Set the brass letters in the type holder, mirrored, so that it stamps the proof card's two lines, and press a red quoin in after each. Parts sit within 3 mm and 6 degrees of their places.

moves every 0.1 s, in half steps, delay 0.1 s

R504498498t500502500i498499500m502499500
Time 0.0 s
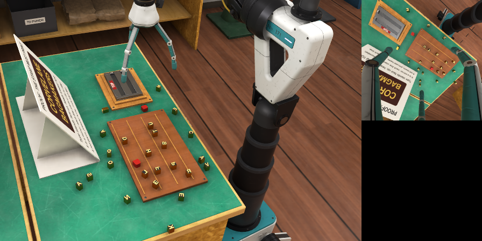C543 R488680499500600500550500413175t500404700i583548700m417548700e504583584

Rt500506500i494497501m506497501
Rt500524505i478487506m522487506
Rt500526506i477487506m523487506
Rt500526504i477487504m523487504
Rt500527502i477487502m523487502
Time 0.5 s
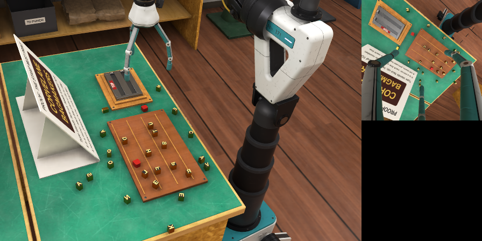C543 R488680499500600500550500413135t500426704i564537705m436537705e504584584

Rt500527501i477487501m523487501
Rt500526499i479488499m521488499
Rt500526497i486492498m514492498
Rt500526495i490494497m510494497
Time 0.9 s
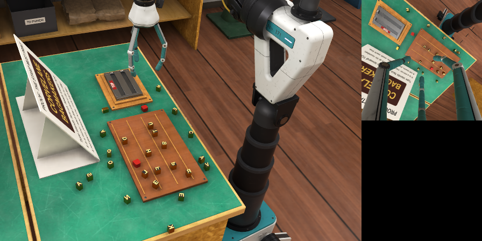C543 R488680499500600500550500413068t500461706i535521706m465521706e504584583

Rt500525494i492495497m508495497
Rt500525492i493496496m507496496
Rt500524491i494496496m506496496
Rt500523489
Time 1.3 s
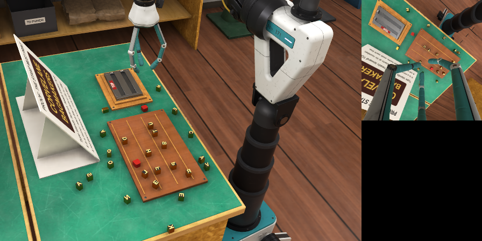C543 R488680499500600500550500413025t500496698i523513702m477513702e504584583

Rt500522488
Rt500521487
Rt500520485
Rt500519484
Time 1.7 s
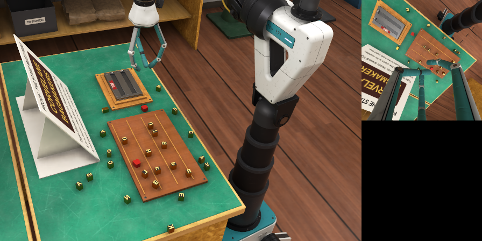C543 R488680499500600500550500413035t500527683i519511699m481511699e504584583

R506496500t500517483
Rt500512485
Rt500507488
hold
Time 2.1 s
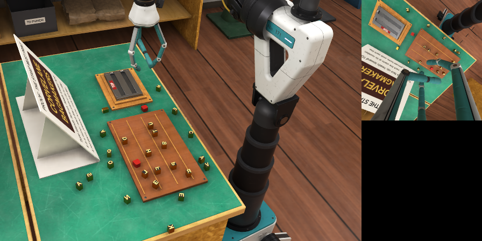C543 R488680499500600500550500413050t500550661i519511699m481511699e504583584

hold
hold
R504498498
Re494494502
R504500498e492486501
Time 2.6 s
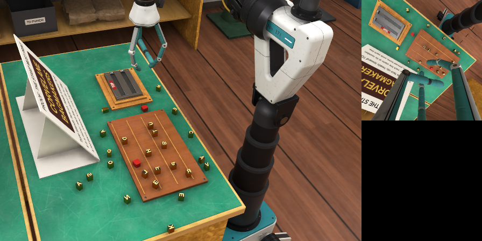C543 R488680499500600500550500413052t500553654i519511699m481511699e504583584

Re488476498
Re486472497
Re485468495
Re482466494
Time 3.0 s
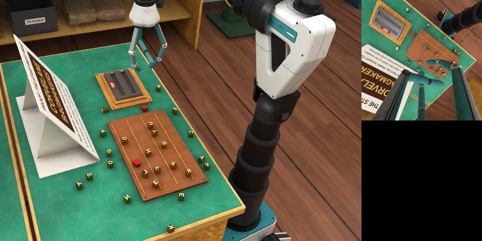C543 R488680499500600500550500413052t500553654i519511699m481511699e503580583

Re482466494
R504498498e482466494
Re485470495
R504496498e488476496
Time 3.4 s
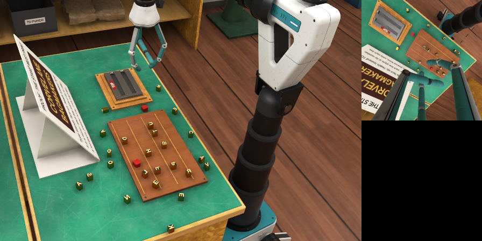C543 R488680499500600500550500413052t500553654i519511699m481511699e500574580

Re491482499
hold
hold
hold
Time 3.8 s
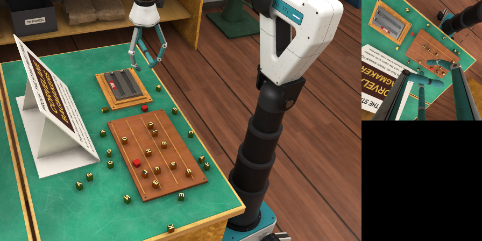C543 R488680499500600500550500413052t500553654i519511699m481511699e499569579

hold
B499501501
B495509506
R504496498 B488521516
B480535526
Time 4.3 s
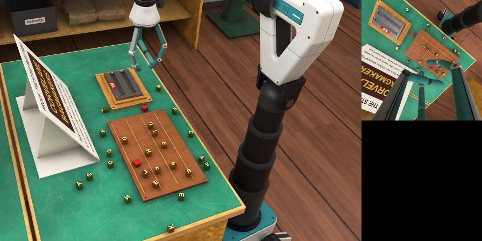C543 R489680499501600500551499414052t500553654i519511699m481511699e499569578

B474546533
B471552536
B471550537
B474544533
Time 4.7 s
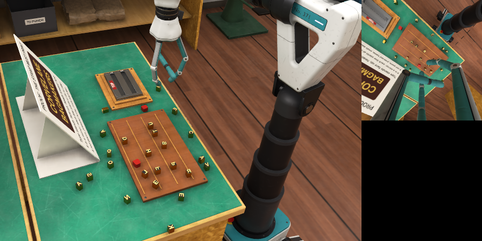C543 R507680479501600500558500418052t500553654i519511699m481511699e510568557

B480533526
B488520516
hold
hold
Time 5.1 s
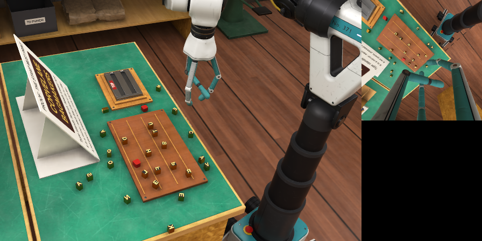C543 R526679462499600501564501423052t500553654i519511699m481511699e521569545

hold
hold
hold
hold
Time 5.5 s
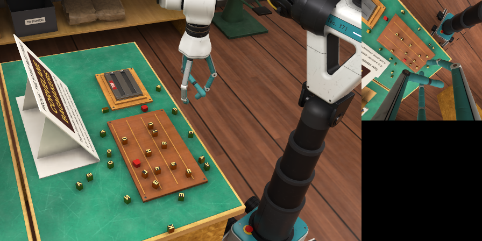C543 R523680465501600499564499423052t500553654i519511699m481511699e521570546

hold
hold
hold
hold
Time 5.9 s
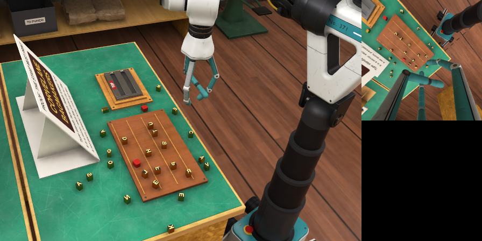C543 R525680463500600500564500423052t500553654i519511699m481511699e521569544

B500500500
R501498502
R497498508501496502500
R489496520502492504500
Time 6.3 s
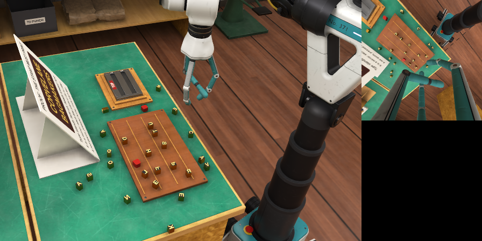C543 R524680464500600500564500423052t500553654i519511699m481511699e521569544

R479496537502486506500e509506542
R469498554502480506500e513508557
R459498569503472507500e519510570
R457502583505466507500e520518585
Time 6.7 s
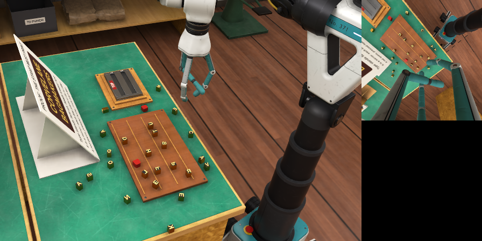C543 R521679468498600501569502427052t500553654i519511699m481511699e523570548

R456506597507458506500e524526594
R460512606507452506500e527536601
R466518610508444503500e530546607
R475528610507438501500e530558609
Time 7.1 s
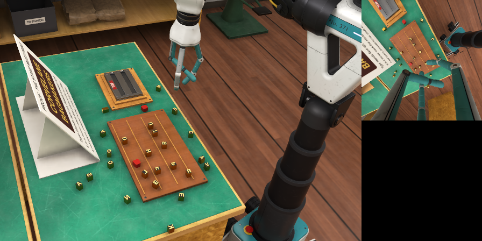C543 R514680482495600502582505443052t500553654i519511699m481511699e526573562

R486538606508432499500e529570605
R500548598507426497500e527582601
R513558583507418495500e523594592
R524566568506410493500e517606582
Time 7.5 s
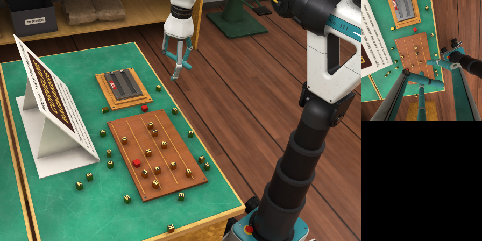C543 R510686500494600503597506475052t500553654i519511699m481511699e532582579

R533572549503404492500e511614569
R541576531502400490500e503620555
R548576512501396491500e499618539
R552574495501394491500e490618522
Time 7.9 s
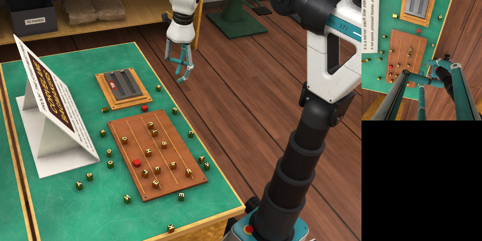C543 R514697509497600502597502524052t500553654i519511699m481511699e534599591

R553568482499394492500e486610512
R553562471498394494500e481600497
R550554464497398497500
R548548460497402499500
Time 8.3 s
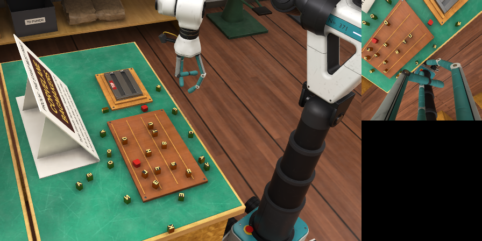C543 R522708508501600501569499572052t500553654i519511699m481511699e532619593

R544540460497410499500
R539532460498418501500e474550474
R533526465498428501500e480538474
R528518469499440503500e481524475
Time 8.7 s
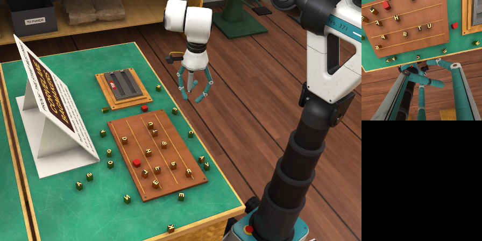C543 R529716502502600500525499597052t500553654i519511699m481511699e527632589

R523514473499450503500
R516508482501466502500
R511504489501478502500
hold
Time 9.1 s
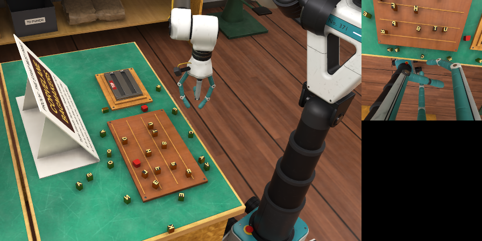C543 R532718498501600500496500600052t500553654i519511699m481511699e524636585

hold
R504498498
hold
hold
R504516498
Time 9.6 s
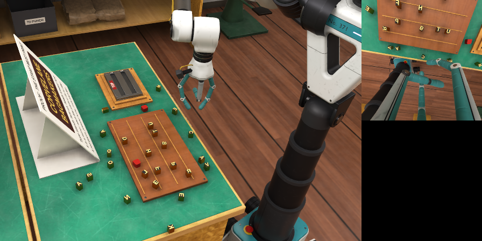C543 R532719497500600500491500600052t500553654i519511699m481511699e523638584

R504538498
R504572498
R502596499498502501500
R504600498
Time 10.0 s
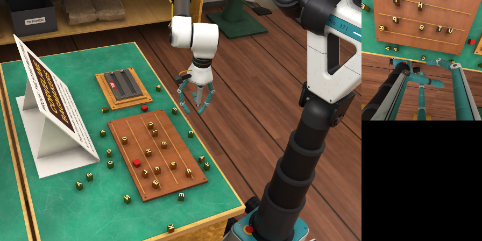C543 R532726497500600500492500600052t500553654i519511699m481511699e523639583

R504586498
R504558500
R504534498
hold
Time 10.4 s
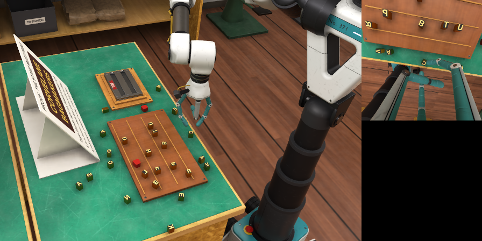C543 R532739497500600500492500600052t500553654i519511699m481511699e523644582

hold
hold
hold
R503510501500498500500
R503522501500496500500
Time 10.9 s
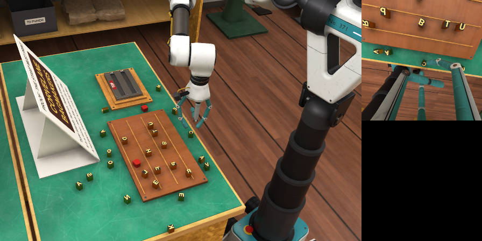C543 R532740497500600500492500600052t500553654i519511699m481511699e523645582

R503534501
R502536499
R502532499
R504524498
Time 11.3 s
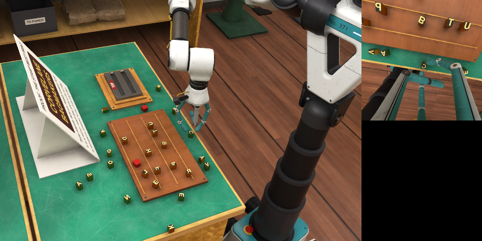C543 R532745497500600500491500600052t500553654i519511699m481511699e523647582

hold
hold
hold
hold
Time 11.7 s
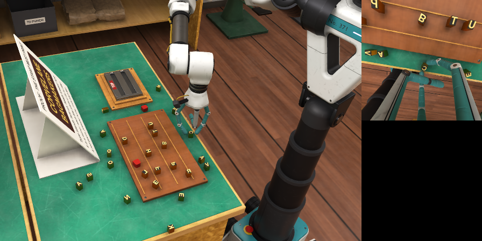C543 R532748497500600500491500600052t500553654i519511699m481511699e523649581

Ri492496500m508496500
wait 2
Ri497498500m503498500
Ri495497499m505497499
Ri493497499m507497499
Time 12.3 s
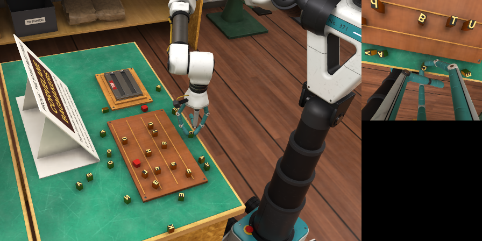C543 R532748497500600500491500600043t500553654i514507700m486507700e524648581

Ri491497498m509497498
Ri489498498m510498498
Ri488499497m511499497
Ri487500496m513500496
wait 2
R503480501
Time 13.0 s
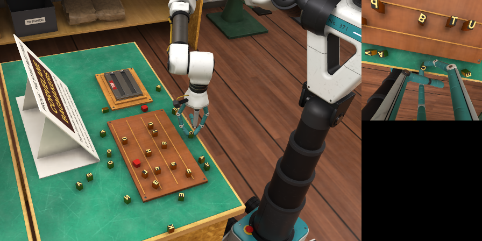C543 R532748497500600500491500600041t500553654i512506700m487506700e524648581

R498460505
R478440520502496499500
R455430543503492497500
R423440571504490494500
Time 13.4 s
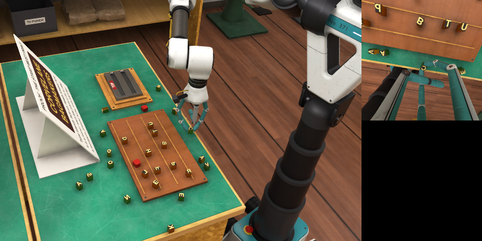C543 R531742498500600500490500599041t500553654i512507700m487507700e524646582

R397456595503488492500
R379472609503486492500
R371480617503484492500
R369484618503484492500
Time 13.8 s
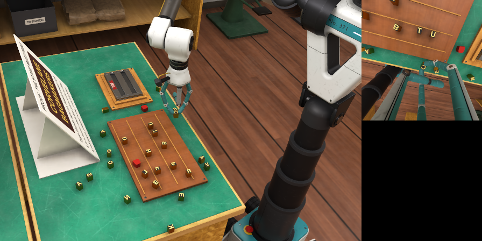C543 R515736513504600502483499599037t500553654i509507699m491507699e529631591

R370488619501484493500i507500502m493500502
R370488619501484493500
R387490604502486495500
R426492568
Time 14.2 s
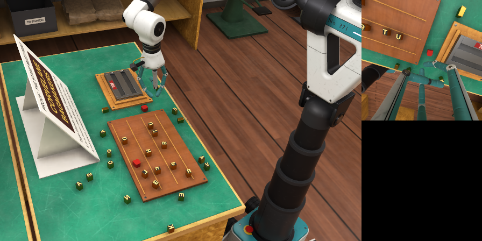C543 R495734532509600504475499597039t500553654i511506700m489506700e533621595

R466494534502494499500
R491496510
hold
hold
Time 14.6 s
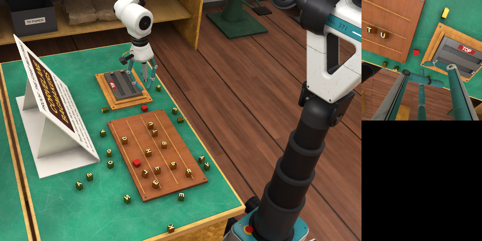C543 R488734539510599505471498596040t500553654i512506700m488506700e534620595

R504498498
Ri508505500m492505500
hold
R503496501
hold
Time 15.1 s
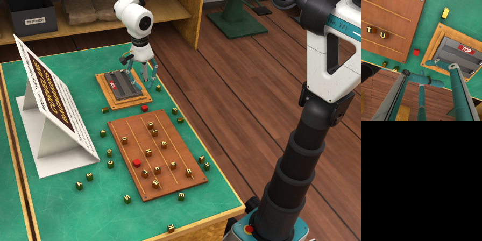C543 R488734539510599505471498596049t500553654i518510700m482510700e534620595

hold
hold
R504498498
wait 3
R504490498
R504480498
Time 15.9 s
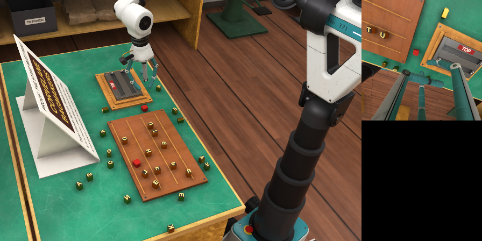C543 R488734539510599505471498596052t500553654i519511700m481511700e534620595

R502466499
R502456499
R502456499
R504462500
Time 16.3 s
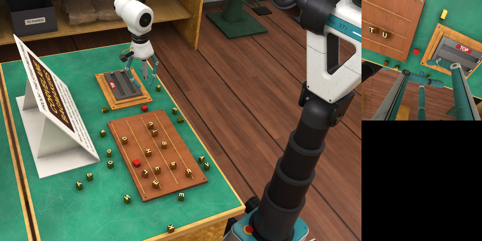C543 R488730539510599505471498596052t500553654i519511700m481511700e534618596

hold
hold
hold
hold
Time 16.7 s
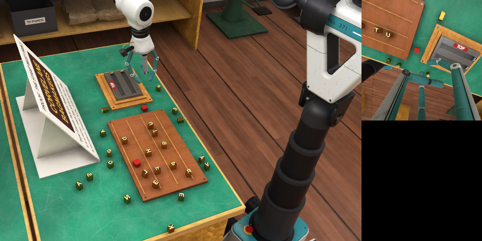C543 R488726539510599505471498596052t500553654i519511700m481511700e535616596

hold
R503496497
B500499500
R504496494 B499498500
R506498493 B499497500
R508498492 B499496500
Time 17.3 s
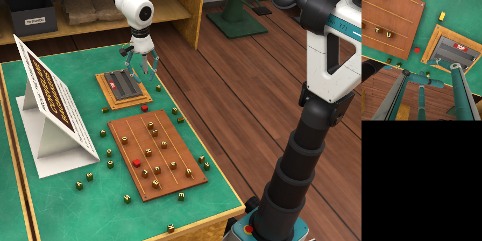C543 R488725539510599505471498596052t500553654i519511700m481511700e535616597

R507498491 B499495500
R507498486 B498494500
R509498485 B497494500
R510496483 B497493500
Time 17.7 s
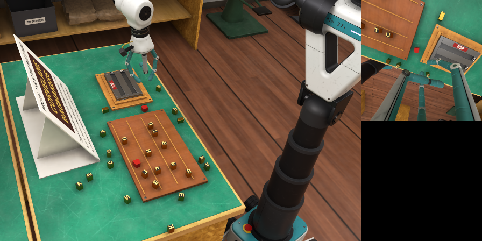C543 R488725539510599505471498596052t500553654i519511700m481511700e534617598

R511496480 B497493500
R510496478 B497492500
R512498476 B497491500
R513498475 B497490501
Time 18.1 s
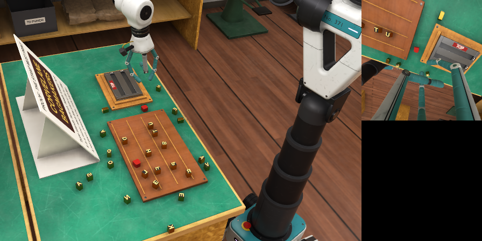C543 R488725539510599505471498596052t500553654i519511700m481511700e532619601

R513498475 B497489501
R514498472 B496488500
R515496470 B496488500
R517498469 B496488500
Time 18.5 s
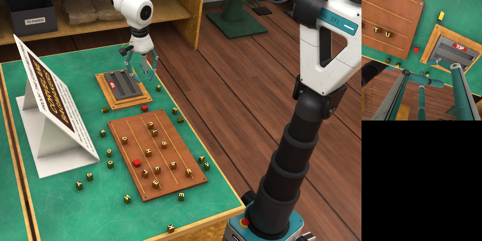C543 R488725540510599505471498596052t500553654i519511700m481511700e529621604

R517498467 B496487500
R516498465 B495486500
R518498464 B495486500
R518498464 B495485500
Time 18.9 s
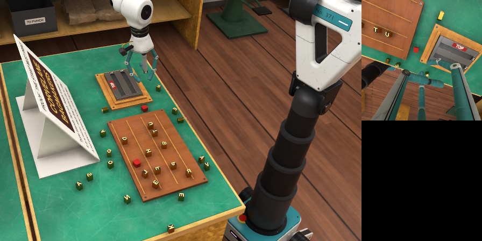C543 R488725540510599505471498596052t500553654i519511700m481511700e525624608

R519496462 B495485500
R518498460 B494484501
R520498459 B494484501
R520496459 B495484500
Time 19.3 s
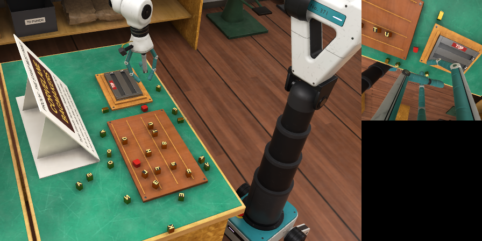C543 R488725540510599505471498596052t500553654i519511700m481511700e521628612

R520496459 B495484500
R519496457 B494483500
R521498457 B494483501
R522498458 B494483500
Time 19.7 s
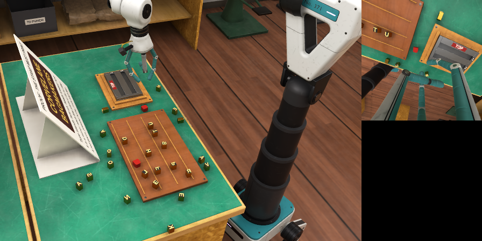C543 R487725540510599505471498596052t500553654i519511700m481511700e516633616

R521498457 B494482500
R522498454 B494482500
R521498457 B494482501
R521498457 B494483501
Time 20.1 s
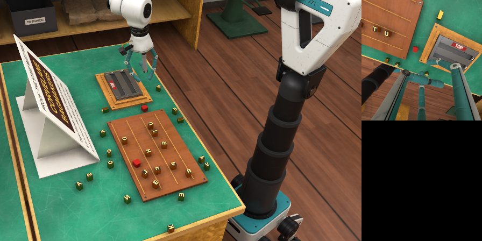C543 R487725540510599505471498596052t500553654i519511700m481511700e510638619

R521496457 B494483500
R521496457 B494483500
R522496454 B494482500
R521498457500502500500 B494483500
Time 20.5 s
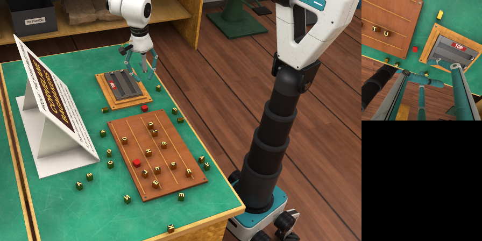C543 R487725541510599505471498596052t500553654i519511700m481511700e505643622

R521498457 B495483500
R519498457 B495483501
R519496457 B494483501
R520498459 B494484500
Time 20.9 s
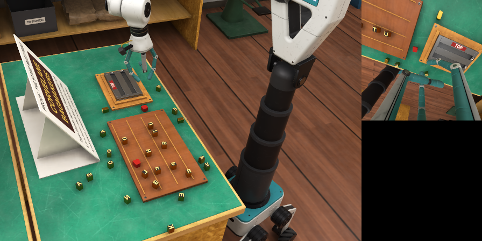C543 R487725541510599505471498596052t500553654i519511700m481511700e500648623

R521498461 B495485500
R521498461 B495485500
R518498460 B495485500
R519496464 B495485500
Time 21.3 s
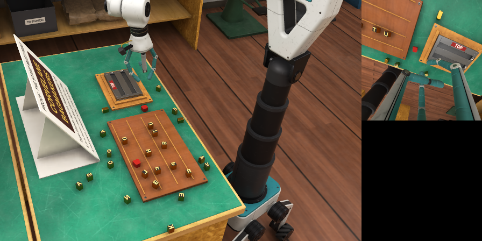C543 R487725540510599505471498596052t500553654i519511700m481511700e495653624

R518498466 B495486500
R516498465 B495487501
R517498467 B496487501
R517496467 B496488500
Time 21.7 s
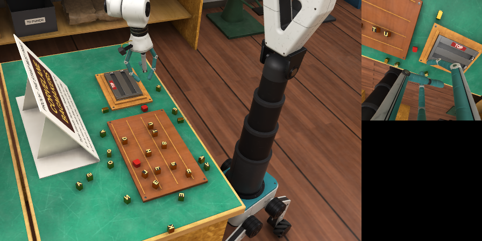C543 R487725541510599505471498596052t500553654i519511700m481511700e491656625

R515498470 B496488500
R514498472 B496489500
R514498472 B496489500
R513498475 B497491500
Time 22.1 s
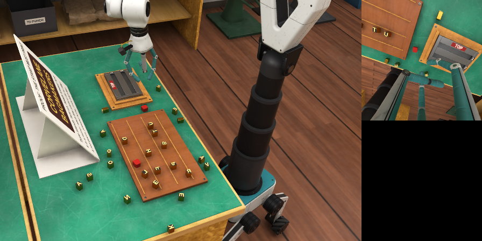C543 R487725540510599505471498596052t500553654i519511700m481511700e488659625

R513496475 B497491500
R512496478 B497492500
R511496480 B497493500
R511498485 B498494500
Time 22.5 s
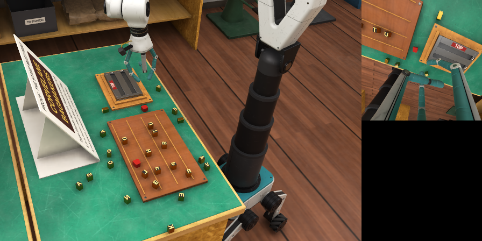C543 R487725540510599505471498596052t500553654i519511700m481511700e486661625

R509498485 B498494500
R507498486 B498495501
R506498489 B499496501
R507498491 B499497500
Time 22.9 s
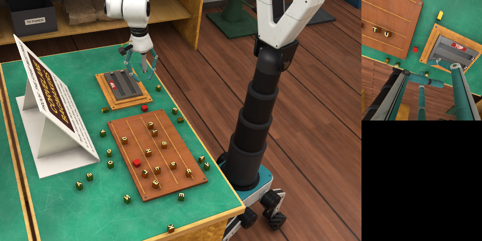C543 R487725540510599505471498596052t500553654i519511700m481511700e485662625

R507498491 B499497499
hold
hold
hold
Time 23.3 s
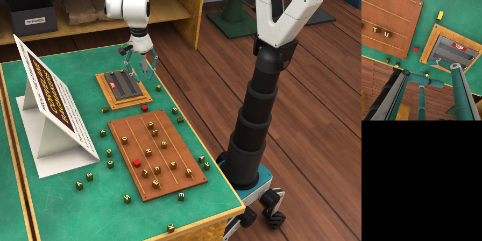C543 R487725540510599505471498596052t500553654i519511700m481511700e484662624

hold
hold
hold
R513500495500512504500
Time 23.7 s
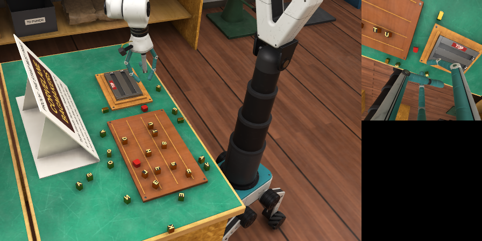C543 R487725540510599505471498596052t500553654i519511700m481511700e484662624

R526504489498524512500
R545510479495546519500
R561516470492562527500
R578522463485582532500
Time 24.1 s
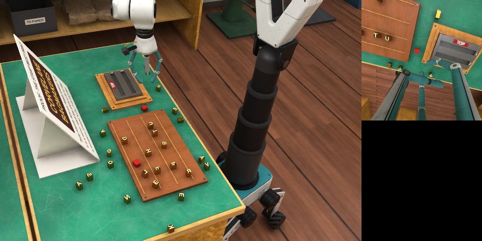C543 R491726538504600503486498599052t500553654i519511700m481511700e484663624

R590526456480594534500
R597526453472602536500
R600528449466606534500e524568438
R600528449459606532500e513550423
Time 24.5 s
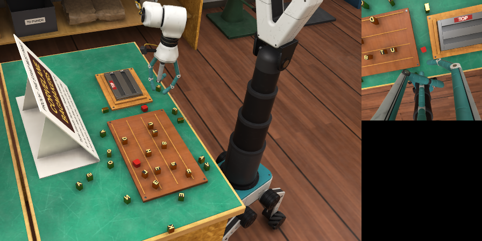C543 R502731531485599495533510594052t500553654i520511700m481511700e487672618

R600530449454604530500e506536404
R595530454451598527500e506530396
R588532457451588523500e514530392
R572532465458570518500e516524409
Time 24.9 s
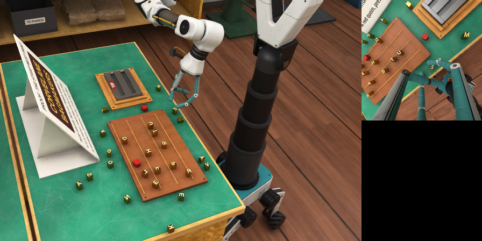C543 R516736522463592487573537558052t500553654i519511700m481511700e489680604

R554532473469548513500e514516429
R532526484e505502455
R517518493493512503500e494492476
Re492490492
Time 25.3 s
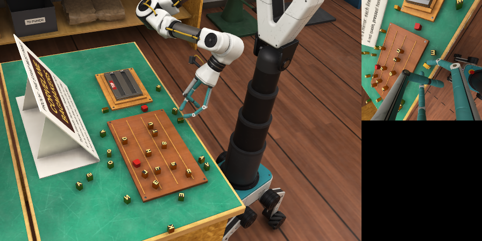C543 R523740518453587483581550531052t500553654i519511700m481511700e491683590

R504504500
hold
hold
hold
R506504500494500511500e498494484
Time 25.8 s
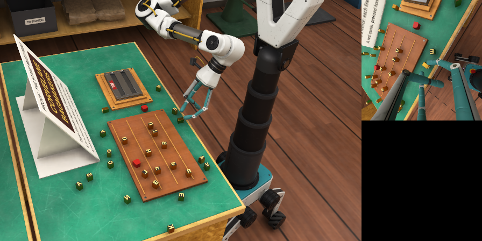C543 R523741518453587483581550529052t500553654i519511700m481511700e490682588

R510512502490502522500e498490460
R512518502490500524500e497488456
R509520501e498488468
R504524500e496490484
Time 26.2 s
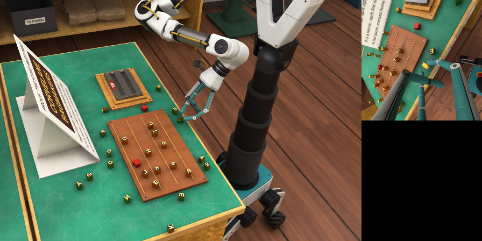C543 R524743518445581480576559527052t500553654i519511700m481511700e490682583

R503528501e494490492
R502528499e492488492
R502522499e492486492
Re493488494
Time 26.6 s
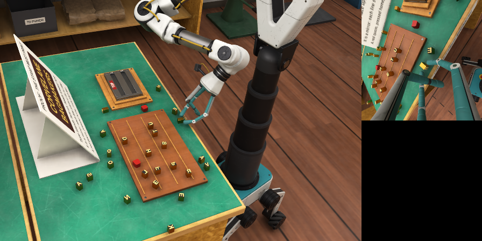C543 R524747518443580480575560527052t500553654i519511700m481511700e490680580

hold
R503502501
hold
hold
hold
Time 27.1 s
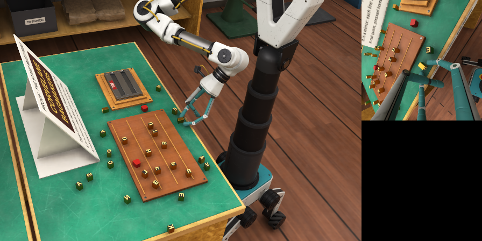C543 R524749518443580480575560527052t500553654i519511700m481511700e489679579

Ri489494500m510494500
Ri488493500
Ri487492499
Ri494497499m504498499
Ri494498497m508498498
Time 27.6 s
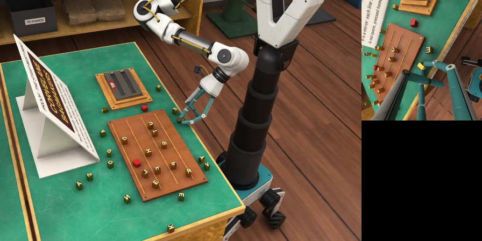C543 R524749518444580480575560527040t500553654i511505701m487506701e489679579

Ri494500496m512497496
Ri493501496m515497495
Ri492502496m516497494
Ri489502496m517497493
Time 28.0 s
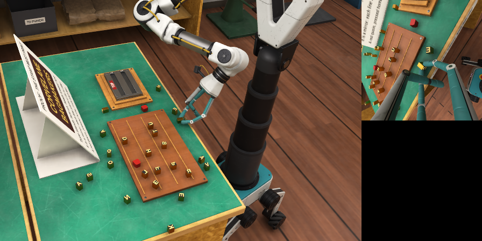C543 R524749518444580480575560527039t500553654i512505699m489505700e489679579

Ri486501496
hold
hold
R503480501e490480491
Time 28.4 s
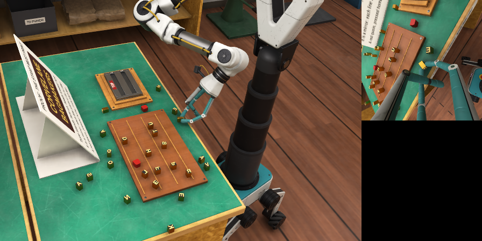C543 R524749518444580480575560527039t500553654i513510699m492504698e489679579

R499464503501500497500e477458481
R488448514512498486500e454418489
R472446527525496472500e434382514
R455452543541492453500e424356562
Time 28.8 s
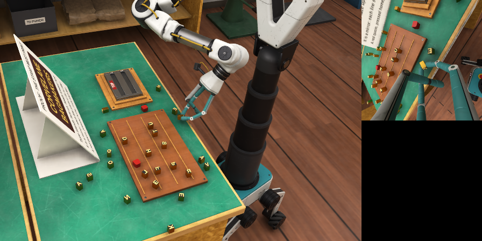C543 R523745518445581480576559528039t500553654i512512700m492503698e487674577

R446462553553488435500e431362605
R440474558558486421500
R439482556560484414500
R435490553557484409500
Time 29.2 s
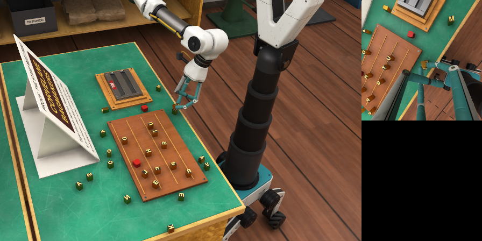C543 R517740527471596500586526543038t500553654i511514700m494500697e476654588

R435498551554484406500
R433506552551486405500
R436512555548486406500
R442522553544488408500
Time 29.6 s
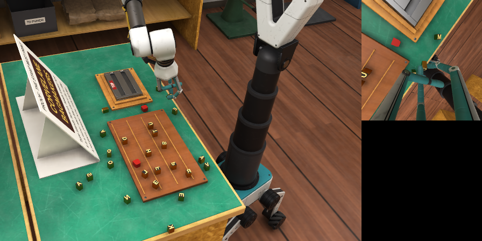C543 R510740538518594530581469550037t500553654i510516699m499497694e475650600

R449530549539488417500
R464536539529492436500
R479538526517494458500e517540447
R491532515509496479500e509518464
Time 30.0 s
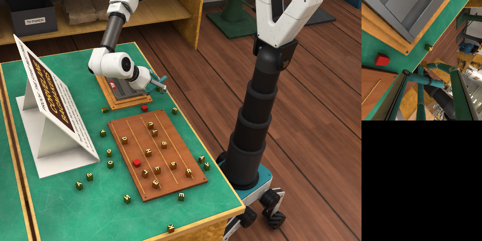C543 R503743548554568550553426542037t500553654i510516699m499497694e478659593

R497522508503498492500e503504475
Re499498487
hold
hold
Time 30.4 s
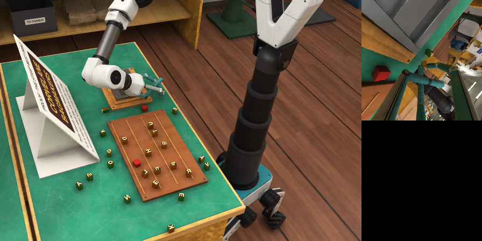C543 R502747550560560553545420540037t500553654i510516699m499497694e479661588

hold
R502506499
R502512499
R504516498
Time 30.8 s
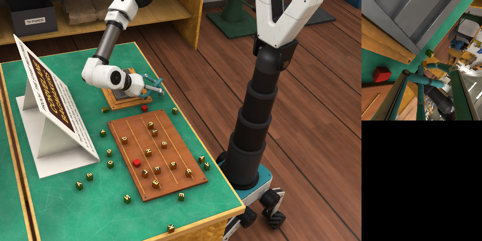C543 R502747550560560553545420540037t500553654i510516699m499497694e478661588

R504514498
hold
R503504501
hold
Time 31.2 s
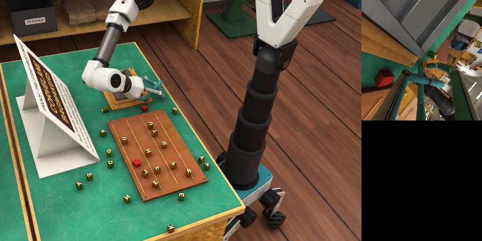C543 R502750550560560553545420540037t500553654i510516699m499497694e479662587

hold
hold
hold
Ri505503500m487507504
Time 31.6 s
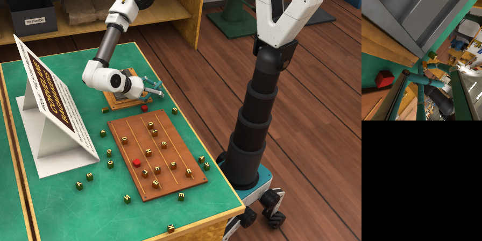C543 R502750550560560553545420540037t500553654i510516699m500497694e479662587

Ri509505500m484509504
Ri512506500m484509504
Ri506501500m485509502
Ri499496500m493505501
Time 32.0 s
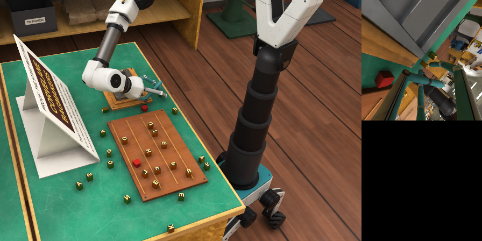C543 R502750550560560553545420540054t500553654i520522699m483506698e479662587

Ri497493500m499503500
Ri499493500m503501500
Ri500494500
Ri500497500
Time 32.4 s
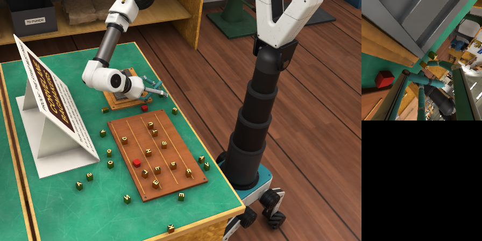C543 R502750550560560553545420540053t500553654i519514699m480510699e479662587

hold
hold
R504480500
R504462500497496499500
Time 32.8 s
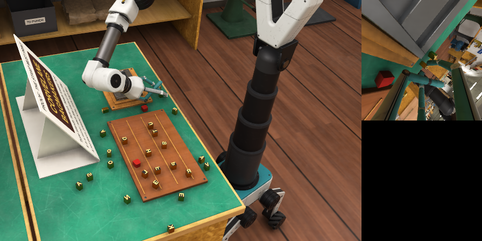C543 R502750550560560553545420540052t500553654i519512699m480511699e479662587

R504454500480486498500
R507458501460472497500
R509464505438454496500
R511468506425440497500i501499500m501500501
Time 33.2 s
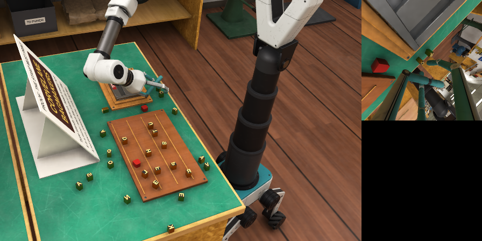C543 R502744550556566550540426553052t500553654i518512699m480511699e477658591

R512470508419428499500
R513472505420422501500
R514474507424416506500
R516474506428412510500
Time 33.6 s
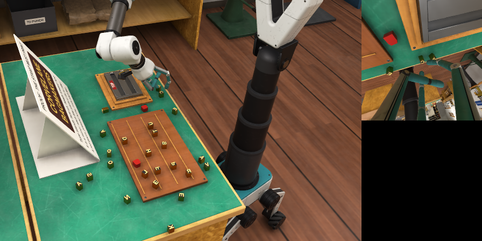C543 R503742550539585536512457589052t500553654i519511699m481511700e476651606

R518476508433408515500
R520478507439406519500e514460592
R523482508446408522500e517464582
R523486508454414526500
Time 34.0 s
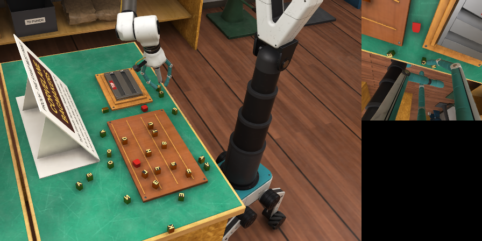C543 R503739550517597516467490594052t500553654i519511699m481510700e477645620

R520494507466430523500
R517504504477450518500
R512510502488472512500
R507510501
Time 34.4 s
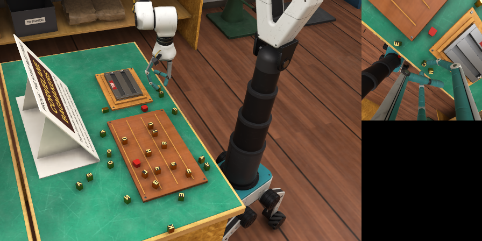C543 R505739550501600501436500577052t500553654i519511699m481510700e480642630

R504506500
hold
hold
hold
R500504504500526500500
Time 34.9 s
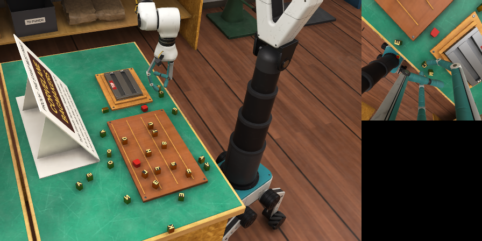C543 R505740550500600500433500574052t500553654i519511699m481510700e480642630

R499510509500550500500
R500516511500550500500
R501520508
R502524504500514500500
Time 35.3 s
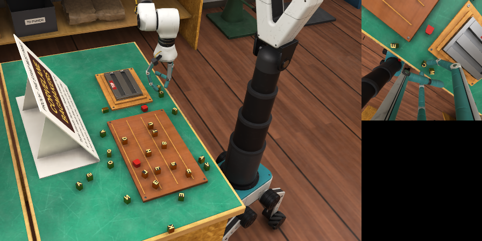C543 R505742551500600500448500585052t500553654i519511699m481510700e481643632

R502528499
R504528498
R504522498
R504514500
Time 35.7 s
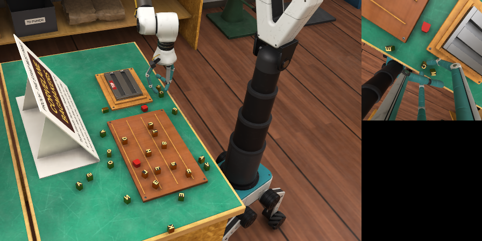C543 R505746551500600500453500588052t500553654i519511699m481510700e481645631

hold
hold
hold
hold
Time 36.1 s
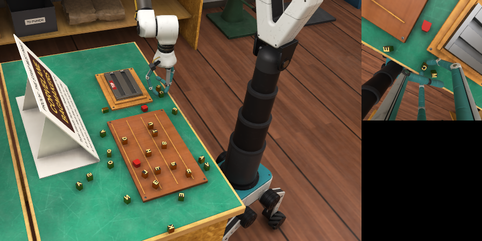C543 R505748551500600500453500588052t500553654i519511699m481510700e481645631

Ri492496500m507496500
hold
Rm506497500
Ri497498500m504498500
Ri495497499m506498499
Ri493496499m508498498
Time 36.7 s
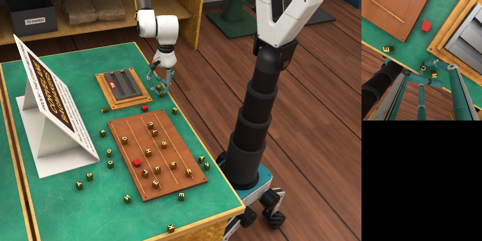C543 R505748551500600500453500588043t500553654i514508700m486507700e481645631

R502498499i491496498m509498497
Ri489497497m510499496
Ri488499495m511499495
Ri486500495m512500495
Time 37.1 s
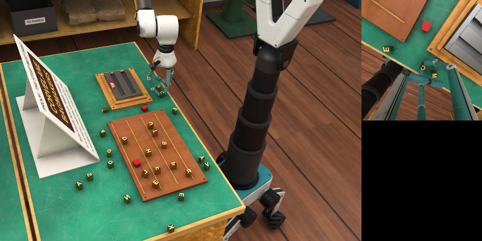C543 R505748551500600500453500588041t500553654i513505700m488506700e481645631

hold
hold
R503482501
R498464501
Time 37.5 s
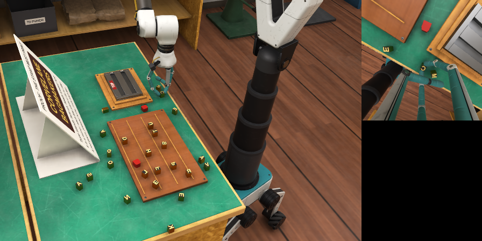C543 R505748551500600500453500588041t500553654i512506699m487507699e481645631

R482442508501502497500
R459432515502502495500
R423436528505502491500
R393448538506502489500
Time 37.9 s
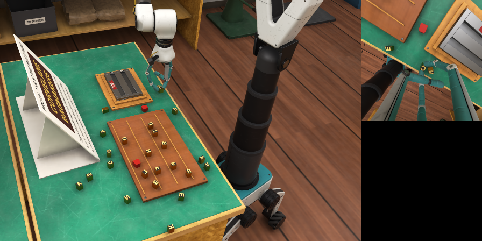C543 R502742552501600500454500589041t500553654i512506699m487507699e482642634

R372464547507504486500
R362474549507504486500e515474537
R361482552507504486500e509480522
R360484550506504489500e504486509
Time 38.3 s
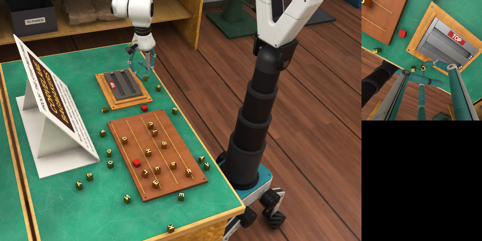C543 R485735559508600504455500589041t500553654i512506699m487507699e484637641

R367488549506504489500e497490499
R376492545507504491500e492496486
R399502538505504491500e490502482
R427508526e494510485
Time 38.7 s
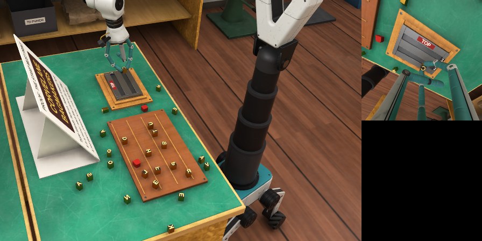C543 R464734568515599507457500590041t500553654i512506699m487507699e484635642

R459512517e495510489
R482510508
hold
hold
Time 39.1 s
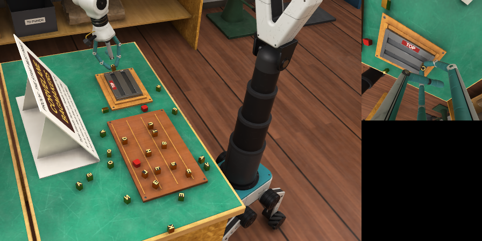C543 R454735571518598508458501591041t500553654i512506699m487507699e483636640

hold
hold
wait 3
R504508498496508506500
R504518498492514512500
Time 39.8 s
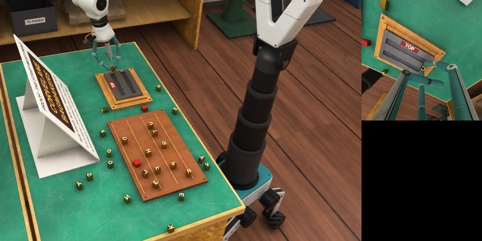C543 R454736571518598508458500591041t500553654i512506699m487507699e483636639

R504526500492514512500
R503524501
R504516498
R501510497
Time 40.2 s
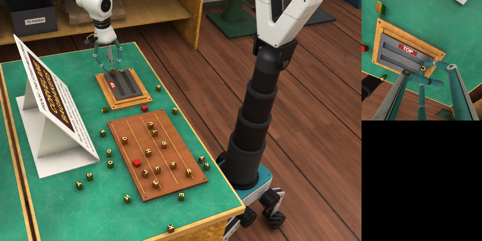C543 R454739571513599504464501593041t500553654i512506699m487507699e485637642

R499504498
R497500499499500503500
R503500501494500511500
R509502505490500522500
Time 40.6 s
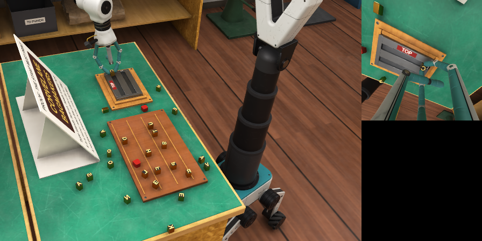C543 R453741571512599503464502593041t500553654i512506699m487507699e485637642

R513506510486500528500i500499500m503499501
R514506512486500528500m506498501
R510504509491500519500m508497501
Rm511496499
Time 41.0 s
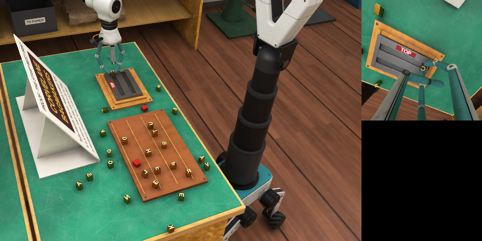C543 R453742572500600497464503593043t500553654i513506700m486507701e489636648

R504500500498500505500i496501500m513496497
Ri494502499m513497495
R502500499
hold
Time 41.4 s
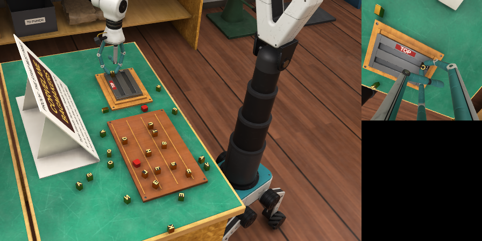C543 R454742572495600495464503593041t500553654i514506701m488506701e490635651

Ri505503500m493504500
Ri509505500m487507500
Ri512507501m486508501
Ri503501500m485509501
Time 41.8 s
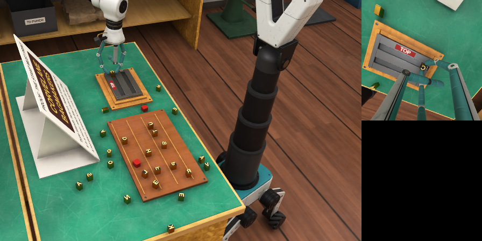C543 R453743572495600495464503593048t500553654i518509700m484509700e490635651

Ri497498500m491506502
Ri494497500m498502503
Ri496498500m509496503
Rm509495503
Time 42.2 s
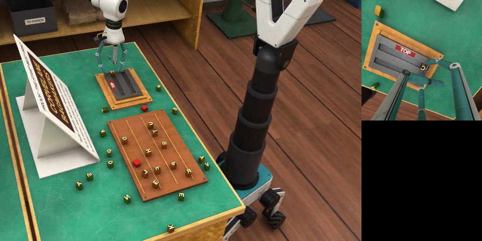C543 R453742572495600495464503593057t500553654i520509701m474514701e490635651

Rm511494502
Rm514491498
Rm513492496
Rm506495496
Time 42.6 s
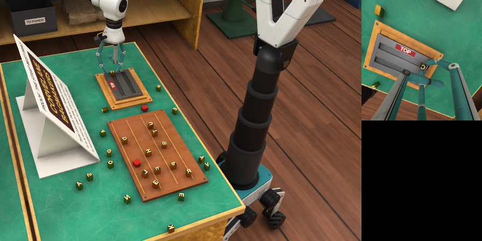C543 R454742572495600495464503593047t500553654i518509701m486508703e490635651

Rm498501497
Rm491505497
Rm491506498
Rm493505501
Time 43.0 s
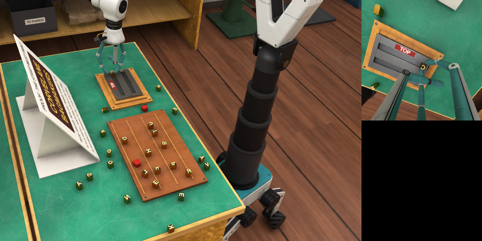C543 R453743572495600495464503593047t500553654i518509701m485507699e490635651

Ri500501500m499502502
R504484498i501502499
R503466497m504499501
R505448476499514498500
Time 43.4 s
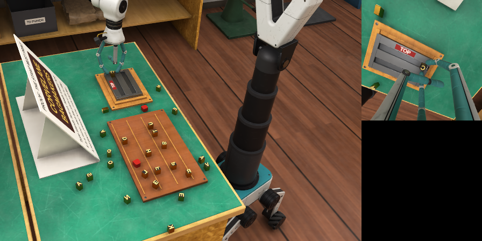C543 R454742572495600495464503593052t500553654i518510700m479512700e490635651

R511436448499536498500m501499500
R515444407498564496500m499500499
R520460370498588494500
R523480347500604494500e439524380
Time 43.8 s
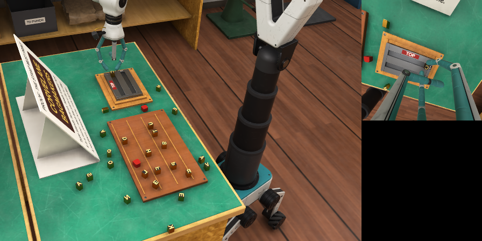C543 R454734566495600495478504597051t500553654i519511700m482510700e488634648

R523492337500614494500e440528362
R524498334498616494500e447528353
R524500334498618494500e458528353
R526500333498618496500
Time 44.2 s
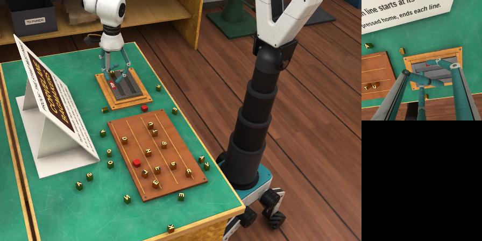C543 R457732542497600497535504594051t500553654i519511700m481511699e479638628

R524500334498618496500
R526500333498618496500
R524502334498618496500
R526502333499618498500
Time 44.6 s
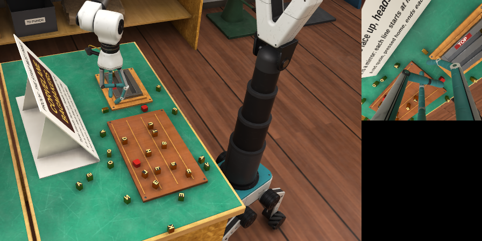C543 R459733516498600498584503555051t500553654i519511700m481511699e474643604

R526502333499618498500
R526502333499618498500
R525500336499618498500
R524506340500616500500
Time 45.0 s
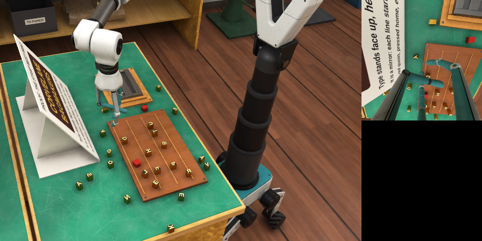C543 R462734490499600499600501494051t500553654i519511700m481511699e476647577

R524512351500610500500
R521524379500588500500
R514534414500562500500
R509534453501536502500
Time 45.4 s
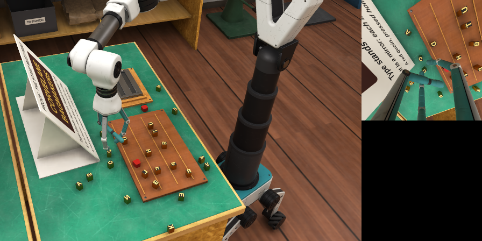C543 R465736466500600500579500439051t500553654i519511700m481511699e485649552

R504526479
R503514492499506503500
hold
R503500501
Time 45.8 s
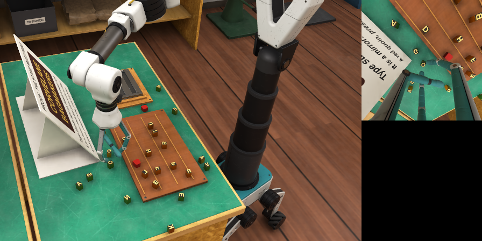C543 R466740460500600501569501428051t500553654i519511700m481511699e490651544

hold
hold
hold
R503508501498502501500
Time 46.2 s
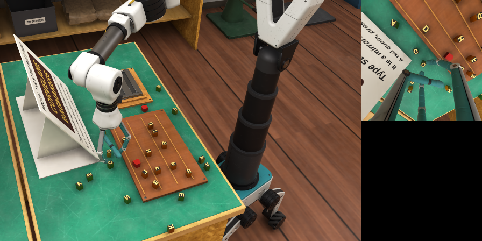C543 R466741460500600500569500428051t500553654i519511700m481511699e490651544

R502518499497504499500
R501530502
R502534499
R502530499
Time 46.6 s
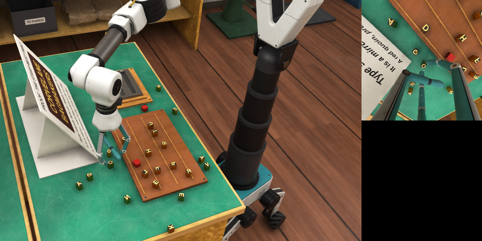C543 R465744460500600499568499427051t500553654i519511700m481511699e490652544

R504522498
R503512501
hold
hold
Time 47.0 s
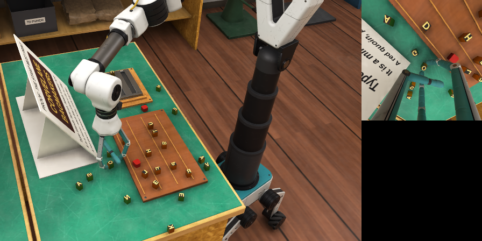C543 R465748459500600499568499427051t500553654i519511700m481511699e492654543

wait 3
Ri492496500m507496500
hold
hold
Rm504498500
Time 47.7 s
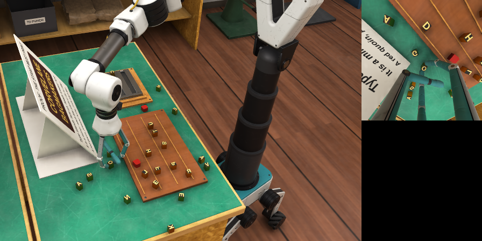C543 R465748459500600499568499427044t500553654i514508700m486508700e492654543

Ri495498499m506497500
Ri494498498m509497499
Ri492498497m510497498
Ri490498497m511498497
Ri488498496m511498495
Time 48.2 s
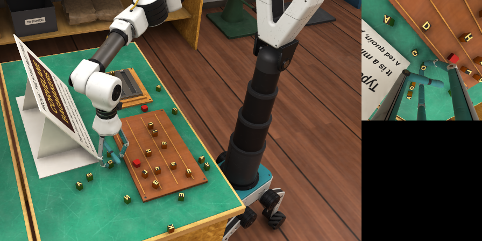C543 R465748459500600499568499427041t500553654i514506700m488506701e492654543

Ri486499496m511499495
hold
hold
R504480500
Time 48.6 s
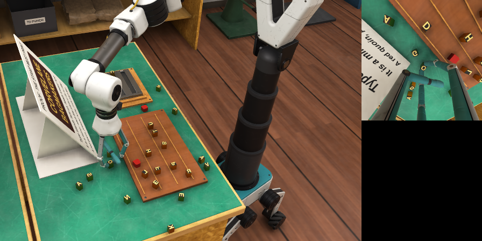C543 R465748460500600499568499427041t500553654i513507700m487506699e492654543

R504462505
R500440526502502499500
R495430556501506497500
R488438596503510497500
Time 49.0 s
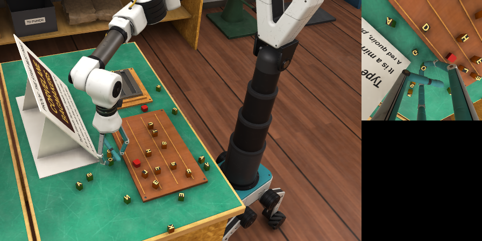C543 R466744460500600499568499426041t500553654i512507700m487506699e490653545

R484452628504512494500
R483472650505512491500
R484482658505512491500
R483488661505512491500
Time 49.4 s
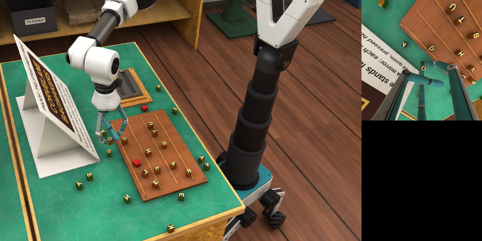C543 R463736477502600501564499423041t500553654i512507700m487506699e480650564

R483488661505512491500
R483488661507514491500e479486641
R483490661508514492500
R483490661508514492500
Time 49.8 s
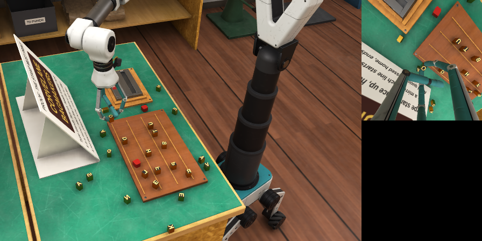C543 R461734503506600502558498419041t500553654i512507700m487506699e475649587

R483490661506512493500
R483490661506512493500
R483490661506512493500
R483490661508512492500
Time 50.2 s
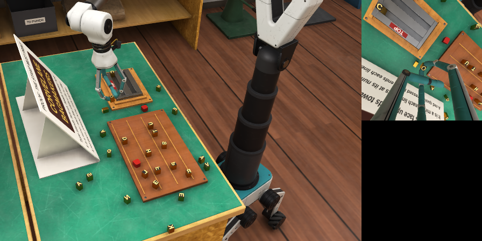C543 R458733528510599505552499415041t500553654i512507700m487506699e475646609

R484492658508512492500
R483492652506512493500
R485496641506512493500
R490504615
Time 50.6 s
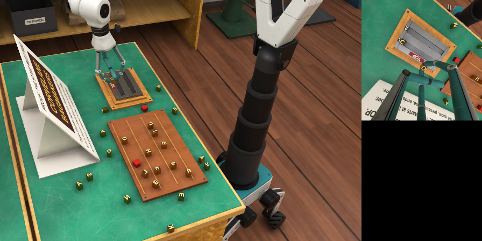C543 R456733553514599507546499411041t500553654i512507700m487506699e479642629

R492512586503506497500
R497514551504504498500
R499512524
hold
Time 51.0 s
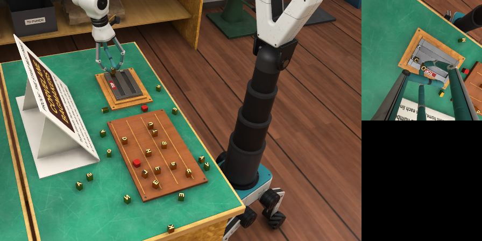C543 R454734569517598508543500410041t500553654i512507700m487506699e484640639

hold
hold
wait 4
R503510503499496498500
R502522504500492494500
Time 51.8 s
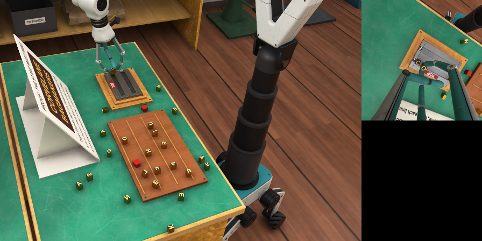C543 R454735570517598509542501409041t500553654i512507700m487506699e484640639

R502528504500492494500
R501526502
R503518501
R502510499
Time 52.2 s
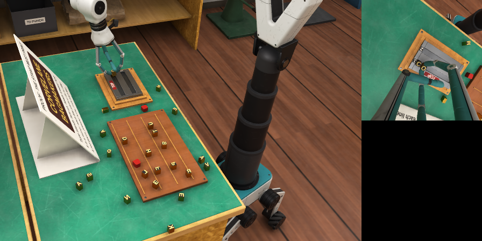C543 R454739571520598509545499411041t500553654i512507700m487506699e483642638

R499504498
R497500497499500503500
R501502502495500513500
R508502508490500524500
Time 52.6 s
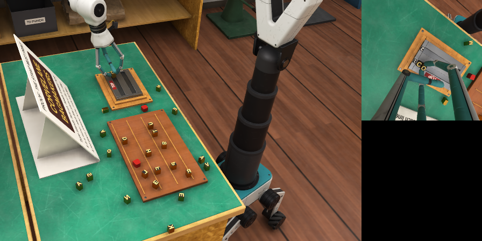C543 R453741571520598509546499411041t500553654i512507700m487506699e483643637

R514504514486500530500
R513506516486500528500
R511504511489500520500
hold
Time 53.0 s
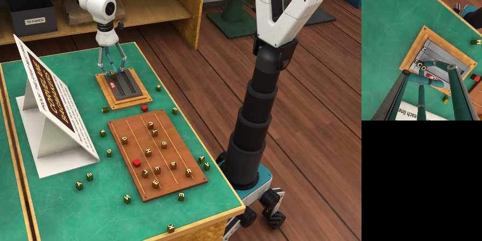C543 R454742572507600504546500411042t500553654i512507700m487507699e487640644

hold
hold
hold
hold
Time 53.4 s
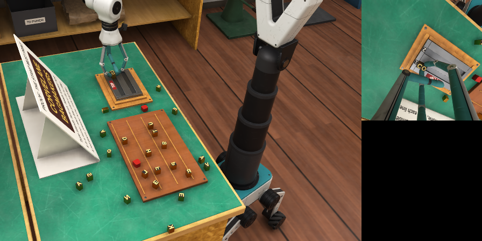C543 R454742572502600501546500411042t500553654i512508700m487507699e488639647

Ri510505500m491505500
Ri512507500m488507500
R503498501i512507499m488507499
Ri504502500m496502500
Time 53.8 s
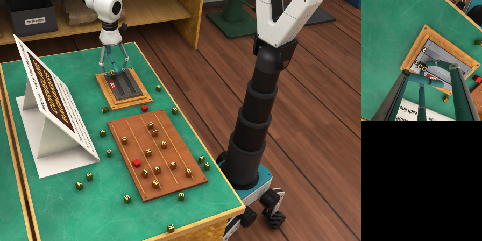C543 R454742572502600501546500411052t500553654i519512700m480511699e488639647

Ri498498500m503498500
Ri496497501m505497501
hold
Ri498498500m502499500
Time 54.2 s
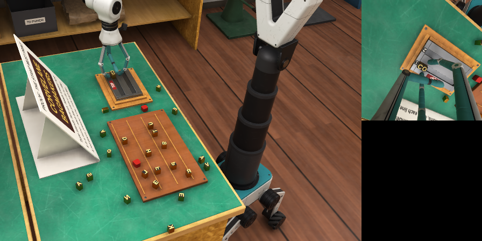C543 R454743572502600501546500411055t500553654i521513700m479512699e488639647

hold
hold
R504480498
R508462492500498500500
R522446469500490500500
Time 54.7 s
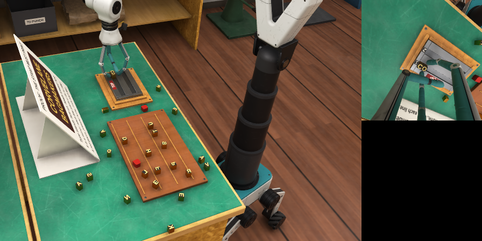C543 R454742572502600501546500411052t500553654i519511700m480511699e488639647

R542444439500478500500
R562456405500466500500e472504453
R578472381500458500500
R587486366500452500500
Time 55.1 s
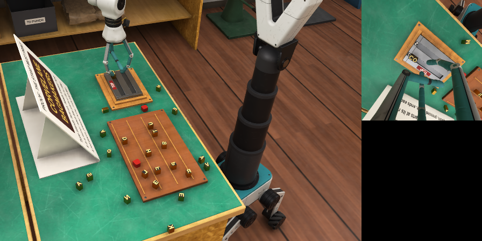C543 R459734563502600501556499417052t500553654i519511700m480511699e487638645

R592492362500450500500
R593496359498450501500
R595498358498450501500
R595498358498450501500
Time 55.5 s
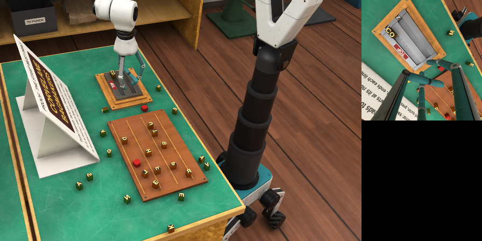C543 R473733541502600501576499434052t500553654i519511700m480511699e480643629

R595498358498450501500e477526367
R593498359498450501500
R593498359498450501500
R593498359498448501500
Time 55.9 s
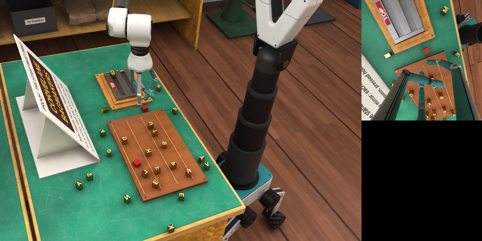C543 R486733519501600501590499457052t500553654i519511700m480511699e475647608

R595498358498448501500
R595498358498448501500
R595498358498450501500
R593498359498450501500
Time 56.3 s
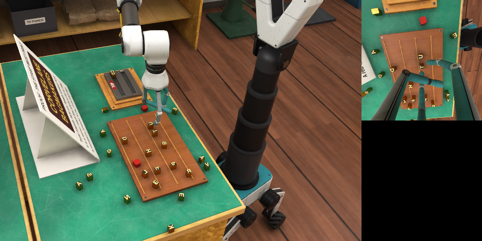C543 R500734496501600501599499484052t500553654i519511700m480511699e476651584

R593498359498450501500e547502353
R593498359498450501500
R593498359498450501500
R590500367498452501500
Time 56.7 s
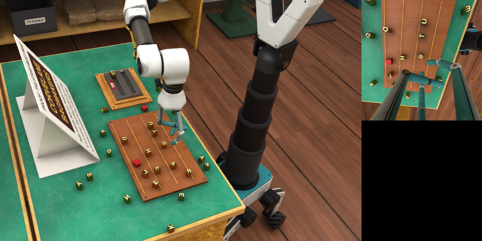C543 R514734474501600501599499511052t500553654i519511700m480511699e482652559

R583504376496456502500
R569510400496466502500
R552516426496476502500
R532516456
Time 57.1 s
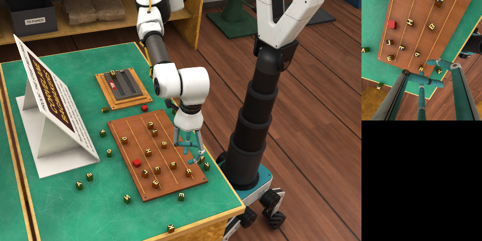C543 R525735455500600500594499533052t500553654i519511700m480511699e493652539

R516514480498494501500
hold
hold
hold
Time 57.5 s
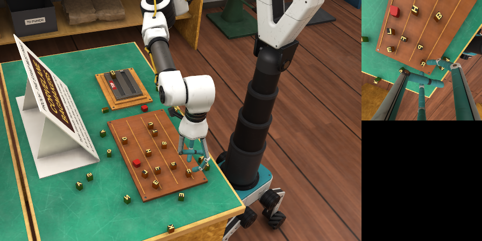C543 R528737451500600500593500537052t500553654i519511700m480511699e498653534

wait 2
R502510499
R501524497
R501536497
R501538497
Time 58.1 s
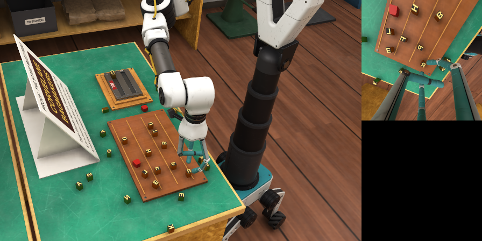C543 R528739451500600500593500537052t500553654i519511700m480511699e498654534

R502532499
R504522500
R504512498
hold
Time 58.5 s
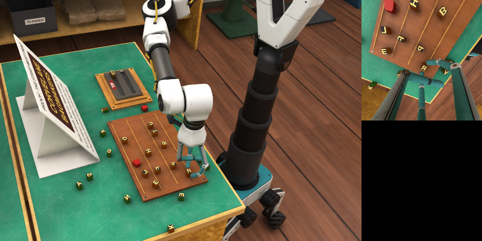C543 R528744451500600500593500537052t500553654i519511700m480511699e499656534

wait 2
R503498501
hold
Ri492496500m508495500
hold
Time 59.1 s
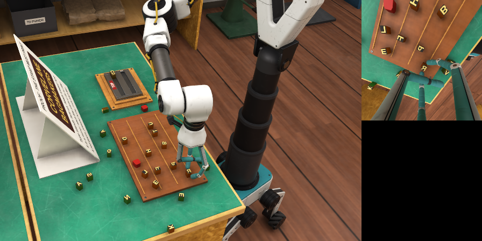C543 R528745451500600500593500537052t500553654i519511700m481511699e499657534

hold
Ri497498500m504498500
Ri495497499m506498500
Ri493497498m508498499
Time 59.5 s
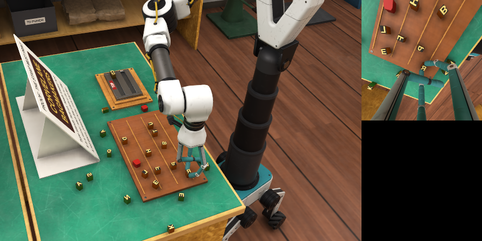C543 R528745451500600500593500537043t500553654i514507700m486507700e499657534

Ri491497497m509498498
Ri489498496m510499496
Ri487498496m510499496
Ri486499495m511500495
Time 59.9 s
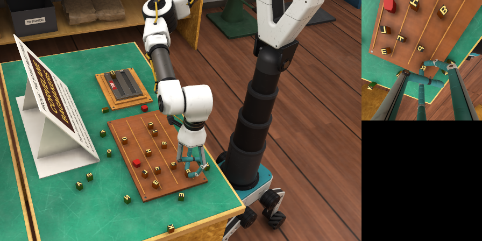C543 R528745451500600500593500537041t500553654i513506700m488506700e499657534

hold
hold
hold
R503480501
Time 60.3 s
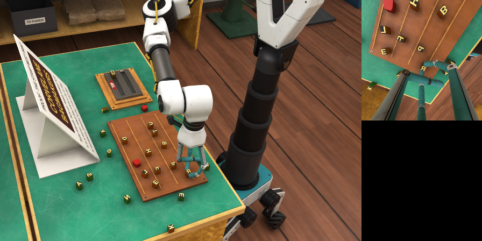C543 R528745451500600500593500537041t500553654i511506699m486507699e499657534

R500460504501496502500
R485440526502486499500
R467432555503474497500
R441444592502460495500
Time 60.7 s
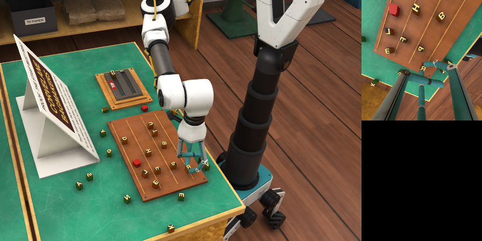C543 R526739452500600500591500540041t500553654i511506699m486507699e498654535

R424460619502450495500
R413478638503442492500
R407486645503440492500
R406492648503438492500
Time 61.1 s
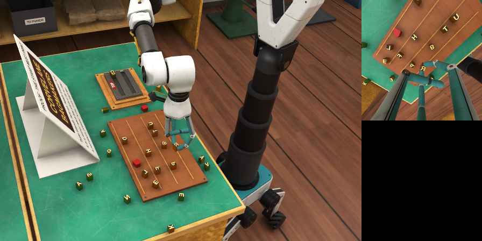C543 R515733470503600501578497563041t500553654i511506699m486507699e486651551

R408494647503438492500
R408494647501438493500
R408494647501440491500
R408494647501440491500
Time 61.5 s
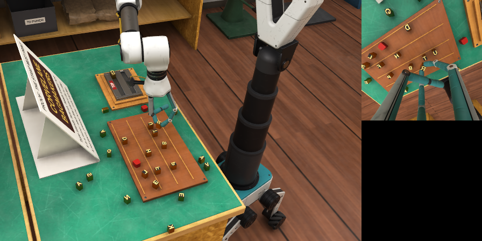C543 R500733494506600503552494585041t500553654i511506699m486507699e476648574

R408494647501440491500
R407494645501438491500
R407494645498438490500
R405496646498438490500e511474634
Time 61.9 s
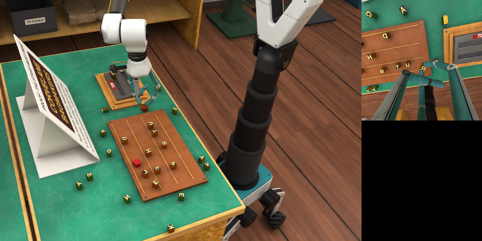C543 R486732517510599505522493597041t500553654i511506699m486507699e474645598

R406496648498438490500e516472628
R406496648498438490500e522472621
R407494645495440489500e527476610
R411496639495442489500e529478601
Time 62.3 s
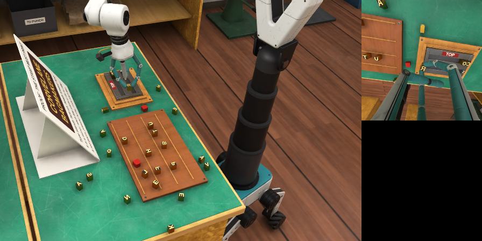C543 R471732541513599507489494599041t500553654i511506699m486507699e476641619

R418500630496446491500
R434508606497458493500
R453514578498470494500
R472514547
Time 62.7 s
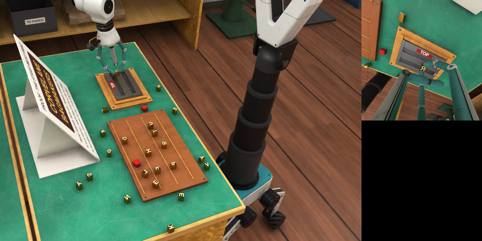C543 R459732561517598508462498593041t500553654i511506699m486507699e480638633

R488510522500492500500
hold
hold
hold
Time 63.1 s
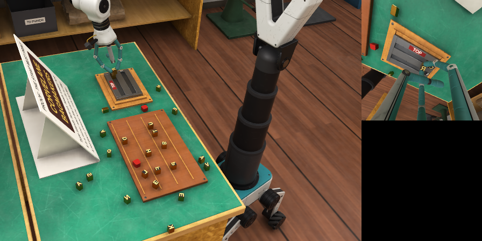C543 R456734565517598509458499591041t500553654i511506699m486507699e482638635

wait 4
R502504499497510497500
R499510498494520496500
R500518500494520496500
R500522500497514497500
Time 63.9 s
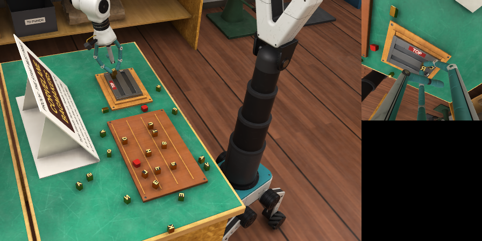C543 R456735565518598507461500592041t500553654i511506699m486507699e482638636

R502524499
R504522498
R504516498
R502508499
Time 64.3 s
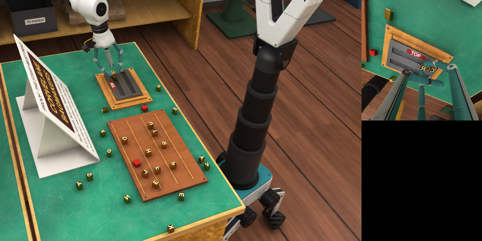C543 R456739565520598505467502594041t500553654i511506699m486507699e482640636

R499502498
R497500497499500503500
R503502501494500511500
R509504505490500522500
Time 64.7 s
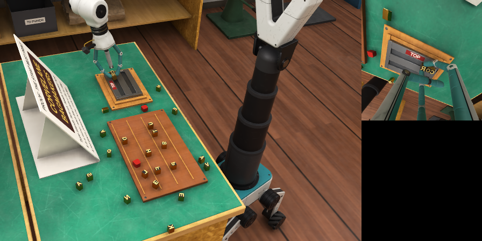C543 R455741564520598505467502594041t500553654i511506699m486508699e482640635

R514506512486500530500
R514506514486500530500
hold
R508500503494500511500
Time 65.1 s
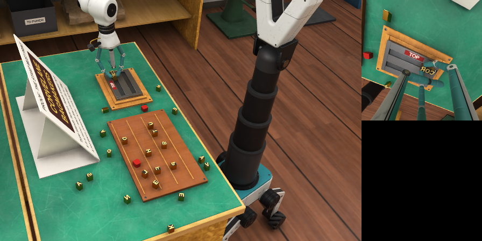C543 R456742565507600499467503594042t500553654i510506699m485508699e485639642

hold
hold
hold
hold
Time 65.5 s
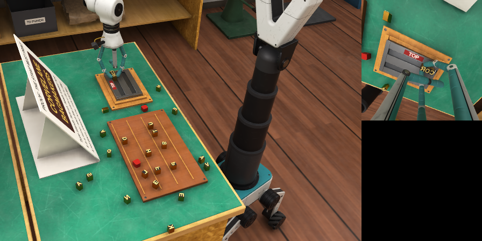C543 R456742566502600497466504594042t500553654i511506699m486508699e487638645

Ri512507500m493504500
Ri511506499m489506500
Ri511506499m487508500
Ri504502500m496502500
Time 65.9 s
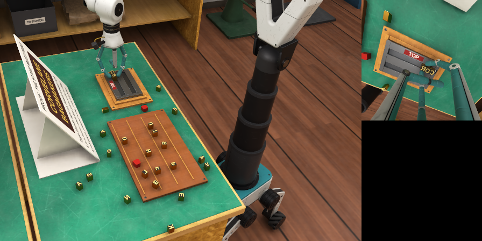C543 R456742566502600496466504594051t500553654i518511698m481511699e487638645

Ri499500501m504498500
Ri497499502
Ri497498501m504498500
hold
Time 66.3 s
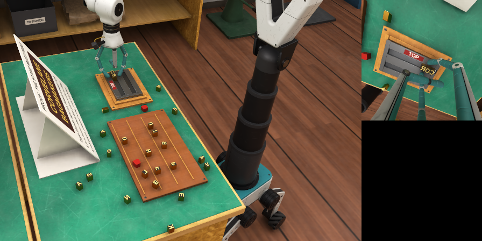C543 R456742566502600496466504594055t500553654i521512699m479512699e487638645

hold
R504480498
R510462492500502500500
R529446471500510500500
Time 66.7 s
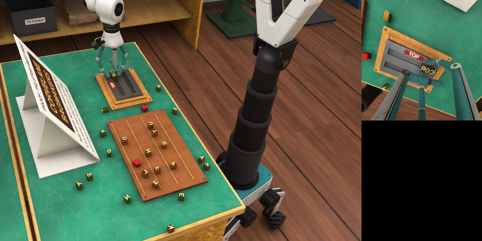C543 R456742566502600497466504594052t500553654i519511699m480511699e487638645

R554446443502522499500
R581460410502536499500
R602476386504546498500e464512429
R614490372504552498500
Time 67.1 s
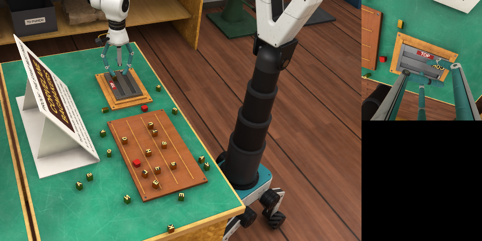C543 R464734556502600497478504598052t500553654i519511699m480511699e485637643

R618496368504554498500
R620500367502556499500
R620502367502556499500
R620502367502558499500
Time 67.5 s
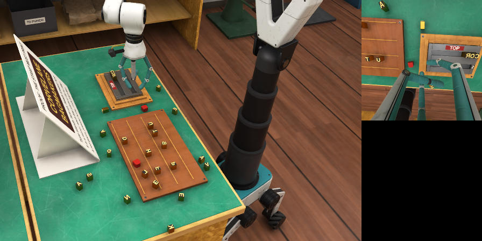C543 R481734536502600498507502600052t500553654i519511699m480511699e478641626

R619502366502556499500e482536354
R619502366503556501500
R619500366501556502500
R620502367501556502500
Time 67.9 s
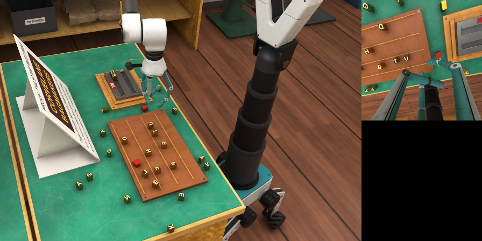C543 R499735514502600499536501593052t500553654i519511699m480511699e474647603

R620502367500558500500
R620502367500556500500
R620500367500556500500
R620500367501556502500
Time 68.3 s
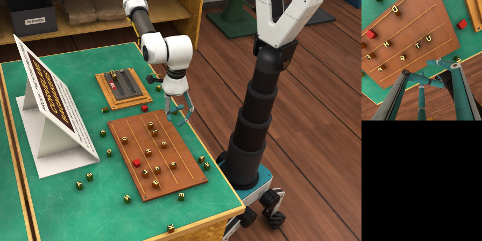C543 R516735493501600499563500578052t500553654i519511699m480511699e477653577

R621502369501556502500
R616504373501554502500
R607508382500550500500
R588514405500538500500
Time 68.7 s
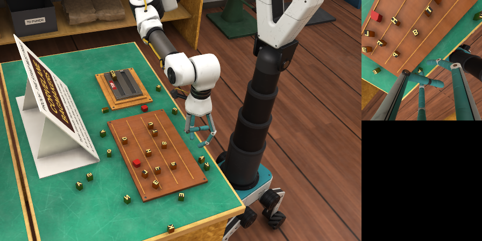C543 R534736473500600500583500556052t500553654i519511699m480511699e488658552

R564518430498526501500
R539518460498514501500
R520514481
hold
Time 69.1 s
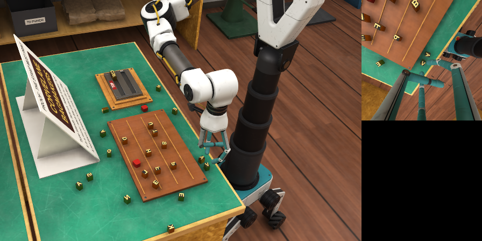C543 R544739461500600500590500543052t500553654i519511699m480511699e498661538

hold
hold
hold
R504512498
R504524498501502502500
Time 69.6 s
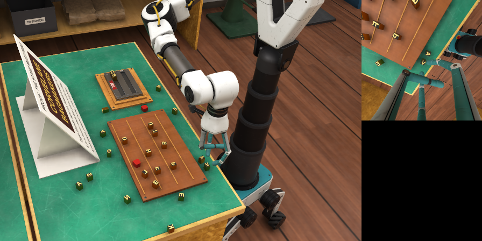C543 R544740461500600500590500543052t500553654i519511699m480511699e499662538

R504536498
R504536498
R503532501
R503524501
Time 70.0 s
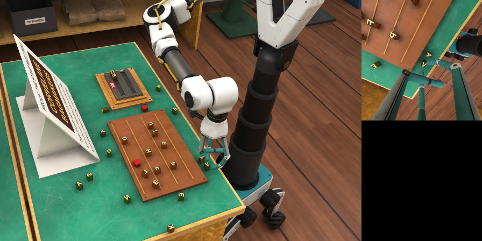C543 R544745461500600500591500542052t500553654i519511699m480511699e500664537

hold
R502506499
hold
hold
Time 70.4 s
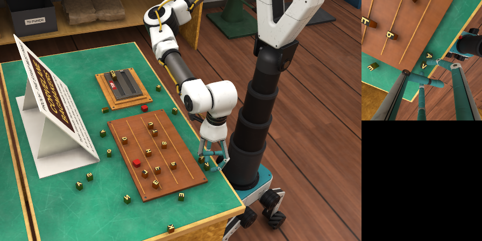C543 R544747461500600500591500542052t500553654i519511699m480511699e501665538

hold
Ri492496500m508495500
hold
hold
Ri497498500m504498500
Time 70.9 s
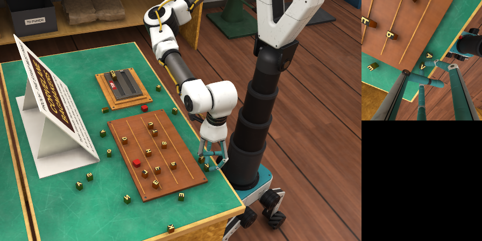C543 R544748461500600500591500542044t500553654i514508700m486508699e501665538

Ri495497500m506498500
Ri493496499m508498500
Ri491497498m510498499
Ri490497497m511498498
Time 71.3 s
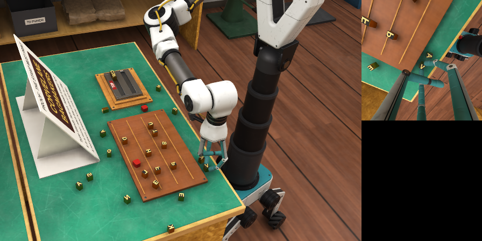C543 R544747461500600500591500542042t500553654i513506701m487506701e501665538

Ri488499496m511498496
Ri486500495m511499495
hold
hold
hold
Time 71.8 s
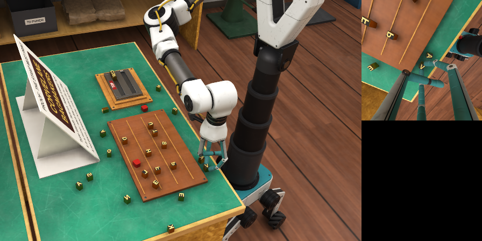C543 R544748461500600500591500542041t500553654i512506700m487507700e501665538

R503480501
R498460505500498500500
R481438523499488498500
R459432547501476497500
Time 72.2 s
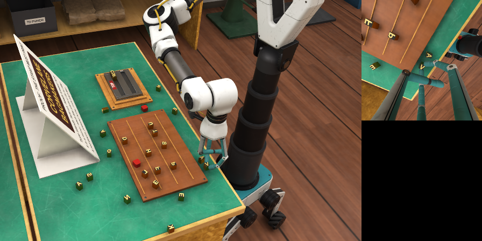C543 R544744461500600500591500542041t500553654i512507700m487507700e500664538

R432442581502460495500
R408458606502450495500
R395474622503444492500
R389484629503442492500
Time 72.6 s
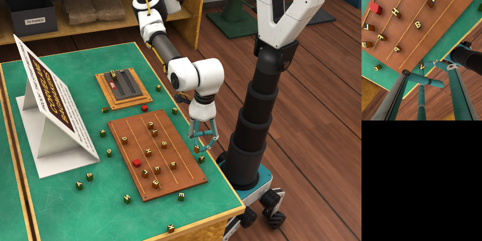C543 R533736473502600500580498560041t500553654i512507700m487507700e490659548

R387490630503442492500
R387492630501440493500
R387492630501440491500e452464655
R387492630501440491500
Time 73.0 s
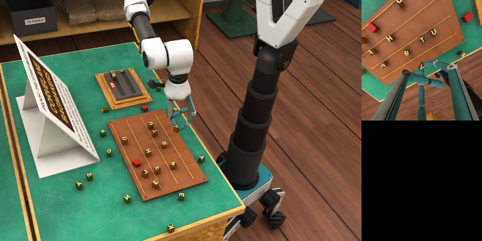C543 R516735494506600502557495582041t500553654i512507700m487507700e479655571

R388492631501442491500
R388492631499442492500
R387492630499442492500
R387492630498440490500
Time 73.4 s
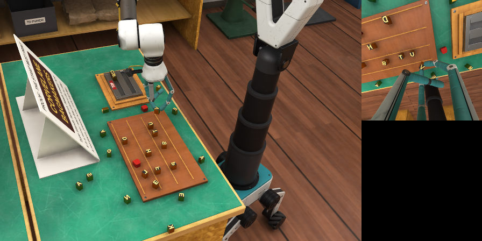C543 R498734515509599504528494596041t500553654i512507700m487507700e475650595

R387492630498440490500
R385492630498440490500
R386492632496440491500
R387492630496442491500
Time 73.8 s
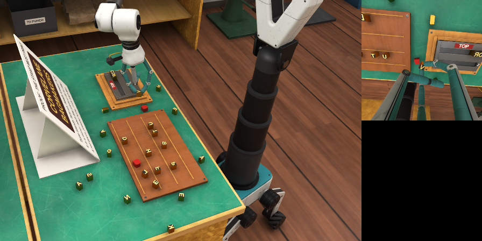C543 R480733535513599506496495600041t500553654i512507700m487507700e476645616

R392494625496444491500
R401498615496448491500e521474571
R420506594497458493500
R441512570496470495500
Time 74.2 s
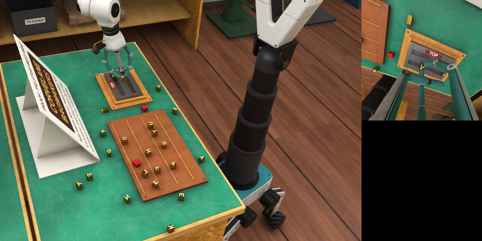C543 R464733555517598508467498594041t500553654i512507700m487507700e480641630

R465514541
R484510520
hold
hold
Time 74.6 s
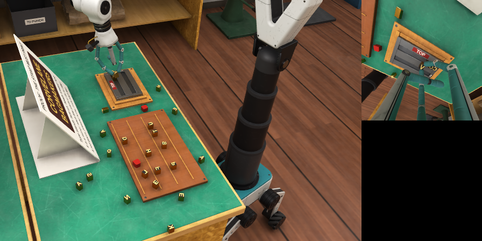C543 R458735562518598508458500591041t500553654i512507700m487507700e481640635

hold
hold
R501510502497498497500
R499520503491496495500
R499526503491496495500
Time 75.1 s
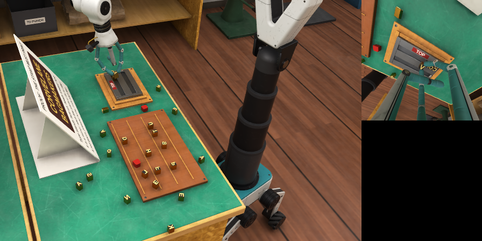C543 R458736562518598507458501591041t500553654i512507700m487507700e481640635

R499524503494498496500
R500516500
hold
R499504498
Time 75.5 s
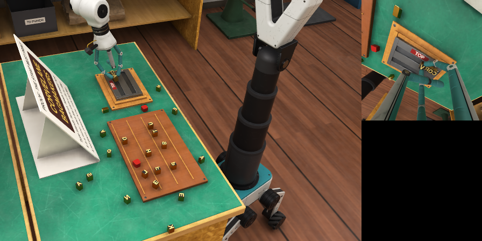C543 R457740563520598504456505590041t500553654i512507700m487507700e482642635

R497500499499500503500
R503502501494500511500
R509504505488500522500
R514506512486500530500i500500501m503500500
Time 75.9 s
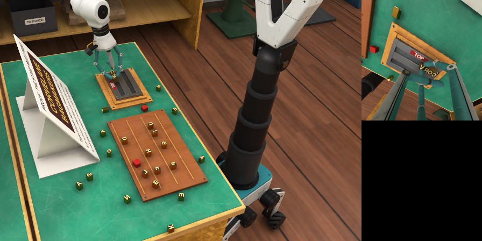C543 R457741562518598503456505590041t500553654i511507699m486506700e482642635

R514506514486500528500m506501499
R511504511491500519500m508501499
R506502504494500511500i498500499m511502498
Ri496500498m512502498
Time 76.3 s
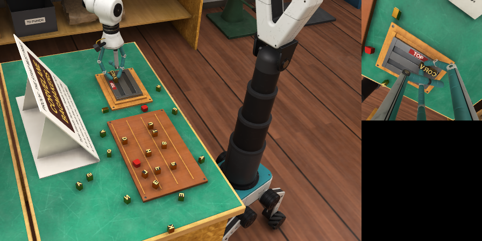C543 R457742564504600496456505589042t500553654i514506701m487506700e486639643

Ri494500496m513502497
Ri491500496
R500498500i489500496m513502496
Ri500504497m503506497
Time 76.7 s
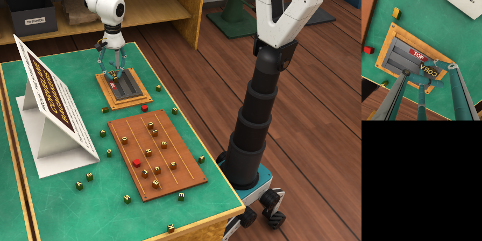C543 R458742564503600496456505589042t500553654i513507699m488507700e487639645

Ri506507498m498509498
Ri509508498m493511499
Ri513506501m490507501
Ri504499502m492500502
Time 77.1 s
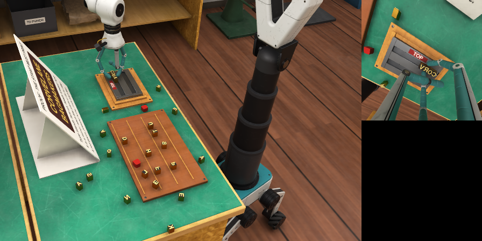C543 R457742564503600496456505589055t500553654i520514697m483517698e487639645

Ri498496502m499495501
Ri494496501m503494500
Ri496498501
hold
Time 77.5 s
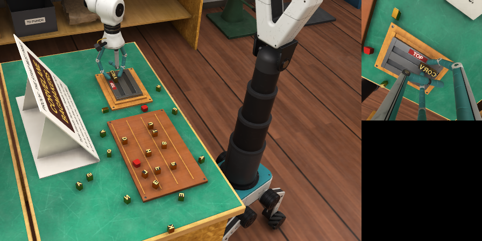C543 R457742564503600496456505589054t500553654i520512699m480513700e487639645

hold
Rm500499500
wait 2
R504482500
R509466496500502500500
R530452483502512499500
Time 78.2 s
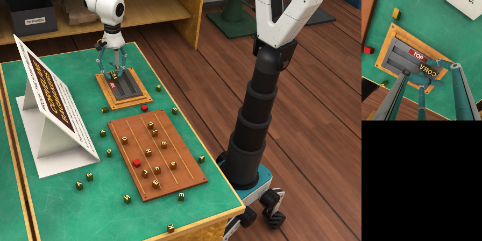C543 R457741564503600496456505589052t500553654i519511699m481511699e487639645

R558450467502526499500
R589460448504542498500
R613476433504556500500
R627490425504564500500
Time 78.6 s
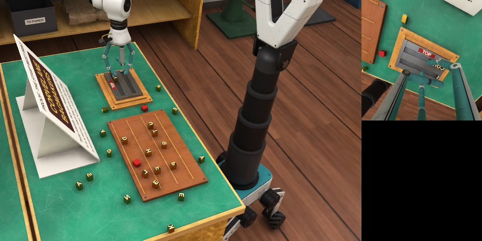C543 R466735558503600496469505595052t500553654i519511699m481511699e486638644

R633502423504566500500e474522444
R634506422504568500500e471524430
R636506421504568500500
R636506421504570500500
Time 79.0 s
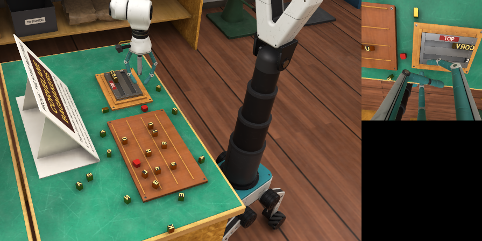C543 R485735546501600498504502600052t500553654i519511699m481511699e482641635

R634508422503570501500
R630510426503566501500
R619512431503560501500
R598516444503548501500
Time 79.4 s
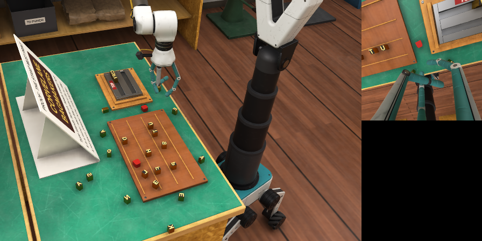C543 R505737534500600499539500592052t500553654i519511699m481511699e478648619

R572520459500532500500
R545518477500518500500
R524514490
R509508496
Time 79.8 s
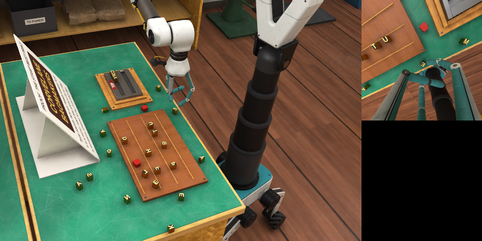C543 R516740527500600500555500584052t500553654i519511699m481511699e477655606

hold
hold
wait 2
R502508499
R502520499
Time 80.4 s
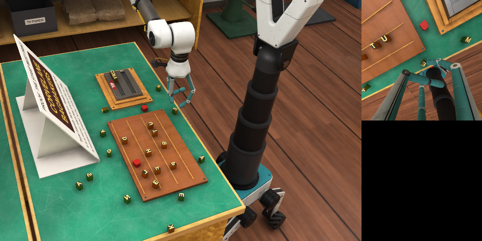C543 R517741527500600500555500583052t500553654i519511699m481511699e477656605

R502530499
R502534499
R502530499
R502524499
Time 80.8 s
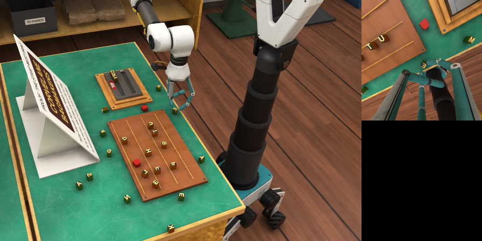C543 R516745527500600500555500583052t500553654i519511699m481511699e478658605

hold
hold
hold
hold
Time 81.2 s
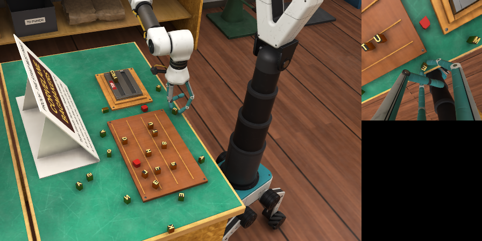C543 R516748527500600500555500583052t500553654i519511699m481511699e478659605

Ri492495500m508496500
hold
hold
Ri497499500m503498500
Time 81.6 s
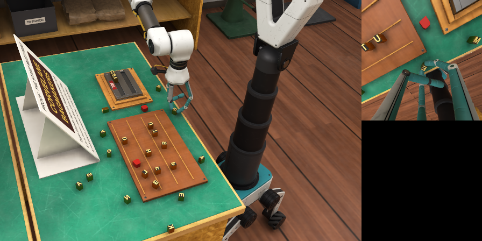C543 R516748527500600500555500583043t500553654i514507700m486508700e478659605

Ri495499499m505497499
Ri492498499m507497499
Ri491498498m509497498
Ri489498497m510498497
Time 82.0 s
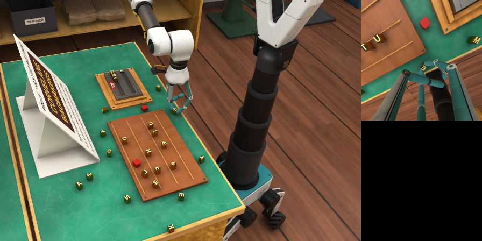C543 R516748527500600500555500583042t500553654i513506700m487506700e478659605

Ri488499496m512498496
Ri487499495m513499495
hold
hold
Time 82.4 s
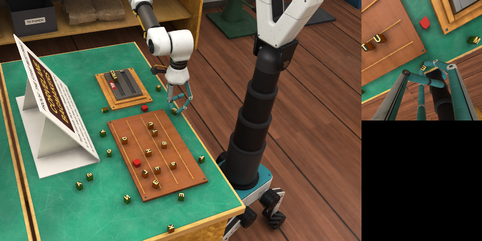C543 R516748527500600500555500583041t500553654i513506700m487506700e478659605

hold
R503480501
R497460503500498500500
R476438514501486497500
R447428529502468495500e489440557
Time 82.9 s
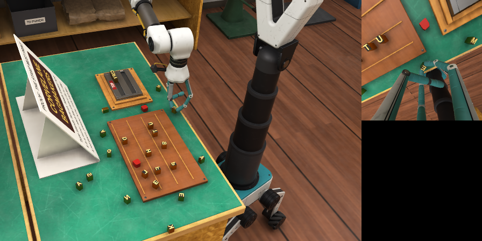C543 R516745527500600500555500584041t500553654i512507699m487506699e478658606

R408436549503450492500e493428587
R377452564502434488500
R359468577503426486500
R349478580500422485500
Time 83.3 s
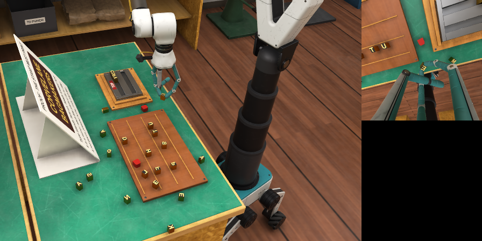C543 R502736535504600502531497595041t500553654i512507699m487506699e477649616

R348482581500422485500
R347484579498422484500
R354486576498424484500
R365490572496430484500
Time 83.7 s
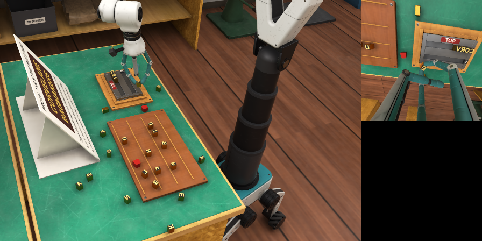C543 R478733548512599505490496599041t500553654i512507699m487506699e480643630

R391500561497444488500
R419508545497460493500
R453512528
R479510513
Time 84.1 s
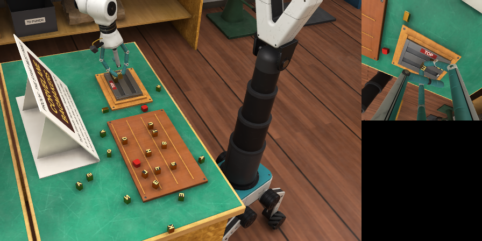C543 R462734558517598507461500592041t500553654i512507699m487506699e481641633

hold
hold
hold
hold
R501500497498496501500
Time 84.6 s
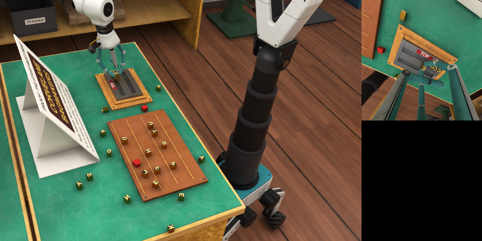C543 R460735559517598508459500591041t500553654i512507699m487506699e481641633

R500504494496494500500
R498514494496494500500
R500520496
R502524499
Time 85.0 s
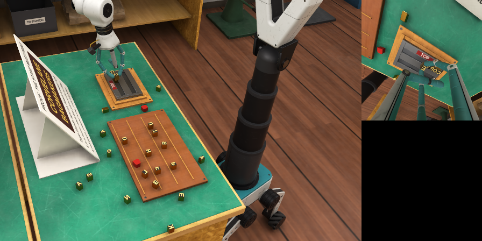C543 R459736558517598506456502590041t500553654i512507699m487506699e481642633

R504522500
R504516500
R502510499
R498504496
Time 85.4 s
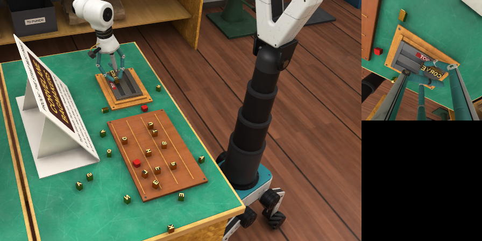C543 R459740558517598506456502590041t500553654i512507699m487506699e481643632

R497500497499500503500
R503500501494500511500
R507502506490500522500
R511506511486500528500i500499500m504500500
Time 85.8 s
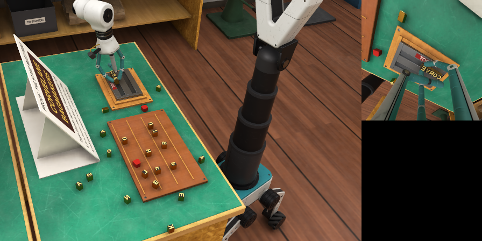C543 R459741558514599505456502590041t500553654i511507699m486506699e481643633

R514508512486500528500i500499501m506500500
R510506509489500520500i499498501m508501500
Ri497498500m511501499
R503500501498500505500i495499499m512501497
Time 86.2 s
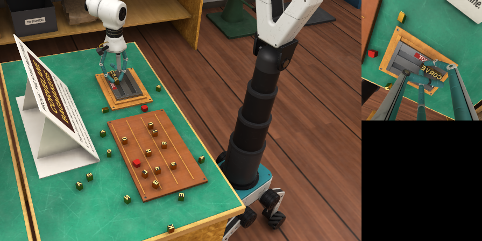C543 R459742559501600498456502590042t500553654i513506701m487506701e484641640

Ri493500498m513502496
hold
hold
Ri507504500m493504500
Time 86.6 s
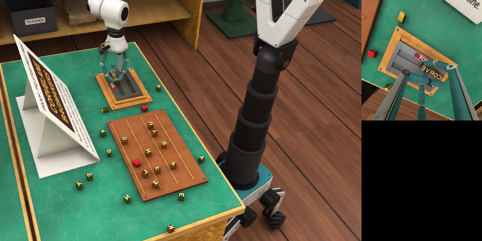C543 R460742559500600498456502590041t500553654i513506701m488507700e485641641

Ri513507500m487507500
Ri513507500m487507500
Ri505503500m493503500
Ri497499500m502499500
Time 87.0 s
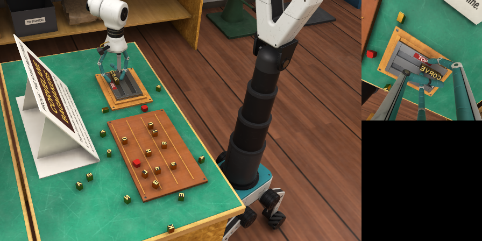C543 R459743559500600498456502590060t500553654i525513700m475513700e485641641

R504496500i494498499m506498500
Rm505498500
hold
hold
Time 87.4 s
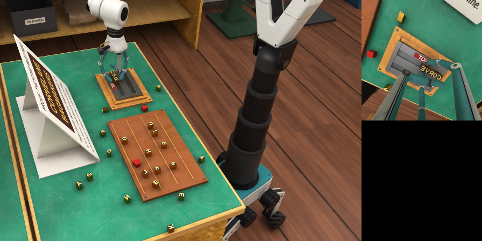C543 R459742559500600498456502590053t500553654i520511700m480511700e485641641

R504480498
R507462491
R515448463500510500500e489486485
R527446430500520500500
R539458391502532499500
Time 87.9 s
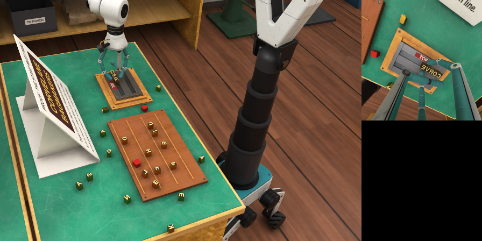C543 R460738558500600498456502590053t500553654i520511700m480511700e485640641

R547472363502540499500
R553486346502546499500
R555492341502548499500
R558496337500548500500
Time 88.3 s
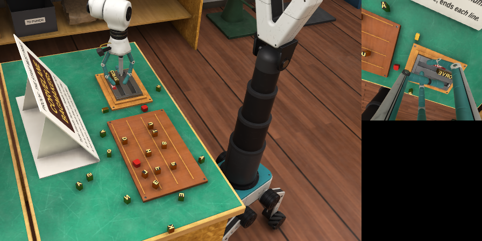C543 R465733540500600498474501597053t500553654i520511700m480511700e478642626

R556498338500548500500
R556500338500548500500
R558500337500550500500e501522346
R558498339500550500500
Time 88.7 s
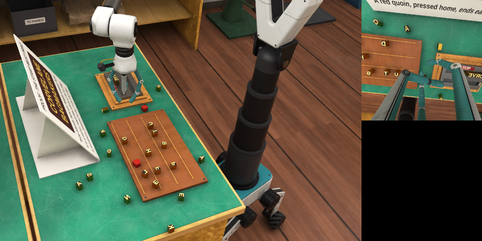C543 R473733514500600499500501600053t500553654i520511700m480511700e474648602

R558498337501550502500
R557498340501548502500
R556498338501548502500
R556498338498548501500
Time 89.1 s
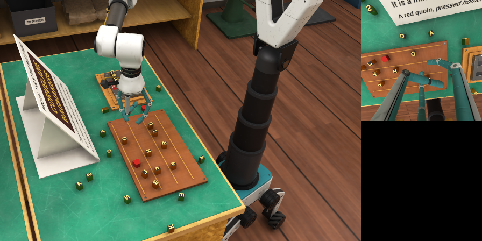C543 R481734489500600500527500596053t500553654i520511700m480511700e477650577

R557498340498548501500
R555502347498546501500
R551504357499542503500
R543512385499534503500
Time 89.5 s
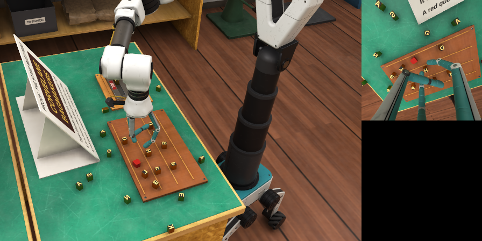C543 R489734463501600500551499586053t500553654i520511700m480511700e486652552

R532516415499524503500
R520516450
R510512476
R504508494
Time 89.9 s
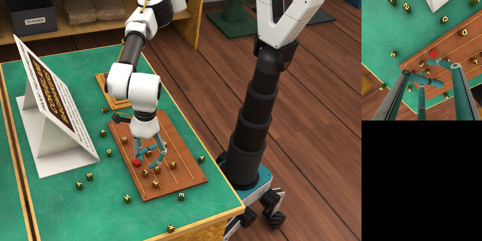C543 R494736447500600501564499577053t500553654i520511700m480511700e496652536

hold
R503500501
hold
hold
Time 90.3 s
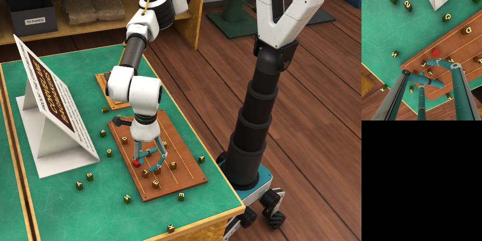C543 R494738446500600500564500577053t500553654i520511700m480511700e497652535

R502508499
R502518499
R503530501
R503534501
R503530501
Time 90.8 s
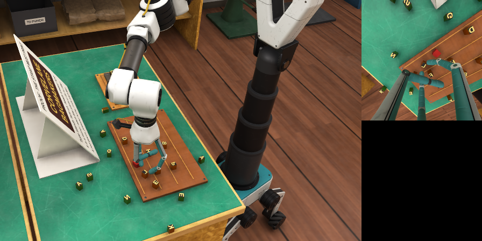C543 R494741446500600500564500577053t500553654i520511700m480511700e498653535

R503524501
hold
hold
hold
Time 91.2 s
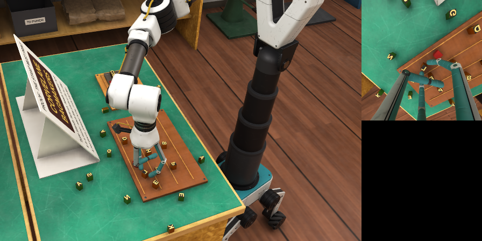C543 R494745446500600500564500577053t500553654i520511700m480511700e499655534

hold
Ri492495500m508495500
hold
hold
Ri496499500m503499499
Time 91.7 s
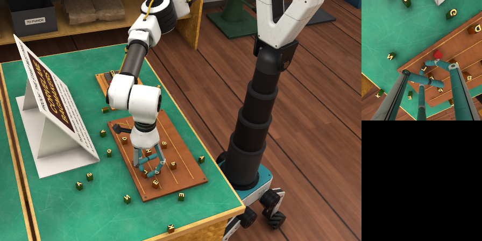C543 R494745446500600500564500577044t500553654i514508700m486508700e499656534

Ri494499499m505499498
Ri492499499m507498498
Ri491498498m509498497
Ri490498497m511498497
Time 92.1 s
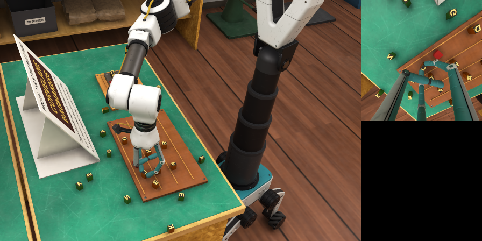C543 R494745446500600500564500577042t500553654i513507700m487507700e499656534

Ri489498496m512498496
Ri488499495m513498496
hold
hold
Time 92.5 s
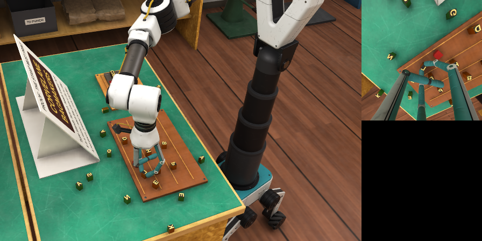C543 R494745446500600500564500577041t500553654i512507699m487506700e499656534

hold
R503480501
R500462506500498500500
R495440528499490498500
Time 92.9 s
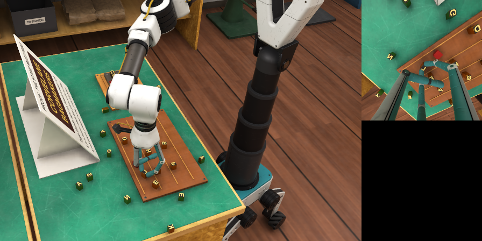C543 R494744446500600500564500577041t500553654i512507699m487506700e499655534

R485434556501482497500
R471444597502470495500
R459458625501462493500
R453476647503456492500
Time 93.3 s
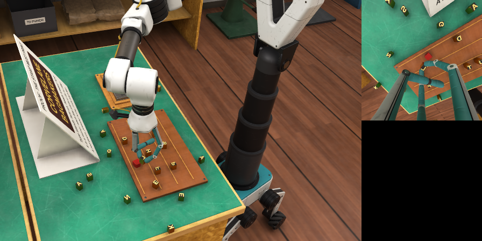C543 R491735455501600500556499583041t500553654i512507699m487506700e491652542

R453488656502452490500
R453494658502452490500
R452496659502452490500
R452494659502452490500
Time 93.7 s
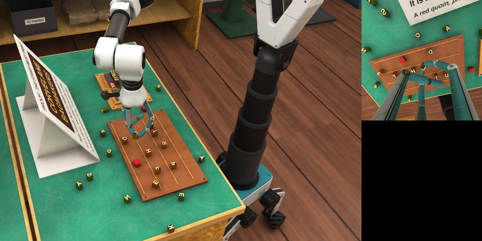C543 R483733480505600501533497594041t500553654i512507699m487506700e480651565

R452496659502452490500
R453496658502452490500
R453496656501452491500
R451494657500452489500
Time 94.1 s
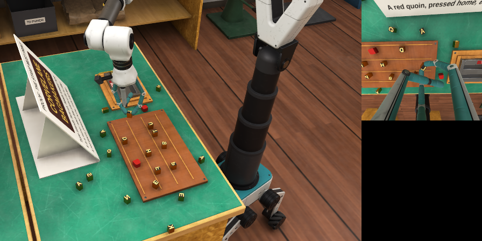C543 R476733505509600504508496600041t500553654i512507699m487506700e475650588

R451496657500452489500
R451496657500454489500
R453498656498454490500
R454498649498456490500
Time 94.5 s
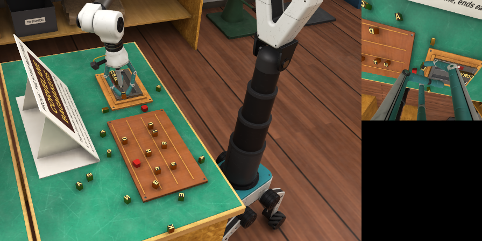C543 R469733530513599506482497598041t500553654i512507699m487506700e475647610

R458502639498458490500
R467508613499468492500
R475514584500478494500
R486514549
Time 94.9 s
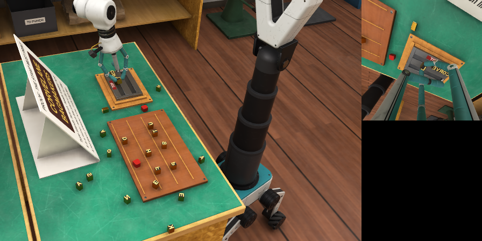C543 R462733551517598507462500592041t500553654i512507699m487506700e479644627

R495512524502494499500
hold
R503502501
hold
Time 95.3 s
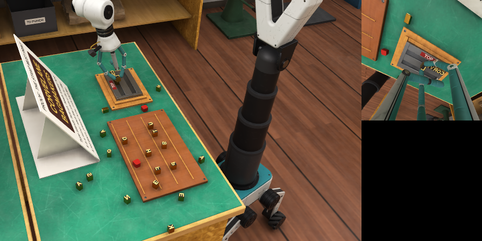C543 R461736556518598508458500591041t500553654i512507699m487506700e480644630

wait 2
R502506499498498501500
R501516497496496500500
R499522498
R501522497
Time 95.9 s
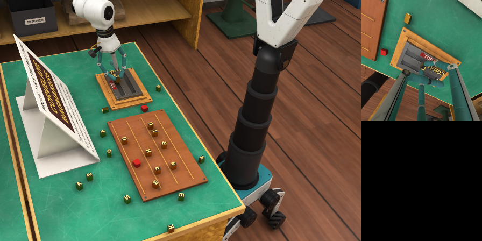C543 R461737556518598508457501590041t500553654i512507699m487506700e480644630

R502516499498498501500
R502510499
R499504498
R497500497499500503500
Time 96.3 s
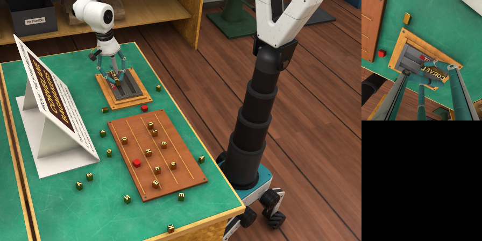C543 R461740555518598507456502590041t500553654i512507699m487506700e481645630

R502500499494500511500
R509502505490500522500
R513506510486500528500i499499501m503500500
R512506512486500528500m505500499
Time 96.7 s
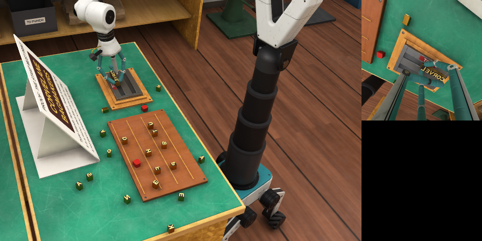C543 R460741555513599505456502590041t500553654i512507699m486506700e481645632

R510506509490500522500i498499501m508501499
Ri496499500m510501498
Ri494499499m512501498
Ri493499497m513501497
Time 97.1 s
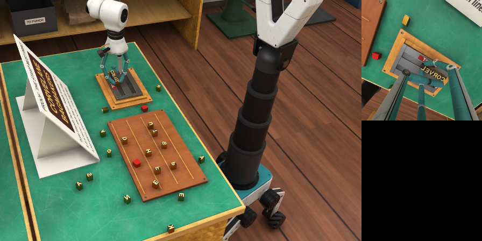C543 R461742556501600499456502590042t500553654i513507701m487507700e484643639

hold
hold
Ri507504501m490506500
Ri510506502m488507500
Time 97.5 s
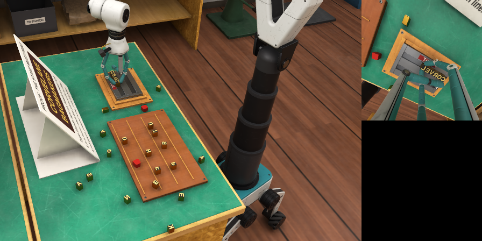C543 R461742556500600498456502590042t500553654i513507700m488507700e484643639

Ri513507502m488507499
Ri503502500m496502500
Ri496498498m502498500
Ri493497497m505497500
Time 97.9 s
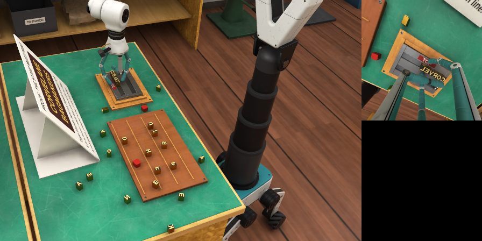C543 R461742556500600498456502590059t500553654i524513702m476514699e484643639

Ri496499499
Ri499500500
Ri501501500
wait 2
R502478499
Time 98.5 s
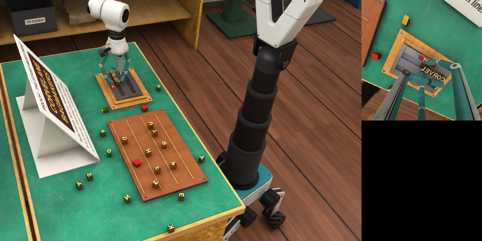C543 R461742556500600498456502590052t500553654i519511700m481511699e484643639

R503460492
R501440467500494500500
R502436432500488500500e478496453
R500450387500480500500e463504411
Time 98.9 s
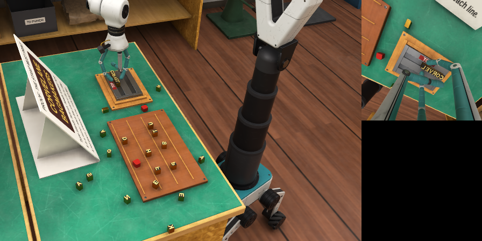C543 R461737554500600498455502589052t500553654i519511700m481511699e484642639

R498468351502476499500e456518373
R497488332503472501500
R498496323503470501500
R498502323501470502500
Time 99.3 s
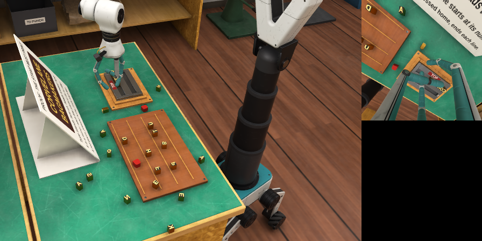C543 R459732532501600499444501583052t500553654i519511700m481511699e477644622

R499504322499470503500
R499510331499470503500
R498518345499472503500
R500528381499478503500
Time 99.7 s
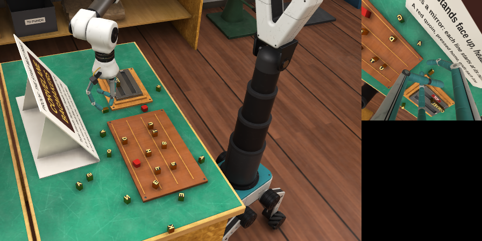C543 R458733505501600500431501572052t500553654i519511700m481511699e474648595

R501538419499486503500
R502532458
R502522484
R502510495
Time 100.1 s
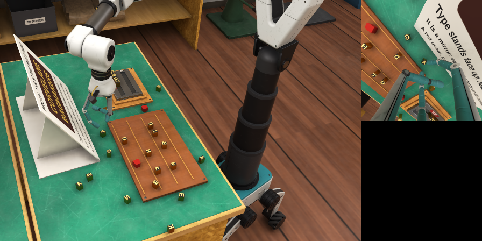C543 R457739492500600500425500566052t500553654i519511700m481511699e476651579

hold
hold
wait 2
R502510499
R502522499502502499500
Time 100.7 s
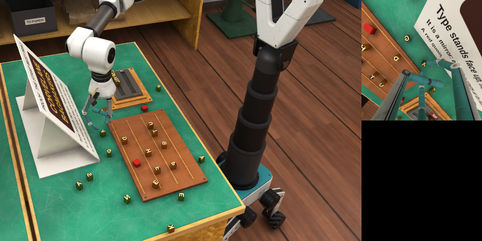C543 R457740491500600499425500566052t500553654i519511700m481511699e477652578

R502534499
R502536499
R502532499501500502500
R502524499
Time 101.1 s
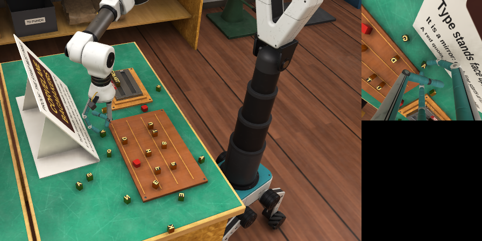C543 R457744491500600500426500567052t500553654i519511700m481511699e477654577

hold
hold
hold
R504498500
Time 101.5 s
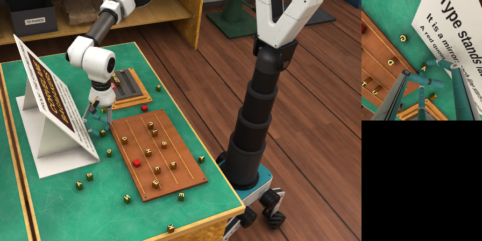C543 R457748491500600500426500567052t500553654i519511700m481511699e478655576

hold
hold
Ri492495500m508495500
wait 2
Ri497498500m504498500
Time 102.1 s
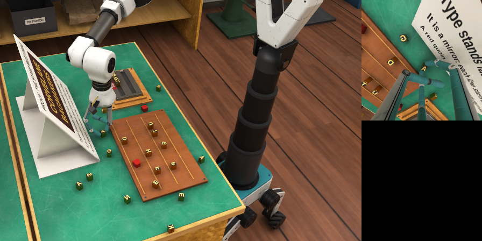C543 R457748491500600500426500567044t500553654i514508700m486508700e478655576

Ri495498499m506498499
Ri493498498m507498498
Ri491499498m509499498
Ri489499497m510499497
Ri488499496m511499496
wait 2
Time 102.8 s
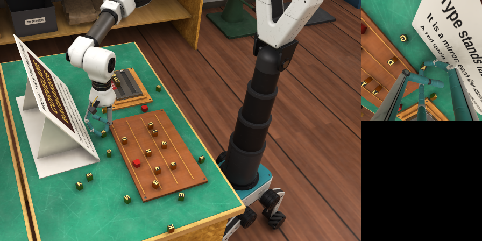C543 R457748491500600500426500567041t500553654i513506700m487506700e478655576

R503480501
R502460506
R503438527501506497500
R506428556502512495500
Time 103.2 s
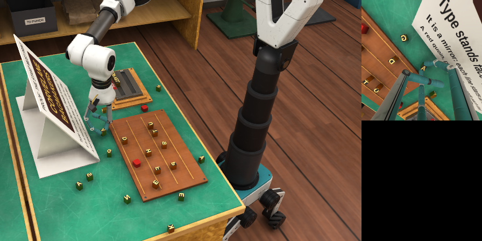C543 R457745492500600500426500567041t500553654i512506700m487507700e478654576

R508436596505522491500
R509450631506526489500
R511466651507530486500
R511478662509530485500
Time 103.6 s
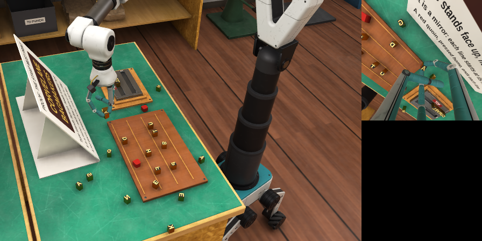C543 R458736506504600502433501575041t500553654i512506700m487507700e475650589

R514482663511532485500
R513486661512530486500
R513488655512530486500
R513492644511528489500
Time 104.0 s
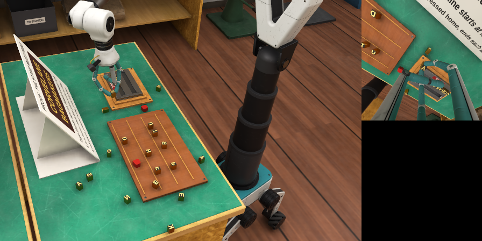C543 R460733532512599505447502585041t500553654i512506700m487507700e475648611

R510502617510522492500
R510508587506514493500
R506512552
R506510524
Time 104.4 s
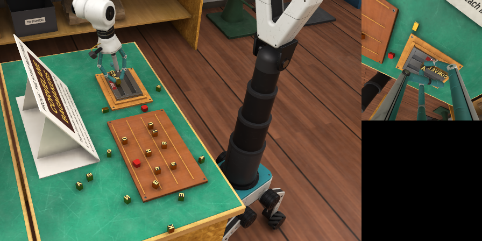C543 R462734550517598507457501590041t500553654i512506700m487507700e479645626

R503506507502502499500
hold
hold
hold
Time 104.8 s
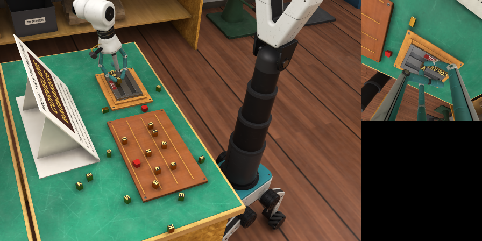C543 R462735552518598508458500591041t500553654i512506700m487507700e480645628

hold
R502508499496500502500
R502518499494502502500
R502524499
R502524499
R502516499
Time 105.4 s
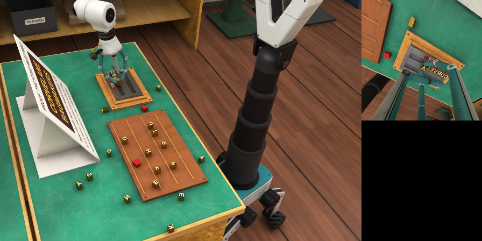C543 R462738552517598506459502591041t500553654i512506700m487507700e480646629

hold
R499504498
R497502497499500503500
R503502501495500513500
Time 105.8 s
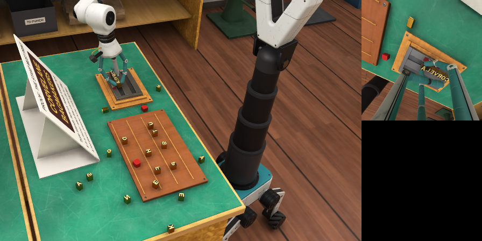C543 R462740552517598506459502591041t500553654i512506700m487507700e480647629

R509504505488500522500
R514504512486500530500i499500500m503500500
R514506514486500528500m505500500
R510504509489500520500m508499499
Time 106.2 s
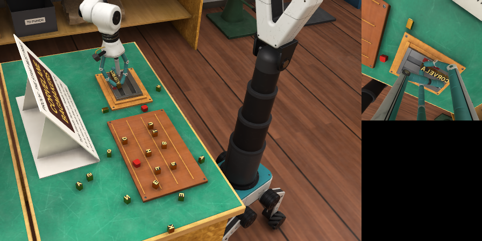C543 R462741552508600501459502591042t500553654i512507700m486507700e482646633

Ri497500499m510499498
Ri495500499m512499497
Ri493500498m512500496
hold
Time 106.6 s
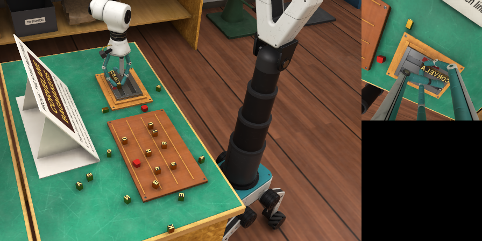C543 R462742553500600497459503591042t500553654i514506700m488506700e484644638

hold
Ri510506500m490506501
Ri512507500m486508501
Ri513507499m486508500
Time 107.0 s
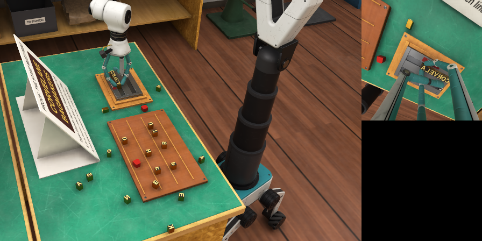C543 R462742553500600497459503591043t500553654i515507700m487507699e484644638

Ri503501500m496502500
Ri496498500m504498500
Ri494498500m506497500
hold
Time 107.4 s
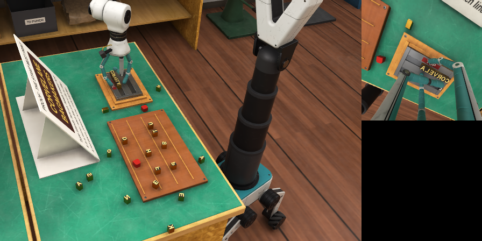C543 R462742553500600497459503591058t500553654i524512700m476513700e484644638

hold
hold
R504482498i499500500
R504462498
R504434500e500470511
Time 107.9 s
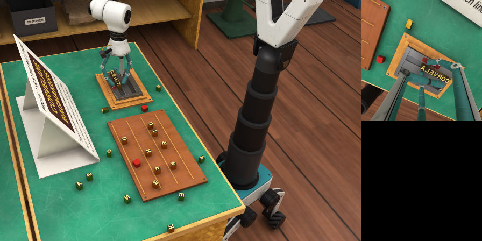C543 R462742553500600497459503591053t500553654i520512699m480511700e484644638

R504414500e501468513
R503412501
R503426501
R503452501
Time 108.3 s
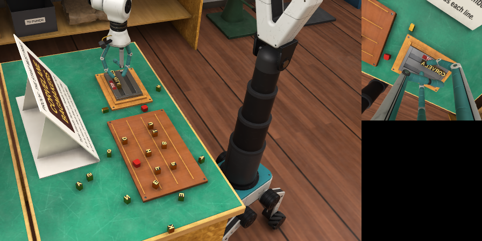C543 R462731553499600496459503591053t500553654i519512699m480511700e484640640

R504474498
hold
hold
hold
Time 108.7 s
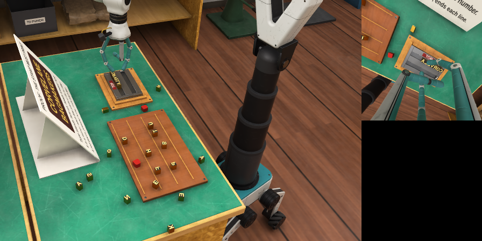C543 R462725553500600497459503591053t500553654i519512699m480511700e484638641

hold
B502503501
B507512504
B514525507
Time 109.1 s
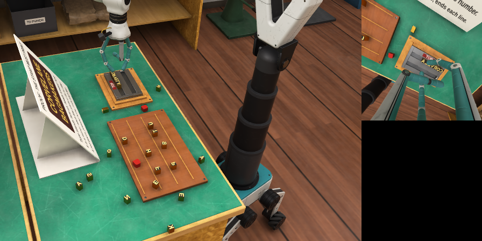C543 R462725552500600496458503591053t500553654i519512699m480511700e484638640

B522538511
B527547514
R511494489503500501500 B530553515
B531554516
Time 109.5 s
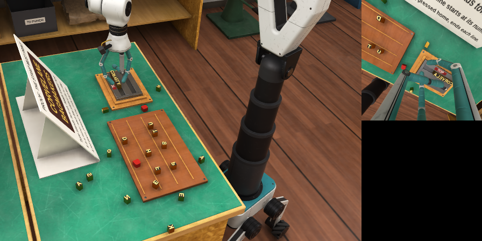C543 R466725529500600496455503589053t500553654i519512699m480511700e484638620

B530551515
B526543514
B521533511
B514521507
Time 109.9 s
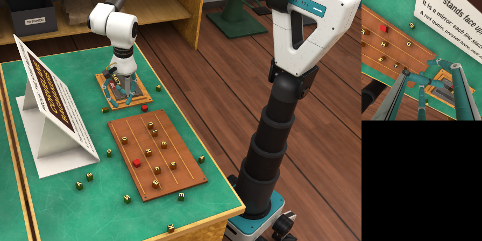C543 R473725499499600498452502588053t500553654i519512699m480511700e487638592

hold
hold
hold
hold
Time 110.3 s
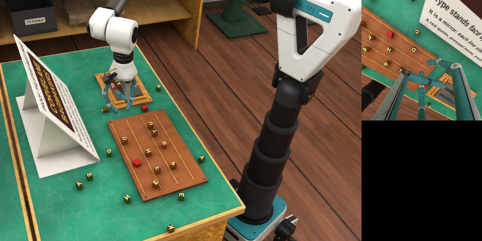C543 R473725496500600497451502587053t500553654i519512699m480511700e487638585

hold
hold
hold
hold
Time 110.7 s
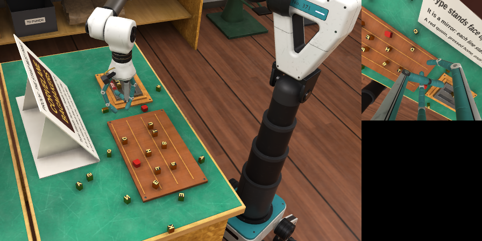C543 R473725496500600497451503587053t500553654i519512699m480511700e487638585

hold
hold
R503498497500502500500
R506500482500510500500
R509504459500520500500
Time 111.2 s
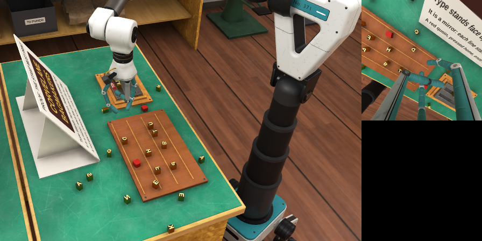C543 R473725495500600497451503587053t500553654i519512699m480511700e487638584

R513510427502538499500
R518514397502554499500
R522518367502570499500
R526522344502580499500
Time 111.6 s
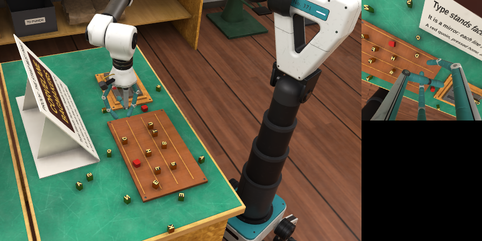C543 R474727487500600498466502594053t500553654i519512699m480511700e484641576

R529524332502588499500
R530526327502590499500
R530526327502592499500
R530526327501592502500
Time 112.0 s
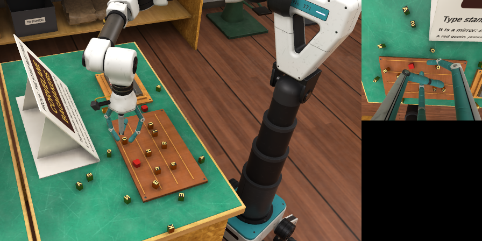C543 R477731462501600499510501599053t500553654i519512699m480511700e481649551

R528526334501588502500
R527526348501582502500
R521528379501564502500
R517532411499544503500
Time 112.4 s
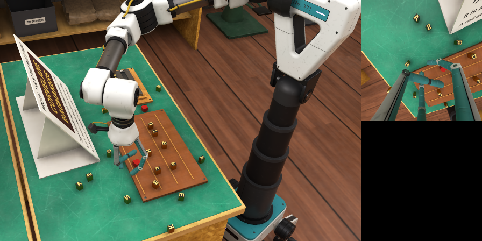C543 R480735436501600500555499583053t500553654i519512699m480511700e485654524

R511538448499524503500
R507544475
R503544492
R504540498
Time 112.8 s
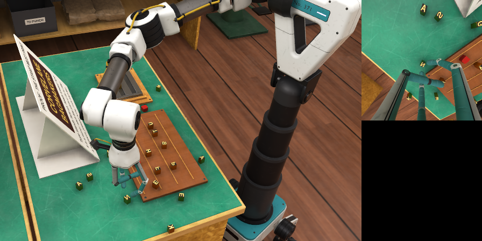C543 R482741424500600501570499571053t500553654i519512699m480511700e490657512

R503530501
R503520501
R503510501
hold
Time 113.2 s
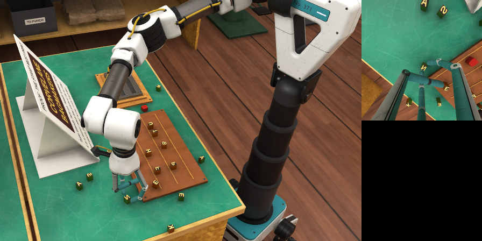C543 R482747424500600500570500571053t500553654i519512699m480511700e491659511

hold
hold
hold
Ri492495500m508495500
hold
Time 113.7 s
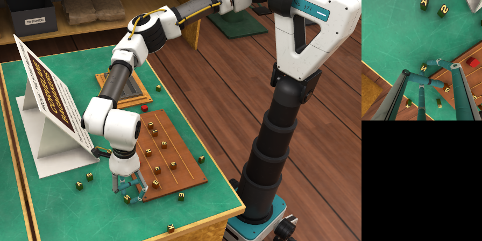C543 R482748424500600500570500571053t500553654i519512699m480511700e491660511

hold
Ri497498500m504499499
Ri495498499m506499498
Ri493498499m508498497
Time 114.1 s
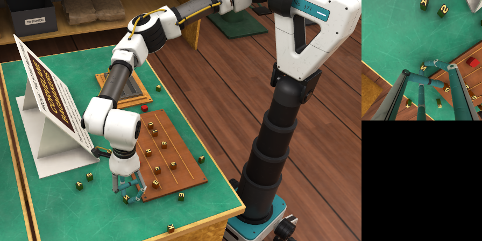C543 R482748424500600500570500571043t500553654i514507700m486507700e491660511

Ri491498498m510498497
Ri490498498m511498497
Ri489498497m512499497
Ri487498496m513499497
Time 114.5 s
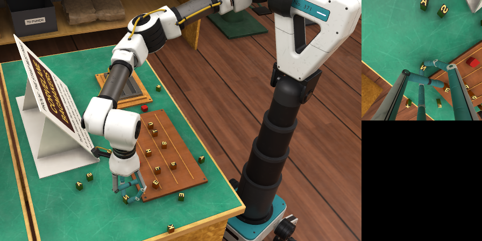C543 R482748424500600500570500571041t500553654i513506700m487506700e491660511

hold
hold
R503480501
R502462506500504500500
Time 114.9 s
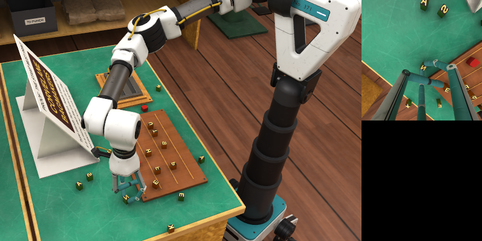C543 R482748424500600500570500571041t500553654i513506700m488507700e491660511

R497440529500516500500
R492430560501530497500
R484438602503546497500
R480456634504560494500
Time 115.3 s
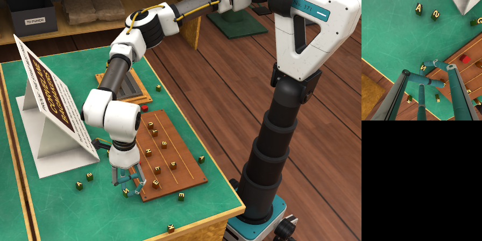C543 R481741427500600500575500566041t500553654i513506700m488507700e488657516

R476474655506568493500
R475484664506572493500
R474488667506572493500e483482652
R476492666508572494500
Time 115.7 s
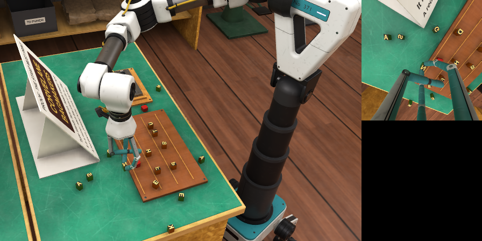C543 R478736449503600501593497538041t500553654i513506700m488507700e483655537

R476490666508572494500
R476492666508572494500
R474490667511574495500
R474492667511572495500
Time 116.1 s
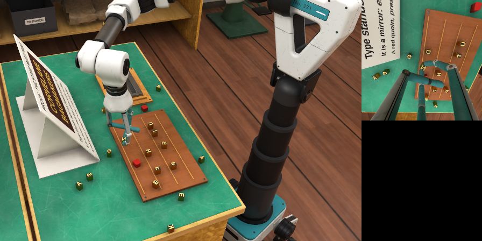C543 R474735475507600502600493499041t500553654i513506700m488507700e483651561

R476492666511572495500
R474492667511572495500
R476492666512572497500
R474490667514572496500
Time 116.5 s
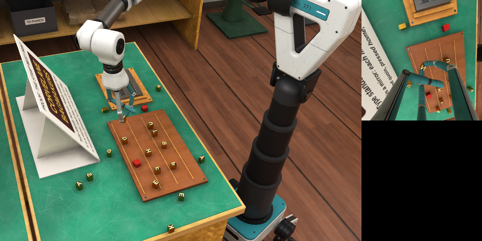C543 R470734502511599504592492461041t500553654i513506700m488507700e488645583

R474490665514572498500
R474490665514572498500
R478494659514570498500
R479498647513564499500
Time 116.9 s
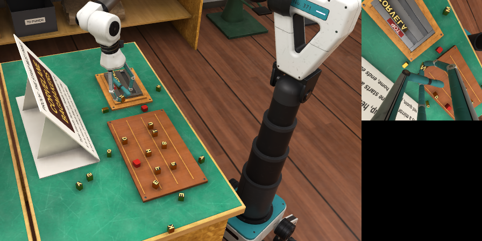C543 R467733528514599506569495428041t500553654i513506700m488507700e495636600

R483506620510548498500
R488512590508534499500
R494514552
R497510525
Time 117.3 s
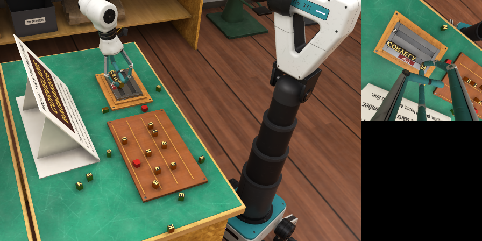C543 R464734549517598507545499411041t500553654i513506700m488507700e502628609

R501504508
hold
hold
hold
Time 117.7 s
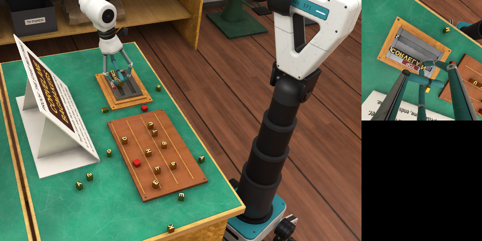C543 R463736552518598508542500409041t500553654i513506700m488507700e502628610

hold
hold
hold
R504496498
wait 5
R500498496
R498500494502500499500
R498508494
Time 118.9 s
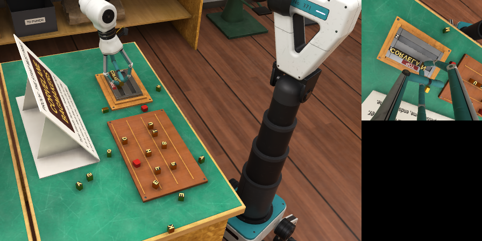C543 R463736552518598508542500409041t500553654i513506700m488507700e502628610

R498516496
R501522497
R502522499
R502516499
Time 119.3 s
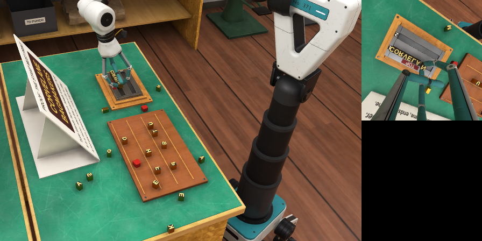C543 R463738551518598509542500409041t500553654i513506700m488507700e501630608

R502510499
R499504498
R497500499498500501500
R501502502494500511500
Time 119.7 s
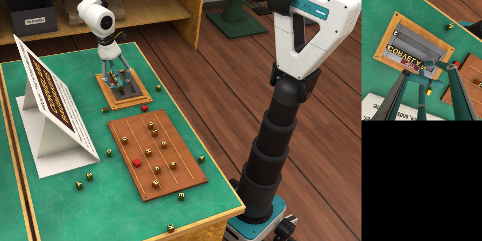C543 R462741551518598509542500409041t500553654i513506700m488507700e501631607

R508502508490500522500
R514506512486500530500i497500499m500500499
R514506514486500528500i495500498m500499499
R510504509489500520500i492500497m500498498
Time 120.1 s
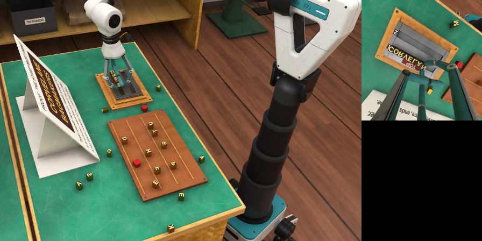C543 R462742552508600504542500409043t500553654i514507700m487507700e503627611

Ri490500496m503498498
Ri489500497m505498498
Ri489499497m508498498
hold
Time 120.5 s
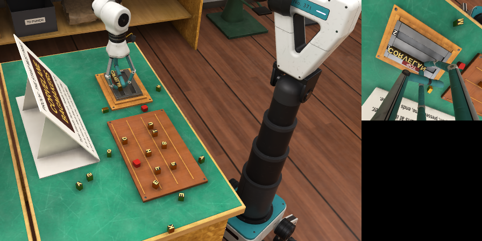C543 R463742552501600500542500409042t500553654i512507699m486507699e506623614

hold
Ri510506500m490506500
Ri512507499m488507499
Ri512507499m488506499
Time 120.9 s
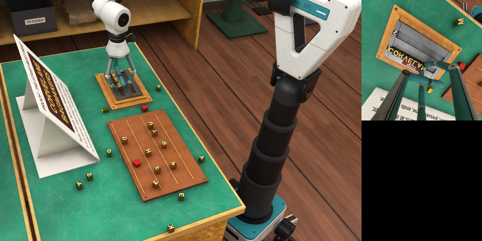C543 R462742552501600500542500409048t500553654i516510699m482509699e507623614

R504498500i504502500m497501500
Ri497498501m504499501
Rm506498501
hold
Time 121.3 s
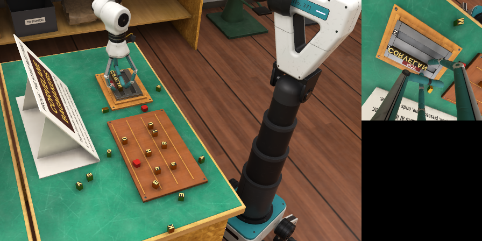C543 R462742552501600500542500409056t500553654i521513699m477512699e506623614

Ri499499501
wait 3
R506478498
R507460491500498500500
R517446463500482500500
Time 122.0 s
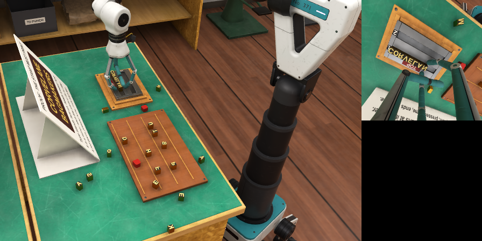C543 R463742553502600500542500409053t500553654i520512700m480511699e507622614

R530446427500464500500
R544458386500442500500
R553474358500426500500
R560486343498416501500
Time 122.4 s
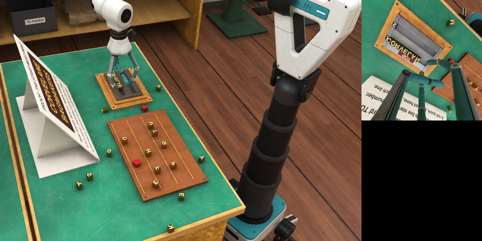C543 R466734544501600500555499416053t500553654i520512700m480511699e506623613

R561494336498412501500
R563496335498412501500e439580400
R565498334498412501500e439576385
R564496332499412503500
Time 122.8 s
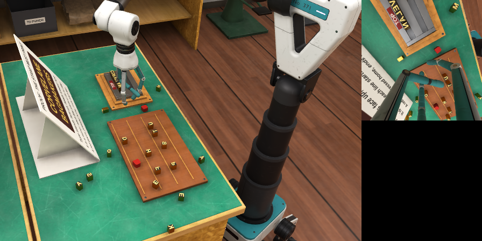C543 R474733519501600500586499449053t500553654i520512700m480511699e496636601

R564498332499412503500
R565498334499412503500
R563498335501412502500
R565498334500410500500
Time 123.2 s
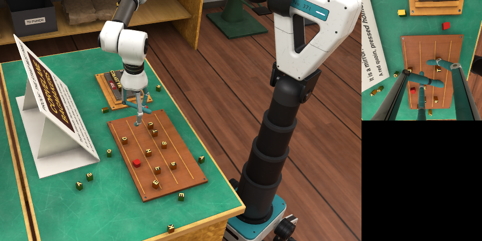C543 R483734493501600500600499495053t500553654i520512700m480511699e487647580

R563498335500410500500
R565498334498412501500e491528339
R563498335499412503500
R562502342499416503500
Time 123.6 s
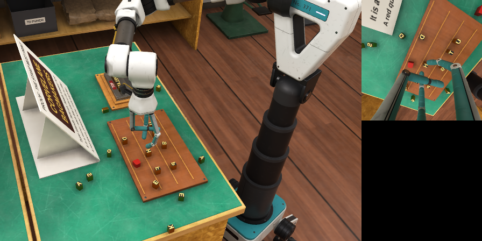C543 R492734466501600501591499542053t500553654i520512700m480511699e483655554

R558504354499422503500
R548510382498440501500
R535518414498458501500
R522530450498476501500
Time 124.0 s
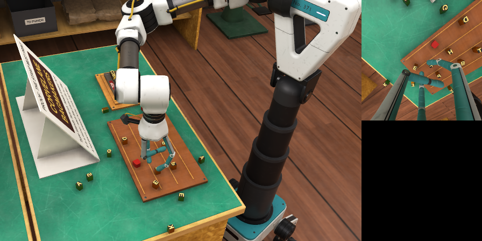C543 R500735443500600501565499576053t500553654i520512700m480511699e485657529

R512540476
R506544493
R502540499
R502530499
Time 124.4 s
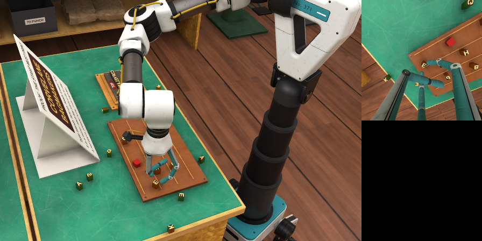C543 R503740436500600501557500582053t500553654i520512700m480511699e487659523

R502520499
hold
hold
hold
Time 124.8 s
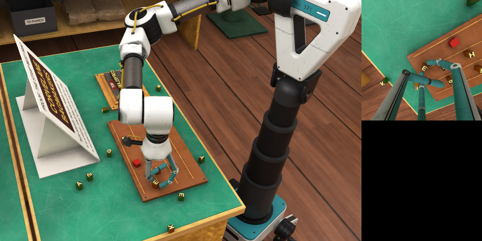C543 R502745436500600500557500583053t500553654i520512700m480511699e488661523

hold
Ri492495500m508496500
hold
hold
Ri497498500m504498500
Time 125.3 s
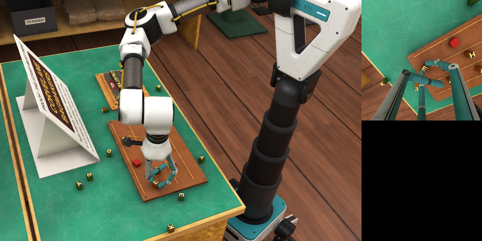C543 R502745436500600500557500582044t500553654i514508700m486508700e488661523

Ri495498499m506497499
Ri493498498m508496499
Ri491498497m509496498
Ri489498496m510497497
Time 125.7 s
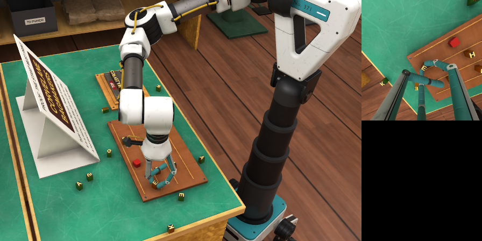C543 R502745436500600500557500582042t500553654i514506700m487506700e488661523

Ri487499495m510499496
Ri486499495m512501495
hold
R504498500
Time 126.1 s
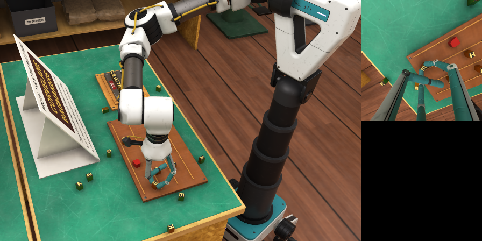C543 R502745436500600500557500582041t500553654i512506699m487506700e488661523

hold
hold
hold
R503480501
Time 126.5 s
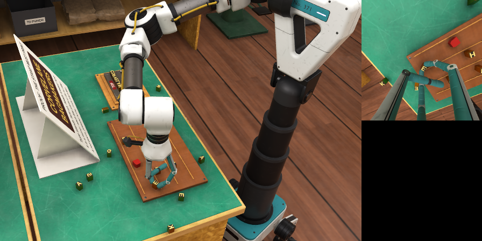C543 R502745436500600500557500582041t500553654i512507699m487507699e488661523

R500460506500502500500
R491440530499518498500
R480432560501536497500
R466444601503558497500
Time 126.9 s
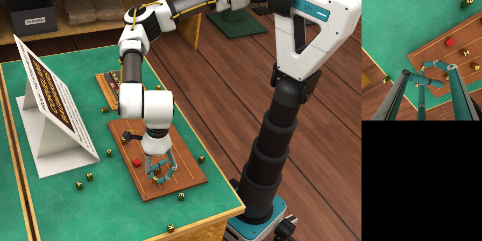C543 R502739438500600500560500580041t500553654i512507699m487507699e487659524

R455458631504574494500
R447478652506584493500
R443488660508588492500
R442494663508588494500
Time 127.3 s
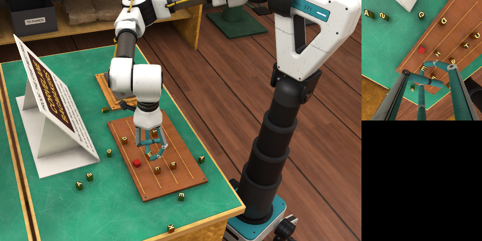C543 R495733458503600501586497551041t500553654i512507699m487507699e483656543

R443494660510588494500
R443496660511588495500
R444494662511588495500
R444496662512588497500
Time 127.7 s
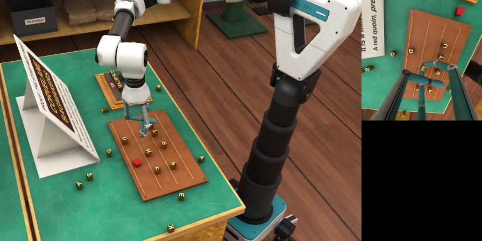C543 R486733484507600503600493506041t500553654i512507699m487507699e484652567

R444494662512588497500
R444494662514588496500
R442494663516588496500
R442496663516586498500
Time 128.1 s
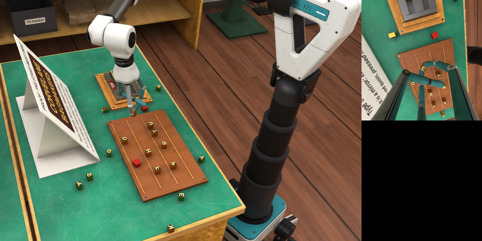C543 R478733509511599505591492459041t500553654i512507699m487507699e490644588

R443496660516586498500
R446498655517582499500
R450500645515576500500
R460508617513560501500
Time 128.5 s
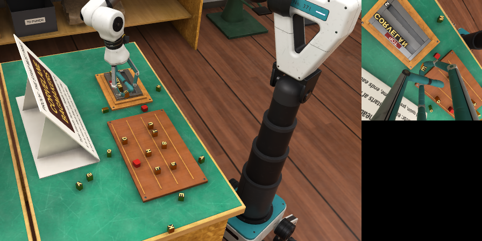C543 R469733534516599507562496422041t500553654i512507699m487507699e497634603

R471514586509542501500
R484516550
R493512525
hold
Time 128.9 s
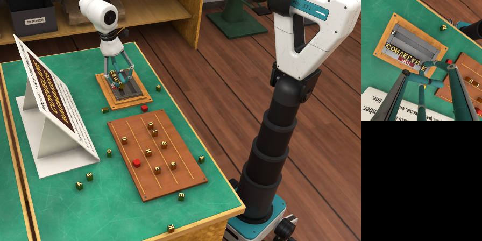C543 R464735548517598508543500410041t500553654i512507699m487507699e501629609

hold
hold
hold
R503506501496502502500
R503516503492504501500
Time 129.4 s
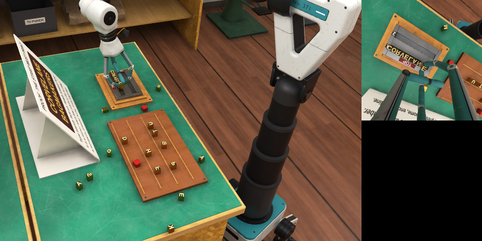C543 R464736549517598508543500409041t500553654i512507699m487507699e502629609

R504522505
R503522503
R503514501498502501500
R501510497
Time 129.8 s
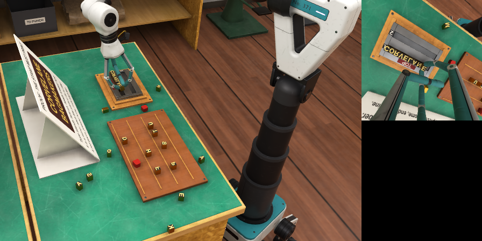C543 R464739549517598504541497409041t500553654i512507699m487507699e502629609

R499504498
R498502496499500503500
R503502501495500513500
R509504507490500524500
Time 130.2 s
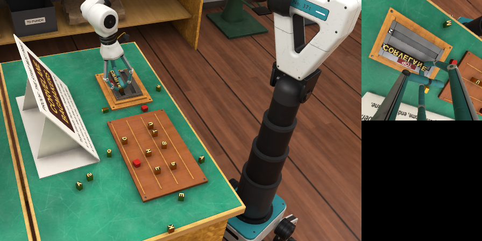C543 R464741549516599504541497409041t500553654i512507699m487507699e502629609

R514506514486500530500
R515506515486500528500
R511504511489500520500
hold
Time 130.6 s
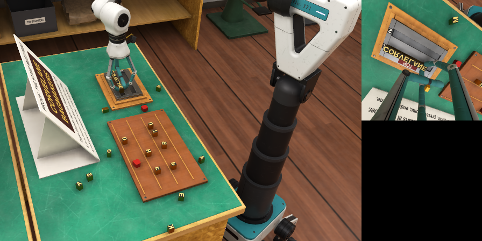C543 R464742550502600498541497409042t500553654i512507699m487508699e506623613

hold
hold
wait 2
Ri510506500m493504500
Ri512507500m490506500
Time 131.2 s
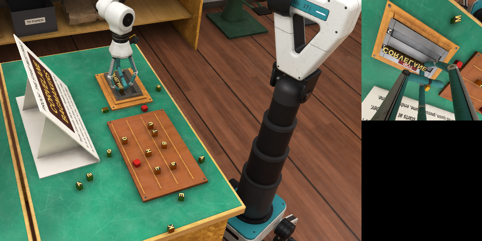C543 R464742550499600496541497409042t500553654i511508699m486508699e508621615

Ri512507499m487507500
Ri504502500m496502500
Ri498498501m503498500
Ri496496501m506496500
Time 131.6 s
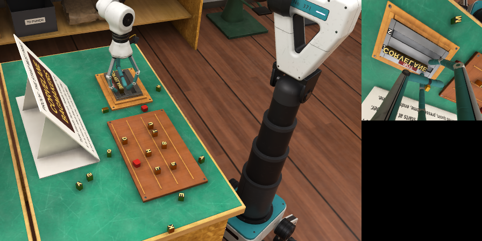C543 R464742551499600496541497409060t500553654i523515698m475515699e508621615

hold
hold
hold
R504480498
R505462491499500498500
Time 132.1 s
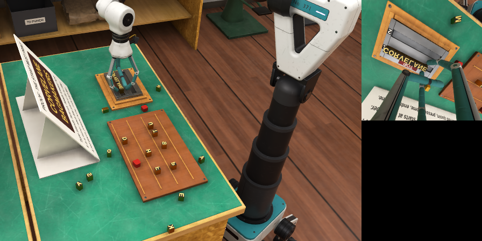C543 R464742551499600496541497409052t500553654i519511699m481511699e508621615

R511448465493498494500
R518448434486494486500
R526464396474490479500
R531480368467488473500
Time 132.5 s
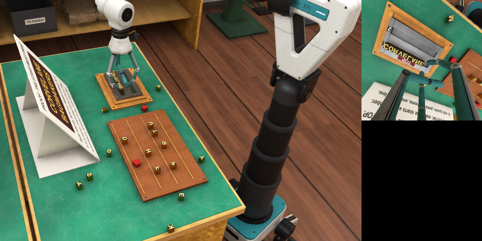C543 R465736546502600493542493409052t500553654i519511699m481511699e508620615

R536496353462488471500
R537504346460488471500
R538508343458488472500
R538510343455488471500e460574441
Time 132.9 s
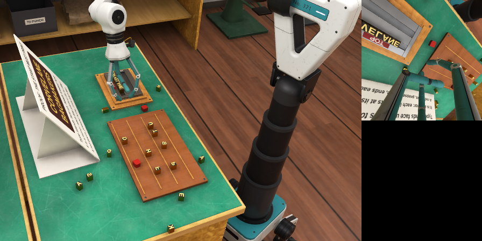C543 R471735524517595476545470416052t500553654i519511699m481511699e503628610

R538510341455488471500e461576434
R538512343456488473500e463578427
R540514342454488474500
R541514344455490475500
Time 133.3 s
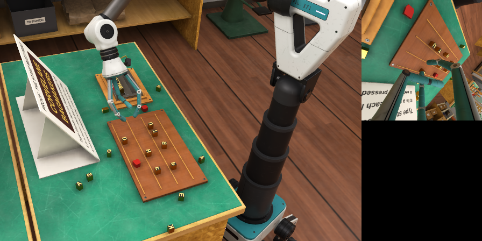C543 R477736498534583456543445429052t500553654i519511699m481511699e496640600

R539516349456492477500
R535518360458492478500
R530522385467494483500
R524526416478496488500
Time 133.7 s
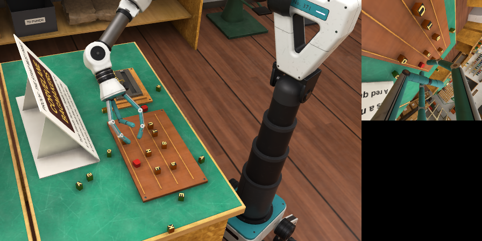C543 R483737473546566441539425446052t500553654i519511699m481511699e492654587

R516520450
R510514476
R505506491498502501500
hold
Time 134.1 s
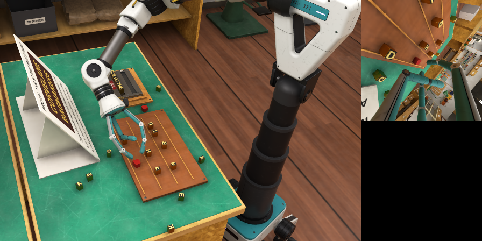C543 R486741462551557436535418455052t500553654i519511699m481511699e492663579

hold
hold
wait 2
R503498503
hold
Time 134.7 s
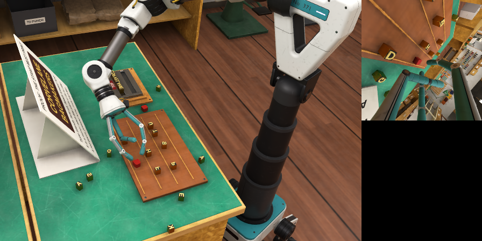C543 R485741461550557435535418455052t500553654i519511699m481511699e492663579

hold
hold
hold
R504510498500496500500
R504522498500494500500
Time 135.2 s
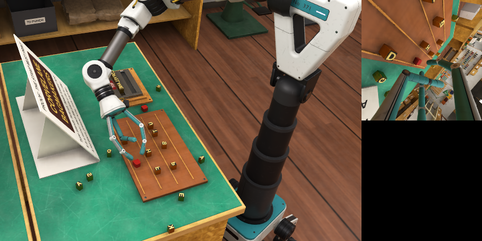C543 R486741462550557435535418455052t500553654i519511699m481511699e492663579

R504532498500494500500
R504534498
R504530500
R504522500
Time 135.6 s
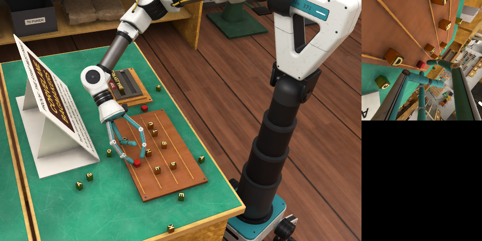C543 R486746462552557437536418456052t500553654i519511699m481511699e492666576

R503512501
hold
hold
hold
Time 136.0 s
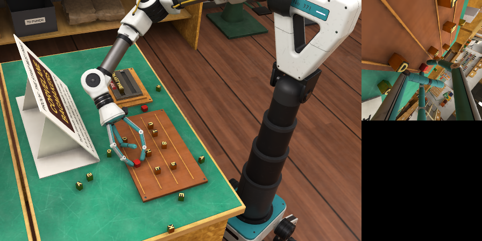C543 R486749462552557437536418456052t500553654i519511699m481511699e493668575

Ri494497500m506497500
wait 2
Ri497498500m503498500
Ri495497500m504497500
Ri493496499m506497499
Ri491496498m507496498
Ri490496497m508497497
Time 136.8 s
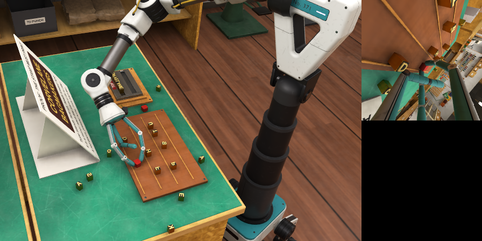C543 R486748462552557437536418456044t500553654i514507700m485507700e493668575

Ri489496496m509497496
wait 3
R502482499
R501462502501498502500
R493434514508498514500
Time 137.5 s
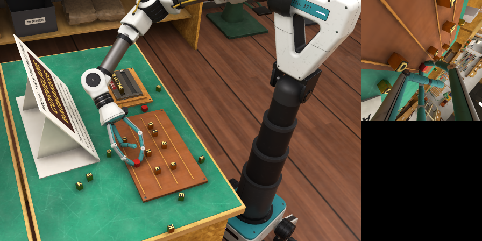C543 R486748462552557437536418456043t500553654i514506700m485506699e493668575

R483414531516496528500
R466416560530494550500
R450432584544490568500
R438454600554486582500
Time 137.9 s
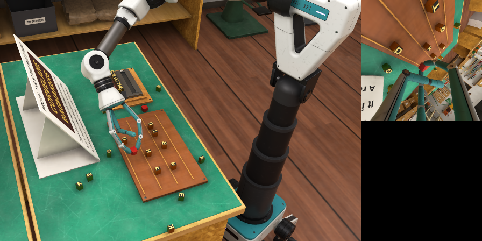C543 R482737468543571444550430449043t500553654i514506699m485506699e491657581

R430472607560484587500
R426484609565482588500
R424492610568482589500
R422496609570482585500
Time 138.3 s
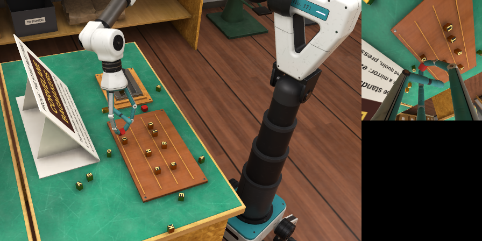C543 R470735486508596474576477440043t500553654i514506699m485506699e489642587

R424502608572482585500
R429518599574484578500
R439536586569486571500e479526435
R457548559553490554500
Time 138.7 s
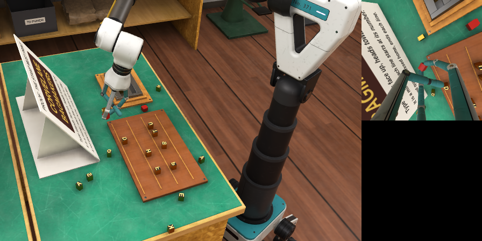C543 R455737506467594510580533449043t500553654i514506699m485506699e487640584

R478552535536492535500
R492542516520496518500
R501530508
hold
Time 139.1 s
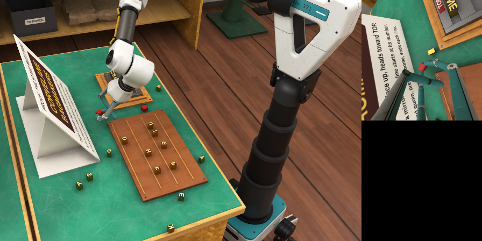C543 R449743513450583525573556461043t500553654i514506699m485506699e485645575

hold
R504500500501500502500
hold
hold
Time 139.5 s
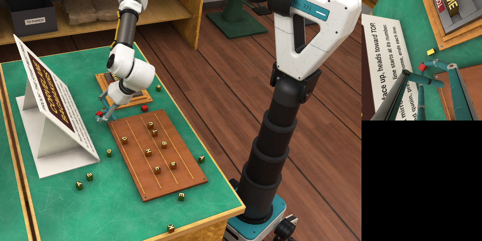C543 R449745513449582526572557462043t500553654i514506699m485506699e485646574

hold
R503504501501504497500
R503512501502506495500
R503514501502506495500
R502514499
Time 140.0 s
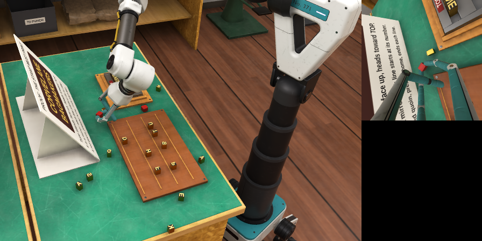C543 R450746513450582528572557461043t500553654i514506699m485506699e484646573

hold
hold
hold
hold
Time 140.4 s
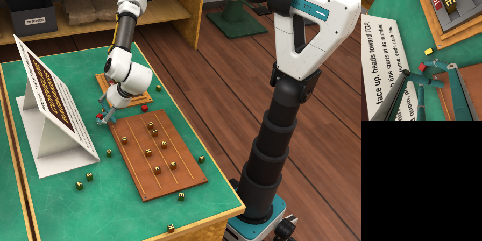C543 R450748513452583529573556460043t500553654i514506699m485506699e484647572

Ri507504500m495503500
Ri513507500m491505500
Ri512507499m489506500
Ri505504500m496503500
Ri497500500m503500500
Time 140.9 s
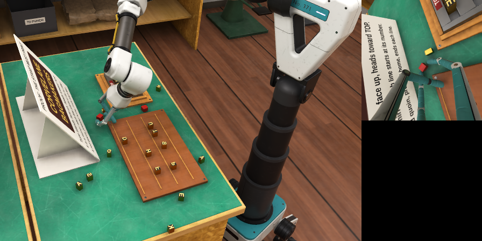C543 R450748513452583529573556460057t500553654i524512699m477511699e484647572

Ri495498501m505499500
Ri495498500
Rm502500500
hold
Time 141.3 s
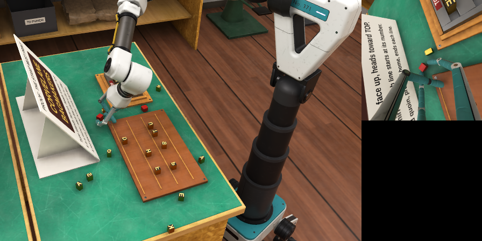C543 R450748513452583529573556460053t500553654i521511700m480511699e484647572

hold
R503480501
R503466501501498497500
R503458501505482487500
R500464500511462474500
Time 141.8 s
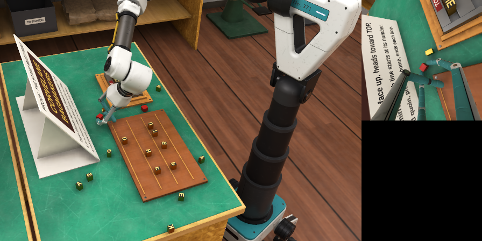C543 R450746513452583529573556461052t500553654i519511699m481511699e484647573

R498470501516440461500
R496476502519426453500
R496478502518416449500
R494478502516410450500
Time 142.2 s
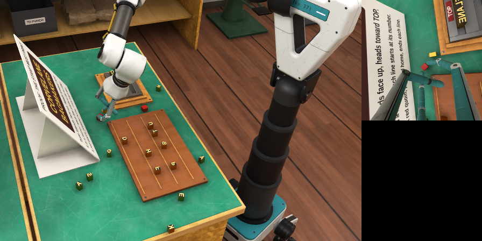C543 R450742513460589524589544485052t500553654i519511699m481511699e485642578

R494480502510406452500
R494480500507402454500
R494480500501402456500e510480528
R490482498497402458500
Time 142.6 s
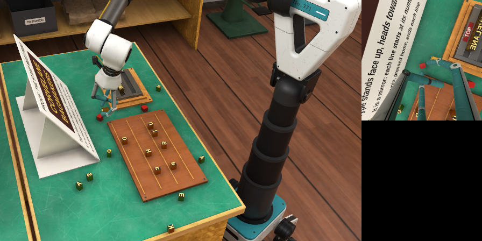C543 R450740513476596515593518533052t500553654i519511699m481511699e487639584

R490488498495404461500
R490494498492410466500
R494504496490428476500
R497510497490448482500
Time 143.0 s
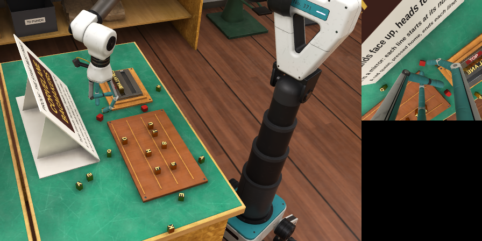C543 R449738512493600505566501575052t500553654i519511699m481511699e488637586

R499512498494470490500
R502510499
R504506500499494498500
R504502500
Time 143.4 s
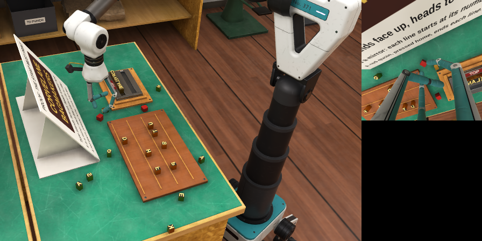C543 R449740512500600500548500588052t500553654i519511699m481511699e488638586

hold
hold
R504508500501500502500
R504520500
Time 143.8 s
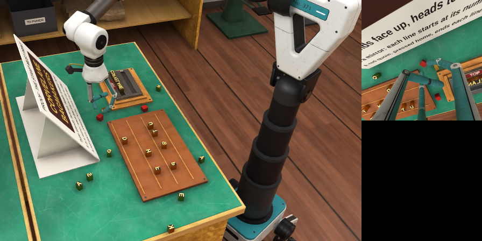C543 R449741512501600500547500588052t500553654i519511699m481511699e488638586

R506532500
R504536498
R504530500
R503522501
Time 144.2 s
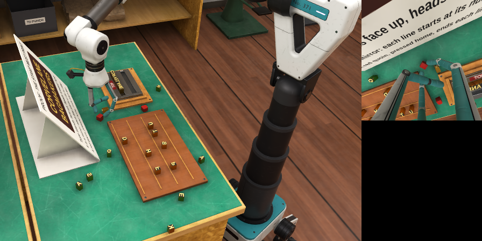C543 R449746512500600500547500588052t500553654i519511699m481511699e488639585

hold
hold
hold
R504498498
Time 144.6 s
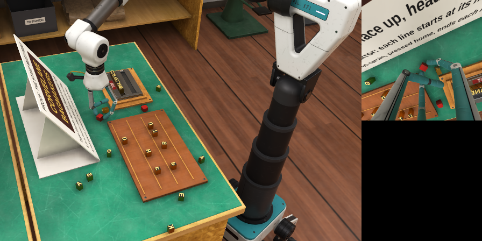C543 R449748512500600500547500588052t500553654i519511699m481511699e488640584

hold
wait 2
Ri492496500m508495500
hold
hold
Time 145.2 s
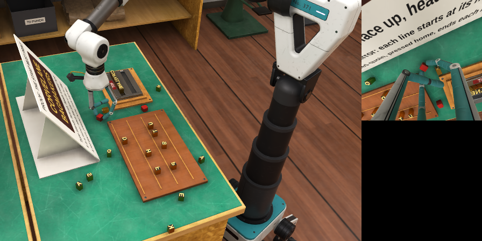C543 R449748512500600500547500588046t500553654i515509699m485509699e488640584

Ri496498500
Ri494498500m505499500
Ri492497499m507499500
Ri491497498m509499499
Ri490497497m511499498
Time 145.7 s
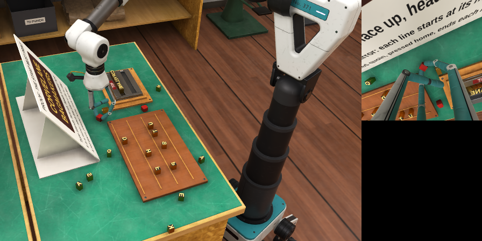C543 R449748512500600500547500588042t500553654i513506701m487507701e488640584

Ri488498496m512499497
hold
hold
R503482501
R505466502500496500500
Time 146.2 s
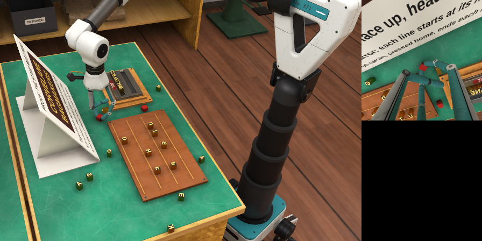C543 R449748512500600500547500588041t500553654i513506700m487506701e488640584

R511444515501484497500
R520434533502466495500
R534434560504444490500
R547444580505426485500
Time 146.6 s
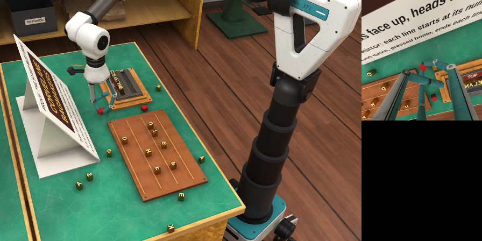C543 R450741514501600501538499593041t500553654i512506700m487507701e489638587

R555458596503414481500
R558470603502410478500
R558482603499410477500
R555490596497418477500
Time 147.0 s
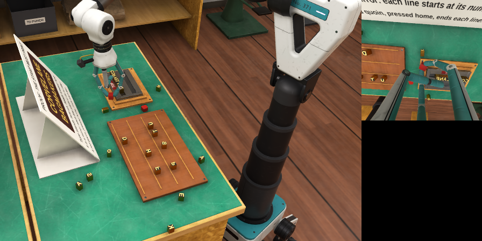C543 R459734529510599505493496600041t500553654i512506700m487507701e494633598

R546498578498436484500
R535506559497456488500
R524510536
R512510519500490496500
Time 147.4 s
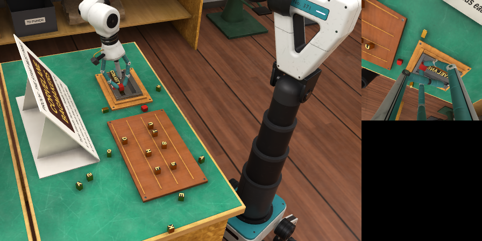C543 R466734541516598507460500592041t500553654i512506700m487507701e499630606

hold
hold
hold
hold
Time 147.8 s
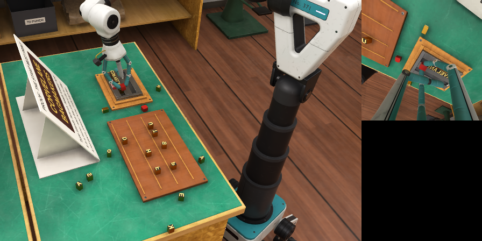C543 R467736543517598508458500591041t500553654i512506700m487507701e500630606

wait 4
R501508497504502498500
R501520497506504498500
R501528497
R499526498504502498500
R502516499
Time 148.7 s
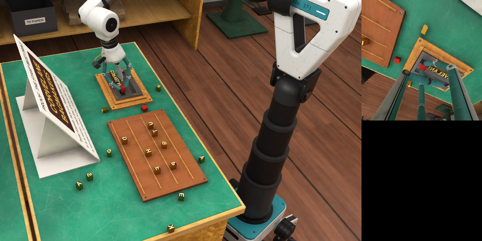C543 R467738543519598510459499591041t500553654i512506700m487507701e498631604

R502508499
R499504498
R497502497
R503502501494500511500
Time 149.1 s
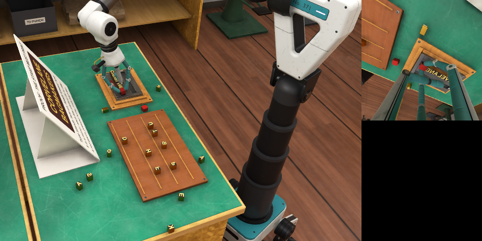C543 R467741543519598510459498591041t500553654i512506700m487507701e497633603

R510504504490500522500
R516504506486500530500i499501499m502500498
R518504506486500528500m505500496
R512502504489500520500i498502499m506500496
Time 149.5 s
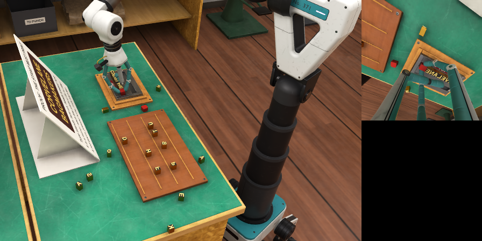C543 R467742543511599507460498591042t500553654i512506700m486507701e500630607

R507500501494500511500i496502498m508500496
Ri493501498m509499497
Ri491501498m509499499
hold
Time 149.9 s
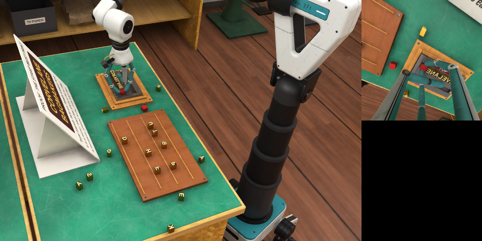C543 R467743543502600502460499591042t500553654i514507699m488507698e503628610

hold
Ri508504500m493504500
Ri512507500m489507499
Ri512507499m490506498
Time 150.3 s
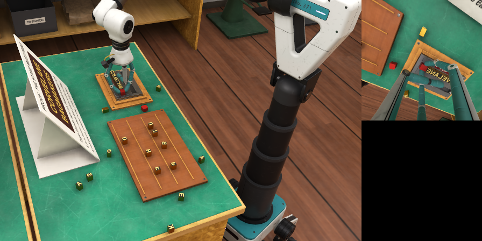C543 R467742543502600502460499591043t500553654i514508699m487508699e503628611

Ri504502500m495503500
Ri497498500m501499501
Ri495497501m503498502
Ri496498500m503498501
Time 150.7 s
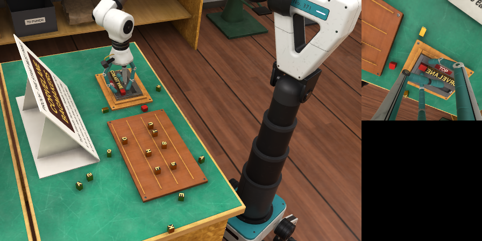C543 R467743543502600502460499591058t500553654i523513699m478513699e503628611

hold
hold
R504486500497500503500
R504476500495500504500
R504468498495500504500
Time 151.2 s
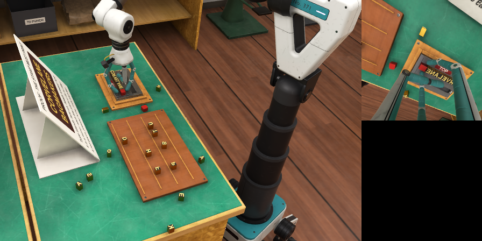C543 R467742543502600502460499591053t500553654i520511699m480512700e503628611

R500466496497500503500
R493474488
R485484480
R484496478
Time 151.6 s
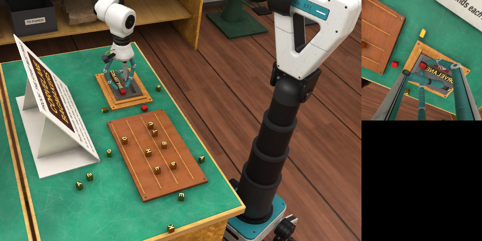C543 R467738542500600500460500591053t500553654i520511699m480512700e505626613

R489504483
R496512491
R500518496
R502518499
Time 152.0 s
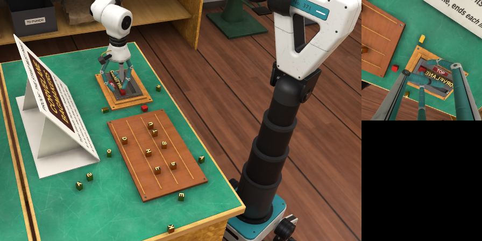C543 R464738540500600500460500591053t500553654i520511699m481511700e503628610

R502516499
R502516499
R502516499m500499502
Rm500499503
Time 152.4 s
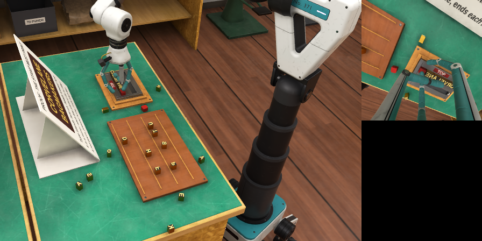C543 R464740539500600501460499592052t500553654i520511699m481511698e502628609

Rm500499504
R502514499m501498504
Rm501497504
Rm499498504
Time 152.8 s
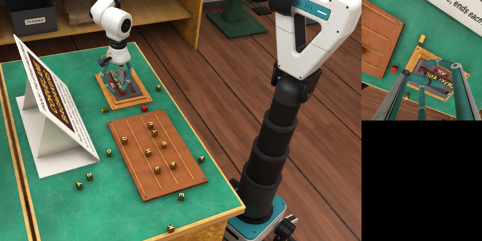C543 R464740540500600501460499592051t500553654i520511699m482511699e502629609

Rm498499504
R501514497m496500503
R503500497m494500503
R507482491m493501503
R524466470496504502500m492501502
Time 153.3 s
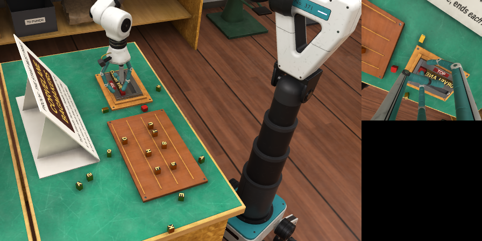C543 R464740540500600501460499592052t500553654i520511699m482511700e502629609

R546454444498508501500m493501500
R570456414498512501500m502500498
R588470389500514500500m505500498
R600486376500516500500m505499499e451528436
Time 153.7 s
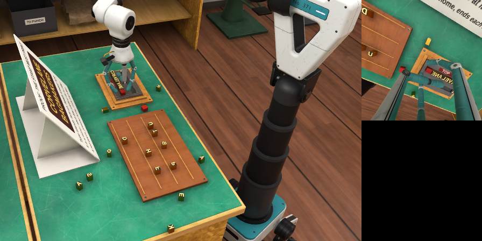C543 R469735533500600500463500593056t500553654i520511699m475512701e501629609

R604494370500518500500
R604498370500518500500m502500500
R604498370500518500500
R604500370500518500500
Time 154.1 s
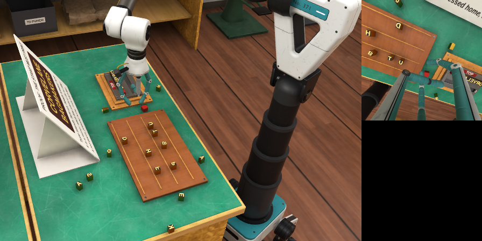C543 R484733513500600500471500596053t500553654i520511699m480511700e493634597

R604500370500518500500
R602504375500518500500e459538370
R595506384500516500500
R576512407500512500500
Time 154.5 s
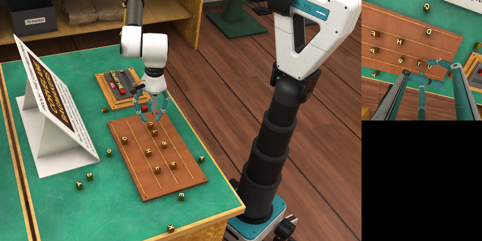C543 R499734492500600500481500598052t500553654i520511699m481511700e485641577

R557520433498508501500
R535532459
R518540482498502501500
R508544494
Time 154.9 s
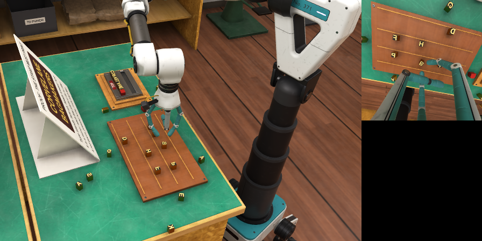C543 R509737479500600500486500599052t500553654i520511699m481511700e482646561

R504540498
R503530501
R503520501
R502510499
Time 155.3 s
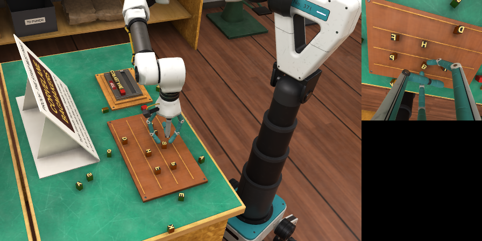C543 R509743479500600500486500599052t500553654i520511699m481511700e482649560

hold
hold
hold
hold
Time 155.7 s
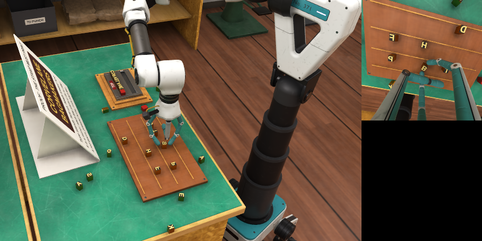C543 R509745478500600500486500599052t500553654i520511699m481511700e482649560

Ri492495500m508495500
hold
hold
Ri496498500m503498499
Ri494498500m505498498
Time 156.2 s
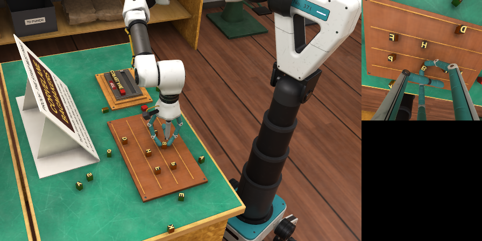C543 R509745478500600500486500599043t500553654i514507700m486507700e482649560

Ri492498499m507498497
Ri490499498m509498497
Ri489499497m510498497
Ri488499496m511499497
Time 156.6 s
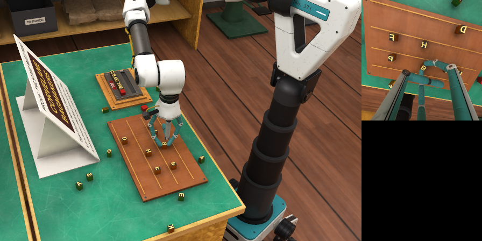C543 R509745478500600500486500599042t500553654i513506701m487506700e482649560

Ri487499495m513499497
hold
hold
R503480501
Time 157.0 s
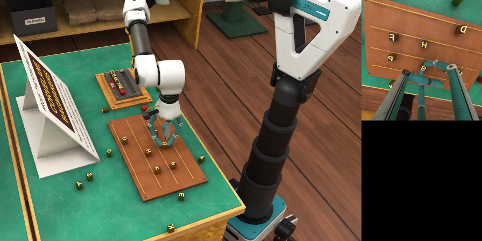C543 R509745478500600500486500599041t500553654i512507700m487507700e482649560

R500462506500504500500
R492442523501522502500
R483436546499544503500
R467444577497568503500
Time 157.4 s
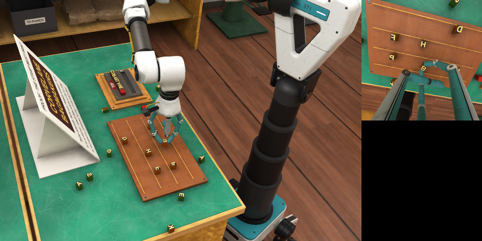C543 R509741479500600500489500599041t500553654i512507700m487507700e482648561

R456458603495588504500
R449474621495600504500
R444486630493606505500
R443492632493608505500
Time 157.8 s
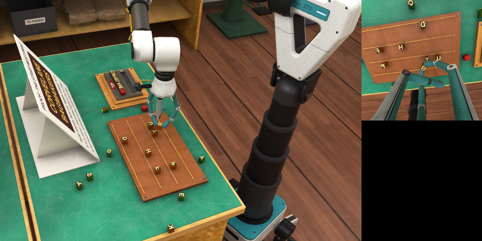C543 R503734493497600498530503595041t500553654i512507700m487507700e485642579

R443494632493608503500
R445494632493608503500
R445494632491608504500
R444494630491606504500
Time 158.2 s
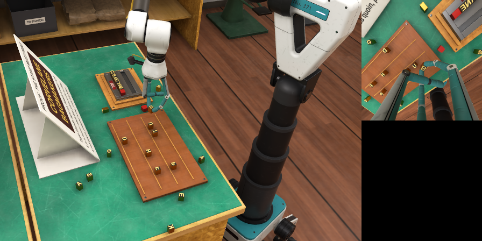C543 R493733514494600497577507563041t500553654i512507700m487507700e496634600

R442494631488606503500e589440604
R443494632487606501500e592440591
R443494632486608502500e596446585
R443494632486608502500e591448572
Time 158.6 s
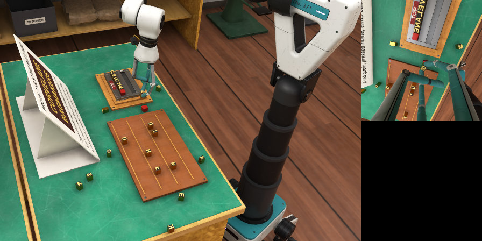C543 R484733534490599496599510510041t500553654i512507700m487507700e509624616

R443496632486608502500e586456561
R442494631483606501500e583464552
R442496631483606501500
R445498627483602501500
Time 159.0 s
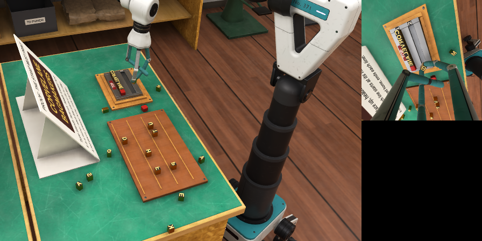C543 R475732555487599494588509453041t500553654i512507700m487507700e523616627

R450502619483594501500
R460508595487572499500
R471514571489550500500
R483514542
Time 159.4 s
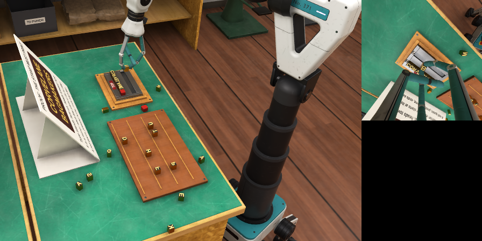C543 R466733574484598493552502415041t500553654i512507700m487507700e532613631

R493512520498512501500
hold
R502502499
hold
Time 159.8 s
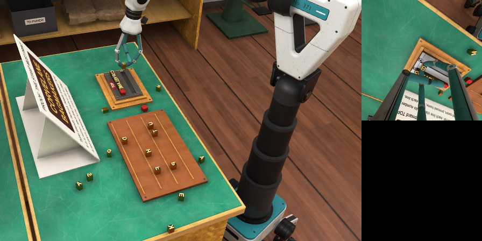C543 R464735579483598492542500409041t500553654i512507700m487507700e534612632

hold
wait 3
R502496495
hold
hold
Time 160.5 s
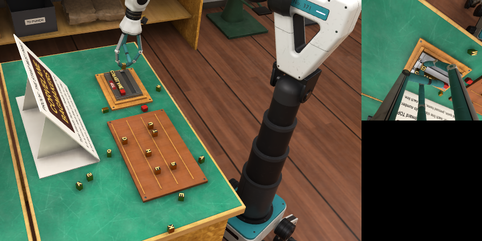C543 R464735579483598492542500409041t500553654i512507700m487507700e533612632

hold
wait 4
R501510497499502503500e496512500
R501522497500502504500e490514498
R501528497500502506500e490516498
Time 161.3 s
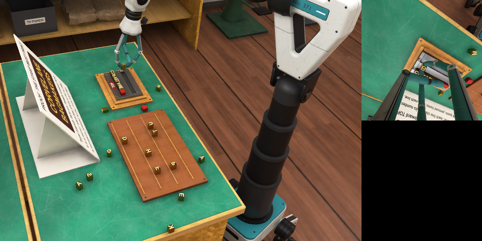C543 R464736579482598492542500409041t500553654i512507700m487507700e533613632

R501526497e487512495
R501518497
R504510498
R507504501
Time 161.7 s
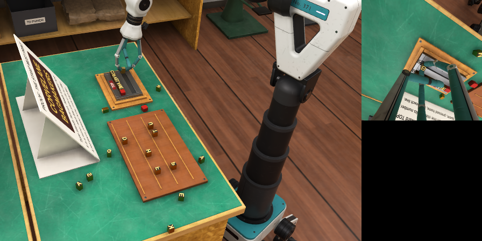C543 R463740579480598493541502409041t500553654i512507700m487507700e532614631

R508502503499500498500
R503502501504500490500
R493504499510500478500
R486506497514500472500
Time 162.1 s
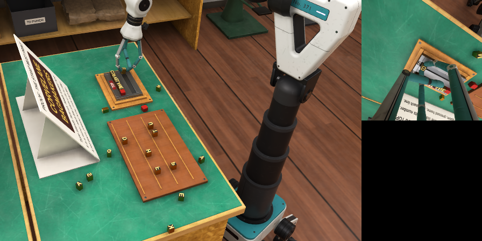C543 R464741579482598493541501409041t500553654i512507699m487507700e531614631

R486508497514500470500i500499500m504499499
R490504498i499499500m505499498
R497500497506500489500m507499497
Ri495499499m508498496
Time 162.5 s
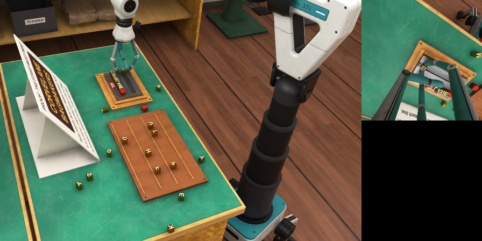C543 R462742580496600499542501409042t500553654i514507700m487507700e523618627

R502498499i493499498m509497496
Ri490499498m509497497
hold
Ri505503500m490506500
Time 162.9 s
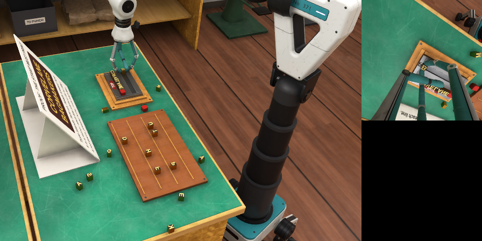C543 R462743580497600501542502409042t500553654i514507700m488507699e522618626

Ri509505500m489507499
Ri513506499m490506498
Ri504502500m495503500
Ri498500500m501499502
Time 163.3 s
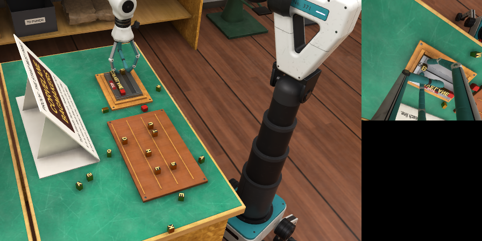C543 R462743580497600501542502409058t500553654i524512700m478513697e522618626

Ri495499500m503498502
hold
hold
Rm501499500
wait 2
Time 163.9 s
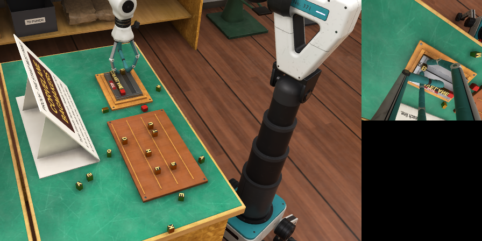C543 R462743580497600501542502409052t500553654i520511700m481511699e522618626

hold
hold
R503498501
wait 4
R504478498
R505460491
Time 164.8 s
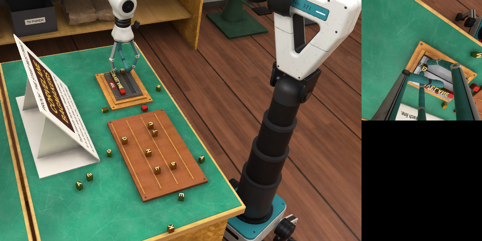C543 R462743580497600501542502409052t500553654i520511700m481511699e522618626

R509440466500490500500
R515434433500478500500
R522446391500464500500
R528464360502452499500
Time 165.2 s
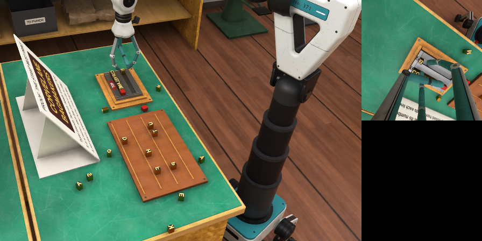C543 R463734575497600500547502412052t500553654i520511700m481511699e523617627

R532482337502446499500
R533492330502442499500
R534498327502442499500
R534498327502442499500
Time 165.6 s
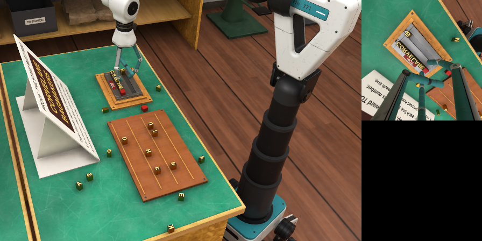C543 R467732550497600500570502429052t500553654i520511700m481511699e514621620

R534498327502442499500
R534498327502440499500e413556391
R536498327500440500500e418548382
R537498329500440500500
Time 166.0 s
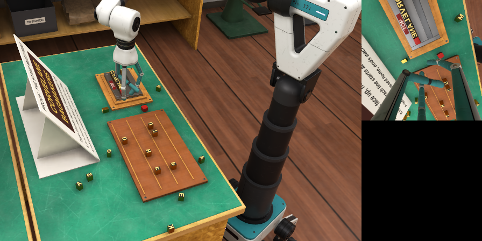C543 R471732523498600501589502454052t500553654i520511700m481511699e499630606

R535498329500442500500
R535498329500442500500
R534498327500442500500
R536498327500440500500
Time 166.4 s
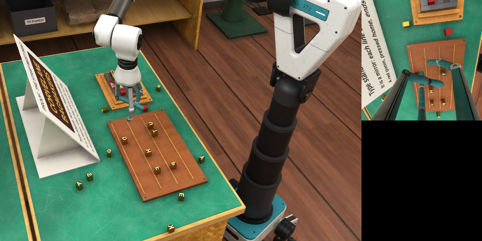C543 R476732496498600500599502485052t500553654i520511700m481511699e487637585

R536498327500440500500
R537498329500440500500
R537498329500442500500
R535498329500442500500
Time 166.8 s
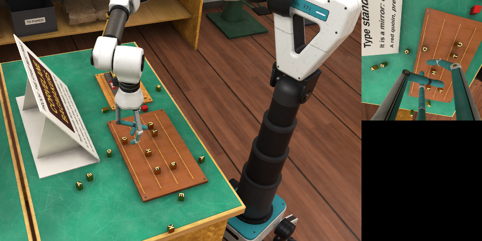C543 R480732469499600500599501517052t500553654i520511700m481511699e481643559

R528498328500442500500e512514337
R513498334500442500500e521506342
R468500357498442501500
R421502388498442501500
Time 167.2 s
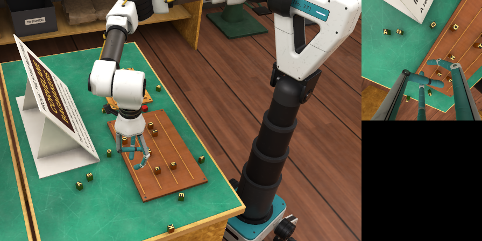C543 R483732442500600501588500547052t500553654i520511700m481511699e481645533

R373502436498440501500
R348502473498440501500
R341508499498444501500
R350516511496448502500
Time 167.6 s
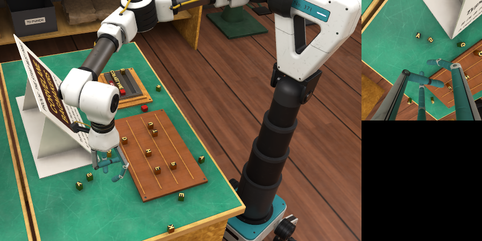C543 R464733432500600501569499572052t500553654i520512700m481511699e484645518

R385528511498460501500
R423536508498472501500
R461532505
R484522502
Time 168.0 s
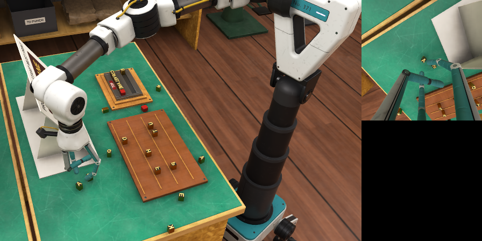C543 R446738433501600500552499585052t500553654i520512700m481511699e487647511

hold
hold
hold
hold
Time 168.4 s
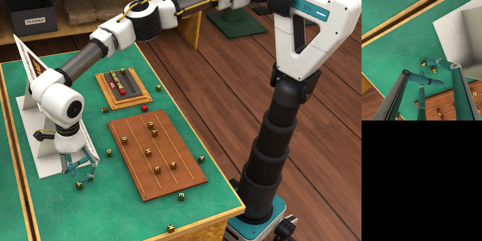C543 R445740433501600500551500586052t500553654i520512700m481511699e488648510

hold
hold
hold
R505496502
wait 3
R507510501
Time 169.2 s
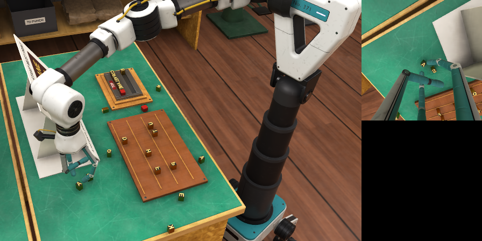C543 R445740434500600500551500586052t500553654i520512700m481511699e488648510

R509522501
R509532501
R506534500499500503500
R504530500
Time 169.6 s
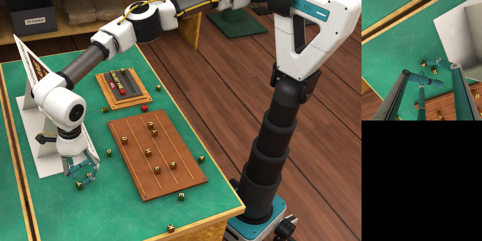C543 R446744433501600500551500586052t500553654i520512700m481511699e488649510

R503522503
R503512503
R503504501
hold
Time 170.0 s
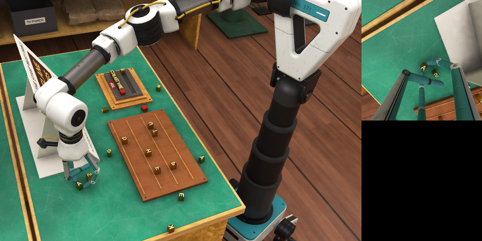C543 R446748434500600500551500586052t500553654i520512700m481511699e489652509

hold
hold
Ri492495500m508496501
hold
Rm506496500
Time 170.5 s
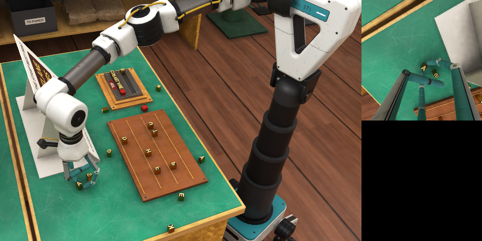C543 R445748433500600500551501586050t500553654i518510700m482510700e489652509

Ri496498499m503498499
Ri494498498m505497498
Ri491498497m507497497
Ri490498497m509497497
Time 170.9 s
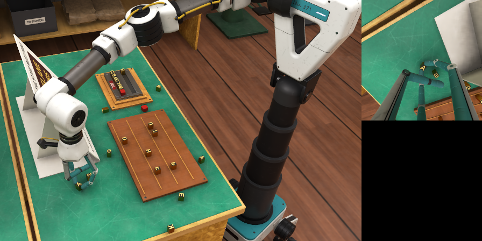C543 R446748433500600500551501586043t500553654i514507700m486507700e489652509

Ri489498497m511498497
Ri488499497m512500497
Ri487499496m514501496
hold
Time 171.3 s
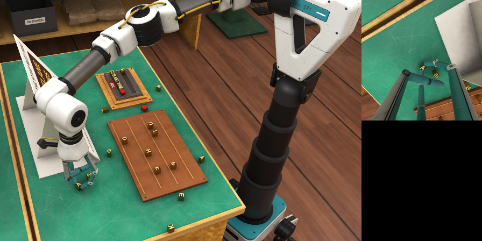C543 R445748433500600500551501586041t500553654i512506700m487506700e489652509

hold
R505478502
R507458501500498500500
R521432504500494500500
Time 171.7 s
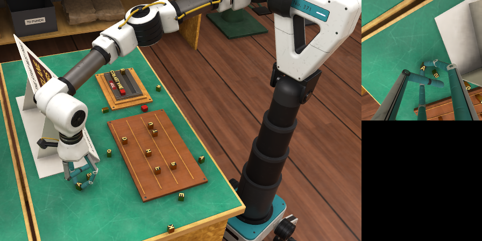C543 R446748434500600500551501586042t500553654i513506700m488509700e489652509

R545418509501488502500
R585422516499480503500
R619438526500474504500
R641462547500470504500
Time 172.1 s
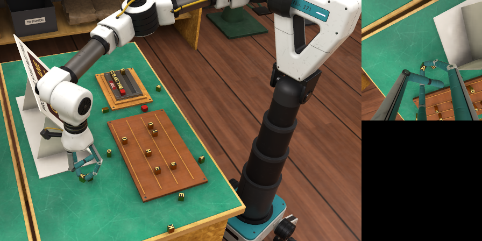C543 R450737434498600499547501589042t500553654i513506700m488509700e485646516

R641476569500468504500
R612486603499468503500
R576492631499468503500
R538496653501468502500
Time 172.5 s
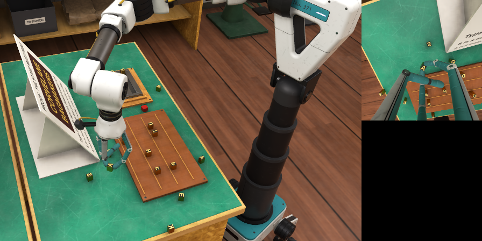C543 R471732443495600498531503595042t500553654i513506700m488509700e481643532

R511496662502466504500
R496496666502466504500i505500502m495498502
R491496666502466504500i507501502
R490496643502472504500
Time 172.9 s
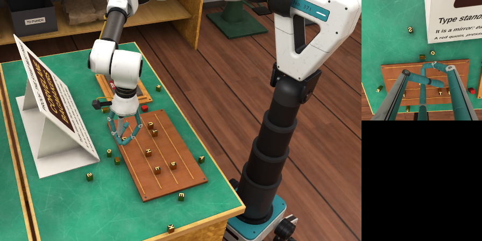C543 R475732467493600497514504599034t500553654i506505698m494507698e480641556

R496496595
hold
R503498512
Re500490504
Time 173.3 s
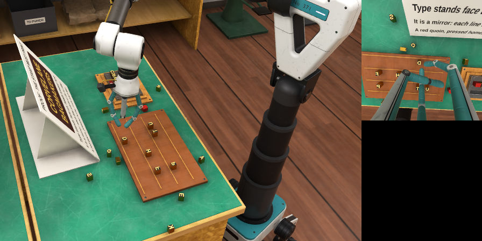C543 R474731485492600496502504600039t500553654i512507699m489506700e483638574

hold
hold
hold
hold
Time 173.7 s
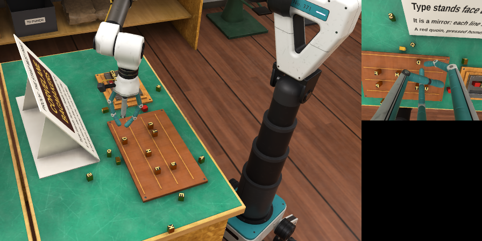C543 R474732485492600496501504600039t500553654i512507699m489506700e483637574

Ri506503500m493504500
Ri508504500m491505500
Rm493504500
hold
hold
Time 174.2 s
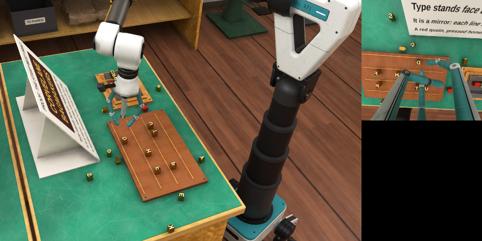C543 R474732485492600496501504600051t500553654i519510699m481511700e483637574

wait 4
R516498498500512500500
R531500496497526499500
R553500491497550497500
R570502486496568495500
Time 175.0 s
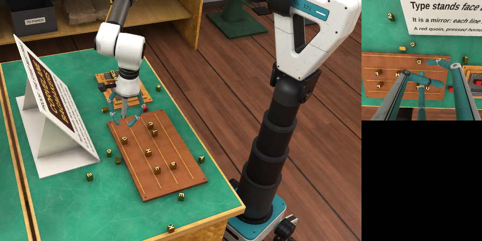C543 R475732485492600496506504600052t500553654i519511699m481511700e483637573

R592504481495588493500
R606506479495602493500
R614506478495612493500
R617506479497616493500e495524457
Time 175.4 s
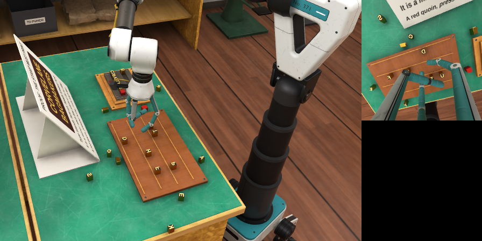C543 R487733482493600497546506589052t500553654i519511699m481511700e482640570

R618506477497618493500e495528452
R618506477497620493500e495526448
R620506476497620493500e499536446
R619506478498620494500e502542443
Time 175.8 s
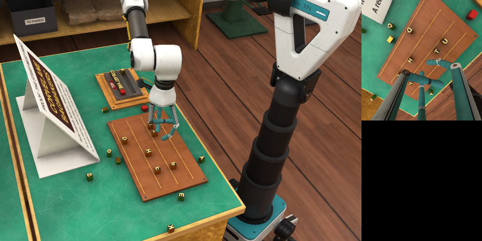C543 R505734478495600498589505544052t500553654i519511699m481511700e481644562

R619506478498618494500e506546437
R617508479500618494500
R613510479500612494500
R604512480500604496500
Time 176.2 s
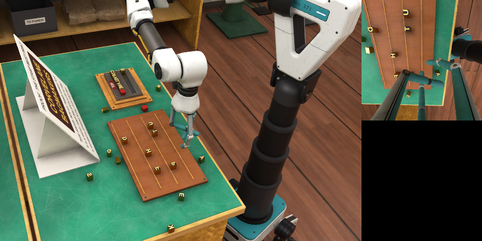C543 R523735475498600499598502482052t500553654i519511699m481511700e482651551

R589518484501582497500
R568520487501558497500
R543520493501534497500
R523514497
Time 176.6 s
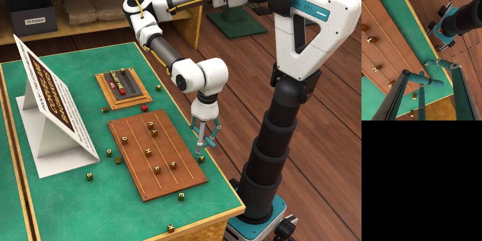C543 R538738472499600500579501438052t500553654i519511699m481511700e484659541

hold
hold
hold
hold
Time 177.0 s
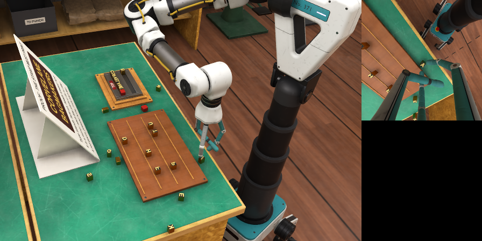C543 R540740471500600500574500433052t500553654i519511699m481511700e485662540

hold
hold
R502500499
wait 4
R503510501
R501524502499500503500
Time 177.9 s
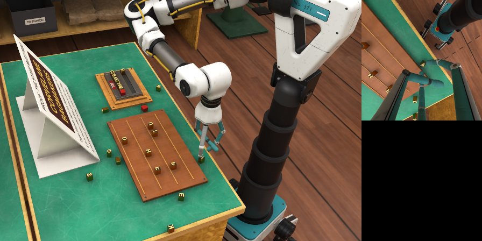C543 R540740471500600500574500433052t500553654i519511699m481511700e485662540

R501534502
R501538502
R502530499e502506506
R502524499
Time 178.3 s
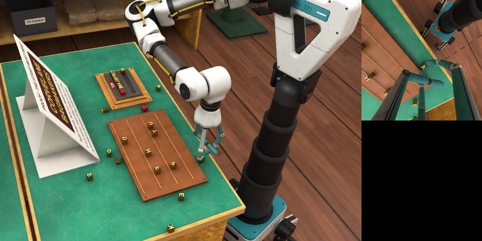C543 R540745472500600500574500433052t500553654i519511699m481511700e486664541

hold
hold
hold
hold
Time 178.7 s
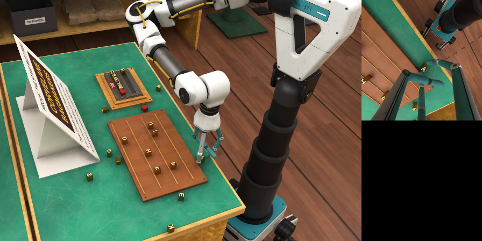C543 R539748471499600500574500433052t500553654i519511699m481511700e486664541

Ri492496500m508496500
hold
hold
Ri496498500m504498499
Ri494498499m505497498
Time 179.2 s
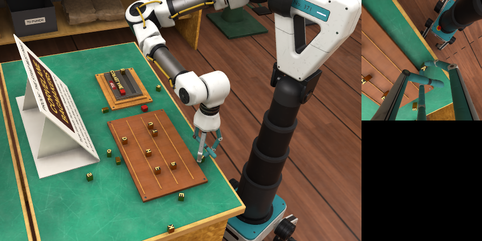C543 R540748471499600500574500433043t500553654i514507700m486508700e486664541

Ri492497498m507496497
Ri490497498m509496497
Ri489498497m511497497
Ri489499497m513498497
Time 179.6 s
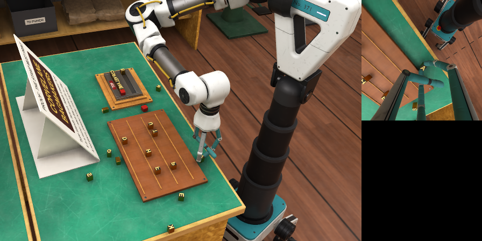C543 R540748471499600500574500433041t500553654i513506700m486506700e486664541

hold
hold
R503480501
R500462504500496500500
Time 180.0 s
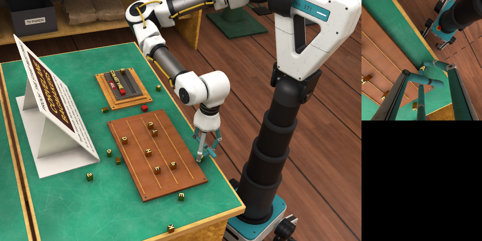C543 R539748471499600500574500433041t500553654i512506700m487505700e486664541

R488442522501478502500
R469434545499456503500
R446440579500430504500
R425456605500410506500
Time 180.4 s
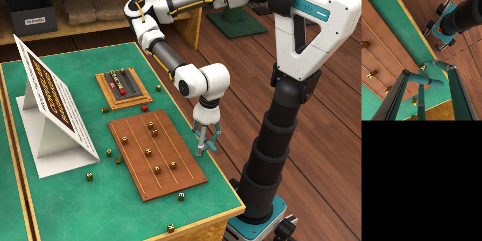C543 R538741474499600500580501440041t500553654i512506700m487505700e484660544

R413472623500398506500e497410675
R408482632501392508500
R408488632503390507500
R409490634504390509500
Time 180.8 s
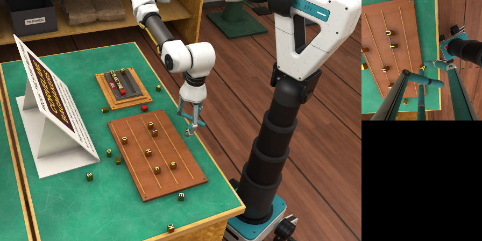C543 R525736491496600498599503486041t500553654i512506700m487505700e483647568

R408492632506390510500
R408490632505390511500
R408490632507390512500
R406490633507390512500
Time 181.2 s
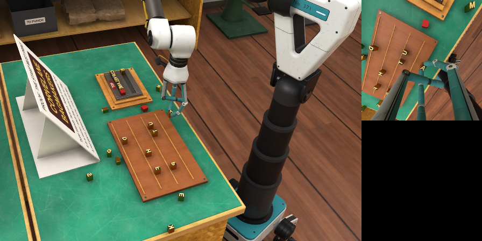C543 R510735512493600497590508543041t500553654i512506700m487505700e493635596

R406492633507390512500
R406492633509390511500e613434615
R407492634510390513500e613442598
R406490633510390513500
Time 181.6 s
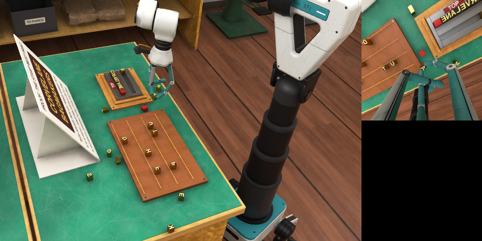C543 R495734533490599495550509586041t500553654i512506700m487506700e509624617

R406490633511390515500
R406492633512390514500
R410494627512394514500
R416496620512402514500e552470526
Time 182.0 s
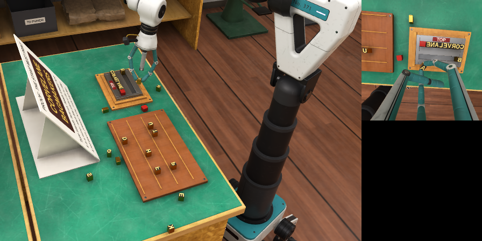C543 R480733554486599494493506600041t500553654i512506700m487506700e525616628

R432504596509424511500e533486517
R450512573508448510500e516498508
R471514540505470507500
R486512519
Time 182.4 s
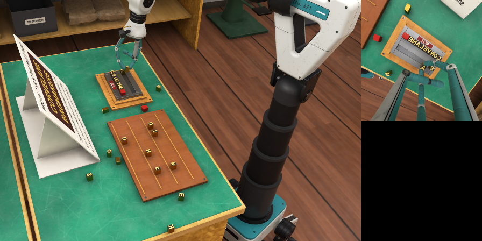C543 R468733571483598492450499587041t500553654i512506700m487506700e531612631

hold
hold
hold
R504498498
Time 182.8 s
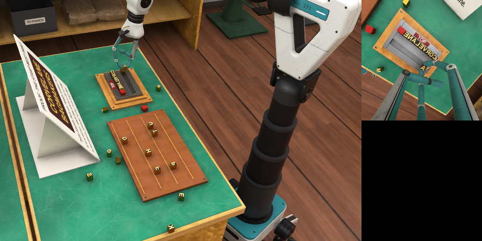C543 R466735574482598492445497583041t500553654i512506700m487506700e531612631

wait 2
R504498498499500498500
hold
R501508497495502498500
R501520497493506499500
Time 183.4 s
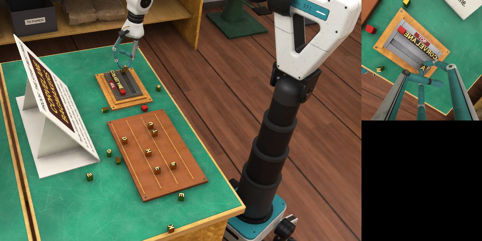C543 R466735574483598492445497583041t500553654i512506700m487506700e531612631

R499526498
R501524497
R503516497
R504510498
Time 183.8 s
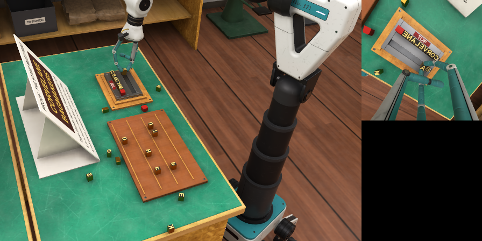C543 R466739573483598489447500585041t500553654i512506700m487506700e530613630

R506504500
R508502503
R503502501504500490500
R495504498510500478500
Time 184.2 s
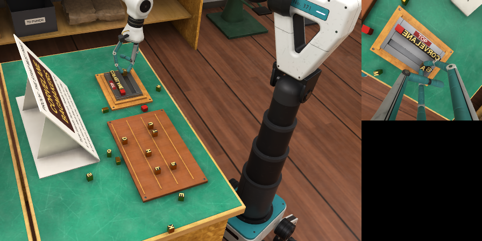C543 R467741573483598489447500585041t500553654i512506700m487506700e529614630

R488506496514500470500
R485508495514500472500
R490504498509500481500
hold
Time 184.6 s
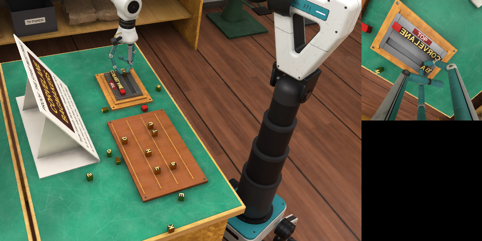C543 R465742574497600496447502585041t500553654i513506700m488505700e523617627

R501498497503500497500
hold
hold
hold
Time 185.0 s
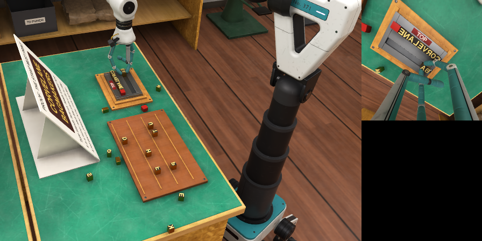C543 R465742574500600497447502585041t500553654i513506700m488505700e520618625

hold
Ri507504500m493504500
Ri513507500m487507500
Ri512507499m488507499
Ri505503500m494504500
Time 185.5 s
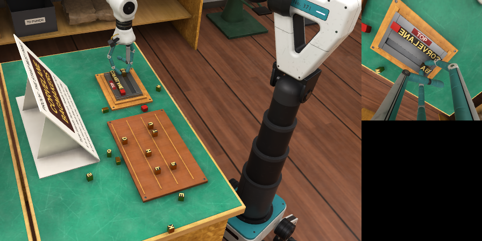C543 R465742574500600497447502585050t500553654i519509700m482509700e520618625

Ri498500500m502499500
Ri494498501m505498500
Ri493498501m505498500
Ri497499500
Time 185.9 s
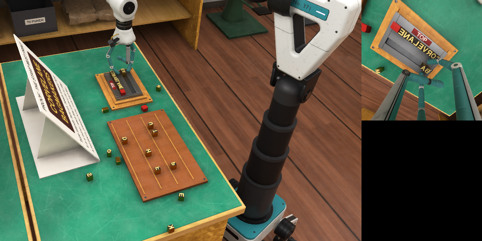C543 R465742574500600497447502585054t500553654i521511700m479511700e520618625

Ri501500499m501500500
Ri502501499
hold
hold
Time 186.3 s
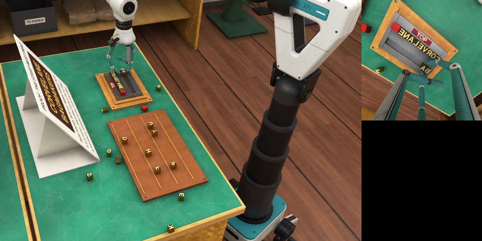C543 R465742574500600497447502585051t500553654i519510699m481511700e520618625

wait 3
R504496498
hold
hold
R504480498
R502462495
R503438477500494500500
R501426452500486500500
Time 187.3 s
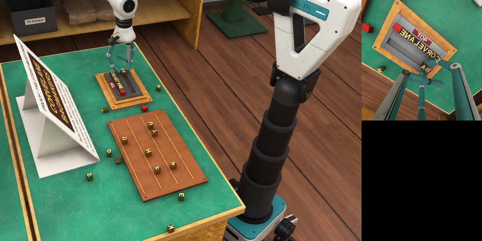C543 R465739573500600497447502585051t500553654i519511699m481511700e521617625

R505434413500474500500
R506450378500464500500
R506472354502456499500
R505486342503454501500
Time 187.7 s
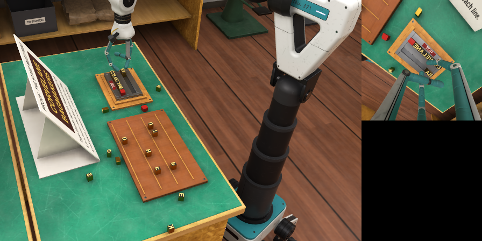C543 R465730560500600497436502577051t500553654i519511699m481511700e519617624

R506496339503452501500
R507498336501452502500
R508498338501452502500
R508498338500452500500
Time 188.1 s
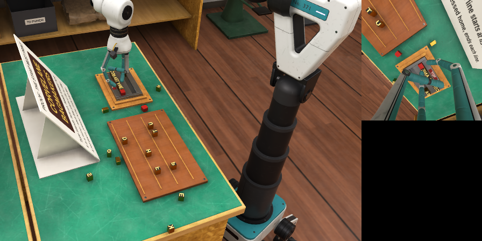C543 R465729536500600498419501558051t500553654i519511699m481511700e506626613

R508498338500452500500e424552386
R508500338500452500500e428542380
R508498338501452502500e435540371
R507500341501452502500e442534366
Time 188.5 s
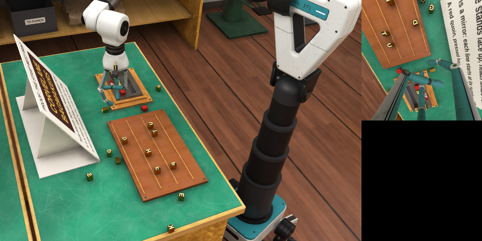C543 R466730510501600499406502535051t500553654i519511699m481511700e493634596

R507500341501452502500
R508504343501452502500
R509516351501454502500
R508532369501458502500
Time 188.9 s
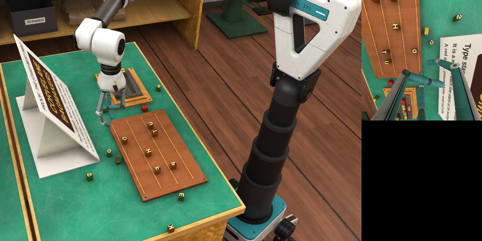C543 R466730485501600500400501510051t500553654i519511699m481511700e483640574

R508546406498468501500
R505554446498480501500
R505554476498490501500
R503552492
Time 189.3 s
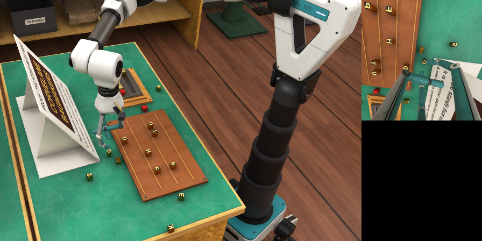C543 R466738471501600500400501493051t500553654i519511699m481511700e481645557

R504548498
R504542498
R504530500
R503520501
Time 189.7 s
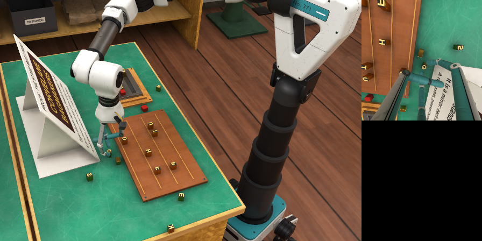C543 R466745470501600500400501491051t500553654i519511699m481511700e481648555

R503510501
hold
hold
hold
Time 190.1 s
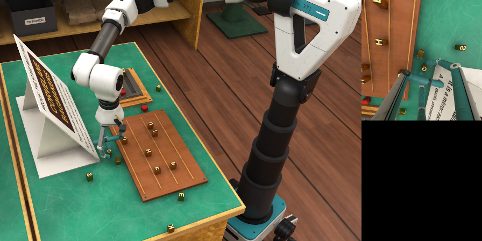C543 R466748470501600500400501492051t500553654i519511699m481511700e482650554

Ri492496500m508496500
hold
Rm506497500
Ri496498500m503498500
Ri494497499m505498499
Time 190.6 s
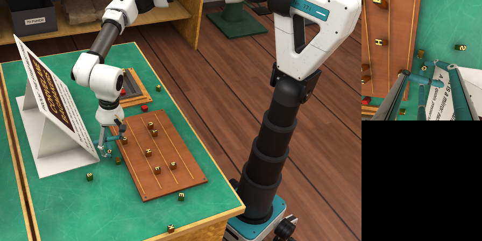C543 R466748470501600500400501492043t500553654i514508700m486507700e482650554

Ri493497498m508497498
Ri491497497m510497497
Ri490498497m511498496
Ri489499496m512498495
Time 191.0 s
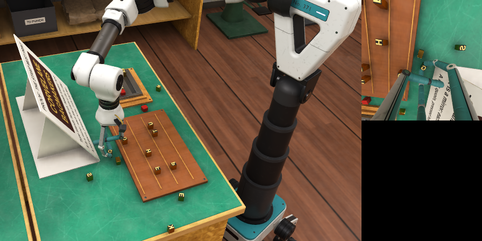C543 R466748470501600500400501492041t500553654i513506700m487506700e482650554

hold
hold
hold
R503480501
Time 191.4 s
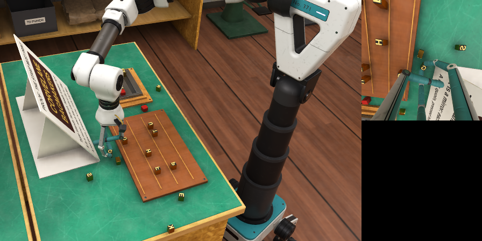C543 R466748470501600500400501492041t500553654i513506700m488506699e482650554

R502460506500502500500
R503440529499512503500
R505430559500522504500
R505440600498536505500
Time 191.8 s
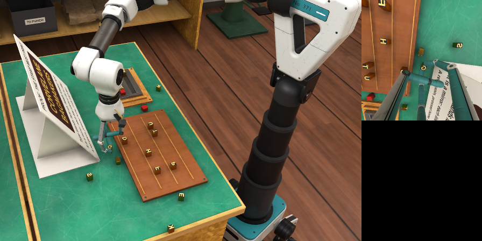C543 R466742472500600500400500494041t500553654i513506700m488506699e481648556

R505452632496548506500
R504472654494554507500
R505480663494558507500
R504486665494558507500
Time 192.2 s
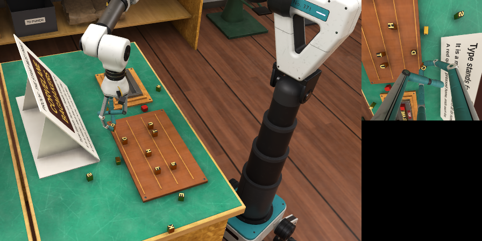C543 R466735492496600498402497519041t500553654i513506700m488506699e484642575

R506488664493558505500
R506490664493558505500
R506490664493558505500
R507490666492558506500
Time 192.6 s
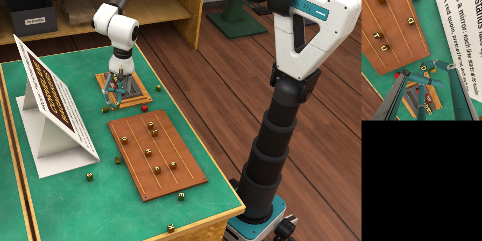C543 R467734517492600496413495549041t500553654i513506700m488506699e495634599

R507488666491558504500
R505488667491558504500e610430608
R503488663489556505500
R505492656489554505500
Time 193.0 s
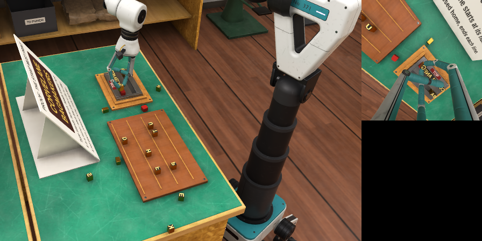C543 R467733543487599494432496574041t500553654i513506700m488505699e510623617

R505496646489550505500
R504504620493540503500
R505512589494528502500
R505514552
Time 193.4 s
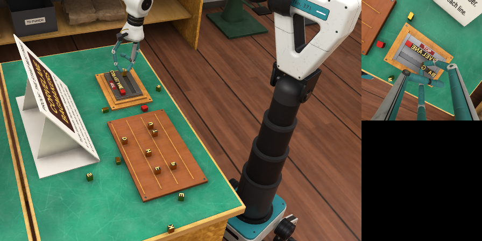C543 R468733565483598492454499589041t500553654i513506700m488505699e526613628

R502512525
hold
hold
hold
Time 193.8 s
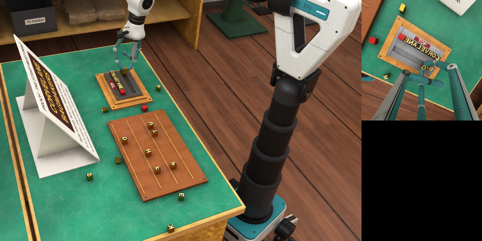C543 R468735570483598492458500591041t500553654i513506700m488505699e530612630

hold
R504498498
R504500498
R504510498
R503522497498498501500
R503528497
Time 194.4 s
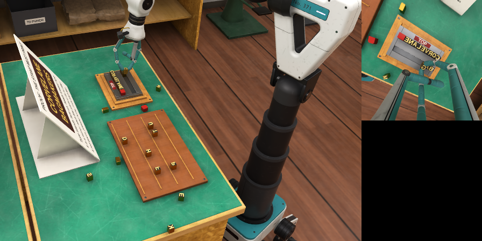C543 R468736570483598492457500591041t500553654i513506700m488505699e529612630

R504526498e490518496
R504516498e492514497
R504510498
R506504500
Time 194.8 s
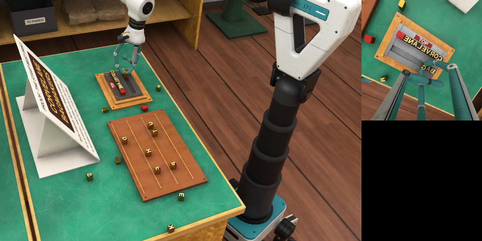C543 R468740570483598491457500590041t500553654i513506700m488505699e528614629

R509502501502500499500
R503502501506500489500
R495504498512500478500
R488506496514500472500
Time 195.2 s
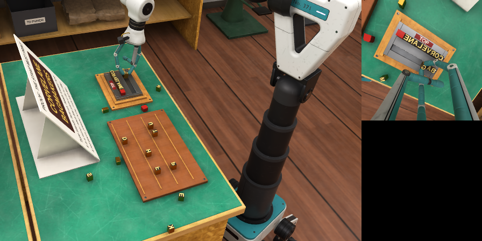C543 R468741570485599493457500590041t500553654i514506700m489506699e527614629

R486508497514500472500i497501500m500501501
R490506498509500481500i494501500m500502502
Ri492502500m500504503
Ri489502498m503503501
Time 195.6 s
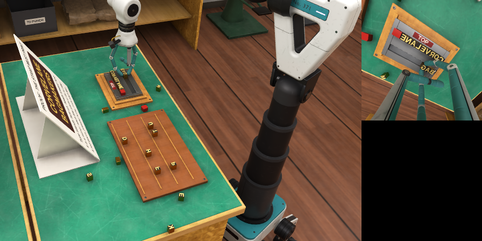C543 R467742571499600499457500590043t500553654i513507700m486507701e520618624

Ri489501497m505502499
Ri488500496m508499497
hold
Ri508504500m495503500
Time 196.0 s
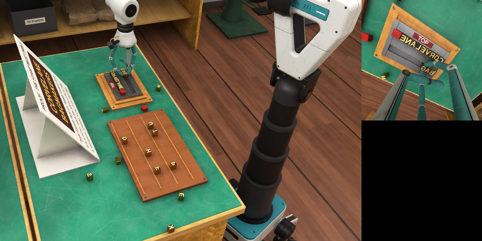C543 R466742570499600499457500590042t500553654i511508700m486509701e518618624

Ri513508500m491506501
Ri514508500m488508501
R504496498500500500500i506503501m494504501
Ri497498501m498500501
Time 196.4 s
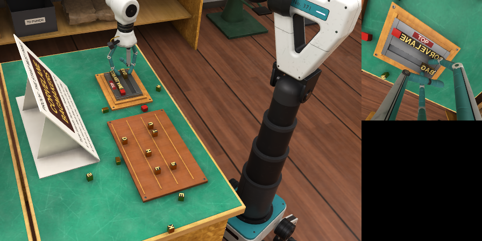C543 R467742571499600500457500590059t500553654i524515700m477514702e518618624

Ri494496500m505496500
Ri494497500m509493500
Rm512491499
R502498499i499499500m503498499
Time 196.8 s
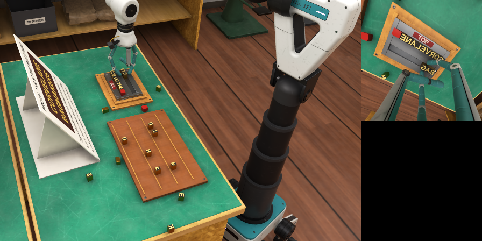C543 R467742571500600500457500590050t500553654i519512700m483510702e518618624

Rm497502499
Rm495504499
Ri501500499m496503499
hold
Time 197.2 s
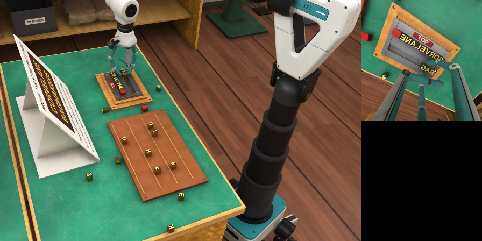C543 R467742571500600500457500590050t500553654i518511700m483510701e518618624

hold
hold
R504482498
R506464498500502500500
R521440493500512500500
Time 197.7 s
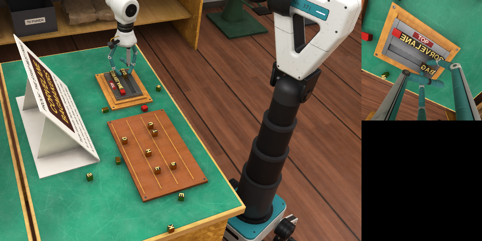C543 R467742571500600500457500590052t500553654i519511700m481511700e519618624

R541428489500526500500
R573436478500550500500e543478525
R601452471500572500500e546478526
R622476464500588500500
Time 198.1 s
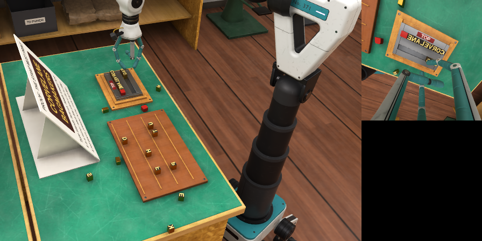C543 R473732569499600500472500596052t500553654i519511700m481511700e524615627

R629496461499596498500
R625518463499594498500
R610536467499588498500
R580548478499566498500
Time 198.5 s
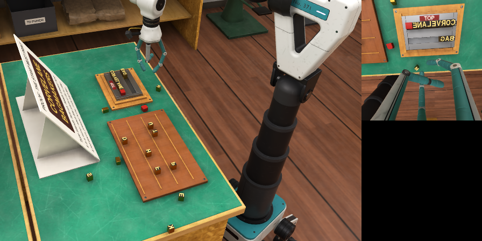C543 R492732563499600500521501598052t500553654i519511700m481511700e529612629

R548552484499542498500
R523542493e481520491
R509526496
R504512498
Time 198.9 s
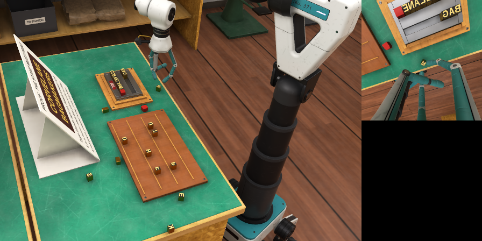C543 R500740560500600500543500590052t500553654i519511700m481511700e526613628

hold
hold
R501498497
hold
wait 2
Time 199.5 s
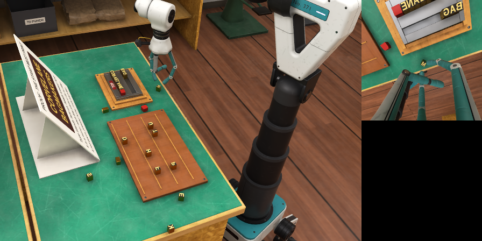C543 R500741560500600499543500590052t500553654i519511700m481511700e525615628

R501508497
R503520497503502501500
R503530497
R503534497
R502530499
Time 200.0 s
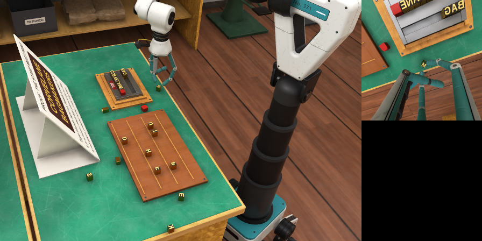C543 R500743560500600500544500590052t500553654i519511700m481511700e523616626

R503524501
R502514499
hold
hold
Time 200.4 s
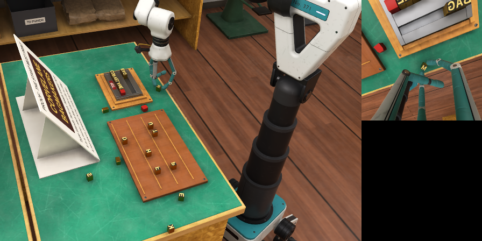C543 R500748560500600501544500590052t500553654i519511700m481511700e520617625

R504498498
hold
hold
Ri493496500m508495500
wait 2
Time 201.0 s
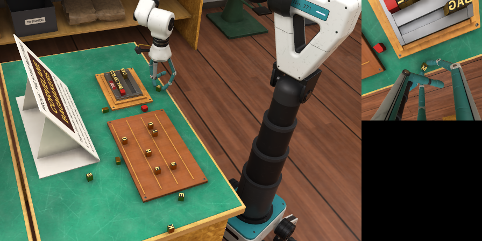C543 R500748560500600501544500590049t500553654i517510700m483510700e520618625

Ri496498500m503498499
Ri494497499m505499498
Ri491496498m506498497
Ri490496497m508499497
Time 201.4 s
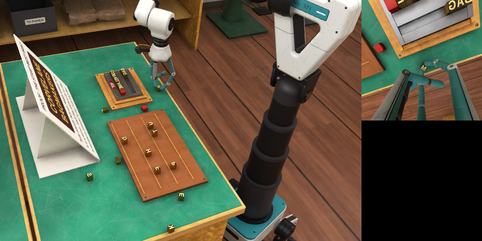C543 R500748560500600501544500590042t500553654i514507700m487506700e520617625

Ri489497497m509499497
Ri488498496m511500497
hold
hold
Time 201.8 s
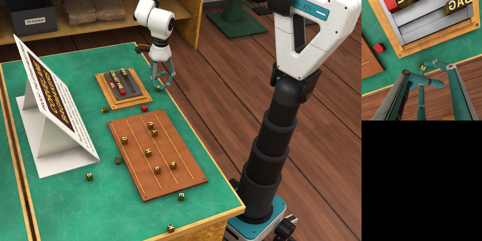C543 R500748560500600501544500590041t500553654i512505700m487506699e520618625

R502482499
R500466500500496500500
R488446503499484503500
R474436506496468506500
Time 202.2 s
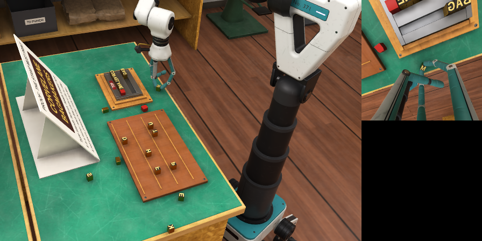C543 R500746560500600501544500590041t500553654i512505700m487507700e521617625

R451438512496446510500e545474525
R429446517495428515500
R411458520497416519500
R403470521498412520500
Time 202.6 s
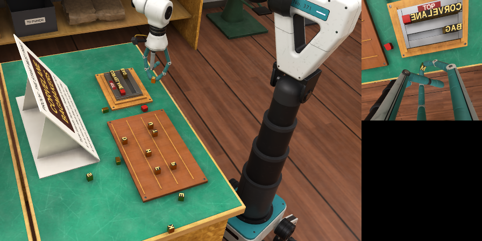C543 R493737562495600498522503598041t500553654i512505700m487507700e527613629

R403480521500414522500
R408488519502420521500e503504501
R424498516502438516500
R442506511503458512500
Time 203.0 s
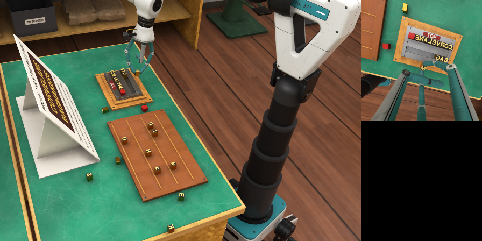C543 R477733565487599494476503597041t500553654i512505700m487507700e529611630

R466510508501476508500
R484510502
hold
hold
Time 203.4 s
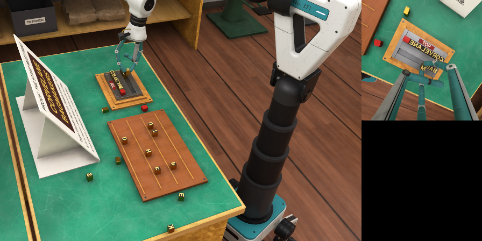C543 R469735567483598492458501591041t500553654i512505700m487507700e528612629

hold
hold
R499498498491512499500
R498500501485522500500
R498508501485524500500
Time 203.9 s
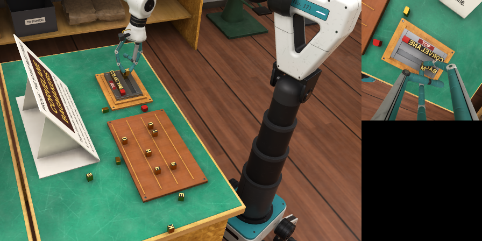C543 R469735567483598491458501591041t500553654i512505700m487507700e528612629

R502518499
R503522497
R504524498
R502518499
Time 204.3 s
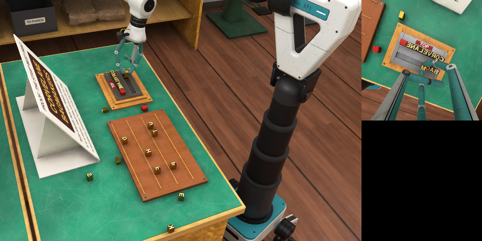C543 R468738567482597486467507594041t500553654i512505700m487507700e529612630

hold
R506504500
R509500501501500497500
R504502500505500487500
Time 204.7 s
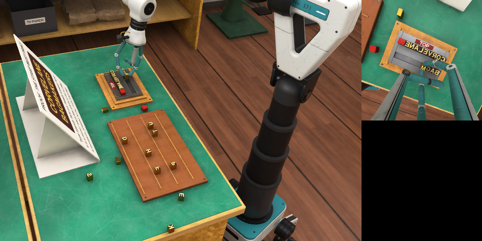C543 R468740567481597486468507594041t500553654i512505700m487507700e528613629

R495504498510500478500
R488508496514500470500
R485510495514500472500
R490506498509500481500
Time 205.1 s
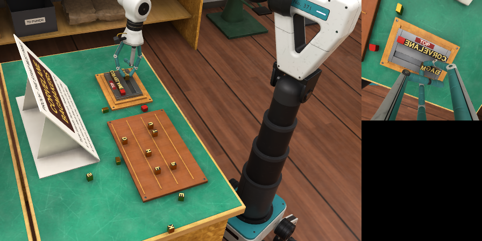C543 R468741567490599490468506595041t500553654i512505700m487507700e524615627

hold
hold
hold
hold
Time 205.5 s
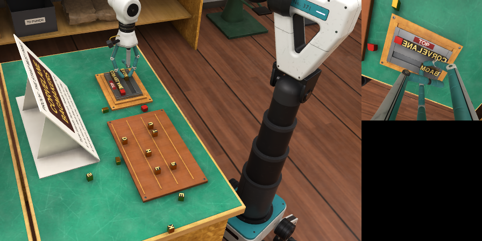C543 R468742567499600494469506595041t500553654i512505700m487507700e519617624

Ri513507500m490506500
Ri511506499m488507499
Ri511506499m488507499
Ri504503500m497502500
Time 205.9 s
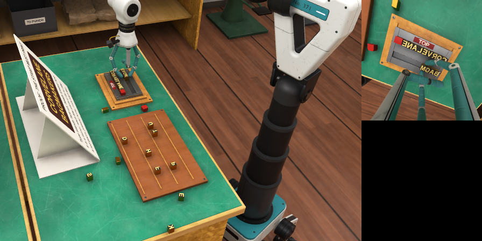C543 R467742567499600494469505595052t500553654i520510699m480511699e519617624

Ri498501501m503498501
Ri496500501m505497501
Rm504498500
Ri498499500
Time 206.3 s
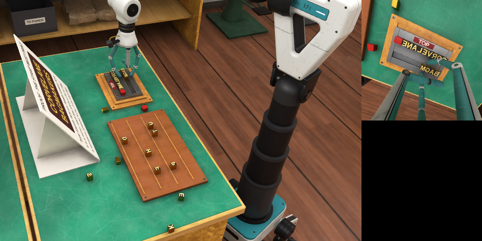C543 R467742567499600494469505595055t500553654i521512700m478512699e519617624

hold
hold
R503480497
R503460492499502498500
R503444475496518495500
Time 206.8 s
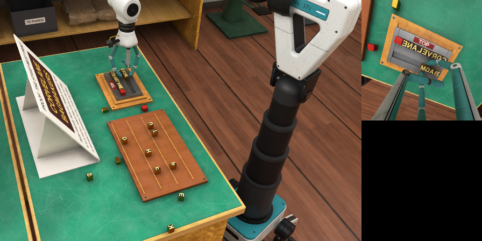C543 R467741567499600494469505595052t500553654i519511699m480511699e519617624

R504440453490538491500
R503454425483566485500e491514495
R504468405478586479500e479522487
R505486392476598473500e470530480
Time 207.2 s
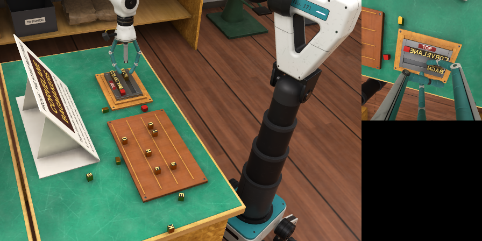C543 R468733559501599488491512599052t500553654i519511699m480511699e520616625

R504496386478604468500
R505504383478606464500
R504506381479604459500
R505508383481604456500
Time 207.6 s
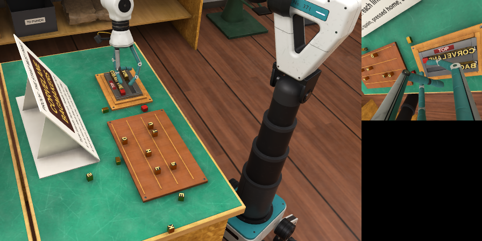C543 R468733541507596473546520586052t500553654i519511699m480511699e515621621

R506508385482602451500
R508508384485600448500
R506508385486598445500
R505508383488596440500
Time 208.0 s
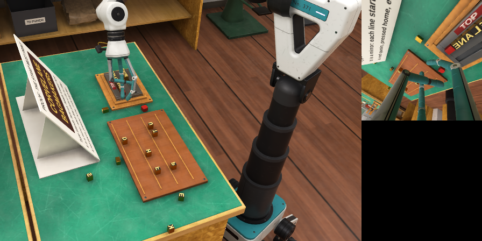C543 R469734522513590458588509547052t500553654i519511699m480511699e508625616

R506508385488594436500
R505508383489592433500
R508508384490590430500
R508508384493586427500e461542443
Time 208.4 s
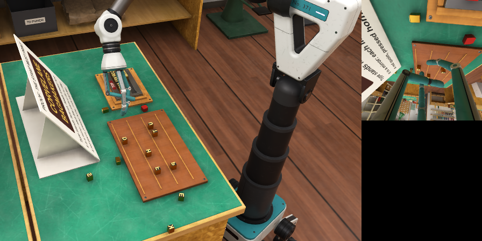C543 R469735503518581445597477498052t500553654i519511699m480511699e501632608

R508508384494582422500
R505510383495580420500
R505514383496576417500
R506520389498570418500
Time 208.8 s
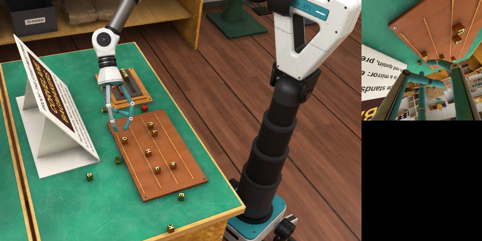C543 R469736484523570432570440461052t500553654i519511699m480511699e495638599

R506524400500562422500
R507532423499546440500
R506536448500532459500
R505532472
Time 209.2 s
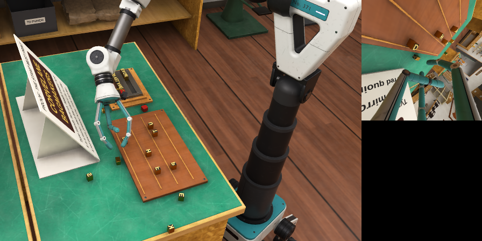C543 R470740468526559424526420446052t500553654i519511699m480511699e491647589

R503520486
hold
R502502499
hold
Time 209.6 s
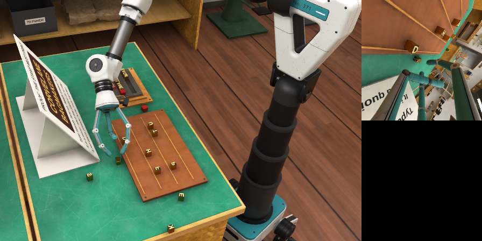C543 R470744465526558423518418445052t500553654i519511699m480511699e491651586

R504498500
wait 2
R505508502498500501500
R505518502
R505530502
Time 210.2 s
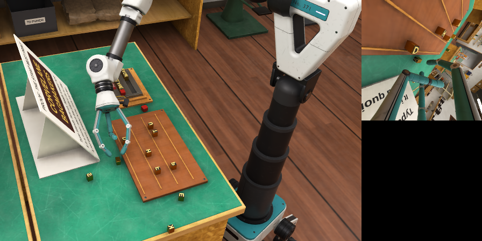C543 R470744465526558422518418445052t500553654i519511699m480511699e491651586

R504534500
R504530500
R503522501
hold
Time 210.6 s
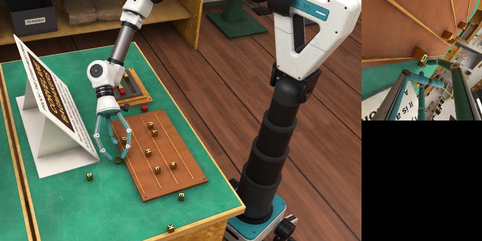C543 R470750466526557422518418446052t500553654i519511699m480511699e491654584

R504504500
R504500500500500500500
hold
hold
hold
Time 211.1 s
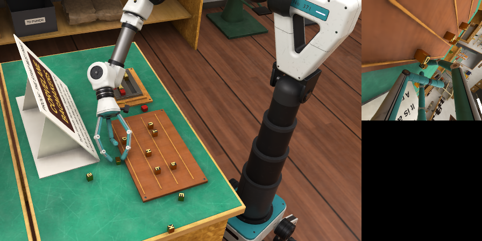C543 R470751466526557422518418446052t500553654i519511699m480511699e491655584

R502498499i490494500m510494500
Ri489493500
Ri491494500
Rm504498500
Rm507497500
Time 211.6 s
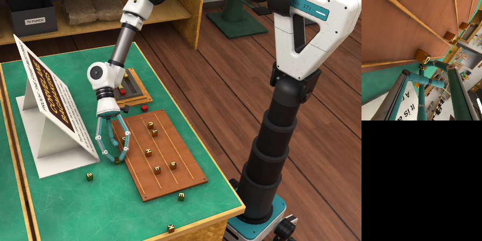C543 R470751466526557422518418446040t500553654i512506701m488507700e491655584

Rm510496499
Rm512496497
Rm513496495
Rm513496494
Rm511496494
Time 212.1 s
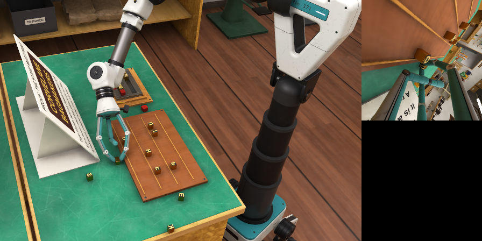C543 R470751466526557422518418446039t500553654i514506701m491505700e491655584

hold
Rm497502501
Rm495503502
Rm495504503
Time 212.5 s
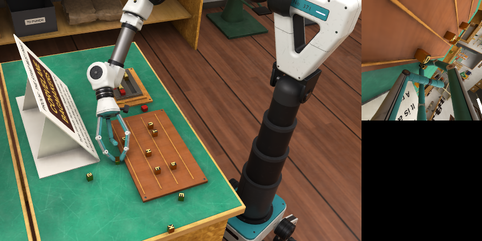C543 R470751466526557422518418446040t500553654i513506701m490505699e491655584

Ri508504500m489507501
Ri514507501m489507499
Ri514508501m490506498
Ri512505500m500500499
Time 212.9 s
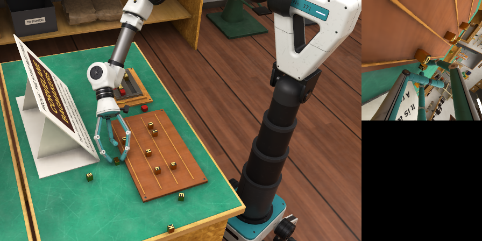C543 R470751466526557422518418446054t500553654i519511701m477513700e491656584

Ri509502500m504497500
Ri505497500m505497500
Ri498492501m503498500
Ri491489501
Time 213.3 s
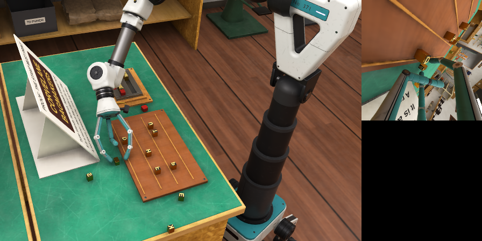C543 R470751466526557422518418446058t500553654i527515701m480511700e491655584

hold
Ri492490499
hold
hold
R499494498
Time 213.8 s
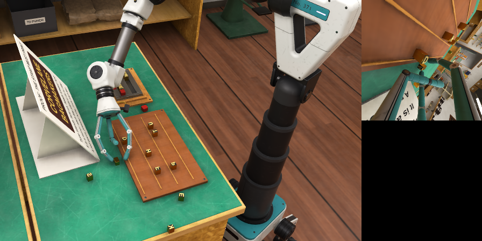C543 R471750466527557422518418446055t500553654i525512703m481510700e491655584

R499484498503502501500
R499468498
R500458500
R502458499
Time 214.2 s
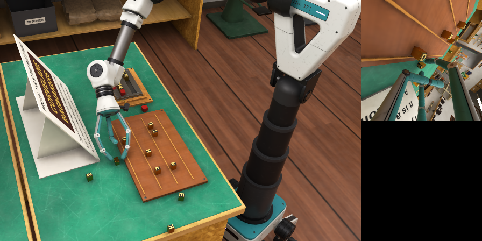C543 R470748466526557422517418445050t500553654i519504701m481510700e491654584

R503468501
Rm500501500
hold
hold
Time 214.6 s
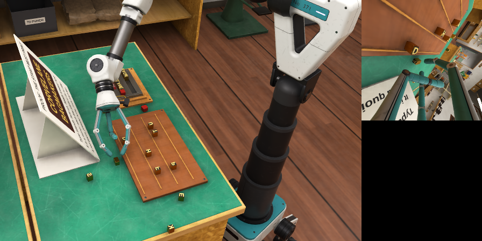C543 R470744466526558422517418445049t500553654i518504701m481511700e491651586

hold
R497502493498488501500
R493508488498480501500
R492516486498480501500
R496520491
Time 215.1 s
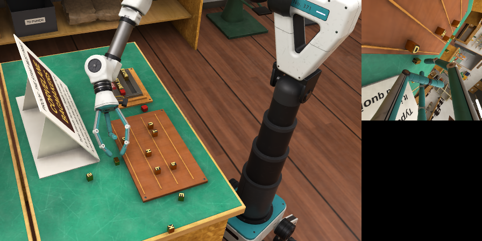C543 R470744465529557423520418447049t500553654i518504701m481511700e490652584

R500524496501494502500
R504526500
R504526498
R502522499
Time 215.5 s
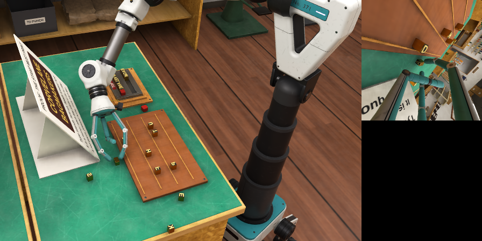C543 R469748464533557425523418448049t500553654i518504701m481511700e489655580

R502514499
R504506500500500500500
hold
hold
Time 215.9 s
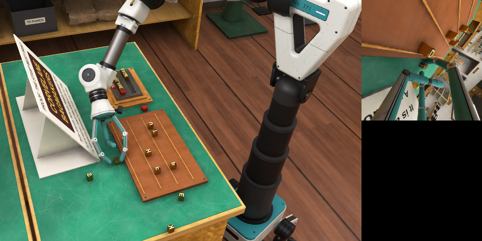C543 R469751464533557425524418448049t500553654i518504701m481511700e489657578

hold
Ri490499498m509494500
Ri482501496
Ri487502497
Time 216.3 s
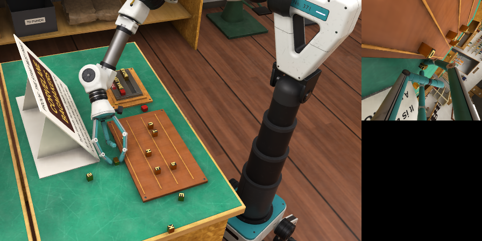C543 R469751464533557425523418448042t500553654i513504700m486508700e489657578

Ri495502499m506497499
Ri497502499m512496497
Ri498503499m517494496
Rm520493494
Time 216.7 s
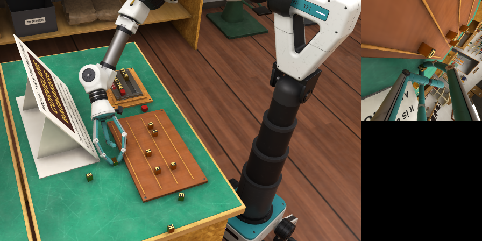C543 R469751464533557425523418448040t500553654i510506700m487507701e489657578

Ri494502498m520492493
Ri489499496m517493492
hold
hold
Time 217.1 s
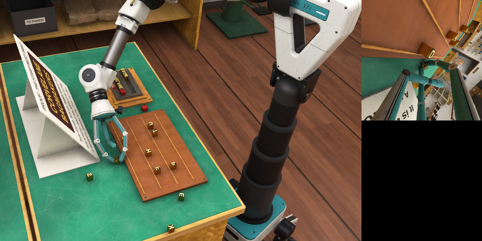C543 R469751464533557425523418448038t500553654i516511701m496500697e489657578

Rm492508503
Rm486515505
Rm483520506
R502494499m491517503
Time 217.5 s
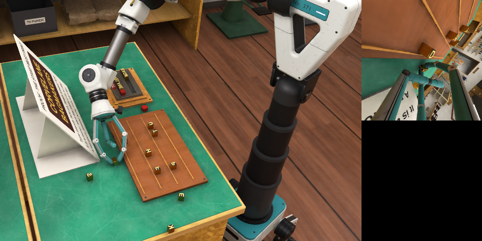C543 R469751464533557425523418448043t500553654i508509698m483510701e489657578

R503478501m502505500
R499462509502500504500m509491498e495472513
R492452527505496517500m510486497
R493460529506494519500m507489497
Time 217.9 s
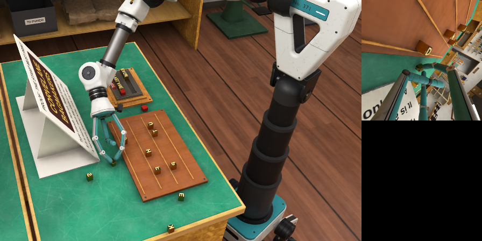C543 R469749464533558425524418447041t500553654i503507697m485514702e489656579

hold
hold
Rm501499500
R502496499501500502500
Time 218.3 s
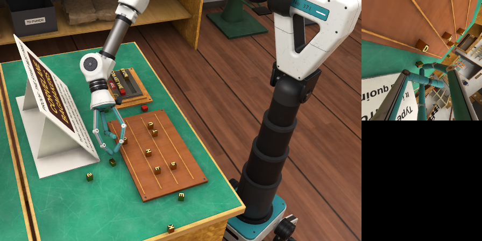C543 R468745468530562427531422446035t500553654i503507697m490506699e489650583

R503496501
hold
hold
Ri516504503m490505500
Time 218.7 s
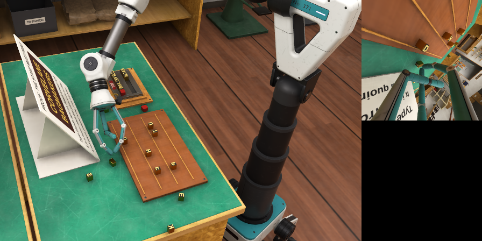C543 R467745468529562427532422446035t500553654i503507697m491506699e489650583

hold
hold
hold
Ri501501500
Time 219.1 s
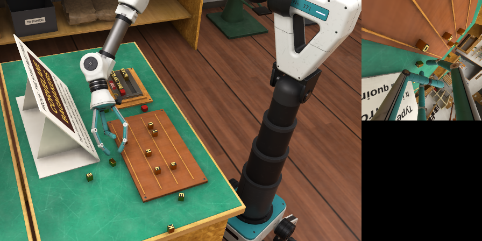C543 R467745468529562427532422446051t500553654i519511700m481511699e489650583

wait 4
R504484498
R504472498
R502458499
R504454500
R503458501
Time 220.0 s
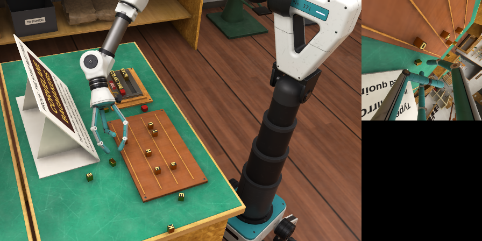C543 R467742468529562427532422446052t500553654i519511699m481511699e489648584

R504468500
R504480500
hold
hold
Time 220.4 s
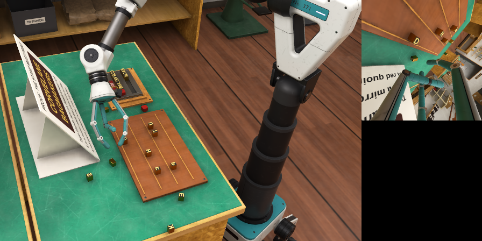C543 R467737468529562427532422446052t500553654i519511699m481511699e489646586

hold
R503496497509498505500
R504496490518496512500
R508498482533490523500
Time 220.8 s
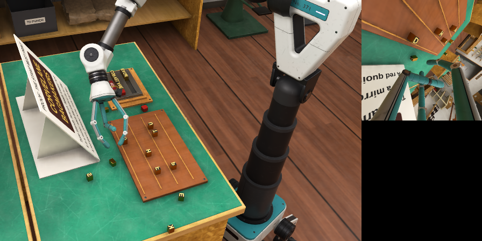C543 R468737468529564429533423445052t500553654i519511699m481511699e489645586

R508500473548486532500
R508502466563482541500
R506504463574480547500
R502504462578478547500e456414328
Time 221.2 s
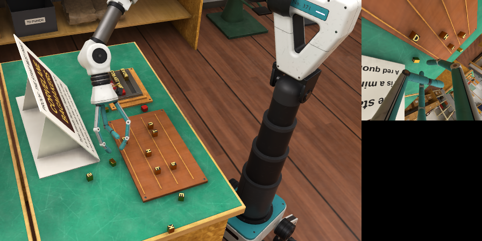C543 R469739465522583449548445432052t500553654i519511699m481511699e485639578

R499504466579478545500
R497502471567482537500e483446325
R498502479555486529500
R501500487536490518500
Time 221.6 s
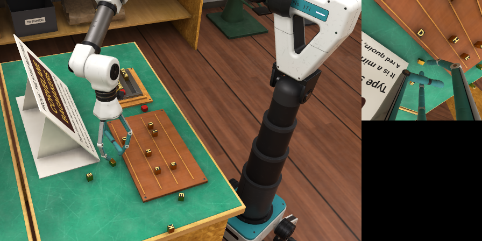C543 R467741462506599487564486424052t500553654i519511699m481511699e478627551

R502500495522494510500
hold
hold
hold
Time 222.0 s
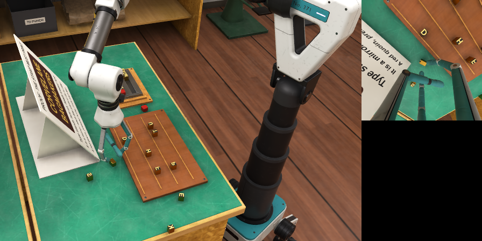C543 R467742462500600499567499426052t500553654i519511699m481511699e478625539

hold
R503498503492500492500e498524527
R500500506485498485500
R497502514471498471500
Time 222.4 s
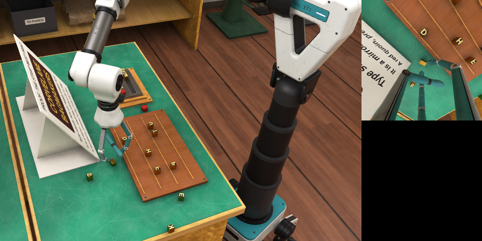C543 R467742461502600498567498426052t500553654i519511699m481511699e478625539

R493504520460498461500
R488508524449498452500
R487508525443498448500
R486508523448498454500
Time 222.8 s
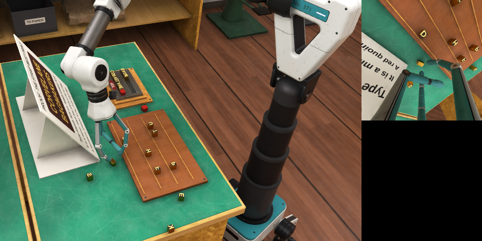C543 R468743463523595479564469430052t500553654i519511699m481511699e479634553

R488506518457500464500
R494502511471500477500
R498500505481500486500
hold
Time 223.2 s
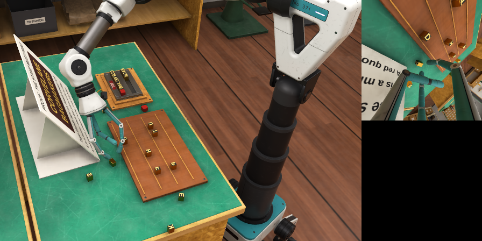C543 R467743465540582459556443440052t500553654i519511699m481511699e481645563

hold
R504498500
hold
hold
R504508500500502500500
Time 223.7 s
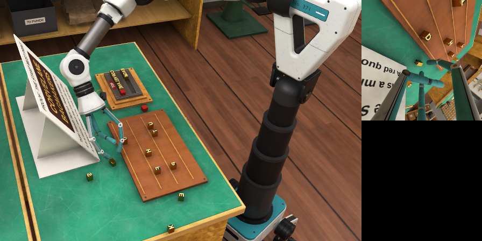C543 R467743465542580456555440442052t500553654i519511699m481511699e482646564

R504520500500504500500
R504532498
R504534498
R504530500
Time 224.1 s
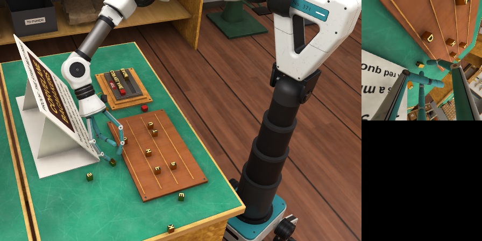C543 R467747464541580456554440441052t500553654i519511699m481511699e482648564

R504522500
hold
hold
hold
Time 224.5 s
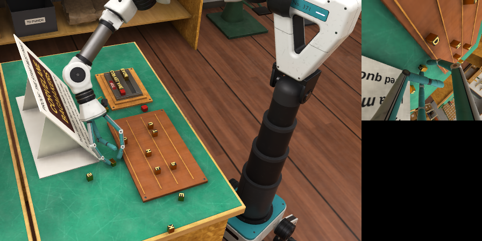C543 R467750464541580456554440441052t500553654i519511699m481511699e483650562

hold
R503498501i490494500m510495500
hold
hold
Ri496498500m504498500
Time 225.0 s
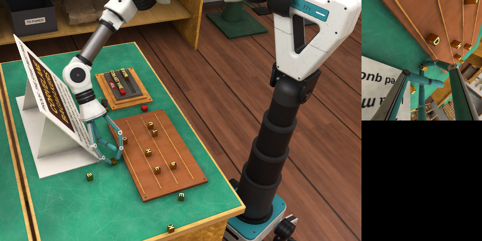C543 R467751464541580456554440441042t500553654i512507700m487507700e483650562

Ri494497499m506497499
Ri492496498m509496498
Ri490496497m511495497
Ri488495495m512495496
Ri486496494m513495495
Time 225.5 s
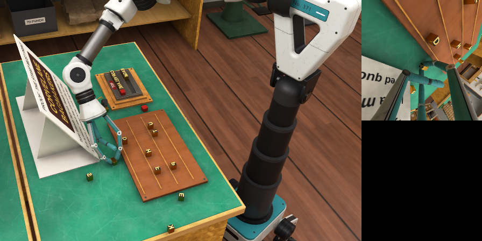C543 R467750464541580456554440441039t500553654i512505700m489505700e483650562

Ri485496494m515496494
hold
hold
R504482500
R503464503499498503500
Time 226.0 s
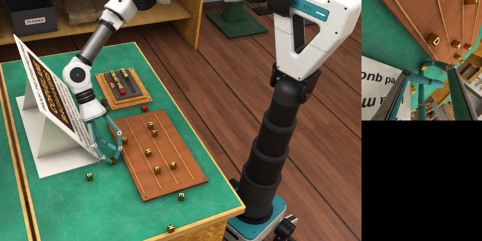C543 R467750464541580456554440441038t500553654i511504699m489504700e483650562

R505450511490486508500
R503446523481470517500
R503452533467448525500
R504460540457432533500
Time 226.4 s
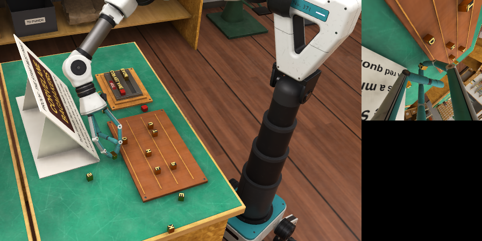C543 R467744466541579455562440450038t500553654i511503699m489504700e483647566

R503472544452420540500
R503480549447416544500e513504542
R504484550445416545500e512504538
R502488551443418545500e514506540
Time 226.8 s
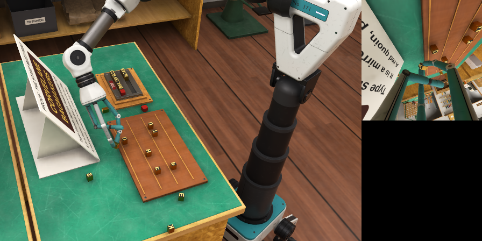C543 R467740473543577453586449496038t500553654i511503699m489504700e484647573

R502490551443418545500e512506534
R503494553441418546500
R503496553442420548500
R503496553440420549500
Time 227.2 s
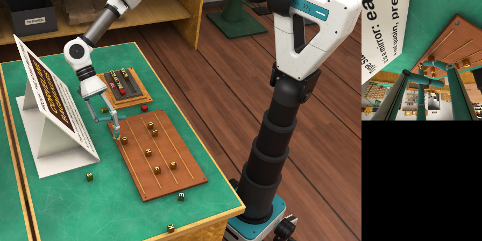C543 R467739481546573450586477546038t500553654i511503699m489504700e487647579

R505496552438422550500
R502496551438422550500
R504496550437424552500
R503496553437424552500
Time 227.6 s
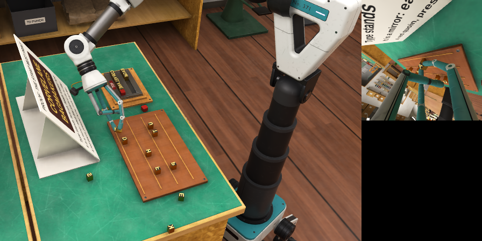C543 R468738489549569447559518579038t500553654i511503699m489504700e489648585

R505496552437426552500
R505498552435426553500
R502500551435428553500
R503502553434430554500
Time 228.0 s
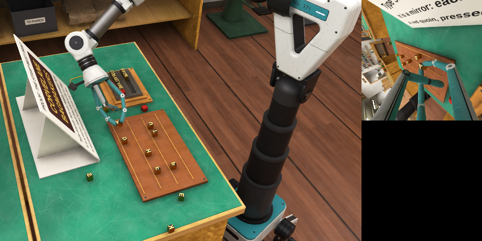C543 R468738497551565444515557581038t500553654i511503699m489504700e492649590

R504504550437434552500
R504506546440440549500
R504514540455454538500
R503520533470468526500
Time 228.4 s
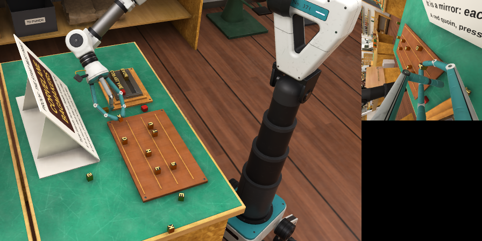C543 R468739505554561442471578555038t500553654i511503699m489504700e494650593

R502518521
R504514509492492508500
hold
R504502500
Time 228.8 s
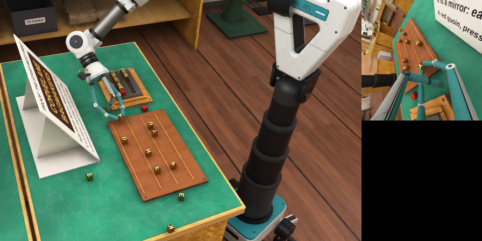C543 R468742508554560441459580544038t500553654i511503699m489504700e495652593

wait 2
R503504501499500507500
R503510501496502512500
R503512501496502512500
R503510501
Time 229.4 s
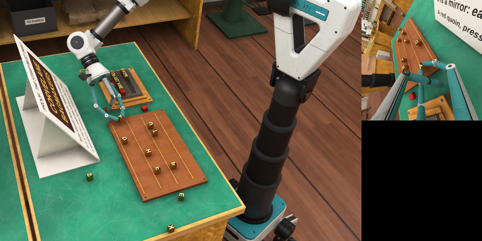C543 R468743508553561441457579543038t500553654i511503699m489504700e495651594

R503506501
R502502499499500503500
hold
hold
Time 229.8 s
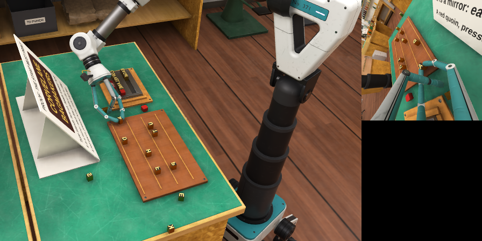C543 R468745508550562440454578543038t500553654i511503699m489504700e496651595

hold
Ri509505500m491505500
Ri512507500m488507500
Ri512506499m489506499
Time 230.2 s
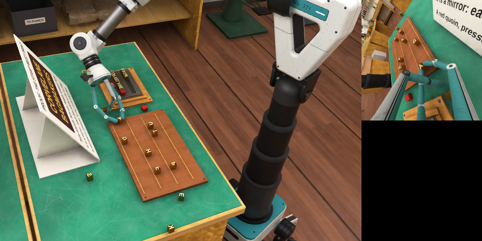C543 R468745508550562440454578543043t500553654i514506699m486506699e496651595

Ri506504500m494504500
Ri499501500m500501500
Ri497501501m503500501
Ri497500501
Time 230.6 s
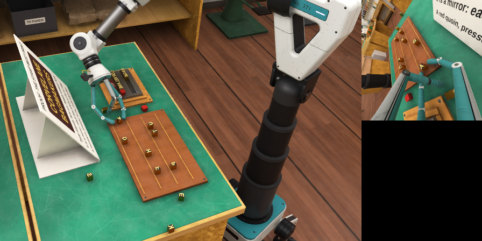C543 R468745508550562440454578543055t500553654i522511699m478511699e496651595

hold
Ri499500500
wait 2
R504478500
R504462500499498503500
R504450498499488518500
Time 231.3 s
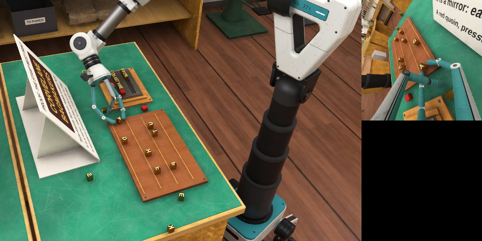C543 R468745508550562440454578543052t500553654i519511699m481511700e496651595

R506450498498474538500
R507456495499456559500
R510464494500440572500
R512466493503428579500
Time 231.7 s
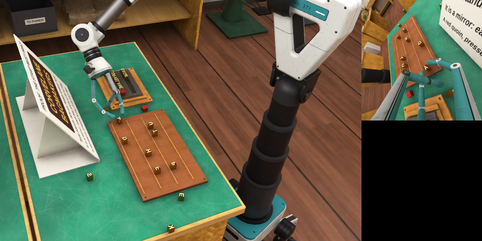C543 R468738508546570445438570536052t500553654i519511699m481511700e496644599

R512468493506420578500
R514470492510414576500
R514472492514410570500
R518478492519408566500e485488480
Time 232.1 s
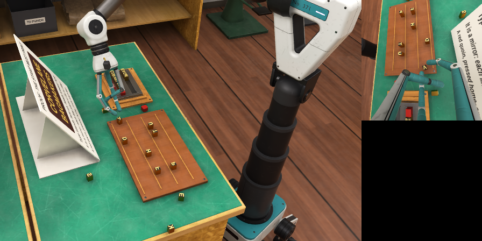C543 R469735508531587463407536505052t500553654i519511699m481511700e497638601

R520486492523406560500
R520494492529408553500
R518504492529414544500
R513512495527432532500
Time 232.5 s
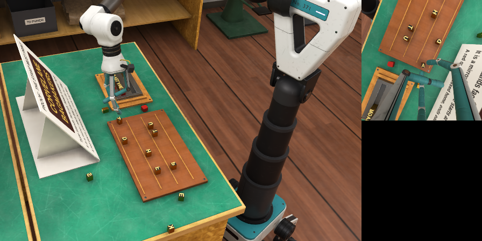C543 R470733508513598485409506460052t500553654i519511699m481511700e494637598

R509518496520452522500
R506518498512472512500
R504514500
hold
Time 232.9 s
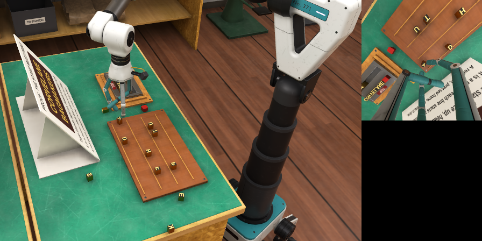C543 R471736508501600499425500434052t500553654i519511699m481511700e491640592

R504502500
hold
hold
R500504500
R497508503
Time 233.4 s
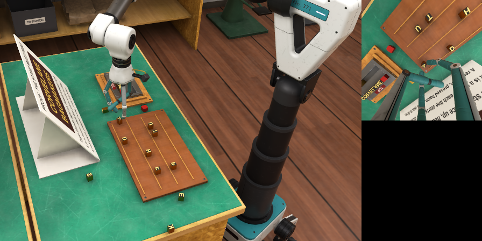C543 R471737508500600500427500432052t500553654i519511699m481511700e491640592

R497516503
R499520503
R503526501
R502528499
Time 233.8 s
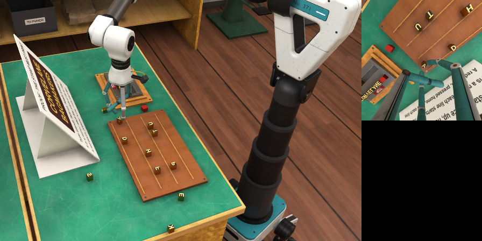C543 R470740509500600500427500432052t500553654i519511699m481511700e491641591

R502526499
R502520499
R504512500
R504506500
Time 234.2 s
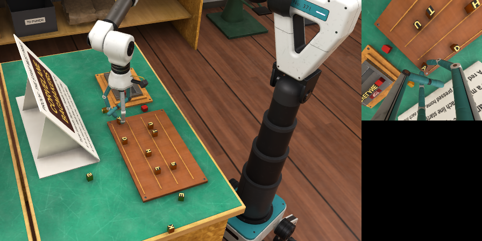C543 R470744509500600500427500432052t500553654i519511699m481511700e491642590

hold
hold
hold
Ri492496500m508496500
hold
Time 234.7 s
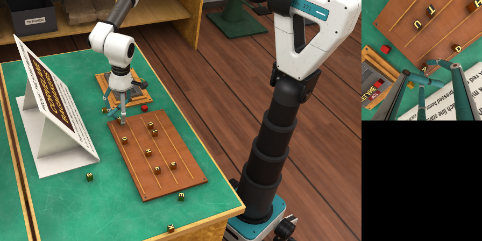C543 R470745509500600500427500432052t500553654i519511699m481511700e491643590

hold
Ri497498500m503498499
Ri495498499m505497498
Ri493497499m508497498
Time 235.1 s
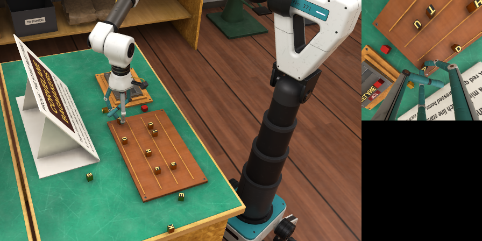C543 R470745509500600500427500432043t500553654i514507700m486507700e491643590

Ri491497498m509497497
Ri490497497m511498497
Ri489498497m512499497
Ri487499496m513500497
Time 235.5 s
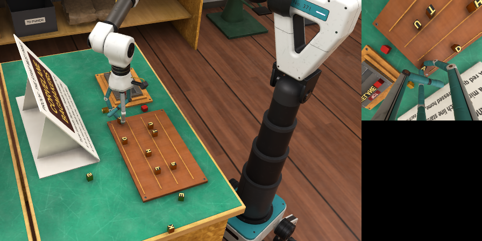C543 R470745509500600500427500432041t500553654i513506700m487506700e491643590

hold
hold
R503480501
R503462503500502500500
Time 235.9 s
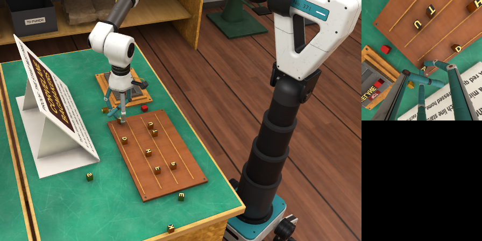C543 R470745509500600500427500432041t500553654i512506700m487507700e491643590

R502444516501518502500
R503440533499540503500
R503444559496566506500
R503456579494584507500
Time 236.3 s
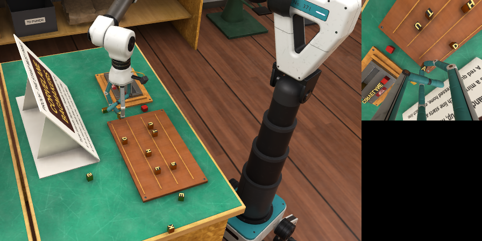C543 R470739511499600500422500437041t500553654i513506700m487507700e492640593

R505470595492596508500
R506480602492600506500
R506488604490602506500
R505490604489604505500
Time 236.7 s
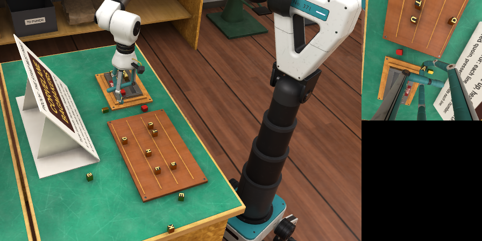C543 R470733524495600498402494480041t500553654i512506700m487507700e499631606

R505492604487604505500
R505492604486604504500e572438568
R505494604484602504500
R505496604482602503500
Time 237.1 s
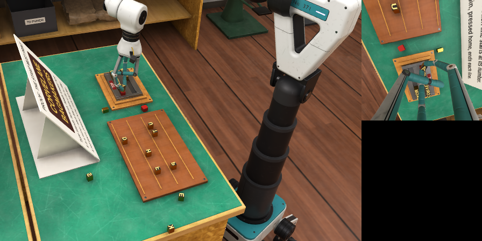C543 R470732540490599496407492536041t500553654i512506700m487507700e509621616

R505498600482598503500
R504502594484590502500
R504506576487570501500
R503512559490548502500
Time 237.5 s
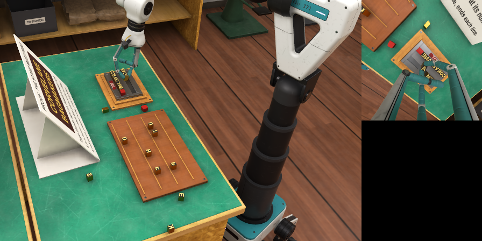C543 R470732556485599493439496579041t500553654i512506700m487507700e521612624

R505514537494528502500
R503512518
R502506506500504500500
hold
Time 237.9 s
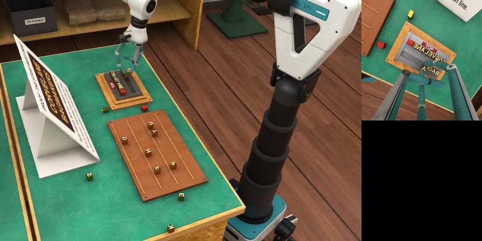C543 R470735564483598492457500590041t500553654i512506700m487507700e525609626

hold
R504498498
hold
hold
R505510496496504500500
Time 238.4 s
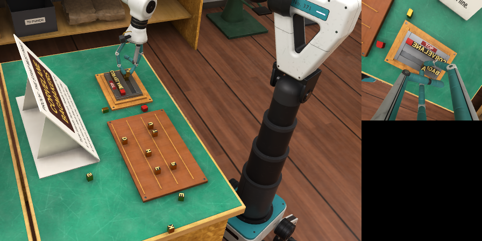C543 R470735564483598492457500590041t500553654i512506700m487507700e525609626

R504522494494506500500
R504528494494508500500
R505526496496504500500
R504518498
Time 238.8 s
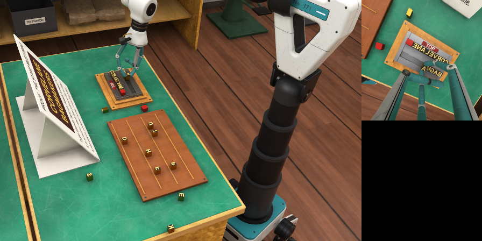C543 R470738563483598490460502591041t500553654i512506700m487507700e524610626

hold
R507504501
R509502501
R503502501506500489500
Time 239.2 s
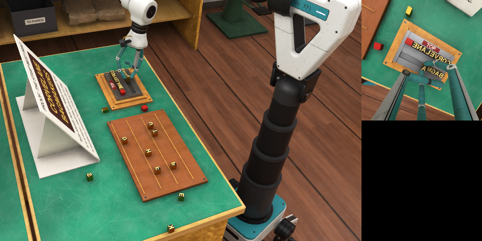C543 R471741563483598489460503592041t500553654i512506700m487507700e523610626

R495504498510500478500
R488508496514500470500
R485510495514500472500
R492506497509500481500
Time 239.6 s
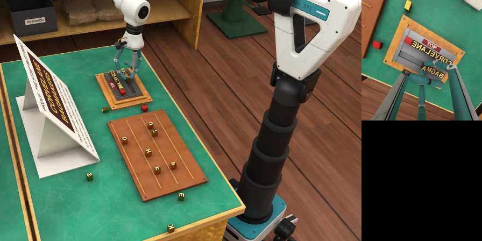C543 R470742564493600494460503592041t500553654i513506700m488507700e519613624

R497500497
hold
hold
hold
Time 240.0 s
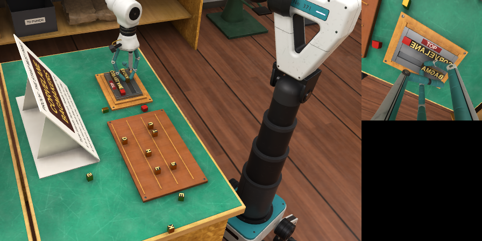C543 R470743564500600497460503592041t500553654i513506700m488507700e515616621

Ri507504500m493504500
Ri513507500m487507500
Rm488507499
Ri506503500m494503500
Ri497499500m503499500
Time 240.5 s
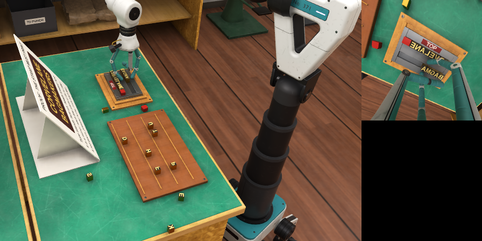C543 R469743564500600497460502592057t500553654i523512700m477513700e515616621

Ri493498500m505497500
hold
Ri498499500
Ri501500500
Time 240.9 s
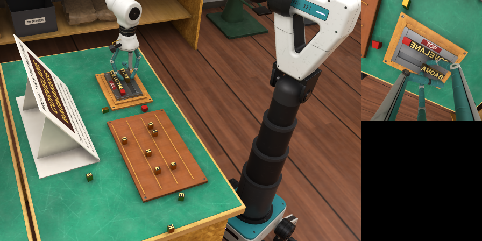C543 R469743564500600497460502592051t500553654i517511700m480512700e515616621

Ri502501500
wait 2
R505480496
R506462489500504500500
R516448461502520499500
R527446426501540497500
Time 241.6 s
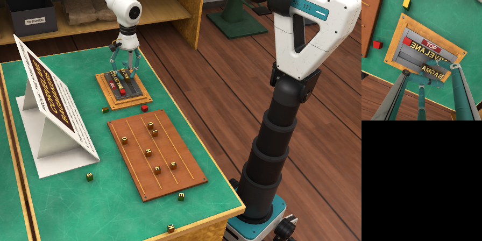C543 R470741563500600497461502592052t500553654i519511700m480511700e516615622

R538460384501564497500
R545476353501580497500
R551490336501590497500
R555496330501596497500
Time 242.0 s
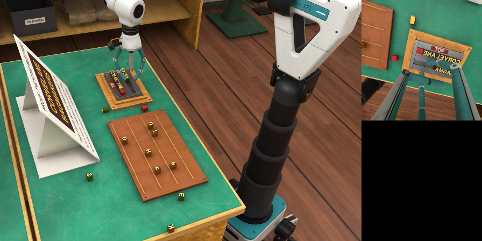C543 R474734549500600498487502599052t500553654i519511700m480511700e512618619

R555500330502598499500
R556500327502598499500e418584391
R556500327500598500500
R556500327500598500500
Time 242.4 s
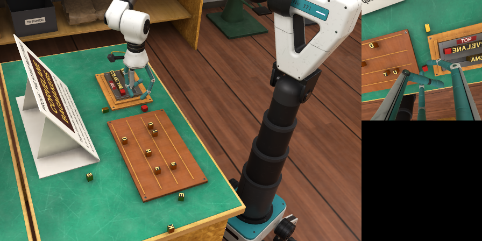C543 R482734522500600498538501593052t500553654i519511700m480511700e499632605

R556500329500598500500
R556502329502598499500
R556502329502598499500
R556500329500598500500
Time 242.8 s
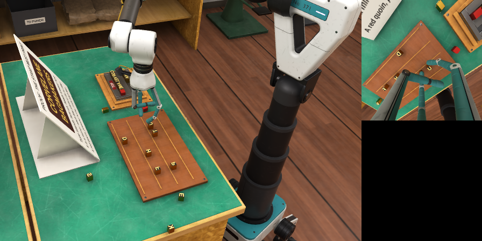C543 R489735495500600499579501561052t500553654i519511700m480511700e488644583

R556500329500598500500
R556500329500598500500
R556500329500598500500
R558502328500598500500e518540330
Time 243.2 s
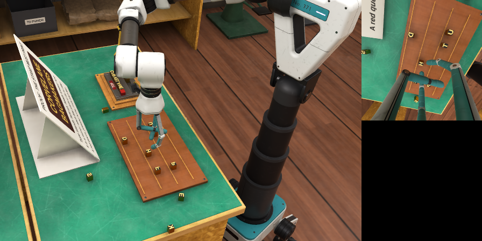C543 R497735468500600499599500513052t500553654i519511700m480511700e483655556

R556502329500598500500
R558500328498598501500
R557500331499598503500
R557502331499598503500
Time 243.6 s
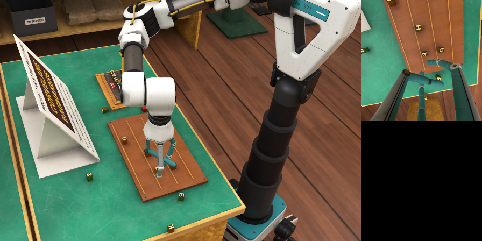C543 R504736441501600500592500462052t500553654i519511700m480511700e487661528

R554504339501594502500
R550506351500586500500
R540512379498566501500
R533518413498546501500
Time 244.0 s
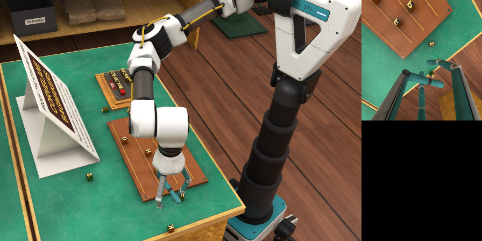C543 R512737415500600501562501421052t500553654i519511700m480511700e497664503

R520518448496526502500
R512514476
hold
hold
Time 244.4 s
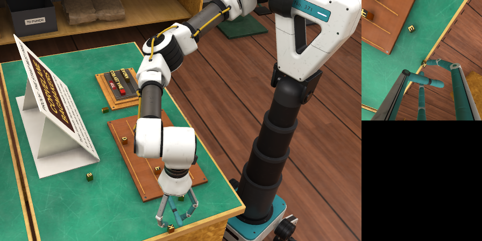C543 R516740404500600500544500410052t500553654i519511700m480511700e504664492

hold
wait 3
R503498501
hold
hold
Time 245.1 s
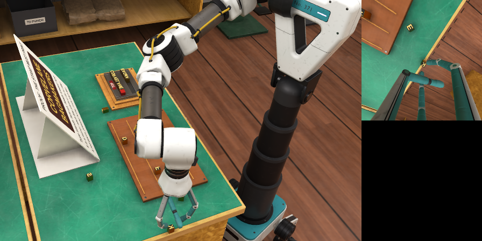C543 R516740404500600500544500410052t500553654i519511700m480511700e504665493

R501510502503500501500
R501522502503502501500
R503532501
R503534501
R503530501
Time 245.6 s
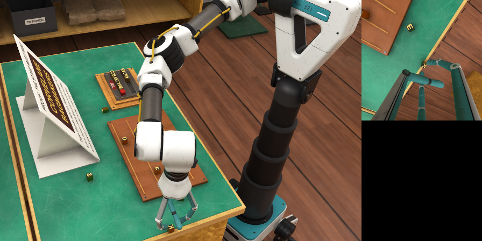C543 R516743404500600501543501410052t500553654i519511700m480511700e505665492

R503522501
R502514499
hold
hold
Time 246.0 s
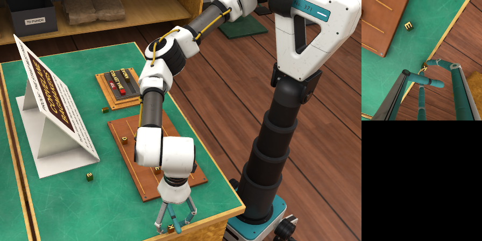C543 R515748404500600501543501410052t500553654i519511700m480511700e506667492

hold
hold
Ri492495500m508495500
hold
hold
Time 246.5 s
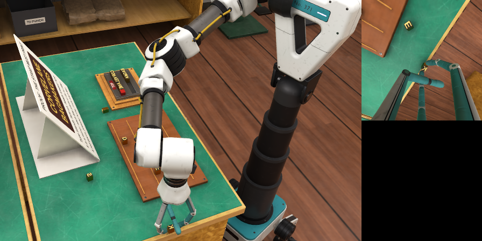C543 R515748404500600501543501410046t500553654i515509700m484509700e506667492

Rm504499499
Ri495499498m506499499
Ri494498497m509498498
Ri492498497m510498498
Ri491498497m511498497
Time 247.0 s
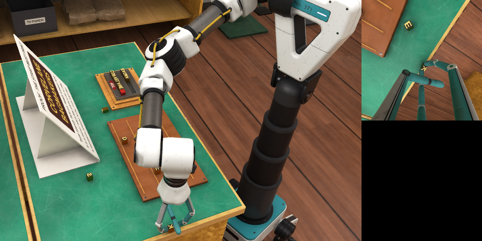C543 R515748404500600501543501410042t500553654i513507700m487507700e506667492

Ri489499496m512499496
Ri487499496
hold
hold
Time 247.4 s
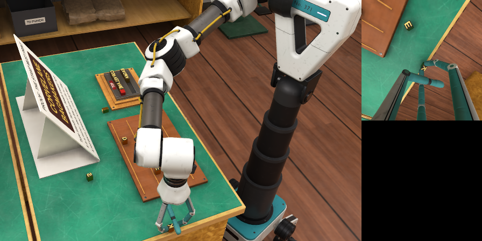C543 R515748404500600501543501410041t500553654i513506699m488506700e506667492

R503478503
R501458508500496500500
R495438530498480501500
R485432563499460503500
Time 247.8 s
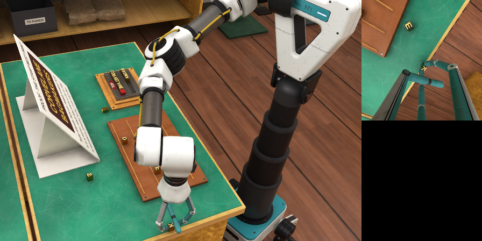C543 R515746404500600501543501410041t500553654i513507699m488506700e505667493

R472442605500436504500
R462458637500418504500
R458476659502408504500
R455486668502404506500
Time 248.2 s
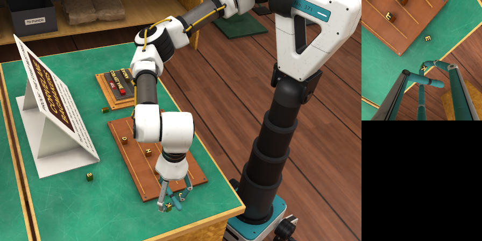C543 R512737417498600499567501425041t500553654i513507699m488506700e495663505

R456490670502402506500
R456492670503402507500
R456492670505402507500
R456494670506402508500
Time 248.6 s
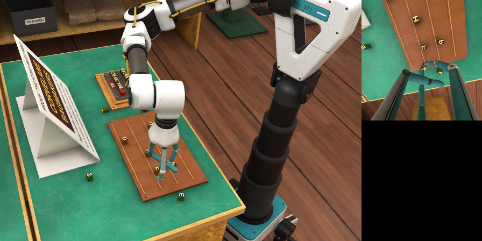C543 R504735443495600497595504469041t500553654i513507699m488506700e485660531

R456492670508402508500
R456492670508402508500
R456492670508402508500
R456492670508402508500
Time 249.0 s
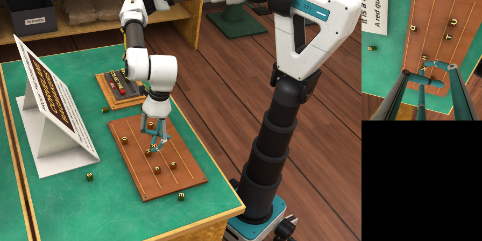C543 R497735470492600496597509521041t500553654i513507699m488506700e483652558

R454494671508402510500
R454492671508402510500
R455492668508402510500
R455492668510402509500
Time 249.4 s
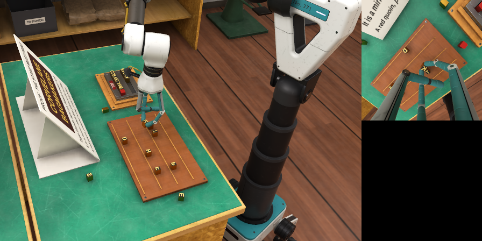C543 R489734496489599495573511567041t500553654i513507699m488506700e488642586

R455492668511402511500
R454492669512402512500
R456492670512402512500e611410625
R455492668512402512500e611412605
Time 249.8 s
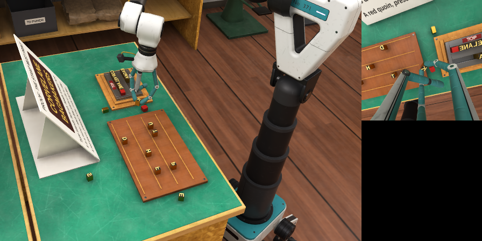C543 R482733523487599494529509595041t500553654i513507699m488506700e502628609

R457494661512406512500e605418586
R459498650511414511500e592428565
R468506622508432510500
R475512591507452506500
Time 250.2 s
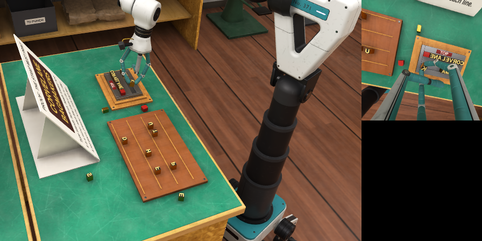C543 R475733548484598493478504597041t500553654i513507699m488506700e518615623

R486514554504472505500
R494510526
R499506509
hold
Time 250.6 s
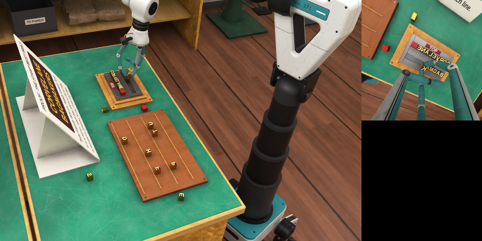C543 R472735560483598492458500591041t500553654i513507699m488506700e524611626

hold
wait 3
R503496497
R502496495
hold
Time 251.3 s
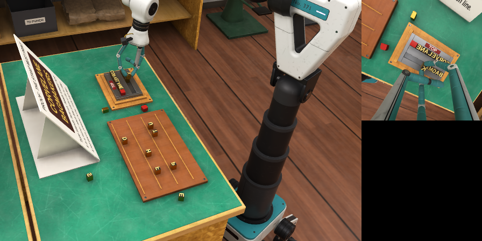C543 R472735561483598492457500591041t500553654i513507699m488506700e524611627

hold
hold
R504498498
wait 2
R504510498497496497500
R504520498495494493500
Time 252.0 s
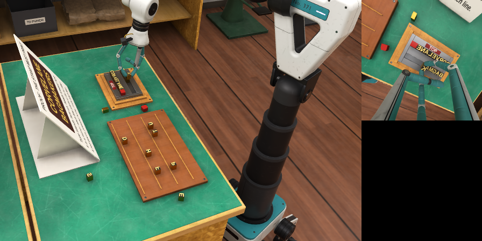C543 R472735560483598492457500590041t500553654i513507699m488506700e524611626

R502526499495494493500
R502524499496496495500
R504518498
hold
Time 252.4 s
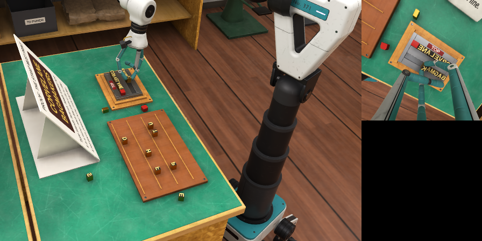C543 R472740560486598489455504589041t500553654i513507699m488506700e522612626

R507504501
R508502503502500499500
R503502501506500489500
R495504498510500478500
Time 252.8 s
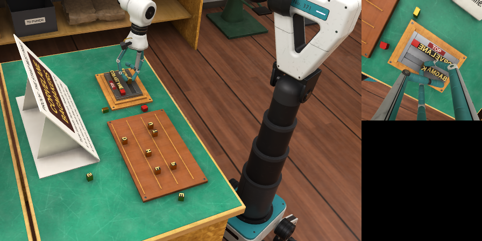C543 R473741560487598489455504589041t500553654i513507699m488506700e522613625

R488508496514500472500
R485510495514500472500i498499500m501501500
R490506498509500481500i496499501
Ri495498500m503501499
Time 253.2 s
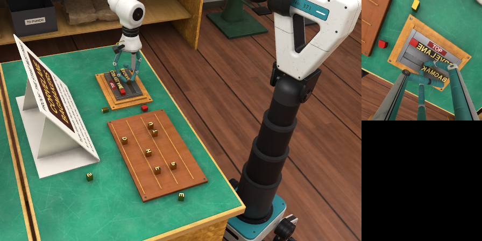C543 R471743561500600495455504589042t500553654i514507700m487507700e516616622

Ri492498499m505501498
Ri491498498m507501498
Ri490498497m509500498
hold
R504498498i508504500m493504500
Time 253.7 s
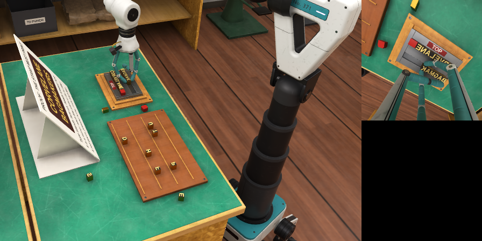C543 R471743561503600496456505589042t500553654i512506700m486507700e514618621

Ri513507500m488507499
Ri513508500
Ri511507500m495502500
Ri505503501m503498501
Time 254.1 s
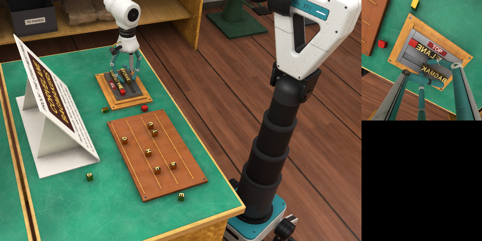C543 R471743560503600497455505589058t500553654i522512700m476513699e514618621

Ri501500502m505497501
Ri496496503m504498500
Ri492493503
Ri491492502
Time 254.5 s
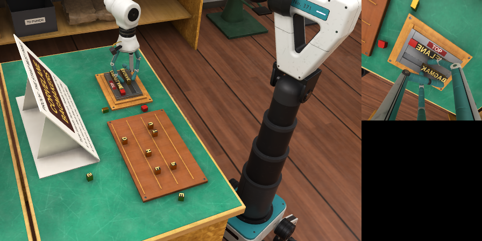C543 R471742561503600496456504589054t500553654i521512702m480511700e514618621

Ri490490499
Ri493493497
Ri502500497
Ri507507497
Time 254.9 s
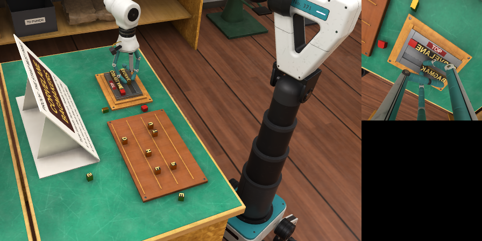C543 R471742561503600496455504589046t500553654i512503701m480511700e514618621

Ri506509497
Ri506507500
Ri502502501
hold
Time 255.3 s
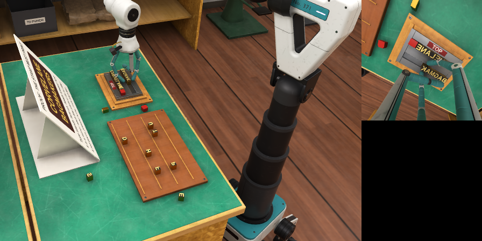C543 R471743561503600496455505589053t500553654i520512699m480511700e514618621

hold
R503496501
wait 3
R504480498
R507464491
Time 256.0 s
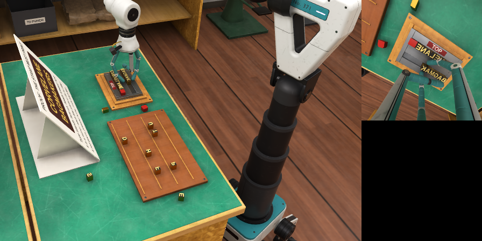C543 R471743561503600496455505589052t500553654i519512699m480511700e514618621

R518448464502504499500
R531446433502506499500
R546458396502512499500
R556474370502516499500
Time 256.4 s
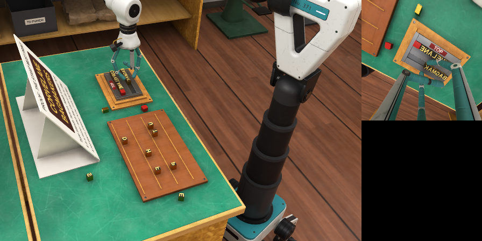C543 R473737557503600497457504590052t500553654i519512699m480511700e515617621

R565490354503518501500
R568496346503518501500
R569500343501518502500
R569500343501518502500
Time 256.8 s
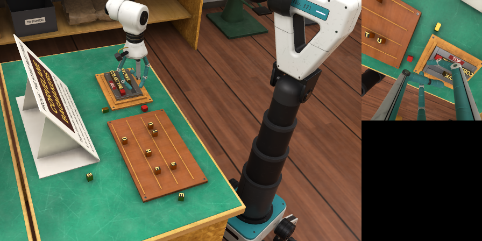C543 R481734536503600498465503594052t500553654i519512699m480511700e506624614

R567502344501520502500e427574392
R569502343501520502500e429572378
R567502344501520502500e434566369
R570500345501518502500
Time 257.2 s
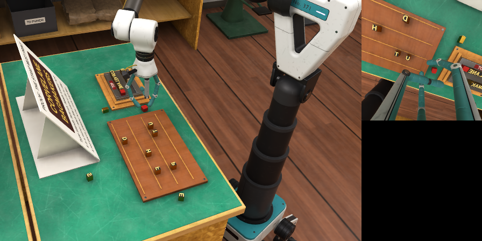C543 R491735511502600498474502597052t500553654i519512699m480511700e494637597

R568500346501518502500
R570500347500518500500
R570502345501520502500
R570502345501520502500
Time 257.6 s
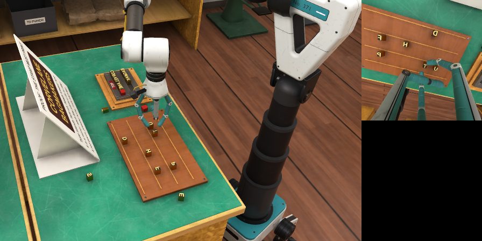C543 R500735487501600499484502599052t500553654i519512699m480511700e485647574

R570502345501520502500
R570500345501518502500
R570500345501518502500e516530337
R568500346501518502500
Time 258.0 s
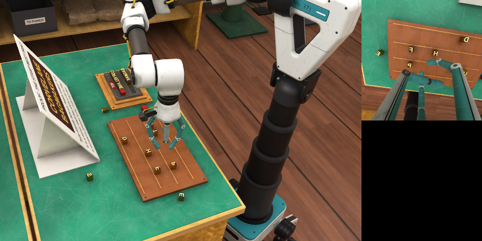C543 R510736462501600499495501600052t500553654i519512699m480511700e483656547

R566504353501518502500
R560508364499516503500
R550514390498512501500
R538520419498508501500
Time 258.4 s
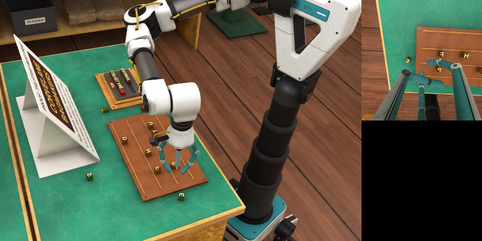C543 R520737439501600501505499600052t500553654i519512699m480511700e488659521

R524530453498506501500
R512540478
R506542493
R504540498
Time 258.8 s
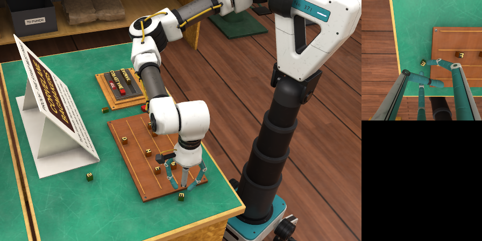C543 R524741428500600500508500600052t500553654i519512699m480511700e492662511

R503530501
R504522500
hold
hold
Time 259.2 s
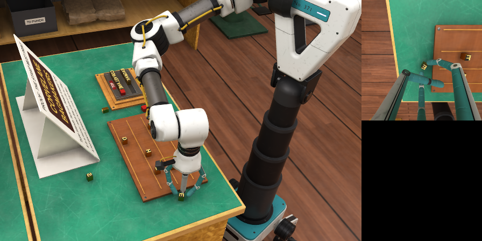C543 R524747428500600500509500600052t500553654i519512699m480511700e493665511

hold
hold
Ri492495500m508496500
hold
hold
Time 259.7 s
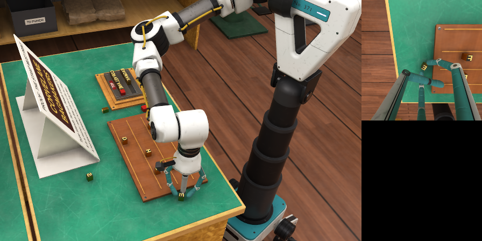C543 R524748428500600500509500600050t500553654i518511700m482510700e493665511

Ri497498500m504499500
R502498499i495498499m506498499
Ri493497499m508498499
Ri491497498m509498498
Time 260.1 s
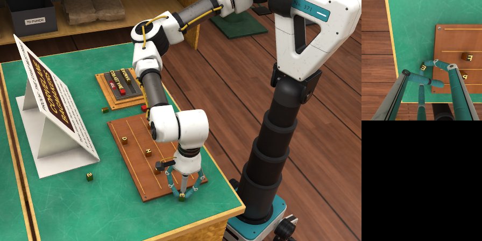C543 R524748428500600500509500600043t500553654i514507700m487507700e493665511

Ri489497497m510498497
Ri488498496m511498495
Ri487498495m512498494
hold
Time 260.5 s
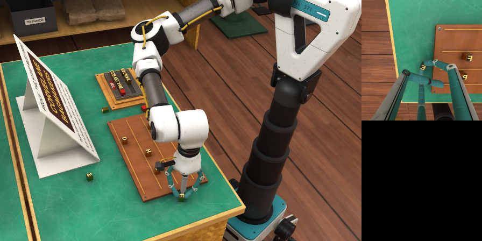C543 R524748428500600500509500600041t500553654i513506700m488506700e493665511

hold
hold
R503480501
R500462506
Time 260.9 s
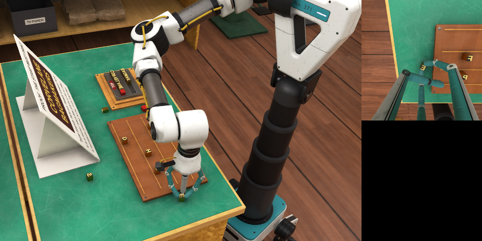C543 R524748428500600500509500600041t500553654i512506699m487506699e493665511

R492440527499496503500
R482432555499492503500
R467440592500488504500
R453456621500486504500
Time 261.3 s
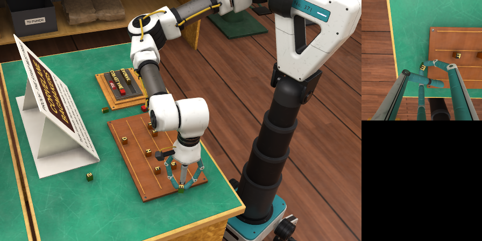C543 R522739433499600499506501600041t500553654i512506699m487506699e491662514

R445472642500484504500
R441484650498482505500
R443490654499482507500
R443492654499482507500
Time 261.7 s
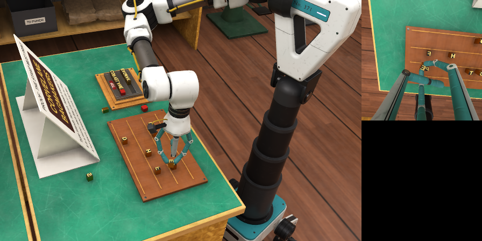C543 R513735454496600497498503600041t500553654i512506699m487506699e484657535

R443492654500482506500
R443492654500482506500
R442492652500482506500
R442490652500482506500
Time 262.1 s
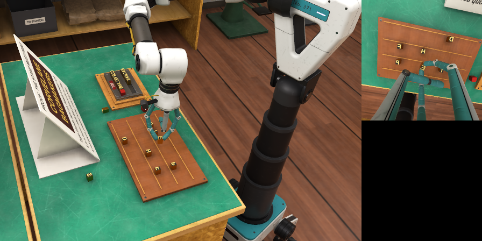C543 R504734478493600496488503599041t500553654i512506699m487506699e483651562

R442490652500482506500
R443490654500482506500
R443492654500482506500
R443492654500482506500
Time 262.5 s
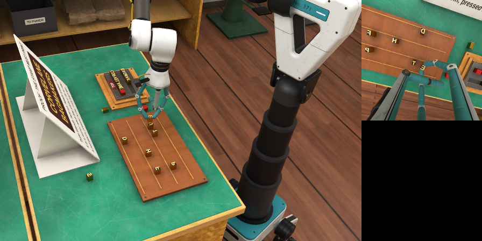C543 R494733502490599495478503598041t500553654i512506699m487506698e489641588

R443492654500482506500
R442490652501482508500
R440490653501482508500e604416615
R442490652501482508500e603418596
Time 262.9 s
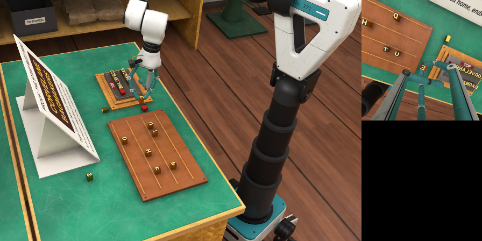C543 R485733526487599494468502595041t500553654i512506699m487506698e503628610

R444494647499484507500e602424583
R449498636499486507500e590436564
R458506611500488506500
R469512582
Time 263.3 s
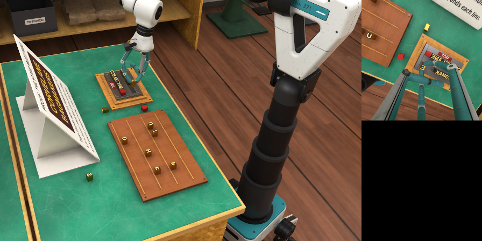C543 R476732549484598492460501592041t500553654i512506699m487506698e518616623

R483514548
R492512523501498502500
hold
hold
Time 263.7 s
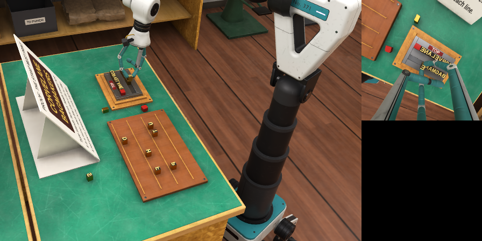C543 R473735558483598492458500591041t500553654i512506699m487506698e523612626

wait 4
R503498497
hold
hold
hold
R504508500490502498500
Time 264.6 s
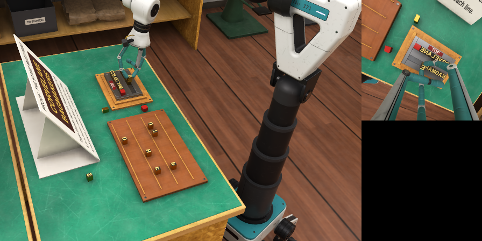C543 R473735557482598492458499591041t500553654i512506699m487506698e523613626

R504520505482504494500
R503526507483504496500
R502524506
R503518501
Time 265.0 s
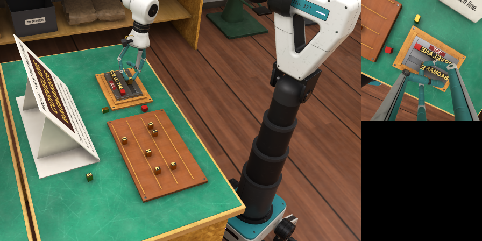C543 R473738558484598486459507591041t500553654i512506699m487506698e524612627

R504510498
R506504500
R510502502499500498500
R503502501506500489500
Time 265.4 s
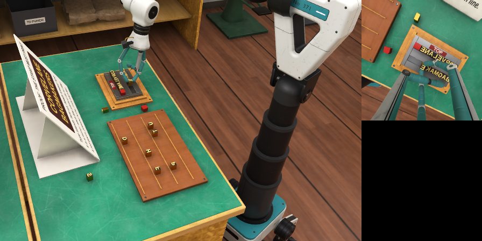C543 R473740558484598485459508591041t500553654i512506699m487506698e524613627

R495504498510500478500
R488508496514500470500
R486508497514500470500
R490506498i497502500m502501502
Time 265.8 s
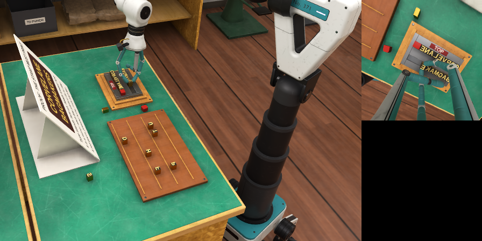C543 R473741558495599489460508591041t500553654i513505699m488506698e520615624

Ri496503500m502501503
R501498497503500497500i495504500m504501503
Ri493504500m507501501
Ri492503499m509500498
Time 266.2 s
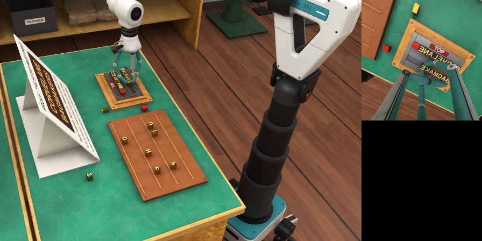C543 R472742558501600492461508592043t500553654i513508700m486508702e516618622

Ri491501498m510499495
R503500501i505503500m495503500
Ri509505500m491505501
Ri512507500m488507503
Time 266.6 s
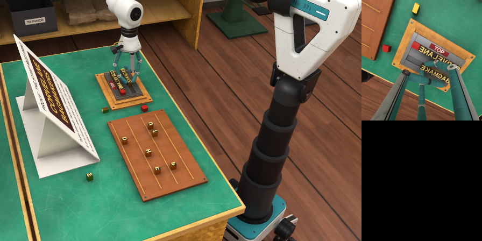C543 R472742558502600493461507592046t500553654i514509700m485509702e516618622

Ri505503500m493504501
Ri498499500m496502501
Ri495497500m500500501
Ri496497500m504498500
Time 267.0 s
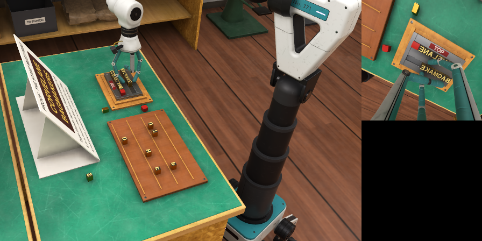C543 R472742558501600493461507592055t500553654i520513701m479512703e516618622

Rm507496500
Ri499499500m509495499
Rm508495498
Rm504498498
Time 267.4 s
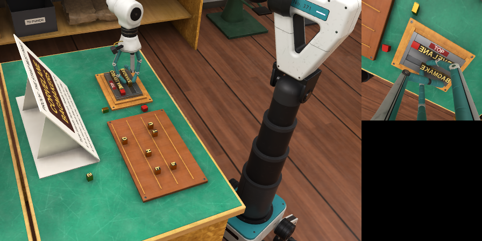C543 R472742558502600493461507592047t500553654i518511700m486508702e516618622

Rm499501499
Rm493504500
Rm489507501
Rm495503500
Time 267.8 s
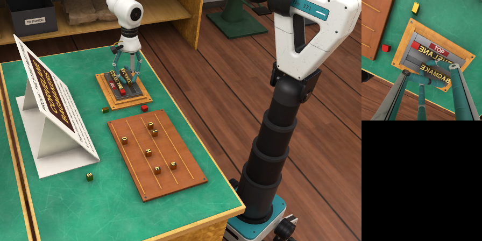C543 R472742558502600493461507592049t500553654i517511700m483510701e516618622

R502494499i501500500m500500499
R502478499m503498499
R501460497500498500500i501500499m502499499
R496442484501484497500m500500499
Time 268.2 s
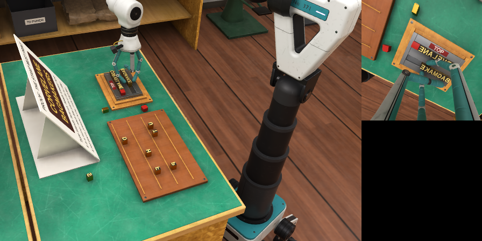C543 R472741558502600493461507592051t500553654i518511700m481511701e516618622

R487434469505466496500
R473442446507438491500
R464458429507414486500i501500500
R455476419506398482500
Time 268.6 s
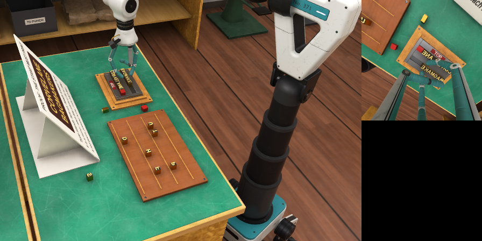C543 R470732554505600495443507582051t500553654i518511699m481511700e515618621

R453488413504392479500
R453498413502390478500
R455502413500388474500
R457510412495388472500e420568377
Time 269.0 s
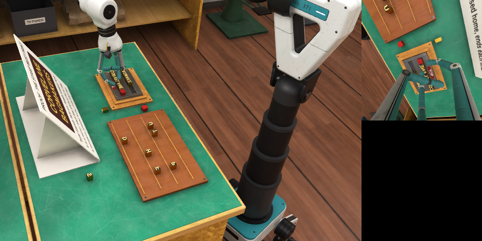C543 R462730541517598504409514538052t500553654i519511700m481511700e502628609

R457516414491390469500
R460526421489396468500
R466534434489406470500
R478544453491430478500
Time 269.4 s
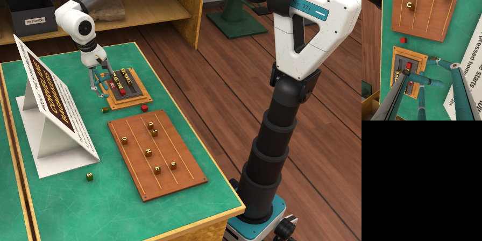C543 R456733529529595513407531481052t500553654i519511700m481511700e490639590

R488546472494454485500
R497538488495476493500
R500524496
R502512499
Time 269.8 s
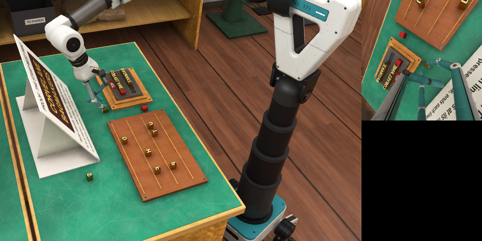C543 R453740525534593517418538457052t500553654i519511700m481511700e485645577

hold
hold
hold
hold
hold
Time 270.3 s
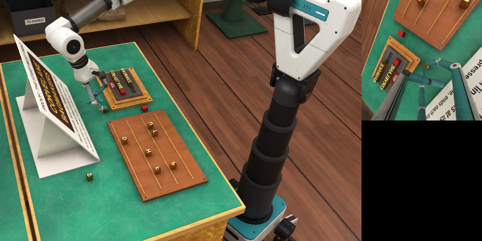C543 R453741525533593517418537456052t500553654i519511700m481511700e485646576

hold
R503496501
R503496503
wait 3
R503508501
R503520501503502501500
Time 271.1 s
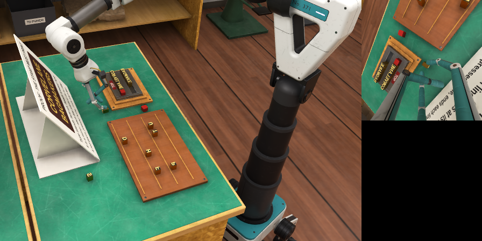C543 R453741525533593517418537456052t500553654i519511700m481511700e485646577

R503532501
R503536501
R503530501
R503522501
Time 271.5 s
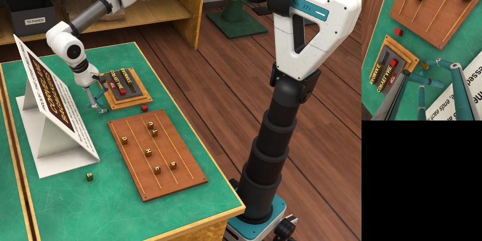C543 R453746525533593518418538457052t500553654i519511700m481511700e485647575

R503512501
hold
hold
hold
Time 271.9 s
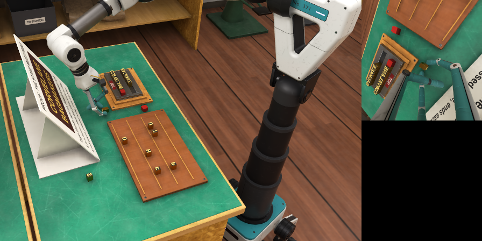C543 R453749525533593518418538458052t500553654i519511700m481511700e485649575

hold
Ri490495500m510494500
hold
hold
Ri496498500m504498499
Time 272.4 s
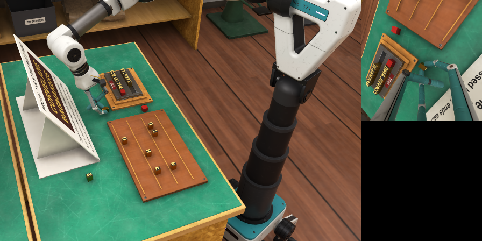C543 R453749525533593518418538457041t500553654i512507700m488507700e485649575

Ri494497499m506498498
Ri492497498m508497497
Ri490497497m511497496
Ri488498495m512497495
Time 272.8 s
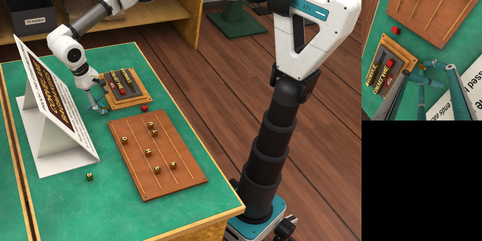C543 R453749525533593518418538457039t500553654i511505700m488505700e485649575

Ri487498495m514497495
Ri485499494m515498495
hold
hold
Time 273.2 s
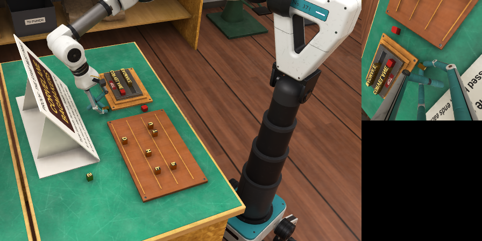C543 R453749525533593518418538457038t500553654i511505699m489505699e485649575

R503478501
R502460504502502504500
R499452507510512518500
R498458512520526537500
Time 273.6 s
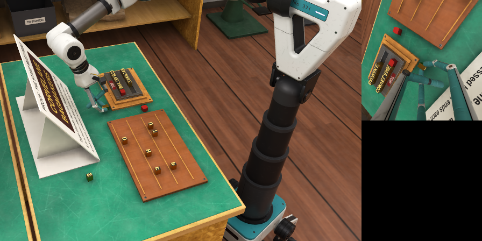C543 R453746525533593518417537458038t500553654i511505699m489505699e485648575

R499470513529540559500
R500480515534550577500
R501488517533556588500
R499494518527560595500
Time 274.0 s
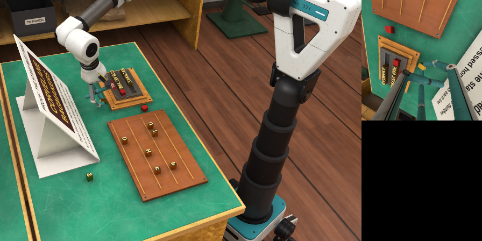C543 R451742529508595529403514481038t500553654i511505699m489505699e486643581

R499502518520558600500
R496506517513556603500
R496510517507552605500
R496512517501550606500
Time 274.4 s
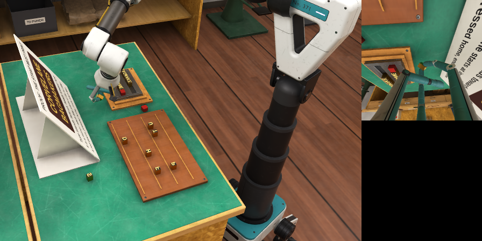C543 R447742533471585544408463510038t500553654i511505699m489505699e486643581

R496514517496544604500
R497518514492536599500e495550441
R496522512492526579500e495540441
R496526510493516557500e494524448
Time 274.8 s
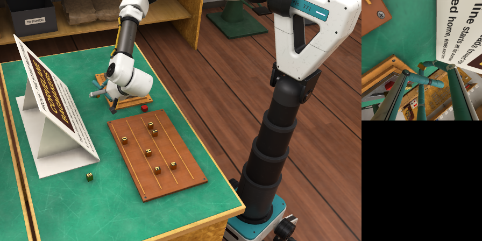C543 R444743536442561554444422529038t500553654i511505699m489505699e486650574

R497520508496508532500e495512461
R498514505e494500476
R502506504
hold
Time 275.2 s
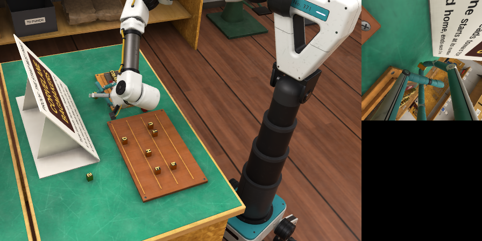C543 R443746538434550556462414532038t500553654i511505699m489505699e485653567

hold
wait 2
R502506499494502502500
R500514500491504504500e499498498
R500518500491504504500e499500492
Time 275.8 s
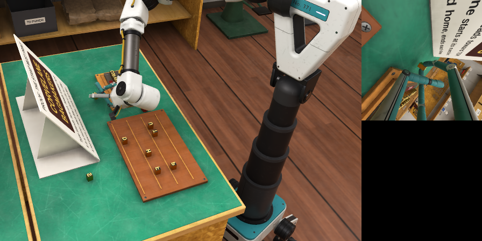C543 R443747538434550556462414533038t500553654i511505699m489505699e484653566

R502514499e497496488
R502508499496502502500e499500492
Re498498496
hold
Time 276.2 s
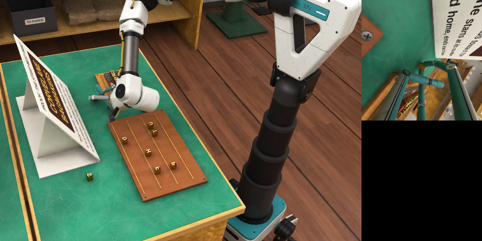C543 R443750538434551555464414537038t500553654i511505699m489505699e484653564

hold
hold
Ri509505500m491505500
Ri512507499m488507499
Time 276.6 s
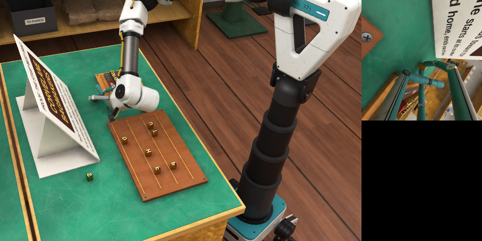C543 R443750537434552555464414538038t500553654i511505699m489505699e484652564

hold
Ri507504500m494504500
Ri500500501m501500501
Ri497499501m503499501
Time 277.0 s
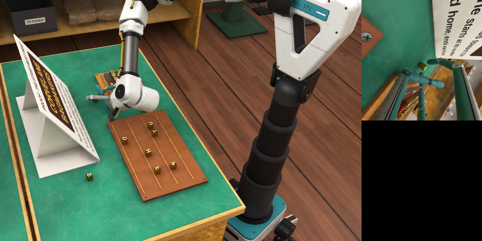C543 R443750538434552555464415538056t500553654i523512698m478512698e484652564

hold
hold
hold
R502478499e496484502
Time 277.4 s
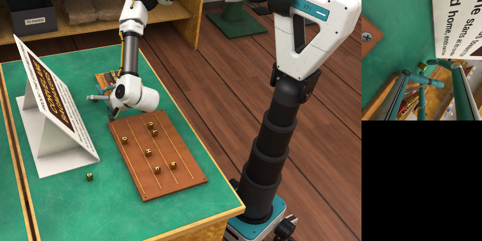C543 R443750538434552555464415538052t500553654i520511699m480511699e484652564

R503462501496502502500e492466508
R501452502478512500500
R499456503457524501500
R498464505432540498500
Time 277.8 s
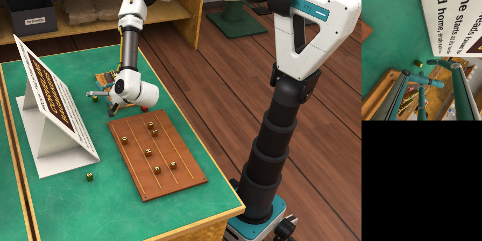C543 R443745538436554554466416543052t500553654i520511699m480511699e483649565

R494468507419554497500
R492470506413564493500
R492470506414572491500
R490470506416578485500
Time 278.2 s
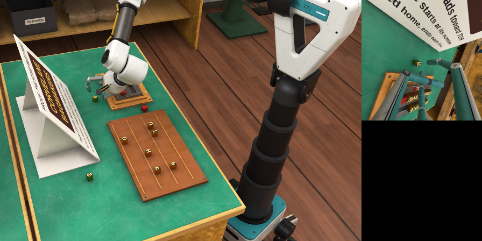C543 R443743538451576543483443580052t500553654i520511699m481511699e486641580

R488472507421582481500
R486472508425586477500
R483474507433590474500
R482476508442588470500
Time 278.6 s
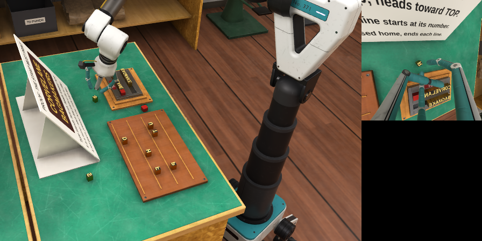C543 R442740538474594523520482596052t500553654i520511699m481511699e492635595

R481482506450584469500
R483494507462566472500
R486504504474548479500
R493508503484528487500
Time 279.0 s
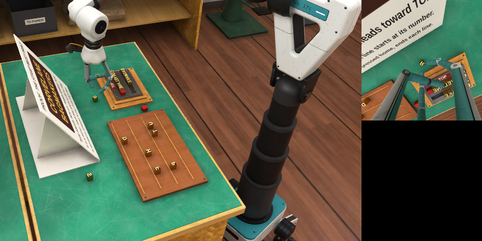C543 R440739538495600504558499582052t500553654i520511699m481511699e495633600

R498508501
R503504501
hold
hold
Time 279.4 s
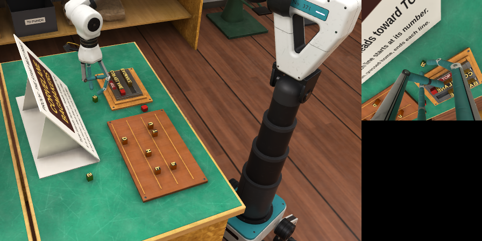C543 R440740538500600500565501576052t500553654i520511699m481511699e495634600

hold
R506510498502502499500
R506520498
R505532496
R504534498
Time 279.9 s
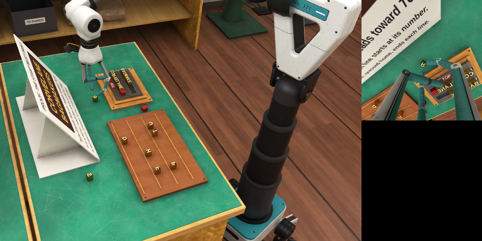C543 R440742538500600500565500576052t500553654i520511699m481511699e495634600

R504530498
R504522500
hold
hold
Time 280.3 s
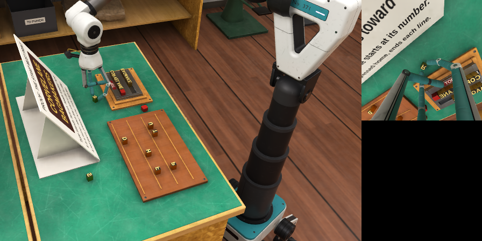C543 R440747538500600500566500576052t500553654i520511699m481511699e494636598

R504500498
hold
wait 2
Ri492496500m508496500
hold
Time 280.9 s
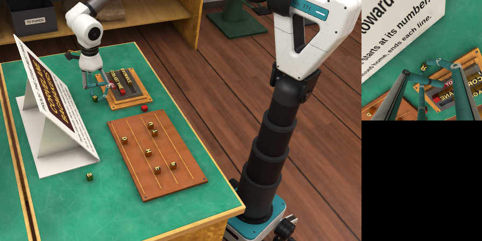C543 R440748537500600500566500576052t500553654i520511699m481511699e494636598

hold
Ri496498500m503498500
Ri494497500m505497500
Ri492496499m507496499
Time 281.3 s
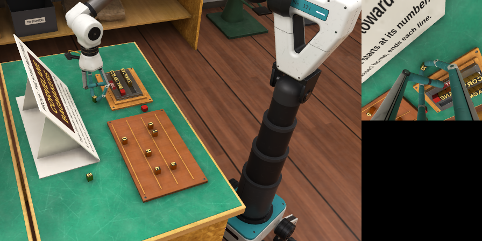C543 R440748537500600500566500576043t500553654i514507700m486507700e494636598

Ri491497498m509497498
Ri490498497m511498496
Ri489499496m512499495
Ri488500495m514500494
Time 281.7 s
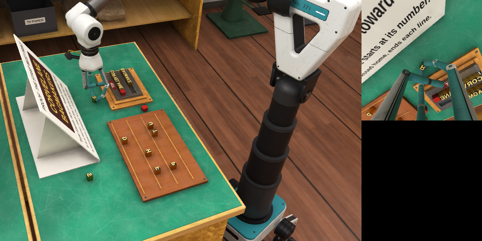C543 R440748537500600500566500576041t500553654i513505700m487505700e494636598

hold
hold
hold
R504478500
R507462501500504500500
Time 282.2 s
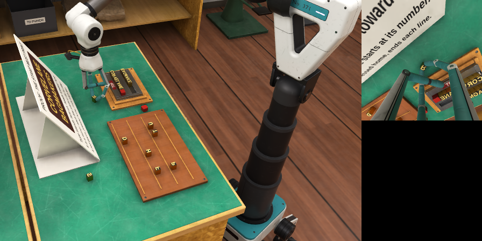C543 R440748537500600500566500576041t500553654i513507700m488506699e494636598

R514446507499522503500
R524442512497544503500
R537446521496570506500
R550454527494590507500
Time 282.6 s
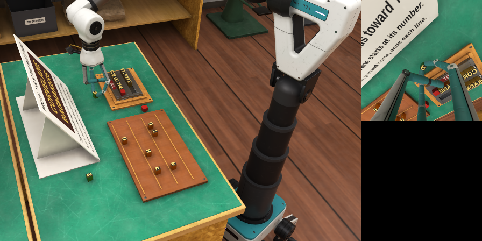C543 R441742538499600500572501569041t500553654i513507700m488506699e496634601

R559464532492602506500
R564470534492608506500
R567478537489608505500
R567482537489610505500
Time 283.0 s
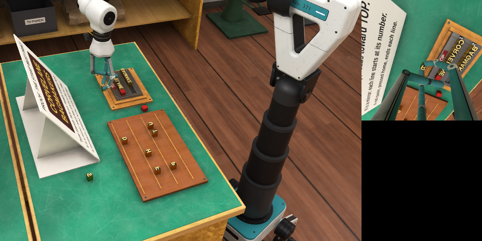C543 R449736542495600498596506526041t500553654i513507700m488507699e503628610

R570486538486610504500e553468554
R570488538484610504500e556470550
R570490538484608502500e561472553
R569492536481608501500
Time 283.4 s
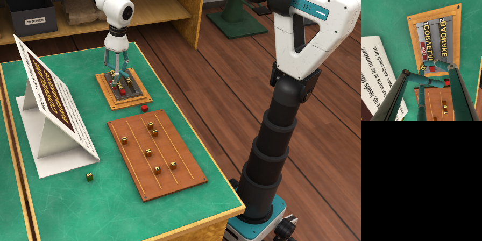C543 R459734548490599496594508467041t500553654i513507700m488507699e511623618

R567494535481604501500
R562496535482596499500
R555502529485574500500
R544508523488552498500
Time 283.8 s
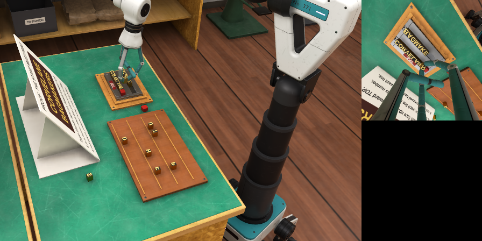C543 R469733553485599493562504421041t500553654i513507700m488507699e520618625

R530510514
R516508506497514499500
hold
hold
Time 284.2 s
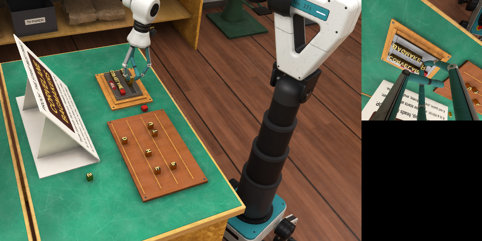C543 R474735556483598492543500410041t500553654i513507700m488507699e524616627

R504500498
hold
hold
R502498499501500502500
R502500499
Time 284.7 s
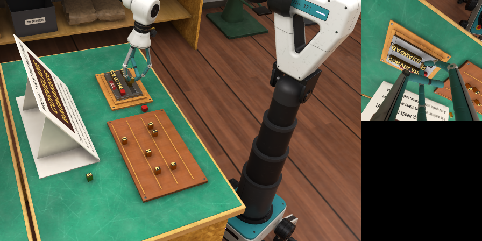C543 R474735556484598492542500409041t500553654i513507700m488507699e524616627

R499508498505498496500
R497520497510498492500
R496526495510498492500
R498526496
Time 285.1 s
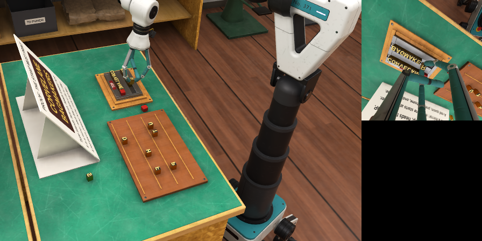C543 R474737557486599494543501410041t500553654i513507700m488507699e522617626

R501518497
R504510500
R507502501
R508500503501500497500
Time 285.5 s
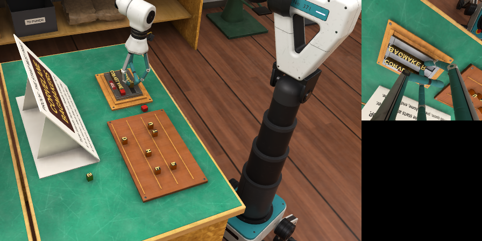C543 R473741557487599496543502410041t500553654i513507700m488507699e519618624

R503502501506500489500
R494504500510500478500
R488508498514500472500
R487510499514500472500
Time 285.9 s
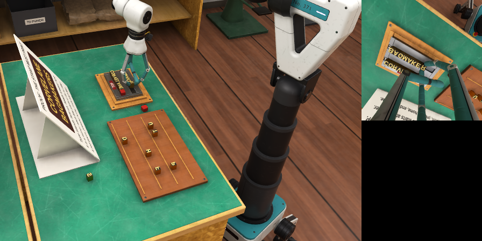C543 R473741557494600499543502410041t500553654i513507699m488507699e517619623

R491506499509500481500
R496502500506500489500
hold
hold
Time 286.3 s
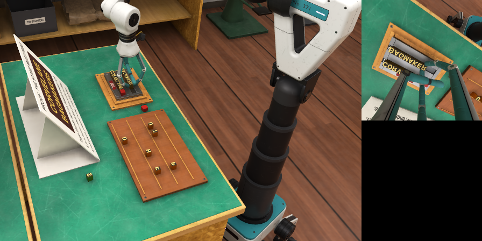C543 R472743557504600504543502410042t500553654i513508700m488508699e511623618

R503498501500500500500
hold
R503496501i505503500m493504500
Ri509505500m487507500
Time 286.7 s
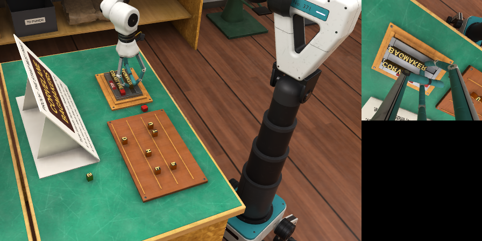C543 R472743557505600505543502410042t500553654i513508700m488508699e511623618

Ri511506500m488507499
Ri505502500m494503500
Ri498499500m501499501
Ri495497500m505495503
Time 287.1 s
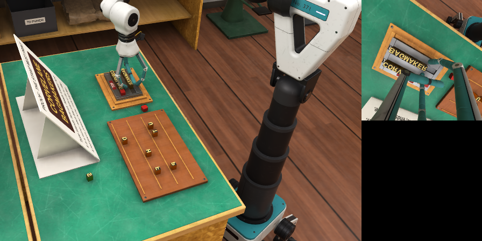C543 R472742558505600505543502410058t500553654i523513700m478514698e511623618

Rm508493503
R504498498m505496501
Rm501500499
Rm497503497
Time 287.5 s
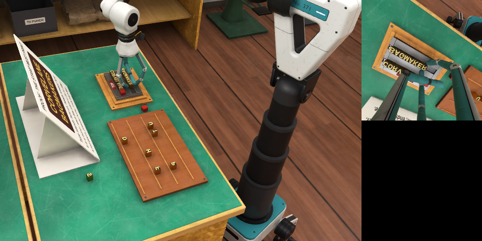C543 R472742557505600504543502410048t500553654i518511700m485508701e511623618

Rm496503499
Ri501500500
hold
hold
R504478498
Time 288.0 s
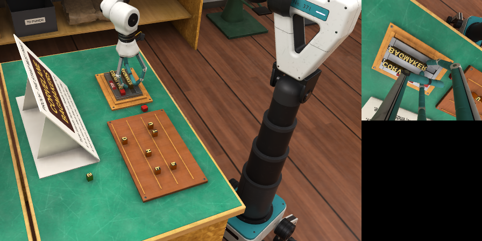C543 R472743557505600505543502410052t500553654i519511700m481511699e511623618

R503460492
R503440466
R502436432498498501500
R499448390498496501500
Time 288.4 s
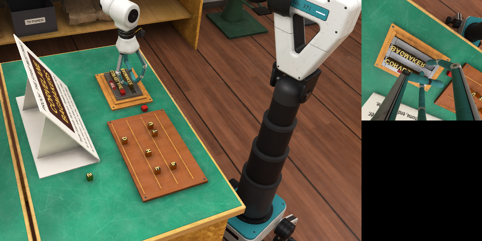C543 R472737555505600504543502410052t500553654i519511700m481511699e512622619

R498466356498494501500
R500484333499492503500
R500494324499492503500
R500498324499492503500e417552379
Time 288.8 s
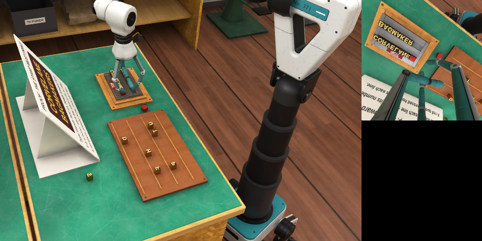C543 R471732534504600504546501411052t500553654i519511700m481511699e503628610

R500498324497492503500e424546369
R500498324
R500498324497492503500
R501500322
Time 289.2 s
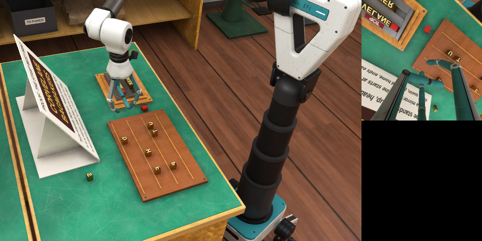C543 R470732506503600503549501413052t500553654i519511700m481511699e490636590

R500500324497492503500
R500500324497492503500
R494500325497492503500e478522344
R480500328497492503500
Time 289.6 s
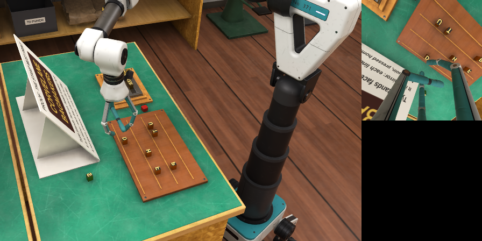C543 R469733479502600502553501415052t500553654i519511700m481511699e482642566

R460502337497494503500
R432508359497494503500
R414516388497494503500
R422530427
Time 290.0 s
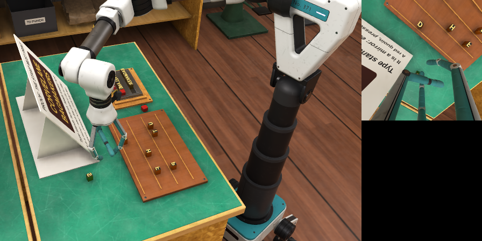C543 R461734453501600502556501417052t500553654i519511700m481511699e480645541

R444540459498496505500
R469536483
R487524495
hold
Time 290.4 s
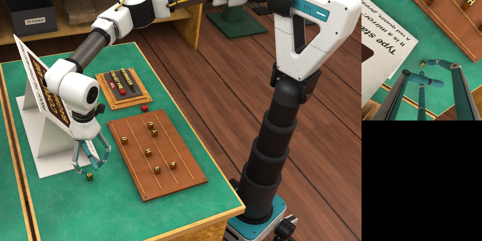C543 R452739446500600501558501418052t500553654i519511700m481511699e482648528

R502504499
hold
hold
hold
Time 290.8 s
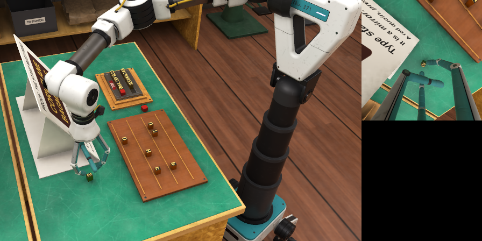C543 R452741446499600501558501418052t500553654i519511700m481511699e483649528

R503506501499500498500
R500518500497498499500
R502528499
R502534499
R504528498
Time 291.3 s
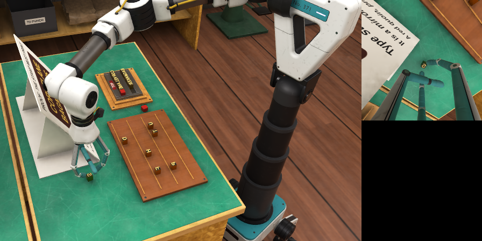C543 R451744446500600500558500419052t500553654i519511700m481511699e483650527

R503522501500500500500
R503512501
hold
hold
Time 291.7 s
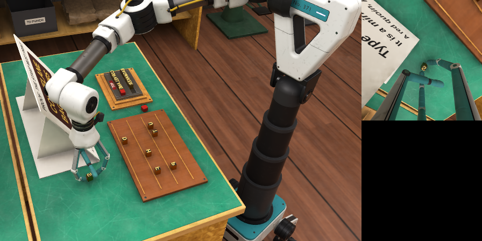C543 R451748446500600500558500419052t500553654i519511700m481511699e484652527

hold
Ri492496500m508495500
hold
hold
Ri496498500
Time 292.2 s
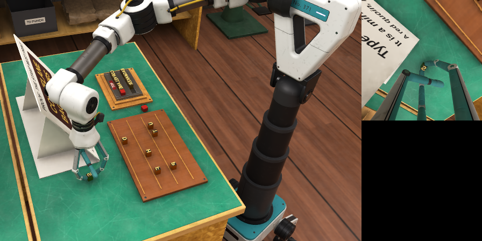C543 R451748446500600500559500419043t500553654i514508700m486507700e484652527

Ri494497499m505498500
Ri493497498m507497499
Ri491497497m510497498
Ri490498496m511498497
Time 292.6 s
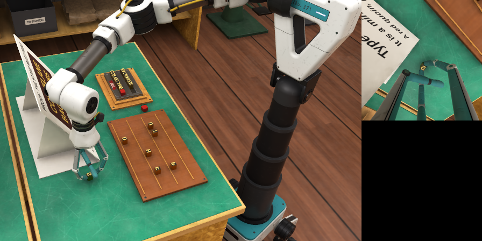C543 R451748446500600500559500419042t500553654i513506700m487506700e484652527

Ri489499496m512499496
hold
hold
R503478501
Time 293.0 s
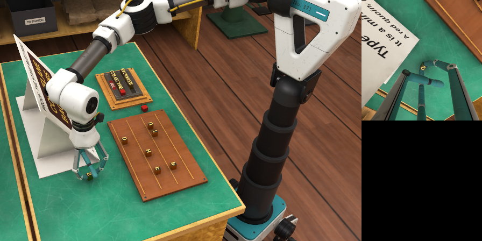C543 R451748446500600500559500419041t500553654i513506700m488506700e484652527

R505458502500498500500
R516430508498482501500
R532414519499460503500
R561420542500432504500
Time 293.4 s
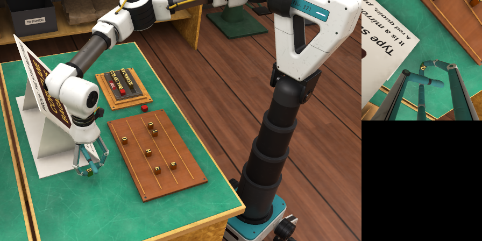C543 R452742446500600499562499421041t500553654i513506700m488506700e483650528

R584438567500410506500
R592462596500396506500
R582478619501388508500
R562488637503386507500
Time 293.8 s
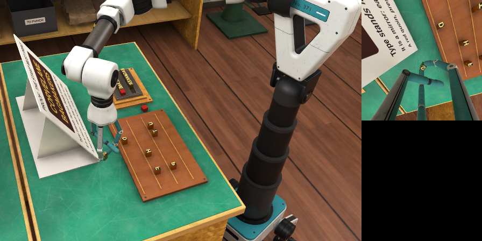C543 R463733456496600498591502458041t500553654i513506700m488506700e480645542

R544494646503386507500
R529496653506388508500e519466650
R521496654506388508500
R519496655506388510500
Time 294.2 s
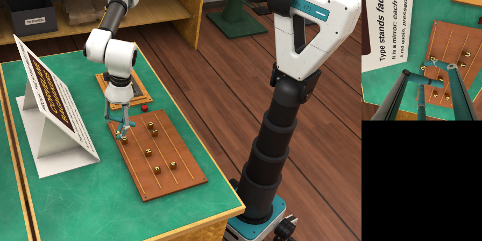C543 R470732479493600496598508518041t500553654i513506700m488506700e481641565

R517494654508386510500
R517494654509386511500
R517494654511386511500
R517496654512388512500
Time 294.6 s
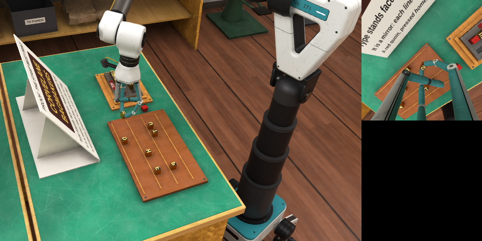C543 R472731503489599495569511571041t500553654i513506700m488506700e489635588

R517496654512388512500
R517496654512388512500
R516496652514388514500
R513498646514392514500e614450611
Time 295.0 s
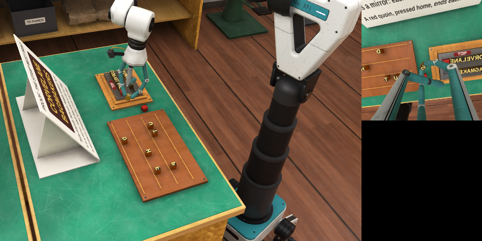C543 R474731527486599493516509598041t500553654i513506700m488506700e502628610

R513502635514400514500
R511512608510424509500
R509520579507448506500
R506520545503472503500
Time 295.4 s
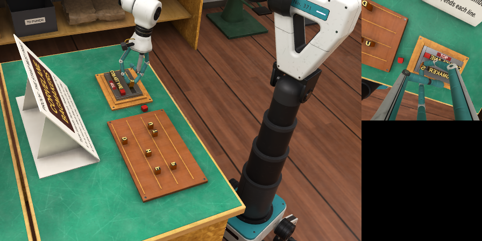C543 R476732547483598492466502594041t500553654i513506700m488506700e519621624

R505516522
hold
hold
hold
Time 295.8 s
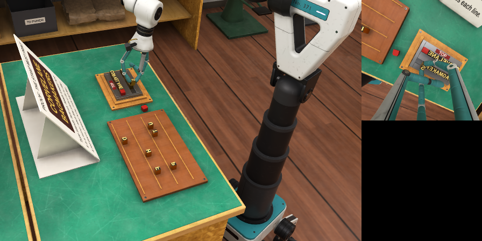C543 R477735551483598492458500591041t500553654i513506700m488506700e523619627

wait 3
R500498496
hold
hold
R504498498501500502500
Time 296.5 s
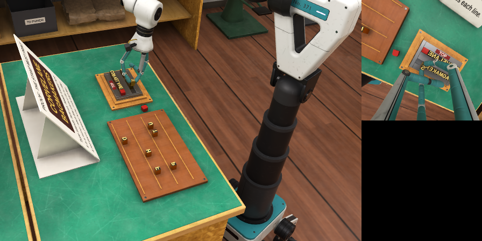C543 R476735551483598492458500591041t500553654i513506700m488506700e522619626

R504498498
hold
hold
R502508499499498498500
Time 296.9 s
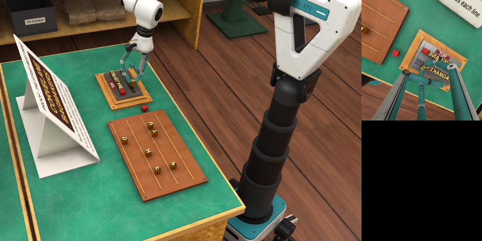C543 R476735551483598492458500591041t500553654i513506700m488506700e522619626

R500518500498498496500
R500526500
R502524499
R504518498
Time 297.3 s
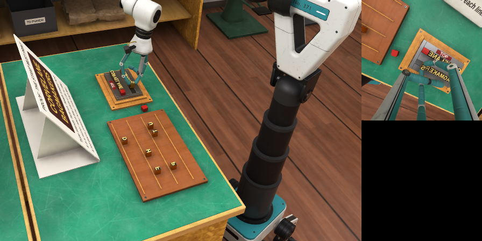C543 R476738551484598491457501590041t500553654i513506700m488506700e521619626

R504510500
R507504501
R508500503499500498500
R503502501506500489500
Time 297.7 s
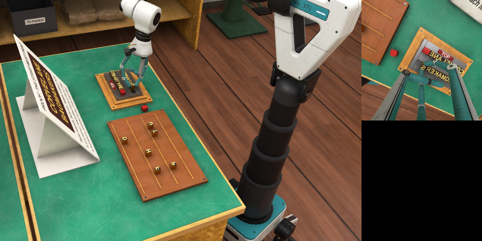C543 R476741551484598491457501590041t500553654i513506700m488506700e520620625

R495504498510500478500
R487508495514500472500
R485508495514500472500
R490506498509500481500
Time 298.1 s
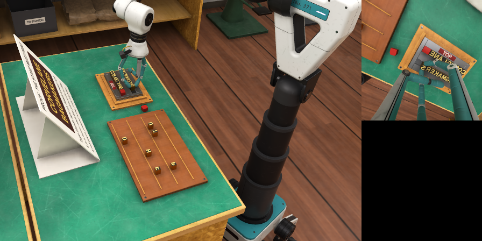C543 R476742552495600496457501590041t500553654i513506700m488506700e516622622

hold
hold
hold
hold
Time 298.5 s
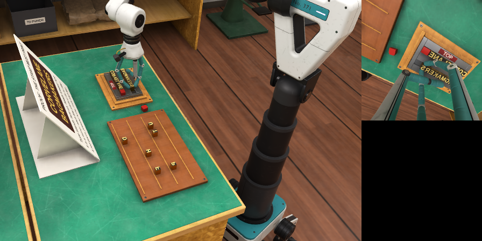C543 R475742552501600499458501591041t500553654i513506699m488506700e512624619

R502496499500500500500i507504500m493504500
Ri513507500m487507500
Rm488507500
Ri505503500m494504500
R504498498i497500500m502499500
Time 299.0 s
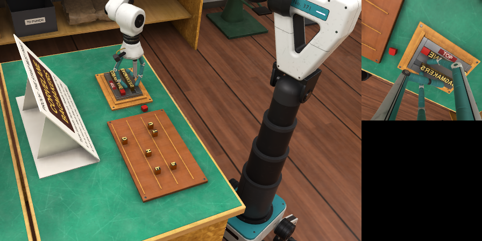C543 R475742552502600499457501591057t500553654i523512699m477512700e512624619

Ri493498501m505498500
Ri495498500
Ri498499500
hold
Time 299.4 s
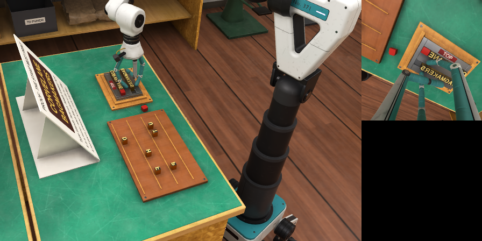C543 R475742552502600499457501591052t500553654i518510700m480511700e512624619

Ri501501500
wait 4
R504496500
hold
hold
R503498501
hold
hold
R504480498
R505464496502502499500
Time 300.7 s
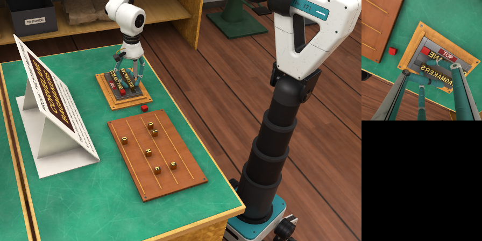C543 R475742552502600499457501591052t500553654i519511700m481511700e512624619

R509454485506518493500
R513458473514536486500
R513472460523558477500
R514486451533574471500
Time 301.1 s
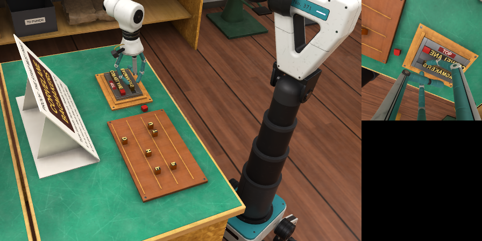C543 R477736550506600502467500595052t500553654i519511700m481511700e512623619

R517498447541584470500
R519504447549586471500
R519510447555586475500
R519514447559584480500e428552380
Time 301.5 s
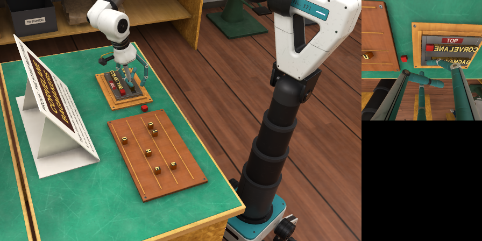C543 R480736543526595516509481598052t500553654i519511700m481511700e500631606

R519516447565582484500
R517518447566578487500
R519518451568572491500
R518522456567564494500
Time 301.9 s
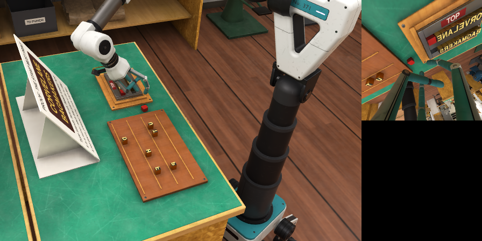C543 R483738535546583530545449573052t500553654i519511700m481511700e489639588

R517524463552548495500
R514526470538532497500
R509520481
R508514492509508501500
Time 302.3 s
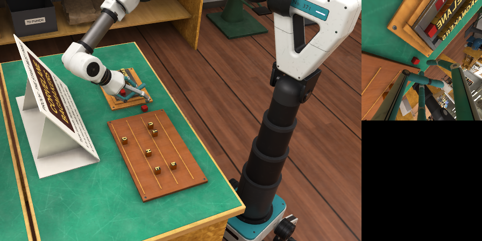C543 R486741530558572538558430543052t500553654i519511700m481511700e484647572

R506508498
hold
hold
hold
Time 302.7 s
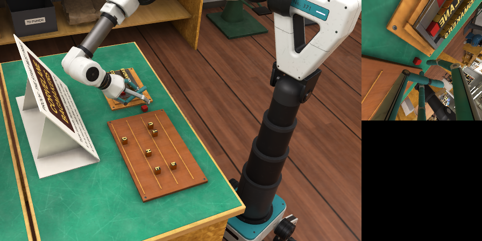C543 R486743529559571539559429540052t500553654i519511700m481511700e484648569

hold
R502508499501496502500
R501520497503492501500
R501532497
R501534497
R502530499
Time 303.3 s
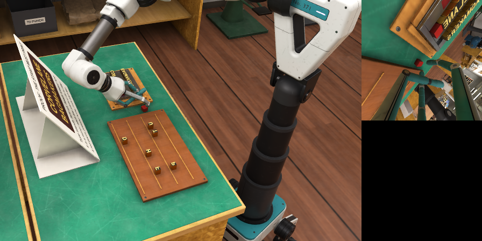C543 R486746529558571541558429541052t500553654i519511700m481511700e484650567

R503522501
hold
hold
hold
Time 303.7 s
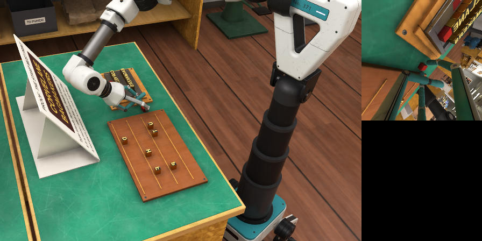C543 R486750529557570542557429541052t500553654i519511700m481511700e484652565

hold
Ri494497500m506497500
hold
hold
Ri497498500m504498500
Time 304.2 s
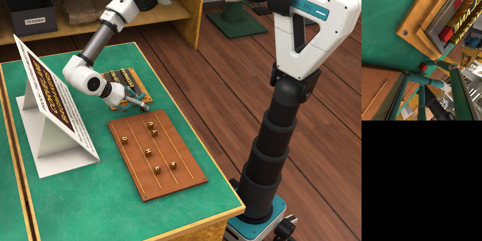C543 R486750529557571542557429541046t500553654i515509700m485509700e484652565

Ri496497499m505497499
Ri494496499m507496498
Ri493495498m508496497
Ri492496497m510496496
Ri491496496m510496496
hold
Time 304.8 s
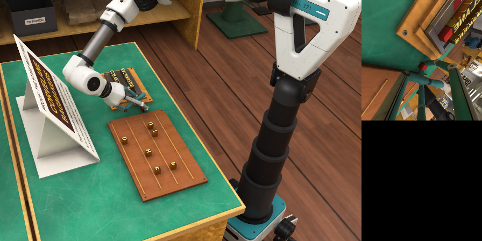C543 R486750529557570542557429541043t500553654i515507700m486507699e484652565

hold
R501482497
R500464496500500504500
R497452488498506522500
R496448480500510546500
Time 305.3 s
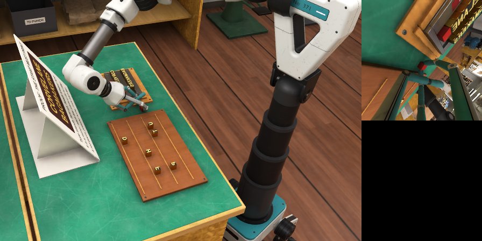C543 R486749529557571542558429541043t500553654i515505699m486505699e484651565

R493454473497518571500
R490460465496524588500
R490466461490530600500
R489474459485534604500
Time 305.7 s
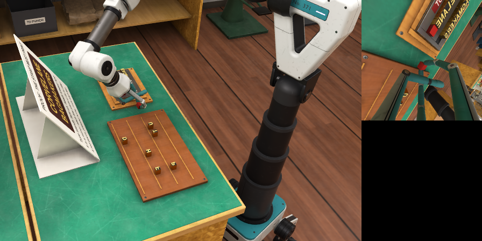C543 R483743525536585538579451536043t500553654i515505699m486505699e484643574

R489480459479534604500
R489486459473534602500
R489490457468534600500e500500500
R489494457464534600500e493512477
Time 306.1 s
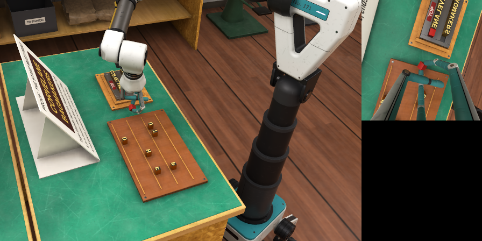C543 R477741519489595529598504522043t500553654i515505699m486505699e486638581

R487498458460530595500
R486502460456526588500
R487508464463520567500
R489514470472514547500
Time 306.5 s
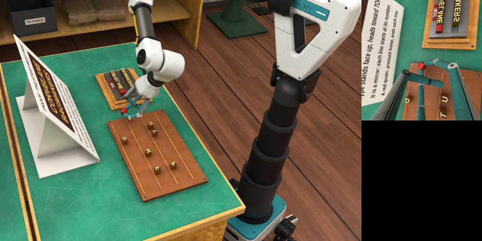C543 R472740512446582517584555500043t500553654i515505699m486505699e484642575

R493514479483508527500
R497512488
hold
hold
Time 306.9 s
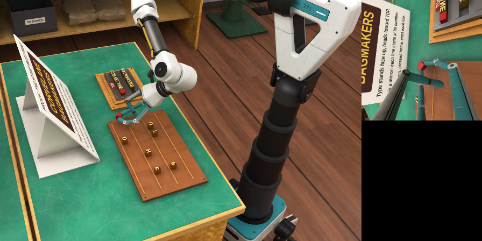C543 R469742508431571512570570488043t500553654i515505699m486505699e484648570

R503500501501500502500
hold
hold
hold
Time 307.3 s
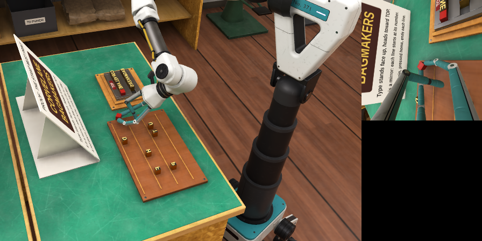C543 R469742508430571512570571488043t500553654i515505699m486505699e484648569

R504506498503500497500
R504512498506500493500
R504516498
R502514499
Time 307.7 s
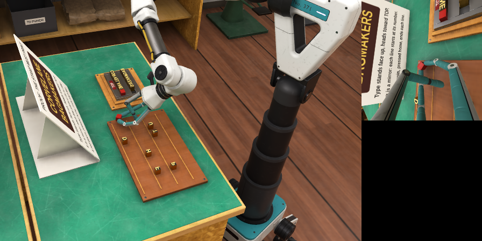C543 R469743508432572513571570489043t500553654i515505699m486505699e484648569

hold
hold
hold
R504498498
hold
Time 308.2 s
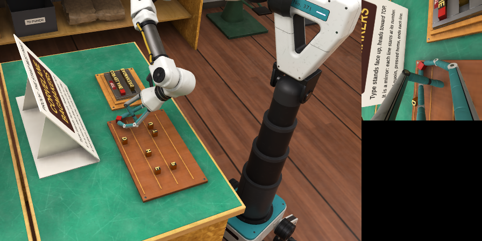C543 R469745508432572513572569490043t500553654i515505699m486505699e484649568

hold
Ri510506500m490506500
Ri512507499m488507499
Ri512507499m488507499
Ri503502500m497502500
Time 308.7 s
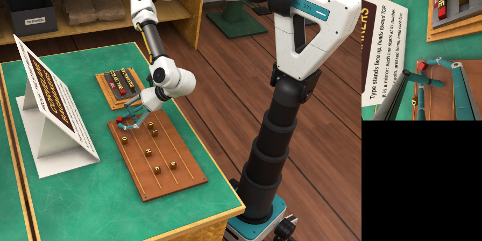C543 R469745508432572513572569490057t500553654i524511698m477511698e484649568

Ri496500501m504499501
Ri493499502m506499502
hold
Ri497499500
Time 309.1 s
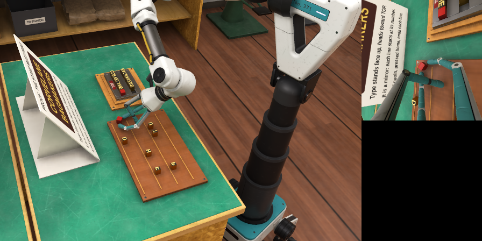C543 R469745508432572513572569490054t500553654i521512700m479511699e484649568

hold
hold
R503480501
R503462501502498499500
R500452500511486489500
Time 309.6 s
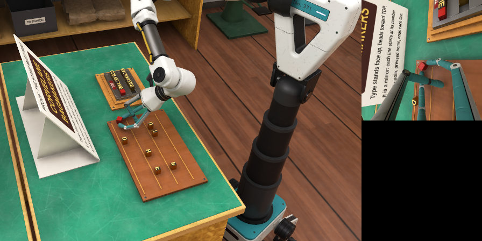C543 R469744508432572513572569490052t500553654i519511699m480511700e484649568

R500452500522470476500
R496460500534450462500e505440552
R496466500541434453500e508436560
R494470500543422447500
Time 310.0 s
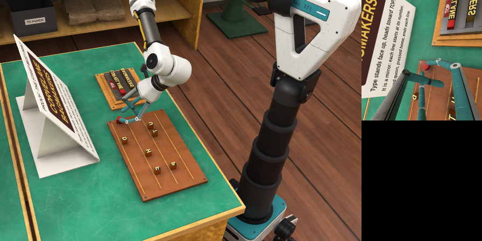C543 R469738508440579512580559510052t500553654i519511699m480511700e484643573

R494470500540414444500
R491472499535410444500
R488474498529406445500
R485478495521404446500
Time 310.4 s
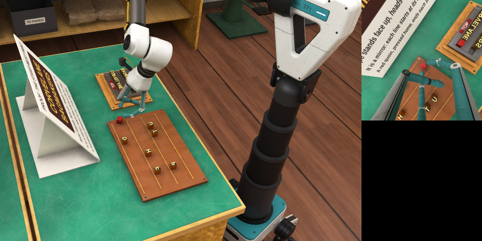C543 R469735508462592508578527556052t500553654i519511699m480511700e486635582

R484486494515402448500
R484494494508404451500
R487504495503410455500
R490512496499428466500
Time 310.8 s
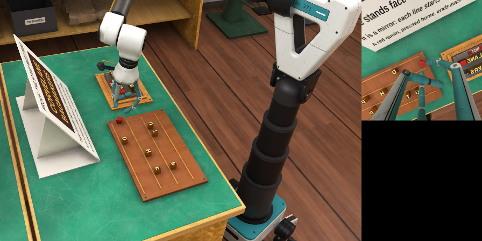C543 R468734507487599503544503590052t500553654i519511699m480511700e488632587

R495520498498448475500
R499518498
R502514499
hold
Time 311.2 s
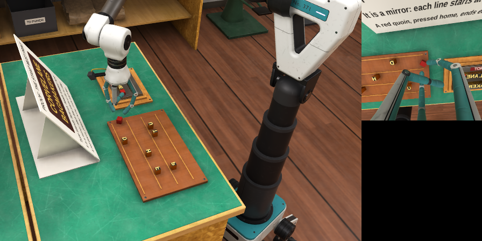C543 R467737506500600500518500598052t500553654i519511699m480511700e488633587

hold
hold
hold
R504510500498498501500
R507522501499496503500e498498496
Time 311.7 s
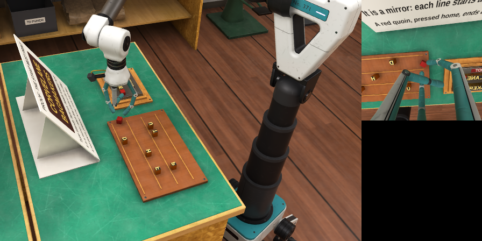C543 R467738506500600500517500599052t500553654i519511699m480511700e488634587

R507534501e498502494
R506536500
R506530498
R504522500
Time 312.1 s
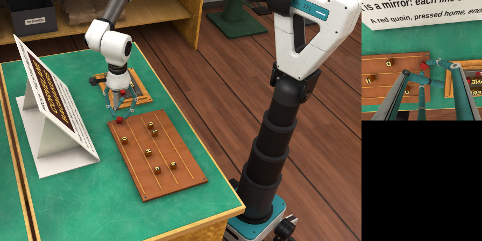C543 R468743506499600500515500599052t500553654i519511699m480511700e487634586

hold
R503504501500500500500
hold
hold
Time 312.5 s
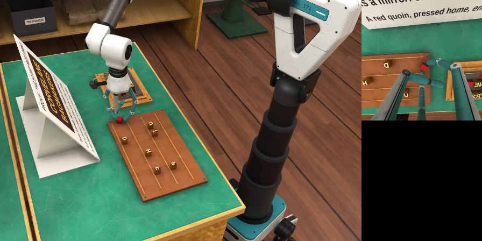C543 R468745506499600500515500599052t500553654i519511699m480511700e487635585

hold
Ri492496500m508495500
hold
hold
Ri497498500m503498499
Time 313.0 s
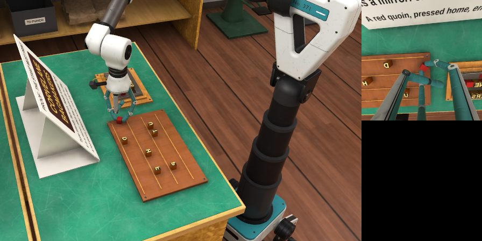C543 R468745506500600500515500599043t500553654i514508700m486507700e487635585

Ri495498500m506498499
Ri493497499m508498498
Ri491498499m510498498
Ri490498497m511499497
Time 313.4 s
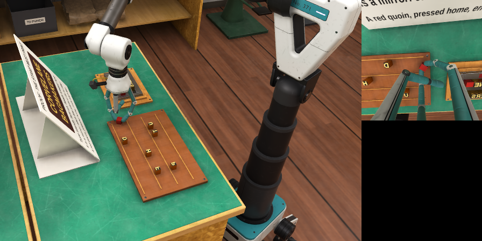C543 R468745506499600500515500599042t500553654i513506700m487506700e487635585

Ri489499496m512499496
Ri488499495m513500495
hold
hold
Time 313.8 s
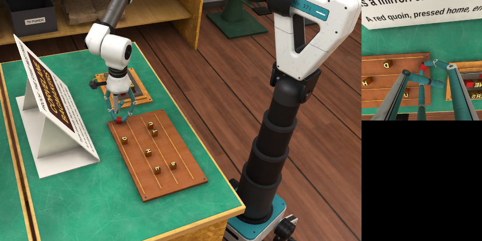C543 R468745506499600500515500599041t500553654i513506700m488507699e487635585

hold
R504482500
R504464505500498500500
R509444522499490503500
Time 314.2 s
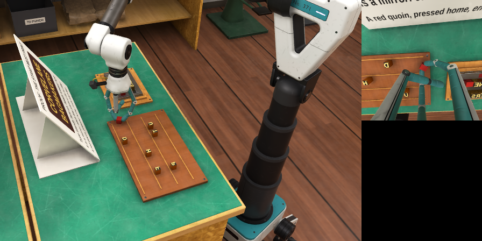C543 R468744506500600500515500599041t500553654i513506700m488507699e487635585

R516434548496478506500
R525440585496464510500
R533454614495452515500
R539470635496446517500
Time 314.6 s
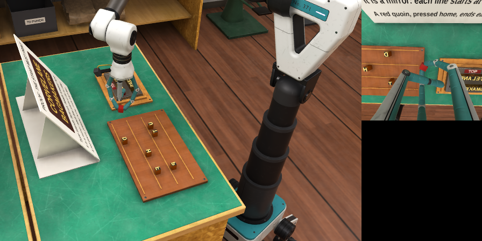C543 R469736514496600498503502600041t500553654i513506700m488507699e491632594

R540484642497442519500
R539492640500444520500
R537498630501448517500e622474616
R531506604501460513500
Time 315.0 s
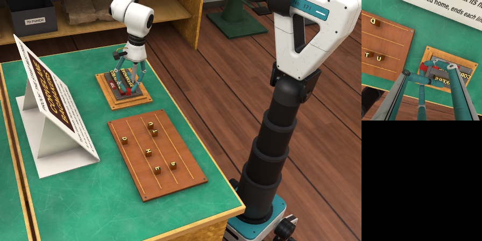C543 R475733535487599494472503596041t500553654i513506700m488507699e508627615

R523512577501474508500
R514514544
R508512520501494502500
hold
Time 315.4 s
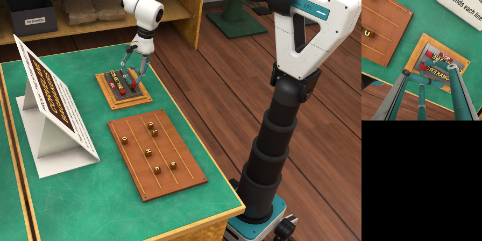C543 R478735547483598492458500591041t500553654i513506700m488507699e521624626

hold
hold
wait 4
R501498497
hold
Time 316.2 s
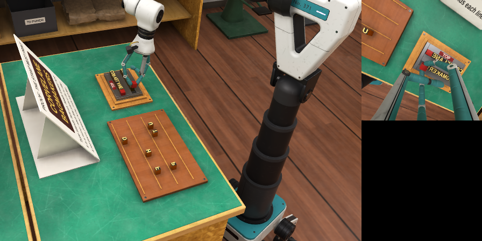C543 R478736548483598492458500591041t500553654i513506700m488507699e522624627

hold
hold
hold
R504510498498504501500
R503520497496510502500
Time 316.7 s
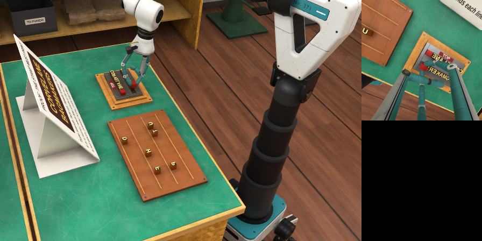C543 R478736548483598492458500591041t500553654i513506700m488507699e522624626

R504526498
R503524497
R504518498
R504510500
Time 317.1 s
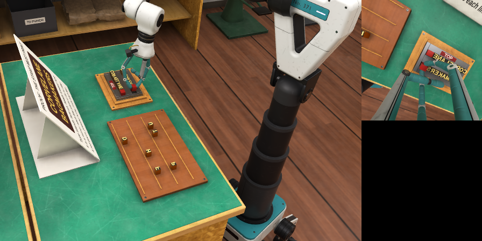C543 R478740547482598491462502592041t500553654i513506700m488507699e520625626

R507504501
R508502503502500499500
R504504500506500489500
R496506495510500478500
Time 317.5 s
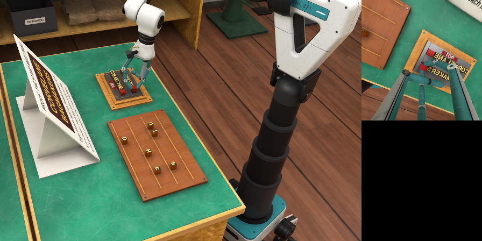C543 R478741548483598491462501592041t500553654i513506700m488507699e520625625

R490506491514500472500
R490506491514500472500
R492502492509500481500
hold
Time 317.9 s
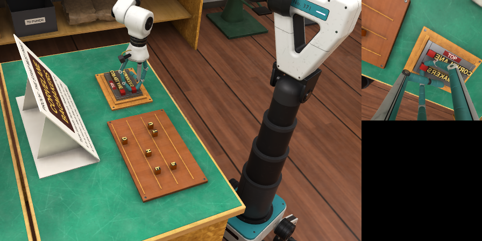C543 R478743547496600498462500592042t500553654i514507700m489508699e514626620

hold
hold
hold
Ri507504500m493504500
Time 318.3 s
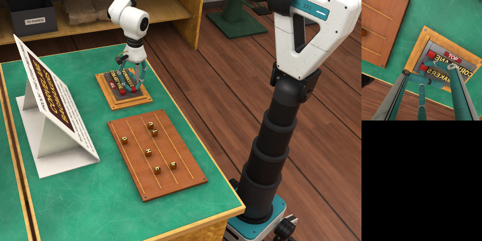C543 R477743547499600499462501593042t500553654i513507699m488508699e511627618

Ri513507500m488507500
Ri513507499m488507499
Ri505503500m494503500
Ri497499501m502498501
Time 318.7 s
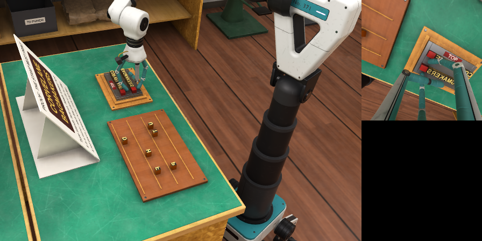C543 R477743547499600499462501593059t500553654i524513699m477515698e511627618

Ri492496502m505497501
Rm504497500
Ri497499500
Ri501501499
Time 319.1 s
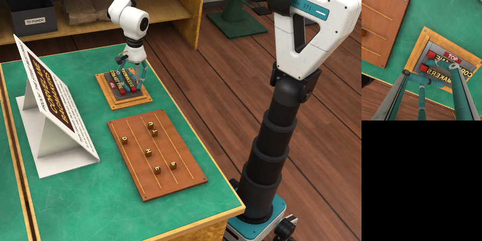C543 R477743547499600499462501593050t500553654i517510700m481512699e511627618

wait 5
R505498502
hold
hold
hold
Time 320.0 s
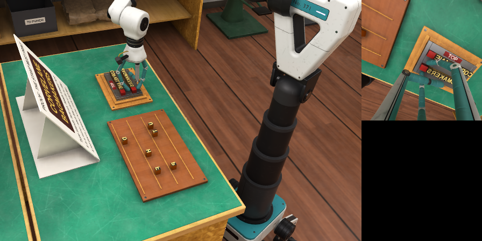C543 R477743547499600499462501593052t500553654i519511700m481511699e511627618

R503498501
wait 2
R504486498502500499500
R504474498
R506466500
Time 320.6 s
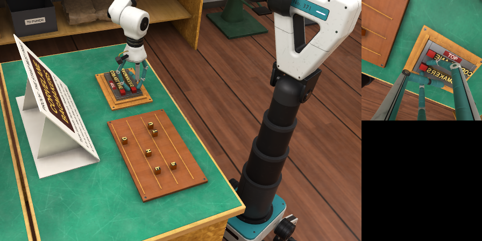C543 R477742547499600499462500593052t500553654i519511700m481511699e511627619

R511466500
R520476502
R528486504
R528496504
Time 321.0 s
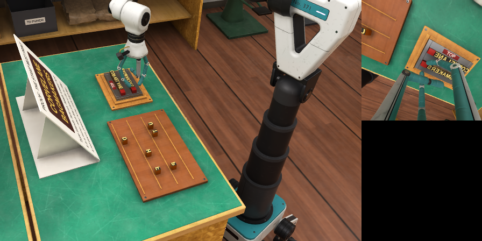C543 R479738547499600500462500593052t500553654i519511700m481511699e513626620

R525504503
R515512500
R509518501
R504518500
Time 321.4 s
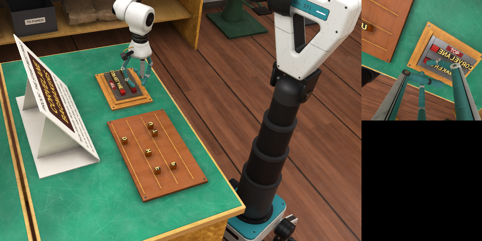C543 R482739548499600500462500593052t500553654i519511700m481511699e514625621

R504516498
R504516500i502501501
R504516500i504501503
Ri506501504
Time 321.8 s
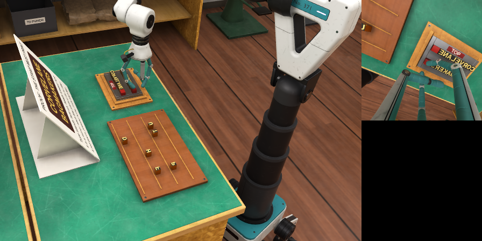C543 R482740548499600500462500593051t500553654i517511697m481511699e513626620

Ri506499504
Ri505497504
Ri505496504
Ri505495504
Ri505495504
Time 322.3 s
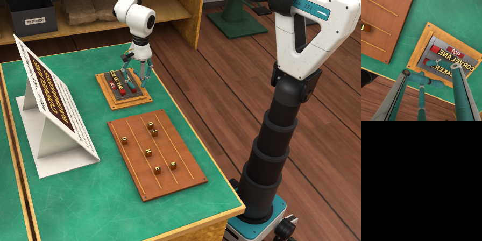C543 R482740548498600500462499593050t500553654i517510698m481511699e513626620

R506510500t500473526i496497501m506496500
R506496500t500430544i501500502m501499500
R506474500t500434536i507504502m495503500e512500512
R507438501t500451516i514507502m488507501e526500521
R507398501t500472503i517510500m485508500e542496532
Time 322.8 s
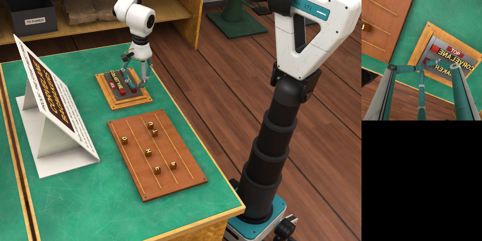C543 R482740548499600500462499593022t500491696i519511700m482511699e514626621

R521366509t500477501i515509499m485509500e556494540
R536350518t500480500i513508499m485509500
R553352528t500486500i510506500m488507500
R565364536
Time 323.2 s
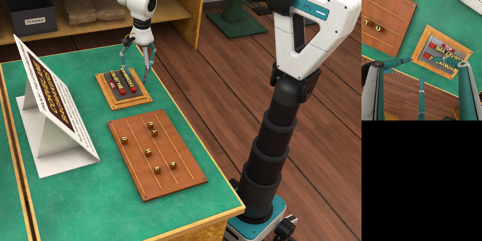C543 R484722549499600500462500593074t500456699i538522699m463522700e522625626

R563390537
R554416530e563500530
R536446519e543502521
R521470509
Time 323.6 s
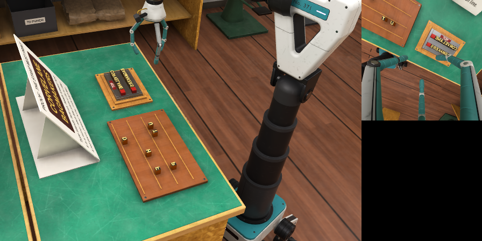C543 R493703554499600499462500593089t500449699i544526700m456526699e534623633

hold
R504494500
hold
hold
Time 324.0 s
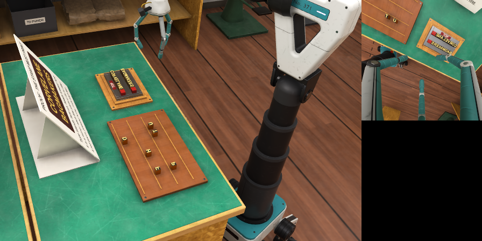C543 R495700556499600500462500593089t500449699i544526700m456526699e537623634

hold
hold
hold
hold
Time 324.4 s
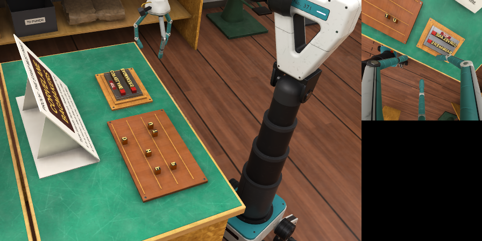C543 R495700556499600500462500593089t500449699i544526700m456526699e537623634

hold
hold
hold
hold
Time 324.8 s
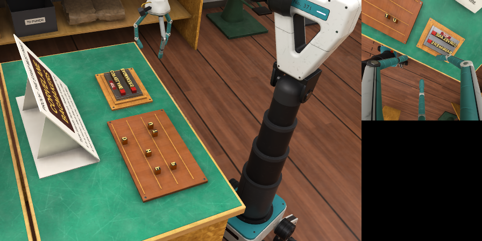C543 R495700556500600500462500593089t500449699i544526700m456526699e537623634

done
